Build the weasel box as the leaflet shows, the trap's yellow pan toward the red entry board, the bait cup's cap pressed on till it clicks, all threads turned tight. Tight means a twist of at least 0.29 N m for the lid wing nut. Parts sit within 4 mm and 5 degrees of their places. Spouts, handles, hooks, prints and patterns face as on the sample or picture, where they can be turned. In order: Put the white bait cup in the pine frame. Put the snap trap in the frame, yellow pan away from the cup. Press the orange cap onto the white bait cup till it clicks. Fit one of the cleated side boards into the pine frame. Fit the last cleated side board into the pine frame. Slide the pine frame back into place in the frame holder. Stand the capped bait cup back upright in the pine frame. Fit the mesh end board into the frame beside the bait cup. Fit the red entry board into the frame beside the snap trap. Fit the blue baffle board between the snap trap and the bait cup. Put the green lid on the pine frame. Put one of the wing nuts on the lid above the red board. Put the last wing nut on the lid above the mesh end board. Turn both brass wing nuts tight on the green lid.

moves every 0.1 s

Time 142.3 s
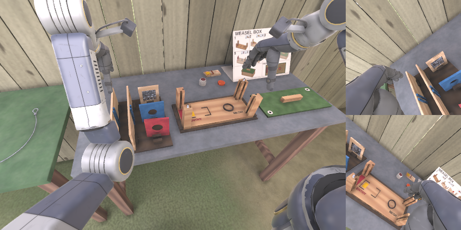C547 R567570352500600500474500597096t515488623i521606624m504606625r487607622l472604602e616569285 L453574353500600500526500403096t515512623i521394624m504394625r487393622l472396602e466589290 E485547

R499499498 L499499498
E510507
E531522
E553537
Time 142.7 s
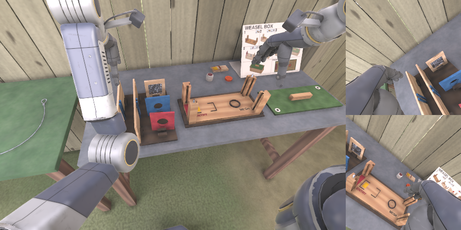C549 R576569348500600500481500598096t515488623i521606624m504606625r487607622l472604602e620568278 L463573357500600500519500402096t515512623i521394624m504394625r487393622l472396602e471588294 E489550

L499500499 E559541
R499499499 E544531
hold
hold
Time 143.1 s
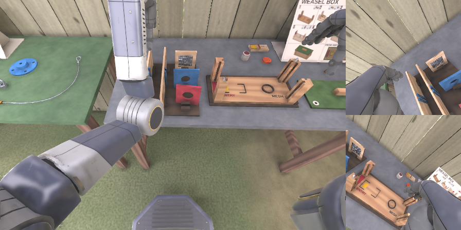C557 R597566334500600500499500600096t515488623i521606624m504606625r487607622l472604602e628565257 L487570364500600500501500400096t515512623i521394624m504394625r487393622l472396602e483585300 E500557

hold
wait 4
Rr500499500
Ri501500500m501500500r500482501l500495503
Ri502500500r501452490l503467506
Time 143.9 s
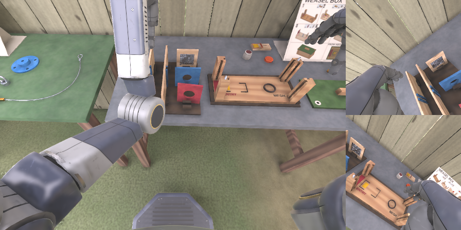C557 R598566334500600500500500600096t515488623i522605624m504606625r487596623l472601604e628565257 L488570364500600500500500400096t515512623i521394624m504394625r487393622l472396602e484585301 E500557

Rm502500500r502437461l507440489
Rr502455449l507442460
Ri501500500l502470454
Rr501498480l500494469
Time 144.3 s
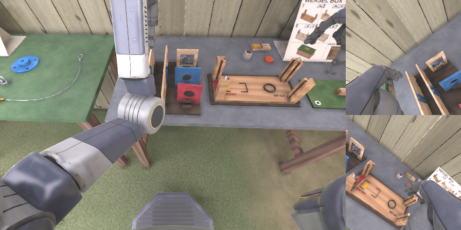C557 R598566334500600500500500600096t515488623i523605624m506606625r490540572l478538566e628565257 L488570364500600500500500400096t515512623i521394624m504394625r487393622l472396602e484585301 E500557

Rl501501489
Rr500500495l501500496
Rr500500498 B502496500
B507489501
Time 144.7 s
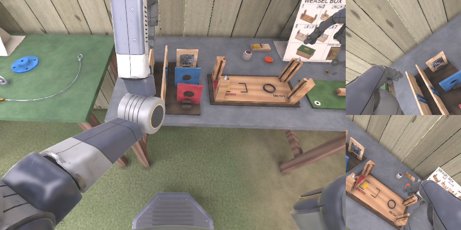C557 R598566334500600500500500600096t515488623i524605624m506606625r490540567l479539560e629565257 L488570364500600500500500400096t515512623i521394624m504394625r487393622l472396602e484585301 E500557

B512480503
B517472504
B521465504
B525458504
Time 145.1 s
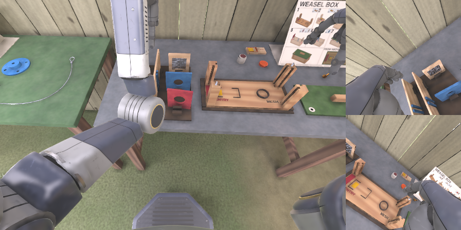C557 R598566334500600500500500600096t515488623i524605624m506606625r490540566l479539560e626565256 L488570365500600500500500400096t515512623i521394624m504394625r487393622l472396602e482585300 E500557

B528453505
B531449506
B533446506
B534443506
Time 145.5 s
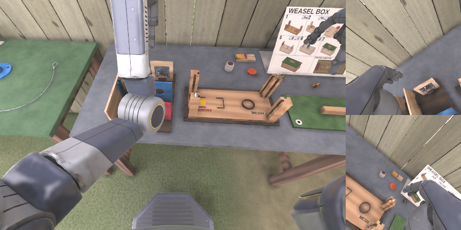C557 R598566334500600500500500600096t515488623i524605624m506606625r490540566l479539560e625565255 L488570365500600500500500400096t515512623i521394624m504394625r488393622l472396602e481585299 E500557

B535443507
B535444507
B533445506
B531448506
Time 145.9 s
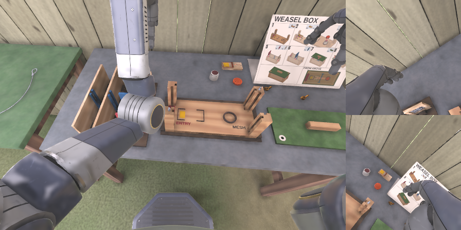C557 R597566334500600500500500600096t515488623i524605624m506606625r490540566l479539560e628565256 L488570364500600500500500400096t515512623i521394624m504394625r488393622l472396602e483585300 E500557

B528453506
B525458505
B521464504
B517471503
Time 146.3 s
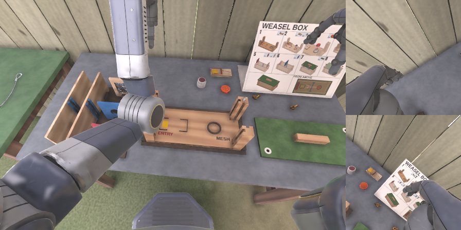C557 R597566333500600500500500600096t515488623i524605624m506606625r490540566l479539560e627565256 L487570364500600500500500400096t515512623i521394624m504394625r488393622l472396602e483585300 E500557

B513479502
B508488501
hold
hold
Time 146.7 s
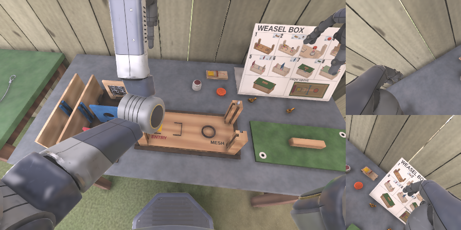C557 R597566333500600500500500600096t515488623i524605624m506606625r490540566l479539560e627565256 L487570364500600500500500400096t515512623i521394624m504394625r488393622l472396602e483585300 E500557

hold
hold
hold
hold
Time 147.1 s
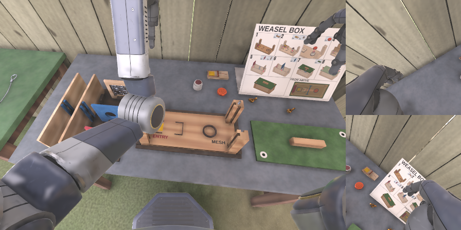C557 R598566334500600500500500600096t515488623i524605624m506606625r490540566l479539560e628565257 L488570365500600500500500400096t515512623i521394624m504394625r487393622l472396602e484585301 E500557

hold
hold
R497499499t500501500i500499500m500499500 L498499498
R494503502500498500500t500509501i500488501m500491500
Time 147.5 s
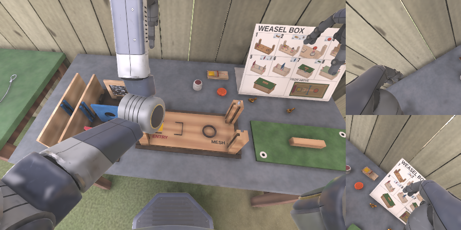C557 R597566334500600500499500600096t515488623i524604625m506606625r490540566l479539560e628565257 L488570364500600500500500400096t515512623i521394624m504394625r487393622l472396602e484585301 E500557

R489509506500496500500t500512501i500485501m500488500
R481515512500493500500t500514501i500488500m500488500
R473520517500489500500t500504500m500495500
R467526520500487500500t500504500i500498500m500495500
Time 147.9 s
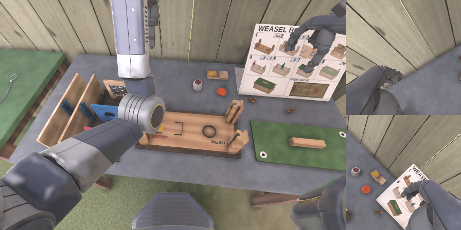C557 R588574340500600499486501599075t515501624i524590625m506593625r490540566l479539560e626569262 L488570364500600500500500400096t515512623i521394624m504394625r488393622l472396602e484585301 E500557

R465528522501486500500t500504500i500498500m500498500r500500499e489515521
R464529522501485500500t500512501i500495501m500495500r500501498l500501498e488514521
R463529522501485500500t500503500i500499500m500499500r500500499l501500500e487514521
R463529523501486500500t500498500i500502500m500499500
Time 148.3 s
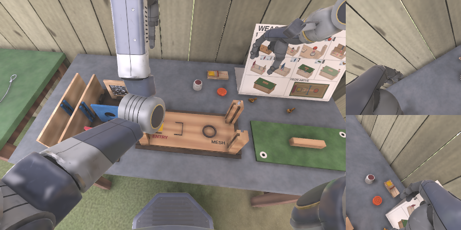C557 R572587351500600500464500593065t515508625i524587626m506589625r490540565l479539559e621575271 L488570364500600500500500400096t515512623i521394624m504394625r488393622l472396602e484585300 E500557

R464529523500486500500r500500501l500500501
R464530523500485500500
R463530523501485500500
R463529523501486500500
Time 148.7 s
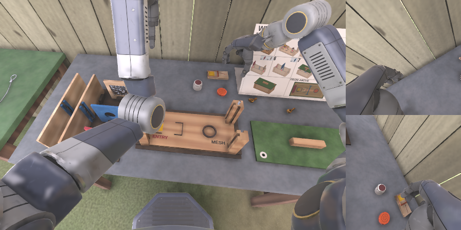C557 R556601362500600499444501583070t515504625i524589625m506590625r490540566l478539560e613581281 L488570364500600500500500400096t515512623i521394624m504394625r487393622l472396602e484585300 E500557

R464529523501486500500e479506523
R465529522501486500500
R466528521501486500500
R468529520501487500500
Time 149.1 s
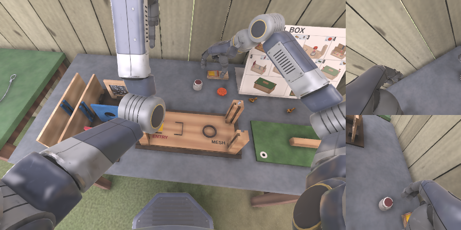C557 R541614372501600500427501569070t515504625i524589625m506590625r490540566l478539560e602584292 L488570364500600500500500400096t515512623i521394624m504394625r487393622l472396602e484584300 E500557

R471529518501489501500
R476529515500491501500
R482527511500493500500
R490523505501496500500
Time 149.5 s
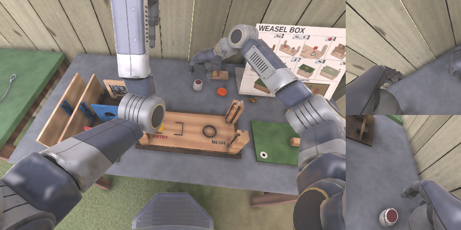C557 R532627378500600499419501559070t515504625i524590625m506590625r490540566l478539560e592587298 L488570364500600500500500400096t515512623i521394624m504394625r487393622l472396602e484584300 E500557

R496517501e495505500
R499508499
hold
hold
R499499499
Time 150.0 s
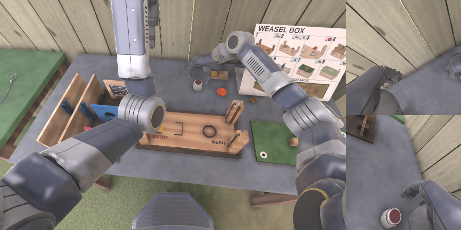C557 R532631379500600500419500559070t515504625i524590625m506590625r490540566l478539560e591589298 L488570364500600500500500400096t515512623i521394624m504394625r488393622l472396602e484585300 E500557

hold
hold
R499499498
R499498497
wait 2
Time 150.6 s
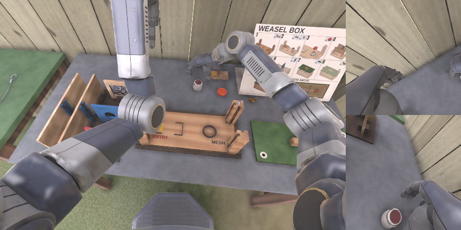C557 R532631378500600500419500559070t515504625i524590625m506590625r490540566l478539560e591589297 L488570364500600500500500400096t515512623i521394624m504394625r487393622l472396602e484585300 E500557

hold
R499506499t500504500i500495500m500495500
R500512499
R500515499t500504500i500495500m500495500
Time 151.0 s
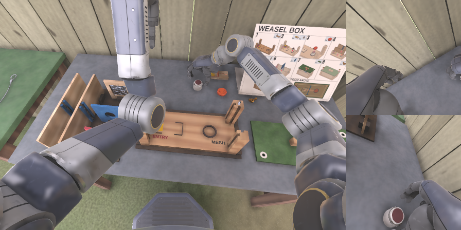C557 R532634378500600500419500559063t515507625i524585625m506585625r490540566l478539560e591590297 L488570364500600500500500400096t515512623i521394624m504394625r487393622l472396602e484585300 E500557

R499516499t500504500i500495500m500495500
R499515498i500495500m500495500
R499512499t500503500i500495500m500495500
R499506499t500504500i500495500m500495500
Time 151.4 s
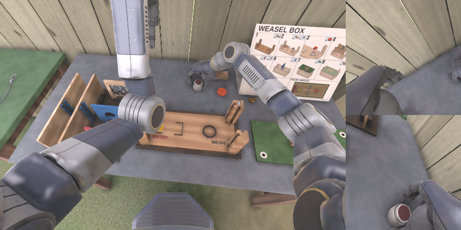C557 R532641378500600500419500559054t515511625i524580625m506580625r490540566l478539560e589593296 L488570364500600500500500400096t515512623i521394624m504394625r487393622l472396602e484585300 E500557

Rt500504500i500495500m500495500
R500499498500500499500t500504500i500495500m500495500
Rt500504500i500495500m500495500
Rt500504500i500495500m500495500
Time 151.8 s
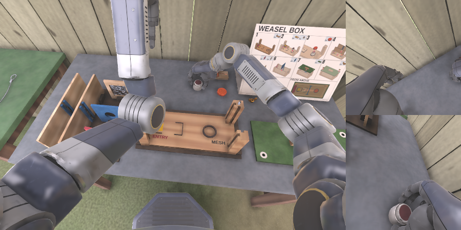C557 R532641378501600500419501559043t515516625i523573625m506573625r490540566l478539560e589593296 L488570364500600500500500400096t515512623i521394624m504394625r487393622l472396602e484585300 E500557

Rt500505500i500495500m500495500
Rt500505500i500495500m500495500
R499499499t500505500i500495500m501495500
R499498499t500501500i500499500m500499500
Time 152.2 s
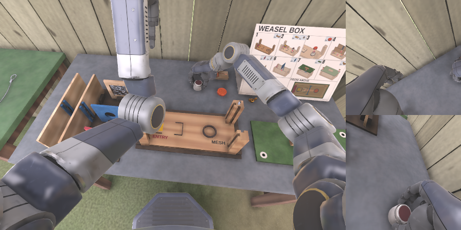C557 R532641378501600500419501559036t515518625i524569626m506570626r490540566l478539560e589593296 L488570364500600500500500400096t515512623i521394624m504394625r487393622l472396602e484585300 E500557

R499492499t500507499i500498500m500497499r500500499l500500499
R499484497500501500500t501513498i499496499m500495498r500500497l500500497
R500478488500505500500t501517496i499493498m500493497l501500497e513495495
R500476475500511500500r500500497e521499487
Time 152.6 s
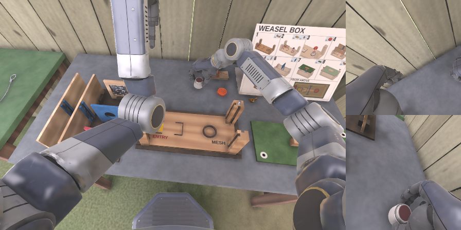C557 R532635376500600500421500561035t515520625i523569626m506570626r490540564l478539557e592591295 L488570364500600500500500400096t515512623i521394624m504394625r487393622l472396602e484585300 E500557

R501481461500518500500t501517497i499491498m500490497r500500497l501501498e525507476
R501488450500523500500t501516497l501501498e523513470
R500492445500525500500r500500497l500500498
R500494445499526500500i499492498m499491497r500500497l500500498
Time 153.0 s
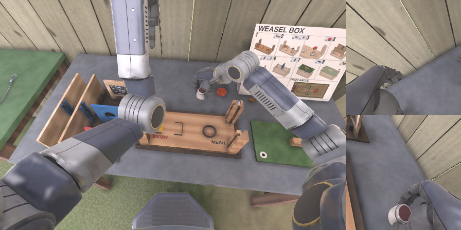C557 R533629353500600501449500586034t515519624i524568625m507569626r490540560l479540555e602597282 L488570364500600500500500400096t515512623i521394624m504394625r487393622l472396602e484585300 E500557

R500495445499526500500
R501495445499526500500r500501497l500501498e499519478
R504495446499527499500e496517482
R507497447499526499500e493517484
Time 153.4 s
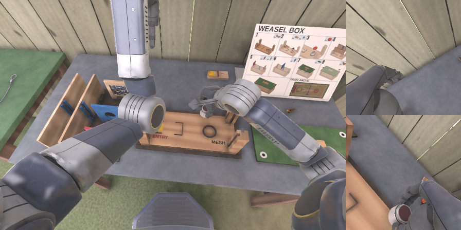C557 R535626330500600500487500599034t515519624i524568625m506569626r490541557l478541552e602606271 L488570364500600500500500400096t515512623i521394624m504394625r487393622l472396602e484585300 E500557

R510503454499523499500r500501499l500501498e494517481
R513509464499519499500e497514478
R509514479499511499500e500509480
R503516491499504500500r499501499e500504487 L499500499
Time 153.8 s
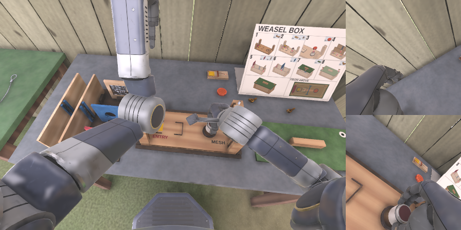C557 R539631318500600501510500600034t515519624i524568625m506569626r490542556l478542551e601612262 L488570365500600500500500400096t515512623i521394624m504394625r487393622l472396602e484585301 E500557

R500511498
R499504499499500499500
hold
hold
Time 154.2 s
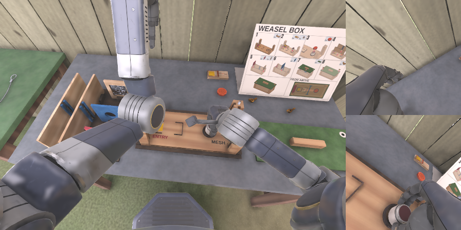C557 R539633317500600500510500599034t515519624i524568625m506569626r490542556l478542551e601613260 L488570364500600500500500400096t515512623i521394624m504394625r487393622l472396602e484585300 E500557

R498502499501500499500
R497504500502500498500
R497505500
R498506500
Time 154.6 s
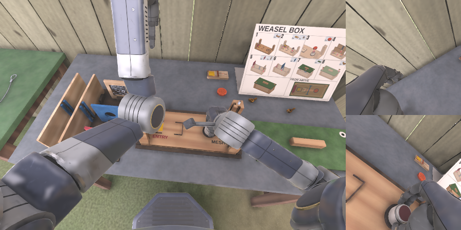C557 R538635318502600501510499599034t515519624i524568625m506569626r490542556l478542550e601613260 L488570364500600500500500400096t515512623i521394624m504394625r488393622l472396602e484585301 E500557

R499506500
R500506499
hold
hold
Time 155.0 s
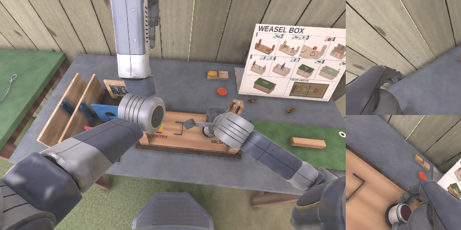C557 R538636318502600501510498599034t515520624i524568625m506570626r490542556l478542550e601613260 L488570365500600500500500400096t515512623i521394624m504394625r487393622l472396602e484585301 E500557

hold
hold
hold
hold
R500502499
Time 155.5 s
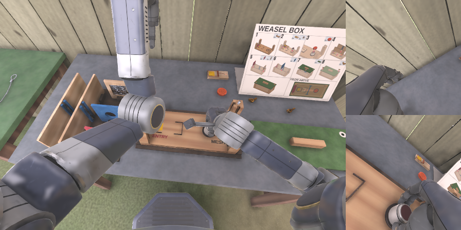C557 R538635318501600501510499599034t515520624i524568625m506570626r490542556l478542550e601613260 L488570365500600500500500400096t515512623i521394624m504394625r488393622l472396602e484585301 E500557

R501500500
R501502500
R500504500
R500502499
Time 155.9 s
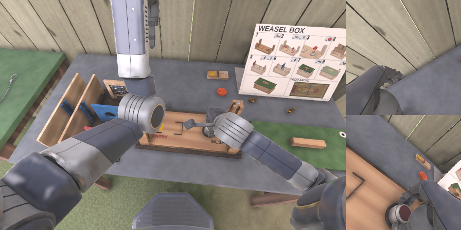C557 R539636318502600501510499599034t516520624i524568625m506569625r490542556l478542550e602613259 L488570365500600500500500400096t515512623i521394624m504394625r487393622l472396602e484585301 E500557

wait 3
Rt500508499i500496499m500496499
R500499499t499500500i500500501m500499500
Rt500499500i500502500m500502500
R500498499t500498500i500503500m500503500
R500493499t500497500i500504500m500504500
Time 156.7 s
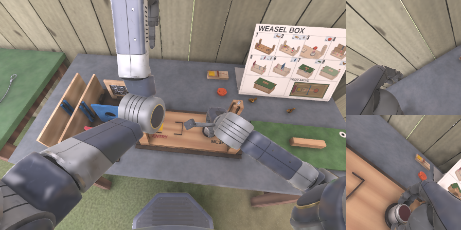C557 R539636318502600501510499599038t516517625i524570626m506571626r490542556l478542550e602613259 L488570364500600500500500400096t515512623i521394624m504394625r487393622l472396602e484585301 E500557

R499486500t499493500i500510500m500509500r500499502l500499501
R496482504t499486500i500517500m500516500r501497503l501498505
R495480510t499484500i500519500m500519500r500499506l500499504
R492480524t500489499r500499504l501498504e490491533
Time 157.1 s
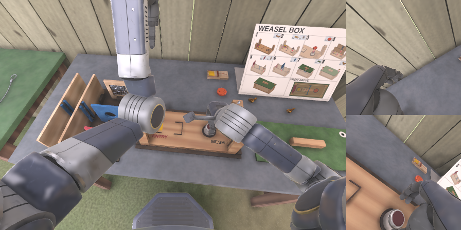C557 R538629321502600501510499599067t515505625i524587626m506587626r490540559l478540554e599612265 L488570365500600500500500400096t515512623i521394624m504394625r487393622l472396602e484585301 E500557

R491480537r500500503l500499504e490485540
R495483545i500502499m500502499r500500502l501499504e493483536
R501487549501499500500r500500502e497482528
R509491551r500500502e500484519
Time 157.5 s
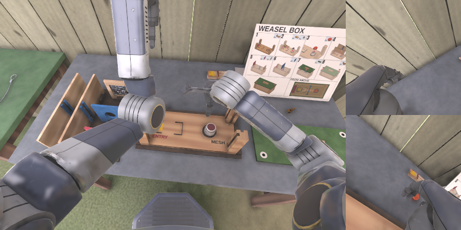C557 R536622340502600501510499600078t515500624i524593625m506593625r490540563l479539558e596605280 L488570364500600500500500400096t515512623i521394624m504394625r487393622l472396602e484585300 E500557

R515496550501499501500r500500502l500500501e502486513
R519501548501499501500r500500502e503488510
R522504547r500500502e503490508
R522507545501499500500e501491508
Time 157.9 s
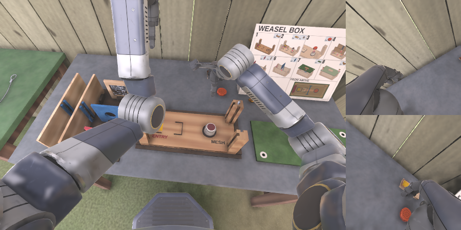C557 R543621359501600501508499600079t515500624i524593625m506594625r490540565l478539559e596599286 L488570364500600500500500400096t515512623i521394624m504394625r487393622l472396602e484585300 E500557

R521510542e499491508
R519512539502499500500e497492509
R518513537
R517515535501500500500
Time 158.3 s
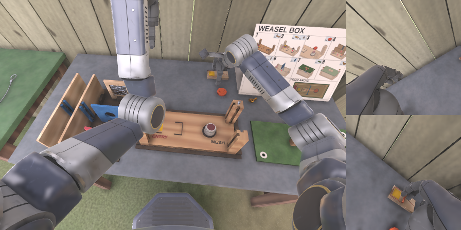C557 R552626380501600501507499600079t515500624i524593625m506594625r490540566l479539559e595595290 L488570364500600500500500400096t515512623i521394624m504394625r487393622l472396602e484585300 E500557

R515516533
R513517530501500500500
R511516527
R509514521
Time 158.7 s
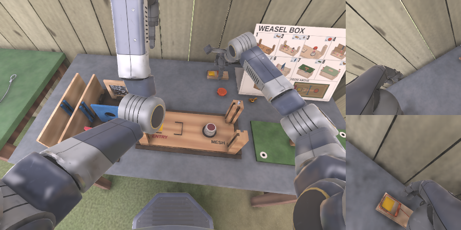C557 R557633394500600501507499600079t515500624i524593625m506594625r490540566l479539559e590592296 L488570364500600500500500400096t515512623i521394624m504394625r488393622l472396602e484585300 E500557

R507511514
R504506506
hold
hold
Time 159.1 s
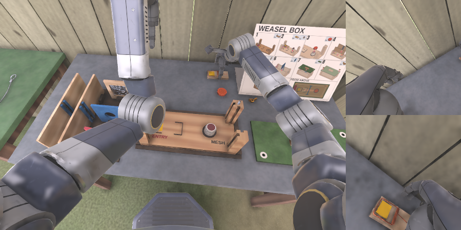C557 R559636398500600502507498600079t515500624i524593625m506594625r490540566l479539559e587592298 L488570364500600500500500400096t515512623i521394624m504394625r487393622l472396602e484585300 E500557

hold
hold
R499504498t500508500i500494500m500495500
R499508498
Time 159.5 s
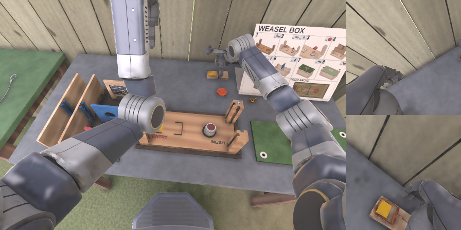C557 R559637398500600502507498600076t515501624i524592625m506593625r490540566l479539559e587592297 L488570364500600500500500400096t515512623i521394624m504394625r488393622l472396602e484585300 E500557

R499511498i500494500m500495500
R499512498t500506500i500494500m500495500e498501500
R499511498t500506500i500494500m500495500
R500508499t500506500i500494500m500495500
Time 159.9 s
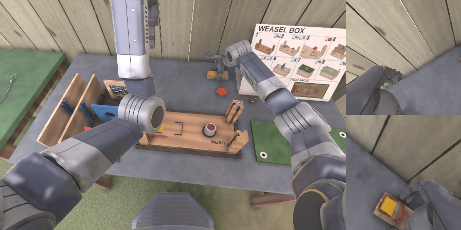C557 R559643398500600502507498600060t515510624i524584625m506586625r490540566l479539559e587593297 L488570364500600500500500400096t515512623i521394624m504394625r488393622l472396602e484585300 E500557

R499505499t500505500i500494500m500495500
Rt500505500i500495500m500495500
Ri500495500m500495500
Ri500495500m500495500
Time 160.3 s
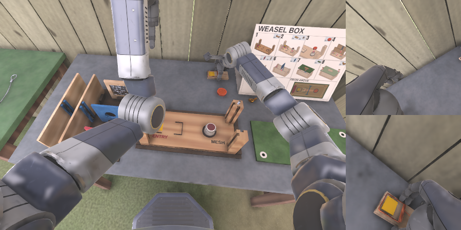C557 R559643398500600502507498600051t515512624i524577625m506580625r490540566l479539559e587594297 L488570364500600500500500400096t515512623i521394624m504394625r487393622l472396602e484585301 E500557

Rt500505500i500496500m500495500
Ri500496500m501495500
Ri500499500m501496500
Rt500501500i500501500m500495500
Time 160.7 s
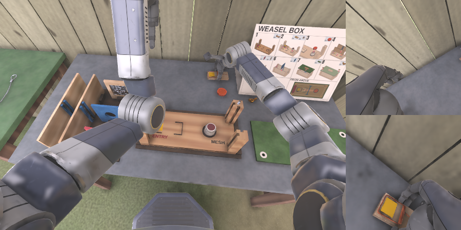C557 R559643398500600502507498600047t515512624i524574625m507574625r490540566l479539559e587594297 L488570364500600500500500400096t515512623i521394624m504394625r487393622l472396602e484585300 E500557

Rt501508500i499497500m500497500
Rt502526496i498488498m499490497r500501498l500500498
Rt504543488i498480495m499483493r500500497l501500497
Rt505547484i498479494m499480492
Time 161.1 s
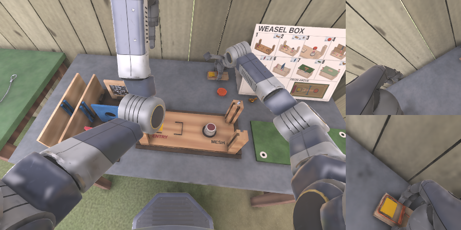C557 R559643398500600502507498600043t515514624i523572625m506572625r490541564l479539558e587594297 L488570364500600500500500400096t515512623i521394624m504394625r487393622l472396602e484585301 E500557

Rt505547484i498477493m499479492r500500497l501501497
Rr500500497
Rl500501498
Rr500500497l500500498
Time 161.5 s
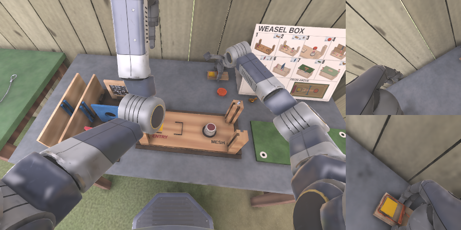C557 R559643398500600502507498600042t515515624i524572625m505572625r490540561l479540555e587594297 L488570364500600500500500400096t515512623i521394624m504394625r488393622l472396602e484585300 E500557

hold
Rt504546483r500501497l500501498
L498499500
L496497501501501500500
Rr500501498l500501499 L492495502503501501500e492501504
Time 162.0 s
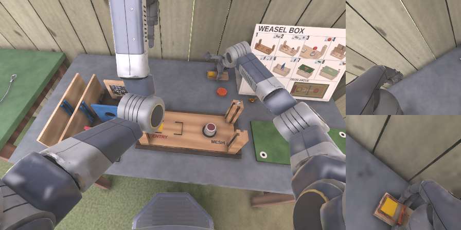C557 R559643398500600502507498600042t515515624i524572625m505572625r490541558l479541552e586594297 L488570365500600500500500400096t515512623i521394624m504394625r488393622l472396602e484585301 E500557

L488493504504502502500e487502506
L484492506505503502500e483501508
Rr499501499l500500499 L481489507506504502500e480501508
L478488506507504503500e476501509
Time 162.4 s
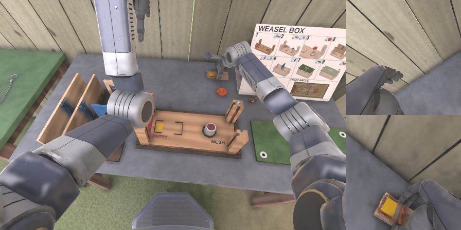C557 R559643398500600502507498600042t515515624i524572625m505572625r490542556l478542551e587594297 L480565368496599509494509401096t515512623i521394624m504394625r488393622l472396602e477585304 E500557

L475487506509505505500e472502509
L472486506509506506500e468503508
L471485504509507508500e464501508
L470486502510508509500e461502506
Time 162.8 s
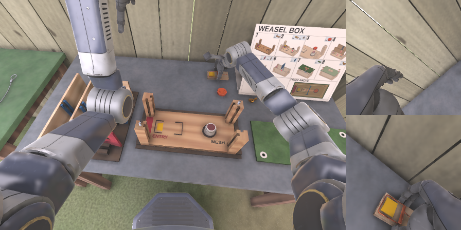C557 R559643398500600502507498600042t514515624i524572625m505573625r490542556l478542551e587593297 L468559371487596524483522404096t515512623i521394624m504394625r488393622l472396602e463586308 E500557

L469487501509509510500e458503503
L469489499508509512500e455502501
L470492496508510514500e452502497
L471495494507511514500e450503493
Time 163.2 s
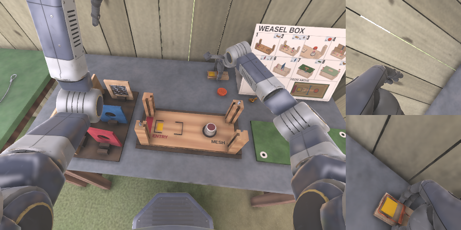C557 R559643398500600502507498600042t514515624i524572625m505573625r490542556l478542551e587594297 L454554371473588539464528411096t515512623i521394624m504394625r488393622l472396602e443587308 E500557

L473499491505512515500e450502489
L474504488503512516500e451501485
L475509487501512515500e451501480
L475514485498512513500e452500476
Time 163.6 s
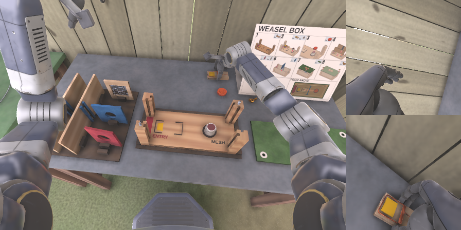C557 R559643398500600502507498600042t514515624i524572625m505573625r490542556l478542551e587594297 L442557366461579548442520421096t515512623i521394624m504394625r488393622l472396602e421587301 E500557

L474519482495511510500e454499472
L472522480493509507500e456498469
L470525478490507504500e459497466
L468526476488505501500e463495464
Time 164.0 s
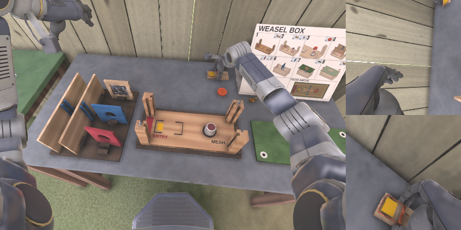C557 R559643398500600502507498600042t514515624i524572625m505573625r490542556l478542551e587594297 L429567357460581543431504427096t515512623i521394624m504394625r488393622l472396602e402587287 E500557

L468525473487502497500e466495461
L469524470487501495500e470494460
L470522469487500493500e474494459
L472520467488499492500e478494459
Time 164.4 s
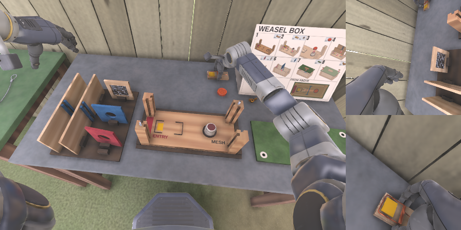C557 R559643398500600502507498600042t514515624i524572625m505573625r490542556l478542551e587594297 L416578344467590527430496428096t515512623i521394624m504394625r488393622l472396602e388585269 E500557

L476518467488498491500e482494460
L479515467489498490500e486494462
L482512468491498490500e490495464
L485510469492497490500e492495465
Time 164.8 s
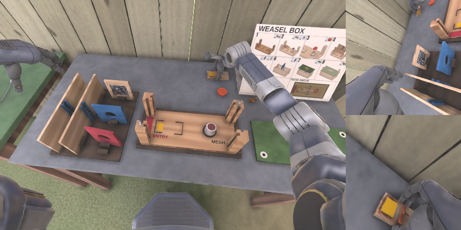C557 R559643398500600502507498600042t514515624i524572625m505573625r490542556l478542551e587594298 L407585329481597512432496427096t515512623i521394624m504394625r488393622l472396602e382583251 E500557

L488509471493497491500e495495468
L491507474494497491500e497496472
L493505477495497492500e498495475
L494503480496498493500e499496480
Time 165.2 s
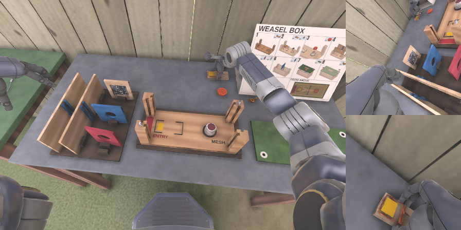C557 R559643398500600502507498600042t514515624i524572625m505573625r490542556l478542551e587594298 L403588318493600503435498424096t515512623i521394624m504394625r488393622l472396602e380581238 E500557

L496502484497498494500e500497484
L498501488497498495500e500498488
L499500491498499497500e500498493
L500500494e500499496
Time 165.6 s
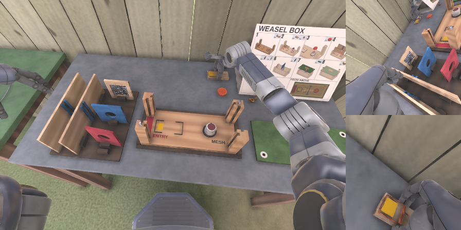C557 R559643398500600502507498600042t514515624i524572625m505573625r490542556l478542551e587593298 L402589313500600500436500423096t515512623i521394624m504394625r487393622l472396602e380580232 E500557

hold
Rt504546484m500478492r500501500
hold
hold
hold
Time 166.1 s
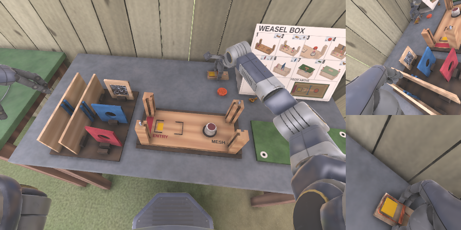C557 R559643398500600502507498600042t514515624i524572625m506573625r490543556l478542551e587593298 L402589313500600500436500423096t515512623i521394624m504394625r487393622l472396602e380580231 E500557

L501499499500500499500
L502499499
L502499499500500500500
hold
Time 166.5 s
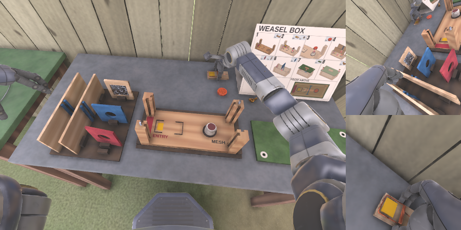C557 R559643398500600502507498600042t514515624i524572625m506573625r490543556l478542551e587593298 L402589313500600500436500423096t515512623i521394624m504394625r487393622l472396602e380580231 E500557

hold
R502494499
R500487497
R494479490
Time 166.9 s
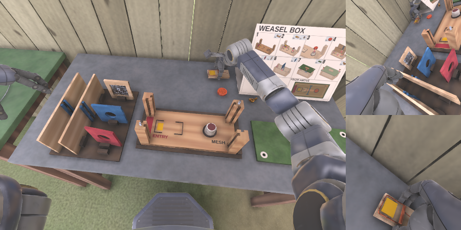C557 R559640397500600502507498600042t513515624i524572625m506573625r490543556l478542551e588593297 L402589313500600500436500423096t515512623i521394624m504394625r488393622l472396602e380580231 E500557

R486477479
R477482468e509506490
R471488461500501500500e506509489 L501499498
R468493458e502512489
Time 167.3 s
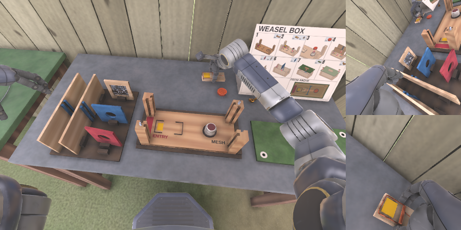C557 R548633383500600503508497600042t513515624i524572625m506573625r490543556l478542551e591596293 L402589312500600500436500423096t515512623i521394624m504394625r487393622l472396602e380580231 E500557

R467496457e499513490
R467497457e497513492
R467497457e494512494
R467497457499501500500e491510497
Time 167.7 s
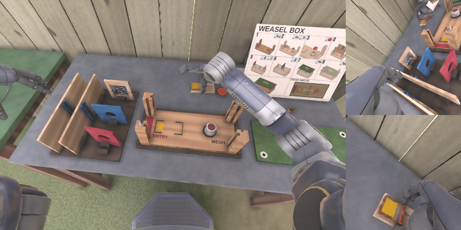C557 R534631365500600503508497600042t513515624i524572625m506573625r490543556l478542551e591602289 L403589313500600500436500423096t515512623i521394624m504394625r487393622l472396602e380580231 E500557

R467497457t506546484i497476493m500478491e489509499
R467497457e487508500
R467497457e484507502
R467497457500501500500e482507504
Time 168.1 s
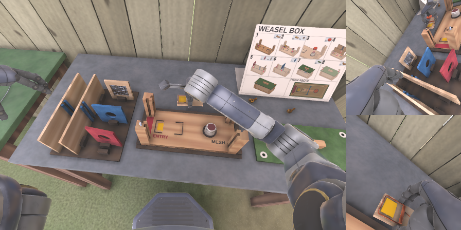C557 R519630346500600503509497600042t513515624i523572625m507573625r490543556l478542551e585606288 L403589313500600500436500423096t515512623i521394624m504394625r487393622l472396602e380580231 E500557

R468498458e479506505
R470499460e478505506
R471501461499500500500t507546483
R474505465
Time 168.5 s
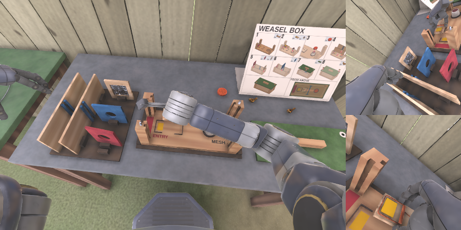C557 R505630329500600503510497599042t514515624i523572625m507573625r490543556l478542551e576609290 L403589313500600500436500423096t515512623i521394624m504394625r487393622l472396602e380580231 E500557

R478509470
R486512480
R494513490
R496510497
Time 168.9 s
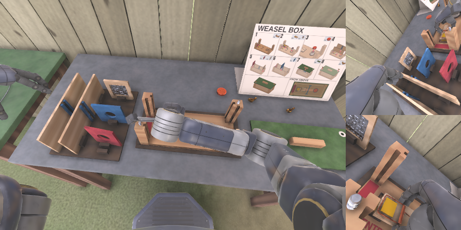C557 R499635322500600502510498599042t514515624i523572625m507573625r490543556l478542551e570612289 L402589313500600500436500423096t515512623i521394624m504394625r487393622l472396602e380580231 E500557

hold
hold
hold
R500501500500502500500
R499504502500504500500
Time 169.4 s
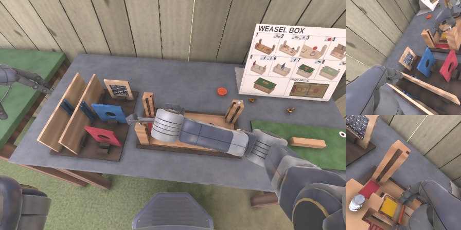C557 R499636322500600502510498599042t514515624i523572625m507573625r490543556l478542551e570612289 L402589313500600500436500423096t515512623i521394624m504394625r487393622l472396602e380580231 E500557

R498506501500503500500e498499501
R497506500
R498505500
R499505500
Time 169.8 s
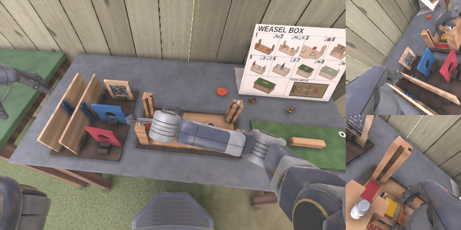C557 R499638323500600502514498599042t514515624i523572625m507573625r490543556l478542551e569613289 L402589313500600500436500423096t515512623i521394624m504394625r487393622l472396602e380580232 E500557

hold
hold
R501499500
R501497501
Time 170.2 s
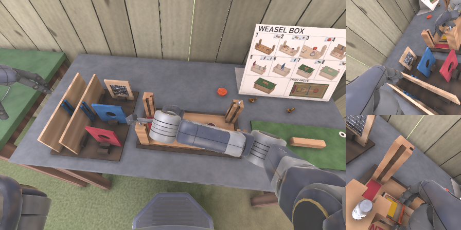C557 R499639323500600502514498599042t514515624i523572625m507573625r490543556l478542551e569613288 L402589313500600500436500423096t515512623i521394624m504394625r487393622l472396602e380580232 E500557

R501499502
R500502501
hold
R501501500
Rt507546483
hold
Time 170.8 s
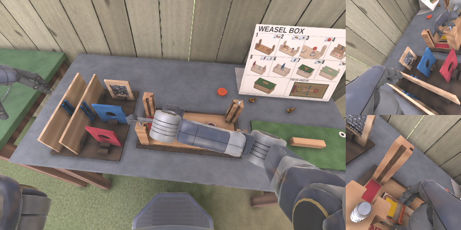C557 R499639324500600502514498599042t514515624i523572625m507573625r490543556l478542551e570613288 L403589313500600500436500423096t515512623i521394624m504394625r487393622l472396602e380580232 E500557

hold
R502499500
R503497500
R503499501
R503502501
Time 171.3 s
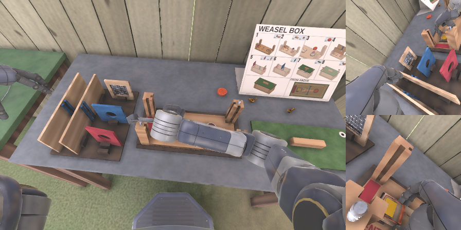C557 R500639323500600502514498599042t515515624i523572625m507572625r490543556l478542551e570613288 L403589313500600500436500423096t515512623i521394624m504394625r488393622l472396602e380580231 E500557

R502502500501501500500
R502501500
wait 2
R502499501
R501498502
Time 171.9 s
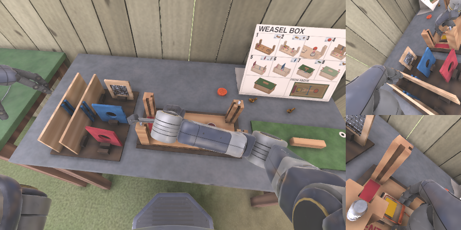C557 R500639323500600502514498599042t515515624i524572625m507572625r490543556l478542551e571613288 L403589313500600500436500423096t515512623i521394624m504394625r488393622l472396602e381580231 E500557

R501499502
R502501502
hold
R502501501
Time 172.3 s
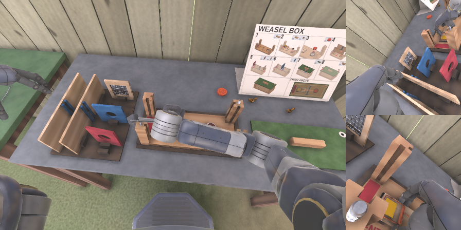C557 R500639324500600502514498599042t515514624i523571625m507572625r490543556l478542551e570613288 L403589313500600500436500423096t515512623i521394624m504394625r487393622l472396602e380580232 E500557

hold
hold
R501499499
R500498497
R500499497
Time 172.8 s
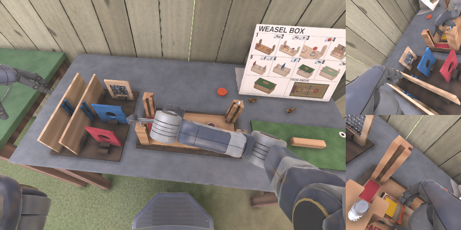C557 R500639323500600503514497599042t515515624i523571625m507572625r490543556l478542551e570613288 L403589313500600500436500423096t515512623i521394624m504394625r487393622l472396602e380580231 E500557

R501502498
hold
hold
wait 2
Rt503525495i499488497m499489497
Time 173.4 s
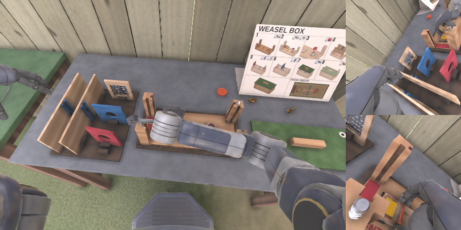C557 R500639323500600503514497599042t515515624i523572626m507572625r490543556l478542551e570613287 L403589313500600500436500423096t515512623i521394624m504394625r488393622l472396602e380580231 E500557

Rt499500500i500499500m500499500
R500500499t500499500i500501500m500501500
R500499499t500497500i500502500m500502500
R501494498t500497500i500504500m500503500
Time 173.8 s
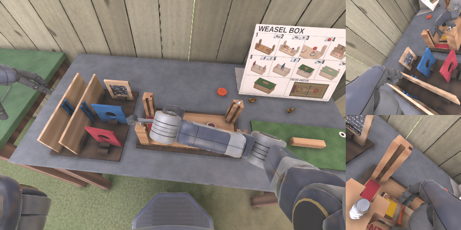C557 R499639323501600503514497599048t515511624i524574626m507575626r490543556l478542551e570613288 L403589313500600500436500423096t515512623i521394624m504394625r487393622l472396602e380580231 E500557

R501487499500499500500t501495500i500508500m500508500r500499502l500499501
R504480503500496500500t500490500i500515500m500515500r500500504l501498505e504491510
R510476509500492500500t500493500m499512500r500499505l500499504e513488509
R523481518500483500500t500496500r500497505l501498504e533490498
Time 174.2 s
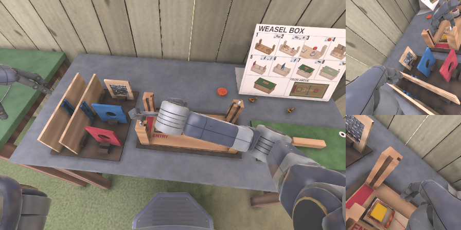C557 R503630326500600502505498600070t515503624i524588626m507588626r490542560l478540555e572610291 L403589313500600500436500423096t515512623i521394624m504394625r487393622l472396602e381580231 E500557

R535488526499475499500t500501500r500497504l501499504e551490487
R542494529499470499500t500501500r500498503l501499504e556489479
R543497530499469500500r500500502e551487477
R542499530500469500500r500500502e544484479
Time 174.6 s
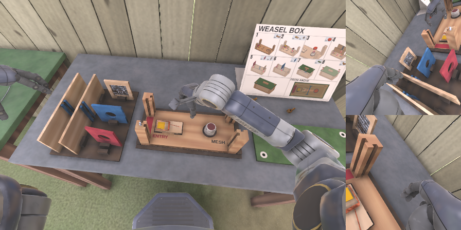C557 R520628339501600501461500592070t515504624i524590626m506589626r490540564l479539559e594605283 L403589313500600500436500423096t515512623i521394624m504394625r487393622l472396602e380580231 E500557

R541499531500469500500l500500501e535481485
R541499532499469500500
R542499532499469500500
R542499531500468501500r500501501
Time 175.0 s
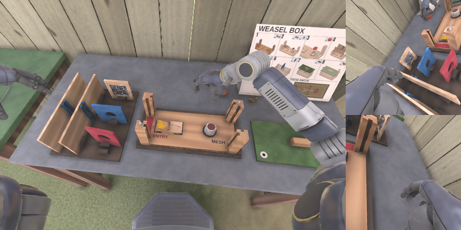C557 R536628351501600500427501569071t515504624i524590626m506589626r490540565l479539559e606596280 L402589313500600500436500423096t515512623i521394624m504394625r487393622l472396602e380580231 E500557

R541499530500468501500
R539500529500469500500
R536502528500471500500
R531509524500475501500
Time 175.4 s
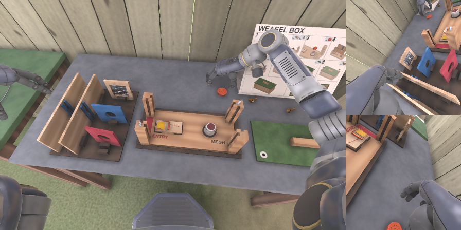C557 R553629365501600500404501529071t515504624i524590626m506589626r490540566l479539560e604588289 L402589313500600500436500423096t515512623i521394624m504394625r487393622l472396602e380580231 E500557

R525516519501480501500
R516518510501489500500
R507516502501496499500
R502510498
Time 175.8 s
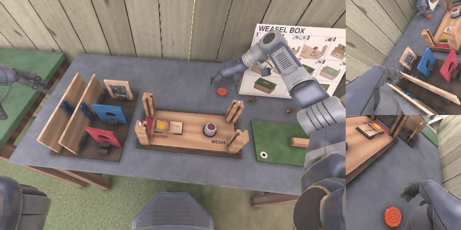C557 R560636370500600500401500510071t515504624i524590626m506589626r490540566l479539560e597585296 L402589312500600500436500423096t515512623i521394624m504394625r488393622l472396602e380580231 E500557

hold
hold
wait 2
R501500499
R502500499
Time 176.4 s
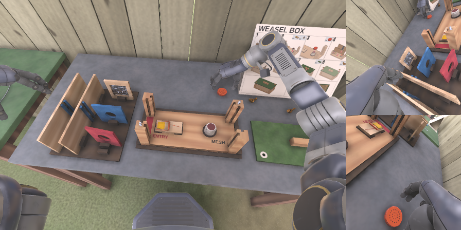C557 R560637370500600500401500510071t515504624i524590626m506589626r490540566l479539560e597586296 L402589312500600500436500423096t515512623i521394624m504394625r487393622l472396602e380580231 E500557

hold
hold
hold
R500504499t500505500i500496500m500495500
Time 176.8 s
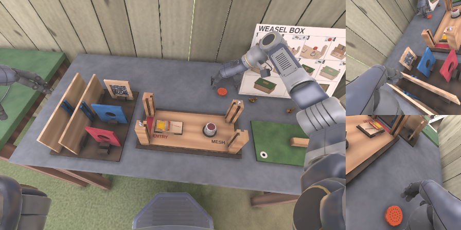C557 R561637370500600500401500510071t515504624i524590626m506589626r490540566l479539560e597586296 L402589312500600500436500423096t515512623i521394624m504394625r487393622l472396602e380580231 E500557

R500508499
R500511499t500505500m500495500
R500512499t500505500i500496500m500495500
R500511498i500496500m500495500
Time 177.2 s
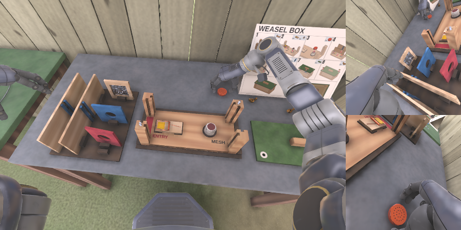C557 R560642370500600500401500510058t515510624i524584626m506582626r490540566l479539560e596587296 L402589312500600500436500423096t515512623i521394624m504394625r488393622l472396602e380580231 E500557

R501508498t500504500i500496500m500495500e499499503
R501504499t500504500i500495500m500494500
Rt500504500i500495500m500495500
Rt500504500i500495500m500495500
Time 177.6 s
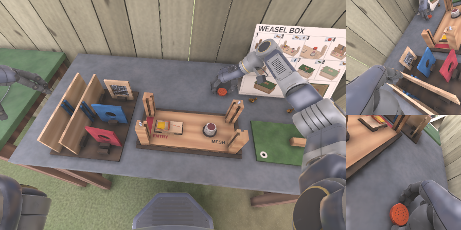C557 R560643371500600501401500510048t515514624i524579626m506576626r490540566l479539560e596587296 L402589313500600500436500423096t515512623i521394624m504394625r487393622l472396602e380580231 E500557

Rt500504500i500495500m500494500
Rt500504500i500494500m500495500
Rt500504500i500494500m500495500
Rt500505500i500494500m500494500
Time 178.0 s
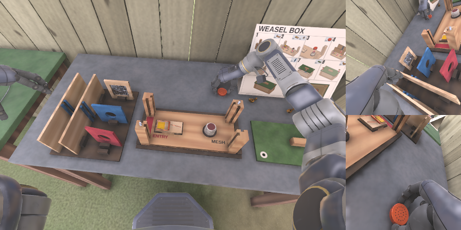C557 R560643371500600501401500510041t515517625i524574626m506571626r490540566l479539560e596587296 L403589313500600500436500423096t515512623i521394624m504394625r487393622l472396602e380580231 E500557

Rt500500499i500493500m500499500
Ri500493500
Rt500504499i500497499m500497499
R502500498t501513499i499495498m500493498r500500498l500501498
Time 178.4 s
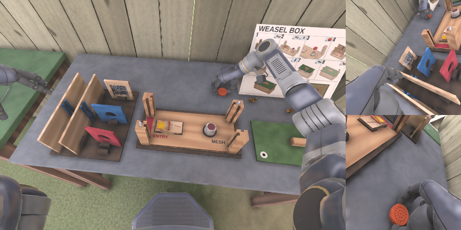C557 R560643371500600501401499510039t515516624i524570626m506570626r490540566l479539560e596587296 L403589313500600500436500423096t515512623i521394624m504394625r488393622l472396602e380580231 E500557

R502495498t502521497i498492498m500490497r500500497l501500497
R501486498499501500500t502523496i498490498m500490497l501501497
R497476494500505500500m499489496r500500497l501501497
R493470488500511500500i499488497r500500497
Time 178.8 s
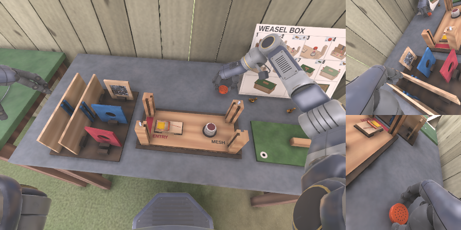C557 R559636369500600500401500516036t516519624i523570626m506569625r490541562l479540556e599586294 L402589312500600500436500423096t515512623i521394624m504394625r487393622l472396602e380580230 E500557

R490471480500519500500l500500498
R486474474500525500500t501521495r500500497l500500498
R483476470500529500500e523507468
R481476469500531500500i499489497r500501497l500501498
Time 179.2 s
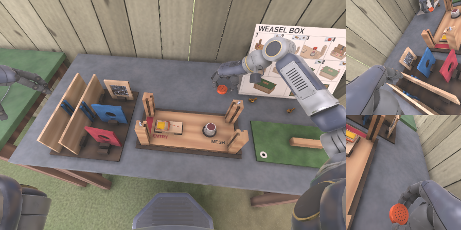C557 R554626359501600500412501547036t515519624i524570626m506569625r490540560l479540554e609590281 L402589312500600500436500423096t515512623i521394624m504394625r487393622l472396602e380580231 E500557

R480477468500531501500
R480478468499531501500
R482478466499531501500r500501498l500501498
R484478464499531501500
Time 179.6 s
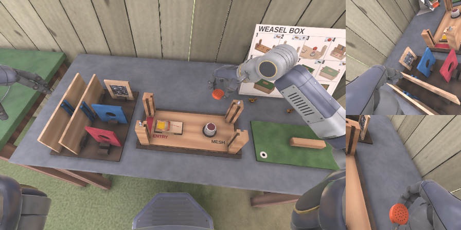C557 R545615343500600500448500585036t515519624i525569625m506569625r490542557l478541551e614592273 L402589313500600500436500423096t515512623i521394624m504394625r487393622l472396602e380580231 E500557

R486478461499532500500
R488479459499532500500r499501499e496491516
R491488458500530500500
R494500459500528500500
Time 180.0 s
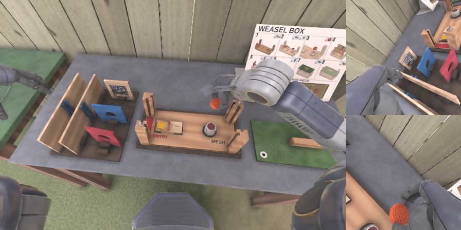C557 R540609326500600501492499600036t515519624i525569625m506569625r490543556l478542551e612590277 L403589313500600500436500423096t515512623i521394624m504394625r487393622l472396602e380580231 E500557

R497516469499521500500
R498529481499512499500e494514496
R499535489499506499500e499513489
R500534494499503500500e502512485
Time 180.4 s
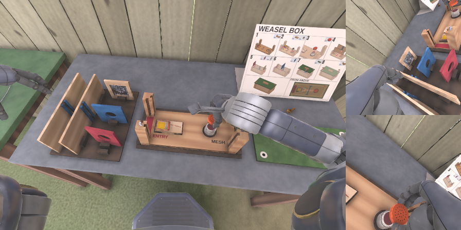C557 R540619319500600501509499600036t515519624i525569625m506569625r490543556l478542551e609595276 L402589313500600500436500423096t515512623i521394624m504394625r488393622l472396602e380580231 E500557

R501527497
R501519499
R500510499
R500503499
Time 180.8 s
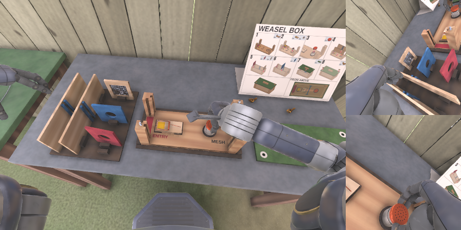C557 R539628318500600500510500599036t515519624i525569625m506569625r490543556l478542551e610598272 L402589313500600500436500423096t515512623i521394624m504394625r487393622l472396602e380580231 E500557

hold
R501500499
hold
R501502499
R501504499501501500500
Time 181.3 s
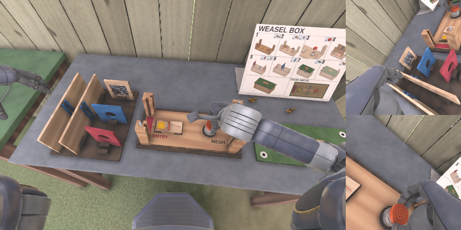C557 R539629318500600500510500599036t515519624i525569625m506569625r490543556l478542551e610599271 L402589313500600500436500423096t515512623i521394624m504394625r487393622l472396602e380580231 E500557

R500506499t500521496m501490497
R500506499
R501505499
R501505499
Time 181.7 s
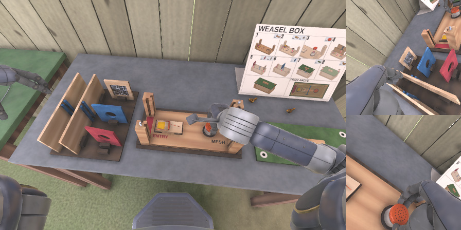C557 R539631318500600501511499599036t514518624i525569625m507569625r490543556l478542551e610599270 L402589313500600500436500423096t515512623i521394624m504394625r487393622l472396602e380580231 E500557

R501505499
hold
hold
R501503499t503527493i497488497m499488496
R501505499t505540486i497481494m499481492r500500501l500500501
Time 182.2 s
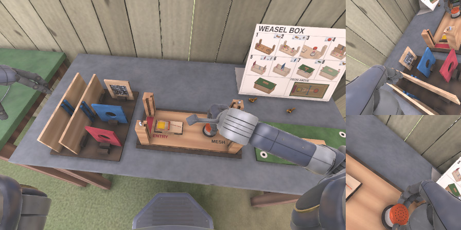C557 R539632319500600501511499599036t514518624i524569625m507569625r490543556l478542551e610600269 L403589313500600500436500423096t515512623i521394624m504394625r487393622l472396602e380580231 E500557

R501506499t506545482i497478493m499479491
R501508499t506546482i497477493m499478491r500501500
R500509499i496477492m498478491l501500500
R500510499
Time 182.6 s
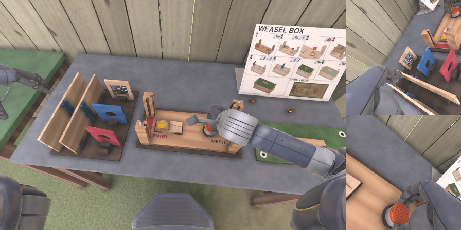C557 R540633319500600501511499599035t514519624i525569625m508569625r490543557l478542551e610600269 L403589313500600500436500423096t515512623i521394624m504394625r487393622l472396602e380580232 E500557

R500512499
R501513499
R501513499
R501512499
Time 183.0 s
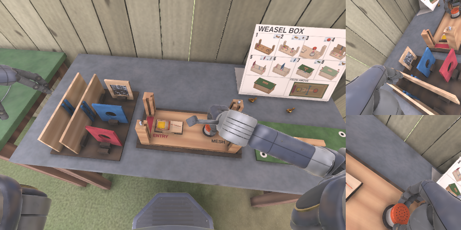C557 R539633319500600502511498599034t513519624i523569625m506568625r490543556l478542551e611600269 L403589313500600500436500423096t515512623i521394624m504394625r487393622l472396602e380580232 E500557

R501509499
R501505499
R501500499
R501496499e501496504
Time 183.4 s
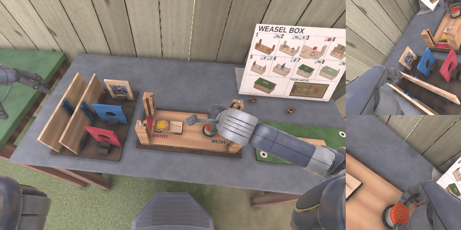C557 R539632319500600501511499599035t513519624i523569625m506568625r490543556l478542551e610600269 L403589313500600500436500423096t515512623i521394624m504394625r487393622l472396602e380580232 E500557

R501493499
R501491499
hold
R500497498
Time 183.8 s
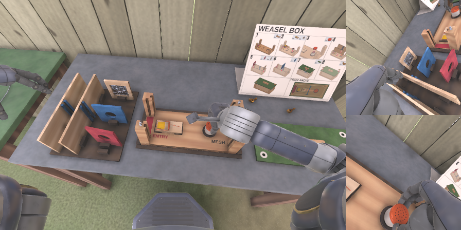C557 R539630318500600500511500599035t514519625i523569625m506568625r490543556l478542551e610599270 L402589313500600500436500423096t515512623i521394624m504394625r488393622l472396602e380580231 E500557

hold
hold
R501500500499500500500
hold
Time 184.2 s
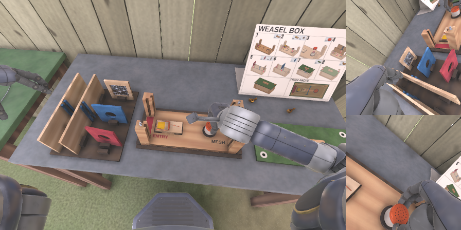C557 R539630318500600500511500599035t514519625i523569625m506568625r490543556l478542551e610599271 L402589313500600500436500423096t515512623i521394624m504394625r488393622l472396602e380580231 E500557

R501502500
R501504500
R500506499
R500506498
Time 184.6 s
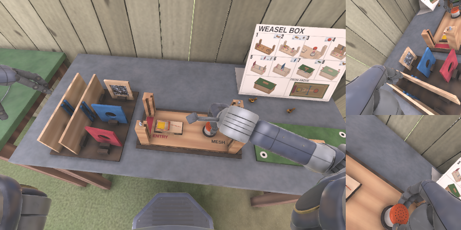C557 R539631319500600500511500599035t514519625i523569625m506568625r490543556l478542551e610599270 L402589313500600500436500423096t515512623i521394624m504394625r488393622l472396602e380580231 E500557

R501503499
hold
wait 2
Rt503536488i498483495m499483493
R501499499t501513498i500494499m500494498
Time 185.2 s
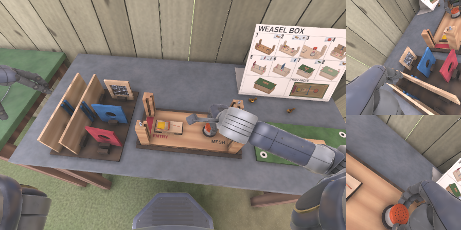C557 R539632319500600500511500599035t514519625i523569625m506568625r490543556l478542551e610600270 L403589313500600500436500423096t515512623i521394624m504394625r487393622l472396602e380580231 E500557

Rt500499500i500501500m500501500
R500498499t500498500i500502500m500502500
R500494499t500497500i499503500m500503500
R501488499t500497500i500504500m500504500
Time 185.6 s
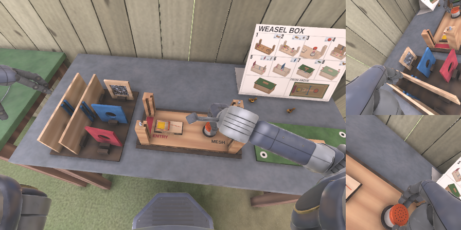C557 R539631319500600499511500599041t514516625i523571625m506571625r490543556l478542551e610600270 L402589313500600500436500423096t515512623i521394624m504394625r487393622l472396602e380580231 E500557

R501481499t501491499i500512500m500511500r500498503l501498502
R500474499t501495500i500509500r500499503l500499502e498492515
R500470499t501498500i500506500r500498506l501498505e497489519
R500469499r500499503l500500504
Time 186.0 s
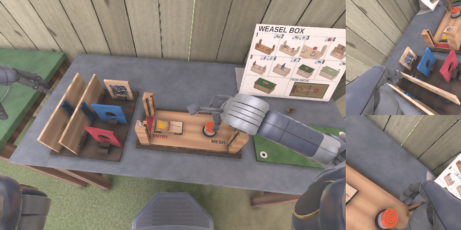C557 R539619319500600500511500599057t514510625i523581625m506582625r490541561l479540555e609596276 L402589313500600500436500423096t515512623i521394624m504394625r487393622l472396602e380580231 E500557

R501475499t501502500l500499503
R501483499r500500502l500500502e500486512
R501491499e503487508
R501497499r500500502l500500502
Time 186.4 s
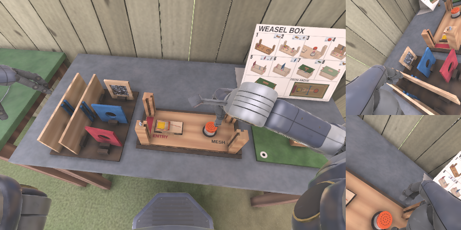C557 R539612319500600500511500599055t515511624i523581625m506582625r490541563l478540558e608591281 L402589313500600500436500423096t515512623i521394624m504394625r487393622l472396602e380580231 E500557

Rr500500502
Rr500500502
Rl501500501 B500501501
Rr500499501 B501504511
Rl501499501 B503511528
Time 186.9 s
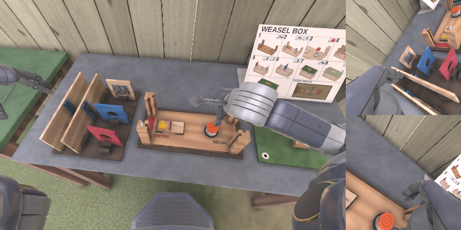C557 R539613319500600500511500599055t515511624i523581625m506582625r490540566l479540559e609591280 L402589313500600500436500423096t515512623i521394624m504394625r488393622l472396602e380580233 E500557

B504517544
B504520550
B504518545
B503513531
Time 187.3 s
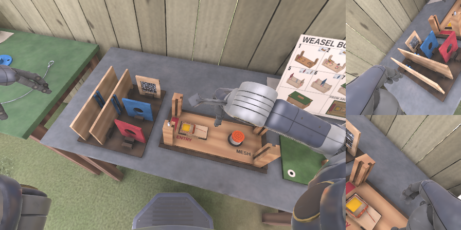C557 R540612318500600499511501599055t515511624i523581625m506582625r490540566l479539560e609591281 L403589313500600500436500423096t515512623i521394624m504394625r487393622l472396602e381580231 E500557

B501505513
hold
hold
hold
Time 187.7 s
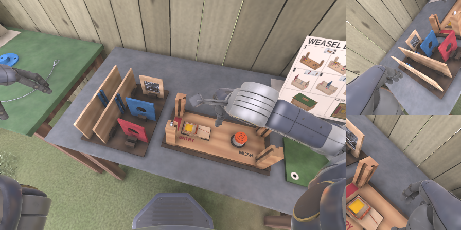C557 R539613319500600500511500599055t515511624i523581625m506582625r490540566l479539560e608591281 L403589313500600500436500423096t515512623i521394624m504394625r488393622l472396602e379580231 E500557

hold
hold
hold
hold
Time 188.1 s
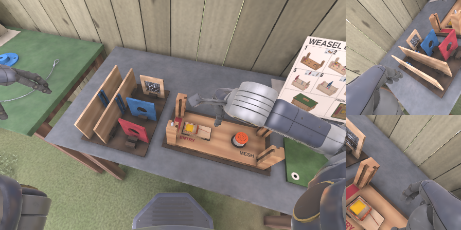C557 R539612319500600499511500599055t515511624i523581625m506582625r490540566l479539560e609591281 L403589313500600500436500423096t515512623i521394624m504394625r487393622l472396602e381580231 E500557

hold
R499493500500499500500e501489507
R494486501500498500500e502476516
R482482504500493500500e497467525
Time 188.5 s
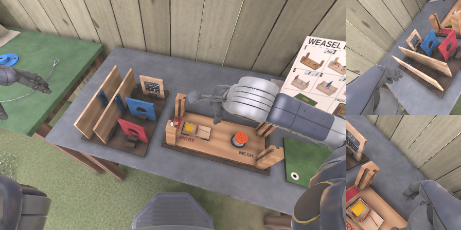C557 R537609319500600500508500600055t515511624i523581625m506582625r490540566l479539560e608586285 L402589313500600500436500423096t515512623i521394624m504394625r487393622l472396602e380580231 E500557

R470482507500488500500e489471529
R459486510500484501500e476479530
R452492512500482501500e472489528
R450496512500481500500e468493526
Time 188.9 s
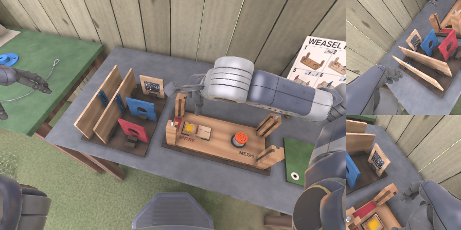C557 R518604324500600499483501599055t515511624i523581625m506582625r490540566l479539560e600576298 L403589313500600500436500423096t515512623i521394624m504394625r487393622l472396602e380580231 E500557

R450498512501481500500e470496522
R450499512501480501500
R450499513500480501500
R450499513500480501500
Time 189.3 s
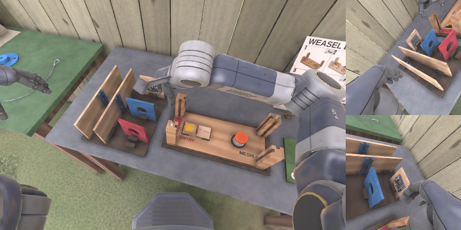C557 R495603330501600499454501589055t515511624i523581625m506582625r490540566l479539560e585574307 L403589313500600500436500423096t515512623i521394624m504394625r488393622l472396602e380580231 E500557

R450499512501481501500
R451499513501481501500
R451499513501480501500
R450499513501480501500
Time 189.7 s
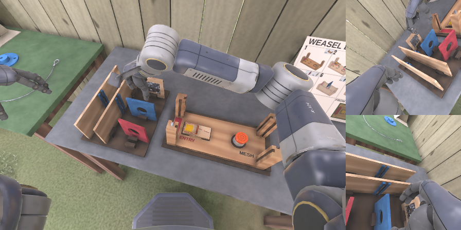C557 R473603336501600499430501572055t515511624i523581625m506582625r490540566l479539560e569573312 L403589313500600500436500423096t515512623i521394624m504394625r487393622l472396602e381580231 E500557

R450499513500480501500e460493506
R451500513500481501500e459491504
R452500513501481501500
R453501513501481501500
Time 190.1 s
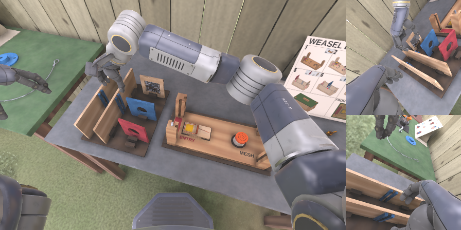C557 R450602341500600499412501548055t515511624i523581625m506582625r490540566l479539560e551569314 L403589313500600500436500423096t515512623i521394624m504394625r487393622l472396602e381580231 E500557

R456504512501483501500
R462510510501485501500
R470516508501487501500
R484518505501493501500
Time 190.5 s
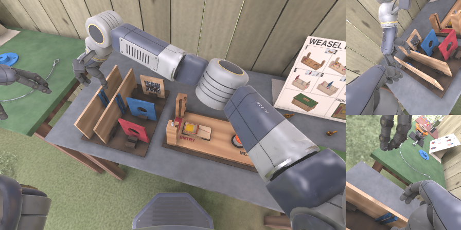C557 R434607346500600499404500528055t515511624i523581625m506582625r490540566l479539560e531569310 L403589313500600500436500423096t515512623i521394624m504394625r487393622l472396602e381580231 E500557

R496517502
R502510501
hold
R502500499
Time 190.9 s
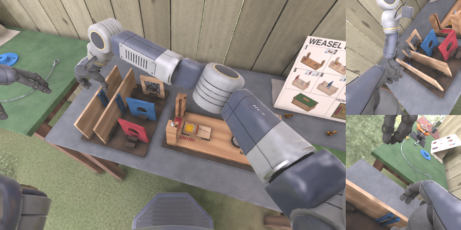C557 R434611346499600500404500528055t515511624i523581625m506582625r490540566l479539560e529571308 L403589313500600500436500423096t515512623i521394624m504394625r487393622l472396602e381580231 E500557

hold
Rt500504500i500496500m500496500
R501500499t500505500i500495500m500495500
R502501499t500505500m500495500
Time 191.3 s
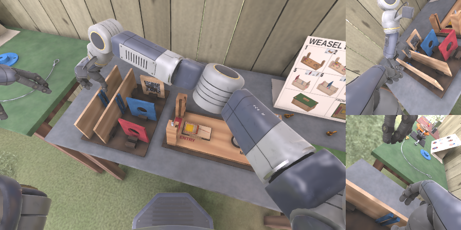C557 R434611346499600500404500528048t515515624i523578625m506578625r490540566l479539560e530571308 L403589313500600500436500423096t515512623i521394624m504394625r487393622l472396602e381580231 E500557

R502501499500499500500t500504500i500495500m500495500
R501501499t500504500i500495500m500495500
Rt500504500i500495500m500495500
R501501498t500504500i500495500m500495500
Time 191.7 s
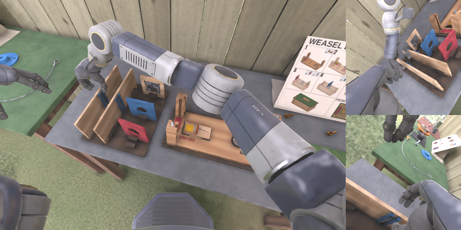C557 R434612346500600500404500527039t515519625i523572625m506573625r490540566l479539560e529571308 L403589313500600500436500423096t515512623i521394624m504394625r487393622l472396602e381580231 E500557

R502505499t500504500i500495500m500495500
R502509499t500505500i500495500m500495500
R501511499t499505500i500495500m500495500
R501511499t499505500i500495500m500495500e499501499
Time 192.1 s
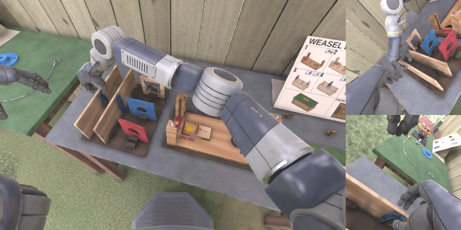C557 R434616346500600500404500527026t515525625i523566626m506566625r490540566l479539560e530573308 L403589313500600500436500423096t515512623i521394624m504394625r487393622l472396602e381580231 E500557

R501510499t500505500i500495500m500495500
R502508499t500505500i500494500m500495500
R501505498t500505500i500494500m500495500
Rt500505500i500494500m500495500
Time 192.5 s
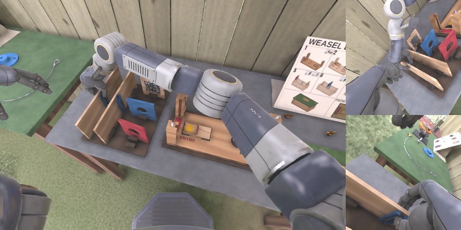C557 R434620346500600500404500527014t515530625i523559626m506560626r490540566l479539560e530574308 L403589313500600500436500423096t515512623i521394624m504394625r488393622l472396602e381580231 E500557

Rt500505500i500494500m500495500
Rt500501500i500499500m500494500
Rt501509497i499495498m500496498
Rt503527490i498488495m499490494r500501498l500501498
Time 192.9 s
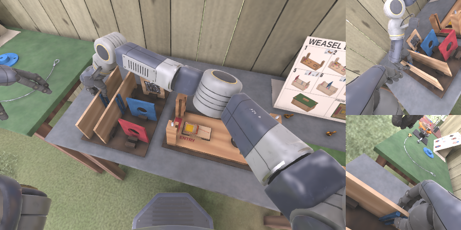C557 R434620346500600500404500527011t515530625i523557626m506556626r490540566l479539560e530574308 L403589313500600500436500423096t515512623i521394624m504394625r487393622l472396602e381580231 E500557

Rt505541480i496480491m499484490r500500497l501500497
Rt506543476i496478489m498481488l501500497
Ri494477489m497480488r500500497l501500497
Rm495481489r500500497
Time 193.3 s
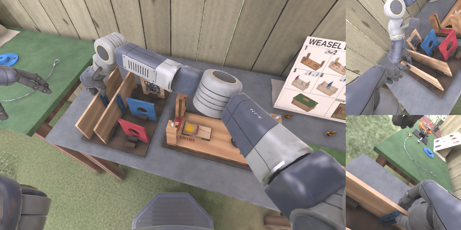C557 R434620346500600500404500527003t516537623i523555625m508555624r490540563l479539556e530574308 L403589312500600500436500423096t515512623i521394624m504394625r487393622l472396602e381580231 E500557

R502497498t505539478l500500498
Rr500500497l500500498
R502498499l500500498
hold
Rr500501498l500501498
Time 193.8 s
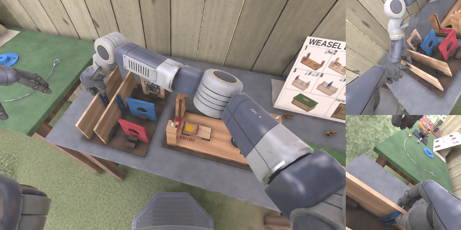C557 R434619346499600499404500527003t516537623i525554625m507555624r490540559l479539553e530574308 L403589312500600500436500423096t515512623i521394624m504394625r488393622l472396602e381580231 E500557

hold
R502495498
R502489498r500501499l500501499
R501481499
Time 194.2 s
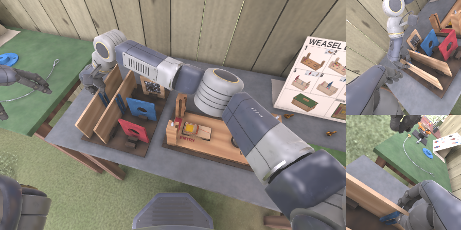C557 R434617346499600500404499528003t515537623i525554625m507555624r490541557l478541552e531574308 L403589312500600500436500423096t515512623i521394624m504394625r487393622l472396602e381580231 E500557

R501476499
R501476498r499501499l500501499
R502481498
R501487498
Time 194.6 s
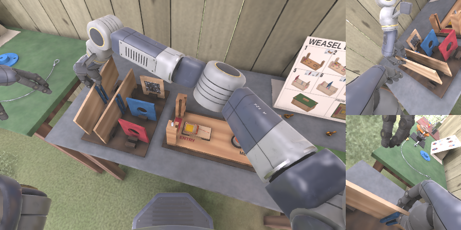C557 R434608346500600500404500527002t514537623i525553625m507555624r490542556l478542551e530570309 L403589312500600500436500423096t515512623i521394624m504394625r488393622l472396602e381580231 E500557

R501493499
hold
hold
hold
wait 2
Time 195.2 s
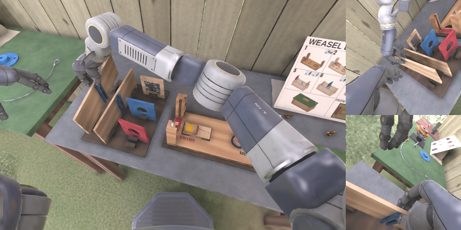C557 R434607346500600500404500527002t514537623i525553625m507555624r490542556l478542551e530569309 L403589312500600500436500423096t515512623i521394624m504394625r487393622l472396602e381580231 E500557

R501500499
Rt508539478r500501500
hold
hold
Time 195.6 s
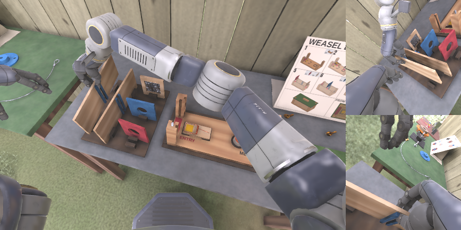C557 R434608346500600500404500527002t514537623i525553625m507555624r490543556l478542551e530569309 L403589312500600500436500423096t515512623i521394624m504394625r488393622l472396602e381580231 E500557

R502497499 L501498499
R502492499e499491500 L501493499e500494501
R501485498e499484500 L501486499e500487501
R501479498e498480499 L501480498e500481501
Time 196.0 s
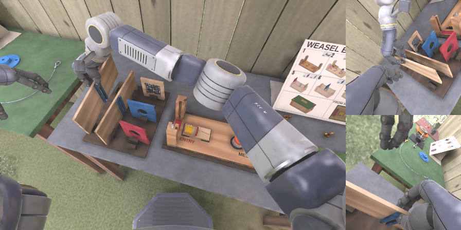C557 R434607346500600500404500527002t514537623i525553625m507555624r490543556l478542551e530569309 L403589312500600500436500423096t515512623i521394624m504394625r487393622l472396602e381581231 E500557

R502475498e497477499 L502475498e499477502
R502471499e497474500 L502471499e498474503
R501475499e497477499 L501476499e499478502
R501478499e497479499 L501479499e500480501
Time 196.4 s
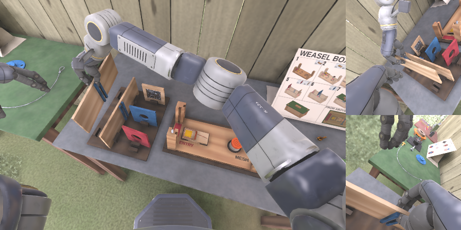C557 R434606346500600500404500527002t514537623i525553625m507555624r490543556l478542551e530567309 L403587313500600500436500423096t515512623i521394624m504394625r488393622l472396602e380579231 E500557

R501479498e498479499 L501479499e500480501
R502477498e498478499 L501477499e500479501
R502477499e498478499 L501477498e500478501
R502477499e497477499 L501478498e500478501
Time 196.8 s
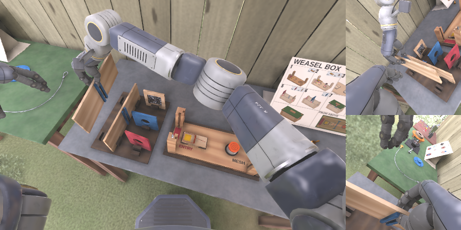C557 R434606346500600500404500527002t514537623i525553625m507555624r490543556l478542551e530569309 L403587312500600500436500423096t515512623i521394624m504394625r488393622l472396602e380580231 E500557

R501477498e497477499 L501478499e500478501
R501476498e497477499 L501477499e500478501
R501478498t509539477i494479489e498478499 L502479499e500479501
R501484498e498481499 L502484498e501482499
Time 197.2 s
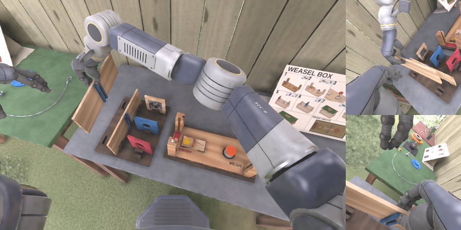C557 R434606346500600500404500527002t514537623i524553625m507555624r490543556l478542551e530569309 L403588313500600500436500423096t515512623i521394624m504394625r488393622l472396602e381580231 E500557

R502491499e498488499 L501491498e501490499
hold
hold
hold
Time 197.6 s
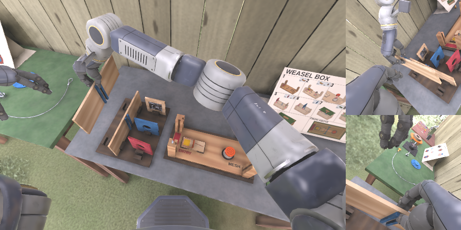C557 R434608346500600499404500527003t514537623i523554625m507555624r490543556l478542551e530569309 L403589312500600500436500423096t515512623i521394624m504394625r488393622l472396602e381580230 E500557

L502498499
hold
R505498497500499500500
R511498494500496500500
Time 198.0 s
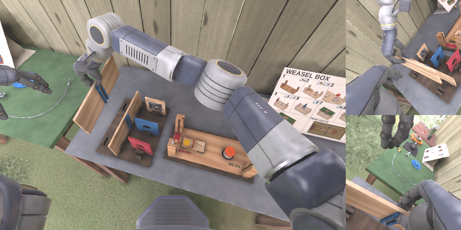C557 R435608346500600499404500527003t514537623i523554625m507555624r490543556l478542551e531569309 L403589312500600500436500423096t515512623i521394624m504394625r488393622l472396602e381580231 E500557

R520499490500492500500
R531500485501488500500
R539501482500485500500
R543501480500483500500e537515503
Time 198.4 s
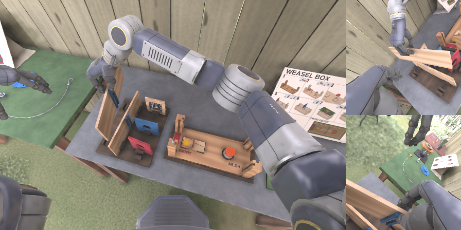C557 R449608340500600500400500507003t514537623i523554625m507555624r490543556l478542551e543574311 L403589312500600500436500423096t515512623i521394624m504394625r487393622l472396602e381580231 E500557

R545501479500481500500e537513501
R546501478499481500500e535512499
R545501478499481500500e533513496
R545502479500481499500e530511495
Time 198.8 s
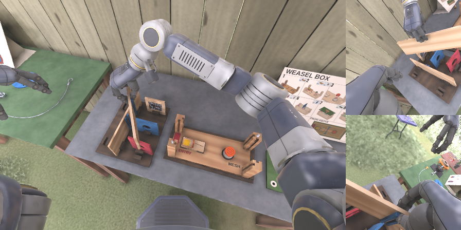C557 R468609331499600500402499479003t514537623i523554625m507555624r490543556l478542551e560580311 L403589312500600500436500423096t515512623i521394624m504394625r488393622l472396602e381580231 E500557

R545502479500481499500e529509494
R546501479499481500500
R546501478499481500500
R545502478499481499500
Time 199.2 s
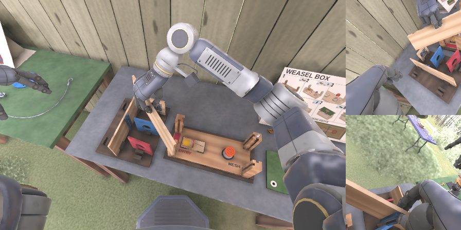C557 R488610322499600501412500452003t514537623i523554625m507555624r490543556l478542551e573586307 L403589312500600500436500423096t515512623i521394624m504394625r487393622l472396602e381580231 E500557

R545502479500481499500e525506490
R545502479500481500500e525505489
R546501479499481499500e524505488
R546501479499481499500e526499488
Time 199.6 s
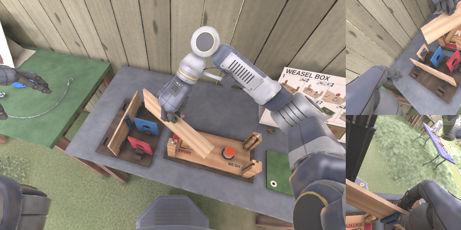C557 R507611313500600501429500429003t514537623i523554625m507555624r490543556l478542551e584589302 L403589313500600500436500423096t515512623i521394624m504394625r488393622l472396602e380580231 E500557

R545502479499481499500e533487489
R545502479499481499500e537476490
R546503479500481500500e537470488
R546504479500482500500e536468485
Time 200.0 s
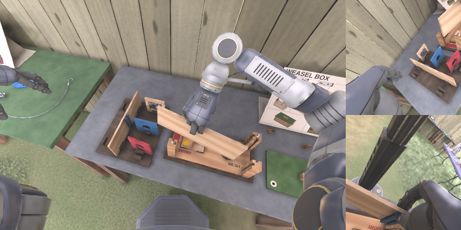C557 R527613305499600501452501412002t514537623i523554625m507555624r490543556l478542551e600581296 L403589313500600500436500423096t515512623i521394624m504394625r487393622l472396602e380580231 E500557

R543507480499483499500e531467485
R539511482499484499500e524471486
R530513486499487500500e518476488
R517515492499493500500e509485494
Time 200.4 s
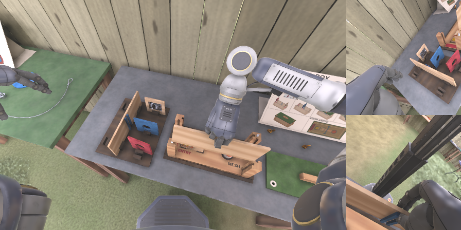C557 R541619298499600500472500404002t514537623i523554625m507555624r490543556l478542551e611569289 L402589313500600500436500423096t515512623i521394624m504394625r487393622l472396602e380580231 E500557

R507512497
R502505499
hold
hold
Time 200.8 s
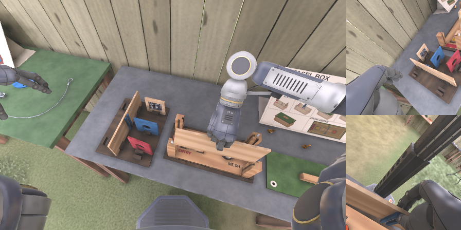C557 R542621298500600500472499404002t514537623i523554625m507555624r490543556l478542551e612568288 L403589313500600500436500423096t515512623i521394624m504394625r487393622l472396602e380580231 E500557

R501499498501500499500
R500500498
R500501499500501499500
R500501499500502499500
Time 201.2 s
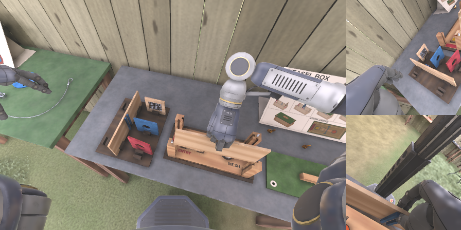C557 R542621298501600500471500404002t514537623i523554625m507555624r490543556l478542551e612567289 L402589313500600500436500423096t515512623i521394624m504394625r488393622l472396602e380580231 E500557

R500501499501502498500
R500501498501502498500
R499501498501502498500
R499501498501502498500
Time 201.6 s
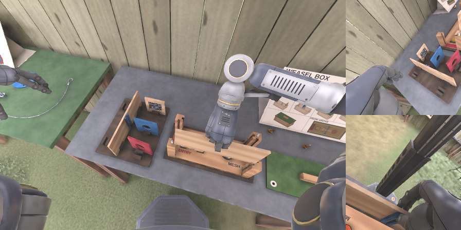C557 R542622298504600501469502405002t514537623i523554625m507555624r490543556l478542551e612567289 L402589313500600500436500423096t515512623i521394624m504394625r487393622l472396602e380580231 E500557

R500501499
R500501499500501499500
R500500499500502499500
R501500498
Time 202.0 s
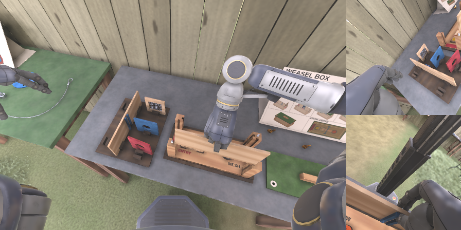C557 R541623297506600501466503406002t514537623i523554625m507555624r490543556l478542551e611567290 L403589313500600500436500423096t515512623i521394624m504394625r487393622l472396602e380580231 E500557

R501503498
R501506499
R500506499
R500505499
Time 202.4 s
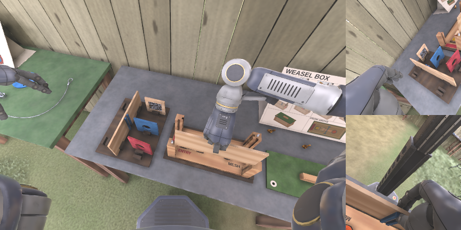C557 R541625297506600501466503406002t514537623i523554625m507555624r490543556l478542551e611569290 L402589313500600500436500423096t515512623i521394624m504394625r487393622l472396602e380580231 E500557

R501503499
hold
hold
hold
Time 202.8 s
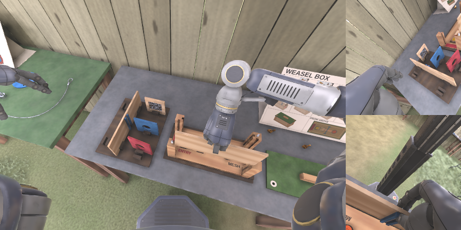C557 R542626297506600501466503406002t514537623i523554625m507555624r490543556l478542551e611569289 L402589313500600500436500423096t515512623i521394624m504394625r487393622l472396602e380580231 E500557

R501504499e499499501
R501510499e499500501
R501516498
R500520498
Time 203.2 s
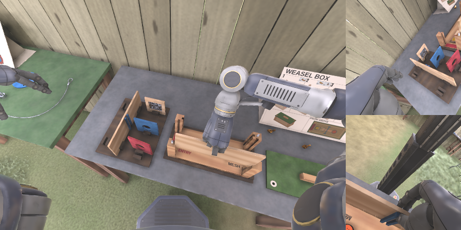C557 R542632297506600501466503406002t514537623i523554625m507555624r490543556l478542551e611570289 L403589313500600500436500423096t515512623i521394624m504394625r487393622l472396602e380580231 E500557

R500525499
R501528499
R501529498e496511500
R501528498
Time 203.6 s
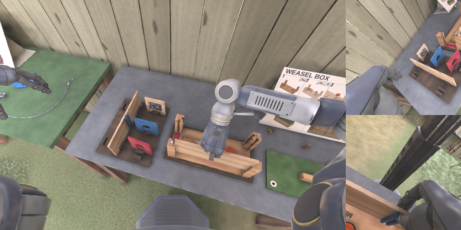C557 R542645297506600501466503406002t514537623i523554625m507555624r490543556l478542551e609576289 L402589313500600500436500423096t515512623i521394624m504394625r487393622l472396602e380580231 E500557

R500523499
R500517499
R501511499
R501507499
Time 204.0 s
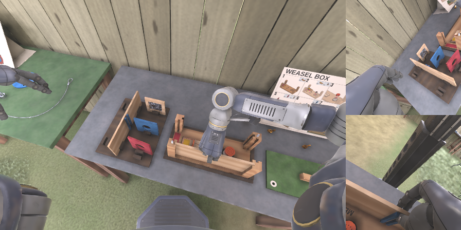C557 R542652297506600501466503406002t514537623i523554625m507555624r490543556l478542551e608581289 L402589313500600500436500423096t515512623i521394624m504394625r487393622l472396602e380580231 E500557

R501504498
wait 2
Rt505522491i497488495m499490495
R500499499t499500500i500499500m500499500
Rt500498500i500502500m500501500
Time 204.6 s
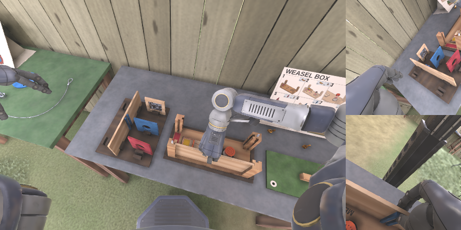C557 R542653297506600501466503406004t514536624i523554625m507555625r490543556l478542551e608581288 L403589313500600500436500423096t515512623i521394624m504394625r487393622l472396602e380580231 E500557

R501498499t500497500i500503500m500503500
R501493499t500497500i500504500m500504500
R501486500t501493500i500509500m500508500r500499502l500499501
R501479500t501483500i500516500m500515500r500498504l501497503
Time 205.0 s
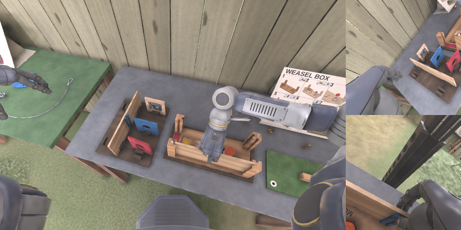C557 R541650297506600501466503406011t514533624i523559625m507560625r490543556l478542551e608580288 L403589313500600500436500423096t515512623i521394624m504394625r487393622l472396602e380580231 E500557

R499474501501501499500t501481500r500499503l500499504e503487503
R493468504501504499500t501480500r500499506l501499503e500483507
R485464509501508500500t501484500i501503500l501499506e496485510
R473470515501514501500t499488500r500499505e490491513
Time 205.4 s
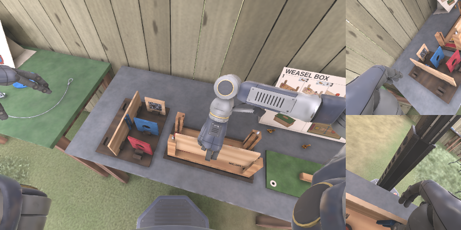C557 R538637299507600502461504408041t520517623i523573625m507572625r490541563l479539556e608574291 L402589313500600500436500423096t515512623i521394624m504394625r487393622l472396602e380580231 E500557

R460479520501519502500t495492500r500500502e483497517
R452490523502521502500t491495501m499501501r500500502e478502519
R448499525502522502500t489496502e474505520
R448504525501522501500t485504501e473505519
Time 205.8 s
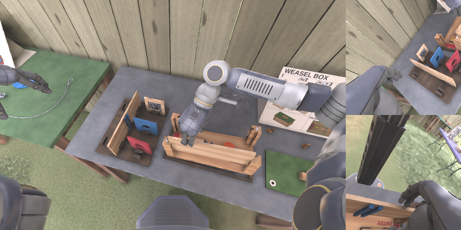C557 R519632308505600501434504425048t517510624i524573625m506574625r490540566l479539559e600574299 L402589313500600500436500423096t515512623i521394624m504394625r488393622l472396602e380580232 E500557

R451503523501522501500t497509500
R453503521501522502500t499509500
R455503520502522502500t502506500e472504514
R455503521502523502500e471500514
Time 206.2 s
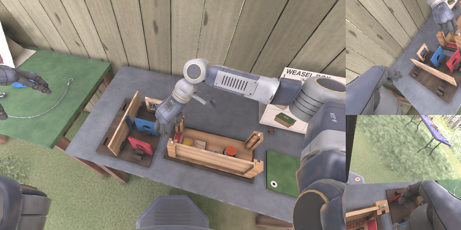C557 R499634318505600500413504450039t514519625i524573625m506574626r490540566l479539559e589576305 L403589312500600500436500423096t515512623i521394624m504394625r488393622l472396602e381580231 E500557

R454503522501523502500e470499513
R453503523501523502500e468499512
R453503523501523502500e467498511
R453503522501523502500e464496510
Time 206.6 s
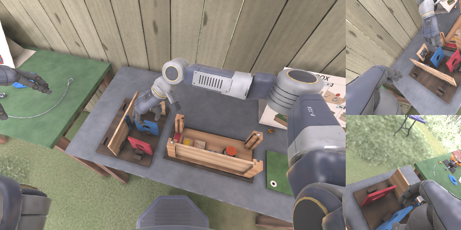C557 R478635328503600500402503482038t515520625i524573625m506574626r490540566l479539559e575575310 L403589313500600500436500423096t515512623i521394624m504394625r487393622l472396602e381580231 E500557

R454504521501522502500e460495509
R456505521501521501500
R459508520501521501500
R465513516501518502500
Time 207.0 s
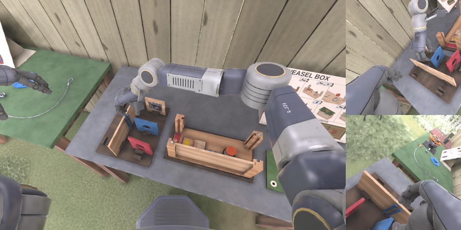C557 R459638338501600499401502514038t515520625i524573625m506574626r490540566l479539559e557574313 L403589312500600500436500423096t515512623i521394624m504394625r487393622l472396602e381580231 E500557

R473518512501514501500
R485518507501508501500
R496516502501503501500e490505498
R501509500e496502499
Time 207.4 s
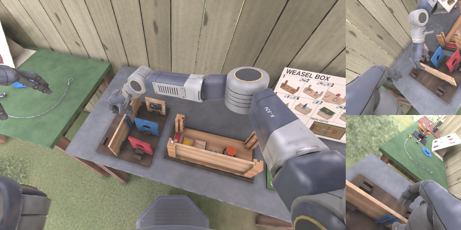C557 R451646341500600499404500527038t515520625i524573625m506574626r490540566l479539559e549576312 L403589312500600500436500423096t515512623i521394624m504394625r487393622l472396602e381580231 E500557

hold
hold
hold
R500505499t500504500i500496500m500495500
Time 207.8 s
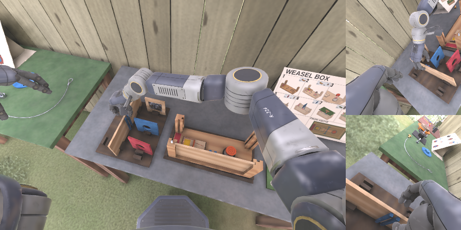C557 R451646341500600500404500527038t515520625i524573625m506574626r490540566l479539559e548576312 L403589313500600500436500423096t515512623i521394624m504394625r487393622l472396602e381580231 E500557

R500510499t500505500i500495500m500494500
R501513499t500505500i500495500m500494500
R501513499t500505500i500495500m500494500
R501512499t500505500i500495500m500494500
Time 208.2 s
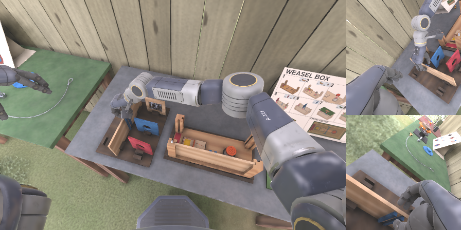C557 R451652341500600500404500527026t515526625i524567625m506567626r490540566l479539559e547580310 L403589313500600500436500423096t515512623i521394624m504394625r487393622l472396602e381580231 E500557

R501510499t500505500i500495500m500494500
R502505499t500505500i500495500m500494500
Rt500505500i500495500m500494500
Rt500505500i500495500m500494500
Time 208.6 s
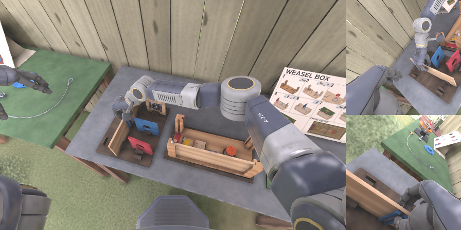C557 R451655342500600500404500527014t515531625i524561625m506559626r490540566l479539559e546582310 L403589313500600500436500423096t515512623i521394624m504394625r487393622l472396602e381580231 E500557

Rt500501500i500495500m500499499
Ri499494500
Rt501510497i499496498m500494497
Rt503528489i497489495m500486494r500500498l500501498
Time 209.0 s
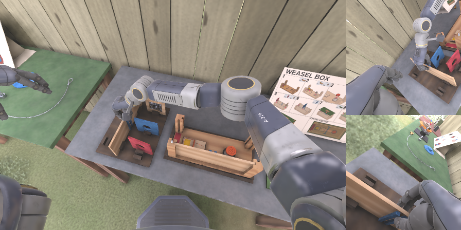C557 R451655341500600500404500527011t515531625i524557626m506558625r490540566l479539559e546582310 L403589313500600500436500423096t515512623i521394624m504394625r488393622l472396602e381580231 E500557

Rt505542479i496483491m499480490r500500497l501500497
R501498499t506544476i496480490m498479488l501500497
R501492499r500500497l501500497
R501483499t506539477r500500497
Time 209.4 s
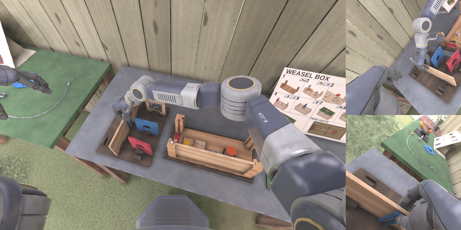C557 R451654341500600500404500527004t514537623i521556624m506556625r490540563l479539556e547581310 L403589312500600500436500423096t515512623i521394624m504394625r488393622l472396602e381580231 E500557

R501476499l500500498
R501469499i499480491r500500497l500500498e503481506
R501461499e504476507
R502454498m498479488r500501497l500501498e504474507
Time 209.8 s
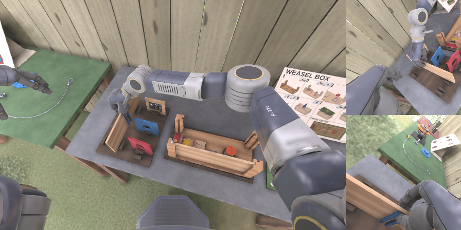C557 R451641342500600500404500527003t514538623i523555625m507556625r490540559l479539553e549573312 L403589312500600500436500423096t515512623i521394624m504394625r488393622l472396602e381580231 E500557

R507449498500503500500e511472506
R513448497500506500500e516471505
R523454495500509500500i496482491r500501498l500501499e522469504
R531462494500513500500
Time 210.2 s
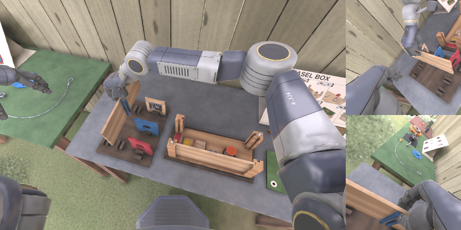C557 R456619341500600500406500535003t514538623i524554625m506556625r490541557l479540552e557560315 L403589312500600500436500423096t515512623i521394624m504394625r487393622l472396602e381580231 E500557

R538475493500517500500
R541487493500518500500t507539478r499501499l500501499
R542496492499518499500e531484494
R541498492499518500500e528486493
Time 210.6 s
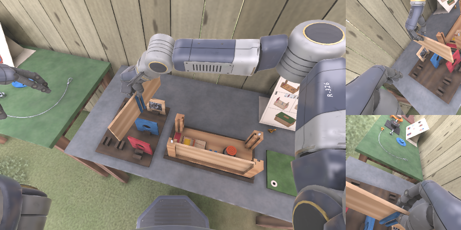C557 R473612338500600500419500559002t514537623i526554624m507556625r490542556l478542551e572550313 L403588312500600500436500423096t515512623i521394624m504394625r488393622l472396602e380580231 E500557

R540499493500519500500e529488491
R541500493500519500500e527491490
R541500492499518500500t508539477r500501500e527493489
R541499492499518500500e524495489
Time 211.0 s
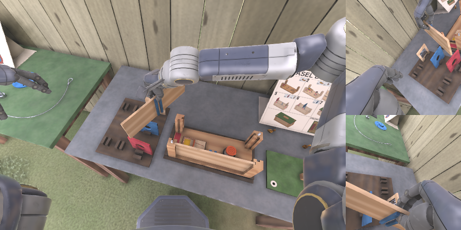C557 R491613335499600500439500579002t514537623i526554624m507556625r490543556l478542551e585546308 L403589313500600500436500423096t515512623i521394624m504394625r487393622l472396602e381580231 E500557

R541500492500518499500e524495488
R541500493500518499500e523495487
R541500493500518500500e521497486
R541499492500519500500e522496485
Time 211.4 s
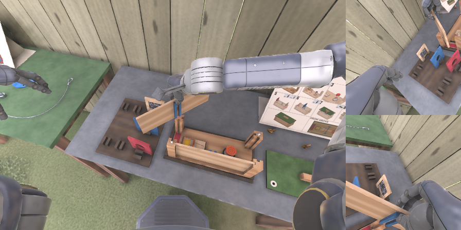C557 R509613333500600500463500593002t514537623i526554624m507556625r490543556l478542551e596544302 L403589313500600500436500423096t515512623i521394624m504394625r487393622l472396602e380580231 E500557

R541500492500519500500t509539477i493482490e522495484
R541500493500518499500e521497484
R541499493499518499500e520497483
R541500492499518500500e519497481
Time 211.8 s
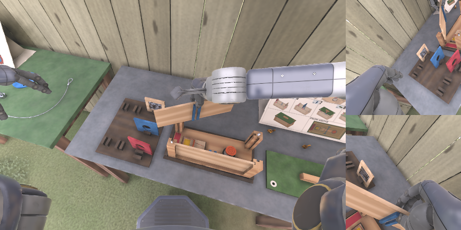C557 R526613330500600500491500600002t515537623i526554624m507555625r490543556l478542551e606543295 L402589313500600500436500423096t515512623i521394624m504394625r487393622l472396602e380580231 E500557

R541501492500518500500e519497480
R541503493500518499500e517499481
R539507493500517499500e516502482
R534512493500515500500e514506484
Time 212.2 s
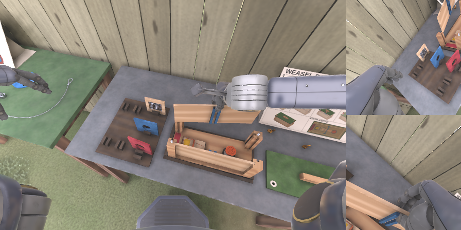C557 R544615327500600500518500598002t515537623i526553624m507555625r490543556l478542551e614543286 L402589313500600500436500423096t515512623i521394624m504394625r488393622l472396602e380580231 E500557

R522514495500510500500t509539477i493481490e507508492
R510514498500504500500e501508499
R503508499
hold
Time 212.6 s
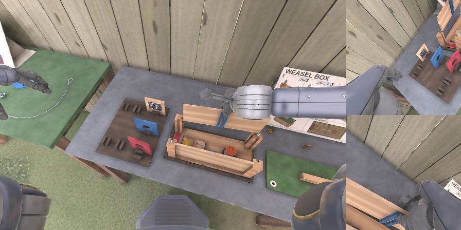C557 R550621326500600500527500596003t514537623i523554624m506555625r490543556l478542551e616546283 L402589313500600500436500423096t515512623i521394624m504394625r487393622l472396602e380580231 E500557

hold
hold
hold
hold
R500499499500501500500
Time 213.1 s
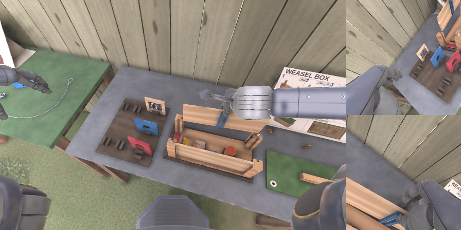C557 R550621326500600500527500596003t514537623i523554624m506555625r490543556l478542551e616546283 L402589313500600500436500423096t515512623i521394624m504394625r487393622l472396602e380580231 E500557

R501500499
R501500500500501501500
R501500500500501501500
R500500499500502501500
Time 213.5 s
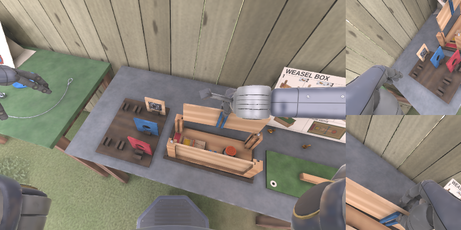C557 R550622326499600500528500596003t514537623i523554624m506555625r490543556l478542551e617547283 L402589313500600500436500423096t515512623i521394624m504394625r487393622l472396602e380580231 E500557

R500501499500502502500
R501501500500502502500t511539476i496481490
R501501500
R501500500500501501500
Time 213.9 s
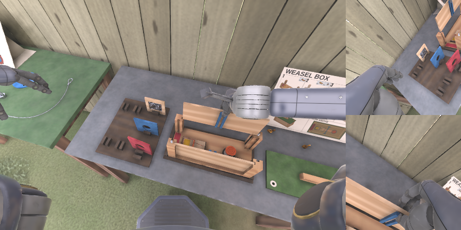C557 R550622327497600500531501595003t515537623i524554624m506555625r490543556l478542551e617548283 L402589313500600500436500423096t515512623i521394624m504394625r488393622l472396602e380580231 E500557

R500500499500501502500
R500500499500501502500
R501501499
R501503499t508539477i495479489m498481489
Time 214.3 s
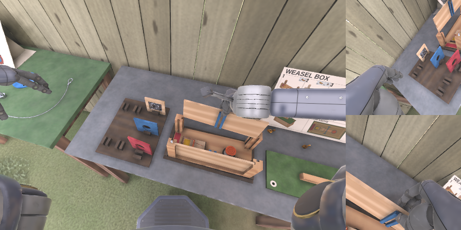C557 R550623327495600500532502595002t517538623i524555624m506554624r490543556l478542551e617549283 L402589313500600500436500423096t515512623i521394624m504394625r487393622l472396602e380580231 E500557

R501506499
R501509499
R502511498i498480490
R502511498499501500500t505538478i498481491
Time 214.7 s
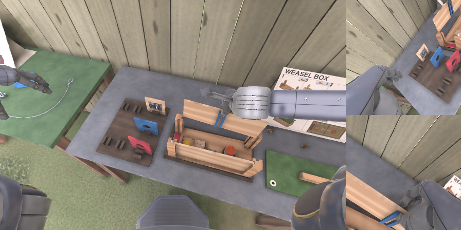C557 R550623328495600501531501595002t516538623i521555624m507554624r490543556l478542551e618550284 L403589313500600500436500423096t515512623i521394624m504394625r487393622l472396602e381580232 E500557

hold
R502511499
Ri494483491
hold
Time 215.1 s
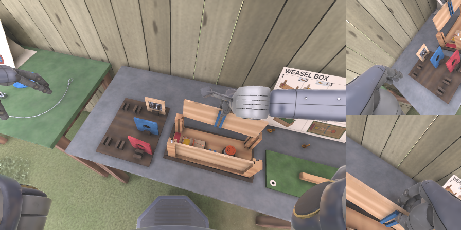C557 R550623328495600501533501595002t517537623i527554624m507554624r490543556l478542551e617550284 L403589313500600500436500423096t515512623i521394624m504394625r487393622l472396602e380580232 E500557

R500508498
R500505498499499500500i492485493
R501502498500497501500
R501499497501496502500
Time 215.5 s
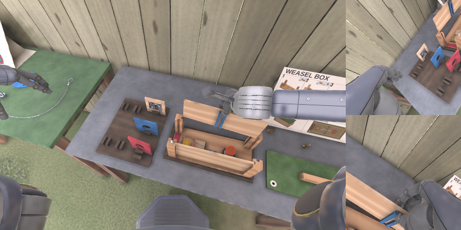C557 R550623327494600501531501595002t518537623i528554624m507554624r490543556l478542551e618550282 L403589313500600500436500423096t515512623i521394624m504394625r488393622l472396602e380580231 E500557

R501497496502495502500e506494490
R501495496502494502500
R502495497
hold
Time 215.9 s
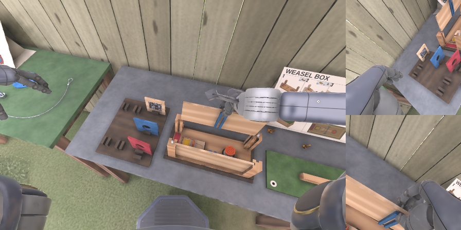C557 R550621326492600502525500597002t517537623i528554624m507554625r490543556l478542551e620547279 L402589313500600500436500423096t515512623i521394624m504394625r488393622l472396602e380580231 E500557

hold
hold
hold
R500499499
R499500499
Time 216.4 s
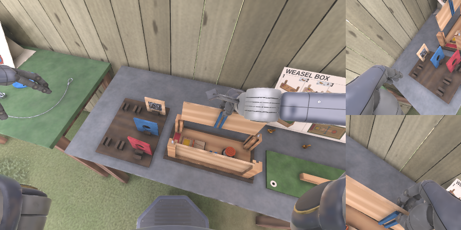C557 R550622326492600502525500597002t517537623i528554624m507554625r490543556l478542551e620548278 L402589313500600500436500423096t515512623i521394624m504394625r487393622l472396602e380580231 E500557

hold
Rm497480487
R501499499
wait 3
R501500499
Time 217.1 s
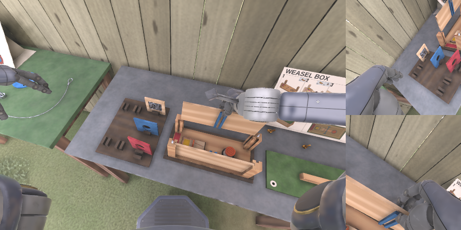C557 R550622326492600502525500597002t517537623i528554624m507554625r490543556l478542551e620548278 L402589313500600500436500423096t515512623i521394624m504394625r487393622l472396602e380580231 E500557

R501501499501501499500
R501502499
R501502499501502499500
R501501500501502499500
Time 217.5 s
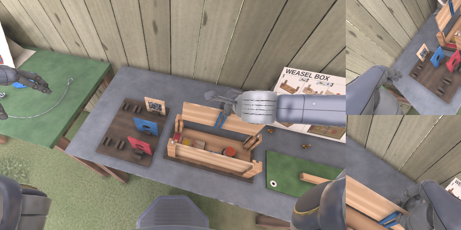C557 R550623327494600504528498596002t517537623i528554624m507554625r490543556l478542551e619549279 L402589313500600500436500423096t515512623i521394624m504394625r488393622l472396602e380580231 E500557

R501501499501501499500
R501501499501501499500
R501501499501501499500
R501501499501501499500
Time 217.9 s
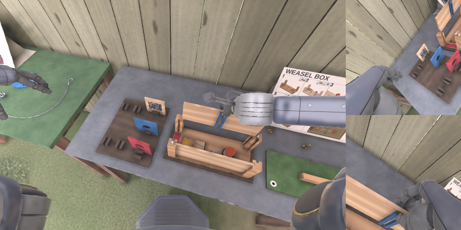C557 R551624327495600505529497596002t517537623i528554624m507554625r490543556l478542551e619550281 L402589313500600500436500423096t515512623i521394624m504394625r487393622l472396602e380580231 E500557

R501503498
R500504498
R500504499
R501504499
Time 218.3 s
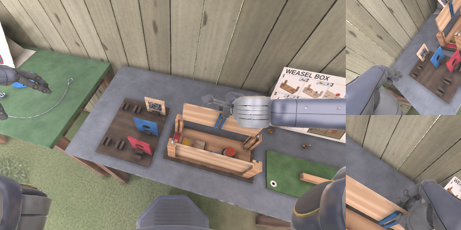C557 R551626327495600505529496596002t517537623i528554624m507554625r490543556l478542551e618552282 L402589313500600500436500423096t515512623i521394624m504394625r487393622l472396602e380580231 E500557

hold
R501500499
Rt505538478
hold
R500500499
R500504499
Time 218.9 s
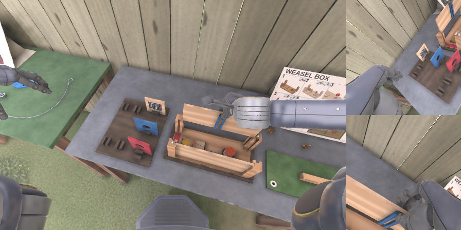C557 R551627327495600505529496596002t517537623i528554624m507554625r490543556l478542551e618552282 L402589313500600500436500423096t515512623i521394624m504394625r488393622l472396602e380580231 E500557

R500509499
R500515499e498509504
R501520499e497511505
R501525498m497479486e497517503
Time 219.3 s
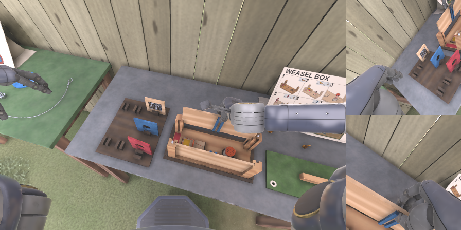C557 R550633327495600505529496596002t517537623i528554624m507554625r490543556l478542551e618556283 L402589313500600500436500423096t515512623i521394624m504394625r487393622l472396602e380580231 E500557

R501528499e498521502
R501529499e496520503
R501528498e495519503
R500522499
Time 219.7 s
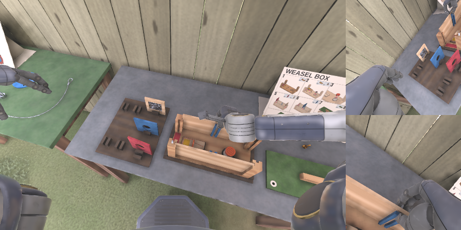C557 R551645327495600505529496596002t517537623i528554624m507554625r490543556l478542551e616565284 L402589313500600500436500423096t515512623i521394624m504394625r487393622l472396602e380580231 E500557

R500517499
R501512499
R501507499
R500503498
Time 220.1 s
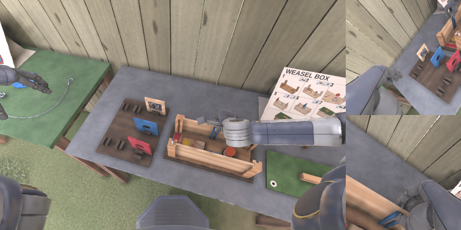C557 R551652327495600505529496596002t517537623i528554624m507554625r490543556l478542551e615570284 L402589313500600500436500423096t515512623i521394624m504394625r487393622l472396602e380580231 E500557

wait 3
Rt504529486i494488494m498484490
R501500499t501511496i497496498m499494497
Rt500499500i500501500m500501500
R501498499t500498500i501502500m500502500
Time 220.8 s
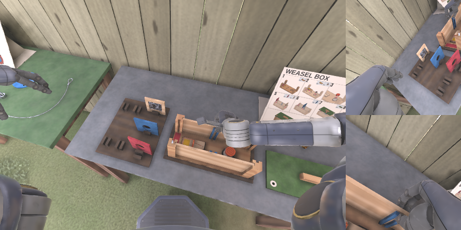C557 R551653327495600505529496596004t517536623i527555624m507555625r490543556l478542551e616570284 L403589313500600500436500423096t515512623i521394624m504394625r487393622l472396602e380580231 E500557

R501493499t500497500i502503500m500503500
R500486499t500496500i501504500m500504500
R498478499t499487500i500512500m500512500r500498504l500499504e502483503
R494473501t499484500i499513500m500513500r500499503l500499503
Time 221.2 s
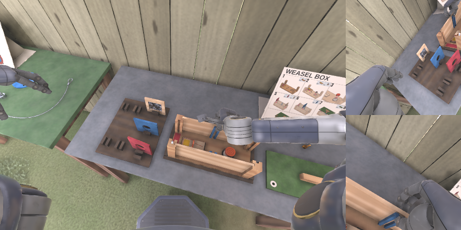C557 R550647327495600505529496596014t516532623i528560624m507561625r490543557l478541551e616566284 L402589313500600500436500423096t515512623i521394624m504394625r487393622l472396602e380580231 E500557

R480476509t499483500i497510501r500498507l501498506
R465482517499499500500t500486501i497505501r500499504l501499502e473498531
R452487524499499500500t507493501i497502501r500500504l501498503e461504539
R444492526499499500500t515497502r500500502l501499503e454509539
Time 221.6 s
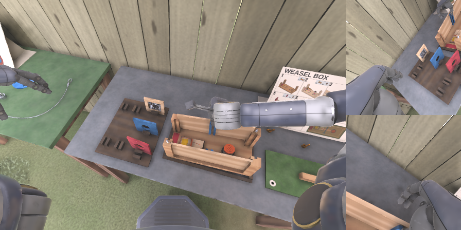C557 R539639335497600504529497596041t496515621i525571625m507571625r490541563l478539556e605564295 L402589313500600500436500423096t515512623i521394624m504394625r487393622l472396602e379580232 E500557

R439496526499500500500t523500503r500500502e451511536
R438501528t532506505r500500502e445510533
R437505530500501501500t542512507r500500502e444511528
R437510533t555517508r500499501l500500501e445514522
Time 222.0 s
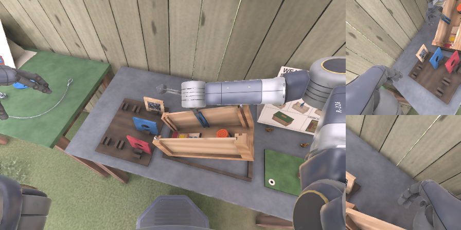C557 R518635346501600500526500596050t473506613i524571625m507571625r490541565l479539559e585565311 L402589314500600500436500423096t515512623i521394624m504394625r488393622l472396602e379581234 E500557

R438515535502502502500t561523509r500499501e444514517
R509506500500500500500t562516512i500512500m500512501e513501495 L497504508
R515505497500500501500t569516514e520501494
Rt558514506e501505499
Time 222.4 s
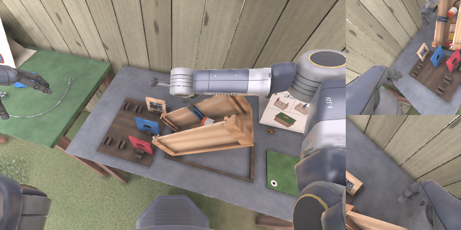C557 R516633348507600494525504597057t480508615i524580626m507580626r490540566l479538560e582563311 L403590313501600500436500423096t515512623i521394624m504394625r487393622l472396602e381580232 E500557

R487503506505501506500t556519506
Rt552517505
Rt544514502
R494516501t538512501
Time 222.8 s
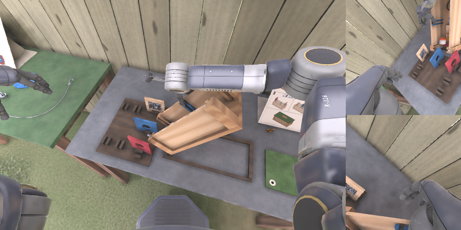C557 R512629350505600495524503597053t503515621i524583625m507583626r490540566l479539559e579562313 L402589314500600500436500423096t515512623i521394624m504394625r488393622l472396602e380581233 E500557

R498516503t535513500
R501513505t525515498l499500501
Rt497495502
Rt485486503
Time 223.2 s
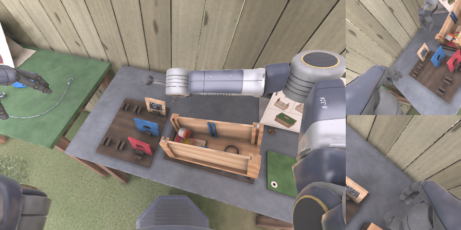C557 R512633349503600497525503597043t537525622i524583625m507583626r490540566l478539560e580564309 L403590313500600499436500423096t515512623i521394624m504394625r487393622l472396602e381580230 E500557

Rt482485503
Rt486491501l501500500
Rt491496500
hold
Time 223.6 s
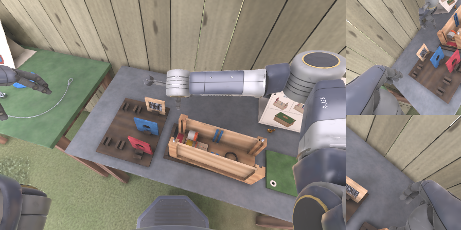C557 R512633349502600498526501597057t517511625i524583625m507583626r490540566l479539560e580564311 L403589313500600500436500423096t515512623i521394624m504394625r488393622l472396602e380580231 E500557

Li501500500r500505501
Lm501500500r500528499l501515506
Li502500500m502500500r501560478l505546502
Lr502559452l507563478
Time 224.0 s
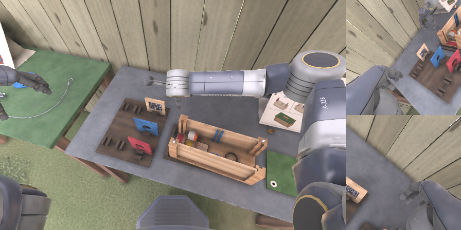C557 R512633349502600498526502597057t515511625i524583625m507583626r490540566l479539560e580564310 L403589313500600500436500423096t515512623i522395624m505394625r486425619l473414609e381580231 E500557

Lr503535447l506548454
Lr502508466l503520458
Ll500500479
Ll500498494
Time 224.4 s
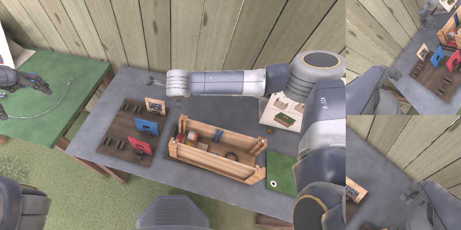C557 R512633349502600498526501597057t515511625i524583625m507583626r490540566l479539560e580564311 L403589313500600500436500423096t515512623i523394624m506394625r490460567l478462563e381580231 E500557

Lr500500499l500499497 B498498497
Ll501500497 B493489488
Ll501500499 B484476474
Ll501500499 B476464461
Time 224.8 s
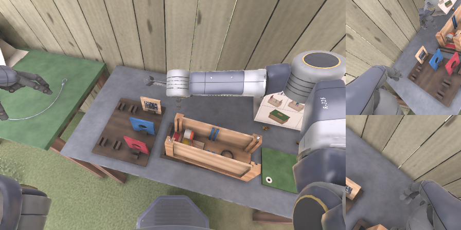C557 R514633348503600498526502597057t515511625i524583625m507583626r490540566l479539560e584564309 L404590312501600499436500423096t515512623i523394624m506394625r490460566l479461560e384580229 E500557

B472458453
B471457452
B474462457
B481471468
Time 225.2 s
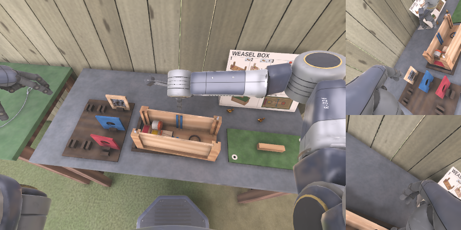C557 R511633349501600498526502597057t515511625i524583625m507583626r490540566l479539560e577564311 L402588312499600500436500423096t515512623i523394624m506394625r490460566l479461560e377580231 E500557

B490485482
hold
hold
hold
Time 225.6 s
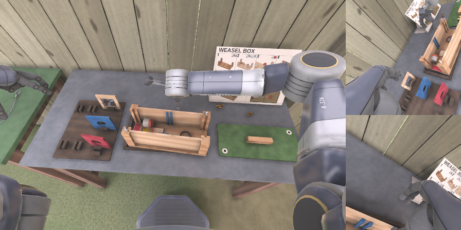C557 R511633350502600498526501597057t515511625i524583625m507583626r490540566l479539560e578565312 L402589313500600500436500423096t515512623i523394624m506394625r490460566l479461560e379580232 E500557

hold
hold
hold
hold
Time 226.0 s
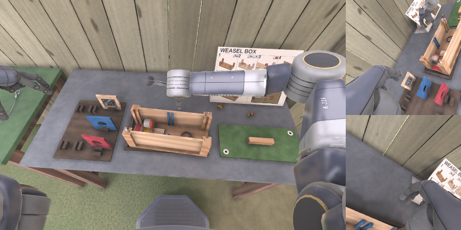C557 R512633349502600498526501597057t515511625i524583625m507583626r490540566l479539560e580564311 L403589312500600500436500423096t515512623i523394624m506394625r490460566l479461559e380580231 E500557

hold
hold
hold
R507500497500498500500
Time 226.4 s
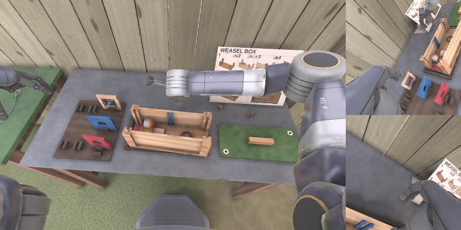C557 R512633349502600498526502597057t515511625i524583625m507583626r490540566l479539560e581564310 L403590313500600500436500423096t515512623i523394624m506394625r490460566l479461560e381580231 E500557

R515502494500497500500
R525504491500494500500
R532506488500492500500e533497485
R538507486499490500500e542495478
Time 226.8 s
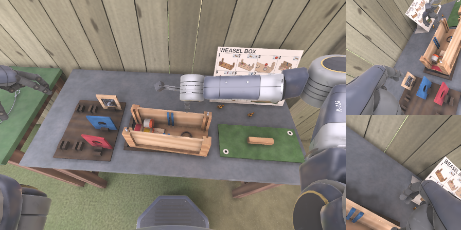C557 R521635346503600498517502598057t515511625i524583625m507583626r490540566l479539560e591564306 L403589313500600500436500423096t515512623i523394624m506394625r490460566l479461560e381580231 E500557

R542508486499488500500e545493472
R540507486499489500500e540492471
R534506487499491500500e532494473
R525505491500494500500e521495480
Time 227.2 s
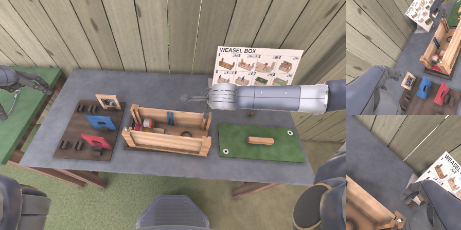C557 R538638340503600497501503600057t515511625i524583625m507583626r490540566l479539560e608561294 L402589313500600500436500423096t515512623i523394624m506394625r490460566l479461559e380580231 E500557

R517503495500496500500
R508501497 L500500499
hold
hold
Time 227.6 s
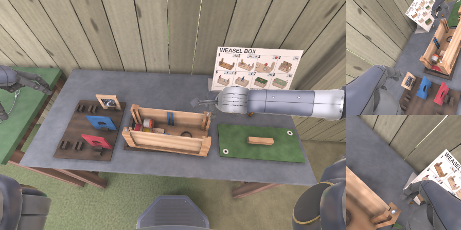C557 R542639339503600497497503600057t515511625i524583625m507583626r490540566l479539560e612560290 L402589313500600500436500423096t515512623i523394624m506394625r490460566l479461559e380580231 E500557

hold
R501504499t500504500i500496500m500495500
R501509499t500505500i500495500
R500513499t500505500i500495500
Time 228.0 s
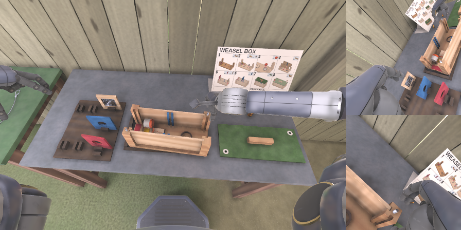C557 R542640339504600497498503600054t515512625i524581626m507580626r490540566l479539560e612561290 L402589313500600500436500423096t515512623i523394624m506394625r490460566l479461559e380580231 E500557

R500514499t500505500m500497499r500500499
R500513499t501514498i499493499m499493498r500500497l500500498
R500512498t499500500i500499500m500500499r500501500l500499500
R501510498t500497500m500502500r500500501
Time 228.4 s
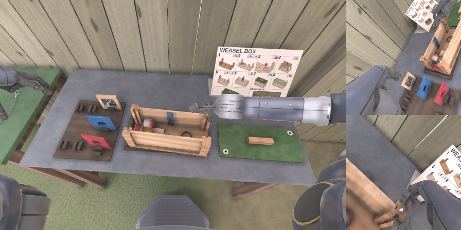C557 R542647339504600497498503600036t516523624i523574625m506574624r490540565l479539559e611566290 L402589313500600500436500423096t515512623i523394624m506394625r490460566l479461559e380580231 E500557

R501509499l500500501
Rt500497500m500501501
R501501499
hold
hold
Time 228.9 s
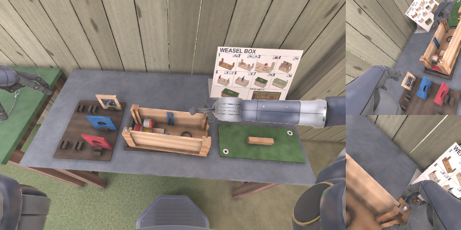C557 R542650339504600497498503600046t515516624i524577626m506577625r490540566l479539560e611568290 L402589313500600500436500423096t515512623i523394624m506394625r490460566l479461559e380580231 E500557

Rt500505500i500496500m500496500
Ri500495500m500495500
Rt500505500i500495500m500495500
Rt500504500i500495500m500495500
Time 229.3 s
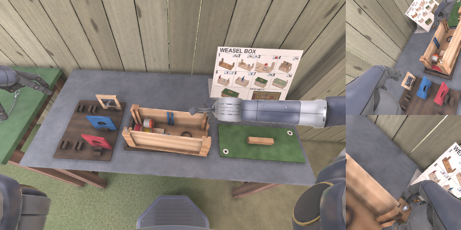C557 R542650339504600497498503600036t515521624i524572626m506572625r490540566l479539560e611568290 L402589313500600500436500423096t515512623i523394624m506394625r490460566l479461559e380580231 E500557

Rt500504500i500497500m500495500
Rt500504500i500499500m500495500
Rt500499500m500495500
Rt500504499i499496499m500498499
Rt501514497i499491498m500494497r500500498l500500498
Rt502524493i499487497m499490495r500500497l501500497
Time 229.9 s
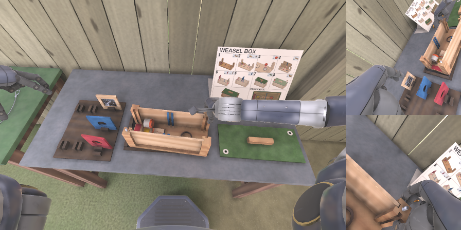C557 R542650339504600497498503600031t515524624i524571625m506568625r490540566l478539559e611568290 L402589313500600500436500423096t515512623i523394624m506394625r490460566l479461559e380580231 E500557

Rt502525492i499486496m499488495
Rt502525492i498486496r500500497l501501497
Rm500488496r500500497
Rl500500498
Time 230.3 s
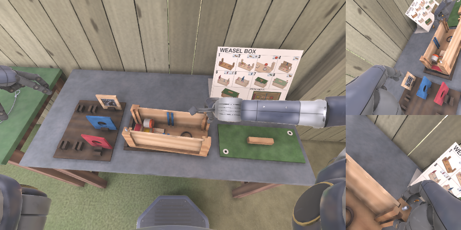C557 R542650339504600497498503600029t516525624i523570625m506567625r490540562l479540556e611568290 L402589313500600500436500423096t515512623i523394624m506394625r490460566l479461559e380580231 E500557

Rt501524493r500500497l500500498
hold
Rr500501497l500501498
hold
R501499499
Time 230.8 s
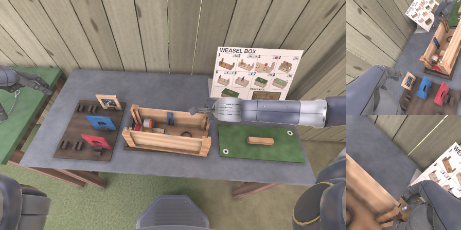C557 R542650339504600497498503600029t516525624i523570625m506567625r490541558l478541553e611568290 L402589313500600500436500423096t515512623i523394624m506394625r490460566l479461559e380580231 E500557

Rt501524492r500501498l500501498e499496502
hold
hold
R499499501500499500500r499502499
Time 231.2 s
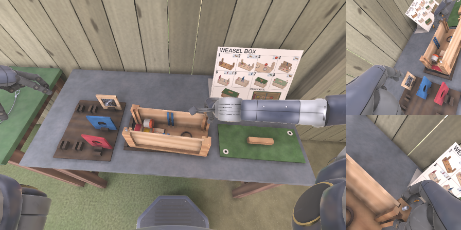C557 R542650339504600497498503600029t516525624i523570625m506567625r490541556l478542551e611567291 L402589313500600500436500423096t515512623i523394624m506394625r490460566l479461559e380580231 E500557

R498498503500498500500
R496498505501497500500
R495498505501497500500
R495498505501497501500
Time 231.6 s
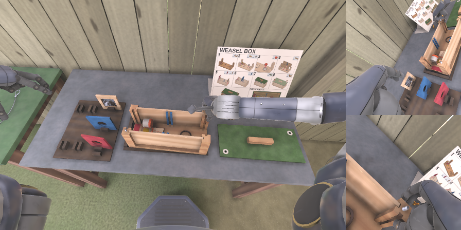C557 R541650341504600498494503600029t515525624i523570625m506567625r490543556l478542551e609567292 L402589313500600500436500423096t515512623i523394624m506394625r490460566l479461559e380580231 E500557

R494498504501497501500
R494498504501497500500
R494498504
R494497504501498500500
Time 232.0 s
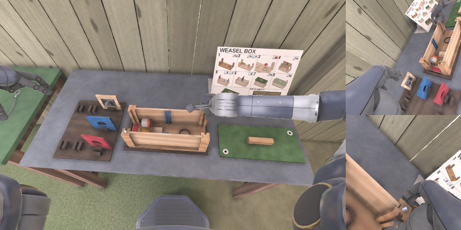C557 R539650344504600499491502600029t515525624i523570625m506567625r490543556l478542551e608567293 L402589312500600500436500423096t515512623i523394624m506394625r490460566l479461559e380580231 E500557

R494497503501497500500
R495498501
hold
R498497498
hold
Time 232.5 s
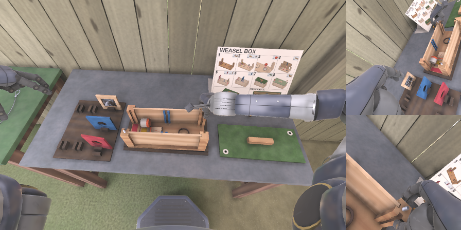C557 R538650345505600499489501599029t515525624i523570625m506567625r490543556l478542551e607567294 L402589312500600500436500423096t515512623i523394624m506394625r490460566l479461559e380580230 E500557

hold
R497497498
R496498497
R496499497500500501500
R498501498500500502500
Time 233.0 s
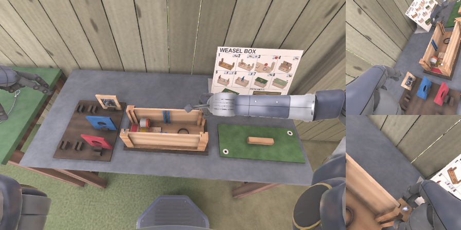C557 R537650345504600499490501599029t515525624i523570625m506567625r490543556l478542551e607568294 L402589312500600500436500423096t515512623i523394624m506394625r490460566l479461559e380580230 E500557

R499501498
R499502498500499502500
R499502498
R499502498500499502500e501500499
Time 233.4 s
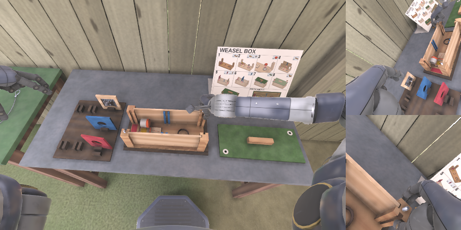C557 R538652345502600499489501599029t515525624i523570625m506567625r490543556l478542551e607569293 L402589312500600500436500423096t515512623i523394624m506394625r490460566l479461559e380580230 E500557

R498502498e502500499
R498501497e502500499
R498500497500500501500e500501500
hold
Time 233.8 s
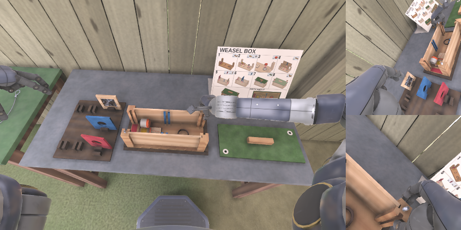C557 R538653345501600500490500599029t515525624i523570625m506567625r490543556l478542551e608569292 L402589313500600500436500423096t515512623i523394624m506394625r490460566l479461559e380580231 E500557

R498499498500499501500
Ri500487497
hold
Rt501519495i500490498m500491497 L500501499500499500500t500496501i501507501m500504500
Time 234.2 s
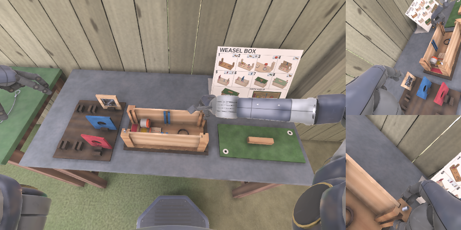C557 R538653345501600500489500599029t515525624i524570625m506567625r490543556l478542551e608569292 L402589313500600500436500423096t515512623i523395624m506394625r490460566l479461559e380580231 E500557

Rt500507499i499497499m500497499 L503506501499492499500t500488501i501515501m500512500
R497498498t500499500i499501500m500501500 L506513503498485499500t500489501i500514501m500512500
Rt500498500i499502500m500502500 L508519505498479499500t500487500i500511500m500512500
R498498498t500497500i500503500m500503500 L510522506497474498500t500488500i500511500m500512500e505509493
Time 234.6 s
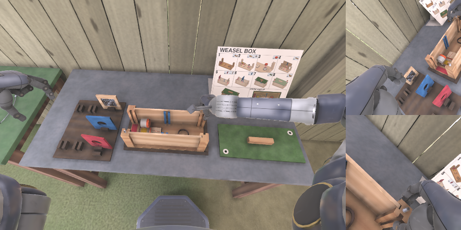C557 R538653345500600500489500599034t515522624i523572625m506569625r490543556l478542551e608569292 L405596315502600497458498409073t515498624i524412626m506408625r490460566l479461559e382584229 E500557

R500497498t500497500i500504500m500504500 L511523506496472498500t500487500i500510500m500512500
R501495498t500489500i500512500m500513500r500498504l500499504 L511524506496472499500t500494500i500504500m500506500
R501491499t500485500i500515500m500517500r500499504l500499503 L512524507496472500500t500496500i500503500m500505500
R501486499i500511500r500498507l501498506 L512523508495472500500t500497500i500502500m500502500
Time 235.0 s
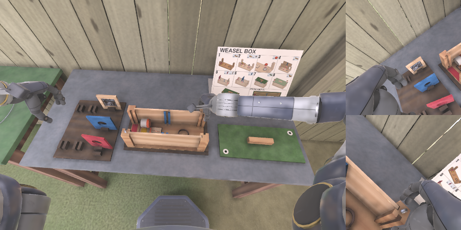C557 R538650345500600500488500599059t514510624i523585625m506583626r490542559l478541554e609568292 L410607318506599492499492400055t515489624i524419626m506418625r490460566l479461559e383587229 E500557

R501482499i501505500l501499503 L511523507495472500500t501485499i499509499m500508499r500500498l500500498
R501478499r500500503l500500503e502483501 L511524507495472500500t500497500i500502500m500502500r500500499l500501500e499503521
R499474499500501501500r500500502l500500502e502480500 L511524507495471500500t500502500i500498500r500500501l500500501e500502526
R496470498499501504500r500500502l501499502e505481497 L511524507494472501500t499506500r500500501l500500501
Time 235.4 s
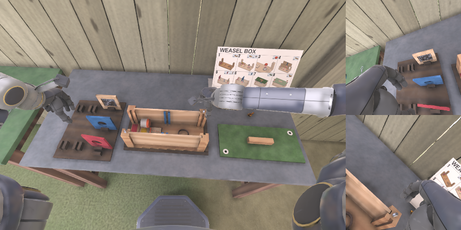C557 R537639345499600500489500599067t514506624i524587625m506587625r490541564l478540558e610561292 L415618321511599487541483410048t515484624i524421625m506421625r490460566l479461560e383589237 E500557

R489470497497501511500l501499502e509487492 L513524507494472501500i500498500
R481471495495501518500r500500502e511494489 L515523507495472502500
R477474494494502522500e511501488 L523522508497472504500
R475476494494502524500e510508488 L532522509499473505500
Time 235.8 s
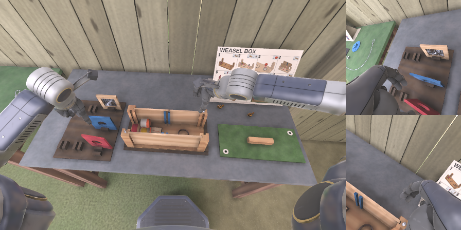C557 R527627343472596492491505599067t514506624i524587625m506587625r490541566l479539559e614558288 L424629325513598486575481436051t515486624i524420625m506421625r490460566l479461560e387593254 E500557

R475478495494502524500e509511489 L542519510503475507500
R477479495494502523500e506512491 L549517511506477508500e530504558
R482483495495502518500 L553514511508479508500e530488562
R488488496497501512500 L554512510510482507500e534471567
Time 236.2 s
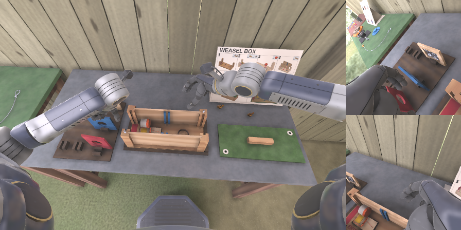C557 R517618341444582487491510599067t515506624i524587625m506587625r490541566l479539559e616563284 L444636331504600498593495464051t515486624i524420625m506421625r490460566l479461560e399594279 E500557

R493494497498500506500 L554510510512484507500e543462567
R498498498499500502500 L553509510512485506500e554466559
L550508508511486505500e559476545
L544507507510488504500e557485531
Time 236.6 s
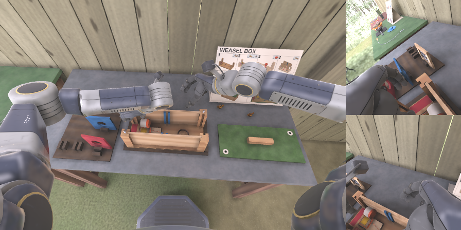C557 R516617340441580485491512599067t514506624i524587625m506587625r490541566l479539559e616564283 L466640336492599515598510486051t515486624i524420625m506421625r490460566l479461560e421581304 E500557

L533505505508491502500e544492518
L521503502506494501500e528497509
L509501500e514498504
hold
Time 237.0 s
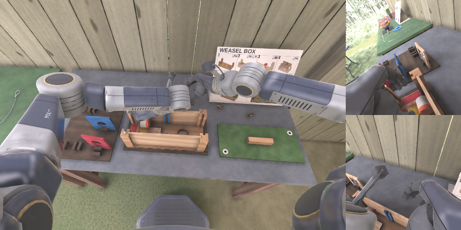C557 R516618340441580485491511599067t514506624i524587625m506587625r490541566l479539559e616564283 L474642337489597521599513494051t515486624i524420625m506421625r490460566l479461560e435579309 E500557

R498500499
L499500499
hold
hold
L499500499
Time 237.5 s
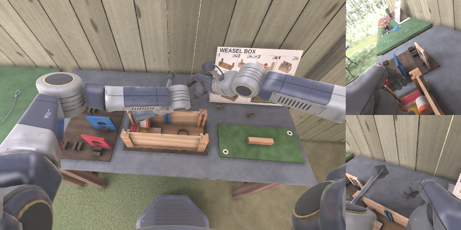C557 R516618340441580485491511599067t514506624i524587625m506587625r490541566l479539559e616564283 L474642337489597521599512494051t515486624i524420625m506421625r490460566l479461560e435578309 E500557

R498500499 L498500498
hold
L499500499
R499499498
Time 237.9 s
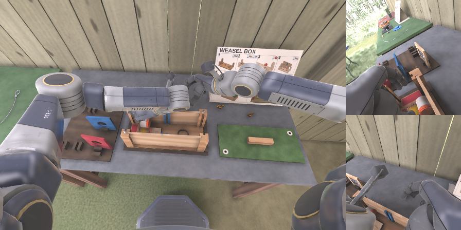C557 R515618340441580485491512599067t514506624i524587625m506587625r490541566l479539559e616564283 L474642337489597521599512494051t515486624i524420625m506421625r490460566l479461560e435579309 E500557

hold
L499502499
L497508499500499500500
L495515500
L494519501501499501500
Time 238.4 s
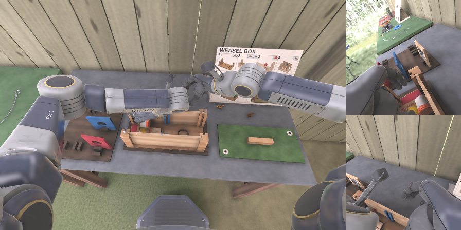C557 R515618340441580485491511599067t514506624i524587625m506587625r490541566l479539559e616564283 L473646338489597521599512494051t515486624i524420625m506421625r490460566l479461560e435581309 E500557

L494521501
L494520500500499500500e501507498
L495518501e502507498
L496517501e503507498
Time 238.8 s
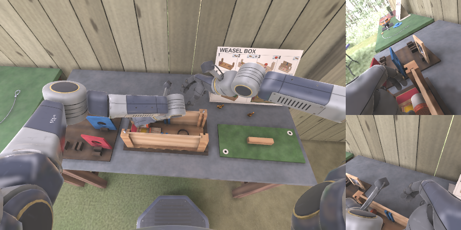C557 R515618340441580485491511599067t514506624i524587625m506587625r490541566l479539559e616564283 L471655339488597521599513496051t515486624i524420625m506421625r490460566l479461560e435584307 E500557

L497516501e503506498
L498513501e503504499
L498508500
L499503499
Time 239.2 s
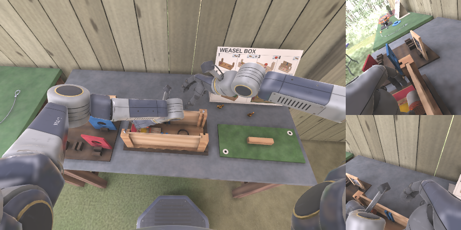C557 R515618340441580485491511599067t514506624i524587625m506587625r490541566l479539559e616564283 L470661339488597521599513496051t515486624i524420625m506421625r490460566l479461560e436586307 E500557

hold
hold
R504497500 L500503500
R510494501 L500507500
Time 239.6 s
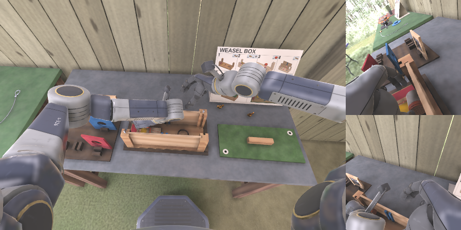C557 R516617340441580485491512599067t514506624i524587625m506587625r490541566l479539559e617564283 L470662339488597521599513496051t515486624i524420625m506421625r490460566l479461560e436587307 E500557

R516491502 L500508500
R520490502 L500508500
R518491502 L500508500501501499500
R512493501e506494492 L500508500
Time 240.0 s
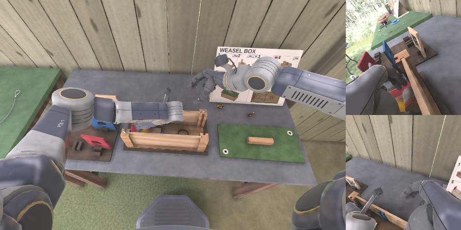C557 R524614342441580486491511599067t514506624i524587625m506587625r490541566l479539559e620561278 L470665340489597521599513495051t515486624i524420625m506421625r490460566l479461560e437589306 E500557

R505496500e502496497 L500508500
Re500500500 L500507500500501500500
L499504500
hold
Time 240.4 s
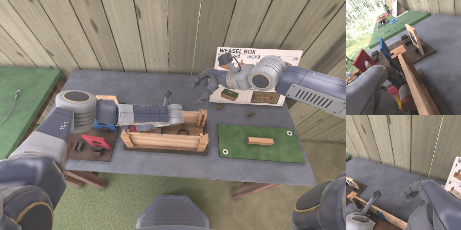C557 R525613342441580485491511599067t514506624i524587625m506587625r490541566l479539559e621560277 L470669340489597522599513494051t515486624i524420625m506421625r490460566l479461560e438590305 E500557

hold
hold
Lt500495500i500504500m500504500
Li500505500m500505500
Lt500495500i500505500m500505500
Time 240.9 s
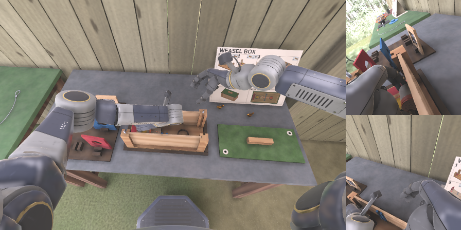C557 R525613342441580485491511599067t514506624i524587625m506587625r490541566l479539559e621560277 L470669340489597522599513494045t515483624i524423625m506424625r490460566l479461560e438590305 E500557

Lt500496500i500505500m500505500
Lt500496500i500505500m500505500
Li500505500m500505500
Lt500499500i500501500m500501500
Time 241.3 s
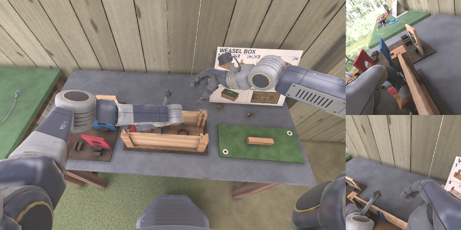C557 R525613342441580485491511599067t514506624i524587625m506587625r490541566l479539559e621560277 L470669340489597522599513494038t515480624i524428626m506428626r490460566l479461560e438590305 E500557

Lt501493499i500503499m500503499r500500499l500500499
Lt501486497i499506498m500506497r500500497l501500497
Lt501483496i499508498m500508497
Lr500500497l501499497
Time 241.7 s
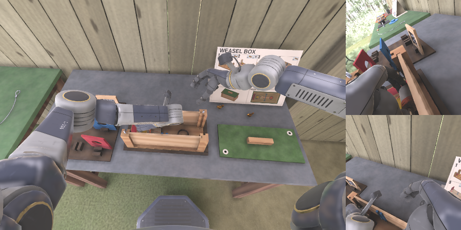C557 R525613342441580485491511599067t514506624i524587625m506587625r490541566l479539559e621560277 L470669340489597522599513494036t515479624i523428625m506428625r490460564l479461557e438590305 E500557

Lt501483497i499509499m500508498r500500497l501500498
Lr500500497l500500498
Lr500500497l500500498
Lt501483496r500500497l500500498
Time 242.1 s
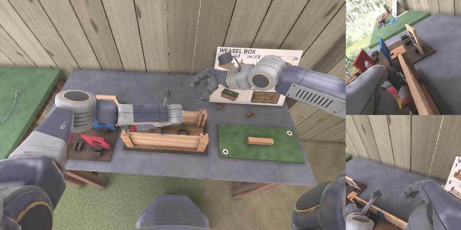C557 R525613342441580485491511599067t514506624i524587625m506587625r490541566l479539559e621560277 L470669340489597522599513494035t515479624i523429626m506428625r490460560l479460555e438590305 E500557

Ll500499498
Lr500499498l500499498
Ll500499498
Lr500499498
Lr499499499l500499499
Lr499499499
Lr499498499
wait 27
Lt502483496
hold
hold
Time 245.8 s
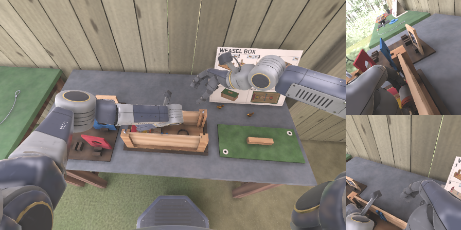C557 R525613342441580485491511599067t514506624i524587625m506587625r490541566l479539559e621560277 L470669340489597522599513494035t515478624i523428626m506428625r490457556l478458551e438590305 E500557

L500496498
L500493497t501483496
L500491496
L500490495
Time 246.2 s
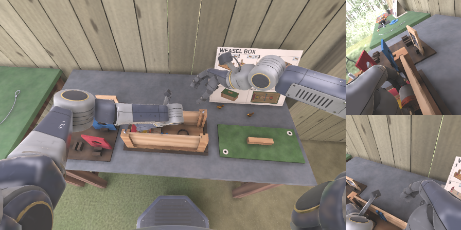C557 R525613342441580485491511599067t514506624i524587625m506587625r490541566l479539559e621560276 L471667339489597522599513494035t515478624i523428626m506428625r490457556l478458551e438589306 E500557

L500491496
L500492496i500509498
L500495497
hold
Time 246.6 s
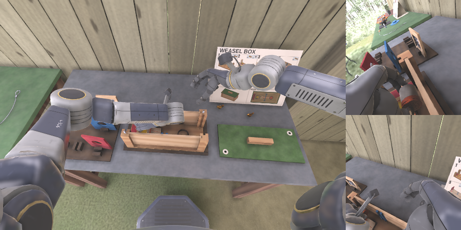C557 R525613342441580485491511599067t514506624i524587625m506587625r490541566l479539559e621560277 L471663338489597522599513494035t515478624i524429626m506428625r490457556l478458551e437588306 E500557

hold
hold
hold
hold
hold
Lt502483496
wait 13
Lm500508498
Li498509498
hold
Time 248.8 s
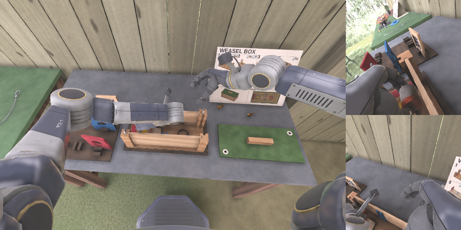C557 R525613342441580485491511599067t514506624i524587625m506587625r490541566l479539559e621560277 L471664338489597522599513494035t515479624i524429626m507428625r490457556l478458551e437588306 E500557

hold
Li499509498
hold
hold
hold
hold
hold
hold
Lm499507498
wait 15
Lt501483496
hold
hold
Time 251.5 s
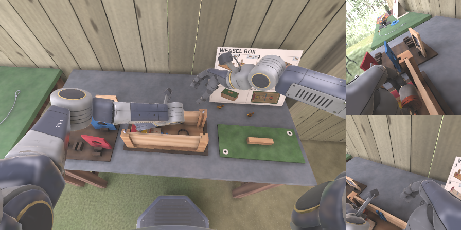C557 R525613342441580485491511599067t514506624i524587625m506587625r490541566l479539559e621560277 L471664338489597522599513494035t515479624i523429626m506428625r490457556l478458551e437588306 E500557

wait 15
Lm500507499
hold
Lt501483496
Lm500507498
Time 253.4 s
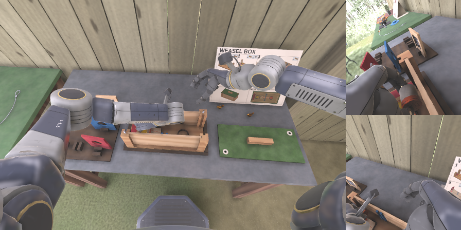C557 R525613342441580485491511599067t514506624i524587625m506587625r490541566l479539559e621560277 L471664338489597522599513494035t515479624i524429626m506428626r490457556l478458551e437588306 E500557

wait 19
Lm500508498
hold
hold
hold
hold
hold
hold
hold
hold
hold
hold
hold
hold
hold
hold
hold
hold
L500493498
L501485497
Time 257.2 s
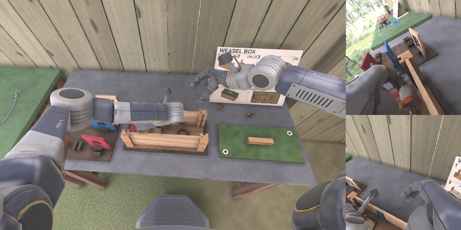C557 R525613342441580485491511599067t514506624i524587625m506587625r490541566l479539559e621560277 L471663338489597522599513494035t515479624i524429626m506428626r490457556l478458551e436588306 E500557

L502481496m500508497e498490505
L503479495500500499500i500508498
L504475495498500497500
L504473496496499494500
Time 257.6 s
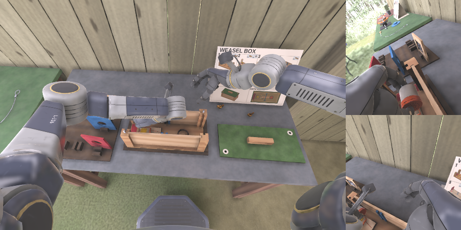C557 R525613342441580485491511599067t514506624i524587625m506587625r490541566l479539559e621560276 L473652337491597521599510494035t515479624i524429625m506429625r490457556l478458551e434583307 E500557

L505473498493500490500
L506474500491500487500e484487500
L507478501490499486500
L507484500490499485500
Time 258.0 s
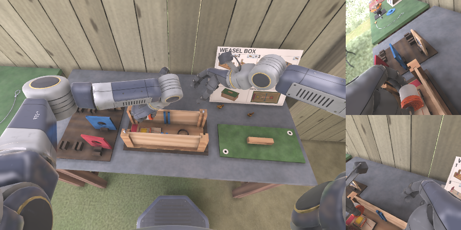C557 R525613342441580485491511599067t514506624i524587625m506587625r490541566l479539559e621560277 L476643336506599510600495494035t515479624i524429625m507429625r490457556l478458551e428579307 E500557

R494501498 L506488500490500485500
R487504497e493500511 L506489500490500485500
R478508496e490503516 L506490500490499486500t502482496e490494498
R471510495e486509521 L507491500490499486500e490490499
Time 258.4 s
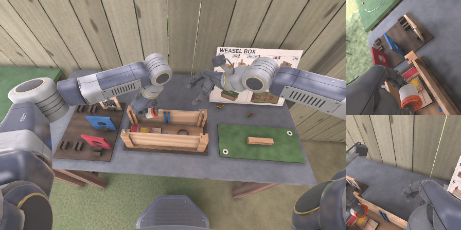C557 R520615342441580485491511599067t514506624i524587625m506587625r490541566l479539559e619561280 L481637336531595493595469499035t515479624i524429625m507429625r490457556l478458551e422578305 E500557

R466512495e482514523 L507490500490500485500e491495498
R464512495e479517524 L507490500490500485500
R465512494e478519522 L506492500492500487500
R469511494e478518519 L504494499493500490500
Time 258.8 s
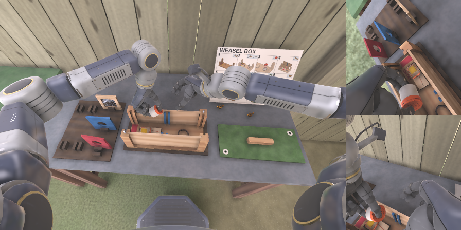C557 R505621340441580485491512599067t514506624i524587625m506587625r490541566l479539559e610568290 L485633336550584480586450505035t516479624i524429625m507429625r490457556l478458551e419578304 E500557

R477508496e483513514 L502496499496500495500
R485505497e488509509 L501498499
R493502497e493504505 L501499499500500500500
R498500498e498500502
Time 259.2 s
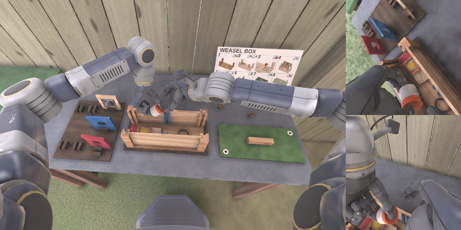C557 R498623339441580485491512599067t514506624i524587625m506587625r490541566l479539559e605572294 L486632336554581477584446507035t516479624i524429625m507429625r490457556l478458551e419578303 E500557

hold
hold
R500500499
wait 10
Lt502482496
hold
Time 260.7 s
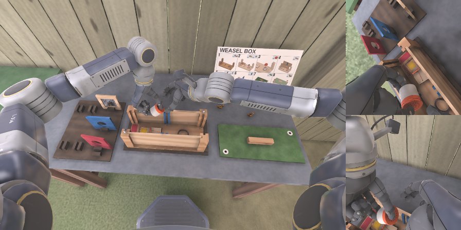C557 R498623339441580485491511599067t514506624i524587625m506587625r490541566l479539559e605572294 L486632336554581477584446507035t516479624i524429625m507429625r490457556l478458551e419578304 E500557

hold
hold
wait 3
Li498508498
hold
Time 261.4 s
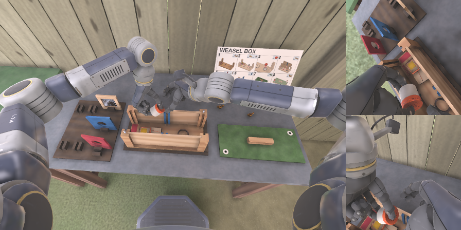C557 R498623339441580485491511599067t514506624i524587625m506587625r490541566l479539559e605572294 L486632336554581477584446507035t516479624i524429625m506429625r490457556l478458551e419578304 E500557

hold
Lm499507498
hold
hold
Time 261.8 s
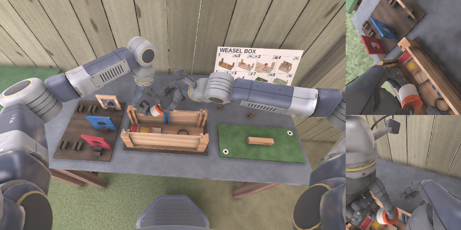C557 R498623339441580485491511599067t514506624i524587625m506587625r490541566l479539559e605572294 L486632336554581477584446507035t516478624i523428625m506429625r490457556l478458551e419578304 E500557

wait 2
Lt501483495
hold
Lt500483496i500509499
hold
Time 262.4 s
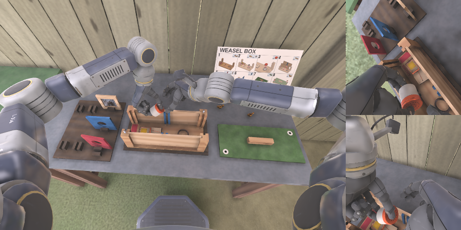C557 R498623339441580485491511599067t514506624i524587625m506587625r490541566l479539559e605572294 L486632336554581477584446507035t516478624i523428625m506429625r490457556l478458551e419578304 E500557

hold
hold
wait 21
Li499509498
Lm500507498
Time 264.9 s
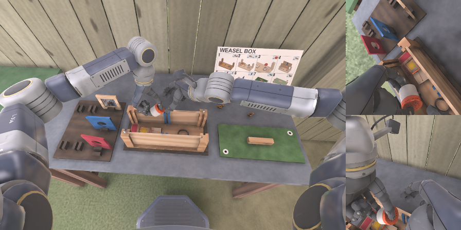C557 R498623339441580485491511599067t514506624i524587625m506587625r490541566l479539559e605572294 L486632336554581477584446507035t515479624i524429626m506429625r490457556l478458551e419578304 E500557

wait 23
Lt502482496
hold
hold
Lm500507498
hold
hold
hold
hold
hold
hold
hold
hold
hold
hold
hold
hold
hold
hold
hold
Lt501483496
hold
hold
hold
hold
hold
hold
hold
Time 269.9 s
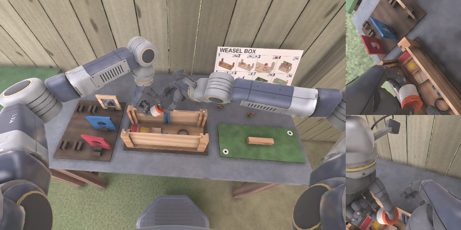C557 R498623339441580485491511599067t514506624i524587625m506587625r490541566l479539559e605572294 L486632336554581477584446507035t515479624i524429626m506429625r490457556l478458551e419578304 E500557

R497503498501501502500t501505500i500495500m500495500
R495508498501502504500
R493510497501502504500t500505500i500495500m500495500
R492510497501501504500t500501500i499500500m500499500
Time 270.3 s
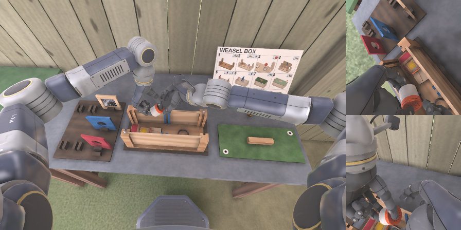C557 R495627338437577488493510599057t515510624i524582625m506582625r490541566l479539559e604578293 L486632336554581477584446507035t515479624i524429626m506429625r490457556l478458551e419578304 E500557

R492509497501501503500t500507500i499497500m500497500r500500499
R492508497t500503500i500498500m500498500r500499500
R491507497t500508499i500495499m500495499r500500499l500500499
R491506497t500499500i501499500m500499500r500500501l500501500
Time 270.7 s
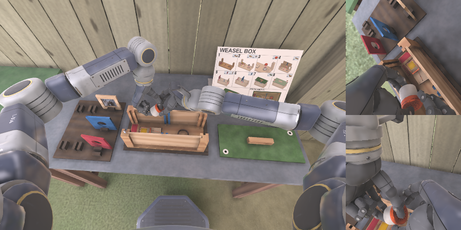C557 R492630337436576489493509599048t515516624i523579625m506579625r490540566l479539559e602584292 L486632336554581477584446507035t515479624i524429626m506429625r490457556l478458551e419578304 E500557

R492506498m500501500
R494505498l500500501e494502504
R496503498i500501500m500501500
hold
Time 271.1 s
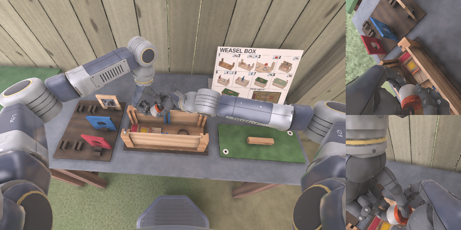C557 R489632337436576489493509599052t515513624i524580625m506580625r490540567l478539560e599586293 L486632336554581477584446507035t515479624i524429626m506429625r490457556l478458551e419578304 E500557

hold
Rr500500499l501500500
Rt500502500i500498500m500498500
Rt500505500i500495500m500495500
Rt500505500
Rt500505500i500495500m500495500
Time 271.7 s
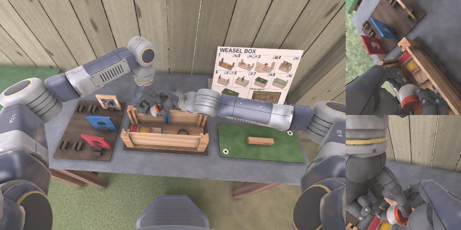C557 R489632337436576489493509599044t515518624i524576625m506576625r490540566l479539560e599586293 L486632336554581477584446507035t515479624i524429626m506429625r490457556l478458551e419578304 E500557

Rt500504500i500495500m500495500
Rt500504500i500495500m500495500
Rt500504500i500495500m500495500
Rt500500499i500499500m500499500
Rt500507499i499497499m500497499r500500499l500500499
Rt501514497i499494499m500494498r500500497l500500497
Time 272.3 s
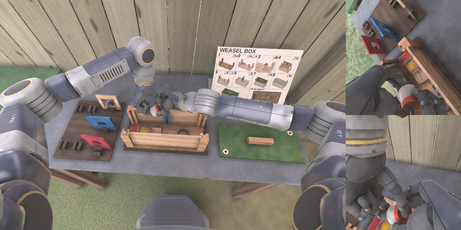C557 R489632337436576489493509599037t515520624i524572625m506572625r490540566l479539560e599586293 L486632336554581477584446507035t515479624i524429626m506429625r490457556l478458551e419578304 E500557

Rt501518496i499492498m500492497l501500497
Rr500500497
Rt501517496i499491498m500491497r500500497l501501497
hold
Rr500500497l500500498
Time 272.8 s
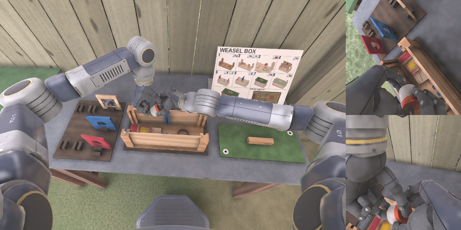C557 R489632337435576489493509599035t515522624i524571625m506571625r490540561l479540555e599586293 L486631336554581477584446507035t515479624i524429626m506429625r490457556l478458551e419578304 E500557

Rr500501497l500500498
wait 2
Rr500501498l500501498 Lt501491498i499505499m500504499
Lt500499500i500501500m500501500
L499499498t500501500i500498500m500498500
Rr499501499l500501499 Lt500502500i500497500m500497500
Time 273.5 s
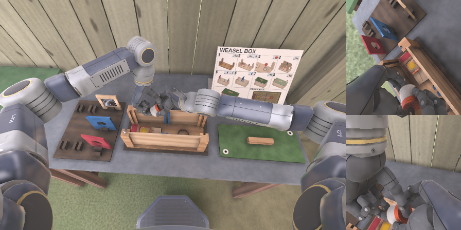C557 R489632337435576489493509599035t515522624i524571625m506571625r490542557l478541551e599586293 L486631336554581477584446507039t516481624i524427626m506427626r490457556l478458551e419578304 E500557

Lt500503500i500496500m500496500
L500500499t500508500i500492500m500492500r500501502l500501501
Lt499509500i500491500m500491500r501503503l500500503
Lt500506500r500502506l500501503
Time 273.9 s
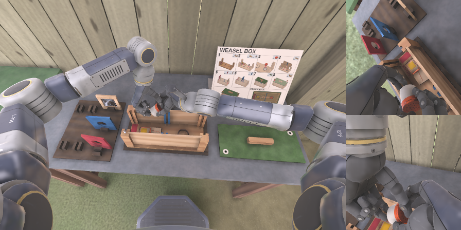C557 R489632337436576489493509599034t515522624i524571625m506571625r489542556l478542551e599586293 L486632336554581477584446507055t515489624i524419626m506419626r490459558l478459553e419578303 E500557

Lr500501504l501502506
hold
Lr500500502l500500503
Lr500500502l500500502
L498496500r500500502
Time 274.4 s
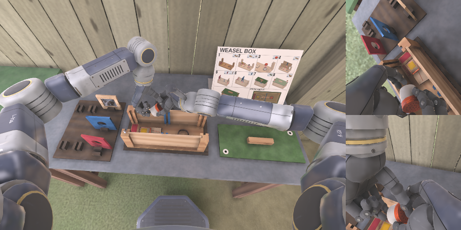C557 R489632337436576489493509599034t515522624i524571625m506571625r489542556l478542551e599586293 L486632336554581477584446507058t515490624i524417626m506417626r490460563l478460558e419578304 E500557

L495492501r500500502e497491501
L492488502r500500502l501500501e494484502
L490485502r500500502e493480502
L489483503e493476502
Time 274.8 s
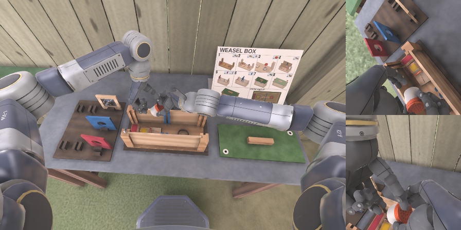C557 R489632337436576489493509599034t515522624i524571625m506571625r489542556l478542551e599586293 L482627337554581477584446507058t515490624i524417626m506417626r490460565l479461560e416572304 E500557

L489483503e494479501
L490485503e495485500
L492487502e495487499
L495491501e498490500
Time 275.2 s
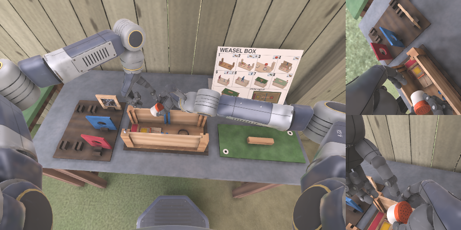C557 R489632337436576489493509599034t515522624i524571625m506571625r489542556l478542551e599586293 L478621339554581477584446507058t515490624i524417626m506417626r490460566l479461560e413564304 E500557

L498495500
hold
hold
L500500499
R502499498498502498500 L497501501502502500500t500491500i500508500m500509500
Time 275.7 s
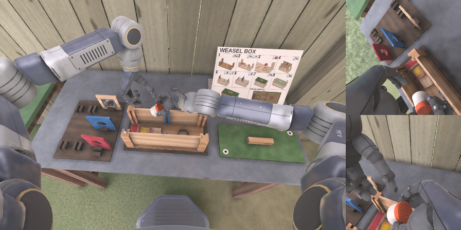C557 R489632337436576489493509599034t515522624i524571625m506571625r489542556l478542551e599586293 L477620339554581477584446507058t515490624i524417626m506417626r490460566l479461560e413564304 E500557

R505499497494507495500 L491502504505506501500t500488500i500512500m500512500
R507498497491511492500 L484504508509512502500t500498500i500500499m500501500
R509498496489514490500 L476507512514518503500t500494499i500502499m500502499r500500499l500500499
R510499496489516489500 L472509514516521504500t499499500i500503500m500503500r500500501l500501500
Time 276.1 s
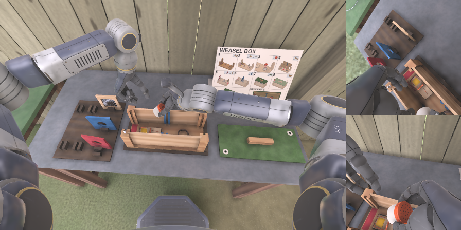C557 R493632336442581488510522597034t515522624i524571625m506571625r489542556l478542551e596583297 L470622343548585479585449485045t515483624i524422625m506423626r490460566l479461560e408563301 E500557

R510499496489517488500e482487517 L471509515515522504500t500497500i500505500r500500501e480495486
R510498497489517488500e480486518 L471509516515523504500t500498500i500504500r500500501e480495484
R510498497490517488500e479489516 L471508516514523505500t500494499m500503499r500500499l500500499e480498483
R511499496491518488500e478491514 L471508515513524506500t500498500m500501500r500500499l500499500e481500482
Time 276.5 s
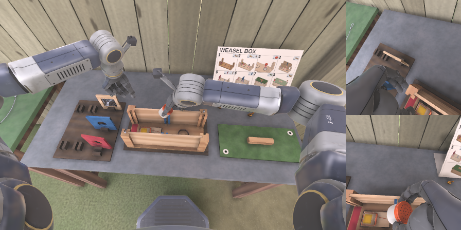C557 R498632335454588488539532586034t515522624i524571625m506571625r489542556l478542551e588578304 L457626351536592484575462446035t515478624i524428625m506429625r490460566l479461560e399561294 E500557

R511499496491519489500e478491512 L471509515513524506500t500496500i499502500m500503499l500499499e481501482
R511499496492518489500 L471510515512524506500t500501501i500501500m500499500l500500501e483502481
R511499496493518488500 L472509515511525506500e485505481
R511499496493519488500 L472509516510525506500i500499500e486504481
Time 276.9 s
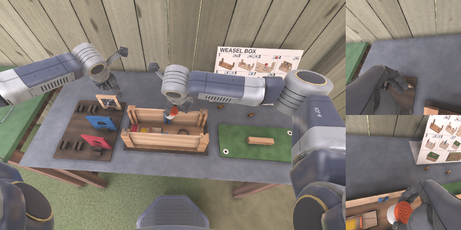C557 R503632334467594488567532566034t515522624i524571625m506571625r489542556l478542551e579575309 L444631359522597490551480417033t515477624i524429625m506429625r490460566l478461560e392562285 E500557

R511499497493519488500 L471509516509525507500t500501500
R511499497494519488500e478496507 L472510515508525508500l501500500
R511499496495520489500e480486508 L472510515507526508500
R511499496496520489500e481478508 L474514514506524508500
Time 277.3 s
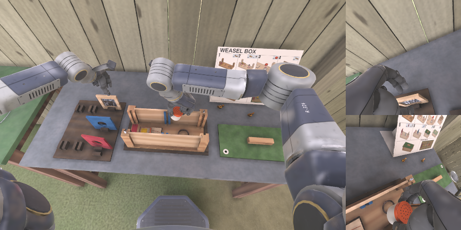C557 R508632333480597487589524540034t515522624i524571625m506571625r489542556l478542551e570572312 L430636366508600496516494402034t515478624i523428625m506429625r490460566l479461560e387564278 E500557

R511499496497519488500e479476507 L477521513505521507500
R511500496498519488500t502517496r500501499e480479505 L484523508503515505500
R512499497498520489500e479481504 L493520503502507503500
R511504497498519490500e482487502 L500513500501502501500
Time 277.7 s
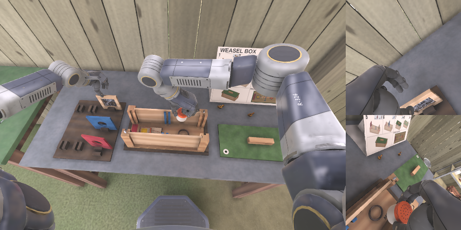C557 R513632332492599488599510514034t515522624i524571625m506571625r490543556l478542551e561562314 L423644371501600499495499400034t515478624i523428625m506429625r490460566l479461560e388568277 E500557

R509514497499515491500e480495501
R507522497500510494500e484502500 L502500498
R503527498e489508499
R501527499e491512499
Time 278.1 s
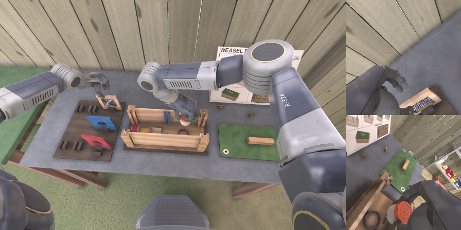C557 R516641331501599488600499494034t515522624i524571625m506571625r490543556l478542551e555562314 L423647371500600500494500400034t515478624i523428625m506429625r490460566l479461560e388569278 E500557

R501524499e492513499
R501522498
R502521498
R502521499
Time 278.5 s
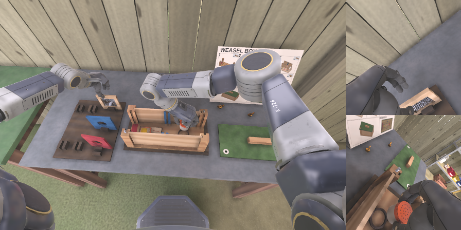C557 R516651331501599487600498494034t515522624i524571625m506571625r490543556l478542551e552568314 L423647371500600500494500400034t515478624i523428625m506429625r490460566l479461560e388569277 E500557

R501521499
R501520499
R501517499
R501512499
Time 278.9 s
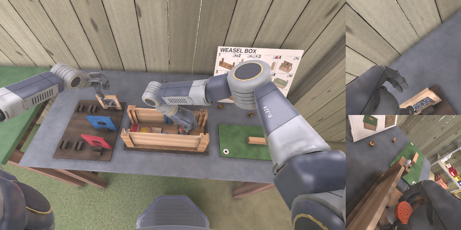C557 R516660331501599487600498494034t515522624i524571625m506571625r490543556l478542551e550573312 L423647371500600500494500400034t515478624i523428625m506429625r490460566l479461560e388569277 E500557

hold
hold
hold
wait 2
R502499499 L502498499
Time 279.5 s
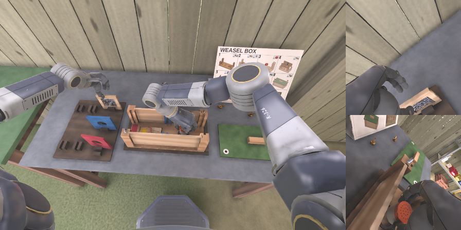C557 R516662331501599488600499494034t515522624i524571625m506571625r490543556l478542551e550574312 L423647371500600500494500400034t515478624i523428625m506429625r490460566l479461560e388569278 E500557

hold
hold
hold
R501504499e495500499
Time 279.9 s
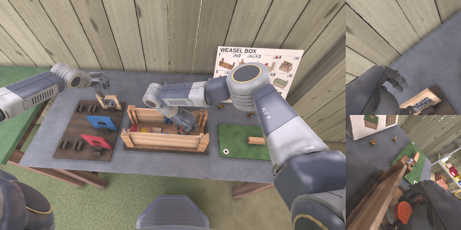C557 R516662331501599488600499494034t515522624i524571625m506571625r490543556l478542551e550574312 L423646371500600500494500400034t515478624i523428625m506429625r490460566l479461560e388569278 E500557

R501509499
R501511498
R501511498
R501510499
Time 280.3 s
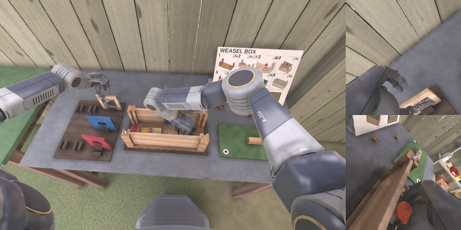C557 R516668331501599488600499494034t515522624i524571625m506571625r490543556l478542551e548577311 L423647371500600500494500400034t515478624i523428625m506429625r490460566l479461560e388569278 E500557

R501508499
R501507498
R501506499
R500503499
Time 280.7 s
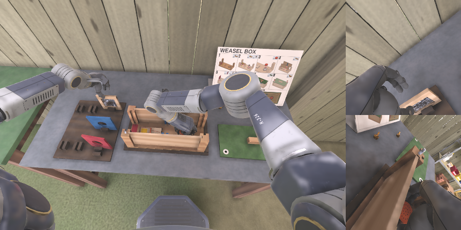C557 R516671331501599488600499494034t515522624i524571625m506571625r490543556l478542551e547579310 L423647371500600500494500400034t515478624i523428625m506429625r490460566l479461560e388569278 E500557

hold
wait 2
Rt501508499i499495499m500495499
R502498499t501500500i500499500m500499500
Rt500499500i500502500m500502500
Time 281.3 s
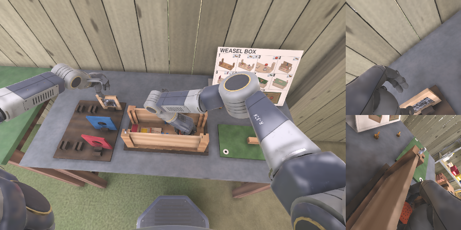C557 R516671331501599488600499494036t516520624i524571625m506571625r490543556l478542551e547579310 L423647371500600500494500400034t515478624i523428625m506429625r490460566l479461560e388569278 E500557

R501498499t500498500i500503500m500503500
R501494499t500497500i500504500m500504500
R501489499t499492500i500508500m500508500r500499502l500499501
R501485499i500508500m500508500r501497503l501497503
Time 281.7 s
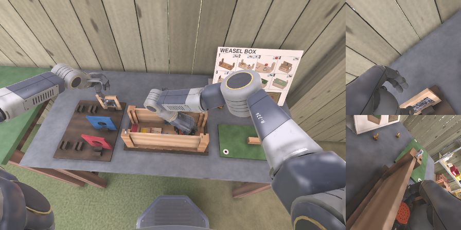C557 R516669331501599488600499494042t516518624i524575625m506575625r490543556l478542551e548578311 L423647371500600500494500400034t515478624i523428625m506429625r490460566l479461560e388569278 E500557

R501482499r500499505l501498505
R501478500r500499503e504487504
R501473501r500501505l500500502e504482505
R501466501r500499505l500501503e506479505
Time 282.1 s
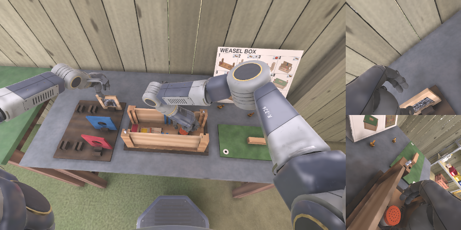C557 R516659332501599488600499494056t515512624i524582625m507582625r490541561l478539556e550572313 L423647371500600500494500400034t515478624i523428625m506429625r490460566l479461560e388569278 E500557

R501460499r500499505e509478504
R502456498e508475504
R506457497500497500500l500500501e509464503
R522469496501488501500e523464501 Le501500502
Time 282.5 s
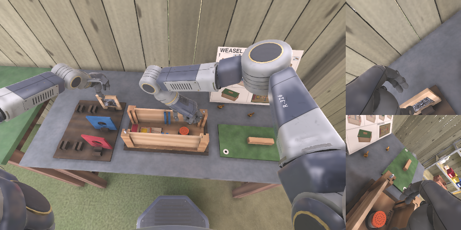C557 R517643331501599488600499495056t515511624i524582625m507582625r490540566l478540558e555559314 L423647371500600500494500400034t515478624i523428625m506429625r490460566l479461560e388569278 E500557

R539483495501479502500l500499501e542470497
R550496495501474503500e550479493
R553503496502472503500e555485488
R553506495502471503500l501500501
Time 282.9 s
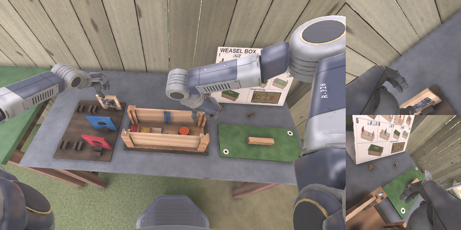C557 R537637330501600491594502533056t515511624i524582625m507582625r490540566l478539559e576549311 L423647371500600500494500400034t515478624i523428625m506429625r490460566l479461560e388569278 E500557

R552506495502471503500
R551506495502471502500e552481470
R552506495503472502500
R552505495503472502500e557491452
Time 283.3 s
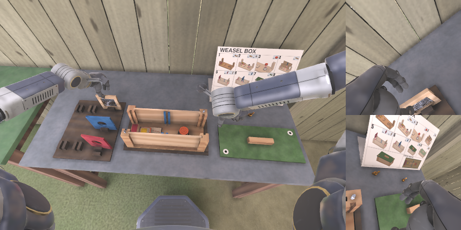C557 R559640329500600494571504570056t515511624i524582625m506582625r490540566l479539560e600540298 L423646371500600500494500400034t515478624i523428625m506429625r490460566l479461560e388568278 E500557

R552505495502471502500e561503438
R552506495502471501500e557510427
R552506495503472501500e545509423
R548505496503474501500e527500436
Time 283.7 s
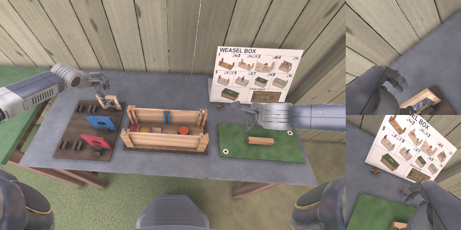C557 R579642327500600497539503592056t515511624i524582625m506582625r490540566l479539560e624542268 L423646371500600500494500400034t515478624i523428625m506429625r490460566l479461560e387568278 E500557

R542504497503477500500
R531503498502483500500
R519501499501489500500
R508500499501495501500 L500500499
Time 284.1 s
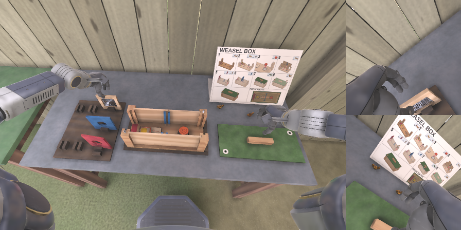C557 R596644327500600500507500600056t515511624i524582625m506582625r490540566l479539560e627538255 L423647371500600500494500400034t515478624i523428625m506429625r490460566l479461560e388569278 E500557

R503500499
R500500499500500500500
hold
hold
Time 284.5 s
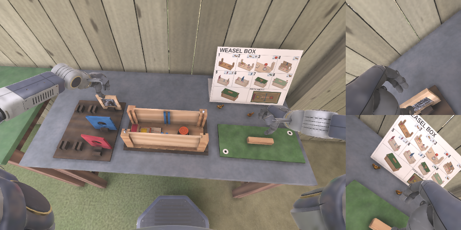C557 R597644326500600500506500600056t515511624i524582625m506582625r490540566l479539560e627538254 L423647371500600500494500400034t515478624i523428625m506429625r490460566l479461560e387569278 E500557

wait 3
R499500500
hold
R499499499
hold
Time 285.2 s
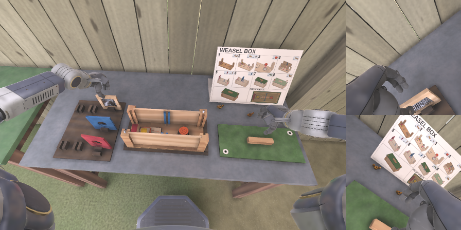C557 R596644327500600500506500600056t515511624i524582625m506582625r490540566l479539560e627538255 L423647371500600500494500400034t515478624i523428625m506429625r490460566l479461560e387569278 E500557

hold
Re502505497
Re505513490
Re507521484
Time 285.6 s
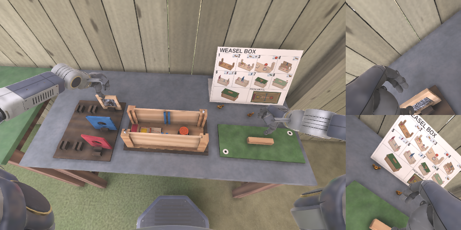C557 R596645327500600500506500600056t515511624i524582625m506582625r490540566l479539560e628541252 L423647371500600500494500400034t515478624i523428625m506429625r490460566l479461560e388569278 E500557

Re507525481
R500500499e506528480
Re504532480
Re502535479
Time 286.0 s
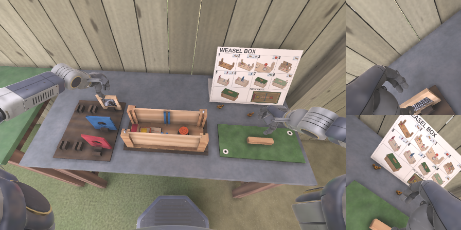C557 R596645327500600500506500600056t515511624i524582625m506582625r490540566l479539560e631553243 L423647371500600500494500400034t515478624i523428625m506429625r490460566l479461560e387569278 E500557

Re500538477
Re496543478
Re493544479
Re490543482
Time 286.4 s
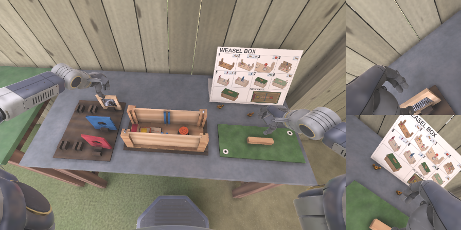C557 R596645327500600500506500600056t515511624i524582625m506582625r490540566l479539560e629571233 L423647371500600500494500400034t515478624i523428625m506429625r490460566l479461560e387569278 E500557

Re492529489
hold
hold
L500501499t500499500
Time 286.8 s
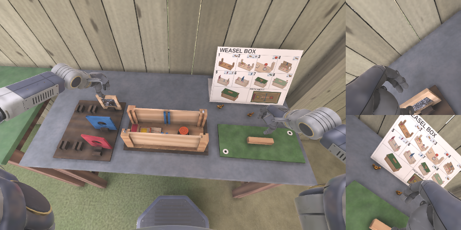C557 R596644327500600500506500600056t515511624i524582625m506582625r490540566l479539560e627578230 L423647371500600500494500400034t515478624i523428625m506429625r490460566l479461560e388569278 E500557

L500505499t500495500i500504500m500504500
L500510499
L500513499t500495500i500504500m500505500
L499513499t500495500i500504500m500505500
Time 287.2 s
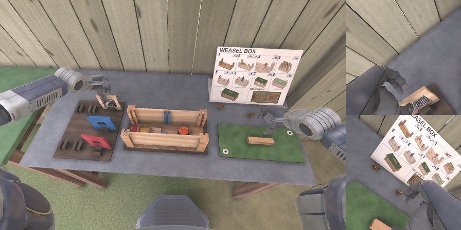C557 R596645327500600500506500600056t515511624i524582625m506582625r490540566l479539560e627578230 L423651371500600500494500400025t515472624i523433625m506433625r490460566l479461560e388571279 E500557

L499513499t500496500i500504500m500505500
L500511499t500496500i500504500m500505500
Lt500496500i500504500m500505500
L500501499t500496500i500504500m500505500
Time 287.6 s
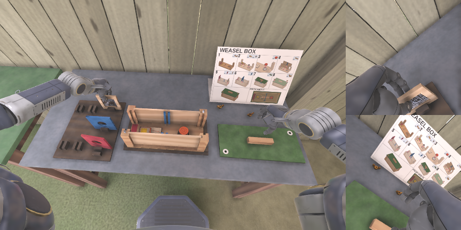C557 R596645327500600500506500600056t515511624i524582625m506582625r490540566l479539560e627578230 L423655371500600500494500400014t515467625i523438625m506440625r490460566l479461560e389574279 E500557

Lt500495500i500504500m500505500
Lt500495500i500505500m500505500
Lt500495500i500505500m500505500
Lt499500500i500505500m500500499
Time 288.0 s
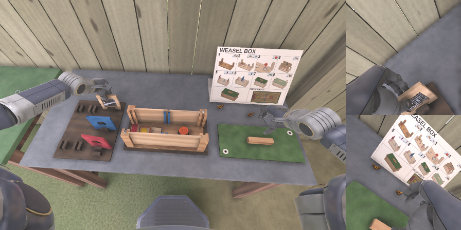C557 R596645327500600500506500600056t515511624i524582625m506582625r490540566l479539560e627578230 L423655371500600500494500400006t515464625i524443626m506444626r490460566l479461560e389574279 E500557

Li500505500m500499499
Lt501482493i499507497m499508496r500500499l500500499
Lt504465484i497513494m499516493r500500497l500500497
Lt507455474i496518490m498521489l501500497
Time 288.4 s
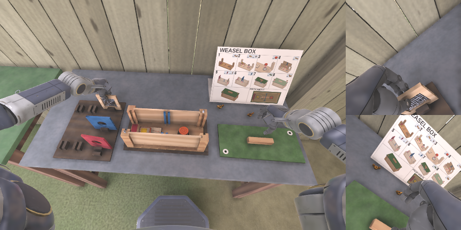C557 R596645327500600500506500600056t515511624i524582625m506582625r490540566l479539560e627578230 L423655371500600500494500400003t515462624i523444625m507444625r490460564l479461558e389574279 E500557

L499499499t507458475i496519490m498521488r500500497
Li497521489r500500497l501499497
L498500499
L499500499t506459476r500500497l500500498
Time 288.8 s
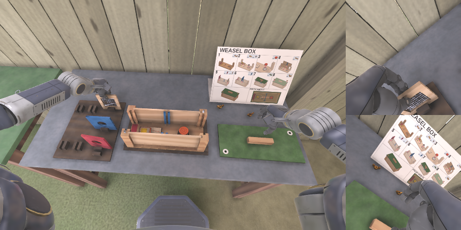C557 R596645327500600500506500600056t515511624i524582625m506582625r490540566l479539560e627578230 L422655371500600500494500400002t517461624i524444625m507445625r490460561l479460555e389574279 E500557

Li496520490r500499497l500500498
hold
L500496499m497521487r500499498l500499498
L500488499e498492500
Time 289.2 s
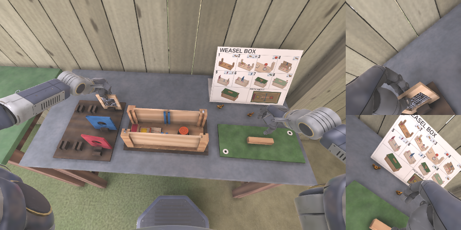C557 R596645327500600500506500600056t515511624i524582625m506582625r490540566l479539560e627578230 L422654371500600500494500400002t517462624i526445625m507445625r490459558l479460553e389574279 E500557

L500480499e497486501
L500474499i494518491m497522487r499499499l500499499
L500466499
L501457499e495476498
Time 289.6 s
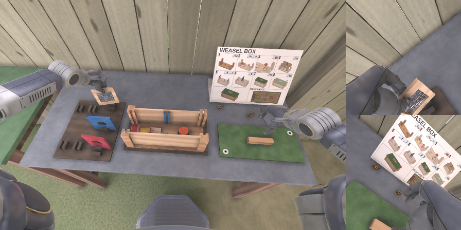C557 R596645327500600500506500600056t515511624i524582625m506582625r490540566l479539560e627578230 L422641371500600500494500400001t518461624i518443625m506447624r490458557l478459552e387567278 E500557

L504451497500502500500t504460476i500522489m498519488r500499499l500499499e495473497
L509448495500504500500e496471497
L519452492500507500500t501460476i500524489r500499499
L530459488500512500500
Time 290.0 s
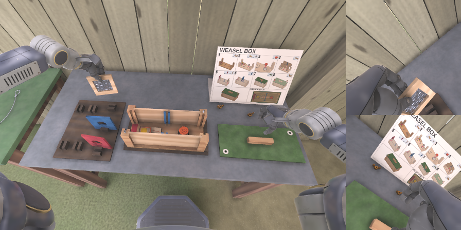C557 R596644327500600500506500600056t515511624i524582625m506582625r490540566l479539560e627578230 L429620369500600500486500401002t519461624i523443625m506447624r490458556l478458551e385555276 E500557

L539471485500515500500i497522489m498518489
L544483483500517500500e504492506
L546492482499519500500e506497510
L547497483499519500500e506502511
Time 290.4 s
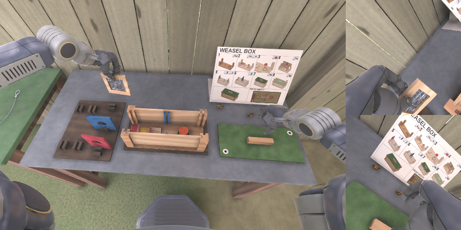C557 R596645327500600500506500600056t515511624i524582625m506582625r490540566l479539560e627578230 L448614362499600500460499409002t518461624i523443625m507446625r490457556l478458551e386552278 E500557

L547500482500518499500t500460476i497521490e508504513
L547500482500518499500e510506515
L546500482500519500500e512504517
L546500482500519500500e514505519
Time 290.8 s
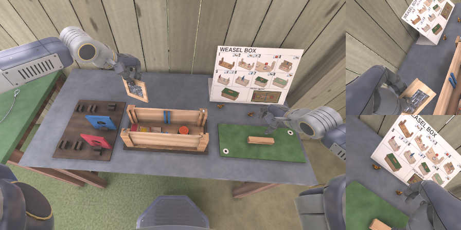C557 R596644327500600500506500600056t515511624i524582625m506582625r490540566l479539560e627577230 L469613354499600500435499424002t518461624i521443625m507446625r490457556l478458551e391552284 E500557

L547499482500518499500e517506521
L547500482500518499500e518508521
L546501482500519500500t499460476i498522489e521507522
L546500482500519500500e524507523
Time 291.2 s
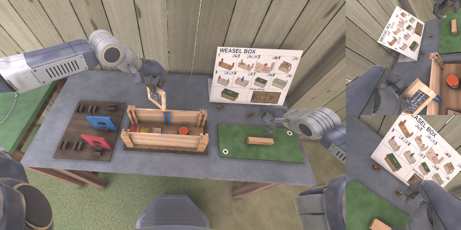C557 R596645327500600500506500600056t515511624i524582625m506582625r490540566l479539560e627578230 L487614348500600500418500442002t518461624i522443625m507446625r490457556l478458551e399556294 E500557

L546500482500518499500i498521490m497520487e525506522
L546500482500518499500i496518491
L546499482500518500500
L546499482500518500500i497520491
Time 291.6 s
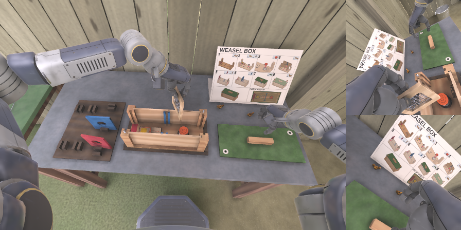C557 R596644327500600500506500600056t515511624i524582625m506582625r490540566l479539560e627578230 L511614339499600500404499471002t515461624i525445625m507444625r490457556l478458551e411558303 E500557

L546500482500518499500i495517493m497523486e537506519
L545502482500518499500i494514494m497523485
L542505483501517500500
L538510484500516500500t505460477i497517491m498524485
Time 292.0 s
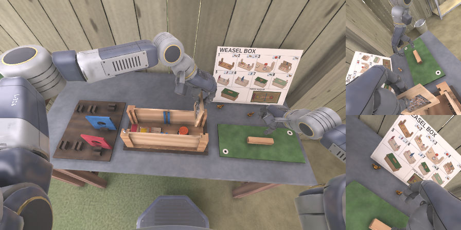C557 R596644327500600500506500600056t515511624i524582625m506582625r490540566l479539560e627578230 L530616332499600500400499497002t513461624i522445625m506444625r490457556l478458551e428562311 E500557

L528513488500512499500e528512506
L514514493500506499500e514508502
L503511497i499520490
hold
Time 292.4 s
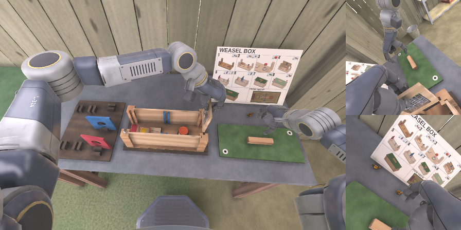C557 R596645327500600500506500600056t515511624i524582625m506582625r490540566l479539560e627578230 L536622330500600499400500506002t513461624i522445625m506444625r490457556l478458551e436566313 E500557

hold
L499499499501500500500t505460477i496517492
hold
hold
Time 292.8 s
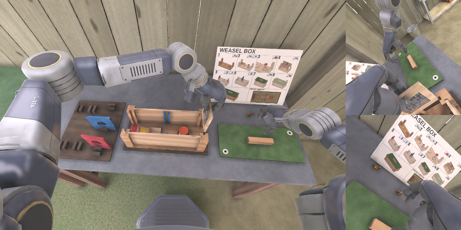C557 R596645327500600500506500600056t515511624i524582625m506582625r490540566l479539560e627578230 L537622330500600500400500506002t514461624i519444625m505445625r490457556l478458551e436566313 E500557

L498501498500498498500i500521490m499523485
L496503497501496496500
L495504497502496495500
L496504497502496495500i498520491
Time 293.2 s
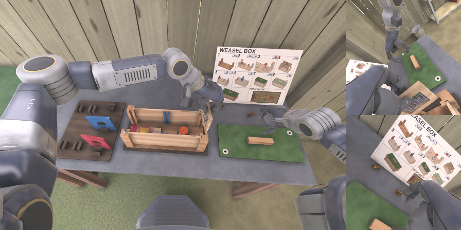C557 R596645327500600500506500600056t515511624i524582625m506582625r490540566l479539560e627578230 L536623329506600502400506501002t515462624i522444625m506445625r490457556l478458551e433568312 E500557

L497505497
L498506498500499499500i497517492
L500506499i494511495
L500506499
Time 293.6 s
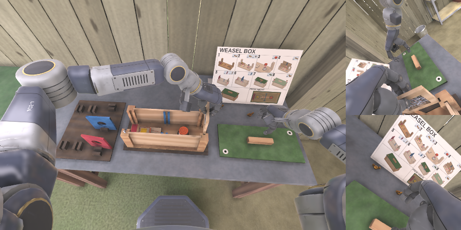C557 R596645327500600500506500600056t515511624i524582625m506582625r490540566l479539560e627578230 L536626329508600502400508499002t513462624i525446624m506444625r490457556l478458551e431570311 E500557

L499505499
L498504500t506459476i496515493
hold
hold
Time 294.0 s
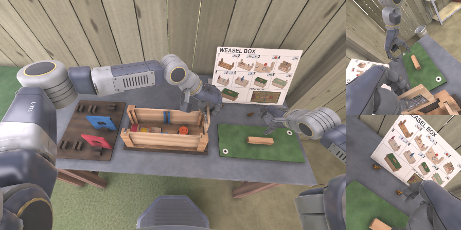C557 R596645327500600500506500600056t515511624i524582625m506582625r490540566l479539560e627578231 L536626329508600503400508499002t514462624i527446625m506445624r490457556l478458551e431571311 E500557

L498501501498501502500
L499498501495502503500
L500496501493502504500
L500496500494502504500t507459476
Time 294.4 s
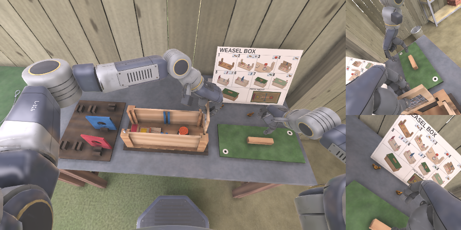C557 R596645327500600500506500600056t515511624i524582625m506582625r490540566l479539560e627578230 L536625329503600495400503501002t514462624i527446625m506445624r490457556l478458551e434570311 E500557

L499498498496501502500
L499501497
L498504497
L498505498
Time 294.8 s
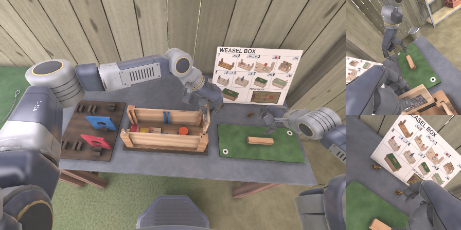C557 R596645327500600500506500600056t515511624i524582625m506582625r490540566l479539560e627578230 L536626329502600493400502502002t514462624i527446625m506445624r490457556l478458551e435571312 E500557

L499504499
L499503500t507459476i493516492
Le502498501
hold
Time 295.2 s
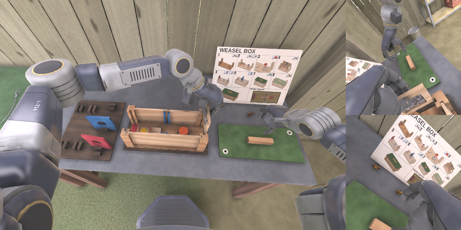C557 R596645327500600500506500600056t515511624i524582625m506582625r490540566l479539560e627578230 L536626329502600493400502502002t515462624i525445625m506446624r490457556l478458551e435571312 E500557

hold
L498500500t507459476i495518491
L498497501
L498495501497501501500
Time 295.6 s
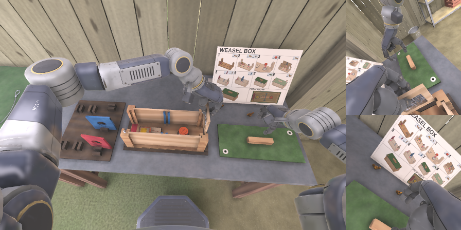C557 R596645327500600500506500600056t515511624i524582625m506582625r490540566l479539560e627578230 L536626329502600493400502502002t515463624i528446625m506446624r490457556l478458551e435570312 E500557

L499493500495503502500
L500492499494503502500
L500493498493502501500
hold
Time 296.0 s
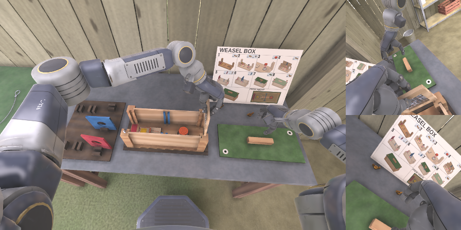C557 R596645327500600500506500600056t515511624i524582625m506582625r490540566l479539560e627578230 L536623329499599484400500506002t515463624i528447624m506445624r490457556l478458551e438570313 E500557

L499498500499501500500t508458475
hold
L499499499500500500500
hold
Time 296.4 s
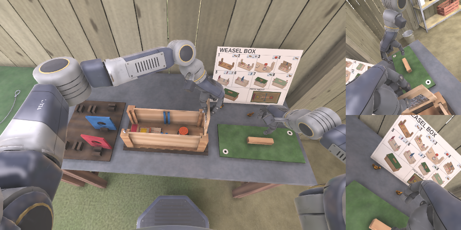C557 R596645327500600500506500600056t515511624i524582625m506582625r490540566l479539560e627578230 L536623329499599483400500506002t515463624i528447624m506446624r490457556l478458551e439570312 E500557

L499500498504498501500t509458475i491517491
L499501498507497502500
L498501498508497502500
L499501498508497501500e497490501
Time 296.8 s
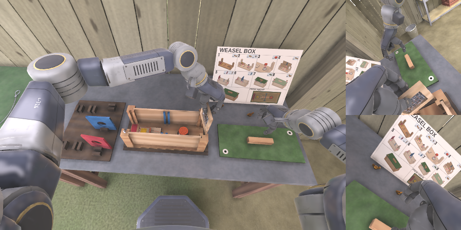C557 R596645327500600500506500600056t515511624i524582625m506582625r490540566l479539560e627578230 L536624329497600493400497502002t517462624i524444625m506447624r490457556l478458551e438568313 E500557

L499503498i495521489m499520487
L499506499
L499507499
L499506499
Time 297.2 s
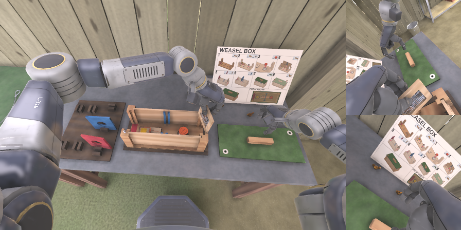C557 R596645327500600500506500600056t515511624i524582625m506582625r490540566l479539560e627578230 L536626329497600495400497501002t518462624i523443625m506448623r490457556l478458551e437567313 E500557

Lt506458475m499518488
L498502499
hold
Lt504458475m499517489
hold
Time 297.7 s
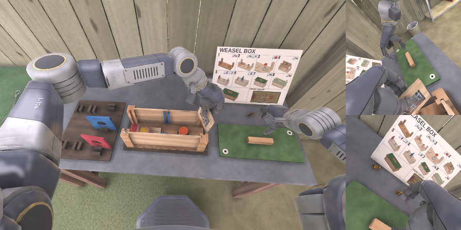C557 R596645327500600500506500600056t515511624i524582625m506582625r490540566l479539560e627578230 L536626330497600495400497501002t518462624i523443625m506448623r490457556l478458551e437568313 E500557

L498501499500502501500
L498501499499504501500
L499500500498506501500
L499499500498507501500
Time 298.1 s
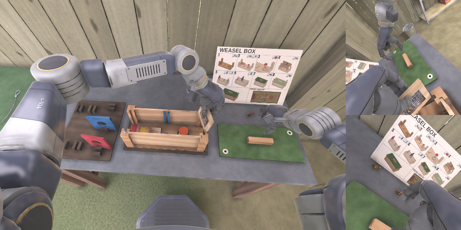C557 R596645327500600500506500600056t515511624i524582625m506582625r490540566l479539560e627578230 L536626330495600494400496508002t518462624i523443625m506448623r490457556l478458551e439568313 E500557

L499498500497509502500t503458476m499517490
L499497499497510502500
L499497499496511502500
L499497499496511502500e515498501
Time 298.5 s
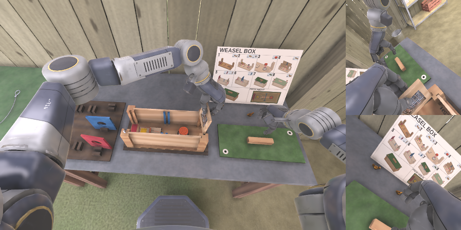C557 R596645327500600500506500600056t515511624i524582625m506582625r490540566l479539560e627578230 L536625330491599490403493523002t517462624i523443625m506448623r490457556l478458551e444569313 E500557

L499497499497509501500
L499497499497508501500
L499498499497506501500
L499499499498504501500
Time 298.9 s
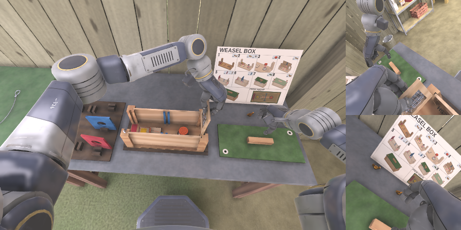C557 R596645327500600500506500600056t515511624i524582625m506582625r490540566l479539560e627578230 L536625330488598487406493534002t517462624i523443625m506448624r490457556l478458551e449569314 E500557

L499501498t502458475
L499503498500501500500
L498505499
L498506500
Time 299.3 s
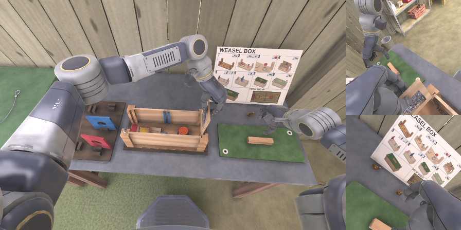C557 R596644327500600500506500600056t515511624i524582625m506582625r490540566l479539560e627578230 L536625330488598487407493536002t517462624i523443625m506448623r490457556l478458551e451569314 E500557

L498506500
hold
hold
L497502500t501459476m499516490
L497497500
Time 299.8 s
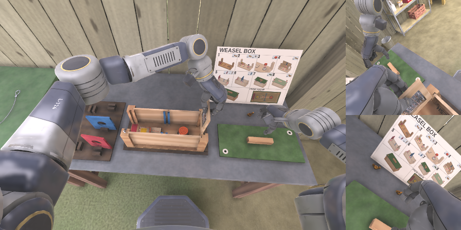C557 R596645327500600500506500600056t515511624i524582625m506582625r490540566l479539560e627578230 L536625330487598487407493536002t517462624i523443625m506448623r490457556l478458551e451569314 E500557

L498493500
L499491499
L499493498
hold
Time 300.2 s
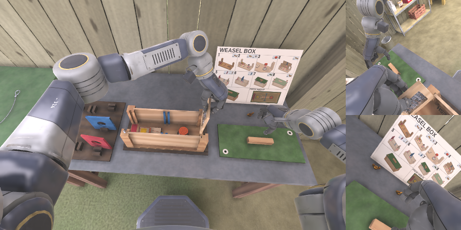C557 R596644327500600500506500600056t515511624i524582625m506582625r490540566l479539560e627578230 L536622329487598487407493536002t515462624i523444625m506447624r490457556l478458551e450568314 E500557

hold
hold
L498499499501499499500
hold
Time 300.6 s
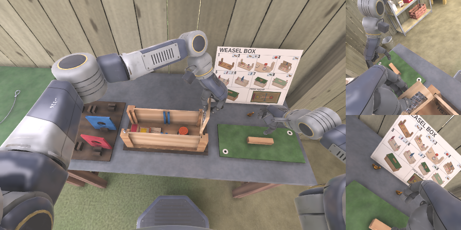C557 R596645327500600500506500600056t515511624i524582625m506582625r490540566l479539560e627578230 L536622330488598487406493535002t515462624i523444625m506447624r490457556l478458551e450568314 E500557

L498500498501498498500
L499500497501497498500
L499500498501496497500e492499500
L498501498502496497500
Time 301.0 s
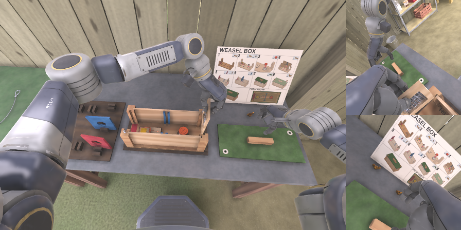C557 R596644327500600500506500600056t515511624i524582625m506582625r490540566l479539560e627578230 L536623329492599488405496530002t515462624i523444625m506447624r490457556l478458551e446568314 E500557

L498501498502496497500
L498500498502496497500
L498500498502496497500
L498500498501497497500
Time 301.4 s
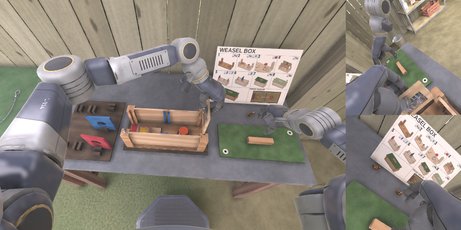C557 R596644327500600500506500600056t515511624i524582625m506582625r490540566l479539560e627578230 L536623329497600491403499524002t515462624i523444625m506447624r490457556l478458551e442569313 E500557

L499500498501498498500
hold
L499499499500499499500
hold
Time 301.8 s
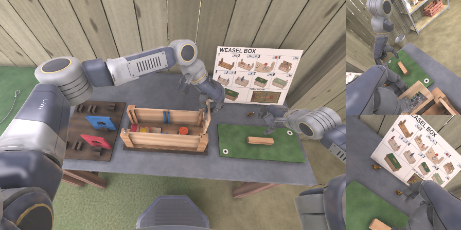C557 R596644327500600500506500600056t515511624i524582625m506582625r490540566l479539560e627578230 L536623329499600491403501522002t515462624i523444625m506447624r490457556l478458551e440570313 E500557

hold
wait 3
L498500498
hold
hold
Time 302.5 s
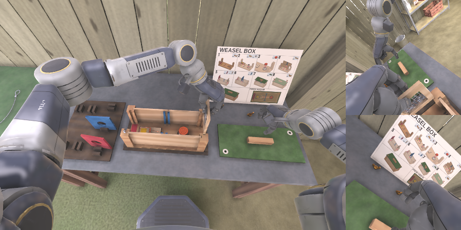C557 R596644327500600500506500600056t515511624i524582625m506582625r490540566l479539560e627578230 L535623329499600491403501522002t515462624i523444625m506447624r490457556l478458551e440570313 E500557

hold
L499500499
L499502500500499500500
L499504500
L499506499
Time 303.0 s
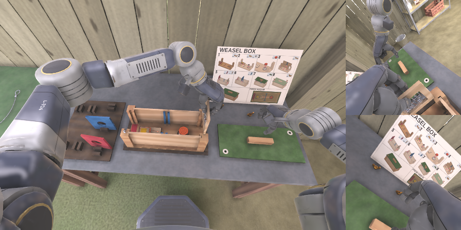C557 R596644327500600500506500600056t515511624i524582625m506582625r490540566l479539560e627578230 L536625329499600491402501522002t515462624i523444625m506447624r490457556l478458551e440571312 E500557

L499506498
L498505499
L498503499
hold
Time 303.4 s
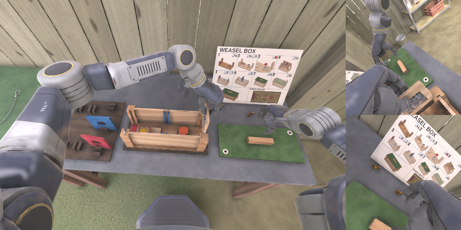C557 R596644327500600500506500600056t515511624i524582625m506582625r490540566l479539560e627578230 L535627329499600491402501522002t515462624i523444625m506447624r490457556l478458551e440572312 E500557

hold
hold
L499504498
L499510498501500500500
L499516498
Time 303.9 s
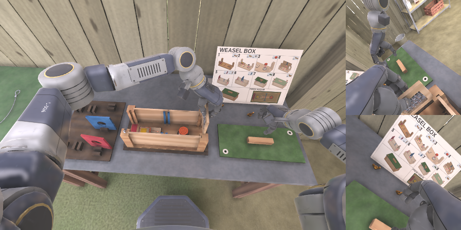C557 R596644327500600500506500600056t515511624i524582625m506582625r490540566l479539560e627578230 L535629329499600491402501522002t515462624i523444625m506447624r490457556l478458551e440574312 E500557

L499520499e503509498
L499525499e504511497
L499528498e506514497
L499529499e506516496
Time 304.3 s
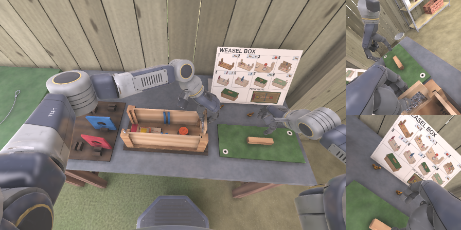C557 R596645327500600500506500600056t515511624i524582625m506582625r490540566l479539560e627578230 L535639329499600492402501522002t515462624i523444625m506446624r490457556l478458551e441579311 E500557

L499528499e506515496
L499523499
L499517498
L499511499
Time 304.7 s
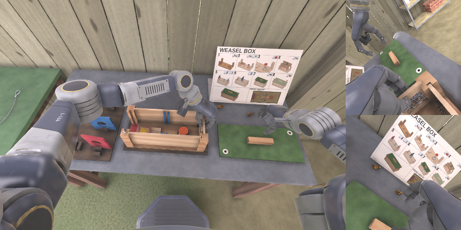C557 R596645327500600500506500600056t515511624i524582625m506582625r490540566l479539560e627578230 L535650329499600492402501522002t515462624i523444625m506446624r490457556l478458551e443584309 E500557

L498508499
hold
hold
Lt501468484i498516493m499514492
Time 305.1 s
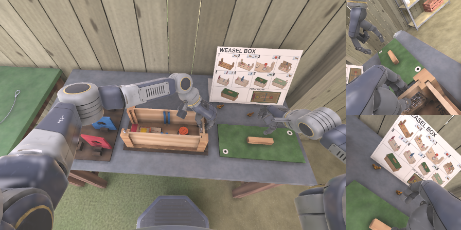C557 R596645327500600500506500600056t515511624i524582625m506582625r490540566l479539560e627578230 L535653329499600492402501522002t515462624i523444625m506446624r490457556l478458551e443586308 E500557

L499500499t500488496i499506498m500505498
Lt500501500i499499500m499499500
L498499498t499502500i499498500m499498500
L498496498t499502500i499497500m500497500
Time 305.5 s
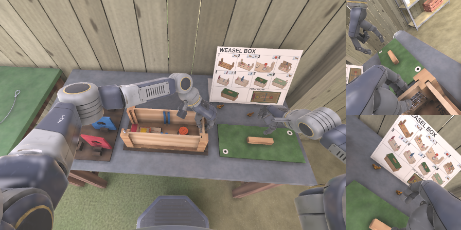C557 R596645327500600500506500600056t515511624i524582625m506582625r490540566l479539560e627578230 L535653329499600492402501522007t516465625i523442625m506444624r490457556l478458551e443586308 E500557

L499492499t499503500i500496500m500496500
L499487499t500512500i500487500m500487500r500500503l501502502
L499484499t500512500m500486501r500501504l500501503
L499485499i500492500r500502507l501502506
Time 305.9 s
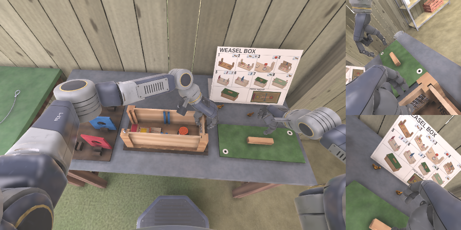C557 R596645327500600500506500600056t515511624i524582625m506582625r490540566l479539560e627578230 L535647329499600492402501522030t515476625i523430625m507431625r490458559l478459553e442584309 E500557

L499489499i500498500r500501504l500501503
L499494499r500500504l501502503
Lr500500502l501501503
L499499499r500500502
Lr500500502
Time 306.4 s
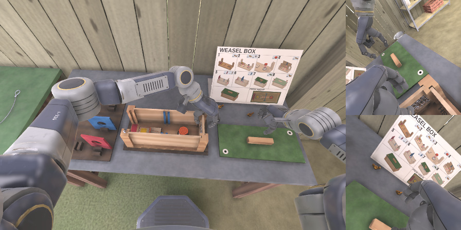C557 R596645327500600500506500600056t515511624i524582625m506582625r490540566l479539560e627578230 L535645329499600492402501522034t515478625i523429625m507429625r490459564l479461558e442582309 E500557

L499498499l500500501e500496501
L497493499r500501501
L493487498500498500500r500501501
L482483497500493500500
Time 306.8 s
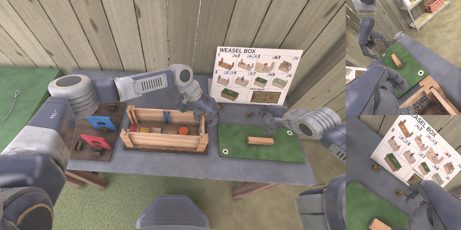C557 R596645327500600500506500600056t515511624i524582625m506582625r490540566l479539560e627578230 L534643329499600492402501520034t515478625i523429625m507429625r490460566l479461559e440580310 E500557

L470482496501488501500e463487496
L458487494501484501500e453485491
L451493493501481501500e448486485
L449497493501480501500e448488479
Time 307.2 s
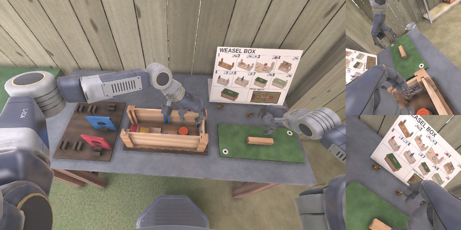C557 R596645327500600500506500600056t515511624i524582625m506582625r490540566l479539560e627578230 L518637327500600493400500497034t515478625i523429625m507429625r490460566l479461559e420574306 E500557

L449499493501480502500e451488475
L449500493501479502500e455487472
L449500493501479501500e458488468
L449500493501480501500e462489465
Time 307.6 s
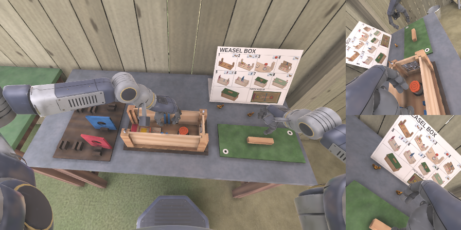C557 R596644327500600500506500600056t515511624i524582625m506582625r490540566l479539560e627578230 L495637324500600495406498466034t515478625i523429625m507429625r490460566l479461559e399569293 E500557

L449500493500480501500e465493461
L448500494500480501500e467494457
L448500494501479501500e472495455
L449501493501479501500e476496453
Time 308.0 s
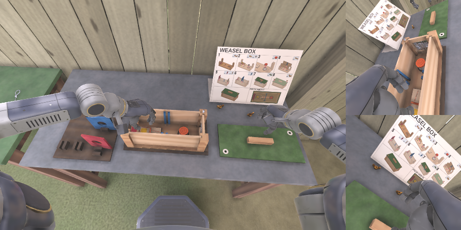C557 R596645327500600500506500600056t515511624i524582625m506582625r490540566l479539560e627578230 L473637322500600496421498438034t515478625i523429625m507429625r490460566l479461559e384566273 E500557

L449501493501480501500
L449500494501480501500
L450500494501480501500
L450501493501480501500
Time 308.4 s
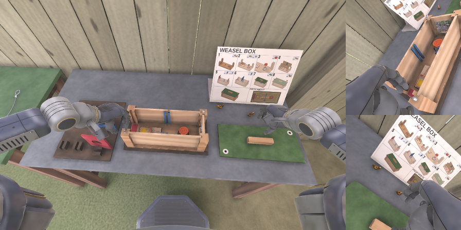C557 R596644327500600500506500600056t515511624i524582625m506582625r490540566l479539560e627578230 L450638320500600498444499417034t515478625i523429625m507429625r490460566l479461559e377566251 E500557

L450501493501480501500e497498455
L452502494501480500500e500497460
L455505495500482500500e502502465
L461511495500485501500e504508473
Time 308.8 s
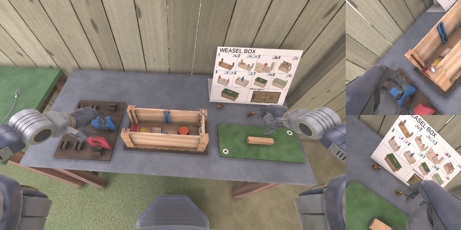C557 R596645327500600500506500600056t515511624i524582625m506582625r490540566l479539560e627578231 L429639318501600499471500404034t515478625i523429625m507429625r490460566l479461559e377566232 E500557

L469516496501488501500
L483517498501493500500
L494515499
L499508499
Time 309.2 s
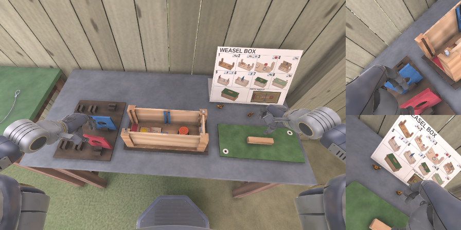C557 R596644327500600500506500600056t515511624i524582625m506582625r490540566l479539560e627578231 L421645317501600500483500402034t515478625i523429625m507429625r490460566l479461559e379571226 E500557

hold
hold
hold
L500500499
L500503499t500494500i501504500m500505500
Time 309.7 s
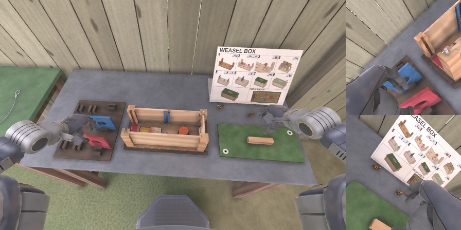C557 R596644327500600500506500600056t515511624i524582625m506582625r490540566l479539560e627578231 L420647317500600500483500402034t515478625i523429625m507429625r490460566l479461559e379571226 E500557

L500508499
L500512500t500494500i500504500m500505500
L500514500500499500500t500495500i500504500m500505500
L500513499t500495500i500504500m500505500
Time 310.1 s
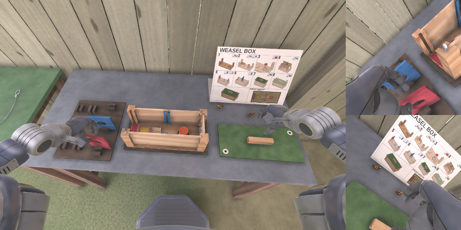C557 R596644327500600500506500600056t515511624i524582625m506582625r490540566l479539560e627578231 L421651317500600500483500401022t515471625i524434625m506435625r490460566l479461559e379576226 E500557

L500512499t500495500i500504500m500505500
L500509499t500495500i500504500m500505500
Lt500495500i500504500m500505500
Li500505500m500504500
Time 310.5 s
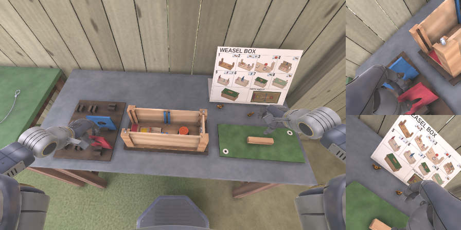C557 R596644327500600500506500600056t515511624i524582625m506582625r490540566l479539560e627578231 L421655317500600500483500401010t515465625i524439625m507441625r490460566l479461559e380579226 E500557

Li500505500
Lt501490497i499503499m499505498r500500499l500499499
Lt502481493i498506497m499508496r500500497l501499498
Ll501500497
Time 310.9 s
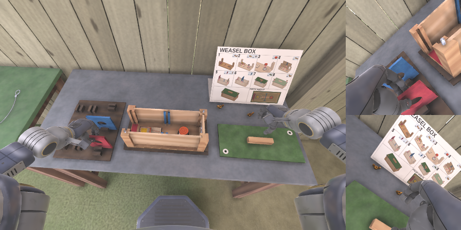C557 R596644327500600500506500600056t515511624i524582625m506582625r490540566l479539560e627578231 L421655317500600500483500401005t516462624i523442625m506443625r490460565l479461558e380579226 E500557

Lt501486495i499507498r500500497l501499497
Lt500488496r500500497
Lr500500497l500500498
Lt500489496i499506498r500500497l500500498
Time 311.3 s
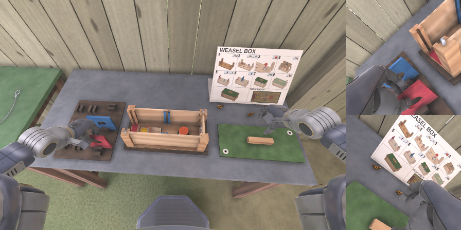C557 R596644327500600500506500600056t515511624i524582625m506582625r490540566l479539560e627578230 L421655317500600500483500401004t516462624i523442625m506444625r490460562l479460555e380579226 E500557

Lt500490497i499504499m500505498l500500498
L500499500t500492497i499503499r500499497l500499498
Lt500493498m500504499l500499498
Lt499494498i500502499
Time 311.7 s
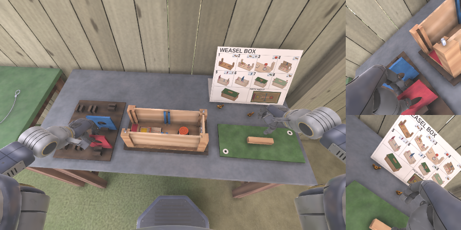C557 R596644327500600500506500600056t515511624i524582625m506582625r490540566l479539560e627578231 L421655317500600500483500401005t515462624i523442625m506443625r490459558l478459553e380579226 E500557

Lm500503498r500499499l500499499
L500498499t499495498m500503498r499498500
L500492499l500500501
L500485499t499493498i500503499m500504498
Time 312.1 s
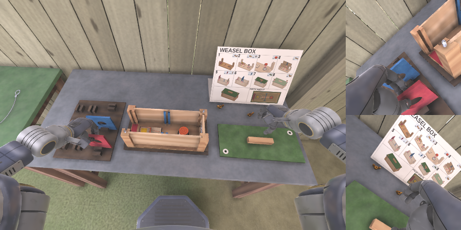C557 R596644327500600500506500600056t515511624i524582625m506582625r490540566l479539560e627578230 L421653317500600500483500401005t515463624i524442625m506443625r490458558l478459552e380578226 E500557

L501478499t500490497i499504499m500506498
L501472499t500487496i499506498m499507497r500500499l501500499
L500463499e494470502
L500456499500501500500t500489496i499505498r500499498e494461503
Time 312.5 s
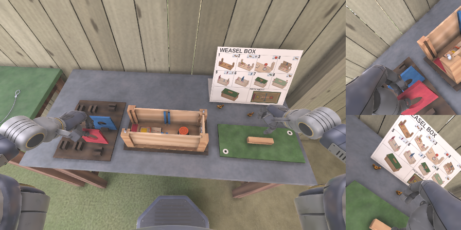C557 R596645327500600500506500600056t515511624i524582625m506582625r490540566l479539560e627578230 L421639317500600500483500401004t515462624i524442625m506443625r490458557l479459552e378569226 E500557

L502451500500503500500t500490497i499504499m500506498l500499499e495455503
Re500501500 L504449501500505500500t500491497e498456503
L507455502500509500500t500492497i500503499m500505498
L510464504499512499500t500493498
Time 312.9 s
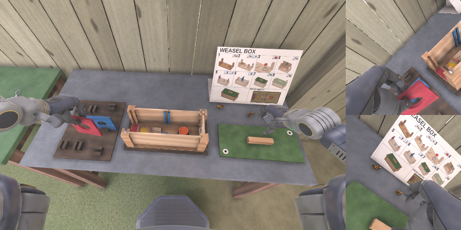C557 R596645327500600500506500600056t515511624i524582625m506582625r490540566l479539560e627578231 L423619318500600500473500404005t515462624i523442625m506444626r490457556l478458551e377550227 E500557

L512476506499515499500t500494498i500502499m500504498
L513486507500518499500r500501501l501501501
L514494506500518499500t500494498m500503498r500501502
L514499506500518499500l501501502e497511516
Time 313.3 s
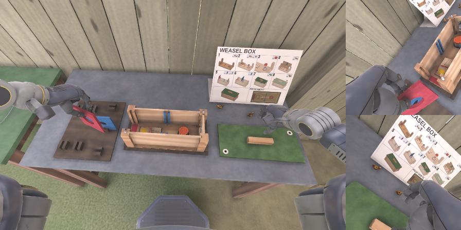C557 R596645327500600500506500600056t515511624i524582625m506582625r490540566l479539560e627578230 L428614321500600499452500412005t515463624i524442625m507444625r490458557l479459552e376549232 E500557

L514500506500518499500t500493498m499504498l500500501
L514500506500518499500t500490497i499503499m499506498r500500499
L514500506501518499500t500489496i499504498m499506497r500499498l500500499
L513500506501518499500t500489496m500507497
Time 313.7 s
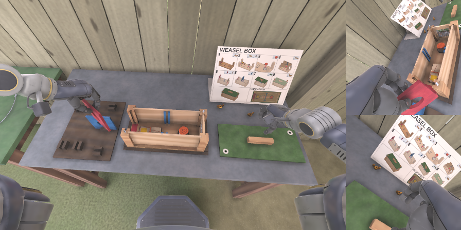C557 R596644327500600500506500600056t515511624i524582625m506582625r490540566l479539560e627578230 L435613324502600499427501432004t515462624i523442625m506444625r490457557l478459552e376555240 E500557

L513500506500518499500m500506497e501510523
L514500506500518499500t500487496i499505499m500507497l500499499e502509524
L514500506500518499500t500485495i499506498m499508496e504509527
L514500506500518499500i499507498e505510527
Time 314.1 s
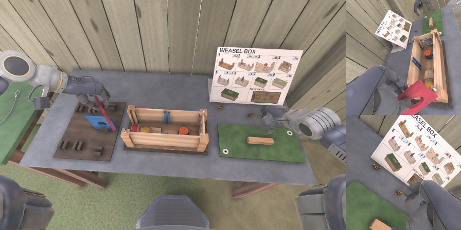C557 R596645327500600500506500600056t515511624i524582625m506582625r490540566l479539560e627578230 L441614328503600498411502455004t515462624i523442625m506444625r490457556l478458551e377560251 E500557

L514500506501518499500t500486495i499506498e506509526
L514500506501518499500t500488496m500507497e507505527
L513500506501518500500t500489496i499505499
L513499506501518500500t500490497i500504499m500506497
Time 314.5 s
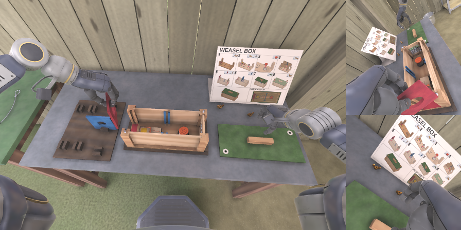C557 R596644327500600500506500600056t515511624i524582625m506582625r490540566l479539560e627578230 L447614330503600499403503478004t515462624i523442625m506444625r490457556l478458551e380563262 E500557

L514500506500518499500
L514503506500518499500t500492498i500503499m500505498
L513507506501517499500t500493498i499502499
L512512506501516499500t500494498i500501499m500504498e514507524
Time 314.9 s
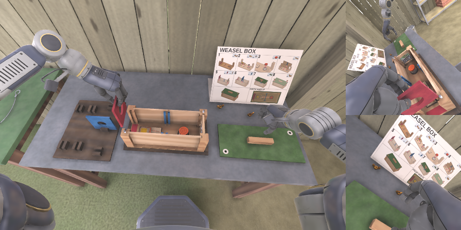C557 R596644327500600500506500600056t515511624i524582625m506582625r490540566l479539560e627578230 L454617334505600498400505508005t515463625i523442625m506444625r490457556l478458551e385567274 E500557

L508515503500511500500t499495498m500503498r500501501l501501501e510505516
L503514501t499496499i500501500r500501502l501501502e506506508
L500508499500501500500t499494498i499502500m500504498r500501503l501501503e502505502
Lt500490497i499504499m499506498r500500501l501500501e501501501
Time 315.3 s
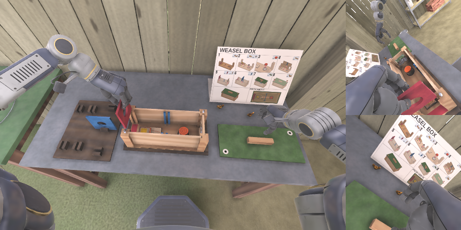C557 R596645327500600500506500600056t515511624i524582625m506582625r490540566l479539560e627578230 L455622335505600497401505516005t515463624i523442625m507443625r490458559l478459553e388569278 E500557

Lr500499499l500500499
L500500499t500491497r500499498
Lt500493498i500502499m500505498
L500501499500499501500
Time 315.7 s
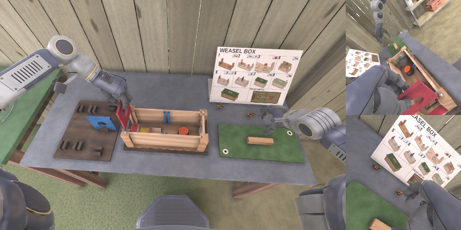C557 R596645327500600500506500600056t515511624i524582625m506582625r490540566l479539560e627578230 L455622335504600497401505515005t515463624i524442625m506444625r490457557l478459552e388569278 E500557

L500502499500498501500t500494498m500504498
L500503499500498502500
L500504499500498502500r500500501l501500501
L500505499t500493498
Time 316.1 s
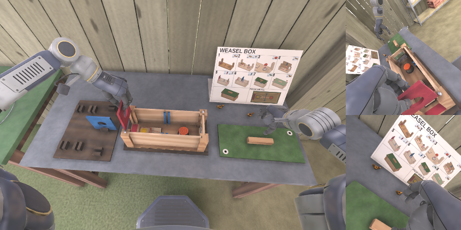C557 R596645327500600500506500600056t515511624i524582625m506582625r490540566l479539560e627578230 L455624335502600497401502512005t515463624i524442625m506444625r490457557l478459552e388569279 E500557

L500506499t500492498m500505498
L500507499t500491497i499503499r500500499l500500499
L500507499l500499499
Lt500492497r500500498
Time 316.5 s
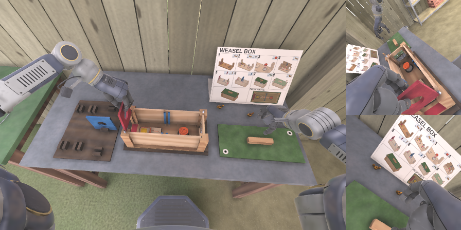C557 R596645327500600500506500600056t515511624i524582625m506582625r490540566l479539560e627578230 L455627335502600498401502512005t515462624i523442625m507444625r490457557l478458552e388571278 E500557

Lt500493498
Lt501491497m499506497l500500499
Lt501489497i500504499m499507497
L499501497501500500500
L499499497503500500500t501488496
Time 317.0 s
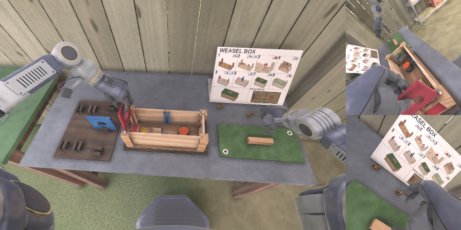C557 R596645327500600500506500600056t515511624i524582625m506582625r490540566l479539560e627578230 L455627335502600499401502512004t515462624i524443625m506444625r490457556l478458551e388571278 E500557

L499497497505500500500t501489496i499503499
L499496496507500499500t501491497m500506497e495499492
L500495497507500499500t500492498i499502499m500505497e495498492
L500499498t500493498e498501496
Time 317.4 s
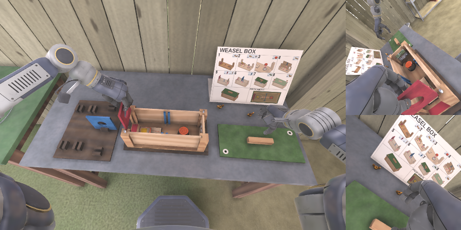C557 R596645327500600500506500600056t515511624i524582625m506582625r490540566l479539560e627578230 L455625335503600508401502512005t515463624i523442625m506444625r490457556l478458551e386571275 E500557

L500503499e500502499
L500505499
L500505499t500492497
L499503499t500491497i500504499m500505498
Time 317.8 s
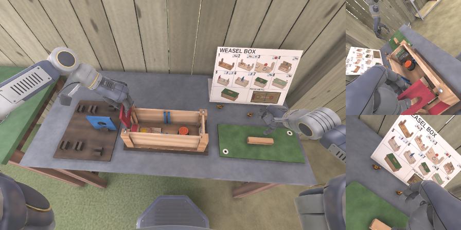C557 R596645327500600500506500600056t515511624i524582625m506582625r490540566l479539560e627578230 L455627335503600508401502513005t515462624i523441625m506444625r490457556l478458551e386572274 E500557

Lt500490497m500506498
Lt500487495i499506498m499507497
hold
Lt500488496i499505498
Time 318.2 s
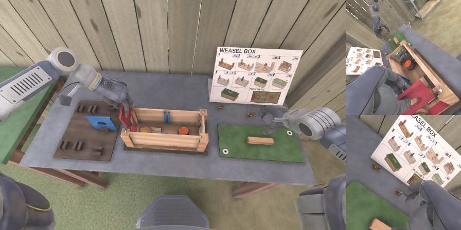C557 R596645327500600500506500600056t515511624i524582625m506582625r490540566l479539560e627578230 L455627335503600508401502513004t515462624i523442625m506444625r490457556l478458551e386572274 E500557

L500497499
L500493500499500500500t501486496
L500492501495502501500t501486495i499506498
L500493501491503502500
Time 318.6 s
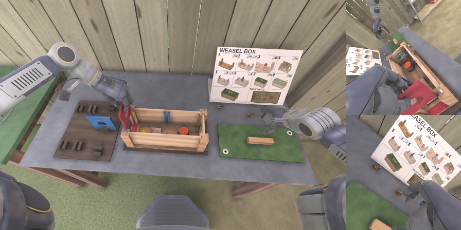C557 R596645327500600500506500600056t515511624i524582625m506582625r490540566l479539560e627578230 L455625335502600502401501514004t515462624i524442625m506444625r490457556l478458551e387571276 E500557

L501494501489503502500t500488496i499505499
L501495501490503502500t500489496
L500496500495502501500m500506497
L499498499t500491497i500504499
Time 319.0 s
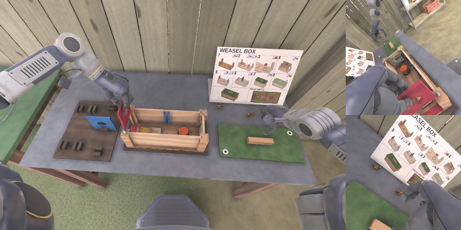C557 R596645327500600500506500600056t515511624i524582625m506582625r490540566l479539560e627578230 L455623335500600491402501518004t515462624i523442625m506444625r490457556l478458551e390569282 E500557

L499499499500500500500i500503499m500505498
Lt500492498
Lt500493498i499502499m500504498
L500500499500500499500t500494498m500504498r500500501l501500501
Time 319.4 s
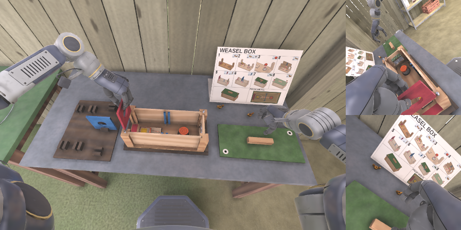C557 R596645327500600500506500600056t515511624i524582625m506582625r490540566l479539560e627578230 L455623335500600491402501518005t515463625i524442625m506444625r490457556l478458551e391569283 E500557

L499501500500499499500i500501499e499499499
L499501500500499499500t499495499m500503499r500500502l501501502
L499500500500499499500t500493498i500503499m500504498
Lt500489497i499504499m500506498r499500500
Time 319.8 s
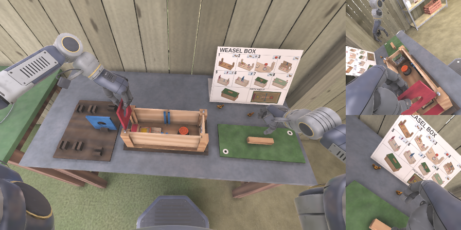C557 R596644327500600500506500600056t515511624i524582625m506582625r490540566l479539560e627578230 L455623336502600491401503516005t515463625i524442625m506444625r490458558l479459553e390568283 E500557

Lt500490496l500499499
Lt500491497i499503499m499505498r500499498
Lt500493498i500502500
Lt500494499m499504498
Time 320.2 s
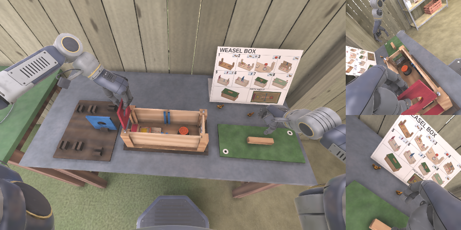C557 R596644327500600500506500600056t515511624i524582625m506582625r490540566l479539560e627578230 L455624336502600491401503516005t515463624i524442625m506444625r490457556l478458552e390568283 E500557

L500500498501500500500t500493498r500501501
L500500498502499501500t500494498i500502499l500501501
L500499498503499501500t500495498i500501499m500503498r500501502
L500499499503499501500t499497499m500503499r500501502l501501502
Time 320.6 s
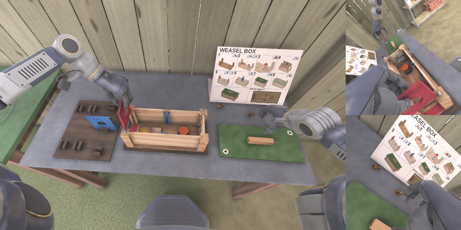C557 R596644327500600500506500600056t515511624i524582625m506582625r490540566l479539560e627578230 L455624336501600493401502515005t515463625i524442625m506444625r490458558l478459552e390568282 E500557

L500499499m500502499r500501503l501501502
Lt500493498i499502499m500504498
Lt500491497i499503499r500500499l500499500
Lm500505498l500499498
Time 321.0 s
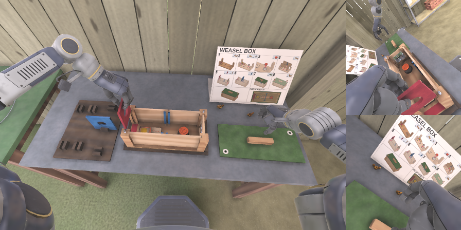C557 R596644327500600500506500600056t515511624i524582625m506582625r490540566l479539560e627578230 L455624336500600495401501515005t515463624i523442625m506444625r490459559l479459554e389568281 E500557

Lt501490497r500499497
L500500498t501489496i499505499m500506497l500499498
L500501498
L499503499500500499500t500490497r499499499
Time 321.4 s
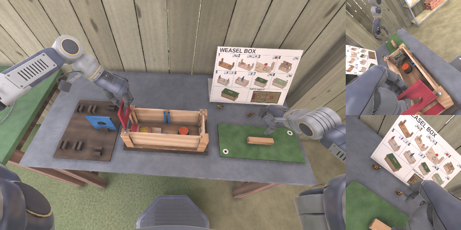C557 R596644327500600500506500600056t515511624i524582625m506582625r490540566l479539560e627578230 L455624336500600495401501515004t515462624i523442625m507444625r490458557l478458552e389568281 E500557

L499503500i500504499r499499499
L500502500t500491497i500503499m499505498
L500501500t500491497
L500502499501500500500t500493498i499502499m499504498
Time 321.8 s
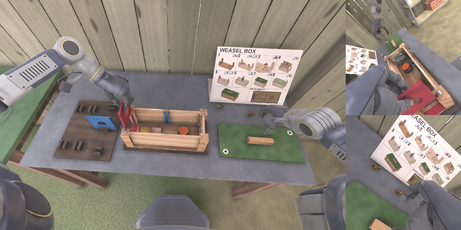C557 R596644327500600500506500600056t515511624i524582625m506582625r490540566l479539560e627578230 L455625336501600495401502515005t515462624i524442625m506444625r490457556l478458551e390569281 E500557

L500503497502500500500t500494498
L499504496503500500500r500500501l501501501
L499505495503500500500t500493498i500503499
L500503496502500500500t500490497i500504499
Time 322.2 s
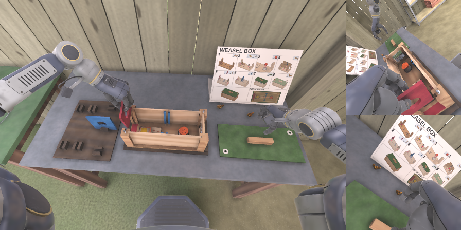C557 R596644327500600500506500600056t515511624i524582625m506582625r490540566l479539560e627578230 L455627335501600498401501515005t515463624i524442625m506444624r490457557l479459552e388571279 E500557

Lt501488496i499505498m500505498r500500499l500500499
hold
hold
L499500500t500489496
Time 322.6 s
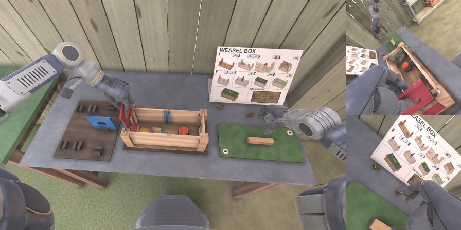C557 R596644327500600500506500600056t515511624i524582625m506582625r490540566l479539560e627578230 L455627335501600499401501515004t515462624i523442625m506444624r490457556l478459551e388571279 E500557

L499500500499501500500t500487496i499506498m500506498
L499499500497502500500
L499498501497502500500m499507497
L500498500497502500500
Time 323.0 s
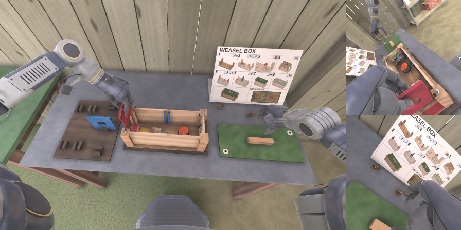C557 R596644327500600500506500600056t515511624i524582625m506582625r490540566l479539560e627578230 L455626335501600496401502517004t515462624i523442625m506444625r490457556l478459551e389571280 E500557

L500498500496502501500t500489496i500505498m499506497
Lt500490497i500504499m500505498
L500499499498501500500t500491497r500499499
Lm500504499e502496504
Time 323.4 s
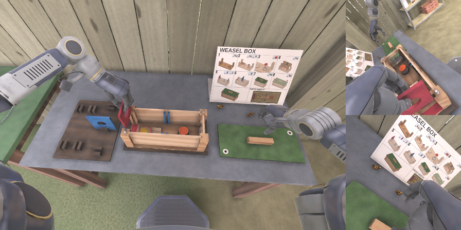C557 R596644327500600500506500600056t515511624i524582625m506582625r490540566l479539560e627578230 L455626335500600491402502519005t515462624i524442625m506444625r490457556l478459551e391570283 E500557

Lt500492498
Lt499493498i499503499m500504499
Lt499494498i500502499r500501501
L499499499t499496499i500501500m500502499r500501502l501500502
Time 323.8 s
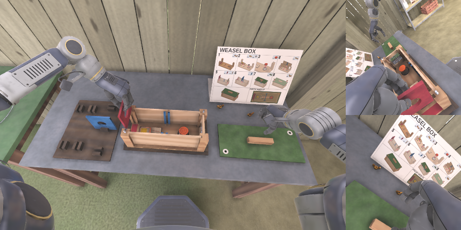C557 R596644327500600500506500600056t515511624i524582625m506582625r490540566l479539560e627578230 L455626335500600491402502519005t515463625i524442625m506444625r490457556l478459551e391569283 E500557

L499499499500499500500t499497499r500501503l501501503
L499499499499499499500r500501504l501501503
L499499499499499499500t500497499i500500499m500501500l500501503
L499498499499498499500r500501503
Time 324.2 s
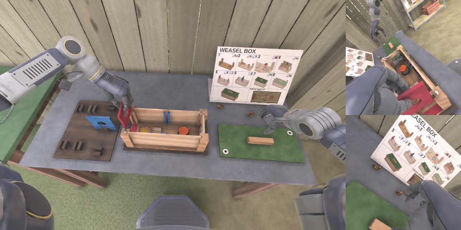C557 R596644327500600500506500600056t515511624i524582625m506582625r490540566l479539560e627578230 L455626335501599490402503517006t515463625i524441625m506443626r490459560l479460555e391569283 E500557

Lt500497499r500501503l500501502
Lt500495499i499502500m500503499
Lt501491497i499504499m500505497r500500499l501500500
Lt501490497i499505499r500500497l501499498
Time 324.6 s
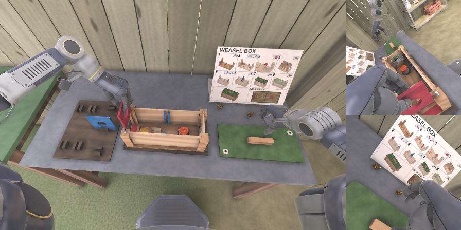C557 R596644327500600500506500600056t515511624i524582625m506582625r490540566l479539560e627578230 L455625335502599490401504516006t515463625i524442625m507444626r490459563l479461556e390569283 E500557

Lt501492497i500503499
L501499498t500493498m499504499r500500497l500499498
L502499498r500499498l500499498
L502499498t500491497i499503499m499505498r500499498
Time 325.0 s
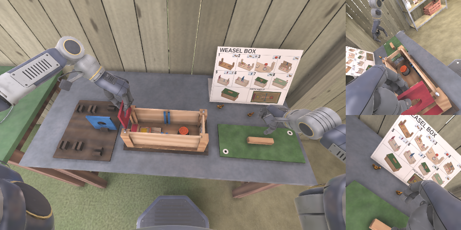C557 R596644327500600500506500600056t515511624i524582625m506582625r490540566l479539560e627578230 L455625335502599490401504516005t515463625i524442625m506444626r490459559l479459554e390569283 E500557

Ll500499498
L500499496t501492498m500504498r499499499
L500499495t501493498
L499499495
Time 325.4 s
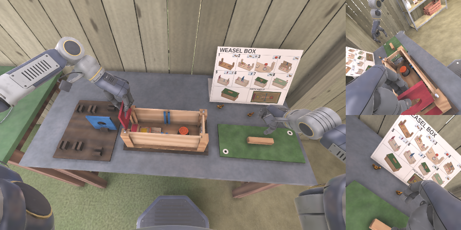C557 R596644327500600500506500600056t515511624i524582625m506582625r490540566l479539560e627578230 L456625334502599490401504516005t515463625i523442625m506444625r490458557l478458552e390569282 E500557

L499500495i500502500l500500501
L499500497t500493498
Lt500494498m500503499r500500501l501501501
Li500501500l501501501
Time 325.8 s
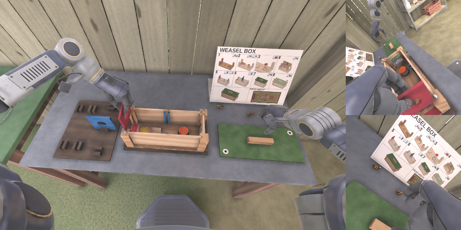C557 R596644327500600500506500600056t515511624i524582625m506582625r490540566l479539560e627578230 L456625333502599490401504516005t515463625i524442625m506444625r489458558l478459553e390570281 E500557

Lt500496499m500502499r500501502l501501502
Lt500497499r500501502
L500499498i500501499r500501503l500501502
L500499497499501500500t500497499m500502499l500501502
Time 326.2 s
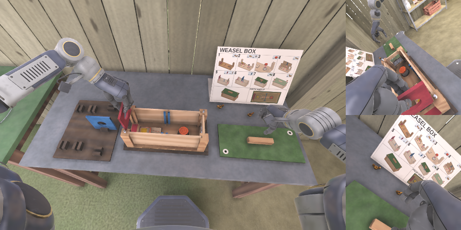C557 R596644327500600500506500600056t515511624i524582625m506582625r490540566l479539560e627578230 L456625333502599490401504516006t515464625i524442626m507444625r490459560l479460555e390570281 E500557

L500500499498501500500m500501500r500500503l500501502
L500501502497500500500t500495499i499502500m500502499
L501501503497500500500t500492497i499503499m499504498r500500499l501499500
L501501503496500500500t500491497r500500497l501499498
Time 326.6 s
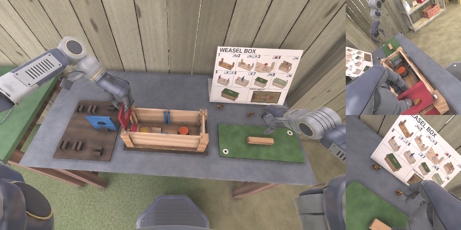C557 R596644327500600500506500600056t515511624i524582625m506582625r490540566l479539560e627578230 L456626334502599485402504517005t515463624i523442625m506444625r490459562l479460556e391570283 E500557

L500502502496500500500t500493498
L500502502497500500500t501492498i500503499r500499497l500500498
Lt501489497i499505499m500506498l500499498
L500500499r500499497l500499498
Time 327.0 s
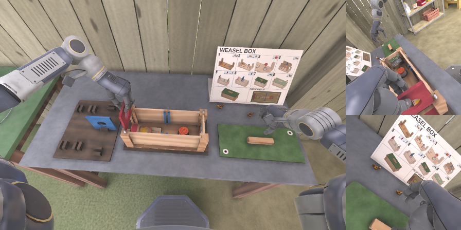C557 R596644327500600500506500600056t515511624i524582625m506582625r490540566l479539560e627578230 L456627335502598481402505517005t515462624i524442625m506444625r490458559l478459553e393570286 E500557

Ll500499498
Lt500492498i500503499m500504498r500499498l500499498
L499500499t500495498i500501499m500503498l500500499
L498505500500499498500t500496499m500502499r500500501l501501501
L497510500500499497500r500501503l501501503
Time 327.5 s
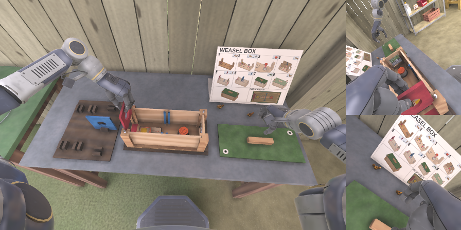C557 R596644327500600500506500600056t515511624i524582625m506582625r490540566l479539560e627578230 L456629335504598481402507516006t515463625i524442625m507444625r490458557l478459552e393572286 E500557

L497515500500499497500r500501504l501501503e502508500
L498520499
L499525498
L500529499l500500501
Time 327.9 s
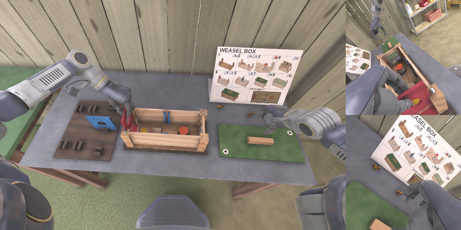C557 R596644327500600500506500600056t515511624i524582625m506582625r490540566l479539560e627578230 L455639335506598481402509515006t515463625i524442625m507444626r490458561l479460555e394576285 E500557

L500530499i500501500e508514503
L500528499t500496499e508512504
L500523499r500501501e506510502
L500517498t500497499i500501500l501500501
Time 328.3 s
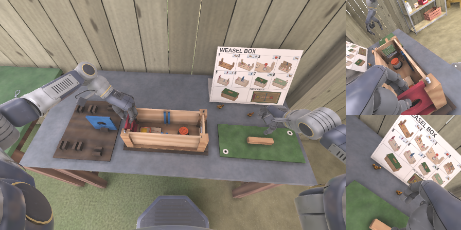C557 R596645327500600500506500600056t515511624i524582625m506582625r490540566l479539560e627578230 L455650335506598481402509515006t515463625i524441625m507444626r490459561l478460555e397582285 E500557

L499512498m500502499r500501502
L500509499t500498499l500501501
L500504499l500501501
Lr500500501
Lt500495499i500502499
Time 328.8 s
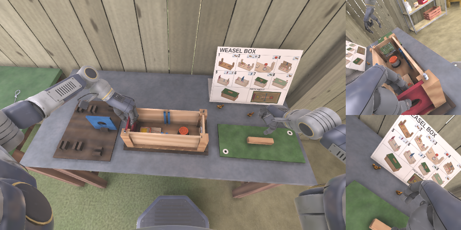C557 R596644327500600500506500600056t515511624i524582625m506582625r490540566l479539560e627578230 L455653335506598481402509516006t515464625i524441625m507444625r490460563l478461557e398584286 E500557

Lt500493498i499503499m499503499r500499499l500499499
Lt500494498i499502499r500500498
Lt500499500i500501500m500501500r500500499l500500499
Lt500502500i500499500m501499500r500501501l500501501
L500499499t500503500i500497500m501498500
L500498499t500504500i500496500m500496500r500500501
L499493499t500505500i500495500m500495500
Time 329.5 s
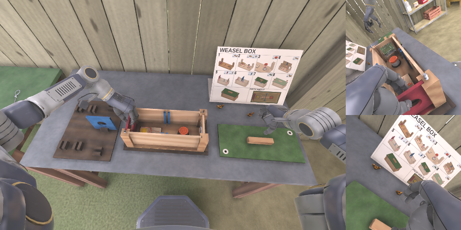C557 R596644327500600500506500600056t515511624i524582625m506582625r490540566l479539560e627578230 L455653335506598481402509516011t515466625i524439625m507442626r490460563l478461557e398584285 E500557

L499486499t500511500i500489500m500488500r500500501l501500501
L499479499t500511500i500491500m500489500r500500502l501500502
L498475499500497501500t500508500e492486498
L491475500501487503500r500500502e483484487
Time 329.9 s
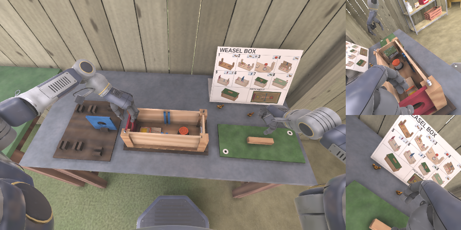C557 R596644327500600500506500600056t515511624i524582625m506582625r490540566l479539560e627578230 L455646335505598481401508515031t515476625i524430625m507431626r490460565l479461558e395580285 E500557

L483480501501477504500e477486475
L478488501502471505500e477489470
L476495501502468506500e479490468
L476498502502468505500e482490469
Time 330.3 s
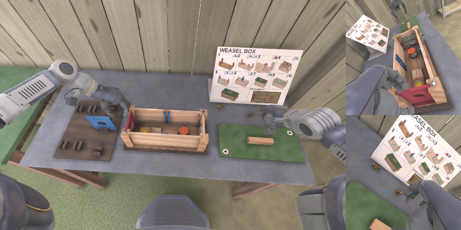C557 R596645327500600500506500600056t515511624i524582625m506582625r490540566l479539560e627578230 L446639337504599486404500473034t515478625i524429625m507429626r490460566l479461559e385575272 E500557

L477498503503468505500e484487470
L477498502503468505500e487484474
L477498502503468504500e489481477
L477499502503468504500
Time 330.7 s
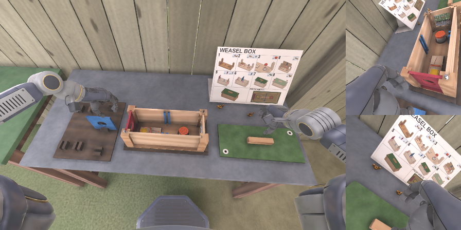C557 R596645327500600500506500600056t515511624i524582625m506582625r490540566l479539560e627578230 L436639338502600492428496430034t515478625i524429625m507429626r490460566l479461559e379568260 E500557

L477499502503467504500
L477499502503467503500
L478500502503468502500e497500487
L480508502503471501500e499523486
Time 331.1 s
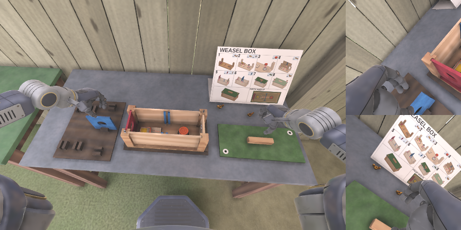C557 R596644327500600500506500600056t515511624i524582625m506582625r490540566l479539560e627578230 L425639340500600497470497405034t515478625i524429625m507429626r490460566l479461559e377561254 E500557

L482516502503475501500
L489518501502485501500
L496515500501494501500
L499509499
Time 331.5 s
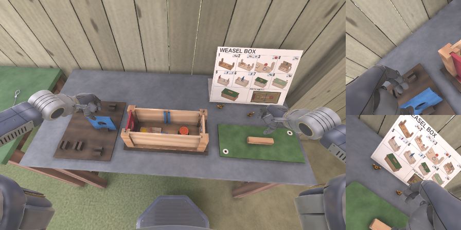C557 R596645327500600500506500600056t515511624i524582625m506582625r490540566l479539560e627578230 L421645341500600500493500400034t515478625i524429625m507429626r490460566l479461559e378572251 E500557

L500503499
hold
hold
L500505499t500493500i500505500m500506500
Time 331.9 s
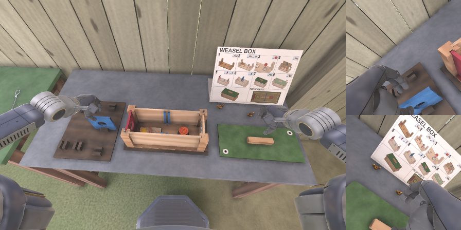C557 R596645327500600500506500600056t515511624i524582625m506582625r490540566l479539560e627578230 L421647341500600500494500400034t515478625i524429625m507429626r490460566l479461559e378572251 E500557

L499511499
L499513499m500506500
L499513500501500500500t500495500i500505500m500506500e502508501
L500513499t500495500i500505500m500506500e502507501
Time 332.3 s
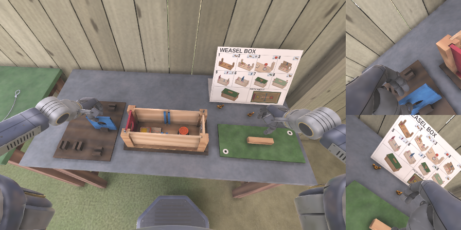C557 R596644327500600500506500600056t515511624i524582625m506582625r490540566l479539560e627578230 L420653341500600500494500400019t515470625i524435625m507437626r490460566l479461559e379576251 E500557

L500511498i500505500m500506500
L500505499t500495500i500505500m500506500
Lt500495500i500505500
Li500505500
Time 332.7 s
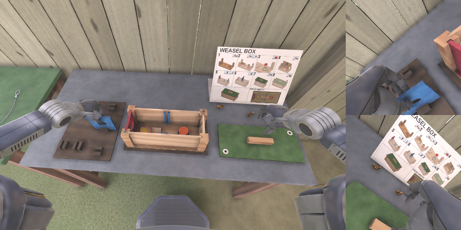C557 R596645327500600500506500600056t515511624i524582625m506582625r490540566l479539560e627578230 L420655341500600500494500400009t515465625i524441625m507443626r490460566l479461559e380578251 E500557

L500500499t500494498i499502499m499504498
Lt501486495i499505498m499508496r500500498l500499498
Lt502483493i499506497m499510495r500500497l501500497
Lt501486495m499509496l501500497
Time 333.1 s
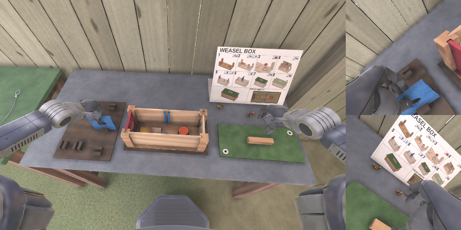C557 R596645327500600500506500600056t515511624i524582625m506582625r490540566l479539560e627578230 L420656341500600500494500400004t515462624i523443625m506444626r490460564l479460557e380578251 E500557

Lt501485495i499507498m499510496r500500497l501500498
L500498499t501484494m499510495r500500497l500500498
L500492499l500500498
L500484499t501485495i499506498m500509496r500500497l500500498
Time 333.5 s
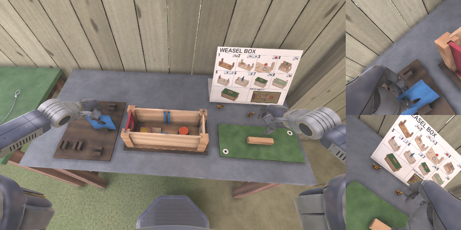C557 R596645327500600500506500600056t515511624i524582625m506582625r490540566l479539560e627578230 L420653341500600500494500400004t515463624i524444625m506445625r491460561l479461554e379577251 E500557

L500477499t501487495i499505498m500508496l500499498
L500471499t501488496i499504498m500507497r500499497l500499498
L500463499t501489496m499506497l500499498
L501455499t501490497i499503499e495467501
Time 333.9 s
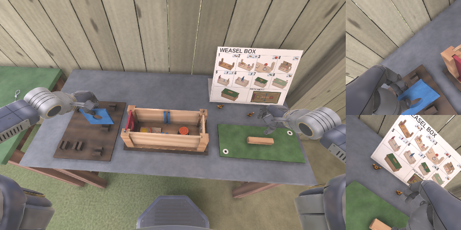C557 R596645327500600500506500600056t515511624i524582625m506582625r490540566l479539560e627578230 L420639341500600501494500400004t515463624i523443625m506445626r491459558l479459552e378569250 E500557

L504450499500502500500r499499499l500499499e496463501
L509449498500505500500t501488496i499505499m500507497e498464502
Re500499501 L516455497499510500500t500488496r499499499l500499499e500468503
L523463497500514500500i499505498r500499499e502476506
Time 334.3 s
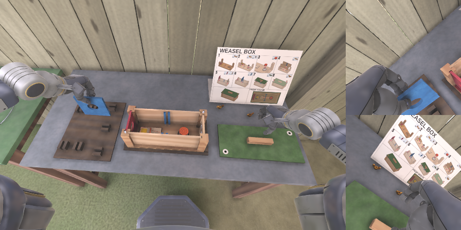C557 R596645327500600500506500600056t515511624i524582625m506582625r490540566l479539560e627578230 L426619340499600500483500402004t515463624i523443625m506445626r490459557l478458551e377554251 E500557

L529476496500517499500t500489496e503488509
L530487496500518499500t500490497i500504498m500506497r500498499e502496510
L530495496500518500500t500491497i500503499
L530499496500518500500t500490497
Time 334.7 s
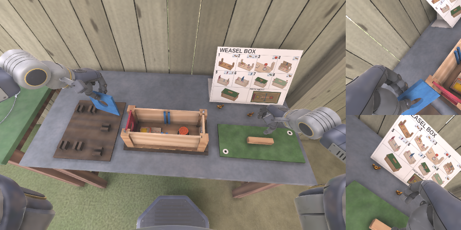C557 R596645327500600500506500600056t515511624i524582625m506582625r490540566l479539560e627578230 L439614339499600500457500410005t515463624i524443625m507445626r490457556l478458551e377550255 E500557

L530501495500518499500m499506497
L530500495500518499500
L531500496500518500500e506504521
L531500496500518500500
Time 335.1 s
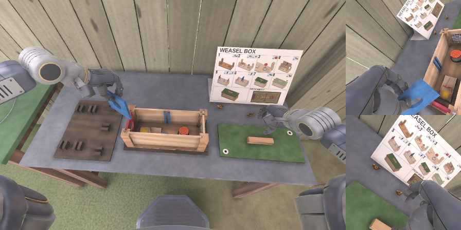C557 R596645327500600500506500600056t515511624i524582625m506582625r490540566l479539560e627578230 L453614337500600500433500425005t515463624i524443625m506445626r490457556l478458551e379554263 E500557

L530500496500518500500
L530500495500518499500
L530500495500518499500t499491497
L530500496500518500500e512505525
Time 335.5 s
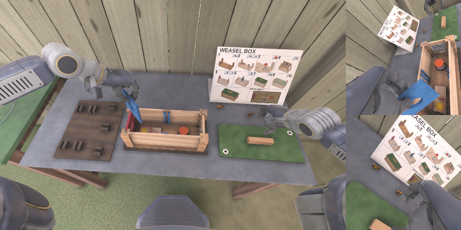C557 R596645327500600500506500600056t515511624i524582625m506582625r490540566l479539560e627578230 L466614336500600500415500447005t515463624i524443625m506445626r490457556l478458551e383558272 E500557

L530500496500518500500
L530500495500518500500
L531500495500518500500
L530500496500518500500
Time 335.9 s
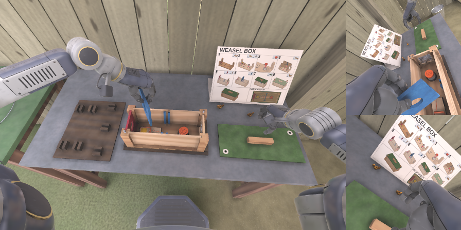C557 R596644327500600500506500600056t515511624i524582625m506582625r490540566l479539560e627578230 L480614334500600500404500472005t515463624i524443625m506445626r490457556l478458551e390561283 E500557

L530501495500518499500e521506525
L530502495500518499500
L529507496500517500500
L526512496501515500500
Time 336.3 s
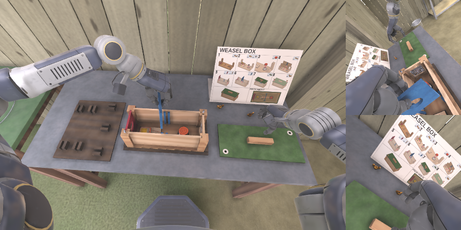C557 R596645327500600500506500600056t515511624i524582625m506582625r490540566l479539560e627578230 L493617333500600500400500499005t515463624i524443625m506445626r490457556l478458551e400564294 E500557

L516514497501510500500
L506514498500505500500
L501509498e503503502
hold
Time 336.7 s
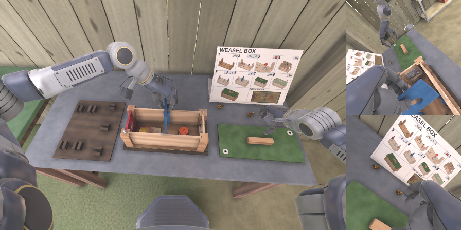C557 R596644327500600500506500600056t515511624i524582625m506582625r490540566l479539560e627578230 L496622332500600500400500506005t515463624i524443625m506445626r490457556l478458551e404568298 E500557

hold
hold
hold
L499500499501501499500
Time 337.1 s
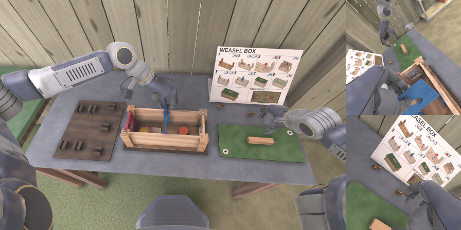C557 R596644327500600500506500600056t515511624i524582625m506582625r490540566l479539560e627578230 L496622332500600500400500506005t515463624i524443625m506445626r490457556l478458551e404568298 E500557

L498501499502502499500
L498501499502502499500
L498501499502502499500
L498501499503502499500
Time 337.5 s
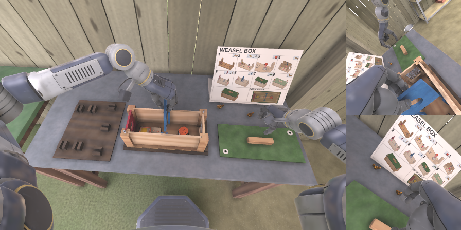C557 R596644327500600500506500600056t515511624i524582625m506582625r490540566l479539560e627578230 L496623333502600502400501509005t515463624i524443625m506445626r490457556l478458551e404569297 E500557

L497502499503503499500
L497502499502503499500
L498502499502502499500
L499502499502502499500
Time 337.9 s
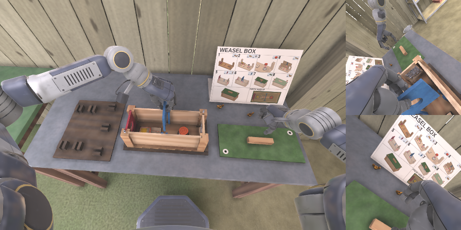C557 R596644327500600500506500600056t515511624i524582625m506582625r490540566l479539560e627578230 L495624333503600507401502513005t515463624i524443625m506445626r490457556l478458551e403571296 E500557

L499501498502502499500
L498500498
L498503496503500500500
L499505494504500500500
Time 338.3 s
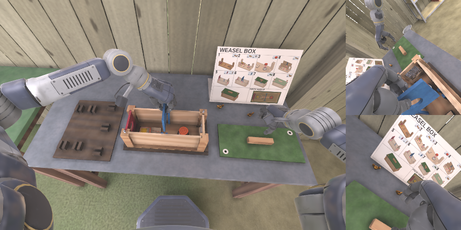C557 R596644327500600500506500600056t515511624i524582625m506582625r490540566l479539560e627578230 L495625332504599510401502515005t515463624i524443625m506445626r490457556l478458551e402572295 E500557

L499503495503500499500
hold
L499500499500500500500
hold
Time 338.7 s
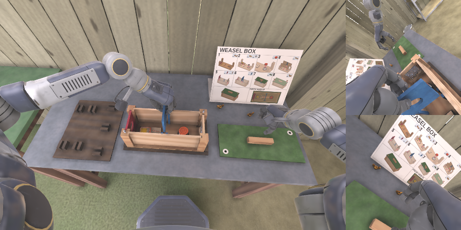C557 R596644327500600500506500600056t515511624i524582625m506582625r490540566l479539560e627578230 L495626332505599512401503515005t515463624i524443625m506445626r490457556l478458551e401572294 E500557

L500499499
L500499497
hold
L499499496
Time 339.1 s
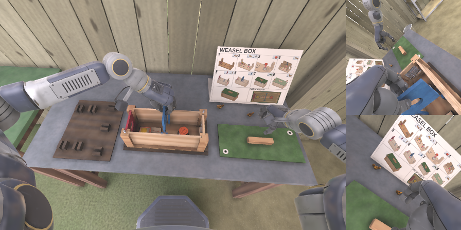C557 R596644327500600500506500600056t515511624i524582625m506582625r490540566l479539560e627578230 L495626331504599512401503515005t515463624i524443625m506445626r490457556l478458551e401572294 E500557

L499499495
L499500495
L499500495
hold
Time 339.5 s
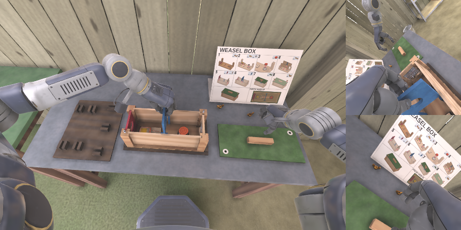C557 R596644327500600500506500600056t515511624i524582625m506582625r490540566l479539560e627578230 L495626329505599512401503515005t515463624i524443625m506445626r490457556l478458551e400572293 E500557

hold
L499499499
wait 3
L499500500499501500500
L499500502497501500500
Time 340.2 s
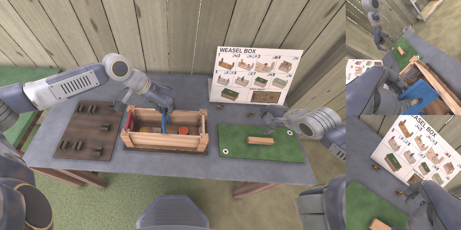C557 R596644327500600500506500600056t515511624i524582625m506582625r490540566l479539560e627578230 L495626330505599510401503516005t515463624i524443625m506445626r490457556l478458551e400572293 E500557

L500501503496500500500
L500501503495500500500e506497506
L500501503495500500500e507499506
L499502504496500501500e507502505
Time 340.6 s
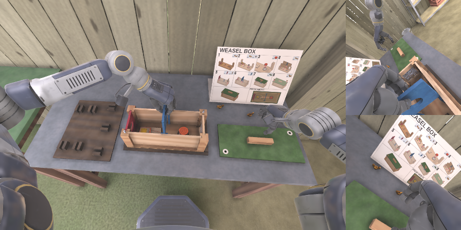C557 R596645327500600500506500600056t515511624i524582625m506582625r490540566l479539560e627578230 L495627331504600504401504515005t515463624i524443625m506445626r490457556l478458551e403573295 E500557

L499503503496500500500t498491497e507503505
L499502502497500500500
L499500500
hold
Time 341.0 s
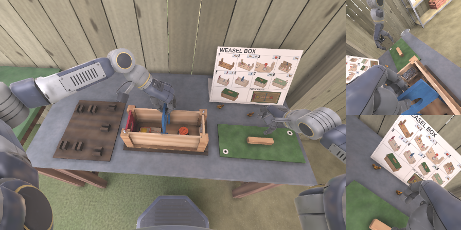C557 R596645327500600500506500600056t515511624i524582625m506582625r490540566l479539560e627578230 L495628332504600499401504515005t515463624i524443625m506445626r490457556l478458551e404573296 E500557

hold
hold
hold
L499500499
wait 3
L499505499501499500500
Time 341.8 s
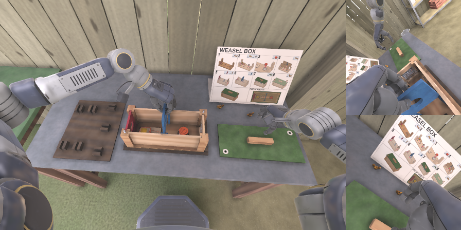C557 R596645327500600500506500600056t515511624i524582625m506582625r490540566l479539560e627578230 L495628332504600500401504515005t515463624i524443625m506445626r490457556l478458551e404573296 E500557

L500513500501499501500
L500521500
L499528499
L499532499e504516497
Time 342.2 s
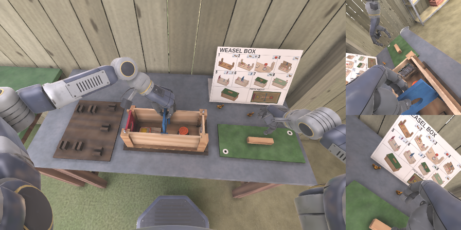C557 R596645327500600500506500600056t515511624i524582625m506582625r490540566l479539560e627578230 L495637333503600500401503514005t515463624i524443625m506445626r490457556l478458551e405578296 E500557

L499533498e505516497
L499530498e505515497
L499525498e505513498
L499517499e504510498
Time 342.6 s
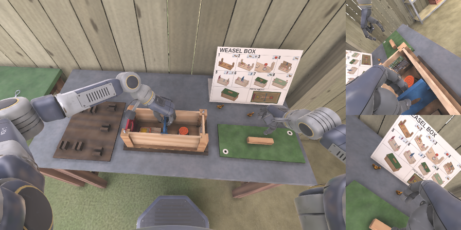C557 R596645327500600500506500600056t515511624i524582625m506582625r490540566l479539560e627578230 L495650332503600500401503514005t515463624i524443625m506445626r490457556l478458551e408585294 E500557

L499511499e503506499
L499505499
hold
hold
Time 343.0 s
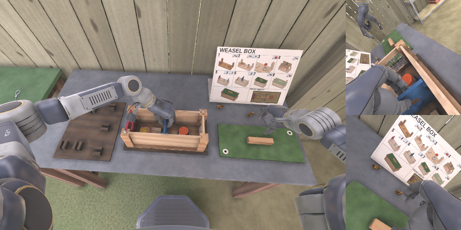C557 R596645327500600500506500600056t515511624i524582625m506582625r490540566l479539560e627578230 L495653333503600500401503514005t515463624i524443625m506445625r490457556l478458551e408586294 E500557

R501502498500491500500t500492500i500508500m500508500 Lt499495499i500502500m500503499
R502505497500481500500t500483500i500517500m500517500 L499500500t501500500i500501500m500501500
R504506496500477500500t500478499i500521499m500523500 Lt500502500i500498500m500498500
R505507496500477500500 L499500499t500503500i500497500m500497500
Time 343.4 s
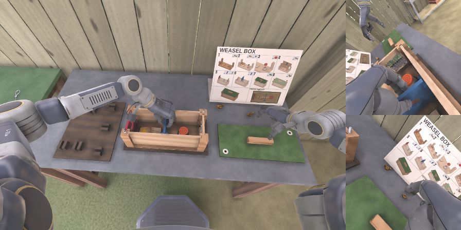C557 R598647326500600499479501598094t515492624i524601625m507602626r490540566l479539560e629569232 L495653333503600500401503514008t515465625i524442625m507444626r490457556l478458551e408586294 E500557

R506506497501477500500i500508499 L499498499t499503500i500495500m500496500
R505506497501476500500 L499492499t500507500i500492500m500491500r500501502l500501501
R505506496500475500500 L499488499t500509500i500491500m500489500r500504504l501502505
R504507496500473500500 L498483498r500501505l500501504
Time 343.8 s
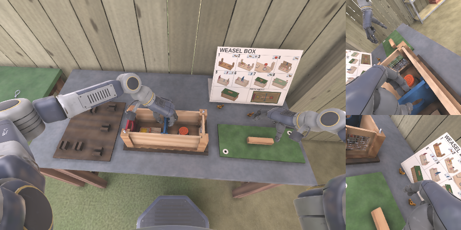C557 R601650325500600499445501584096t515488623i524606624m507607625r490540566l479539560e629570233 L495650332503600500401503514025t515473625i524433625m507433626r490459559l478460553e408585294 E500557

R505508496501470501500 L496476498500499500500r500501503l501502504
R505509496501468501500 L483475496500495500500r500499504l500501504e482485492
R505509496500467500500 L468479493500490500500l501501504e470486479
R505510496500467499500 L455484490500486500500r500499503e464489467
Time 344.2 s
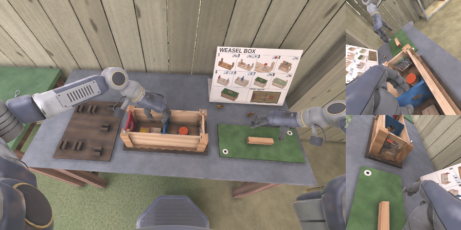C557 R603654323499600500416499554096t515488623i524606624m507607625r490540566l479539560e627580239 L488641331503600501400502506030t515475625i524431625m507431626r490459563l478461558e399579290 E500557

R506510495500468499500 L449489489499484500500r500500502e463491459
R505516495500471499500 L447493488499484500500l500500501e467492456
R504523496501476500500 L447494488499484500500r500501501e471492453
R503523497500485500500 L448495488499483501500r500501501e476493451
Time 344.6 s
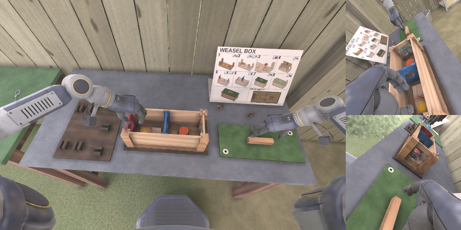C557 R606663322499600500401499511096t515488623i524606624m507607625r490540566l479539560e625583252 L463637326503600501402503478030t515475625i524431625m507431626r490459565l479461559e385576270 E500557

R502519499500494499500 L448496488499483501500e481494451
R501512499 L447496488500484501500e486493452
L447495488500484501500r500500501e490493453
R499499499500500500500 L448495489499484500500e494494456
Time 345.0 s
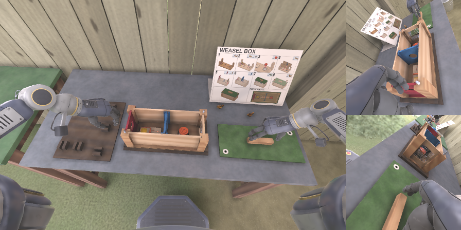C557 R606668322500600500400500508096t515488623i524606624m507607625r490540566l479539560e623585255 L439635321501600501411502454030t515475625i524431625m507431626r490460566l479461559e378573247 E500557

L448495489499484500500e497493458
R500499500 L447495489500484501500e500493460
L448496489500483501500e503496463
L451496489499484501500e504496470
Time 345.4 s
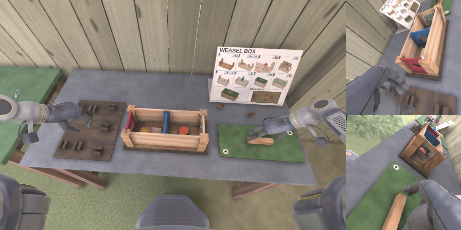C557 R606667322500600500400500508096t515488623i524606624m507607625r490540566l479539560e623586255 L416633317501600501426501433030t515475625i524431625m507431626r490460566l479461559e378571228 E500557

L456496490499486501500e504496476
L466497493500490501500e503497483
L477498495500493500500e502498490
L487499497500496500500
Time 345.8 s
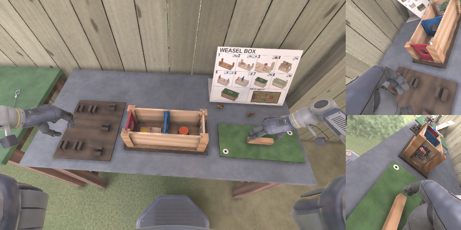C557 R606667322500600500400500508096t515488623i524606624m507607625r490540566l479539560e624586255 L403632314501600500436501423030t515475625i524431625m507431626r490460566l479461559e380569220 E500557

hold
L500499499
hold
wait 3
L501500498
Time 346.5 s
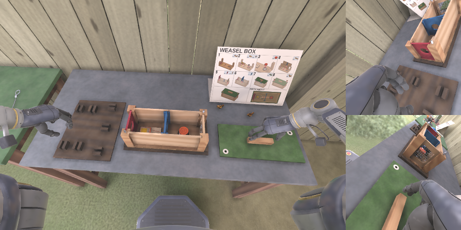C557 R606667322500600500400500508096t515488623i524606624m507607625r490540566l479539560e624586255 L402632314500600500436500423030t515475625i524431625m507431626r490460566l479461559e380569220 E500557

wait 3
Rt500499500i499501500
Rt500493497i499508496m499504497r500499505l500499501
Rt500485492i498516490m499512492r498509529l501499514
Rt501480486i498521485m498516489r495545547l497519540
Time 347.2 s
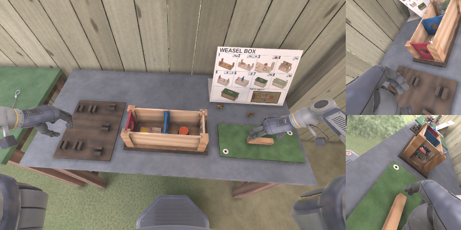C557 R606667322500600500400500508096t515481620i523612622m506611622r490539575l479538563e624586255 L403632314500600500436500423030t515475625i524431625m507431626r490460566l479461559e380569219 E500557

Rt501482487m498516489r496579536l492561539
Rt500489491i499510491m499512491r499580509l489582512
Rt497496496m499508494r502544494l493564488
Rt497499498m500505496r502519491l499529483
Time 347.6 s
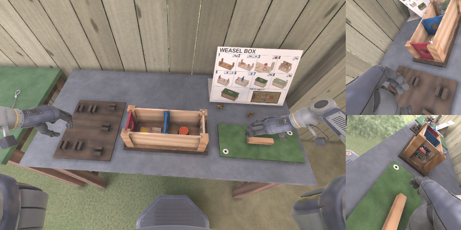C557 R606667322500600500400500508096t515464607i521629608m504628610r487623609l469615594e623586255 L403632314500600500436500423030t515475625i524431625m507431626r490460566l479461559e380569219 E500557

Ri500501499m500502498r501508496l501508492
R501500498t502504504i500494505m500495505r500499503l503495505
R501501498m500495505r500497504l502495505
R500504499t502504505i500494505m500494505r500494504
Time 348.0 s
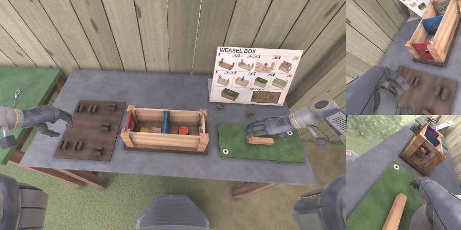C557 R606668322500600500400500508096t515467610i521625611m504627612r487626609l472616593e623586255 L403632314500600500436500423030t515475625i524431625m507431626r490460566l479461559e380569219 E500557

R500508499t501505503i500494504m500494504r500494504l500495504
R500512499t500504502i500494504m500494504r500494504
R500513499t500503502i500495504m500494504l500495504
R500513499t500502501i500496503m500495503r500496503l500493505
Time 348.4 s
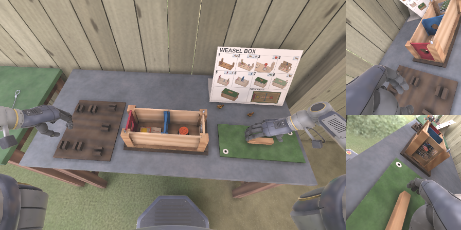C557 R606672322500600500400500508096t515471613i521619615m504620617r487620613l472609599e622589256 L403632314500600500436500423030t515475625i524431625m507431626r490460566l479461559e380569219 E500557

R500512499t500502501i500496503m500495503r500496503l500492505
R500508499t500503501i500495503m500495503r500496503
R500503499t500505503i500495503m500496503r500496503
Rt500504503i500499500m500496503r500495503l499500500
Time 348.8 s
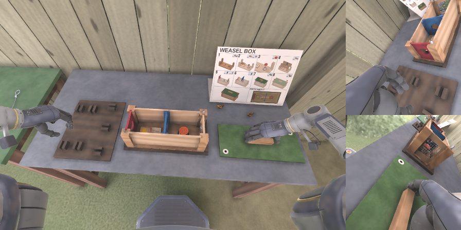C557 R606676322500600500400500508096t515476615i521615619m504614621r488615617l472601604e621591257 L403632314500600500436500423030t515475625i524431625m507431626r490460566l479461559e380569219 E500557

R501500498t500504503m500496503r500495503l500501500
Rt500504503m500495503r500495503l500504498
Rt500504503i500501500m500499500r500495503
Rt500506503i500502499m500500499r500495502
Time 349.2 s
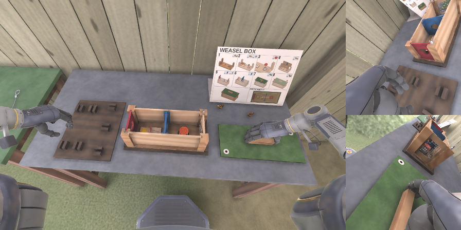C557 R606676322500600500400500508096t515481620i521615619m504610624r488609621l472604602e621591257 L403632314500600500436500423030t515475625i524431625m507431626r490460566l479461559e380569219 E500557

Rt500507503r500494501
Rt500509503i500497501m500497501r500501500
Rt500524505i500488505m500491502
Rt501541503i499479506m500485502l500499500
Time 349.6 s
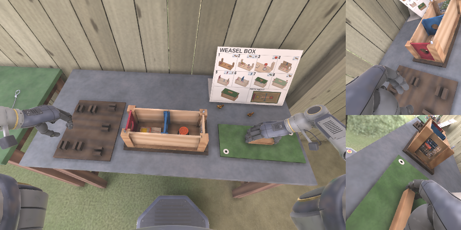C557 R607676322500600500400500508096t515487622i521613619m504612623r488607622l472605602e621591257 L403632314500600500436500423030t515475625i524431625m507431626r490460566l479461559e380569219 E500557

Rt501546501i499478505m500483502
Rt501543501i499477506m500481503l500499501
R499496500l500502499e502495501
R500489500t500541501e504492499
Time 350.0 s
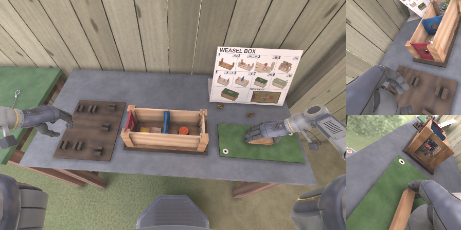C557 R606676322500600500400500508096t516491623i521613619m504613623r488608622l472604602e621590257 L403632314500600500436500423030t515475625i524431625m507431626r490460566l479461559e380569219 E500557

R500478499m500480502l500499500e507488495
R500466499e510483491
R500455499t500540500m500479502l499500500e511479490
R500448499e511475490
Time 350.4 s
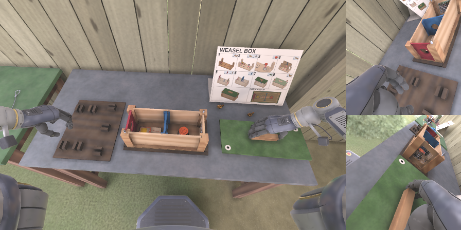C557 R606663322500600500400500508096t516491623i521615619m504613623r488608622l472604602e625583254 L403632314500600500436500423030t515475625i524431625m507431626r490460566l479461559e379569219 E500557

R498446499e510474490
R496446499e509473492
R489447500t499538501i500474507m501477503l501500500e507474494
R480451501e505477497
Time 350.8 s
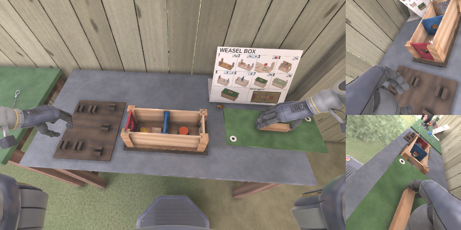C557 R604640322500600500400500508096t516492623i521615618m504614622r488608622l471605602e629571250 L403632314500600500436500423030t515475625i524431625m507431626r490460566l479461559e379569219 E500557

R468460502e503482501
R458471503e501487507
R451482504e500490510
R448491504e498496515
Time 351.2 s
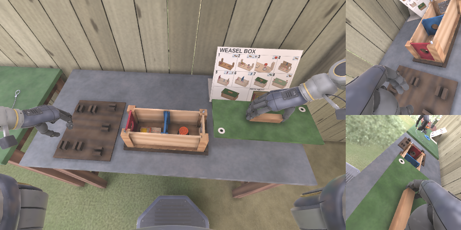C557 R590627323500600500400500508096t515491623i521615619m505614623r488608622l472605602e630565252 L403632314500600500436500423030t515475625i524431625m507431626r490460566l479461559e380569219 E500557

R447497504e496500520
R447500504e495501522
R447501503e493501526
R447500503e491500529
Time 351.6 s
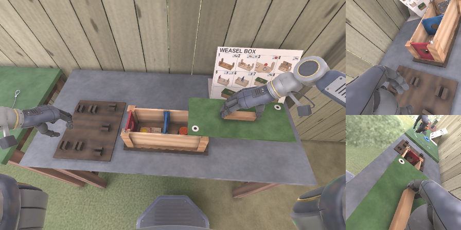C557 R563627326500600499400500508096t515491623i521615619m505614623r488608622l472605602e627565261 L403632314500600500436500423030t515475625i524431625m507431626r490460566l479461559e380569219 E500557

R447500504e488499533
R447500504e485499535
R448500504501499500500e482500536
R448500504e478498538
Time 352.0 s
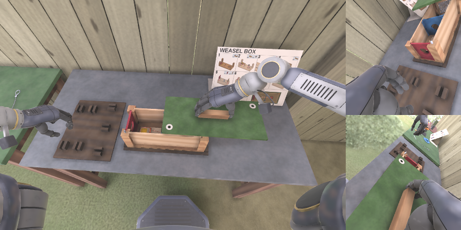C557 R540628328501600500400501507096t515491623i521615619m505614623r488608622l472605602e621564277 L403632314500600500436500423030t515475625i524431625m507431626r490460566l479461559e380569219 E500557

R447501504e475498538
R448500504e470498538
R450501503t499537501i499473507e468500535
R452503503e467499532
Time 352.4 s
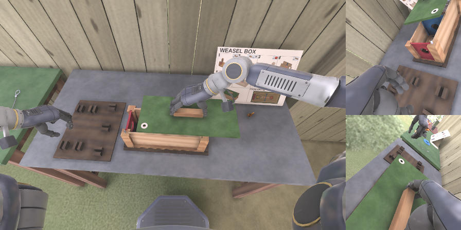C557 R517629330501600500400501507096t515491623i521615619m505614623r488608622l472605602e609563293 L403632314500600500436500423030t515475625i524431625m507431626r490460566l479461559e380569219 E500557

R455506503e467502528
R460509503e468506523
R472512501e475506516
R486513500e485509508
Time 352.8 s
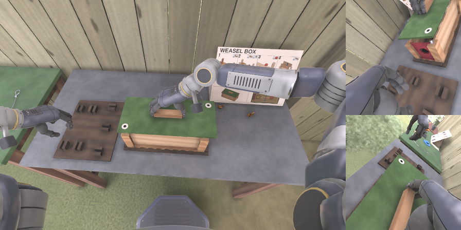C557 R499634331501600500400501507096t515491623i521615619m505614623r488608622l472605602e595564304 L403632313500600500436500423030t515475625i524431625m507431626r490460566l479461559e380569219 E500557

R497510499e495508502 L502499499
R501503499e499504500
R502499499t500537501m499476503e500500500
Re500500500
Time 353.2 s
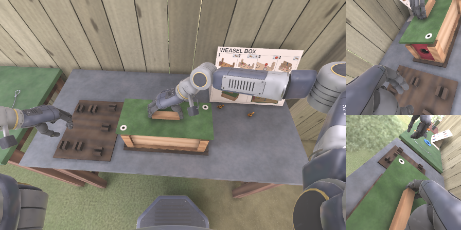C557 R498636332500600500400500507096t515491623i521615619m504613623r488608622l472605602e594566304 L403632314500600500436500423030t515475625i524431625m507431626r490460566l479461559e380569219 E500557

hold
hold
hold
R502498499
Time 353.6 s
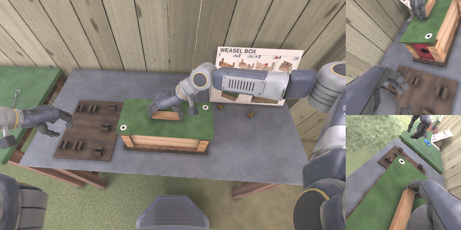C557 R498636332500600500400500507096t515491623i521615619m504613623r488608622l472605602e594566304 L403632314500600500436500423030t515475625i524431625m507431626r490460566l479461559e380569219 E500557

hold
hold
hold
R501499498
R500501498500499499500t500536501i500472507
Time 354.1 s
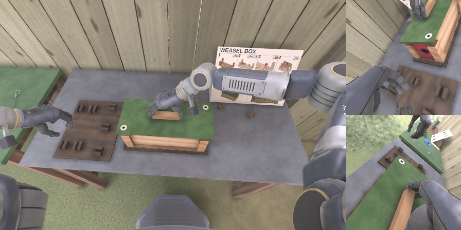C557 R498637332500600500400500507096t515491623i521614619m504613623r488608622l472605602e594566304 L403632314500600500436500423030t515475625i524431625m507431626r490460566l479461559e380569219 E500557

R500502498
R500502498501500499500
R500504498501500499500
R500505498
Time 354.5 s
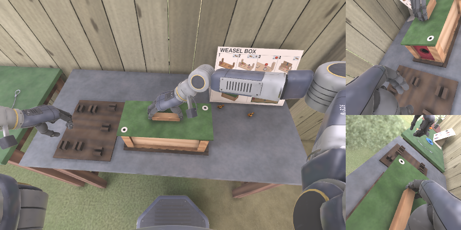C557 R498639331502600501400502506096t515491623i521614619m504613623r488608622l472605602e593566305 L403632314500600500436500423030t515475625i524431625m507431626r490460566l479461559e380569219 E500557

R500503499
R501501499
R501502499e500500500
R502505499500500501500e501503499
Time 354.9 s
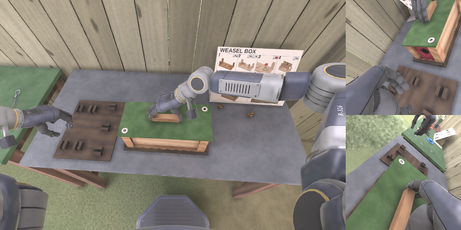C557 R498641331502600501400502506096t515491623i521614619m504613623r488608622l472605602e592568305 L403632314500600500436500423030t515475625i524431625m507431626r490460566l479461559e380569219 E500557

R502506499500500502500e501507498
R502506499t499535501m501475503e501508498
R501503499500500501500e500505499
Re499502500
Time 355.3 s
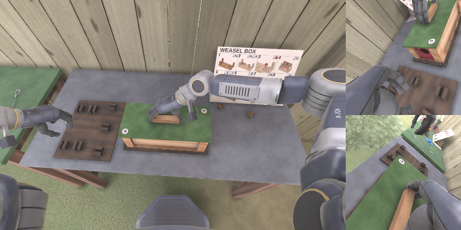C557 R498644332500600500400500506096t515491623i521614619m504613623r488608622l472605602e593570304 L403632314500600500436500423030t515475625i524431625m507431626r490460566l479461559e380569219 E500557

hold
R501499498500500500500
R501500498t499526502i499479506m500482503
Rt500509502i500493503m500494502
R501499499t500499500i500501500m500501500r500501500l500501499
Rt500498500i500502499m500502499r500503499l500502498
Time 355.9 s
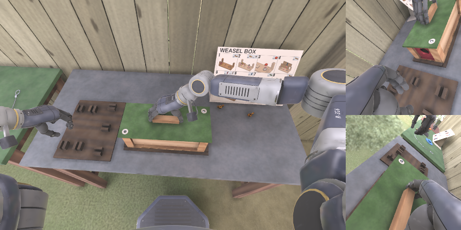C557 R498644332500600500400500506096t515489623i522616618m505614623r488608622l472605602e592570304 L403632314500600500436500423030t515475625i524431625m507431626r490460566l479461559e380569219 E500557

R502498499t500498500i500502498m500503497r500504498l500504497
R502495499t500498500i500503497m500504497r500505497l500505497
R501492499t500489495i500512489m500510491r500509493l499511492
R501488499t503480487i500512490m500510491r500511492l499512490
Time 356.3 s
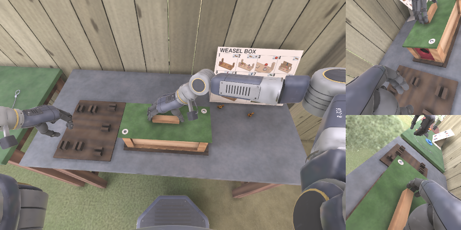C557 R498642332500600500400500506096t515486622i522619616m505618620r488613619l472610598e593570304 L403632314500600500436500423030t515475625i524431625m507431626r490460566l479461559e380569219 E500557

R501484499t502483489m500507493r500508494l499508493
R501485499t500492493i499503498m500501498r500507495l500504496
R501489498t498500499i499498502m500498501e501491501
Ri500495504r500502498l500501499
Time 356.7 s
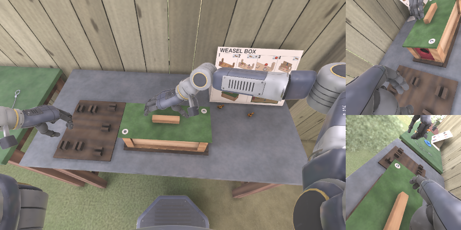C557 R498637332500600500400500506096t516468611i521630607m505626612r487624611l471620589e594566304 L403632314500600500436500423030t515475625i524431625m507431626r490460566l479461559e380569219 E500557

R501498499i500494505
hold
hold
hold
Rt500502502i500498503m500499501r500499501
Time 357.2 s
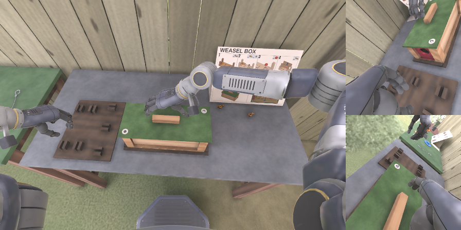C557 R498636331500600500400500506096t515469612i521623612m505624613r487625610l471620589e594565304 L403632314500600500436500423030t515475625i524431625m507431626r490460566l479461559e380569219 E500557

Rt501507506i501492507m500495505r500476507l500493506
Rt502513508i502487509m501489508r500436497l503463517
Rt500515509i503488508m502485510r502423471l507429502
Rt501512506i502489506m502487507r503443454l507428469
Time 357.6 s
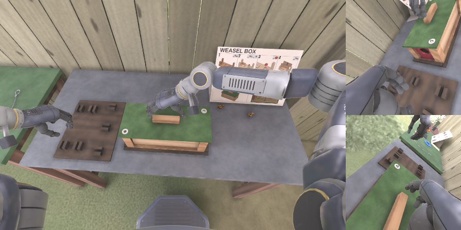C557 R498636331500600500400500506096t516481620i523613621m505614621r487563607l474582605e594565304 L403632314500600500436500423030t515475625i524431625m507431626r490460566l479461559e380569219 E500557

Rm501492504r502477463l504457455
Rt499503501r501495483l502488468
Rr500499493l501499491
R502499499t499504501i500496501m500495500r500500495l501500497
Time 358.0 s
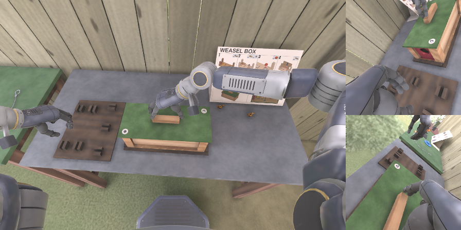C557 R498636331500600500400500506096t516488623i524606624m506606625r490540570l478538562e594565304 L403632314500600500436500423030t515475625i524431625m507431626r490460566l479461559e380569219 E500557

R504493500500501500500t499512501i500488501m500488500
R508487501500502500500t500516501i500488501m500488500
R520485504500506500500t500513500i500488500m500488500
R533487507500510501500t500512500i500489500m500488500e525488484
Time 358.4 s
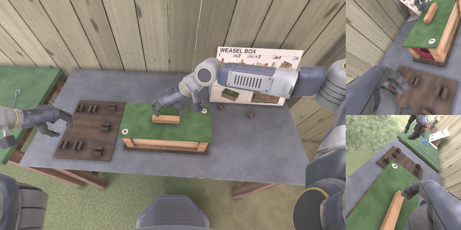C557 R502631333500600500401500511075t515503624i524592626m506593625r490540566l479539560e598563302 L403632314500600500436501423030t515475625i524431625m507431626r490460566l479461559e380569219 E500557

R544493511501514501500t500514500i500489500m500488500
R551500512501516500500t500514500i500489500m500488500
R552504513500516500500t500505500i500489500m500489500e529500472
R551506513500515500500t500503500i500495500m500495500e526499472
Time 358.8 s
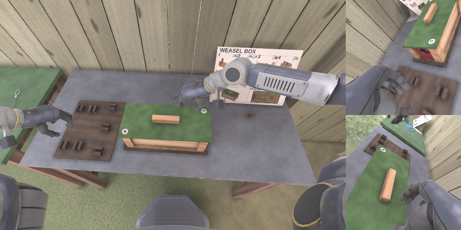C557 R522631338499600501406499533047t515517624i524578626m506578625r490540566l479539560e611560291 L403632314500600500436501423030t515475625i524431625m507431626r490460566l479461559e380569219 E500557

R551507513501516500500t500502500i500496500m500496500e522499473
R551507513501516500500e520500473
R551507513500516500500t500506499i500494499m500496499r500500499l500501499e517503474
R551507513500516500500t500501500i500499500m500499500e514504476
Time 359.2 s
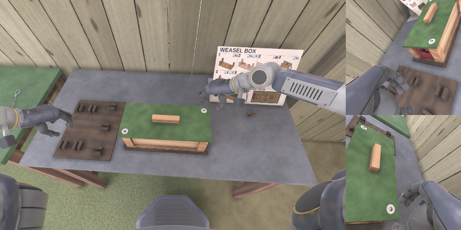C557 R545634345499600502417499555040t515519624i524574625m506574625r490540566l479539560e621560278 L403632314500600500436500423030t515475625i524431625m507431626r490460566l479461559e380569219 E500557

R551508513500516500500e511504479
R551508513501516500500e510505479
R551507513501516500500i500501500e508503482
R550507512500515501500r500500501e506503485
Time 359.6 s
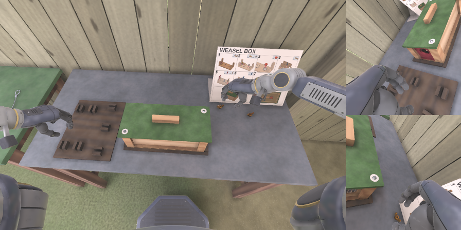C557 R565637350499600502430498572039t515519624i524574626m506574625r490540566l478539559e625562269 L403632314500600500436500423030t515475625i524431625m507431626r490460566l479461559e380569219 E500557

R550507512500515501500
R550508513501516500500
R547512512501515500500
R543518511501513500500e499512498
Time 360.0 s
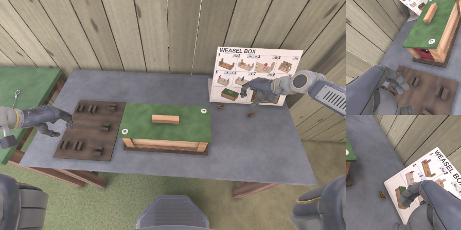C557 R589642357498600503452497587040t515519624i524574626m506574625r490540566l478540559e627567264 L403632314500600500436500423030t515475625i524431625m507431626r490460566l479461559e380569219 E500557

R537524510500512500500
R529528507500510500500
R521532505501507500500
R515534503501504499500
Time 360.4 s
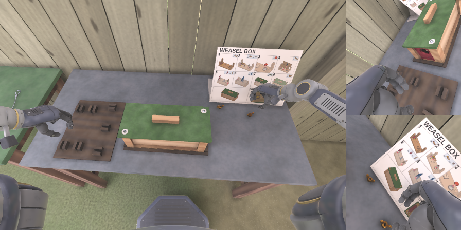C557 R603654361498600503465496594040t515519624i524574626m506574625r490540566l478540559e625576264 L403632314500600500436500423030t515475625i524431625m507431626r490460566l479461559e380569219 E500557

R509534501500503499500e491523506
R505531501e490520506
R502525500e491518505
R500518499e493513503
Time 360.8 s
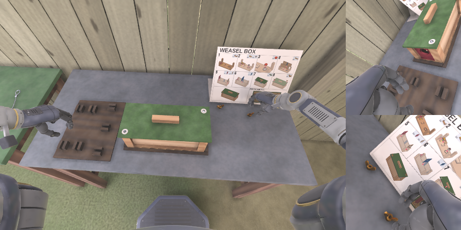C557 R605668361499600503468497595040t515519624i524574626m506574625r490540566l478540559e620585266 L403632314500600500436500423030t515475625i524431625m507431626r490460566l479461559e380569219 E500557

R500509499
hold
R500499499
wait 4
R499499499
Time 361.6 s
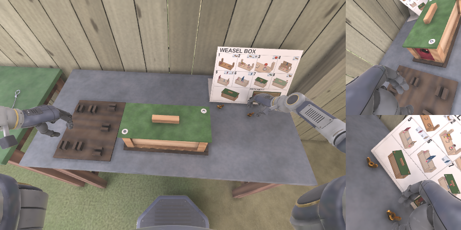C557 R605671361499600503468496595040t515519624i524574626m506574625r490540566l478540559e620587266 L403632314500600500436500423030t515475625i524431625m507431626r490460566l479461559e380569219 E500557

hold
hold
hold
R500505499t500505500i500495500m500495500
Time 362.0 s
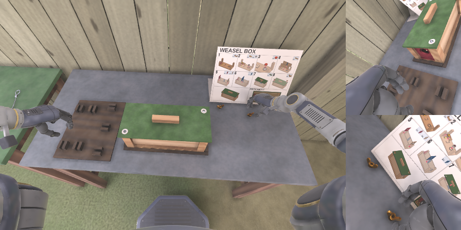C557 R605671362499600503468496595040t515519624i524574626m506574625r490540566l478540559e620587266 L403632314500600500436500423030t515475625i524431625m507431626r490460566l479461559e380569219 E500557

R499510499
R499513499t500505500i500494500m500495500
R500513499t500504500i500494500m500495500
R500512499t500504500i500494500m500495500
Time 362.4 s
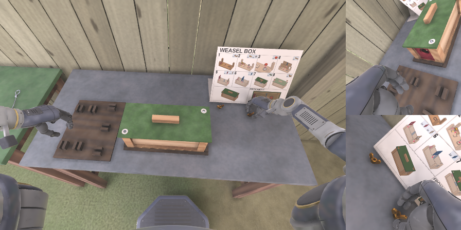C557 R605677361499600503468497595027t515525624i524566626m506567625r490540566l478540559e617591267 L403632314500600500436500423030t515475625i524431625m507431626r490460566l479461559e380569219 E500557

R500510499t500504500i500494500m500495500
R500506499t500504500i500494500m500495500
Rt500504500i500494500m500495500
Rt500505500i500494500m500495500
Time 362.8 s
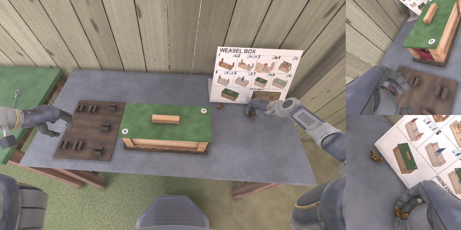C557 R605678362499600503468497595017t515528625i524559626m506561625r490540566l478540559e616593268 L403632314500600500436501423030t515475625i524431625m507431626r490460566l479461559e380569220 E500557

Rt500505500i500494500m500495500
Rt500506500i500494500m500495500
R499502499t499507499i500494499m500495500
Rt499502499i499499499m500495500
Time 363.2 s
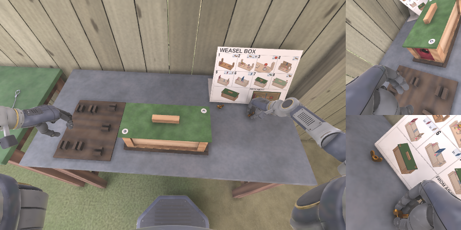C557 R605678362499600503468497595010t515530625i525554626m506556626r490540566l478540559e616593268 L403632314500600500436500423030t515475625i524431625m507431626r490460566l479461559e380569220 E500557

R500502499t500508498i499497499m500498499r500500499
Rt502513496i498495498m500497497r500501498l501500499
R500500499t502519494i498492497m499495496r500500497l501500497
R500499499i498492497m499494497r500500497
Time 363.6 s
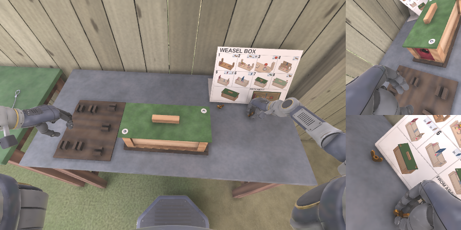C557 R605678362499600503468497595008t515531624i524553626m506556625r490540565l479540558e616593267 L403632314500600500436500423030t515475625i524431625m507431626r490460566l479461559e380569220 E500557

Rt502517495m499493497r500500497
Rt503516496r500500497l500500498
Ri498491497r500500497l500500498
hold
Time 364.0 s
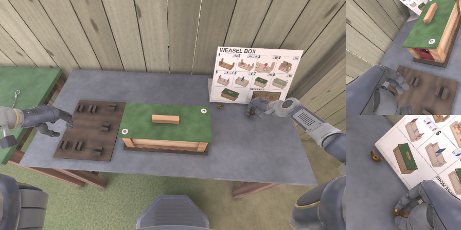C557 R605678361499600503468497595008t514532625i524554626m506556625r490540561l479540555e616593267 L403632314500600500436500423030t515475625i524431625m507431626r490460566l479461559e380569219 E500557

R500498499r500501497l501501498
R500492499t503511497i498493498m500494498l501501498
R501484499r500501497l500501498e507488500
R500474500i498493497m500494497l500501498e511480499
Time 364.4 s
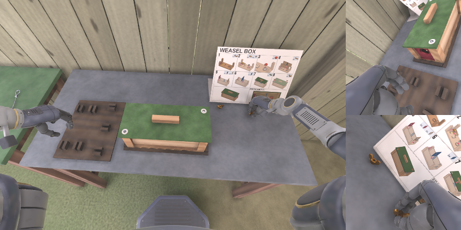C557 R605674361499600503468496595008t515532625i524554626m506556626r490541558l479541552e618590266 L403632314500600500436500423030t515475625i524431625m507431626r490460566l479461559e380569219 E500557

R500465499r500501498e514473498
R498456498e515468496
R495450497e514464495
R486451495500498501500m500495498r499502499e512462495
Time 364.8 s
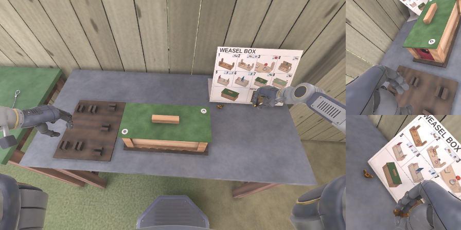C557 R603654361499600504468496595008t515532625i524553626m506556625r490542556l479542551e624576264 L403632314500600500436500423030t515475625i524431625m507431626r490460566l479461559e380569219 E500557

R478454493500497501500
R468462491500496501500t502514496i498492497m500494497
R460471488500495500500t502516495
R454481487500494500500i497491497m499493497e499473508
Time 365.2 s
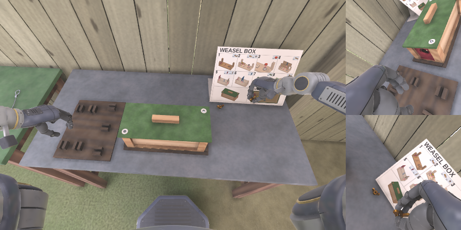C557 R591640357499600504462496593008t515532625i525553626m506556625r490543556l478542551e627561264 L403632314500600500436500423030t515475625i524431625m507431626r490460566l479461559e380569219 E500557

R451487486500494501500e496476512
R450492485500494501500t503516495e493479517
R450494485500493501500m500493496e491482519
R450494486500493501500e490488520
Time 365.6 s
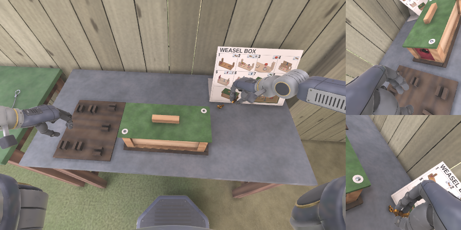C557 R566635351497600504452495588008t515532625i524554626m506555625r490543556l478542551e624551270 L403632314500600500436500423030t515475625i524431625m507431626r490460566l479461559e380569219 E500557

R450495485500494500500
R450495485500494500500
R450495485500494501500
R450494485500494501500
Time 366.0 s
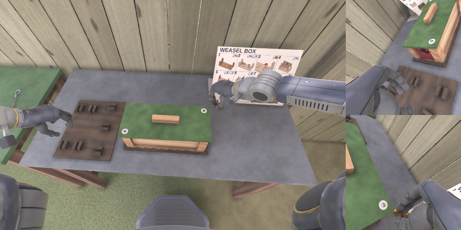C557 R544633345497600504444495583008t515532625i524554626m506556625r490543556l478542551e620552279 L403632314500600500436500423030t515475625i524431625m507431626r490460566l479461559e380569219 E500557

R451494485501494501500e486513522
R450495485501494501500e483512525
R450495485501494501500
R451494485500494500500
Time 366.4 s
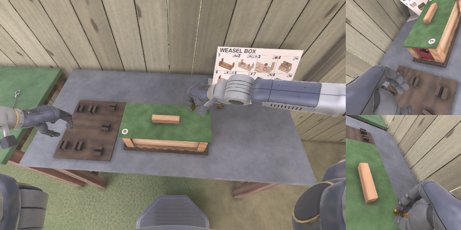C557 R521631338495600504437494577008t515532625i524554626m506556625r490543556l478542551e613558289 L403632314500600500436500423030t515475625i524431625m507431626r490460566l479461559e380569219 E500557

R451494485500493500500
R450495486501493501500e468508528
R451495486501494501500e466505527
R451494485501494501500
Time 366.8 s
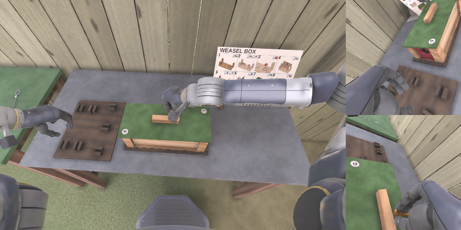C557 R502629333495600505430493571008t515532625i524554626m506556625r490543556l478542551e599562301 L403632314500600500436500423030t515475625i524431625m507431626r490460566l479461559e380569219 E500557

R451494484501494500500
R451494485501494500500e458504521
R451495486500494501500e457502518
R452497486500494501500e456502515
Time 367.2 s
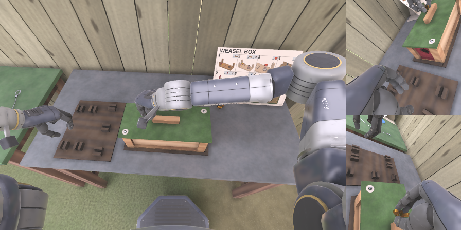C557 R480628327494600505424493564008t515532625i524554626m506556625r490543556l478542551e581565310 L403633314500600500436500423030t515475625i524431625m507431626r490460566l479461559e380570219 E500557

R454500485501494501500e456505511
R458504487501494501500e459508507
R463512488501495501500e463510504
R472521490501496501500
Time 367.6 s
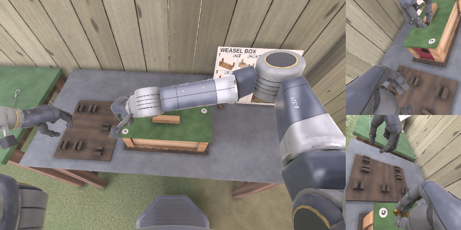C557 R460630322493600505419492557008t515532625i524554626m506556625r490543556l478542551e563567314 L403632314500600500436500423030t515475625i524431625m507431626r490460566l479461559e380569219 E500557

R482525493
R492523496500499500500
R498517498
R501509499
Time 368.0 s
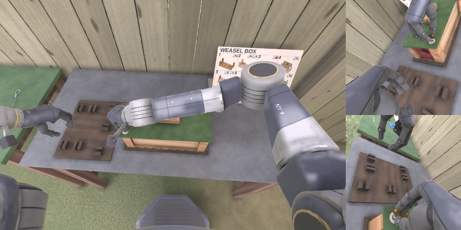C557 R455639320493600505417492556008t515532625i524554626m506556625r490543556l478542551e557573313 L403632314500600500436500423030t515475625i524431625m507431626r490460566l479461559e380569219 E500557

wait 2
R501499499
hold
R501501500497499500500i498490496m500494498
R501502501493499501500e501495501
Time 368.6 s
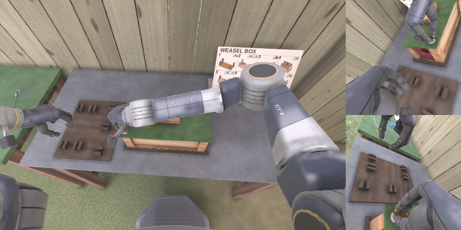C557 R455641320493600503417493555008t515532625i524554626m506556625r490543556l478542551e557574313 L403632314500600500436500423030t515475625i524431625m507431626r490460566l479461559e380569219 E500557

R501502501494500501500
R501503500496500501500
R501504500t502513496i498492497m499494497
R501504499500502500500t502511497i498493497m499495497
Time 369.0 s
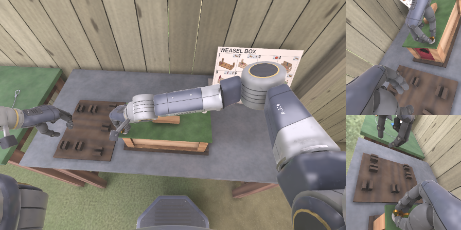C557 R455642320492600496417496555008t515532625i524553626m506556625r490543556l478542551e558574313 L403632314500600500436500423030t515475625i524431625m507431626r490460566l479461559e380569219 E500557

R501502499500510500500
R502502499500519500500t503514496m500495498
R502501499500524500500t504515496i498493497m500494498e486513496
R502501499500525500500t504516495i498492497
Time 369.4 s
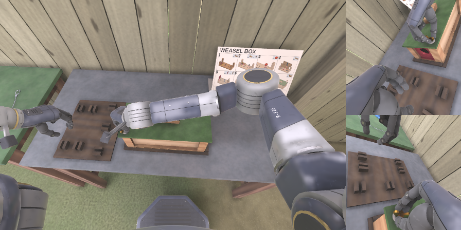C557 R455643321491600498429496570008t514532625i524553626m506556625r490543556l478542551e555578312 L403632314500600500436500423030t515475625i524431625m507431626r490460566l479461559e380569219 E500557

R502501499500524500500m500493497
R502501499500525500500e479508496
R501501499501525499500
R501501499501523499500
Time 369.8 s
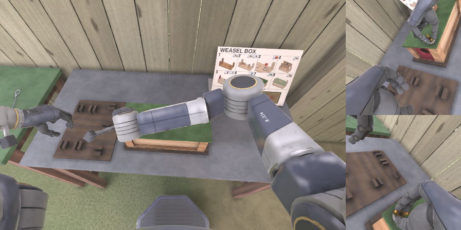C557 R455642321491600501463496593007t514532625i524553626m507556625r490543556l478542551e546581310 L403632314500600500436500423030t515475625i524431625m507431626r490460566l479461559e380569219 E500557

R501498499500514500500
R501496499500505500500
R501496499
Rt505516495m499492496
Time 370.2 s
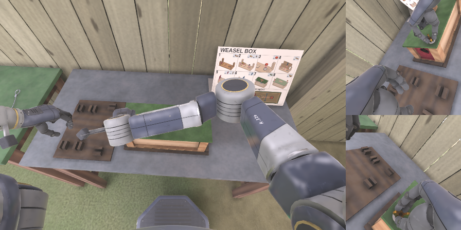C557 R455642320492600502475496597008t514532625i524553626m507556625r490543556l478542551e543582309 L403632314500600500436500423030t515475625i524431625m507431626r490460566l479461559e380569219 E500557

hold
hold
R501496499t503508498i499496498m500496498
R501495499t499500500i500499500m501500500
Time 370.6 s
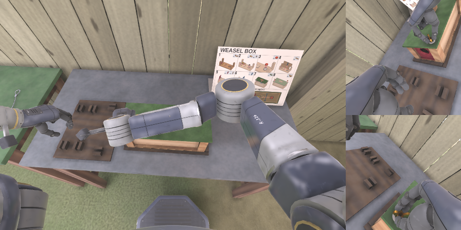C557 R455642320492600502475496597008t514532625i524553626m506556625r490543556l478542551e543582309 L403632314500600500436500423030t515475625i524431625m507431626r490460566l479461559e380569219 E500557

Rt500498500i500501500m500502500
R501496499t500498500i500503500m500503500
R502493499t500496500i500505500m500504500
R502487499t500492500i500515500m500510500r500499502l500499502e500491503
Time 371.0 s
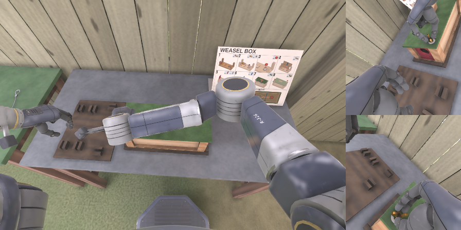C557 R455639321492600503475495597013t514529625i525555626m507559626r490543556l478542551e543582310 L403632314500600500436500423030t515475625i524431625m507431626r490460566l479461559e380569219 E500557

R504481500t501487500i500518500m500515500r500498506l500499503
R509477502t501492500i499516500r500499504l501497504
R523480509r501497504l501499505
R537485516500501499500m499502500r500498504e536492506
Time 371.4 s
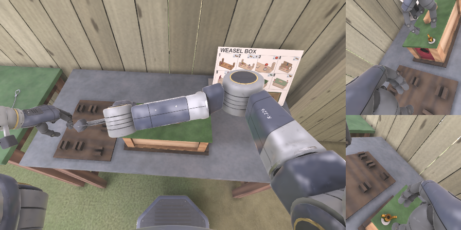C557 R458632322492600502475495597039t515519625i524573626m507573626r490541561l479539555e549578312 L403632314500600500436501423030t515475625i524431625m507431626r490460566l479461559e381569219 E500557

R546492520l500500503e543494503
R549498521r500500502e548496499
R550500522500500499500r500501502l500500502e548498495
R549501522500501499500e548497492
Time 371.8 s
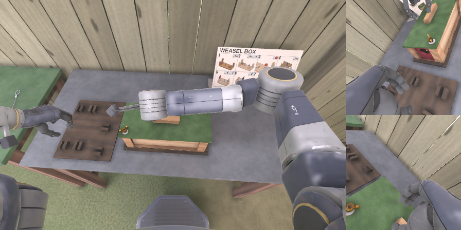C557 R480629333493600503476496597041t515519625i524574626m506574626r490539564l478539559e569576311 L403632314500600500436500423030t515475625i524431625m507431626r490460566l479461559e380569219 E500557

R549502521500501499500e545495489
R549501521e544494486
R549502522500500499500e542496483
R549502522500501499500e538495482
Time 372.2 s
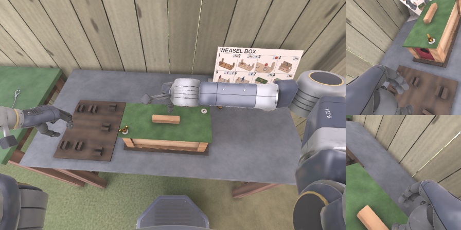C557 R502630343495600503477496597041t515519625i524574626m506574626r490540566l478540560e589574305 L403632314500600500436501423030t515475625i524431625m507431626r490460566l479461559e380569219 E500557

R549501522501501499500e535492481
R549501522
R549502522500501499500
R549502522e525493480
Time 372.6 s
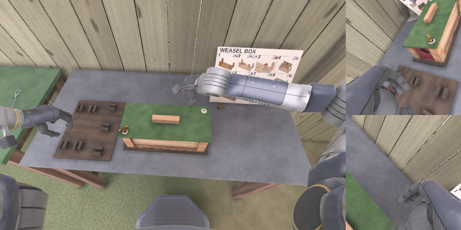C557 R523631353496600503478496597041t515519625i524574626m506574626r490540566l478540560e604571296 L403632314500600500436501423030t515475625i524431625m507431626r490460566l479461559e380569219 E500557

R549501521500501499500e523489481
R549501522e518492483
R549503522500500499500e516493484
R548504521501500499500e512494487
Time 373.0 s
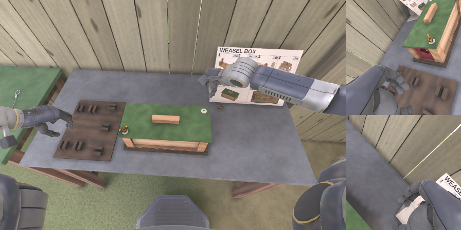C557 R544632363497600503478497598041t515519625i524575626m506574626r490540566l478540560e613567288 L403632314500600500436500423030t515475625i524431625m507431626r490460566l479461559e380569219 E500557

R544509520501501499500e508499490
R540516518e504504494
R533525514
R526530511500500499500
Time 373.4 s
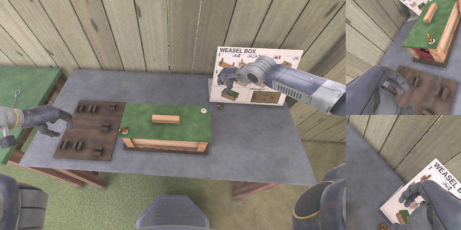C557 R562639372498600503479496598041t515519625i524575626m506574626r490540566l478540560e616568284 L403632314500600500436500423030t515475625i524431625m507431626r490460566l479461559e380569219 E500557

R518533507
R511534504
R506534501e492518503
R503533500e491516504
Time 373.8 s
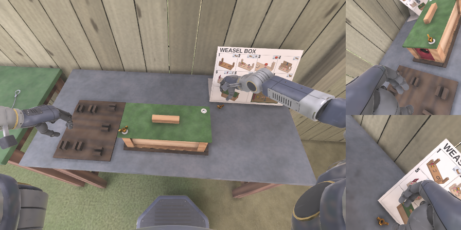C557 R568655374499600503479497598041t515519625i524575626m506574626r490540566l478540560e613577284 L403632314500600500436500423030t515475625i524431625m507431626r490460566l479461559e380569219 E500557

R501532499e490518503
R500531499e490518502
R500525499e491514502
R501518499e493510502
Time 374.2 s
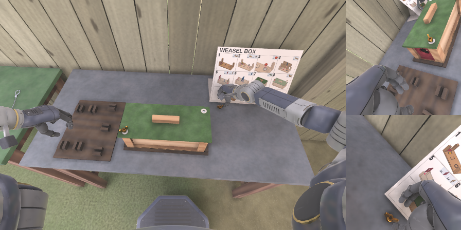C557 R568668374499600503479497598041t515519625i524575626m506574626r490540566l478540560e609584285 L403632314500600500436500423030t515475625i524431625m507431626r490460566l479461559e380569219 E500557

R501509499e496505501
Re498502502
hold
hold
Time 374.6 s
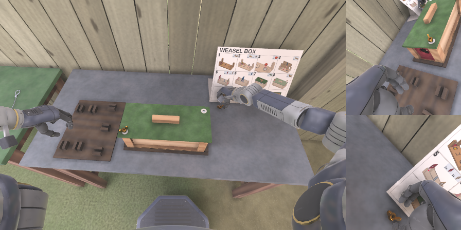C557 R568671374499600503479497598041t515519625i524575626m506574626r490540566l478540560e608585286 L403632314500600500436500423030t515475625i524431625m507431626r490460566l479461559e380569219 E500557

R500504499501501500500t500506500i500495500m500495500
R499509498i500494500m500494500
R499512498t500506500i500494500
R500512499t500506500i500494500m500494500
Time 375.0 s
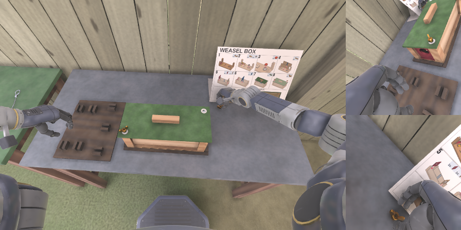C557 R567674374499600504480496598030t515524625i524569626m506569626r490540566l478540560e607588285 L403632314500600500436500423030t515475625i524431625m507431626r490460566l479461559e380569219 E500557

R501512499t500505500i500494500m500494500
R501509499t500505500i500494500m500494500
R500505499t500505500i500494500m500494500
Rt500506500i500494500m500494500
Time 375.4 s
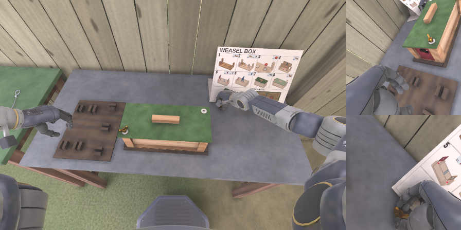C557 R568678374499600504480496598017t515530625i524562626m506562626r490540566l478540560e605590286 L403632314500600500436500423030t515475625i524431625m507431626r490460566l479461559e380569219 E500557

Rt500506500i500494500m500494500
Rt500506499i500493499m500494499
Rt500504499i500498499m500498499
Rt501510497i499497498m500497498r500500499l501500499
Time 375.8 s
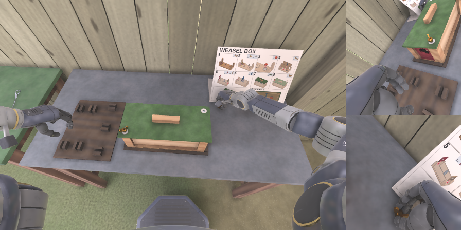C557 R568678374499600504480496598010t515532625i524557626m506557626r490540566l478540560e605590286 L403632314500600500436500423030t515475625i524431625m507431626r490460566l479461559e380569219 E500557

Rt501515495i498495498m500495497r500500497l501500497
Rt502517494i498493497m500493496
R501499499t501516495r500500497 L502499499500499500500t500495500i500504500m500505500
R500492499t501515495i499491497r500500497l500500498 L507499499499496500500
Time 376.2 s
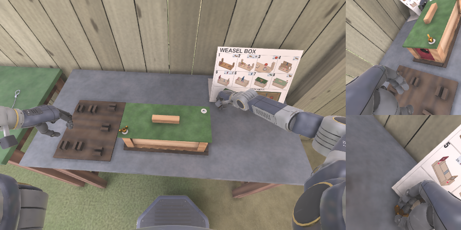C557 R568678374499600504480496598008t516535624i524558625m506557625r490540563l479540557e605590286 L403632314500600500436500423028t515475625i524432625m507432626r490460566l479461559e380569219 E500557

R500483499l500500498 L513500500499491500500i500504500
R501471499r500500497l500500498e510483500 L523501502498484500500t501491498i499504499m500504498r500500499l500500499
R501462498r500501497l501501498e513477500 L531502503497478499500t500499500i500501500m500501500r500501500l501500500
R500459498500499500500 L535501503497477499500t500501500r500501500
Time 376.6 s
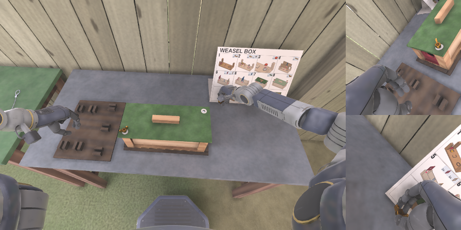C557 R568667374499600504480496598008t516535624i525558626m506557625r490540559l479540554e610584285 L412633315501600497455498411015t515467624i523437625m507437625r490460566l479461559e379564221 E500557

R499459498m499494498r500501498l500501498 L535501503497477499500r500500501l500500501e495496519
R498458498499496500500 L535501503497477499500r500499500
R497458496499492500500 L535502504496475499500
R495459494500488500500r499501499l500501498e509474497 L536502505496473500500
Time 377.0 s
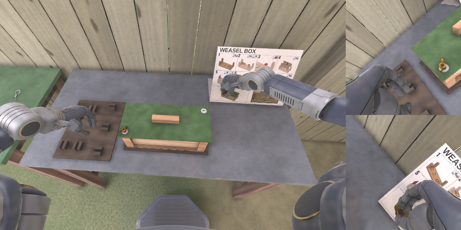C557 R567648373499600504473496596008t516535624i525558626m506557625r490541557l478541553e615573284 L428634316504600492489492401019t515470624i524436625m507436626r490460566l479461560e377567231 E500557

R491468491500480500500e507482496 L539501506496472501500
R488479488499473500500e503499496 L541501505495471501500
R487489486499469500500r500502499e500513496 L539502505495472502500
R487494485499466500500e496518499 L535502504495475502500
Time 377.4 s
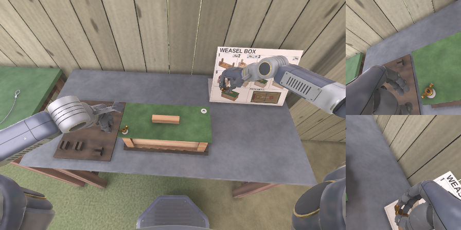C557 R563639370499600503445497584008t516535624i525558626m506557625r490542557l478542551e617571282 L443635318507599488525486404019t515470624i524436625m507436626r490459566l478461560e383582258 E500557

R486496485500465500500e492517505 L526502502496481501500
R485496485500466500500e489513510 L517501500498487501500
R484496484500466500500t500510497i498493498m500496498e487508514 L508500499499493501500
R484496484500466500500
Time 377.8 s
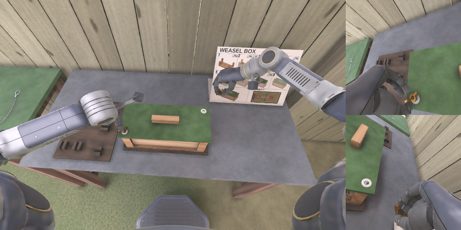C557 R555637362498600501408498540008t516535624i525558626m506557625r490543556l478542551e613576284 L454635319509599485550483415019t515470624i524436625m507436626r490459566l478461560e391588272 E500557

R485496485500466500500t500511497
R486496485500466500500i498492497m500495498
R486497485500466500500t500513496e479495523
R486497485500466500500e477493524
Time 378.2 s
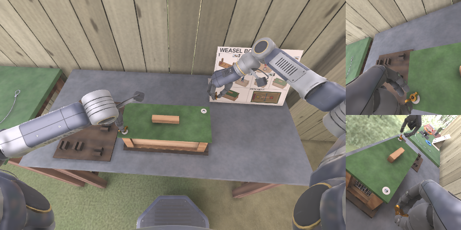C557 R550636357497600500400497495008t515534625i524557626m506557625r490543556l478542551e605576293 L454635320509599485550483415019t515470624i524436625m507436626r490459566l478461560e391588272 E500557

R486496485500466500500e475494523
R485496485500466501500t501514495e474495521
R485496485500467501500i498492497e473494521
R486497485500467500500m500494497e472493520
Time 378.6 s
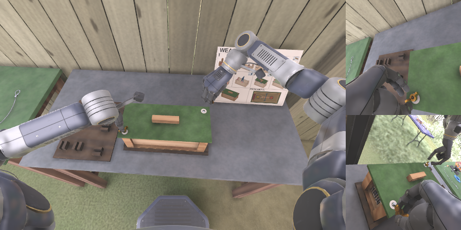C557 R543634350497600499416496446008t515535624i524557626m506557625r490543556l478542551e595574301 L454635319509598485550483415019t515470624i524436625m507436626r490459566l478461560e391588272 E500557

R486502485500467500500
R487509486500470501500i498491497
R492514490500481501500t501514496
R498515495500492500500
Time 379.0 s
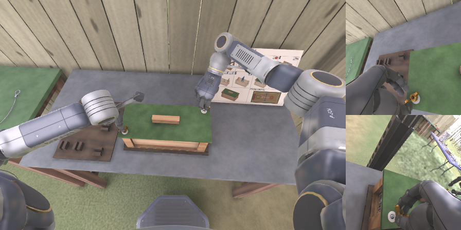C557 R538638344497600497451496413008t515534624i524557626m506557625r490543556l478542551e586574306 L454635319509598485550483415019t515470624i524436625m507436626r490459566l478461560e391588272 E500557

R500509498
R501503499
hold
hold
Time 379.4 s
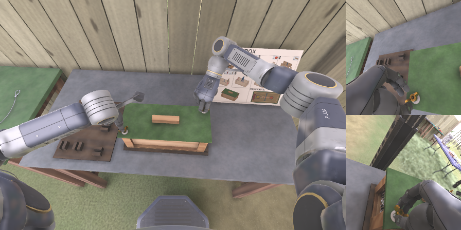C557 R537640344497600497452496412008t515534625i524557626m506557625r490543556l478542551e584575307 L454635319509599485550483415019t515470624i524436625m507436626r490459566l478461560e391588272 E500557

R500502500497500499500
R500504501495500498500
R499504500497500498500
R500504499499500499500
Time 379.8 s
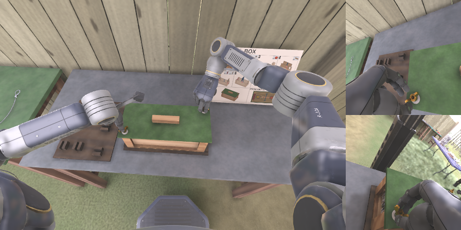C557 R537642345499600492452493413008t515534625i524557626m506557625r490543556l478542551e580576308 L454635319509598485550483415019t515470624i524436625m507436626r490459566l478461560e391588272 E500557

R501504499
R501503498500502500500
R501502498500510500500
R501502499500519500500e518503492
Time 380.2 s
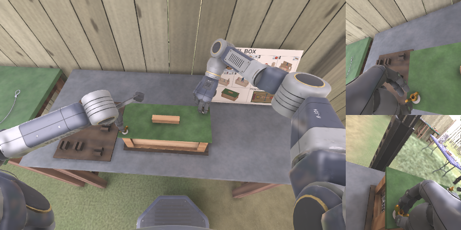C557 R537643345499600492447492416008t515534625i524557626m506557625r490543556l478542551e581577308 L454635319509598485550483415019t515470624i524436625m507436626r490459566l478461560e391588272 E500557

R501502499500523500500
R501502499500524500500
R501502499500525500500
R501502499500525500500e526506482
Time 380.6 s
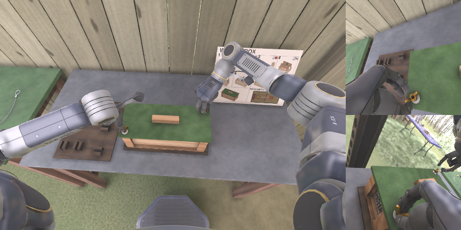C557 R537643345497600492424493436008t515534624i524557626m506557625r490543556l478542551e592580302 L454635320509599485550483415019t515470624i524436625m507436626r490459566l478461560e391588272 E500557

R501502499500525500500
R501501499500523500500
R501498499500515500500
R501496499
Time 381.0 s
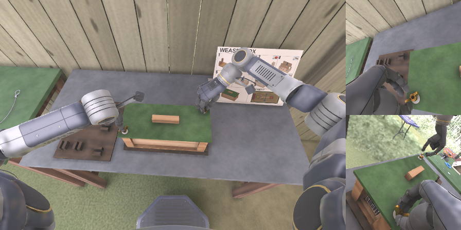C557 R537643345495600494407493465008t515535624i524557626m506558625r490543556l478542551e600581295 L454635320509598485550483415019t515470624i524436625m507436626r490459566l478461560e391588273 E500557

hold
R500497499
R500497499501500501500
hold
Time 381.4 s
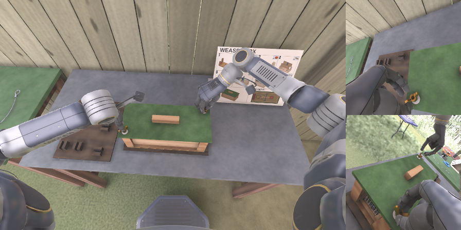C557 R538642345494600494406493467008t514535624i524557626m506558625r490543556l478542551e601582294 L454635319509598485550483415019t515470624i524436625m507436626r490459566l478461560e391588272 E500557

hold
Rt502511497i498493497m500495498 L499503498
R500497499501503499500t501504499i499498499m500498499 L499507497
R500497497504517492500t500499500i500501500m500501500e515491491 L499511497
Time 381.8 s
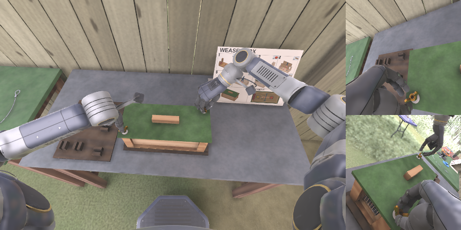C557 R537642345494600495405493469009t515534625i524558626m506559626r490543556l478542551e602582294 L453637319509598485550483415019t515470624i524436625m507436626r490459566l478461560e391589271 E500557

R498498495506532485500t500498500i500502500m500502500e524480486 L499513498500503500500
R497498495504538486500t500497500i500503500m500503500e520473491 L500510499500517500500
R497499497500540489500t500495500i500504500m500503499e511473498 L501506501500531500500
R497500499498540492500t500497500i500505500m500503499r500498503l500498504 L501503501500538500500
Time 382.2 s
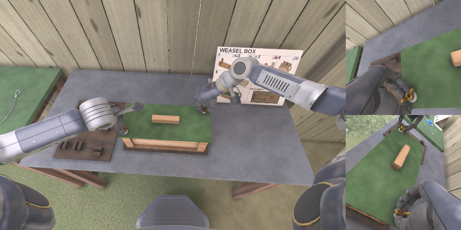C557 R537642344513599497403514521016t514531625i524562626m506563626r490543556l478542551e610571290 L453641319504598483527482405019t515470624i524436625m507436626r490459566l478461560e387585267 E500557

R497500500499540496500i500503500m500502499r500497504l500499503e502477503 L501501501500538499500
R498500500499539499500r500499505l501498506 L501500501500538499500
R500499500500540500500r500499503l500500503e502509496 L502499500501539500500
R500500501500543500500t501500500l500500503e500540490 L503499499500541500500e492464504
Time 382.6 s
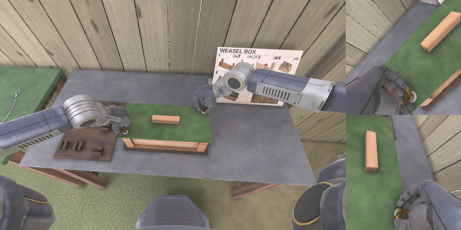C557 R536642344513598487432518571021t514529625i524564626m506566625r490541561l478540556e611567290 L454642320494598483470482406020t515471624i524435625m507436626r490459566l478461560e382574263 E500557

R501500502500545501500r500500502l500500502e493555489 L503500499500542500500i500501500e497458511
R502499502500544500500r500500502e487545495 L503499500500542499500
R502499501500543499500t503502500m501499500r500500502 L503499499500540499500
R502500500500542499500t502502499r500500502l501500501 L503499498500540499500
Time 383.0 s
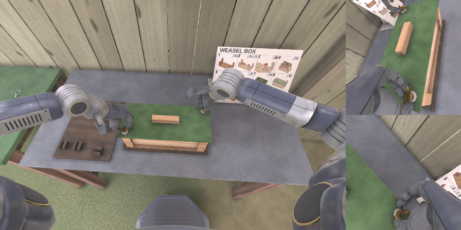C557 R536642345502598483490517598022t514529625i524564626m506566625r490540563l478540558e606585287 L454642321485598489421482442020t515471624i524436625m507436626r490459566l478461560e381560268 E500557

R502500500500543500500t502502499r500500502e479512513 L502499497500542499500i500501500
R502499500500546500500m500498499r500500502 L503499497500545500500
R502499500500550500500l500499501e471505520 L503500497500548500500i500502500
R503500500500553500500m499498500 L503500496500552500500
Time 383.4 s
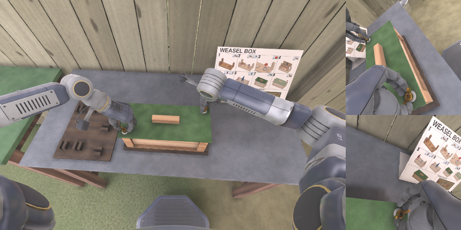C557 R536642345490598486555517581021t515529624i524564626m507565625r490540566l479540559e597589293 L455642321482598501402482504020t515471624i523436626m507436626r490459566l478461560e385565274 E500557

R501496499500526499500t502502500 L502499496500554500500e519507530
R499491498499481499500t502503499m499500500 L501499496500555500500e521500532
R499487498499453500500t502503500 L501499495500555500500e523499531
R499487497500445500500 L501499495500555500500e524497529
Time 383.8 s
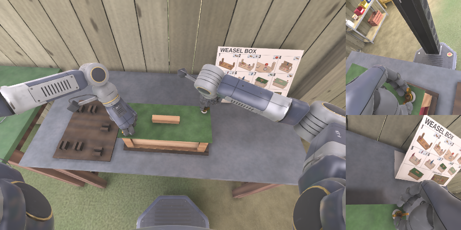C557 R537638345492599485547517587019t516531624i524564626m506564625r490540566l478539560e599587293 L456642320489599513436483575019t515471624i523437626m507436626r490459566l478461560e393566286 E500557

R498491496500443500500t499499500 L500496497500525500500i501500499e512497514
R498496496499443501500t499499500 L500491500500480500500e492498491
R498498496500446501500 L499488501500454500500i500499500e481496478
R499499496500450501500e512495489 L498489502500450500500e479496475
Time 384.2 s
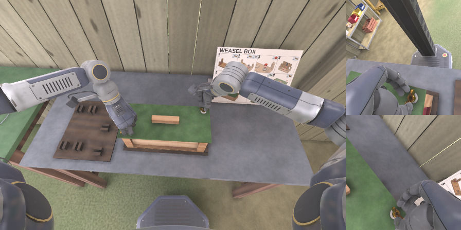C557 R536636344507598484466518592019t516530624i524564626m506564625r490540566l478539560e609580287 L455639320487598512429483568020t515471624i524437625m507436626r490459566l478461560e391564285 E500557

R500500497500452501500e506498495 L499491501500452500500e483496473
R500500497500453501500 L499494501500453500500e484494475
R502499498500453501500 L499498501500454500500e486494476
R502499498500454500500 L498500501501454500500
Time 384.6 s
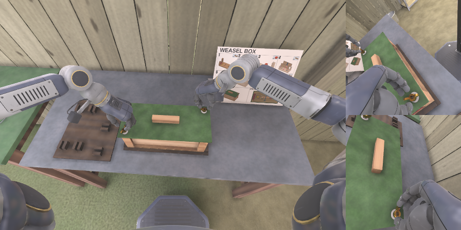C557 R537636344515598491413518547019t516530624i524564626m506564625r490540566l478539560e610578287 L455636321482598500402482504020t515471624i524436625m507436626r490459566l478461560e384562273 E500557

R501499497501454500500 L498500500501454500500e492483484
R501499496500455501500 L498499499500456500500
R502499498500458500500 L498499499500459500500e497487493
R502500498500460500500 L499499498500460499500e496507491
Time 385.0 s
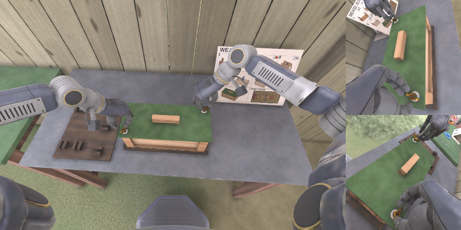C557 R537635343517599501402517490019t516530624i524564626m506564625r490540566l478539560e604578293 L454636321484598491416482449020t515471624i524436625m507436626r490459566l478461560e381554268 E500557

R502500498500460500500 L499499498500460499500
R502500499500460500500e478491519 L499499499500459500500
R502500499500459500500 L498500499500458500500
R502500499501471500500 L498500498500453500500
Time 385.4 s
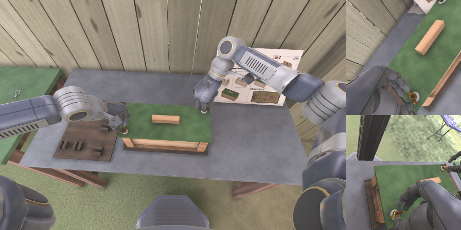C557 R538636344512599512431517430019t516530624i524564626m506564625r490540566l478539560e596576301 L453636320495598483468482407020t515471624i524436625m507436626r490459566l478461560e381562266 E500557

R501499499500488500500 L499500498500447501500
R502499499500498500500 L500499497500444501500
L500499497500444501500e523533530
L500500497500461501500
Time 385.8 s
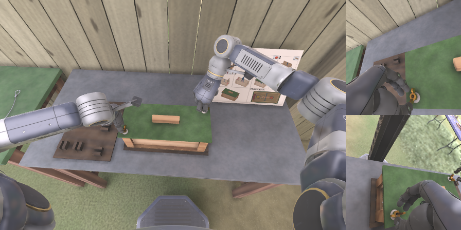C557 R538636344511599513438517423019t516530624i524564626m506564625r490540566l478539560e594576302 L453636319509598485546482413020t515471624i524436625m507436626r490459566l478461560e388577274 E500557

L501500498500484501500
hold
hold
hold
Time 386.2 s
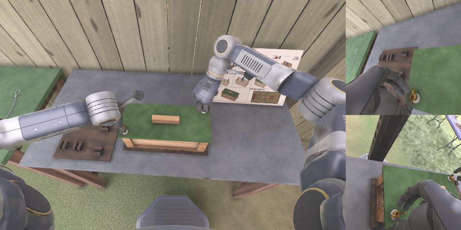C557 R538636344511599513438517423019t516530624i524564626m506564625r490540566l478539560e594576301 L453636319510599486558483420020t515471624i524436625m507436626r490459566l478461560e390580277 E500557

hold
hold
R501500499
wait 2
R500508498500498500500 L500508499
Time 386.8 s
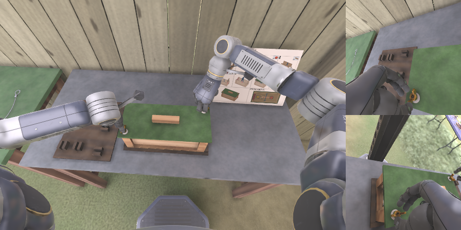C557 R538637344511599513438517423019t516530624i524564626m506564625r490540566l478539560e594576301 L453637319510599486558483420020t515471624i524436625m507436626r490459566l478461560e390580277 E500557

R500515498500501500500 L500515499500503500500
R499513499500522500500e509509492 L500514500500523500500e489488488
R498507499501545500500e521510482 L501508501500545500500e480471481
R498503498501555500500e526511476 L501502500500555500500e479463479
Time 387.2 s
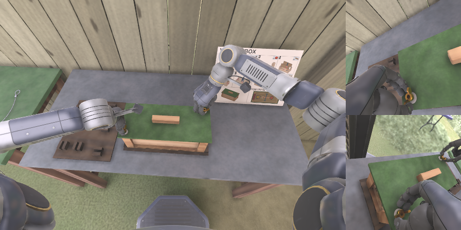C557 R538642343516598508412518457020t515530624i524564626m506565625r490540566l478539560e598580297 L453642319503598482518482403020t516471624i524436625m507436626r490459566l478461560e386575272 E500557

R498501499500556500500 L502500500500556500500
R498500500500552500500e520505479 L502499500500552499500t499499500e491459493
R498500501500548500500m501499501 L502500500500548499500
R499500501500543501500 L502500499500543499500e507456513
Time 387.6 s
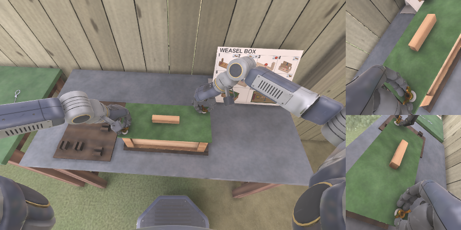C557 R537642344518598496404518522020t514529624i524564626m506565625r490540566l478539560e608582288 L453642320491598484453482414020t515470624i524435626m507436626r490459566l478461560e382557269 E500557

R499500500500537501500t501500501e505513487 L502499499500537499500i500502500
R500500500500533500500m500499500e496528486 L502498500501534499500
R500500500500534500500t501501500e492530487 L503499499501533499500i500503499e498516500
R500500500500538499500 L503499498500537500500e495547493
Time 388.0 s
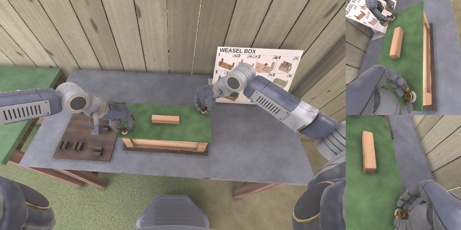C557 R536642344512599488429517569021t514529625i524564626m507564626r490540566l478539560e607591281 L454642321485598491415483450020t515471625i524436626m507436626r490459566l478461560e383551272 E500557

R500500501500541499500m499499499 L502499498500542500500e499550497
R501500501500546500500t501501500m499498499 L501499497500546500500
R502500502500552500500 L502499497500552500500
R503499502500556500500t501502500 L503499497500556500500i500503499e519508531
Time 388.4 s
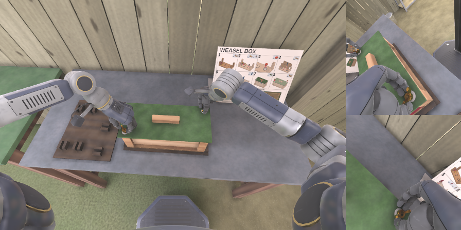C557 R536642345500598482500518598020t515529625i524564626m506564625r490540566l478539560e603597282 L455642321484599505405483527020t515470624i524436625m507436626r490459566l478461560e386566275 E500557

R503499501500557499500 L502499496500557500500
R503500501500557499500 L500500496500556500500e523496533
R503500500500557499500t501502499 L500500495500556500500e524494531
R502497499500535500500 L500496497501535501500
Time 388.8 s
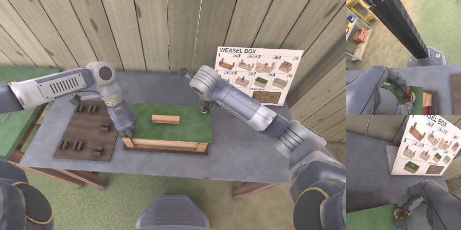C557 R537642345487598488572518567020t515530625i524564626m506564625r490540566l478539560e588603289 L456642319492599515455483587020t515471625i524437625m507436626r490459566l478461560e395566288 E500557

R500492498500490500500 L500492500500490501500
R499487498500457500500 L500488501500456500500i499502500e482498479
R498486497501445500500 L499486500501445500500e477494471
R498489496501443500500t500499500m500501500 L499489501500444500500i500499501e478494469
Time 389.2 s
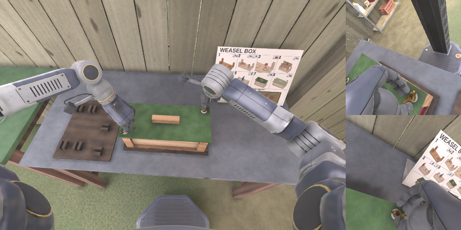C557 R536637345497598483521517596018t516531624i524564626m506563625r490540566l478539560e596600287 L455637320484598508412482545018t515470624i523438625m507436626r490459566l478461560e389564282 E500557

R498494496500443500500t499499500 L499495502500443500500e481493470
R499499497500445500500 L498499502500446500500i501498500e485489474
R500500498500450501500 L499499501500451500500i500499500
R500500497500454501500 L499499500500454500500
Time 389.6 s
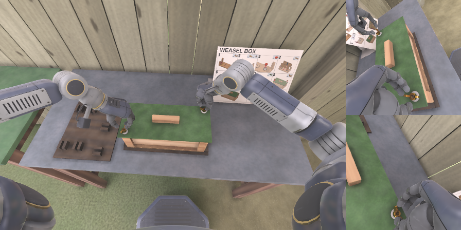C557 R536636344510598485446518582019t515530624i524564626m506564625r490540566l478539560e606594282 L454636321483598494407482469019t515470624i524436625m507436626r490459566l478461560e383559270 E500557

R501499497500458501500 L499499499500457499500e496482491
R501499497500460501500 L498499498501459499500e497491492
R501499497500461501500 L498500498500460500500
R501500497500460500500e495490513 L499500498500460500500
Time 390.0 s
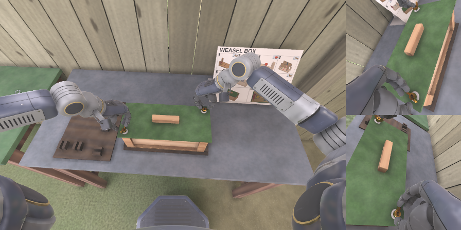C557 R537636343516598493408517536019t515530624i524564626m506564625r490540566l478539560e607590284 L453636320490598486442482421019t515470624i524436625m507436626r490459566l478461560e381555267 E500557

R501499498500460500500 L499499499500460500500
R502500498500458500500 L498499499500458500500
R503500498500451500500e483489522 L498500498500451500500
R503500498500446500500 L499500498500446501500
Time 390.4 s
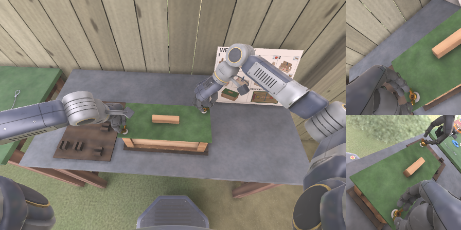C557 R538636343517598503404518478019t515530624i524564626m506564625r490540566l478539560e602586292 L453636320500598482496482402019t515470624i524436625m507436626r490459566l478461560e382565268 E500557

R503499499500444501500e475484527 L499500497500444501500
R502499499500450501500 L500500497500450501500
R502499499500472500500 L500499497500471501500
hold
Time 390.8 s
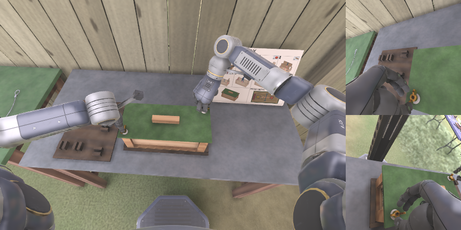C557 R538636343511599513438517423019t515530624i524564626m506564625r490540566l478539560e593580300 L453636319510599486559483421019t515470624i524436625m507436626r490459566l478461560e390578277 E500557

R501500498501499500500
hold
hold
R500508499 L500509500
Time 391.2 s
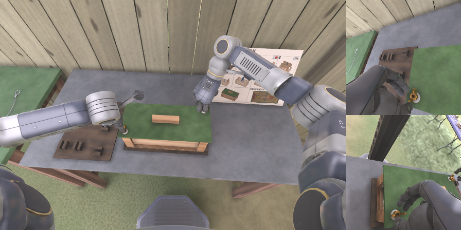C557 R538637344510598514439517423019t515530624i524564626m506564625r490540566l478539560e593581301 L453636319510599486558483421019t515470624i524436625m507436626r490459566l478461560e390578278 E500557

R499516499500504500500 L501517500500504500500
R499514499500524500500e508510490 L501514500500524500500e490489490
R498507499500546499500e520512480 L501507501500545500500e481470481
R498502498500555500500e523515475 L501502500500554500500e480462479
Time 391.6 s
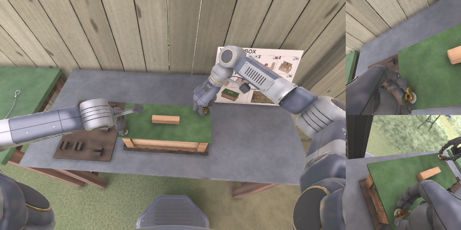C557 R538642343516598507411518459020t514529624i524564626m506564625r490540566l478539560e597585295 L453642319502598482518482403020t515471625i523436625m507436626r490459566l478461560e386573273 E500557

R498500499501555500500 L502500500500556499500
R498500500500551500500 L502499500500553499500e492459492
R499500501500548501500e508506488 L503500500500548499500e501454505
R499500501500543501500t502500501 L503500499500543499500e508453514
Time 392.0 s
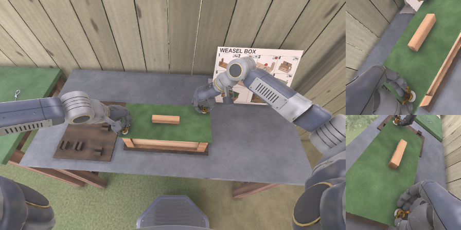C557 R537642344517598495405518524020t514529624i524564626m506564625r490540566l478539560e605590286 L454643320491598484452481414020t515470624i523435626m507436626r490459566l478461560e383555271 E500557

R500500500501537500500e503514486 L502498499501537499500
R500500500500533500500t502501500m500499500 L502498500501532499500
R500499500500532500500t502501500 L502499499500532500500i501502499e496521497
R500499500500536500500 L503499499500536500500e491551489
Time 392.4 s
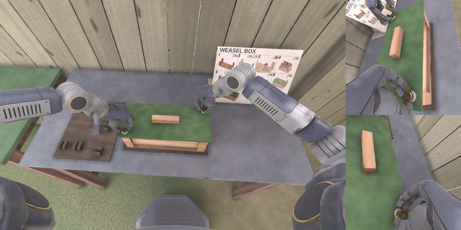C557 R536642344511598487435517574020t515529625i524564626m506565625r490540566l478539560e606595280 L454642321484598492412482455020t515471625i524436625m507436626r490459566l478461560e384549273 E500557

R500500501500540500500t502501500 L502499498500541499500e496559491
R501500501500545500500 L502500497500545500500i500502500
R501500501500551500500t501502500 L502500496500551500500
R502500501500555499500 L502499497500556500500
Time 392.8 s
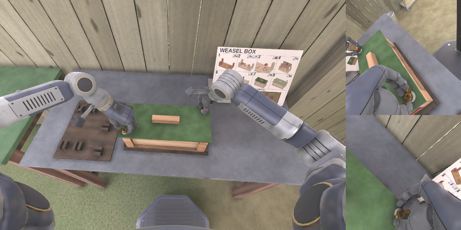C557 R536642345500598483499517598020t515529625i524564626m506564625r490540566l478539560e601601281 L455642321483599504404483524019t515470624i524436625m507436626r490459566l478461560e385567275 E500557

R503500501500556499500m500498500e470511518 L502499496500557500500e521502533
R503499501500557500500 L500500496501557500500e523495534
R503499500500557500500t501502499 L500500496501557500500e524493532
R502498499500539499500 L500497497500538501500i499501500e517495521
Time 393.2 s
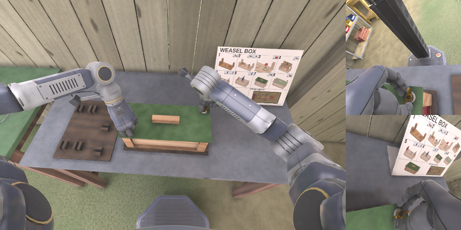C557 R537642345487598488572517567020t515529625i524564626m506564626r490540566l478539560e587605287 L456642320492599515454483587019t515471625i524437625m507436626r490459566l478461560e395566288 E500557

R499493498500495500500 L500492499500494501500i499500500
R498488498500459500500t500502499 L500488501500459500500e483499480
R498486497500446500500m500501500 L500487500500447500500e478497472
R498488496500445500500t499500500 L499489501500445500500i501499500e479496470
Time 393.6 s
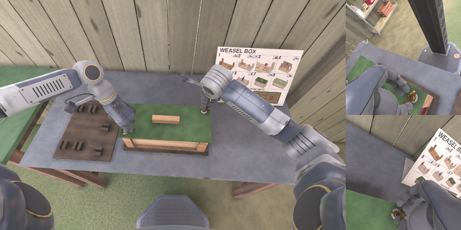C557 R536638345496598483524517595018t516531624i524564626m506563626r490540566l478539560e594603286 L455638320485598508414483548019t515470624i523437625m507436626r490459566l478461560e390566282 E500557

R498494497500445500500t499499501e525492486 L499494502500445500500e481493470
R499499498500445501500e520493488 L498498502500446500500e484491473
R500500498500449501500t500499500 L498499501500449500500
R500499497500453501500 L499499500500453500500e492485484
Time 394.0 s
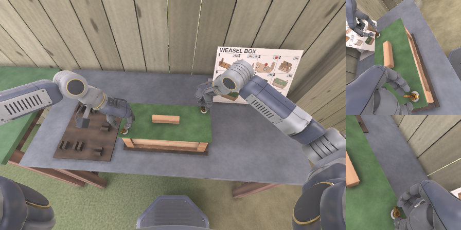C557 R536637344510598485449518584019t515530624i524564626m506564626r490540566l478539560e603598281 L454637321483598495406482472019t515470624i524436625m507436626r490459566l478461560e382562270 E500557

R500499496500456501500 L499500499500456500500
R501499497500459501500e502494503 L499500498501458500500e496493492
R502500498500460500500e500492511 L499500498500459500500
R501500497500459500500 L498499499500459500500
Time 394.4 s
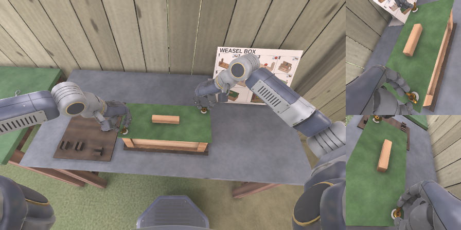C557 R537637344517598493409518537020t515530624i524564626m506564626r490540566l478539560e605594283 L454637320489598486441482422019t515470624i524436625m507436626r490459566l478461560e381558266 E500557

R501499497500458500500e495485517 L498499499500459500500
R502499498500456500500 L499499499500456500500
R503500498500451500500e486483524 L498500498500450500500
R502500498500446501500 L498500497501446500500
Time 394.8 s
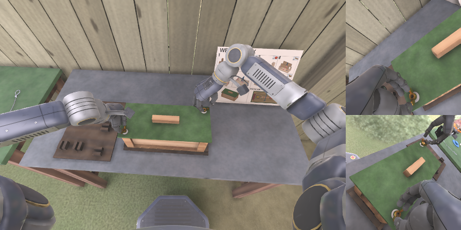C557 R538637343517598505407518469020t515530624i524564626m506564626r490540566l478539560e601587292 L453637320502598482506482402019t515470624i524436625m507436626r490459566l478461560e382568268 E500557

R503499499501444501500 L499499497500444501500
R503499499500451500500e477485523 L500500497500450501500e525530529
R502499499500472500500 L500500497500471501500
hold
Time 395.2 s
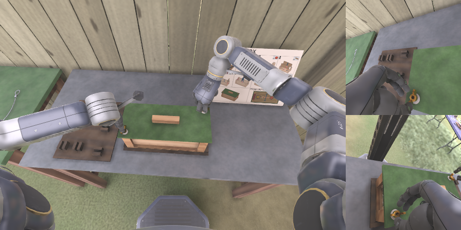C557 R538637343511599513438517423020t515530624i524564626m506564626r490540566l478539560e593582300 L453636319511599487558483421019t515470624i524436625m507436626r490459566l478461560e390580276 E500557

hold
L501500498
R500500499500500500500
hold
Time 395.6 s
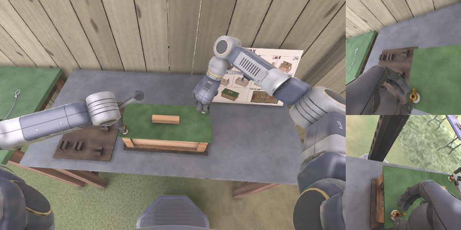C557 R538637344511599513438517423020t515530624i524564626m506564626r490540566l478539560e593582300 L453637319510599486558483421019t515470624i524436625m507436626r490459566l478461560e390581277 E500557

hold
L501500500
L501500499
hold
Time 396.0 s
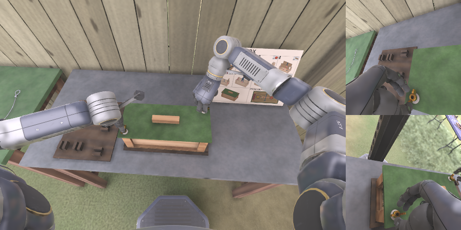C557 R538637344511599513438517423020t515530624i524564626m506564626r490540566l478539560e592582300 L454637319510598486558483421019t515470624i524436625m507436626r490459566l478461560e391581277 E500557

hold
R501508499 L500508499
R501515499500504500500 L500515499500504500500
R499513498500524500500 L500513500500523500500e489489489
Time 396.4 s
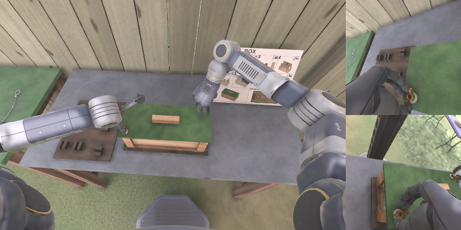C557 R538641343512599512433517428020t515530624i524564626m506564626r490540566l478539560e592583299 L454641319509598485552482417019t515470624i524436625m507436626r490459566l478461560e390582276 E500557

R498507498501545500500e519515480 L500507501500545500500e480471481
R498502499501554500500e523515475 L501503500500555500500e479463479
R498501499500555500500 L502500499500556500500
R498500500500552500500 L502499500500552499500i499501500e491458493
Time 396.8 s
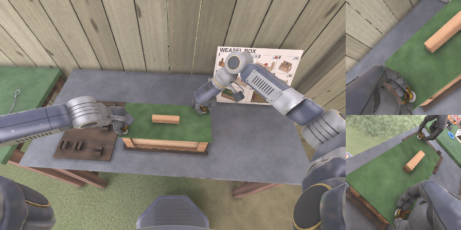C557 R537642344518598500402518498021t514529624i524564626m507565626r490540566l478539560e601590290 L453642320495598482477482404020t515470624i524434626m507436626r490459566l478461560e383567269 E500557

R499500501500548500500 L503500500500548499500
R499500501500543500500m500499499 L503500499500543499500e507455514
R499500500500537500500t501501500 L502499500500538499500
R500500500500534500500m499499499e496517488 L502498500501534499500i500502499
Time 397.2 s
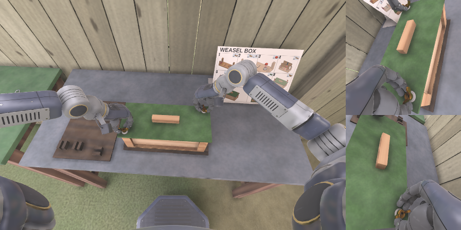C557 R536642344515598490419518555021t515529624i524564626m507565625r490540566l478539560e605595282 L454642321486598488425482436020t515471625i523435626m507436626r490459566l478461560e384549272 E500557

R500499501500535500500e494512493 L502499499501534500500i500503499e498517499
R500499501500538500500t501502501e492514493 L502500498500538500500e495547493
R501500501500541500500 L502499498500542500500e500547498
R501500501500546500500t501502500m500498500 L502499497500547500500i501502500
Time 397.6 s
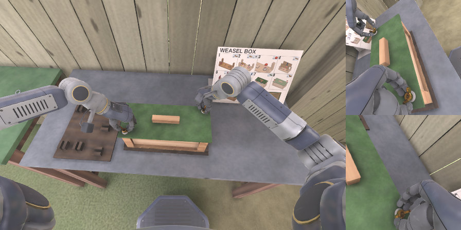C557 R536642344506598483464518592020t515530625i524564626m506565625r490540566l478539560e602602278 L455642321483598498402482488020t515470624i523435625m507436626r490459566l478461560e383563271 E500557

R502500502500552499500 L503499497500553500500
R503500502500556499500e474511513 L503499497500556500500e519507530
R503500501500557499500 L502500496500556500500i500502499
R503499500501556500500e472502521 L500499496500556500500e523497532
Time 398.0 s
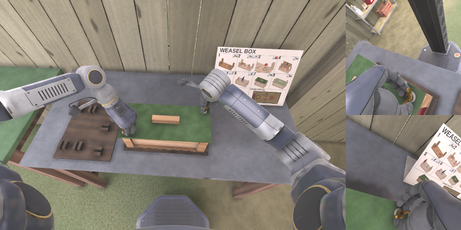C557 R536642345492598484544518588019t515530625i524564626m506564625r490540566l478539560e591608282 L456643320487599511426483565019t515471625i524437625m507436626r490459566l478461560e390568282 E500557

R503499499501555500500 L500499496500555500500e524493531
R503497499500533499500 L500497497500533500500
R500492499500489499500t501501499 L500492499500489501500
R498488498500456500500e526492492 L500488501501456501500e482498479
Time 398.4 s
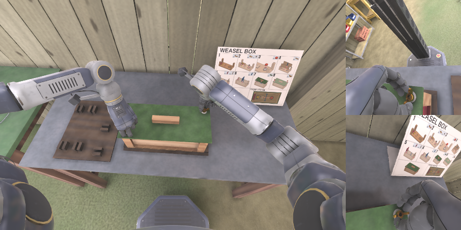C557 R536640345490598486559517579019t516530624i524564626m506563625r490540566l478539560e585607286 L456640319489598513439483577019t515471625i524437625m507436626r490459566l478461560e395566288 E500557

R498486496500446501500m501500500e530493487 L500487501501446500500e478495472
R498489496500445501500t499499500m500501500e527493486 L499489501500446500500i500499501e479494471
R499495497500445500500e525490488 L499494501500445500500e481494471
R499499498500446500500e522488491 L499498502500445500500e484490473
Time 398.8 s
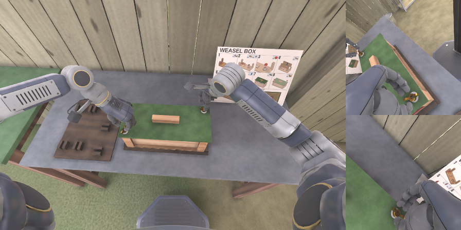C557 R536637344504598482481518597019t515530624i524564626m506564625r490540566l478539560e598603281 L455637321482598501402482506019t515470624i524437626m507436626r490459566l478461560e385563276 E500557

R500499498500450501500 L499500501500450499500
R500499497500453501500 L498500500500454500500e492482486
R500500496500457501500 L498499499500457500500
R501500497500460501500e502496502 L499499499500459500500e497493492
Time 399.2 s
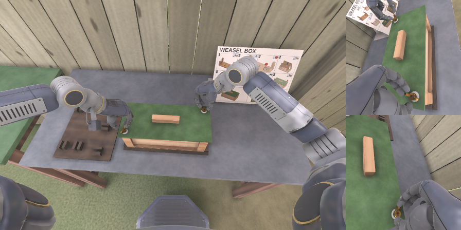C557 R536636344514598489424518562019t515530624i524564626m506564625r490540566l478539560e603598281 L454636321485598489420482443019t515470624i524437626m507436626r490459566l478461560e382555268 E500557

R502499498500461501500e501487510 L499499499500460500500
R501499497500460500500 L499500498500460500500
R501499498501459500500 L498500498501459500500
R502500498500456500500 L498499499501456500500
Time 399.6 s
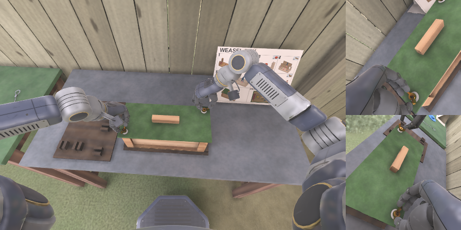C557 R537636343518598499402518507019t515530624i524564626m506564625r490540566l478539560e602593286 L453637320494598483468482407019t515470624i524437626m507436626r490459566l478461560e381559266 E500557

R503500497500450500500 L498499498500450500500
R503499497500446500500e483478528 L499500498500446500500
R503500499500444500500e481473529 L499500498500444501500
R503500500500451501500 L500499497500450501500
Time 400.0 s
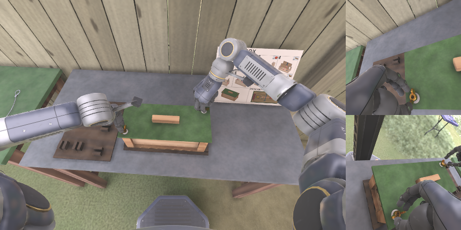C557 R538637344513598512427518434019t515530624i524564626m506564625r490540566l478539560e595585297 L453637319509598485545482412019t515470624i524437626m507436626r490459566l478461560e386574273 E500557

R502499499500472501500 L500500497500471501500
hold
hold
hold
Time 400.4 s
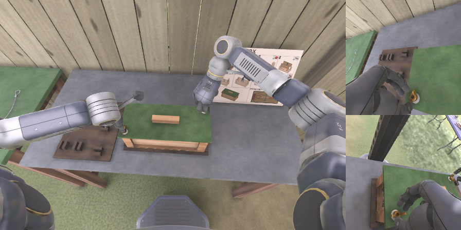C557 R538636343511598514438517423019t515530624i524564626m506564625r490540566l478539560e592583300 L453637319510599486558483421019t515470624i524437626m507436626r490459566l478461560e390579277 E500557

R500500499500500500500
hold
R500506500 L501505499
R500514499 L501513499
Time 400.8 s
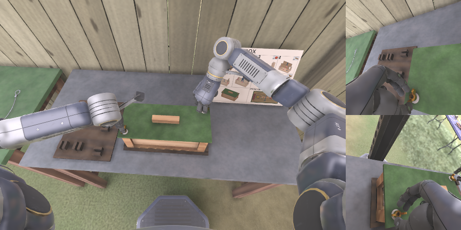C557 R538639344511599513438517423019t515530624i524564626m506564625r490540566l478539560e592583300 L453639319510599486558483421019t515470624i524437626m507436626r490459566l478461560e390580277 E500557

R499514498500517500500 L501513499500517500500e493492493
R498509499501540499500e516514482 L501508501500540500500e482474483
R498504499501553500500e522516476 L501504501500553500500e479465479
R498501499500556500500e521517473 L502501500500556499500e483461482
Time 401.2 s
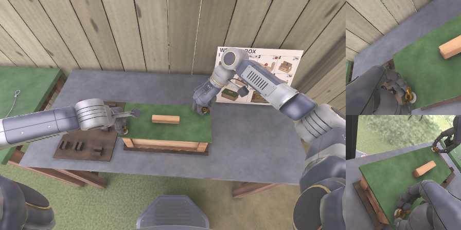C557 R537642343517598505406518472020t514529624i524564626m506564625r490540566l478539560e598589293 L453642320500598482503482402020t515471625i524436626m507436626r490459566l478461560e385571272 E500557

R498500500500553500500 L502500500500553499500
R498500501500549500500 L503500500500549499500
R499500501500545501500t502501500e509510482 L503500499500545500500i500501499e506452513
R500499501500539501500 L503499499500539500500
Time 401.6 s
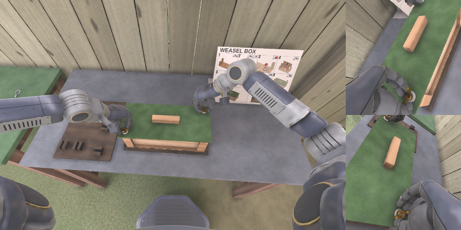C557 R537642344517598494408518535021t514529624i524564626m506564625r490540566l478539560e604595283 L454642320489598485443482420020t515470624i524435626m507436626r490459566l478461560e383552271 E500557

R500499500500534500500 L502498500500534499500
R500500500500532500500t501502500 L503499499500533499500e500506502
R500500500500535500500m500499500 L503499498501536500500e493538493
R500500500500540499500 L502499498500540500500e495554492
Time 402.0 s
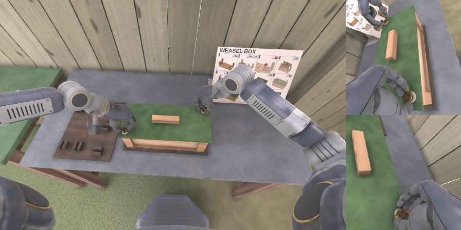C557 R536642344510598486443517581020t515530624i524564626m506565625r490540566l478539560e604599279 L454642321483598494408482466020t515471625i524436625m507436626r490459566l478461560e383554272 E500557

R500500501500544499500 L502499497500544500500i499502500
R501500502500550500500 L502499497500550500500
R502500501500555500500e476513511 L502500497500555500500e517510528
R502500501500556500500 L502500496500557500500
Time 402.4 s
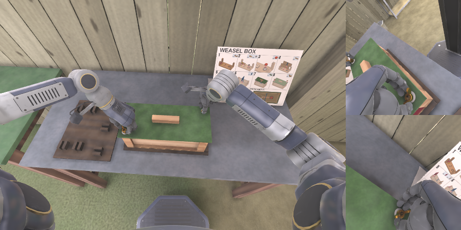C557 R536642345497598483516518597020t515529624i524564626m506565625r490540566l478539560e596605280 L455642320484598507410482540020t515471625i523436625m507436626r490459566l478461560e387566278 E500557

R503500501500557500500m500498500e468508518 L501499496500557500500e523500533
R503500500500557499500t502502500 L500499496500557500500i501501500e524494532
R502498499500546499500 L500498497500546500500e521495525
R500494498500504500500 L500494499500504501500
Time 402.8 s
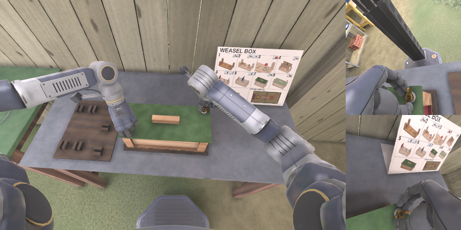C557 R536642345487598489574517565020t515529625i524564626m506564626r490540566l478539560e583608287 L456642319493599516457483589020t515471625i524436626m507436626r490459566l478461560e396565290 E500557

R499489498500463500500 L501489500500463501500i500501499e485498483
R498486497500446500500m500500499e532489491 L500486500500446500500e477495473
R498488496500444500500t499500500m500501500e532487489 L499487501501443500500i500499500e477493470
R498493497500444500500t499499500e528487488 L499493502501443500500e480493470
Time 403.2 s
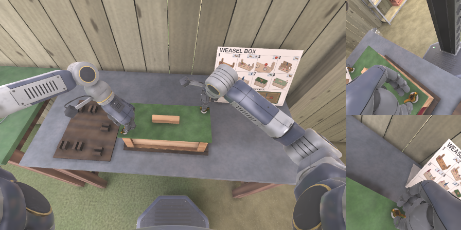C557 R536637345499598483506517598018t516531625i524564626m506563625r490540566l478539560e595604283 L455637321483598506407482531019t515470624i524437625m507436626r490459566l478461560e388563280 E500557

R499498497500445500500e523488490 L499498502500445500500e484490473
R500500498500449501500t499499500 L498500501500449499500
R500500498500453501500 L498500500500453499500e492483485
R500499497500456501500 L499499499500456500500
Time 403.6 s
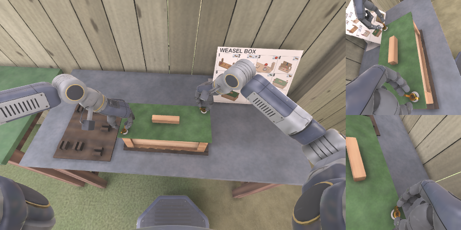C557 R536637344511598486443518580019t515530625i524564626m506564625r490540566l478539560e603599280 L454637321483598494408482466019t515470624i524436625m507436626r490459566l478461560e382557269 E500557

R501499497500459501500 L499499499500459500500e498488495
R501499497500461500500e501494505 L499500498500461500500e496515489
R501499497500460500500e497490514 L499500498500460500500
R501500497500459500500 L498499499500458500500
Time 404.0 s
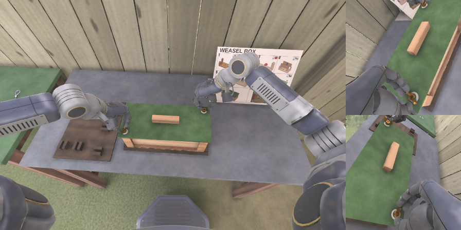C557 R537637343517598494407518533019t515530625i524564626m506564625r490540566l478539560e604594284 L454637320490598485444482419019t515470624i524436625m507436626r490459566l478461560e381559266 E500557

R502500498500457500500 L498499499500457500500
R502499498500452500500 L498499499500452500500
R503499498500447500500e482481527 L498500498500446501500
R503500498500444500500 L499500497500444501500
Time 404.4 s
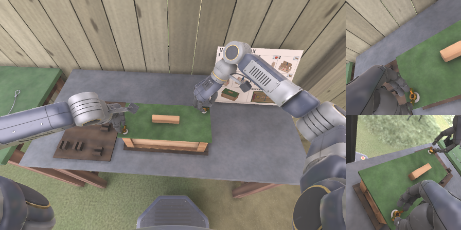C557 R537637343517598506409518463019t515530625i524564626m506564625r490540566l478539560e598588294 L453637320503598482512482402019t515470624i524436625m507436626r490459566l478461560e384572269 E500557

R503500499500447501500 L500500497500447501500
R502499499500467501500 L500500497500467501500
R501499499 L500500497500489501500
hold
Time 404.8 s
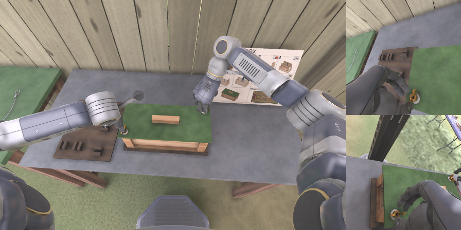C557 R538637343511599513438517423019t515530625i524564626m506564625r490540566l478539560e592584299 L453637319510598486558483421019t515470624i524436625m507436626r490459566l478461560e390581276 E500557

L501499498
R500501499 L501501499500500500500
R501508499 L501509500
R501515499500503500500e500504498 L501515500500504500500e499500499
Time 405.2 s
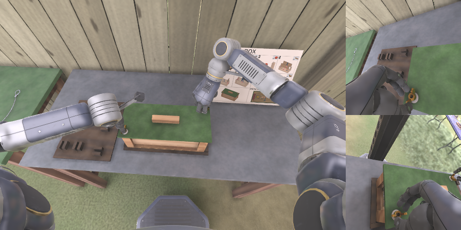C557 R538638344511599513438517423019t515530625i524564626m506564625r490540566l478539560e592585300 L454638319510598486558483421019t515470624i524436625m507436626r490459566l478461560e391582276 E500557

R500513499501523500500e509509490 L501513500500524500500e489486490
R498507499501545499500e518516479 L501507501500545500500e480472481
R498502498500555500500e521519474 L501502500500555500500e479464479
R498501499500556500500 L502500499500556500500
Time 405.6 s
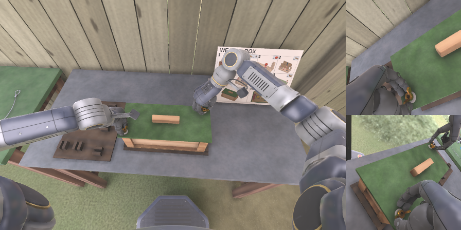C557 R538642343518598504404518478020t514529625i524564626m506564626r490540566l478539560e598590292 L454642320498598482496482402020t515470624i524435626m507436626r490459566l478461560e384572270 E500557

R498500500500552500500 L503500500500552499500e491460493
R499500501500547500500t502501500 L503500500500548499500i500502500e498454506
R499500501500543500500 L503500499500543499500
R500500501501538500500m500499499 L503499499500537499500i500502500
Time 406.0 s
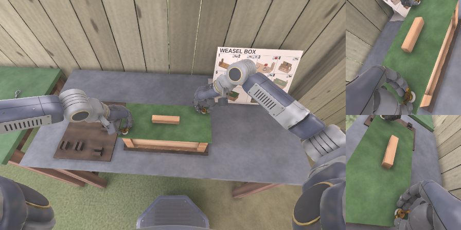C557 R537643344516598492412518545020t515529625i524564626m506564626r490540566l478539560e603597282 L454643320488598487434482427020t515470624i524436626m507436626r490459566l478461560e383554271 E500557

R500500500501534500500 L502499499500534500500
R500500500500534500500t501501499e499506496 L502499499501534500500e500513501
R501500501500538500500 L502499499500538500500e496544493
R501499501500542500500 L502500498500542500500e500546498
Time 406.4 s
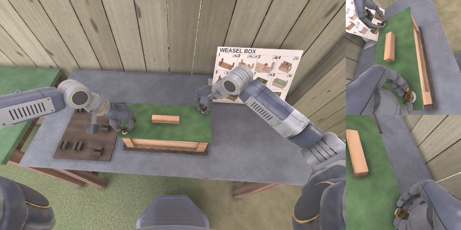C557 R536642344511598486442518580020t515530624i524564626m507564625r490540566l478539560e603600279 L454642321483598494408482465020t515471625i524436626m507436626r490459566l478461560e383559271 E500557

R501499501500546500500 L502500497500547500500
R502500502500552500500m499499500 L503500497500553500500i500502499
R503500502500556500500t500501500 L503499496500556500500e519508530
R503499501500557500500 L502499496500556500500e521501532
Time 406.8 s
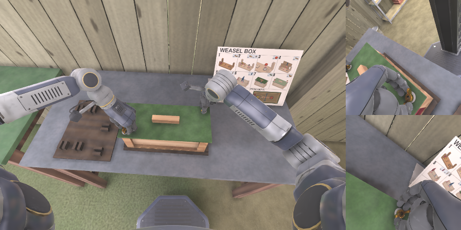C557 R536642345497598482514518597020t515529624i524564626m506564625r490540566l478539560e595606280 L456642320484598507409483539020t515471625i524437625m507436626r490459566l478461560e388567279 E500557

R504499501500556499500m500499500 L501499496500556500500e523498532
R504500500500556499500t500501500 L500499496500557500500e525496531
R502497499 L500496497500531500500e514495517
R500491498500485500500t500502500m500499500 L501492500500485501500i499500500e494497494
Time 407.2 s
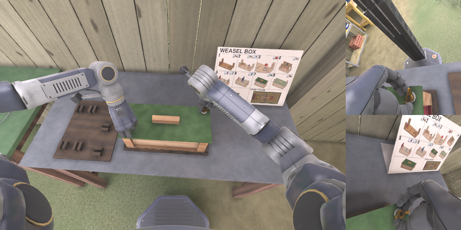C557 R537642345487598487571518568021t515529624i524564626m506564625r490540566l478539560e583608286 L456642319492599515452483586020t515471625i524437625m507436626r490459566l478461560e396566289 E500557

R499487497500454500500 L501488501501454501500i499500500e481497478
R498486496500444500500 L500486501501445500500i500499501e477495471
R497490496500443500500t500499500m500501500 L499489501500443500500e478494469
R498495497500443501500t500499500 L498495501500443500500i501500500e481492470
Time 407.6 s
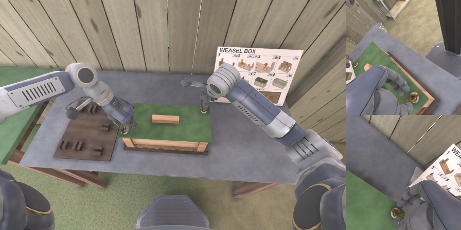C557 R536637345501598482497518598019t515530624i524564626m506564625r490540566l478539560e595604283 L455637321482598504404482523019t515470624i524436626m507436626r490459566l478461560e387564278 E500557

R499499498500446501500 L498499502500446500500e484490473
R500500498500451501500 L499500501500451499500
R501499497500455501500 L499500500500455499500e493482488
R501499497500458501500 L498499499500458500500e495485491
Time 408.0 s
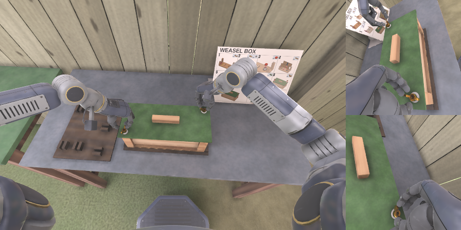C557 R537637344513598487432519571020t515530624i524564626m506564625r490540566l478539560e603599280 L454637321484598491414482453019t515470624i524437625m507436626r490459566l478461560e382557269 E500557

R501500497500460501500 L498499498500460500500
R501500497501460501500e499496505 L499499498500460500500e498504495
R501499497501460500500e497489513 L499500499500459500500
R501499497500459500500 L499500499500458500500
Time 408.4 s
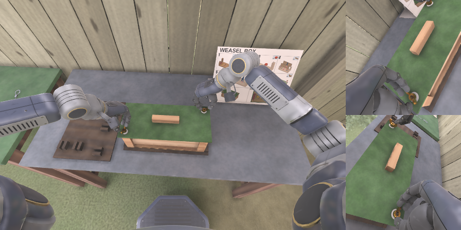C557 R537636343518598497404518519020t515530624i524564626m506564625r490540566l478539560e603595284 L454637320492598484456482412019t515470624i524437625m507436626r490459566l478461560e381558266 E500557

R502500498500455500500 L498500498500455500500
R503500498500449500500 L498499498500450500500
R503500498500445500500e481480528 L499499498500445501500e517533524
R503499499500444500500 L499500497500443501500
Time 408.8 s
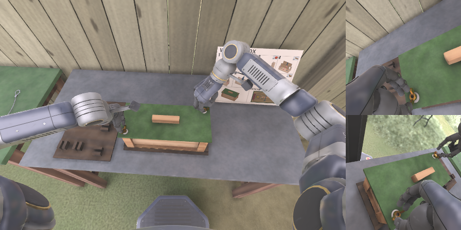C557 R538637343515598510418518446020t515530624i524564626m506564625r490540566l478539560e597588294 L454637319506598483531482407019t515470624i524437625m507436626r490459566l478461560e385572271 E500557

R503499499500455500500 L500500497500454501500e522526526
R501499499500477500500 L500500497500477501500
L500499498500493501500
hold
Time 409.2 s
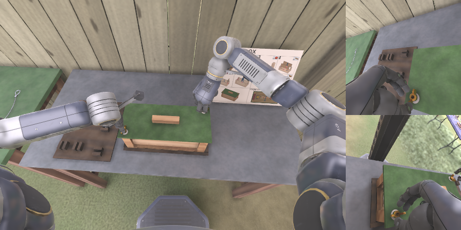C557 R538637343511598514439518423020t515530624i524564626m506564625r490540566l478539560e592584299 L454637319511598486559483421019t515470624i524437625m507436626r490459566l478461560e390579277 E500557

L501500498
hold
R501504500 L500504499
R501512499500499501500 L500512499500501500500
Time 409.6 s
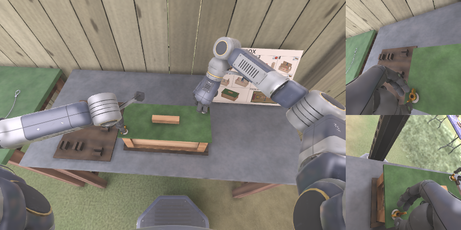C557 R538638344511598514439518423020t515530624i524564626m506564625r490540566l478539560e592584299 L454638319510598486559483421019t515470624i524437625m507436626r490459566l478461560e391580277 E500557

R500515498500509501500 L500515500500511500500
R499511498500533500500e512514485 L501511501500533500500e485482486
R498505499501550499500e520516477 L501505500500550500500e479466481
R498502499500556500500e520518473 L502501499500556500500e480460482
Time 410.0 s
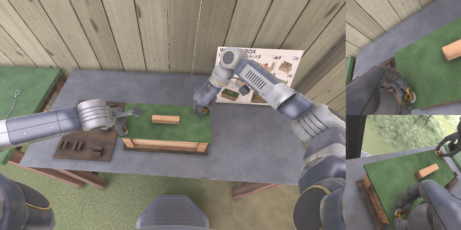C557 R538642343516598508412518456021t514529624i524564626m506565625r490540566l478539560e597590293 L454643319503598482519482404020t515471625i524436625m507436626r490459566l478461560e385573272 E500557

R498501500500555501500m500499500 L502500500500555499500
R498500501500550500500t501501500 L503499500500550499500
R499500501500546500500 L503499499500546499500e505451511
R500500501500540500500 L503500499500541499500i499502500
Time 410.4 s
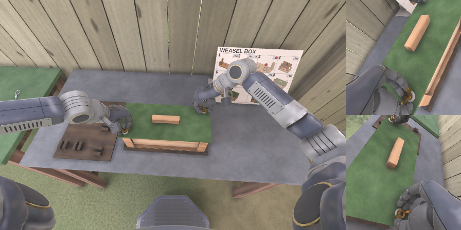C557 R537643344516598493409518536021t515529624i524564626m506565625r490540566l478539560e602598283 L454643320489598486440482422020t515470624i524435626m507436626r490459566l478461560e383554271 E500557

R500500500500535500500t501502500m500499500e503508489 L502499500500535499500
R500500500500533500500t501501500 L503499499500532500500e502497505
R500500500500535500500t501501500 L503499499501535500500e495529495
R500500501500539500500 L502499498500540500500i500502499e492552489
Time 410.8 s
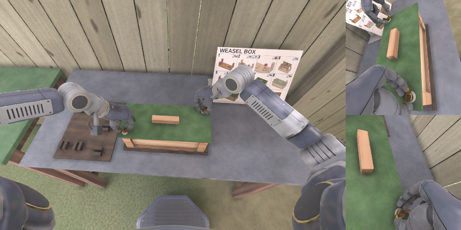C557 R536643344512598487434518573020t515530624i524564626m507565625r490540566l478539560e602601278 L454643321484598492412482455020t515471625i523436626m507436626r490459566l478461560e384553273 E500557

R501500501500543500500 L502499497500543500500
R502500501500548499500m500498500 L502500497500548500500i501501499
R502500502500553499500 L503500497500554500500
R503500502500556500500m499498500e474509514 L503499496500556500500e520507531
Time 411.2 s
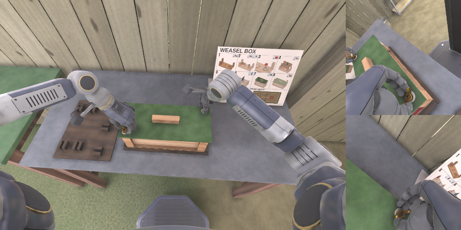C557 R536642345498598482509518598020t515529625i524564626m507564626r490540566l478539560e595607279 L455643320484598506408483535019t515470624i524436625m507436626r490459566l478461560e387566277 E500557

R504500501500557500500 L501499496500557500500e522498533
R504499500500557500500 L500499496500557500500i500501500e524497532
R503499499500554500500 L500499496500553500500e523495528
R501495498500518499500 L501495498500518501500
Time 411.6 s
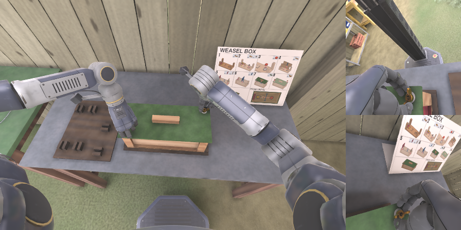C557 R537642345486598488573518566020t515529625i524564626m506563626r490540566l478539560e583610285 L456643319493599515455483588020t515471625i524436625m507436626r490459566l478461560e396565290 E500557

R499490498500473499500t500502500m500500499 L501490500500473501500
R499487497500449500500e531491490 L500487501501449500500e478498473
R498487496500443501500t499500500e533488489 L499487500501444500500i500499501e477494470
R498491497500443501500t500499500e530488488 L499491501500443500500e479492470
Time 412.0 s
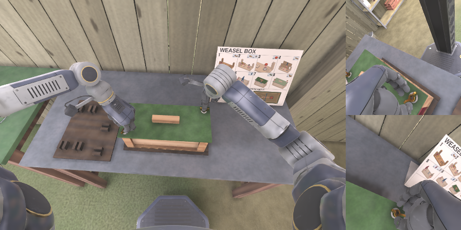C557 R537638345496598482523518596018t515531625i524564626m506563625r490540566l478539560e592606283 L455638320484598509414482547019t515470624i524437625m507436626r490459566l478461560e389563281 E500557

R498496497500444501500t500499500m500501501e525488489 L499496502500443500500i500499500e483491472
R499499498501447501500e520488492 L499499502500448500500e487488477
R500500498501452501500 L498500501500452499500
R501500497500456501500 L498500500500455499500e495480489
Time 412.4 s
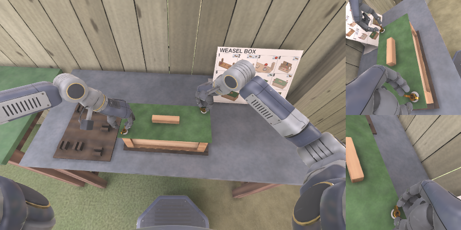C557 R536637344511598486441518578020t515530625i524564626m506564626r490540566l478539560e601601279 L454637321484598493409482463019t515470624i524436625m507436626r490459566l478461560e382558270 E500557

R501499497500458501500 L499499498500459500500e498482495
R501498497500460501500 L499499498500461500500e496507491
R501499497500461500500e500494506 L499499499500460500500e496524490
R501500497501460500500e495487515 L498500499500458500500
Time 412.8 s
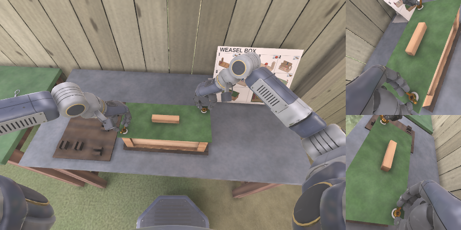C557 R537637343517598495406518530020t515530625i524564626m506564626r490540566l478539560e603597283 L454637320490598485447482417019t515470624i524436625m507436626r490459566l478461560e381558266 E500557

R501499498500458500500 L498499499501458500500
R502500498500453500500 L498500498500454501500
R503500498500448500500 L499500498500448501500
R504500498500445500500e480480528 L499500498500444500500e519535525
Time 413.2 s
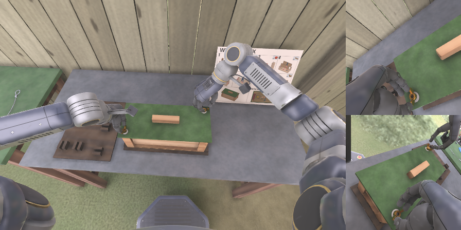C557 R538637343516598507411518459020t515530625i524564626m506564626r490540566l478539560e598590292 L454637320503598482516482403019t515470624i524436625m507436626r490459566l478461560e383571269 E500557

R503500499500444501500e478479527 L499499497500444500500
R502499499500460501500 L500499496500460501500
R501499499500484500500 L501500497500483501500
hold
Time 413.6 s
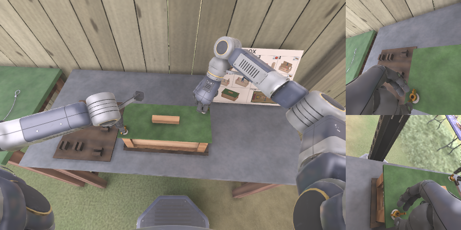C557 R538637343511599513439517423020t515530625i524564626m506564626r490540566l478539560e592585299 L454637319511598486558482421019t515470624i524436625m507436626r490459566l478461560e390581276 E500557

hold
hold
R500508499 L500508500
R500516499500504500500 L500516501500504500500
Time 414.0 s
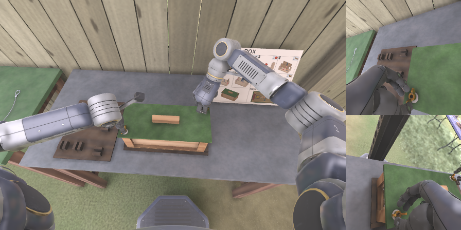C557 R538640344511599513438517424020t515530625i524564626m506564626r490540566l478539560e591585299 L454640319510598486558482420019t515470624i524436625m507436626r490459566l478461560e391582276 E500557

R499514499501523500500 L500514501500524500500e490488490
R498507499501545500500 L500508501500545500500e480471482
R498502498500555500500 L501502500500555500500e479462480
R498500499500555500500 L502500499500556500500
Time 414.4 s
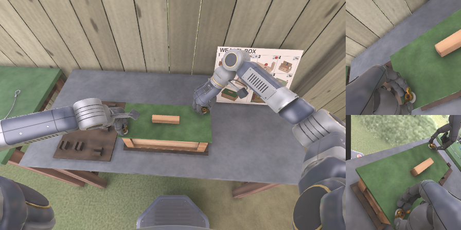C557 R538642343517598504404518478020t514529625i524564626m506565626r490540566l478539560e597593291 L453643320499598482496482402020t516470625i524435625m507436626r490459566l478461560e384572270 E500557

R498500500500551500500e514515476 L502499500500552500500e491459494
R498500501500548500500m501499499 L502499500500548499500i500502500e498454506
R499500501500543500500 L502499499500544499500e506453513
R500500500500538500500 L502499499501538499500
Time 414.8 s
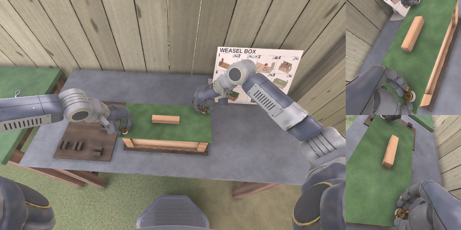C557 R537643344517598493409518538021t514529625i524564626m507565625r490540566l478539560e602598281 L454643320488598486439481423020t515470624i524434626m507436626r490459566l478461560e383553271 E500557

R500500500500534500500m500499499 L502499499501534499500i499503500
R500499500500534500500 L502499499500534500500e498517499
R500500501500538500500t502501500m499498500 L502499499500538500500i500503499e496544494
R500500501500542500500 L502500498500542499500i500503499e500545498
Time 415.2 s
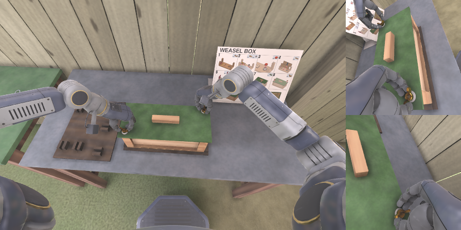C557 R536642344509598485449518584020t515529625i524564626m507565625r490540566l478539560e601603277 L454642321483598495406482472020t515471625i524435626m507436626r490459566l478461560e383558271 E500557

R501500501500546499500 L502500497500547500500i500503499
R502500501500552499500t501501499 L502499497500552501500
R503500502500556500500e475510511 L502499497500556500500e518508530
R503500501500556500500m499498499 L502500496500557500500i500503499
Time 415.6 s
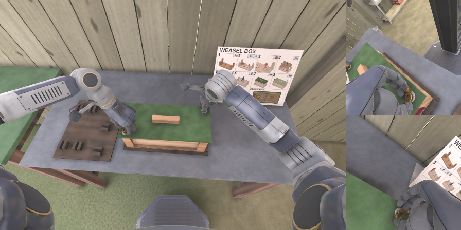C557 R536643345495598482524518595020t516529624i524564626m506564625r490540566l478539560e593609279 L455643320485598509414483548020t515470624i523436626m507436626r490459566l478461560e388567279 E500557

R503499500500556499500 L501500496500557500500e523498532
R503499499500557499500 L500499496500556500500e524493531
R502496499501531500500t500501500 L500496497
R500491499501485500500m500498500 L500491500500485500500
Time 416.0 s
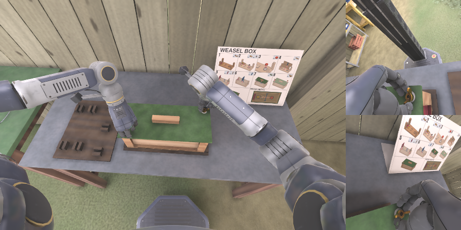C557 R537642345487598488571518568020t515529624i524564626m506564625r490540566l478539560e581610285 L456642319492599515453483587019t515471625i524437625m507436626r490459566l478461560e396565289 E500557

R499487498500454500500e528491492 L500487501501454500500e480498477
R498486496500445500500t500501500m501500500e533488490 L500486500501445500500i500501500e478494471
R498490496500443500500t499500500m501502500e530489489 L499490501500443500500i500498501e479494470
R498496497500443500500e527489489 L499496502500443500500e482493471
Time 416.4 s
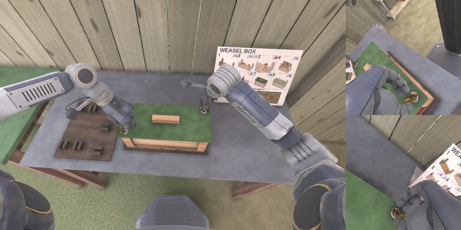C557 R536637345501598482497518598019t515530624i524564626m506563625r490540566l478539560e594607282 L455637321483598505404482523019t515470624i524437625m507436626r490459566l478461560e387564278 E500557

R499499498500446501500e522488492 L498499502500446500500e486490475
R500499498500451501500 L498499501500451500500i500499500
R500499497500454501500 L499499499500455499500e493482487
R500500496500457501500 L499499498500458499500e495487491
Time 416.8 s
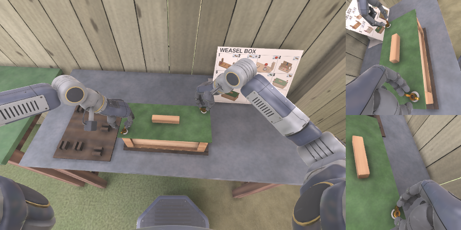C557 R536637344513598487432518571019t515530624i524564626m507564625r490540566l478539560e601601280 L454637321484598492413482453019t515470624i524436626m507436626r490459566l478461560e382557269 E500557

R501500497500460501500 L499499499500460500500
R502499497500461501500e500494506 L499500499500460500500e499504496
R502499497500460500500e498488514 L498500499500459500500
R501500498500459500500 L498499499500458500500
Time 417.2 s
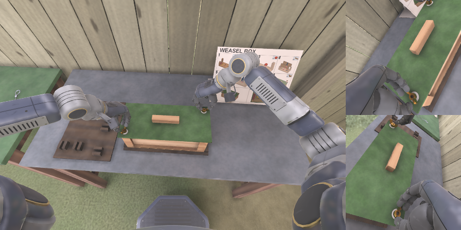C557 R537637343518598496404518519019t515530624i524564626m507564625r490540566l478539560e602597284 L453637320492598484456482412019t515470624i524436626m507436626r490459566l478461560e381558266 E500557

R502500498500456500500 L498499498500455500500
R502499498500450500500 L499500498500449500500
R503499498501445500500e482480528 L499500498500445501500e517534524
R503500499500443501500 L499500497500444501500
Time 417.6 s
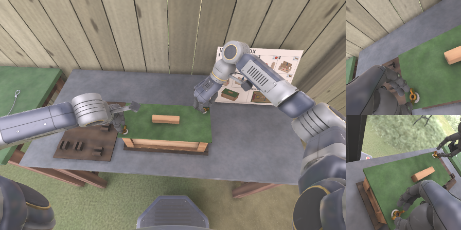C557 R538637343515598510418518446019t515530624i524564626m507564625r490540566l478539560e596590294 L453637320506598483530482406019t515470624i524436626m507436626r490459566l478461560e385572271 E500557

R503500499500454501500 L500499497500454501500e522526526
R502499499500477500500 L500500497500476501500
hold
hold
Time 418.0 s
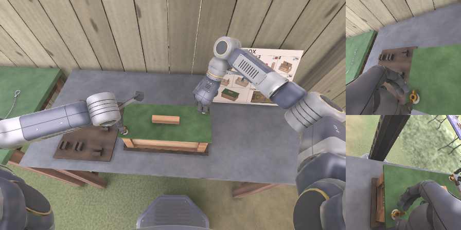C557 R538637343511598514439517423019t515530624i524564626m507564625r490540566l478539560e591586299 L453637319510598486558483421019t515470624i524436626m507436626r490459566l478461560e390580277 E500557

hold
R500500499
hold
hold
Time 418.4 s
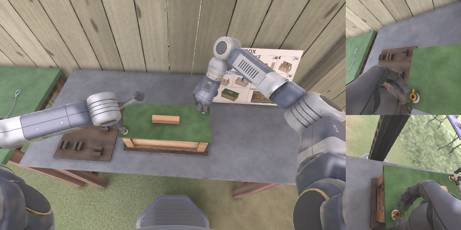C557 R538637343511598513438518423019t515530624i524564626m507564625r490540566l478539560e591586299 L453637319510598486558482420019t515470624i524436626m507436626r490459566l478461560e390579277 E500557

R500500499
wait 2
R500500499
Le502512496
Le505526490
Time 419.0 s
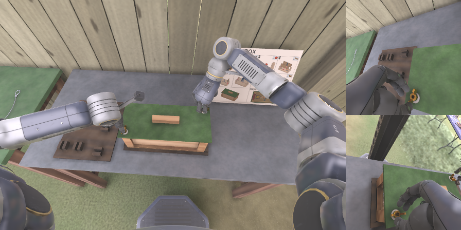C557 R538637344511598514438518423019t515530624i524564626m507564625r490540566l478539560e591586299 L453637319510598486558483420019t515470624i524436626m507436626r490459566l478461560e391581276 E500557

Le508532487
Le510532487
Le512531487
L501499499e514530487
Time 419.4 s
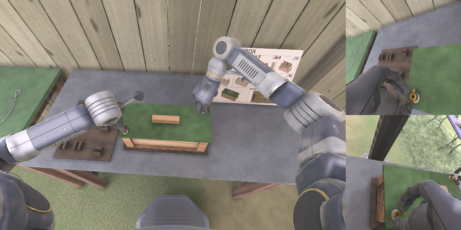C557 R538637344511598514438518423019t515530624i524564626m507564625r490540566l478539560e591586299 L453637319510598485558482420019t515470624i524436626m507436626r490459566l478461560e394595270 E500557

R500504499 L501504499e512523489
R500512499 L500513499
R500514499500511500500 L500515500501511500500
R499510499501532500500e513513485 L501510501502533501500
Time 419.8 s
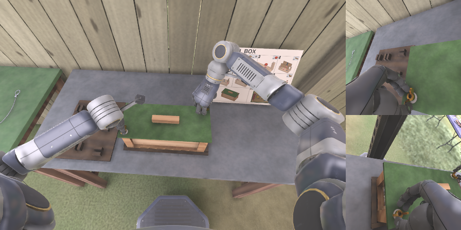C557 R538641344512598513433518427019t515530624i524564626m507564625r490540566l478539560e591588298 L453641319509598485552483417019t515470624i524436626m507436626r490459566l478461560e396601265 E500557

R498505498501547500500e519516477 L501504500503547501500
R498501498500551500500e519517474 L501501499504551500500
R498500500500551501500 L502500500504552499500
R498500501500550500500t502500501 L502500500503551499500e478455492
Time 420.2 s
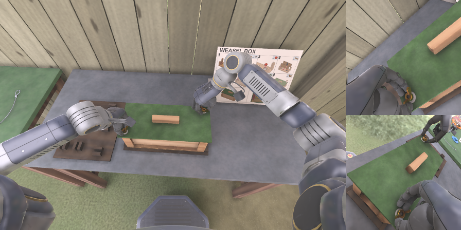C557 R537643344518598502402518491020t513529624i524564626m507565625r490540566l478539560e599595288 L454643320497599488482487402020t515471625i524435626m507436626r490459566l478461560e384587257 E500557

R498500501500546500500m499499501 L502500499503547498500
R499500501500540500500 L501500499502540497500i500502500
R500500500500535500500t502501500e503509487 L501499499502535498500e495456516
R500500500500534500500m500499500 L502499500502534498500i500502499
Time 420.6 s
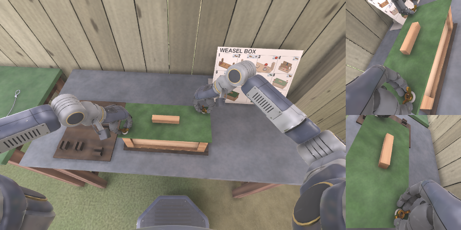C557 R537643344515598491416518551021t515529625i524564626m506564626r490540566l478539560e602601280 L454643320494600494427491432020t515470624i524435626m507436626r490459566l478461560e379567259 E500557

R500500501500534500500 L502499500501534499500
R500500500500534500500m500499499 L502499500500534499500i500502499e505518508
R500500500500537500500t501502499 L502499499500538500500
R501500501500544500500 L502499498500545500500
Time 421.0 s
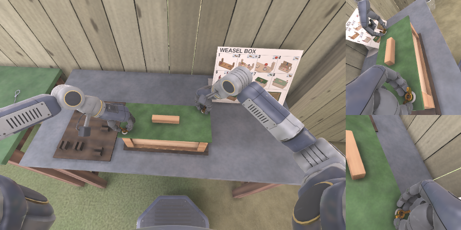C557 R536643344508598484453518587020t515529625i524564626m506564625r490540566l478539560e599606277 L454643321493600498403492478020t515471625i524435625m507436626r490459566l478461560e381570264 E500557

R501500501500549500500e482510505 L503499498500550500500i500503500
R502500501500552499500 L503499498500552500500
R502499501500552499500 L502499498500552500500e523499540
R502500501500552500500 L501499497500552500500i500502499
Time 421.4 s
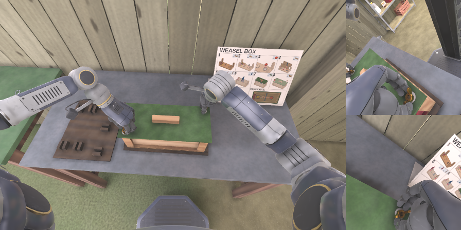C557 R536643345495598483526518595020t515529624i524564626m506564625r490540566l478539560e590610280 L455643321494600504415493552020t515471625i524437626m507436626r490459566l478461560e390573279 E500557

R502498500500536500500 L501499497500548500500e525494535
R500492498500495500500e504495504 L501499497500539500500
R499488498500462500500e523489496 L500499497500532500500
R499487497500450500500t501501500e527488493 L500499497500529501500e517489520
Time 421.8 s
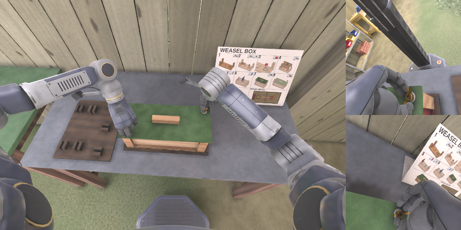C557 R536640345495598483529518594019t516530624i524564626m506564625r490540566l478539560e590609281 L456643320498600506461494592021t516471625i524436625m507436626r490459566l478461560e399570291 E500557

R499489496500448500500t499500500e525488493 L500499497501528501500t498498499
R499493496500448500500t499499500e522487494 L500499498500528500500
R499498496500448501500m500501500e518487496 L499499498500529500500t497496499
R499500497500448501500e514486501 L499500498500529500500t496496499
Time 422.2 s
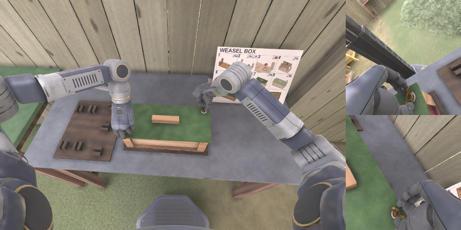C557 R536637344508598483462518591019t515530624i524564626m506563625r490540566l478539560e599604279 L456643319500600507498493600022t518472625i523435625m507436626r490459566l478461560e404566298 E500557

R500499497500449501500 L499499498500524500500t495496499
R501499497500449501500 L499499499500513501500t494495499i501503499
R501499497500448500500 Lt492494498
R501499497501448500500 Li501504499
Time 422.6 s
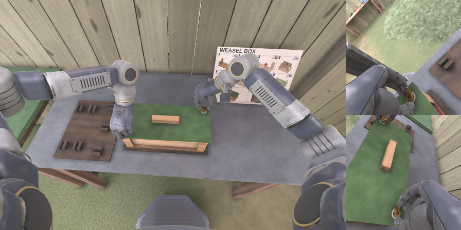C557 R537637343517598495406518528020t515530624i524564626m506564625r490540566l478539560e601597283 L456643319502600507525493597022t519472625i523435625m507436626r490459566l478461560e407565300 E500557

R501500497500448501500 Lt491494498
R502500497500448501500e487481526 Lt490494498i501505499
R502499498500449500500
R502499499500449500500 Lt490494498
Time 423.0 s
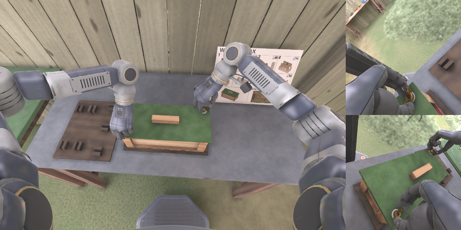C557 R538637343516598507409517462020t515530624i524564626m506564625r490540566l478539560e596590294 L456643319502600507525493597021t518472624i524435625m507436626r490459566l478461560e407565300 E500557

R501499499500456500500 Lt490493498i501506499
R501499499500477500500 Lt490493498
R501500499501494500500 Lt490493498
Lt490493498
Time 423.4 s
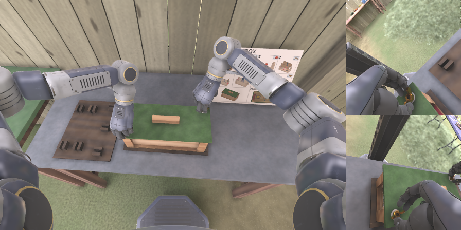C557 R538637343511599513438517423020t515530624i524564626m506564625r490540566l478539560e591586299 L456643319502600506525493597021t516472625i524435626m507436626r490459566l478461560e408565300 E500557

R500499499500500500500 Lt490492498
Lt490492497
hold
Lt490492497i500506499
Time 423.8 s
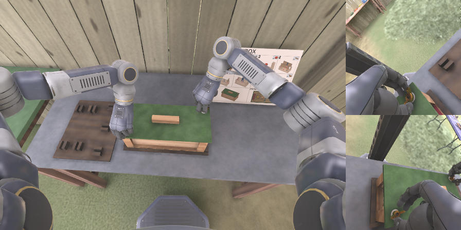C557 R538637343511599514439517423020t515530624i524564626m506564625r490540566l478539560e591586299 L456643319502600507525493597021t516471625i524435626m507436626r490459566l478461560e407565300 E500557

Lt490492497i500507498
R501499498
hold
Lt490491497
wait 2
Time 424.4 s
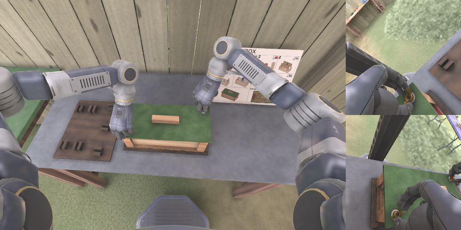C557 R538637343511598514439517423020t515530624i524564626m506564625r490540566l478539560e591586299 L456643319502600507524493597020t515471625i524436626m507436626r490459566l478461560e407565300 E500557

R500500499500493500500e497493505 L500494498
R500501499500485500500 L500489498t490491496
R501501499500482500500 L500485499t490490496i499507498
R501502498500484500500 L500483498501498500500e497489499
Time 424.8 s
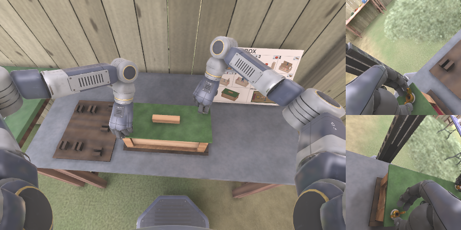C557 R538638343508599515453517413020t515530624i524564626m506564625r490540566l478539560e589584300 L456640319502600506525493597021t514472625i524436626m507436626r490459566l478461560e407564299 E500557

R501507497500490500500 L500487497506480500500e486493490
R499511497500500500500 L500492497511460500500e473498478
R498510497500523501500 L500495498508450500500t495490497e474503476
R498507498499545501500 L501498500503448500500t499493498e479506478
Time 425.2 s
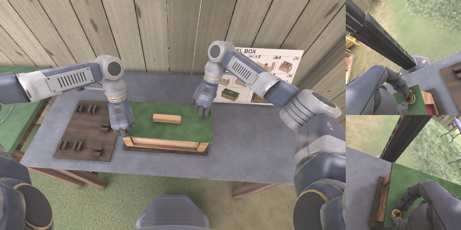C557 R538642343508599514448517416020t515530624i524564626m506564625r490540566l478539560e590586300 L456638319495599517474483595011t506464622i523440624m507436626r490459566l478461560e398563292 E500557

R499504499498555502500 L502500502500449500500t506503502i500502499
R499502500498556503500m500499500 L502500502500449500500t508508503i501498500e480506475
R499500500499556504500t503502500 L501499502500448500500t507508503i501495502e480501473
R499500498499554504500 L499499501500448500500i500495502e481498472
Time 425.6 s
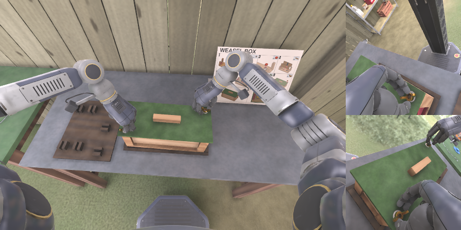C557 R537643343512599502402512482022t512528624i524564626m506565625r490540566l478539560e598596287 L456637320484598508414482548015t513468624i524440624m507436626r490459566l478461560e389565280 E500557

R499499498500545504500t504503501 L498499500501449500500i500496501
R499500497501534504500t506503501m500497500 L497500501501449500500t501501500e486490476
R499500497501527502500t508504500e504512481 L496500502501451500500i500499500m499504498
R498501498500525501500t510504500m500495499 L495500504501455500500
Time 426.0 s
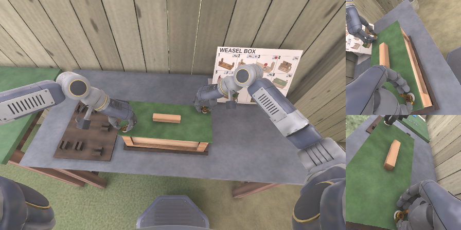C557 R537642344507600498408507538022t508529625i524564626m507568627r490540566l478539560e601604276 L456637320483598495404483476023t514470624i524436625m508430627r490459566l478461560e382560271 E500557

R498501498499524500500t512504500m500494498e499507492 L493501505501457501500m498508497e495490490
R497501497499523500500t513503500m500493497 L492502504500457501500m497511497e495514486
R497501497500524500500t514503500m499491497 L495501498500457500500m498509497e497544480
R496500495500526500500t515504499m499492496 L494500498501453501500m500501500e505563481
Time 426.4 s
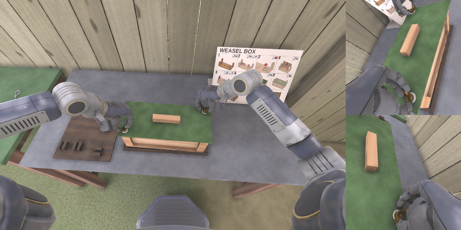C557 R537643344505600496427507568022t509529624i524564626m507568627r490540566l478539560e601607271 L455637320490598486438483424018t514471624i525436626m506439624r490459566l478461560e380567263 E500557

R495500495500525500500m499491496 L493500499501449502500t502500500m501497501e512557492
R495501495499515500500t517504499 L492501501500447502500e516541507
Rt517503499m499488495 L490501503500451502500i498500500e518529516
Rt514499500i499498499m500497499 L491500502501470502500e512516513
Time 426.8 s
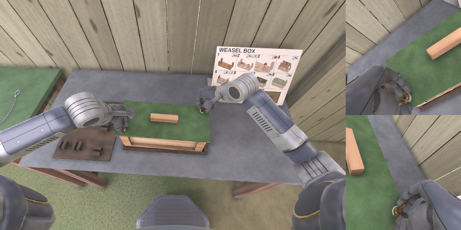C557 R537643345503600494445507583014t514534623i525566626m506560623r490540566l478539560e599610270 L455637319501598482498482402018t515470624i525439625m506437624r490459566l478461560e385586263 E500557

R494500496500500499500t514497501m500504502 L491500502501489502500i498496501m500499501
Rt514496501m500506503 L491500501500497502500i498495501
Rt514495501i498496499 Li498494501
Rt514495501 Lt499500500i498493501m501498501
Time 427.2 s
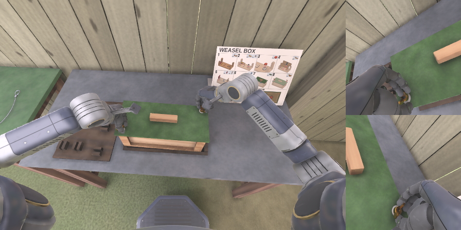C557 R536642345503600495445506583015t515534623i525566626m506563625r490540566l478539560e598610270 L455637319504598483514482403017t516470624i525440625m505437625r490459566l478461560e386587264 E500557

Rt514489501i498500499m500505500 L492500501t499505500i497487501m502493502
R497500496t515480501i498508499m500512500 L494500501t500511500i497478500m502485501
R498500497t515477500i498510499 L496500501500499501500i496476500m502483501
R499499498t515477500i497511499m500507500 L498500502500500500500t500507500i494476500m503483501
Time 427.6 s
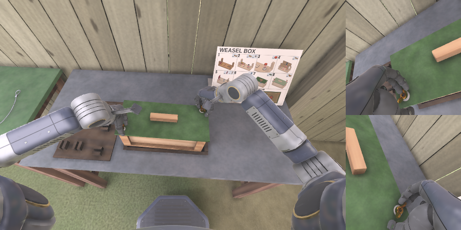C557 R537643345504600494445507583043t527516624i523574625m506574625r490540566l478539560e599610271 L456637319504598482514482403035t515480624i524431624m505429624r490459566l478461560e387588266 E500557

R501499501t496494500i499505500 L499501504i494478500m503485502
R500500503t488504501i501501501m501501500 Li494480500m504487502
Rt488507501 Li494481500m504487503
Rt493506500i502499501 Li494481501
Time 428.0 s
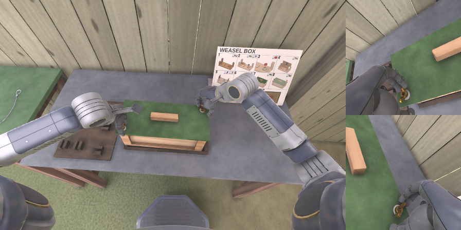C557 R537642346504600494445507583045t517516625i523576625m506575625r490540566l478539560e600610271 L456636320504598483514482403049t515482624i520418624m506419626r490459566l478461560e388588267 E500557

Ri501499500
Ri500499500 Li501506501m500505500
Li502513501m499510499
R501498495 L500498494i502513500m499510499
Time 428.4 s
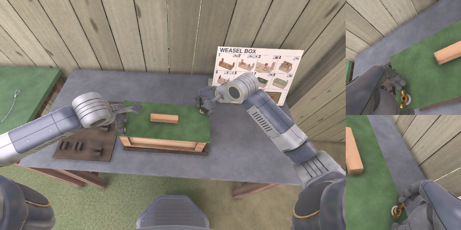C557 R537642345504600494445507583042t516518624i524575626m507576625r490540566l478539560e600610270 L456637319504598482514482403047t515482624i521419626m507421626r490459566l478461560e388588265 E500557

R501498496 L500498494
Li503503500
Li502502500
Lm500502500
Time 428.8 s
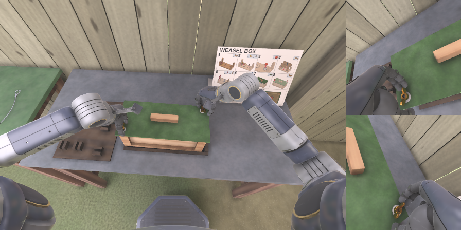C557 R537642344504600494445507583042t516518624i524576626m507576625r490540566l478539560e600610269 L456637319504598482514482403043t515482624i523424625m506424626r490459566l478461560e388588265 E500557

Li501501500m500501500
R500499498 L500499498501500500500
R498499499 L496497500502500501500
R496498500 L492496503504499502500
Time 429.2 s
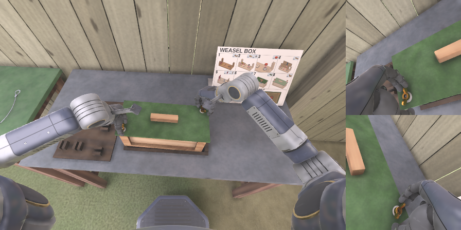C557 R537642344504600494445507583042t516518624i524576626m507576625r490540566l478539560e600610270 L455636319503599483514483402042t515482624i524425625m506424626r490459566l478461560e387588265 E500557

R497493500 L493496503505488504500
R499488499 L498498500505475506500
R501484499 L501499499505468506500e526517531
R501484499500498500500 L502499498505467506500
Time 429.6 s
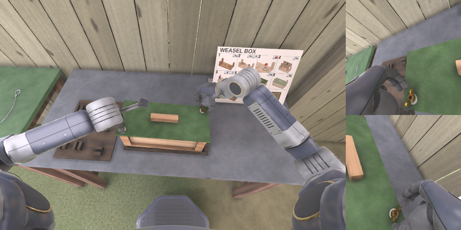C557 R536638345504600494445507583042t516518624i524575626m507576625r490540566l478539560e600608272 L453635320500600491545492411042t515482624i524425625m506424626r490459566l478461560e393592272 E500557

R501490498500486499500 L501498498505469505500e530517526
R501496497500472498500 L501499498505471504500e520486538
R502500497500464497500 L501500498505471504500e514447555
R501501496499459496500 L500499499506469504500e519435556
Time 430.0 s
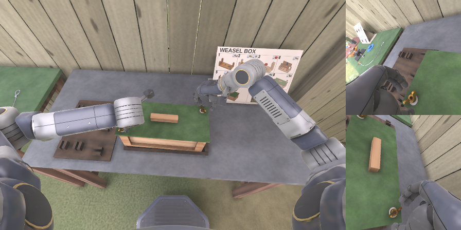C557 R537635344510599497415510552042t516518624i524575626m507576625r490540566l478539560e603602276 L453635320495600499583504445042t515482624i524425625m506424626r490459566l478461560e402586289 E500557

R501501496497457495500 L500498499505474502500e520454537
R501501496496457495500 L500498499502487501500
R500500496497467497500
R499499497499484499500
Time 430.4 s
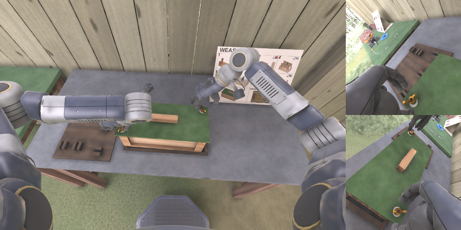C557 R537636343517599500401517500042t516518624i524575626m507576625r490540566l478539560e601594286 L453635320493600501592507461042t515482624i524425625m506424626r490459566l478461560e407574297 E500557

hold
hold
hold
hold
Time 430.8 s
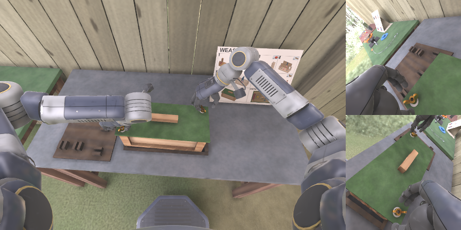C557 R537636343517599500401517499042t516518624i524575626m507576625r490540566l478539560e601594287 L453635320493600501592507460042t515482624i524425625m506424626r490459566l478461560e407574298 E500557

R500500499
R499501500 L500500500
R499501500 L500500501
hold
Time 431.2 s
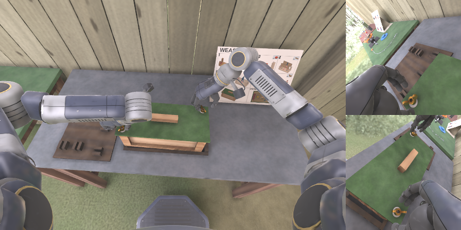C557 R537636343517599500401517499042t516518624i524575626m507576625r490540566l478539560e601594287 L453635320493600501592507460042t515482624i524425625m506424626r490459566l478461560e407574298 E500557

hold
L500500499
hold
L499502499t500495500i500505500m500506500e500497501
L499506499e502496502
L500509498i500505500m500506500e503496503
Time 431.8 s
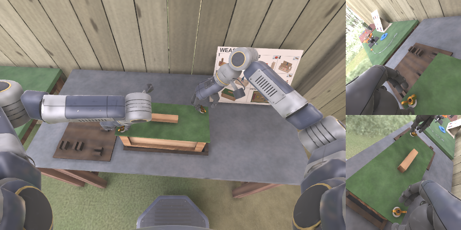C557 R537636343517599500401517499042t516518624i524575626m507576625r490540566l478539560e600594287 L453637321493600501591507460035t515478624i524428625m506429626r490459566l478461560e407573298 E500557

L500510498501500500500t500496500i500506500m500506500e504495504
L500508499t500496500i500505500m500506500e504494504
L500504499t500496500i500506500m500506500e503492504
Lt500495500i500506500m500506500e503491504
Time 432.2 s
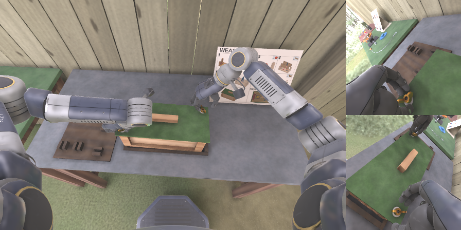C557 R537636343517599500401517499042t516518624i524575626m507576625r490540566l478539560e600594287 L453640320493600502592507460024t515474624i524434626m506436626r490459566l478461560e409571300 E500557

Lt500495500i500506500m500506500
Lt500495500i499506500m500506500e503493503
Lt500495500i499506500m500506500
Lt500495500i500506500m500501499
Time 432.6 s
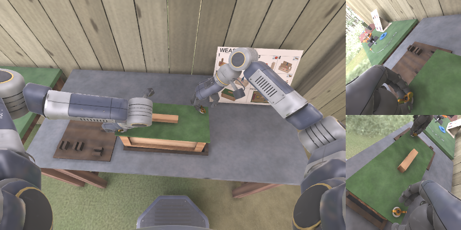C557 R537636343517599500401517499042t516518624i524575626m507576625r490540566l478539560e600594287 L453640320493600502591507460012t515469625i524442626m506442626r490459566l478461560e410568301 E500557

L500500499t500499500
Lt501489497i499505498m500507497r500500499l500500499
Lt502480493i497509496m499512495r500500497l501500497
hold
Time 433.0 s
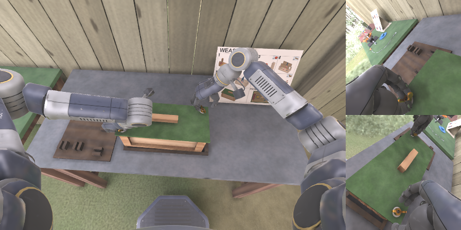C557 R537637343517599500401517499042t516518624i524575626m507576625r490540566l478539560e600594287 L453640321493600502591507460008t515466624i523444626m506443625r490459564l479461558e409568301 E500557

Lt502479492i498510496m499512495r500500497l501499497
Lt502478491i498510495m500512494r500500497l501500497
Lt502474489i498512494m500514493
L500498498t502472487i497513494m500516491r500500497l500500498
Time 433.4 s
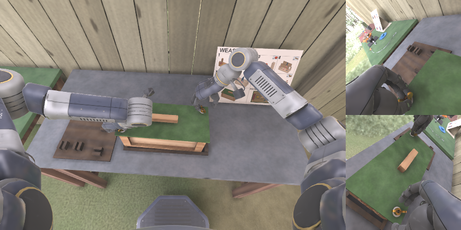C557 R537637343517599500401517499042t516518624i524575626m507576625r490540566l478539560e600594287 L453640321493600502591507460004t516463623i523445624m506443626r490460561l480461555e409568301 E500557

L500498498t502473488r500500497l500500498
L503499499i497513495m498516492l500500498
L506499499500500500500t500476489r500499497l500499498
L509500499e509498506
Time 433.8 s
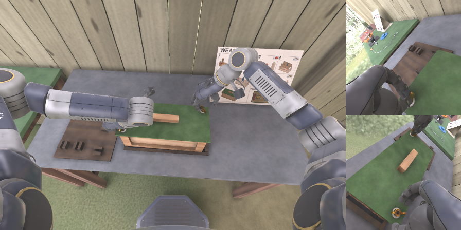C557 R538636343517598500402517499042t516518624i524575626m507576625r490540566l478539560e601594287 L454639320492600501592508461000t518460623i523448624m510443626r491459558l479460552e411568301 E500557

L511500498e510495507
L512500498r499499499l500499499e510493507
L510500499e508493506
hold
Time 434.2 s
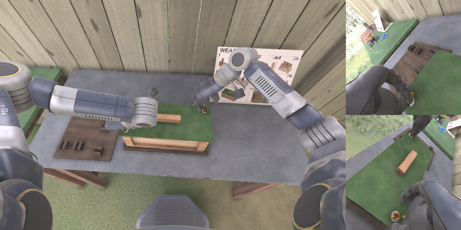C557 R537636343517599500401517499042t516518624i524575626m507576625r490540566l478539560e601594287 L456639320492600501592508461000t518460623i522447624m510443626r490458557l478459551e414565304 E500557

Lr500499499l500499499
hold
hold
L502499499t500480491i499509496m496515492r500499500l500500501
L500499499t499495497i500498499m497505495r500502502
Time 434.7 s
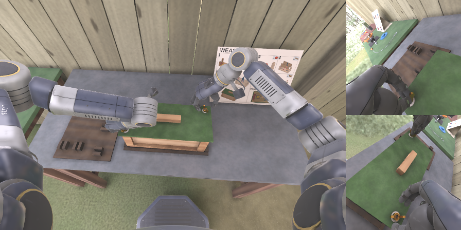C557 R537636343517599500401517499042t516518624i524575626m507576625r490540566l478539560e601594287 L456639320492600501592508461000t518460623i523448624m510443626r490457556l478458551e414565304 E500557

Lt497514501i501486501m497488499r500502505l501501504
Lt497522502i501482502m497484500r500502509l501502505
L500498499t497523502i501478501m498480501
L499497499t499514501i500488500m499489500
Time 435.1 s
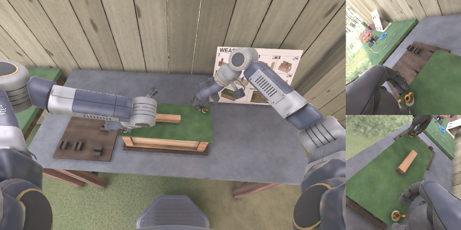C557 R537636343517599500401517499042t516518624i524575626m507576625r490540566l478539560e600594287 L456639320493600501592507460039t515481624i524427625m506426625r490460564l479460556e413565304 E500557

L499491499t500504500m500496500r500500502l500500502
L502486500500502500500e503484503
L512487504499512500500t500499500l500500502e510473508
L523492508498524500500e513477509
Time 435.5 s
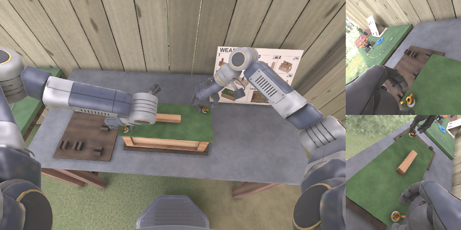C557 R537636343517599500401517499042t516518624i524575626m507576625r490540566l478539560e601594287 L459634321493600501586507449043t515482624i523424625m506424625r490460566l478460558e415558305 E500557

L530496511497533500500e512483506
L533500513498536499500l500501501e509487504
L534501513498537499500e503496501
L535500513498538499500e501494500
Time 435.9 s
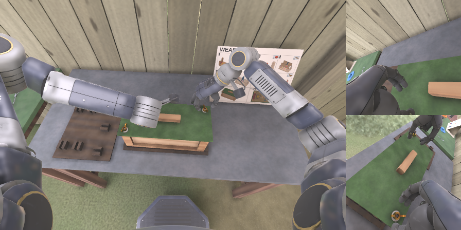C557 R537636343517599500401517499042t516518624i524575626m507576625r490540566l478539560e600594287 L474633327494600500546503411043t515482624i523424625m506425625r490460566l478461559e418552307 E500557

L534501513498537499500e501490500
L532501512498535499500e499490499
L526501509498528499500l501500500e496494498
L517500507499520499500e496495498
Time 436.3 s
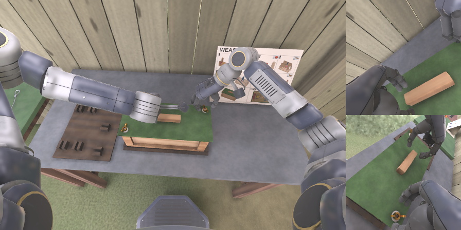C557 R537636343517599500401517499042t516518624i524575626m507576625r490540566l478539560e600594287 L487634332495600500500500400043t515482624i523424625m506425625r490460566l479461559e419549307 E500557

L508500503500510499500e497497499
L502499500
L500500499500500499500
hold
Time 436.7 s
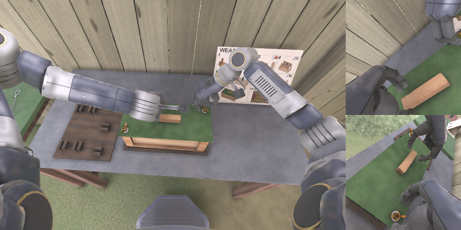C557 R537636343517599500401517499042t516518624i524575626m507576625r490540566l478539560e600594287 L488635333495600500495500400043t515482624i523424625m506425625r490460566l479461559e419548307 E500557

hold
L499503499t500496500i500503500m500504500
L499507499t500488500i500511500m500512500
L499510499t500488500m500512500
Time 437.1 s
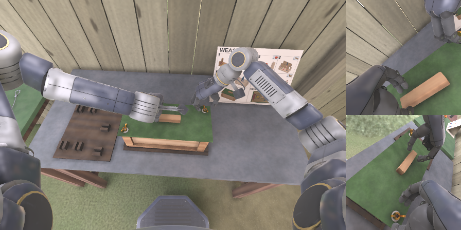C557 R537636343517599500401517499042t516518624i524575626m507576625r490540566l478539560e600594287 L488636333496600500495500400035t515478624i524428625m506429626r490460566l479461559e418550307 E500557

L499511498t500489500i500511500m500511500
L499510498t500501500i500504500
L499509499m500500499
Lt502483495i499506498m499508496r500500499l500500499
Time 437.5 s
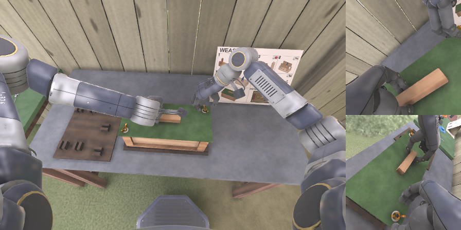C557 R537636343517599500401517499042t516518624i524575626m507576625r490540566l478539560e600594287 L488641333496600500495500400023t515474625i524436625m507437626r490460566l479461559e419553307 E500557

Lt504466487i498513495m499515493r500500497l500500498
L500500498t506457479i497520492m499521490l500500497
Li497520492m499521489r500500497
Lt505459479i497521491m498522489r500500497l501499498
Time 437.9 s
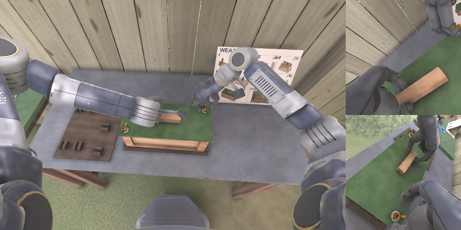C557 R537636343517599500401517499042t516518624i524575626m507576625r490540566l478539560e601594287 L488641333495600500495500400018t516470624i523437625m510437625r490460562l479461556e419554307 E500557

Lt504460480i497520492r500500497l501499498
Lt504463482i497519492m498520490r500500497l501499498
L499500499500500500500t506465484i498517493m505519491r500500497l500500498
Lt505467486i499516494m504518492l500500498
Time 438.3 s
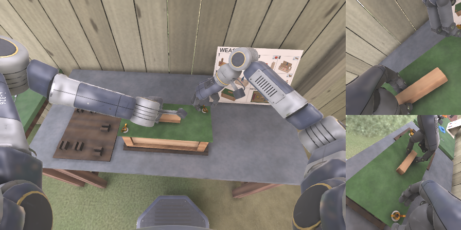C557 R537636343517599500401517499042t516518624i524575626m507576625r490540566l478539560e600594287 L488641333496600500495500400018t515470624i523437625m507437625r490460559l479460554e419554307 E500557

L501498499t503469487i499515495m499517493r500499498l500500498
L502496499t502470488i498514495m499516493r500499498l500499498e503495501
L503496499t502472489
L504495499t502473490i498513495m500515493r499499499
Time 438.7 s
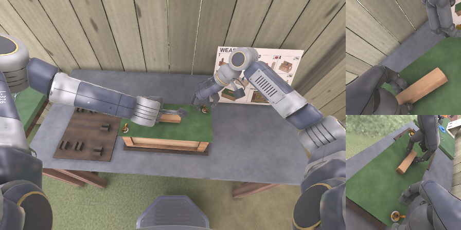C557 R537636343517599500401517499042t516518624i524575626m507576625r490540566l478539560e601594287 L488641333495600500495499400019t515471624i523437625m506437625r491459557l479459551e420552307 E500557

L505495498t502475491i498512496m499514494l500499499
L505496498r499499499
L503496499501500499500t501475491r500498499
L502497499501500498500
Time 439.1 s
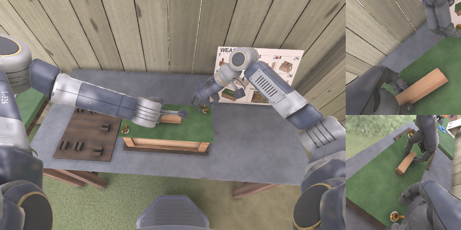C557 R537636343517599500401517499042t516518624i524575626m507576625r490540566l478539560e601594286 L489642333496600500495500400019t514471624i523437625m505437626r490458556l478458551e420553307 E500557

L501497499500500497500t503473490
L500498499500501497500
L499499499
L499499499500500498500t503472489i499513495m500515493
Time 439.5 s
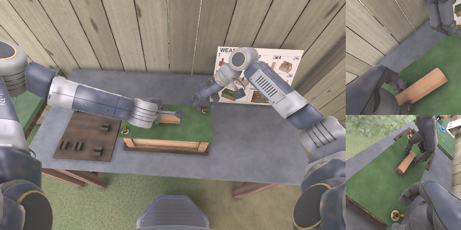C557 R537636343517599500401517499042t516518624i524575626m507576625r490540566l478539560e601594286 L488643333499600500494500400019t514471624i523437625m505437626r490457556l478458551e417554306 E500557

L499500499
L499501499
Lt502470488i498513495m500516493
Lt502469488i498514495
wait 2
R500500500t499508500i500491500m500491500 Lt501484495i499507498m499508497
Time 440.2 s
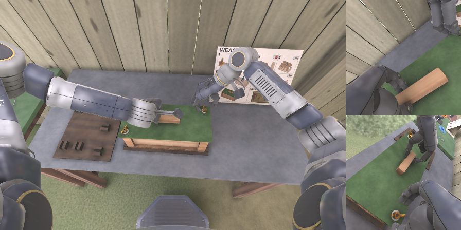C557 R537636343517599500401517499042t516518624i524575626m507576625r490540566l478539560e600594287 L487643333500600500495500400019t515471624i524438625m507438625r490457556l478458551e416555306 E500557

R501501500t500504499i500497499m500498499 L500500499t499500500i499500500m499500500
R501501500t501518496i499491498m499491497r500500498l501500498 Lt500501500i500498500m500499500
Rt500504500i500495500m500495500r500500501l501500500 L500498499t500502500i500497500m500497500
R500500499t500501501i500497501m500497501r500500501 L499493499t500503500i500496500m501496500
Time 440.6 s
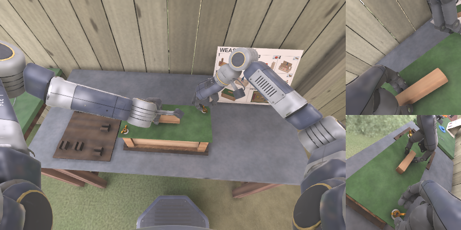C557 R538637344517599500401517499024t516529623i523568624m506569624r490540565l479539559e600594287 L487643333500600499495499400023t515473625i523436625m506436625r490457556l478458551e416555306 E500557

Rt499497502i501498501m500498502l500500501 L498487498t500506500i500493500m500493500r500501502l500501501
Rt500505499i500497499m500497499r500500499 L491485495500496499500t500505500i500495500r500503503l501503503e492488495
Rt502523492i499488496m499488495r500500497l500500498 L483486492498491499500t500502500r500501505l501502505e489488493
Rt500505499i499497499m500497499r500500499l500500499 L472490488496485498500r500501503e482494488
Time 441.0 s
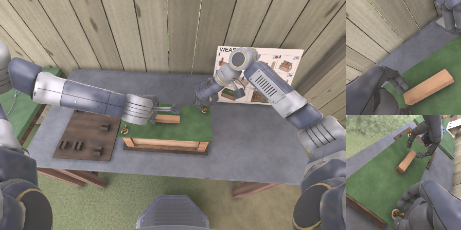C557 R538637343517599500401517499012t516535622i523562624m506562624r490540565l479539559e600594287 L484637331501600498501498400035t514479625i523429625m507429626r490459559l479461553e413550304 E500557

Rt501510497i499494499m500495499r500500499l500501498 L463496485495480498500r500500502l500500502e478497485
Rt499488504i501506502m500505503r500500502l500500501 L460500484494478498500r500499504l500500503e477499483
Rm500504502 L460500484494478498500r500500504e476498481
L462500484494479499500l500500503e478497481
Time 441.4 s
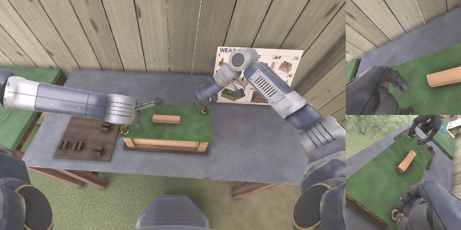C557 R538637344517599500401517499009t516537622i523560624m506561624r490540565l479539559e600594287 L469637326505600492529491405034t515478625i523429625m507429626r490459563l478461557e402549296 E500557

Ri500502501 L465500485494481500500e481496482
L473499488495485500500r500501501
L482499492497490500500r500501501l501500501
L491500496498495500500
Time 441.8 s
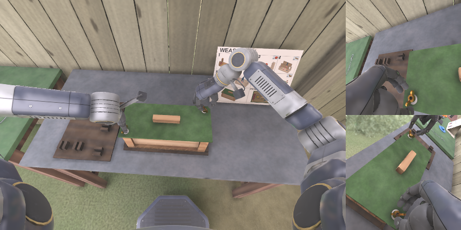C557 R538637344517599500401517499019t515530624i524564626m506564625r490540566l478539559e600594287 L455636320510599486553483417034t515478625i523429625m507429626r490460565l478461559e395548289 E500557

Lr500500501
hold
hold
hold
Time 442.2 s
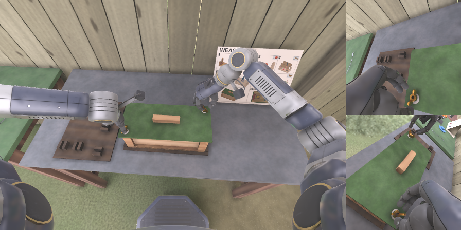C557 R538637344517599500401517499019t515530624i524564626m506564625r490540566l478539559e600594287 L454637320510598485554482418034t515478625i523429625m507429626r490460566l479461560e395548288 E500557

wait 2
R500499498
hold
R500499499
R500499499
hold
Le499507499
Le492524493
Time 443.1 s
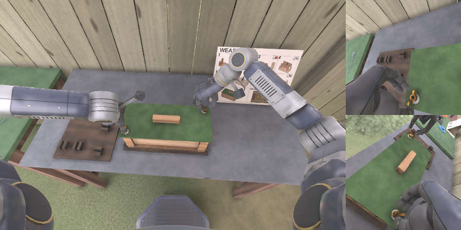C557 R538637343517599500401517499019t515530624i524564626m506564625r490540566l478539559e600594287 L454637320510598485554482418034t515478625i523429625m506429626r490460566l479461560e394549288 E500557

Re499500501 Le489539488
Le491544486
Le495543486
Le497542485
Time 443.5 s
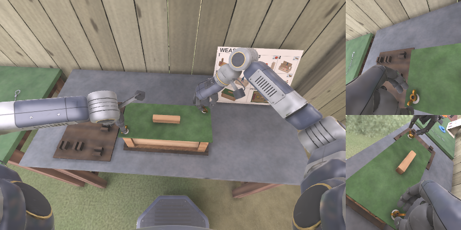C557 R538637343517599500401517499019t515530624i524564626m506564625r490540566l478539559e601594287 L454636320510598485554482418034t515478625i523429625m507429626r490460566l479461560e390567282 E500557

Le501541485
Le504541485
Le507540485
Le510539485
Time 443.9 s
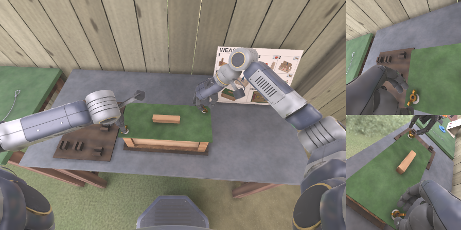C557 R538637344517599500401517499019t515530624i524564626m506564625r490540566l478539559e600594287 L454636320510598485554482418034t515478625i523429625m507429626r490460566l479461560e391585275 E500557

Le512537484
Le515536484
R500501499 L501501499501500501500t500494500i500503501m500506500e516532486
R501506499500500501500 L500506498502500501500e510520489
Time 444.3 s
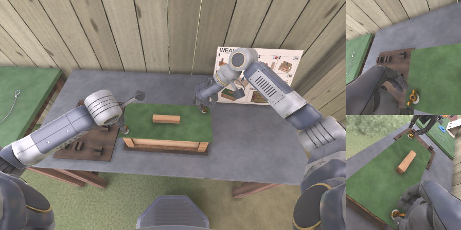C557 R538637344517599500401517499019t515530624i524564626m506564625r490540566l478539559e600594287 L454637320510598485554482418033t515477625i523430625m506430626r490460566l479461560e397601268 E500557

R501510499500500502500 L500511498503500502500t500494500i500504500m500506500
R501511499500500503500 L500513498503500502500t500498499m500501499
R501510499500502504500 L500511498503502502500t501490497i500506498m500505498r500500498l500500499
R500506499501512504500 L500507499503512502500t500499500i500503500m500501500r499500500l500501500
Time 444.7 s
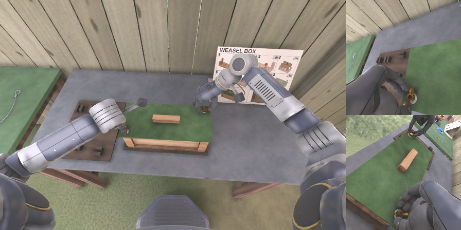C557 R538642344513599500401513500019t515530624i524564626m506564625r490540566l478539559e600598284 L454642319507599489554487417020t515470624i523434625m506435625r490460566l479461559e398603265 E500557

R500503500501523503500 L500503499503522501500t501493498i500503499m500504499r500500499l500500499
R500500499501527503500 L500500499504525501500t501485495i499506498m499507497r500500497l500500498e479479487
R499499499501527503500 L500500499503526501500t502478492i499509497m499510496l501500497
R499500500501527502500e502509485 L499499500502526500500t499489497i499506499m500504499r500500497l501499497
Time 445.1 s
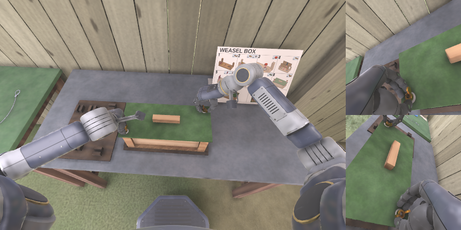C557 R537643344507600497408508537020t515530624i524564626m506565626r490540566l478539559e601604276 L454643320501600492521492403011t518465623i523436625m506443622r490460563l479461557e390595260 E500557

R499500501500527500500 L499499501501526500500t498492498r500500497
R500500501500527500500t502501500 L500500502500526500500t496495499i500505499m500497502l500500498
R500500501500527500500t504502500 L501500502500526499500t494497499i501504499m500496502r500500497l500500498
R501500502500527500500t507503500m499497499 L501500501500527499500t493499499i501503499m500496501l500500498e487468499
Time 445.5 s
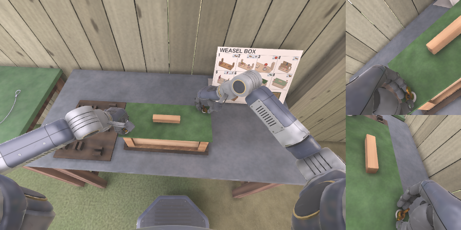C557 R537643344505600495426507567024t509527624i524564626m507566626r490540566l478539559e601608271 L454643321499600493488493401013t520467624i523435625m506443623r490460561l479460555e383585256 E500557

R501500502500528500500t509505500m499496499 L501500500500527500500t493499499i501502499m500496501r500499498l500499498
R502500502500528499500t511506500m498496499 L502500500500527500500t495498500
R503500501500526499500t514507500m498495499 L502500500500524499500t494497500i501504500r500499500l500499500
R503500501501516500500t516508500 L502500499500515499500t494492498i501506499m500502499r499499500
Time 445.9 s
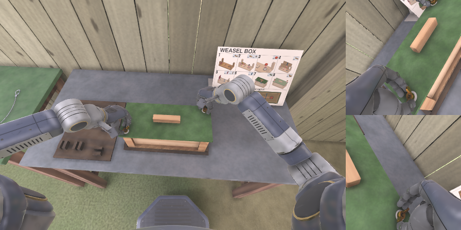C557 R537642345503600493461507592024t506526624i524564626m508566626r490540566l478539559e597613269 L454643321496600494448493415018t524469624i522434625m506439624r490459558l479459553e380570258 E500557

R503500500501507500500t517508499m497494498 Lt493490497i501507499m500503499r499499499l500499499
R504500500500503499500t519510499 Lt491492498i501506499m500502500
Rt520511498 Lt491495499i501505499m500499501r500499498
Rt521512498m497493497 Lt491496499i501504499r500499499
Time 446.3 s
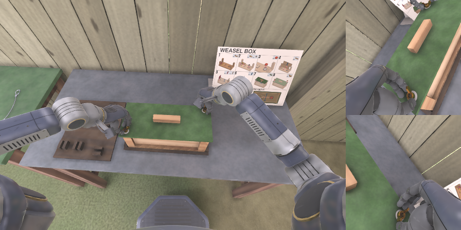C557 R537642345502600494465507594025t508525625i524564626m508566626r490540566l479539559e596613269 L454643321496600494444493417016t525468624i522434626m506441624r490458557l478458552e380569259 E500557

Rt522513497m497492497 Lt491498499m500498500r500500501l501501501
Rt522514497 Lm500498500r500500502
Rt522515496m497491496 Lt491499500i501503500r500501503l501501502
Rt522516495 Ll500501502
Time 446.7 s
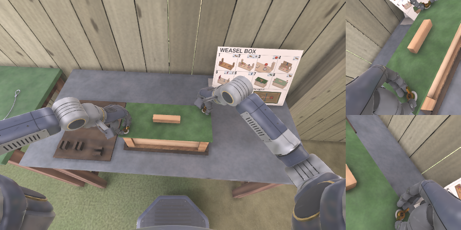C557 R537642345502600493465507593025t511525625i524564626m507566626r490540566l478539559e596613269 L454643321496600494444493417018t525469624i522435626m506438624r490458559l479459553e380569258 E500557

Rt522517495 Lt491494499i501505499m500501500
Rt522517495m497490496 Lt491493498m500502499r500499499l500500499
Rt522518494 L503501497500502500500t491495499i501504499m500501500r500499498
Rm497489495 L504501495500504500500t491497499i502503499
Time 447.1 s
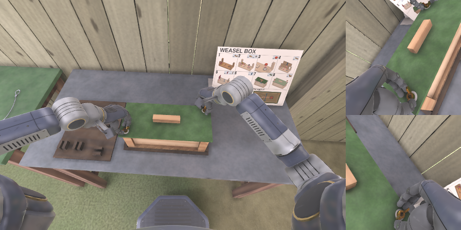C557 R537642345503600493465507593025t513526625i524564626m506567626r490540566l479539559e596613269 L454643321496600495444493418017t525468624i522435626m506439624r490458559l478460554e380569258 E500557

Rt522519493 L506500494500505500500m500499501r500500501l501500500e500494504
R502500500t521520493m498488495 L507500493499505500500t491498500i502503499r500501502l501500501
R502500500t521521493 L507501492499505500500l500500502
Rm498488495 Lt491497500i502504499
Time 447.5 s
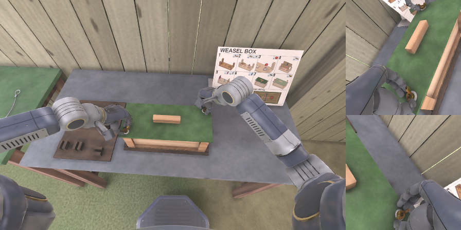C557 R537643344503600493465507593024t514526625i524564626m506566625r490540566l479539559e596613268 L454643321495600495440493420017t524468624i521434626m506438625r490459560l479460554e380567259 E500557

Rt521522492 L507500493
Rt521523492m498487495 Lt491499499m500499500
Rt522524492m499487495 Li502504499r500500501
L506501494499496499500t492493498i502507499m500503499l501500501
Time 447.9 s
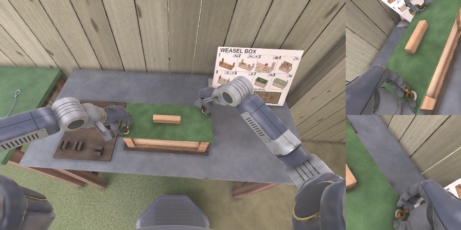C557 R537643344503600493465507593024t514526625i524564626m505566625r490540566l479539559e596613268 L454643320495600495440493421018t524468624i521433626m506438625r490459560l478460555e380566259 E500557

Rt522525491m499486495 L503501497499481499500t494481494i501513497m500509497l501500500
Rt521525491 L501501498499469499500t497468486i500520494m499516493r500500499l501500499
Rt521526490 L501501498500465500500t499464481i499522491m499515492r500500497l500499498
Rm499485494 L501500500500474500500t499471486i498520493m500508496
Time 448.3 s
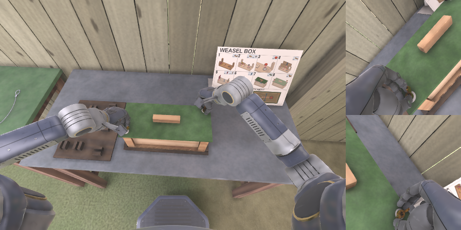C557 R537642345503600494465507593023t515527625i524564626m506567626r490540566l479539559e596613269 L454643320498600493475493403000t521457621i523436625m505452618r490459560l479460554e382582256 E500557

Rt520526490m499484493 L501500501500496500500t498482491i498517494m500500501r500499497l500499498
Rt519526490m498483493 L501500501501514500500t497488495i498512497m500496503l500499498e495482503
L501500501501519500500t496494498i499508498m500493504r500499498
Rt518527490m497483493 L501500500500518500500t495499500i500506499m501493504r500499498l500500498
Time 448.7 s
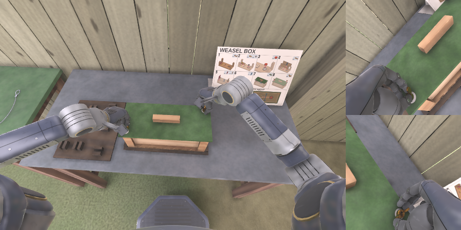C557 R537643345503600494465507593023t516527625i524564626m507567626r490540566l479539559e596613269 L454643321498600494467493406000t522458622i523437625m505449621r490458557l478458552e381578257 E500557

Rm498482492 L501501500500517500500t494501500i501505499m501494503
L501501499500514500500t492503501i501504499m501496502
Lt492502501i501505499m500496501r500500501l501500501
Rt518527490m498482492 Lt491502501m500499501r500501502l501501502
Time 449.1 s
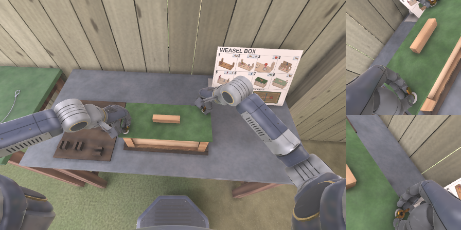C557 R537643345503600493465507593023t516527625i524564626m506566626r490540566l478539559e596613269 L454643321496600494450493414005t525460622i522437626m506443624r490457556l478458551e380571258 E500557

Rt517527489m498481491 Lt491503501i501504499r500501504l501501503
Lr500501504l500501503
Rm499481491 Lt491504501r500501504l500501503
Rt517527489m500481491 Li501503499l500501503
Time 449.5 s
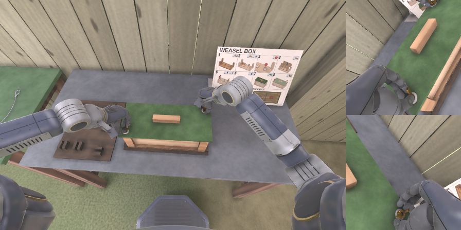C557 R537643345503600493465507593022t515528625i524564626m505566626r490540566l479539559e596613269 L454642321496600494450493413006t525460622i522437626m506443625r490459561l478460555e380571258 E500557

R502500500500500500500t517522491i500506500m500487492 L500501497500498500500t491505501m500499500
R501500500500491500500t517513493i500513500m499495494 L500501496500490500500t491510502i501497500m500493501r500500502
R500499499500483500500t516510494m498498495e510490504 L500501497500482500500t490519502i501490500m500485501l500500502
R500499499500479500500t513507495m498500496 L500501497500478500500t491523502i501486500m500482500r500501503
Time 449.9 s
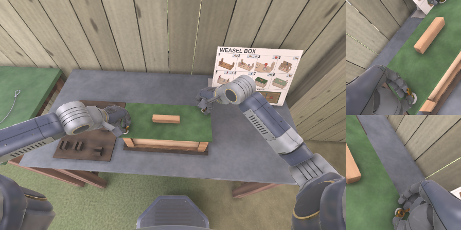C557 R537643344504600493451508587027t520529623i524575626m506567623r490540566l479539559e598611269 L454643321497600494463493407013t522463623i523435626m506436626r490459563l478461557e380577256 E500557

R499498499501481500500t510503498m498501498 L498501497500479500500t492523502i501486500r499500502
R498497498501490500500t507500499m499502499 L498499498500488499500t497511500i501493500r500500502l501500502
R498497498500497500500t504497500m499504501 Lt500503500i500498500
Rt502495501m501506503
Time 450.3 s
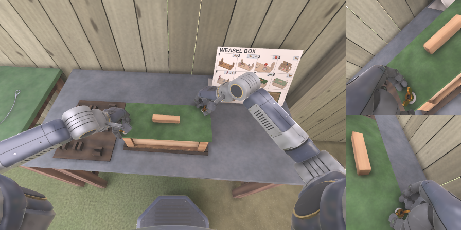C557 R537643344505600495436507577029t529529621i524577626m504569621r490540566l479539559e600609270 L454643320499600493482493402047t514485624i524422626m506423625r490459566l479461559e383584255 E500557

Rt491490503m502507504
Rt487490503m502506503 L501500500
Rt487492502
R501501498
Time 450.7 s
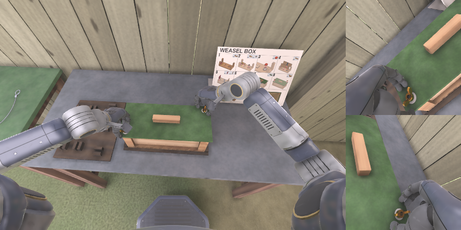C557 R537643344505600495437507577043t518519624i524577626m506577625r490540566l479539559e600609270 L454643320499600493482493402047t515484624i524422626m506423625r491459566l479461560e383584255 E500557

hold
hold
R500493499 L500493499
R501486499 L500486499
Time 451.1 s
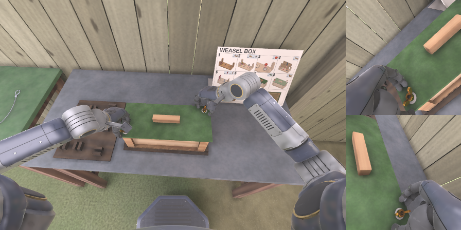C557 R537642344505600495437507577045t515517625i524577626m506577625r490540566l479539559e601609270 L454642320499600493482493402047t515484624i524422626m506423625r491459566l479461560e383583256 E500557

R507482498500499500500 L497482502500503500500e495483504
R515482497500497501500 L492482507501507500500
R529487496500494501500 L482487515501516499500
R541493494501492501500e517494481 L473493523500524498500
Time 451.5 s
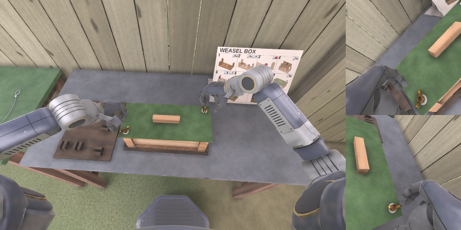C557 R542636344504600495434507575045t515517625i524577626m506577625r490540566l479539559e604606269 L451636323499600494473493404047t515484624i524422626m506423625r491459566l479461560e379574255 E500557

R543496494501492501500 L469495527501525498500
R540497494500492501500 L471496527502523498500
R539499494500492501500 L472498526502523499500
R541504494501492501500 L471504527502524499500e506530507
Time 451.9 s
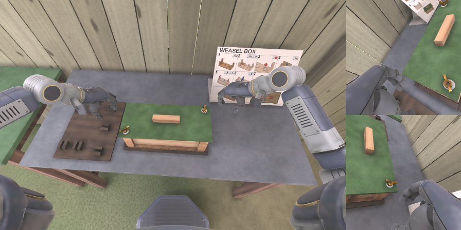C557 R560634342503600496425505566045t515517625i524577626m506577625r490540566l479539559e610605260 L438634335499600495441495420047t515484624i524422626m506423625r491459566l479461560e378565256 E500557

R543508494501492501500 L470510527502526498500e511541514
R544514493501491501500 L469514527502528499500
R545520493501491501500 L467516528502528500500
R546523493500491501500e505496494 L469516527502526500500
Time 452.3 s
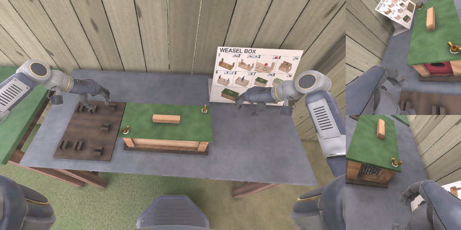C557 R582640339502600499416502555045t515517625i524577626m506577625r490540566l479539559e612605254 L423639349500600498412499453047t515484624i524422626m506423625r491459566l479461560e384578266 E500557

R546523494501491501500e506494498 L473514524502523500500
R542521494501491500500 L480509517501517500500
R536518494501492500500 L486505511501511500500
R527513494501494500500 L491503505501506501500
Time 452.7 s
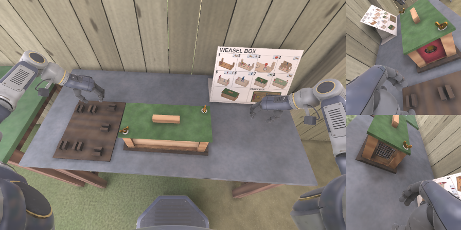C557 R598649336500600499410501544045t515517625i524577626m506577625r490540566l479539559e614603253 L414644357501600499403501477047t515484624i524422626m506423625r491459566l479461560e392579281 E500557

R517508496501497500500
R508503498
R502500499500499499500
hold
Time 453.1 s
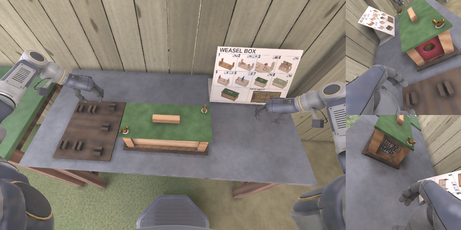C557 R605652336500600500409500541045t515517625i524577626m506577625r490540566l479539559e614602254 L413644358500600500402500481047t515484624i524422626m506423625r491459566l479461560e393579282 E500557

hold
hold
hold
L500498498
R499499499
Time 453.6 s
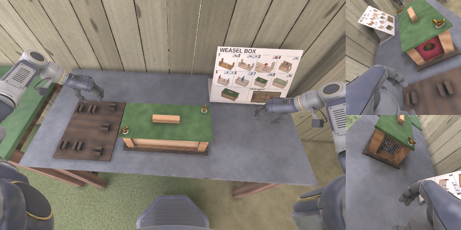C557 R605652336501600500408501540045t515517625i524577626m506577625r490540566l479539559e614602254 L413644358500600500402500480047t515484624i524422626m506423625r491459566l479461560e393579282 E500557

L500499498
hold
hold
hold
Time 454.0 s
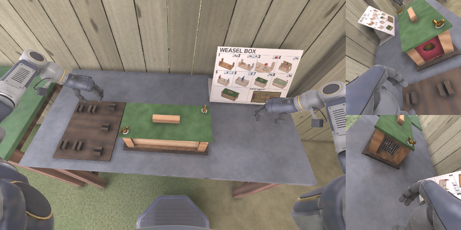C557 R604652336501600500408501540045t515517625i524577626m506577625r490540566l479539559e614602254 L413644358500600500402500480047t515484624i524422626m506423625r491459566l479461560e393579282 E500557

hold
hold
hold
hold
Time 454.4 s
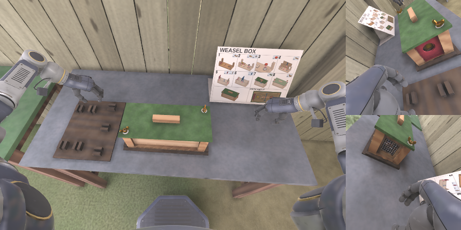C557 R604652336501600500408501540045t515517625i524577626m506577625r490540566l479539559e614602254 L413644358500600500402500480047t515484624i524422626m506423625r491459566l479461560e393579282 E500557

done
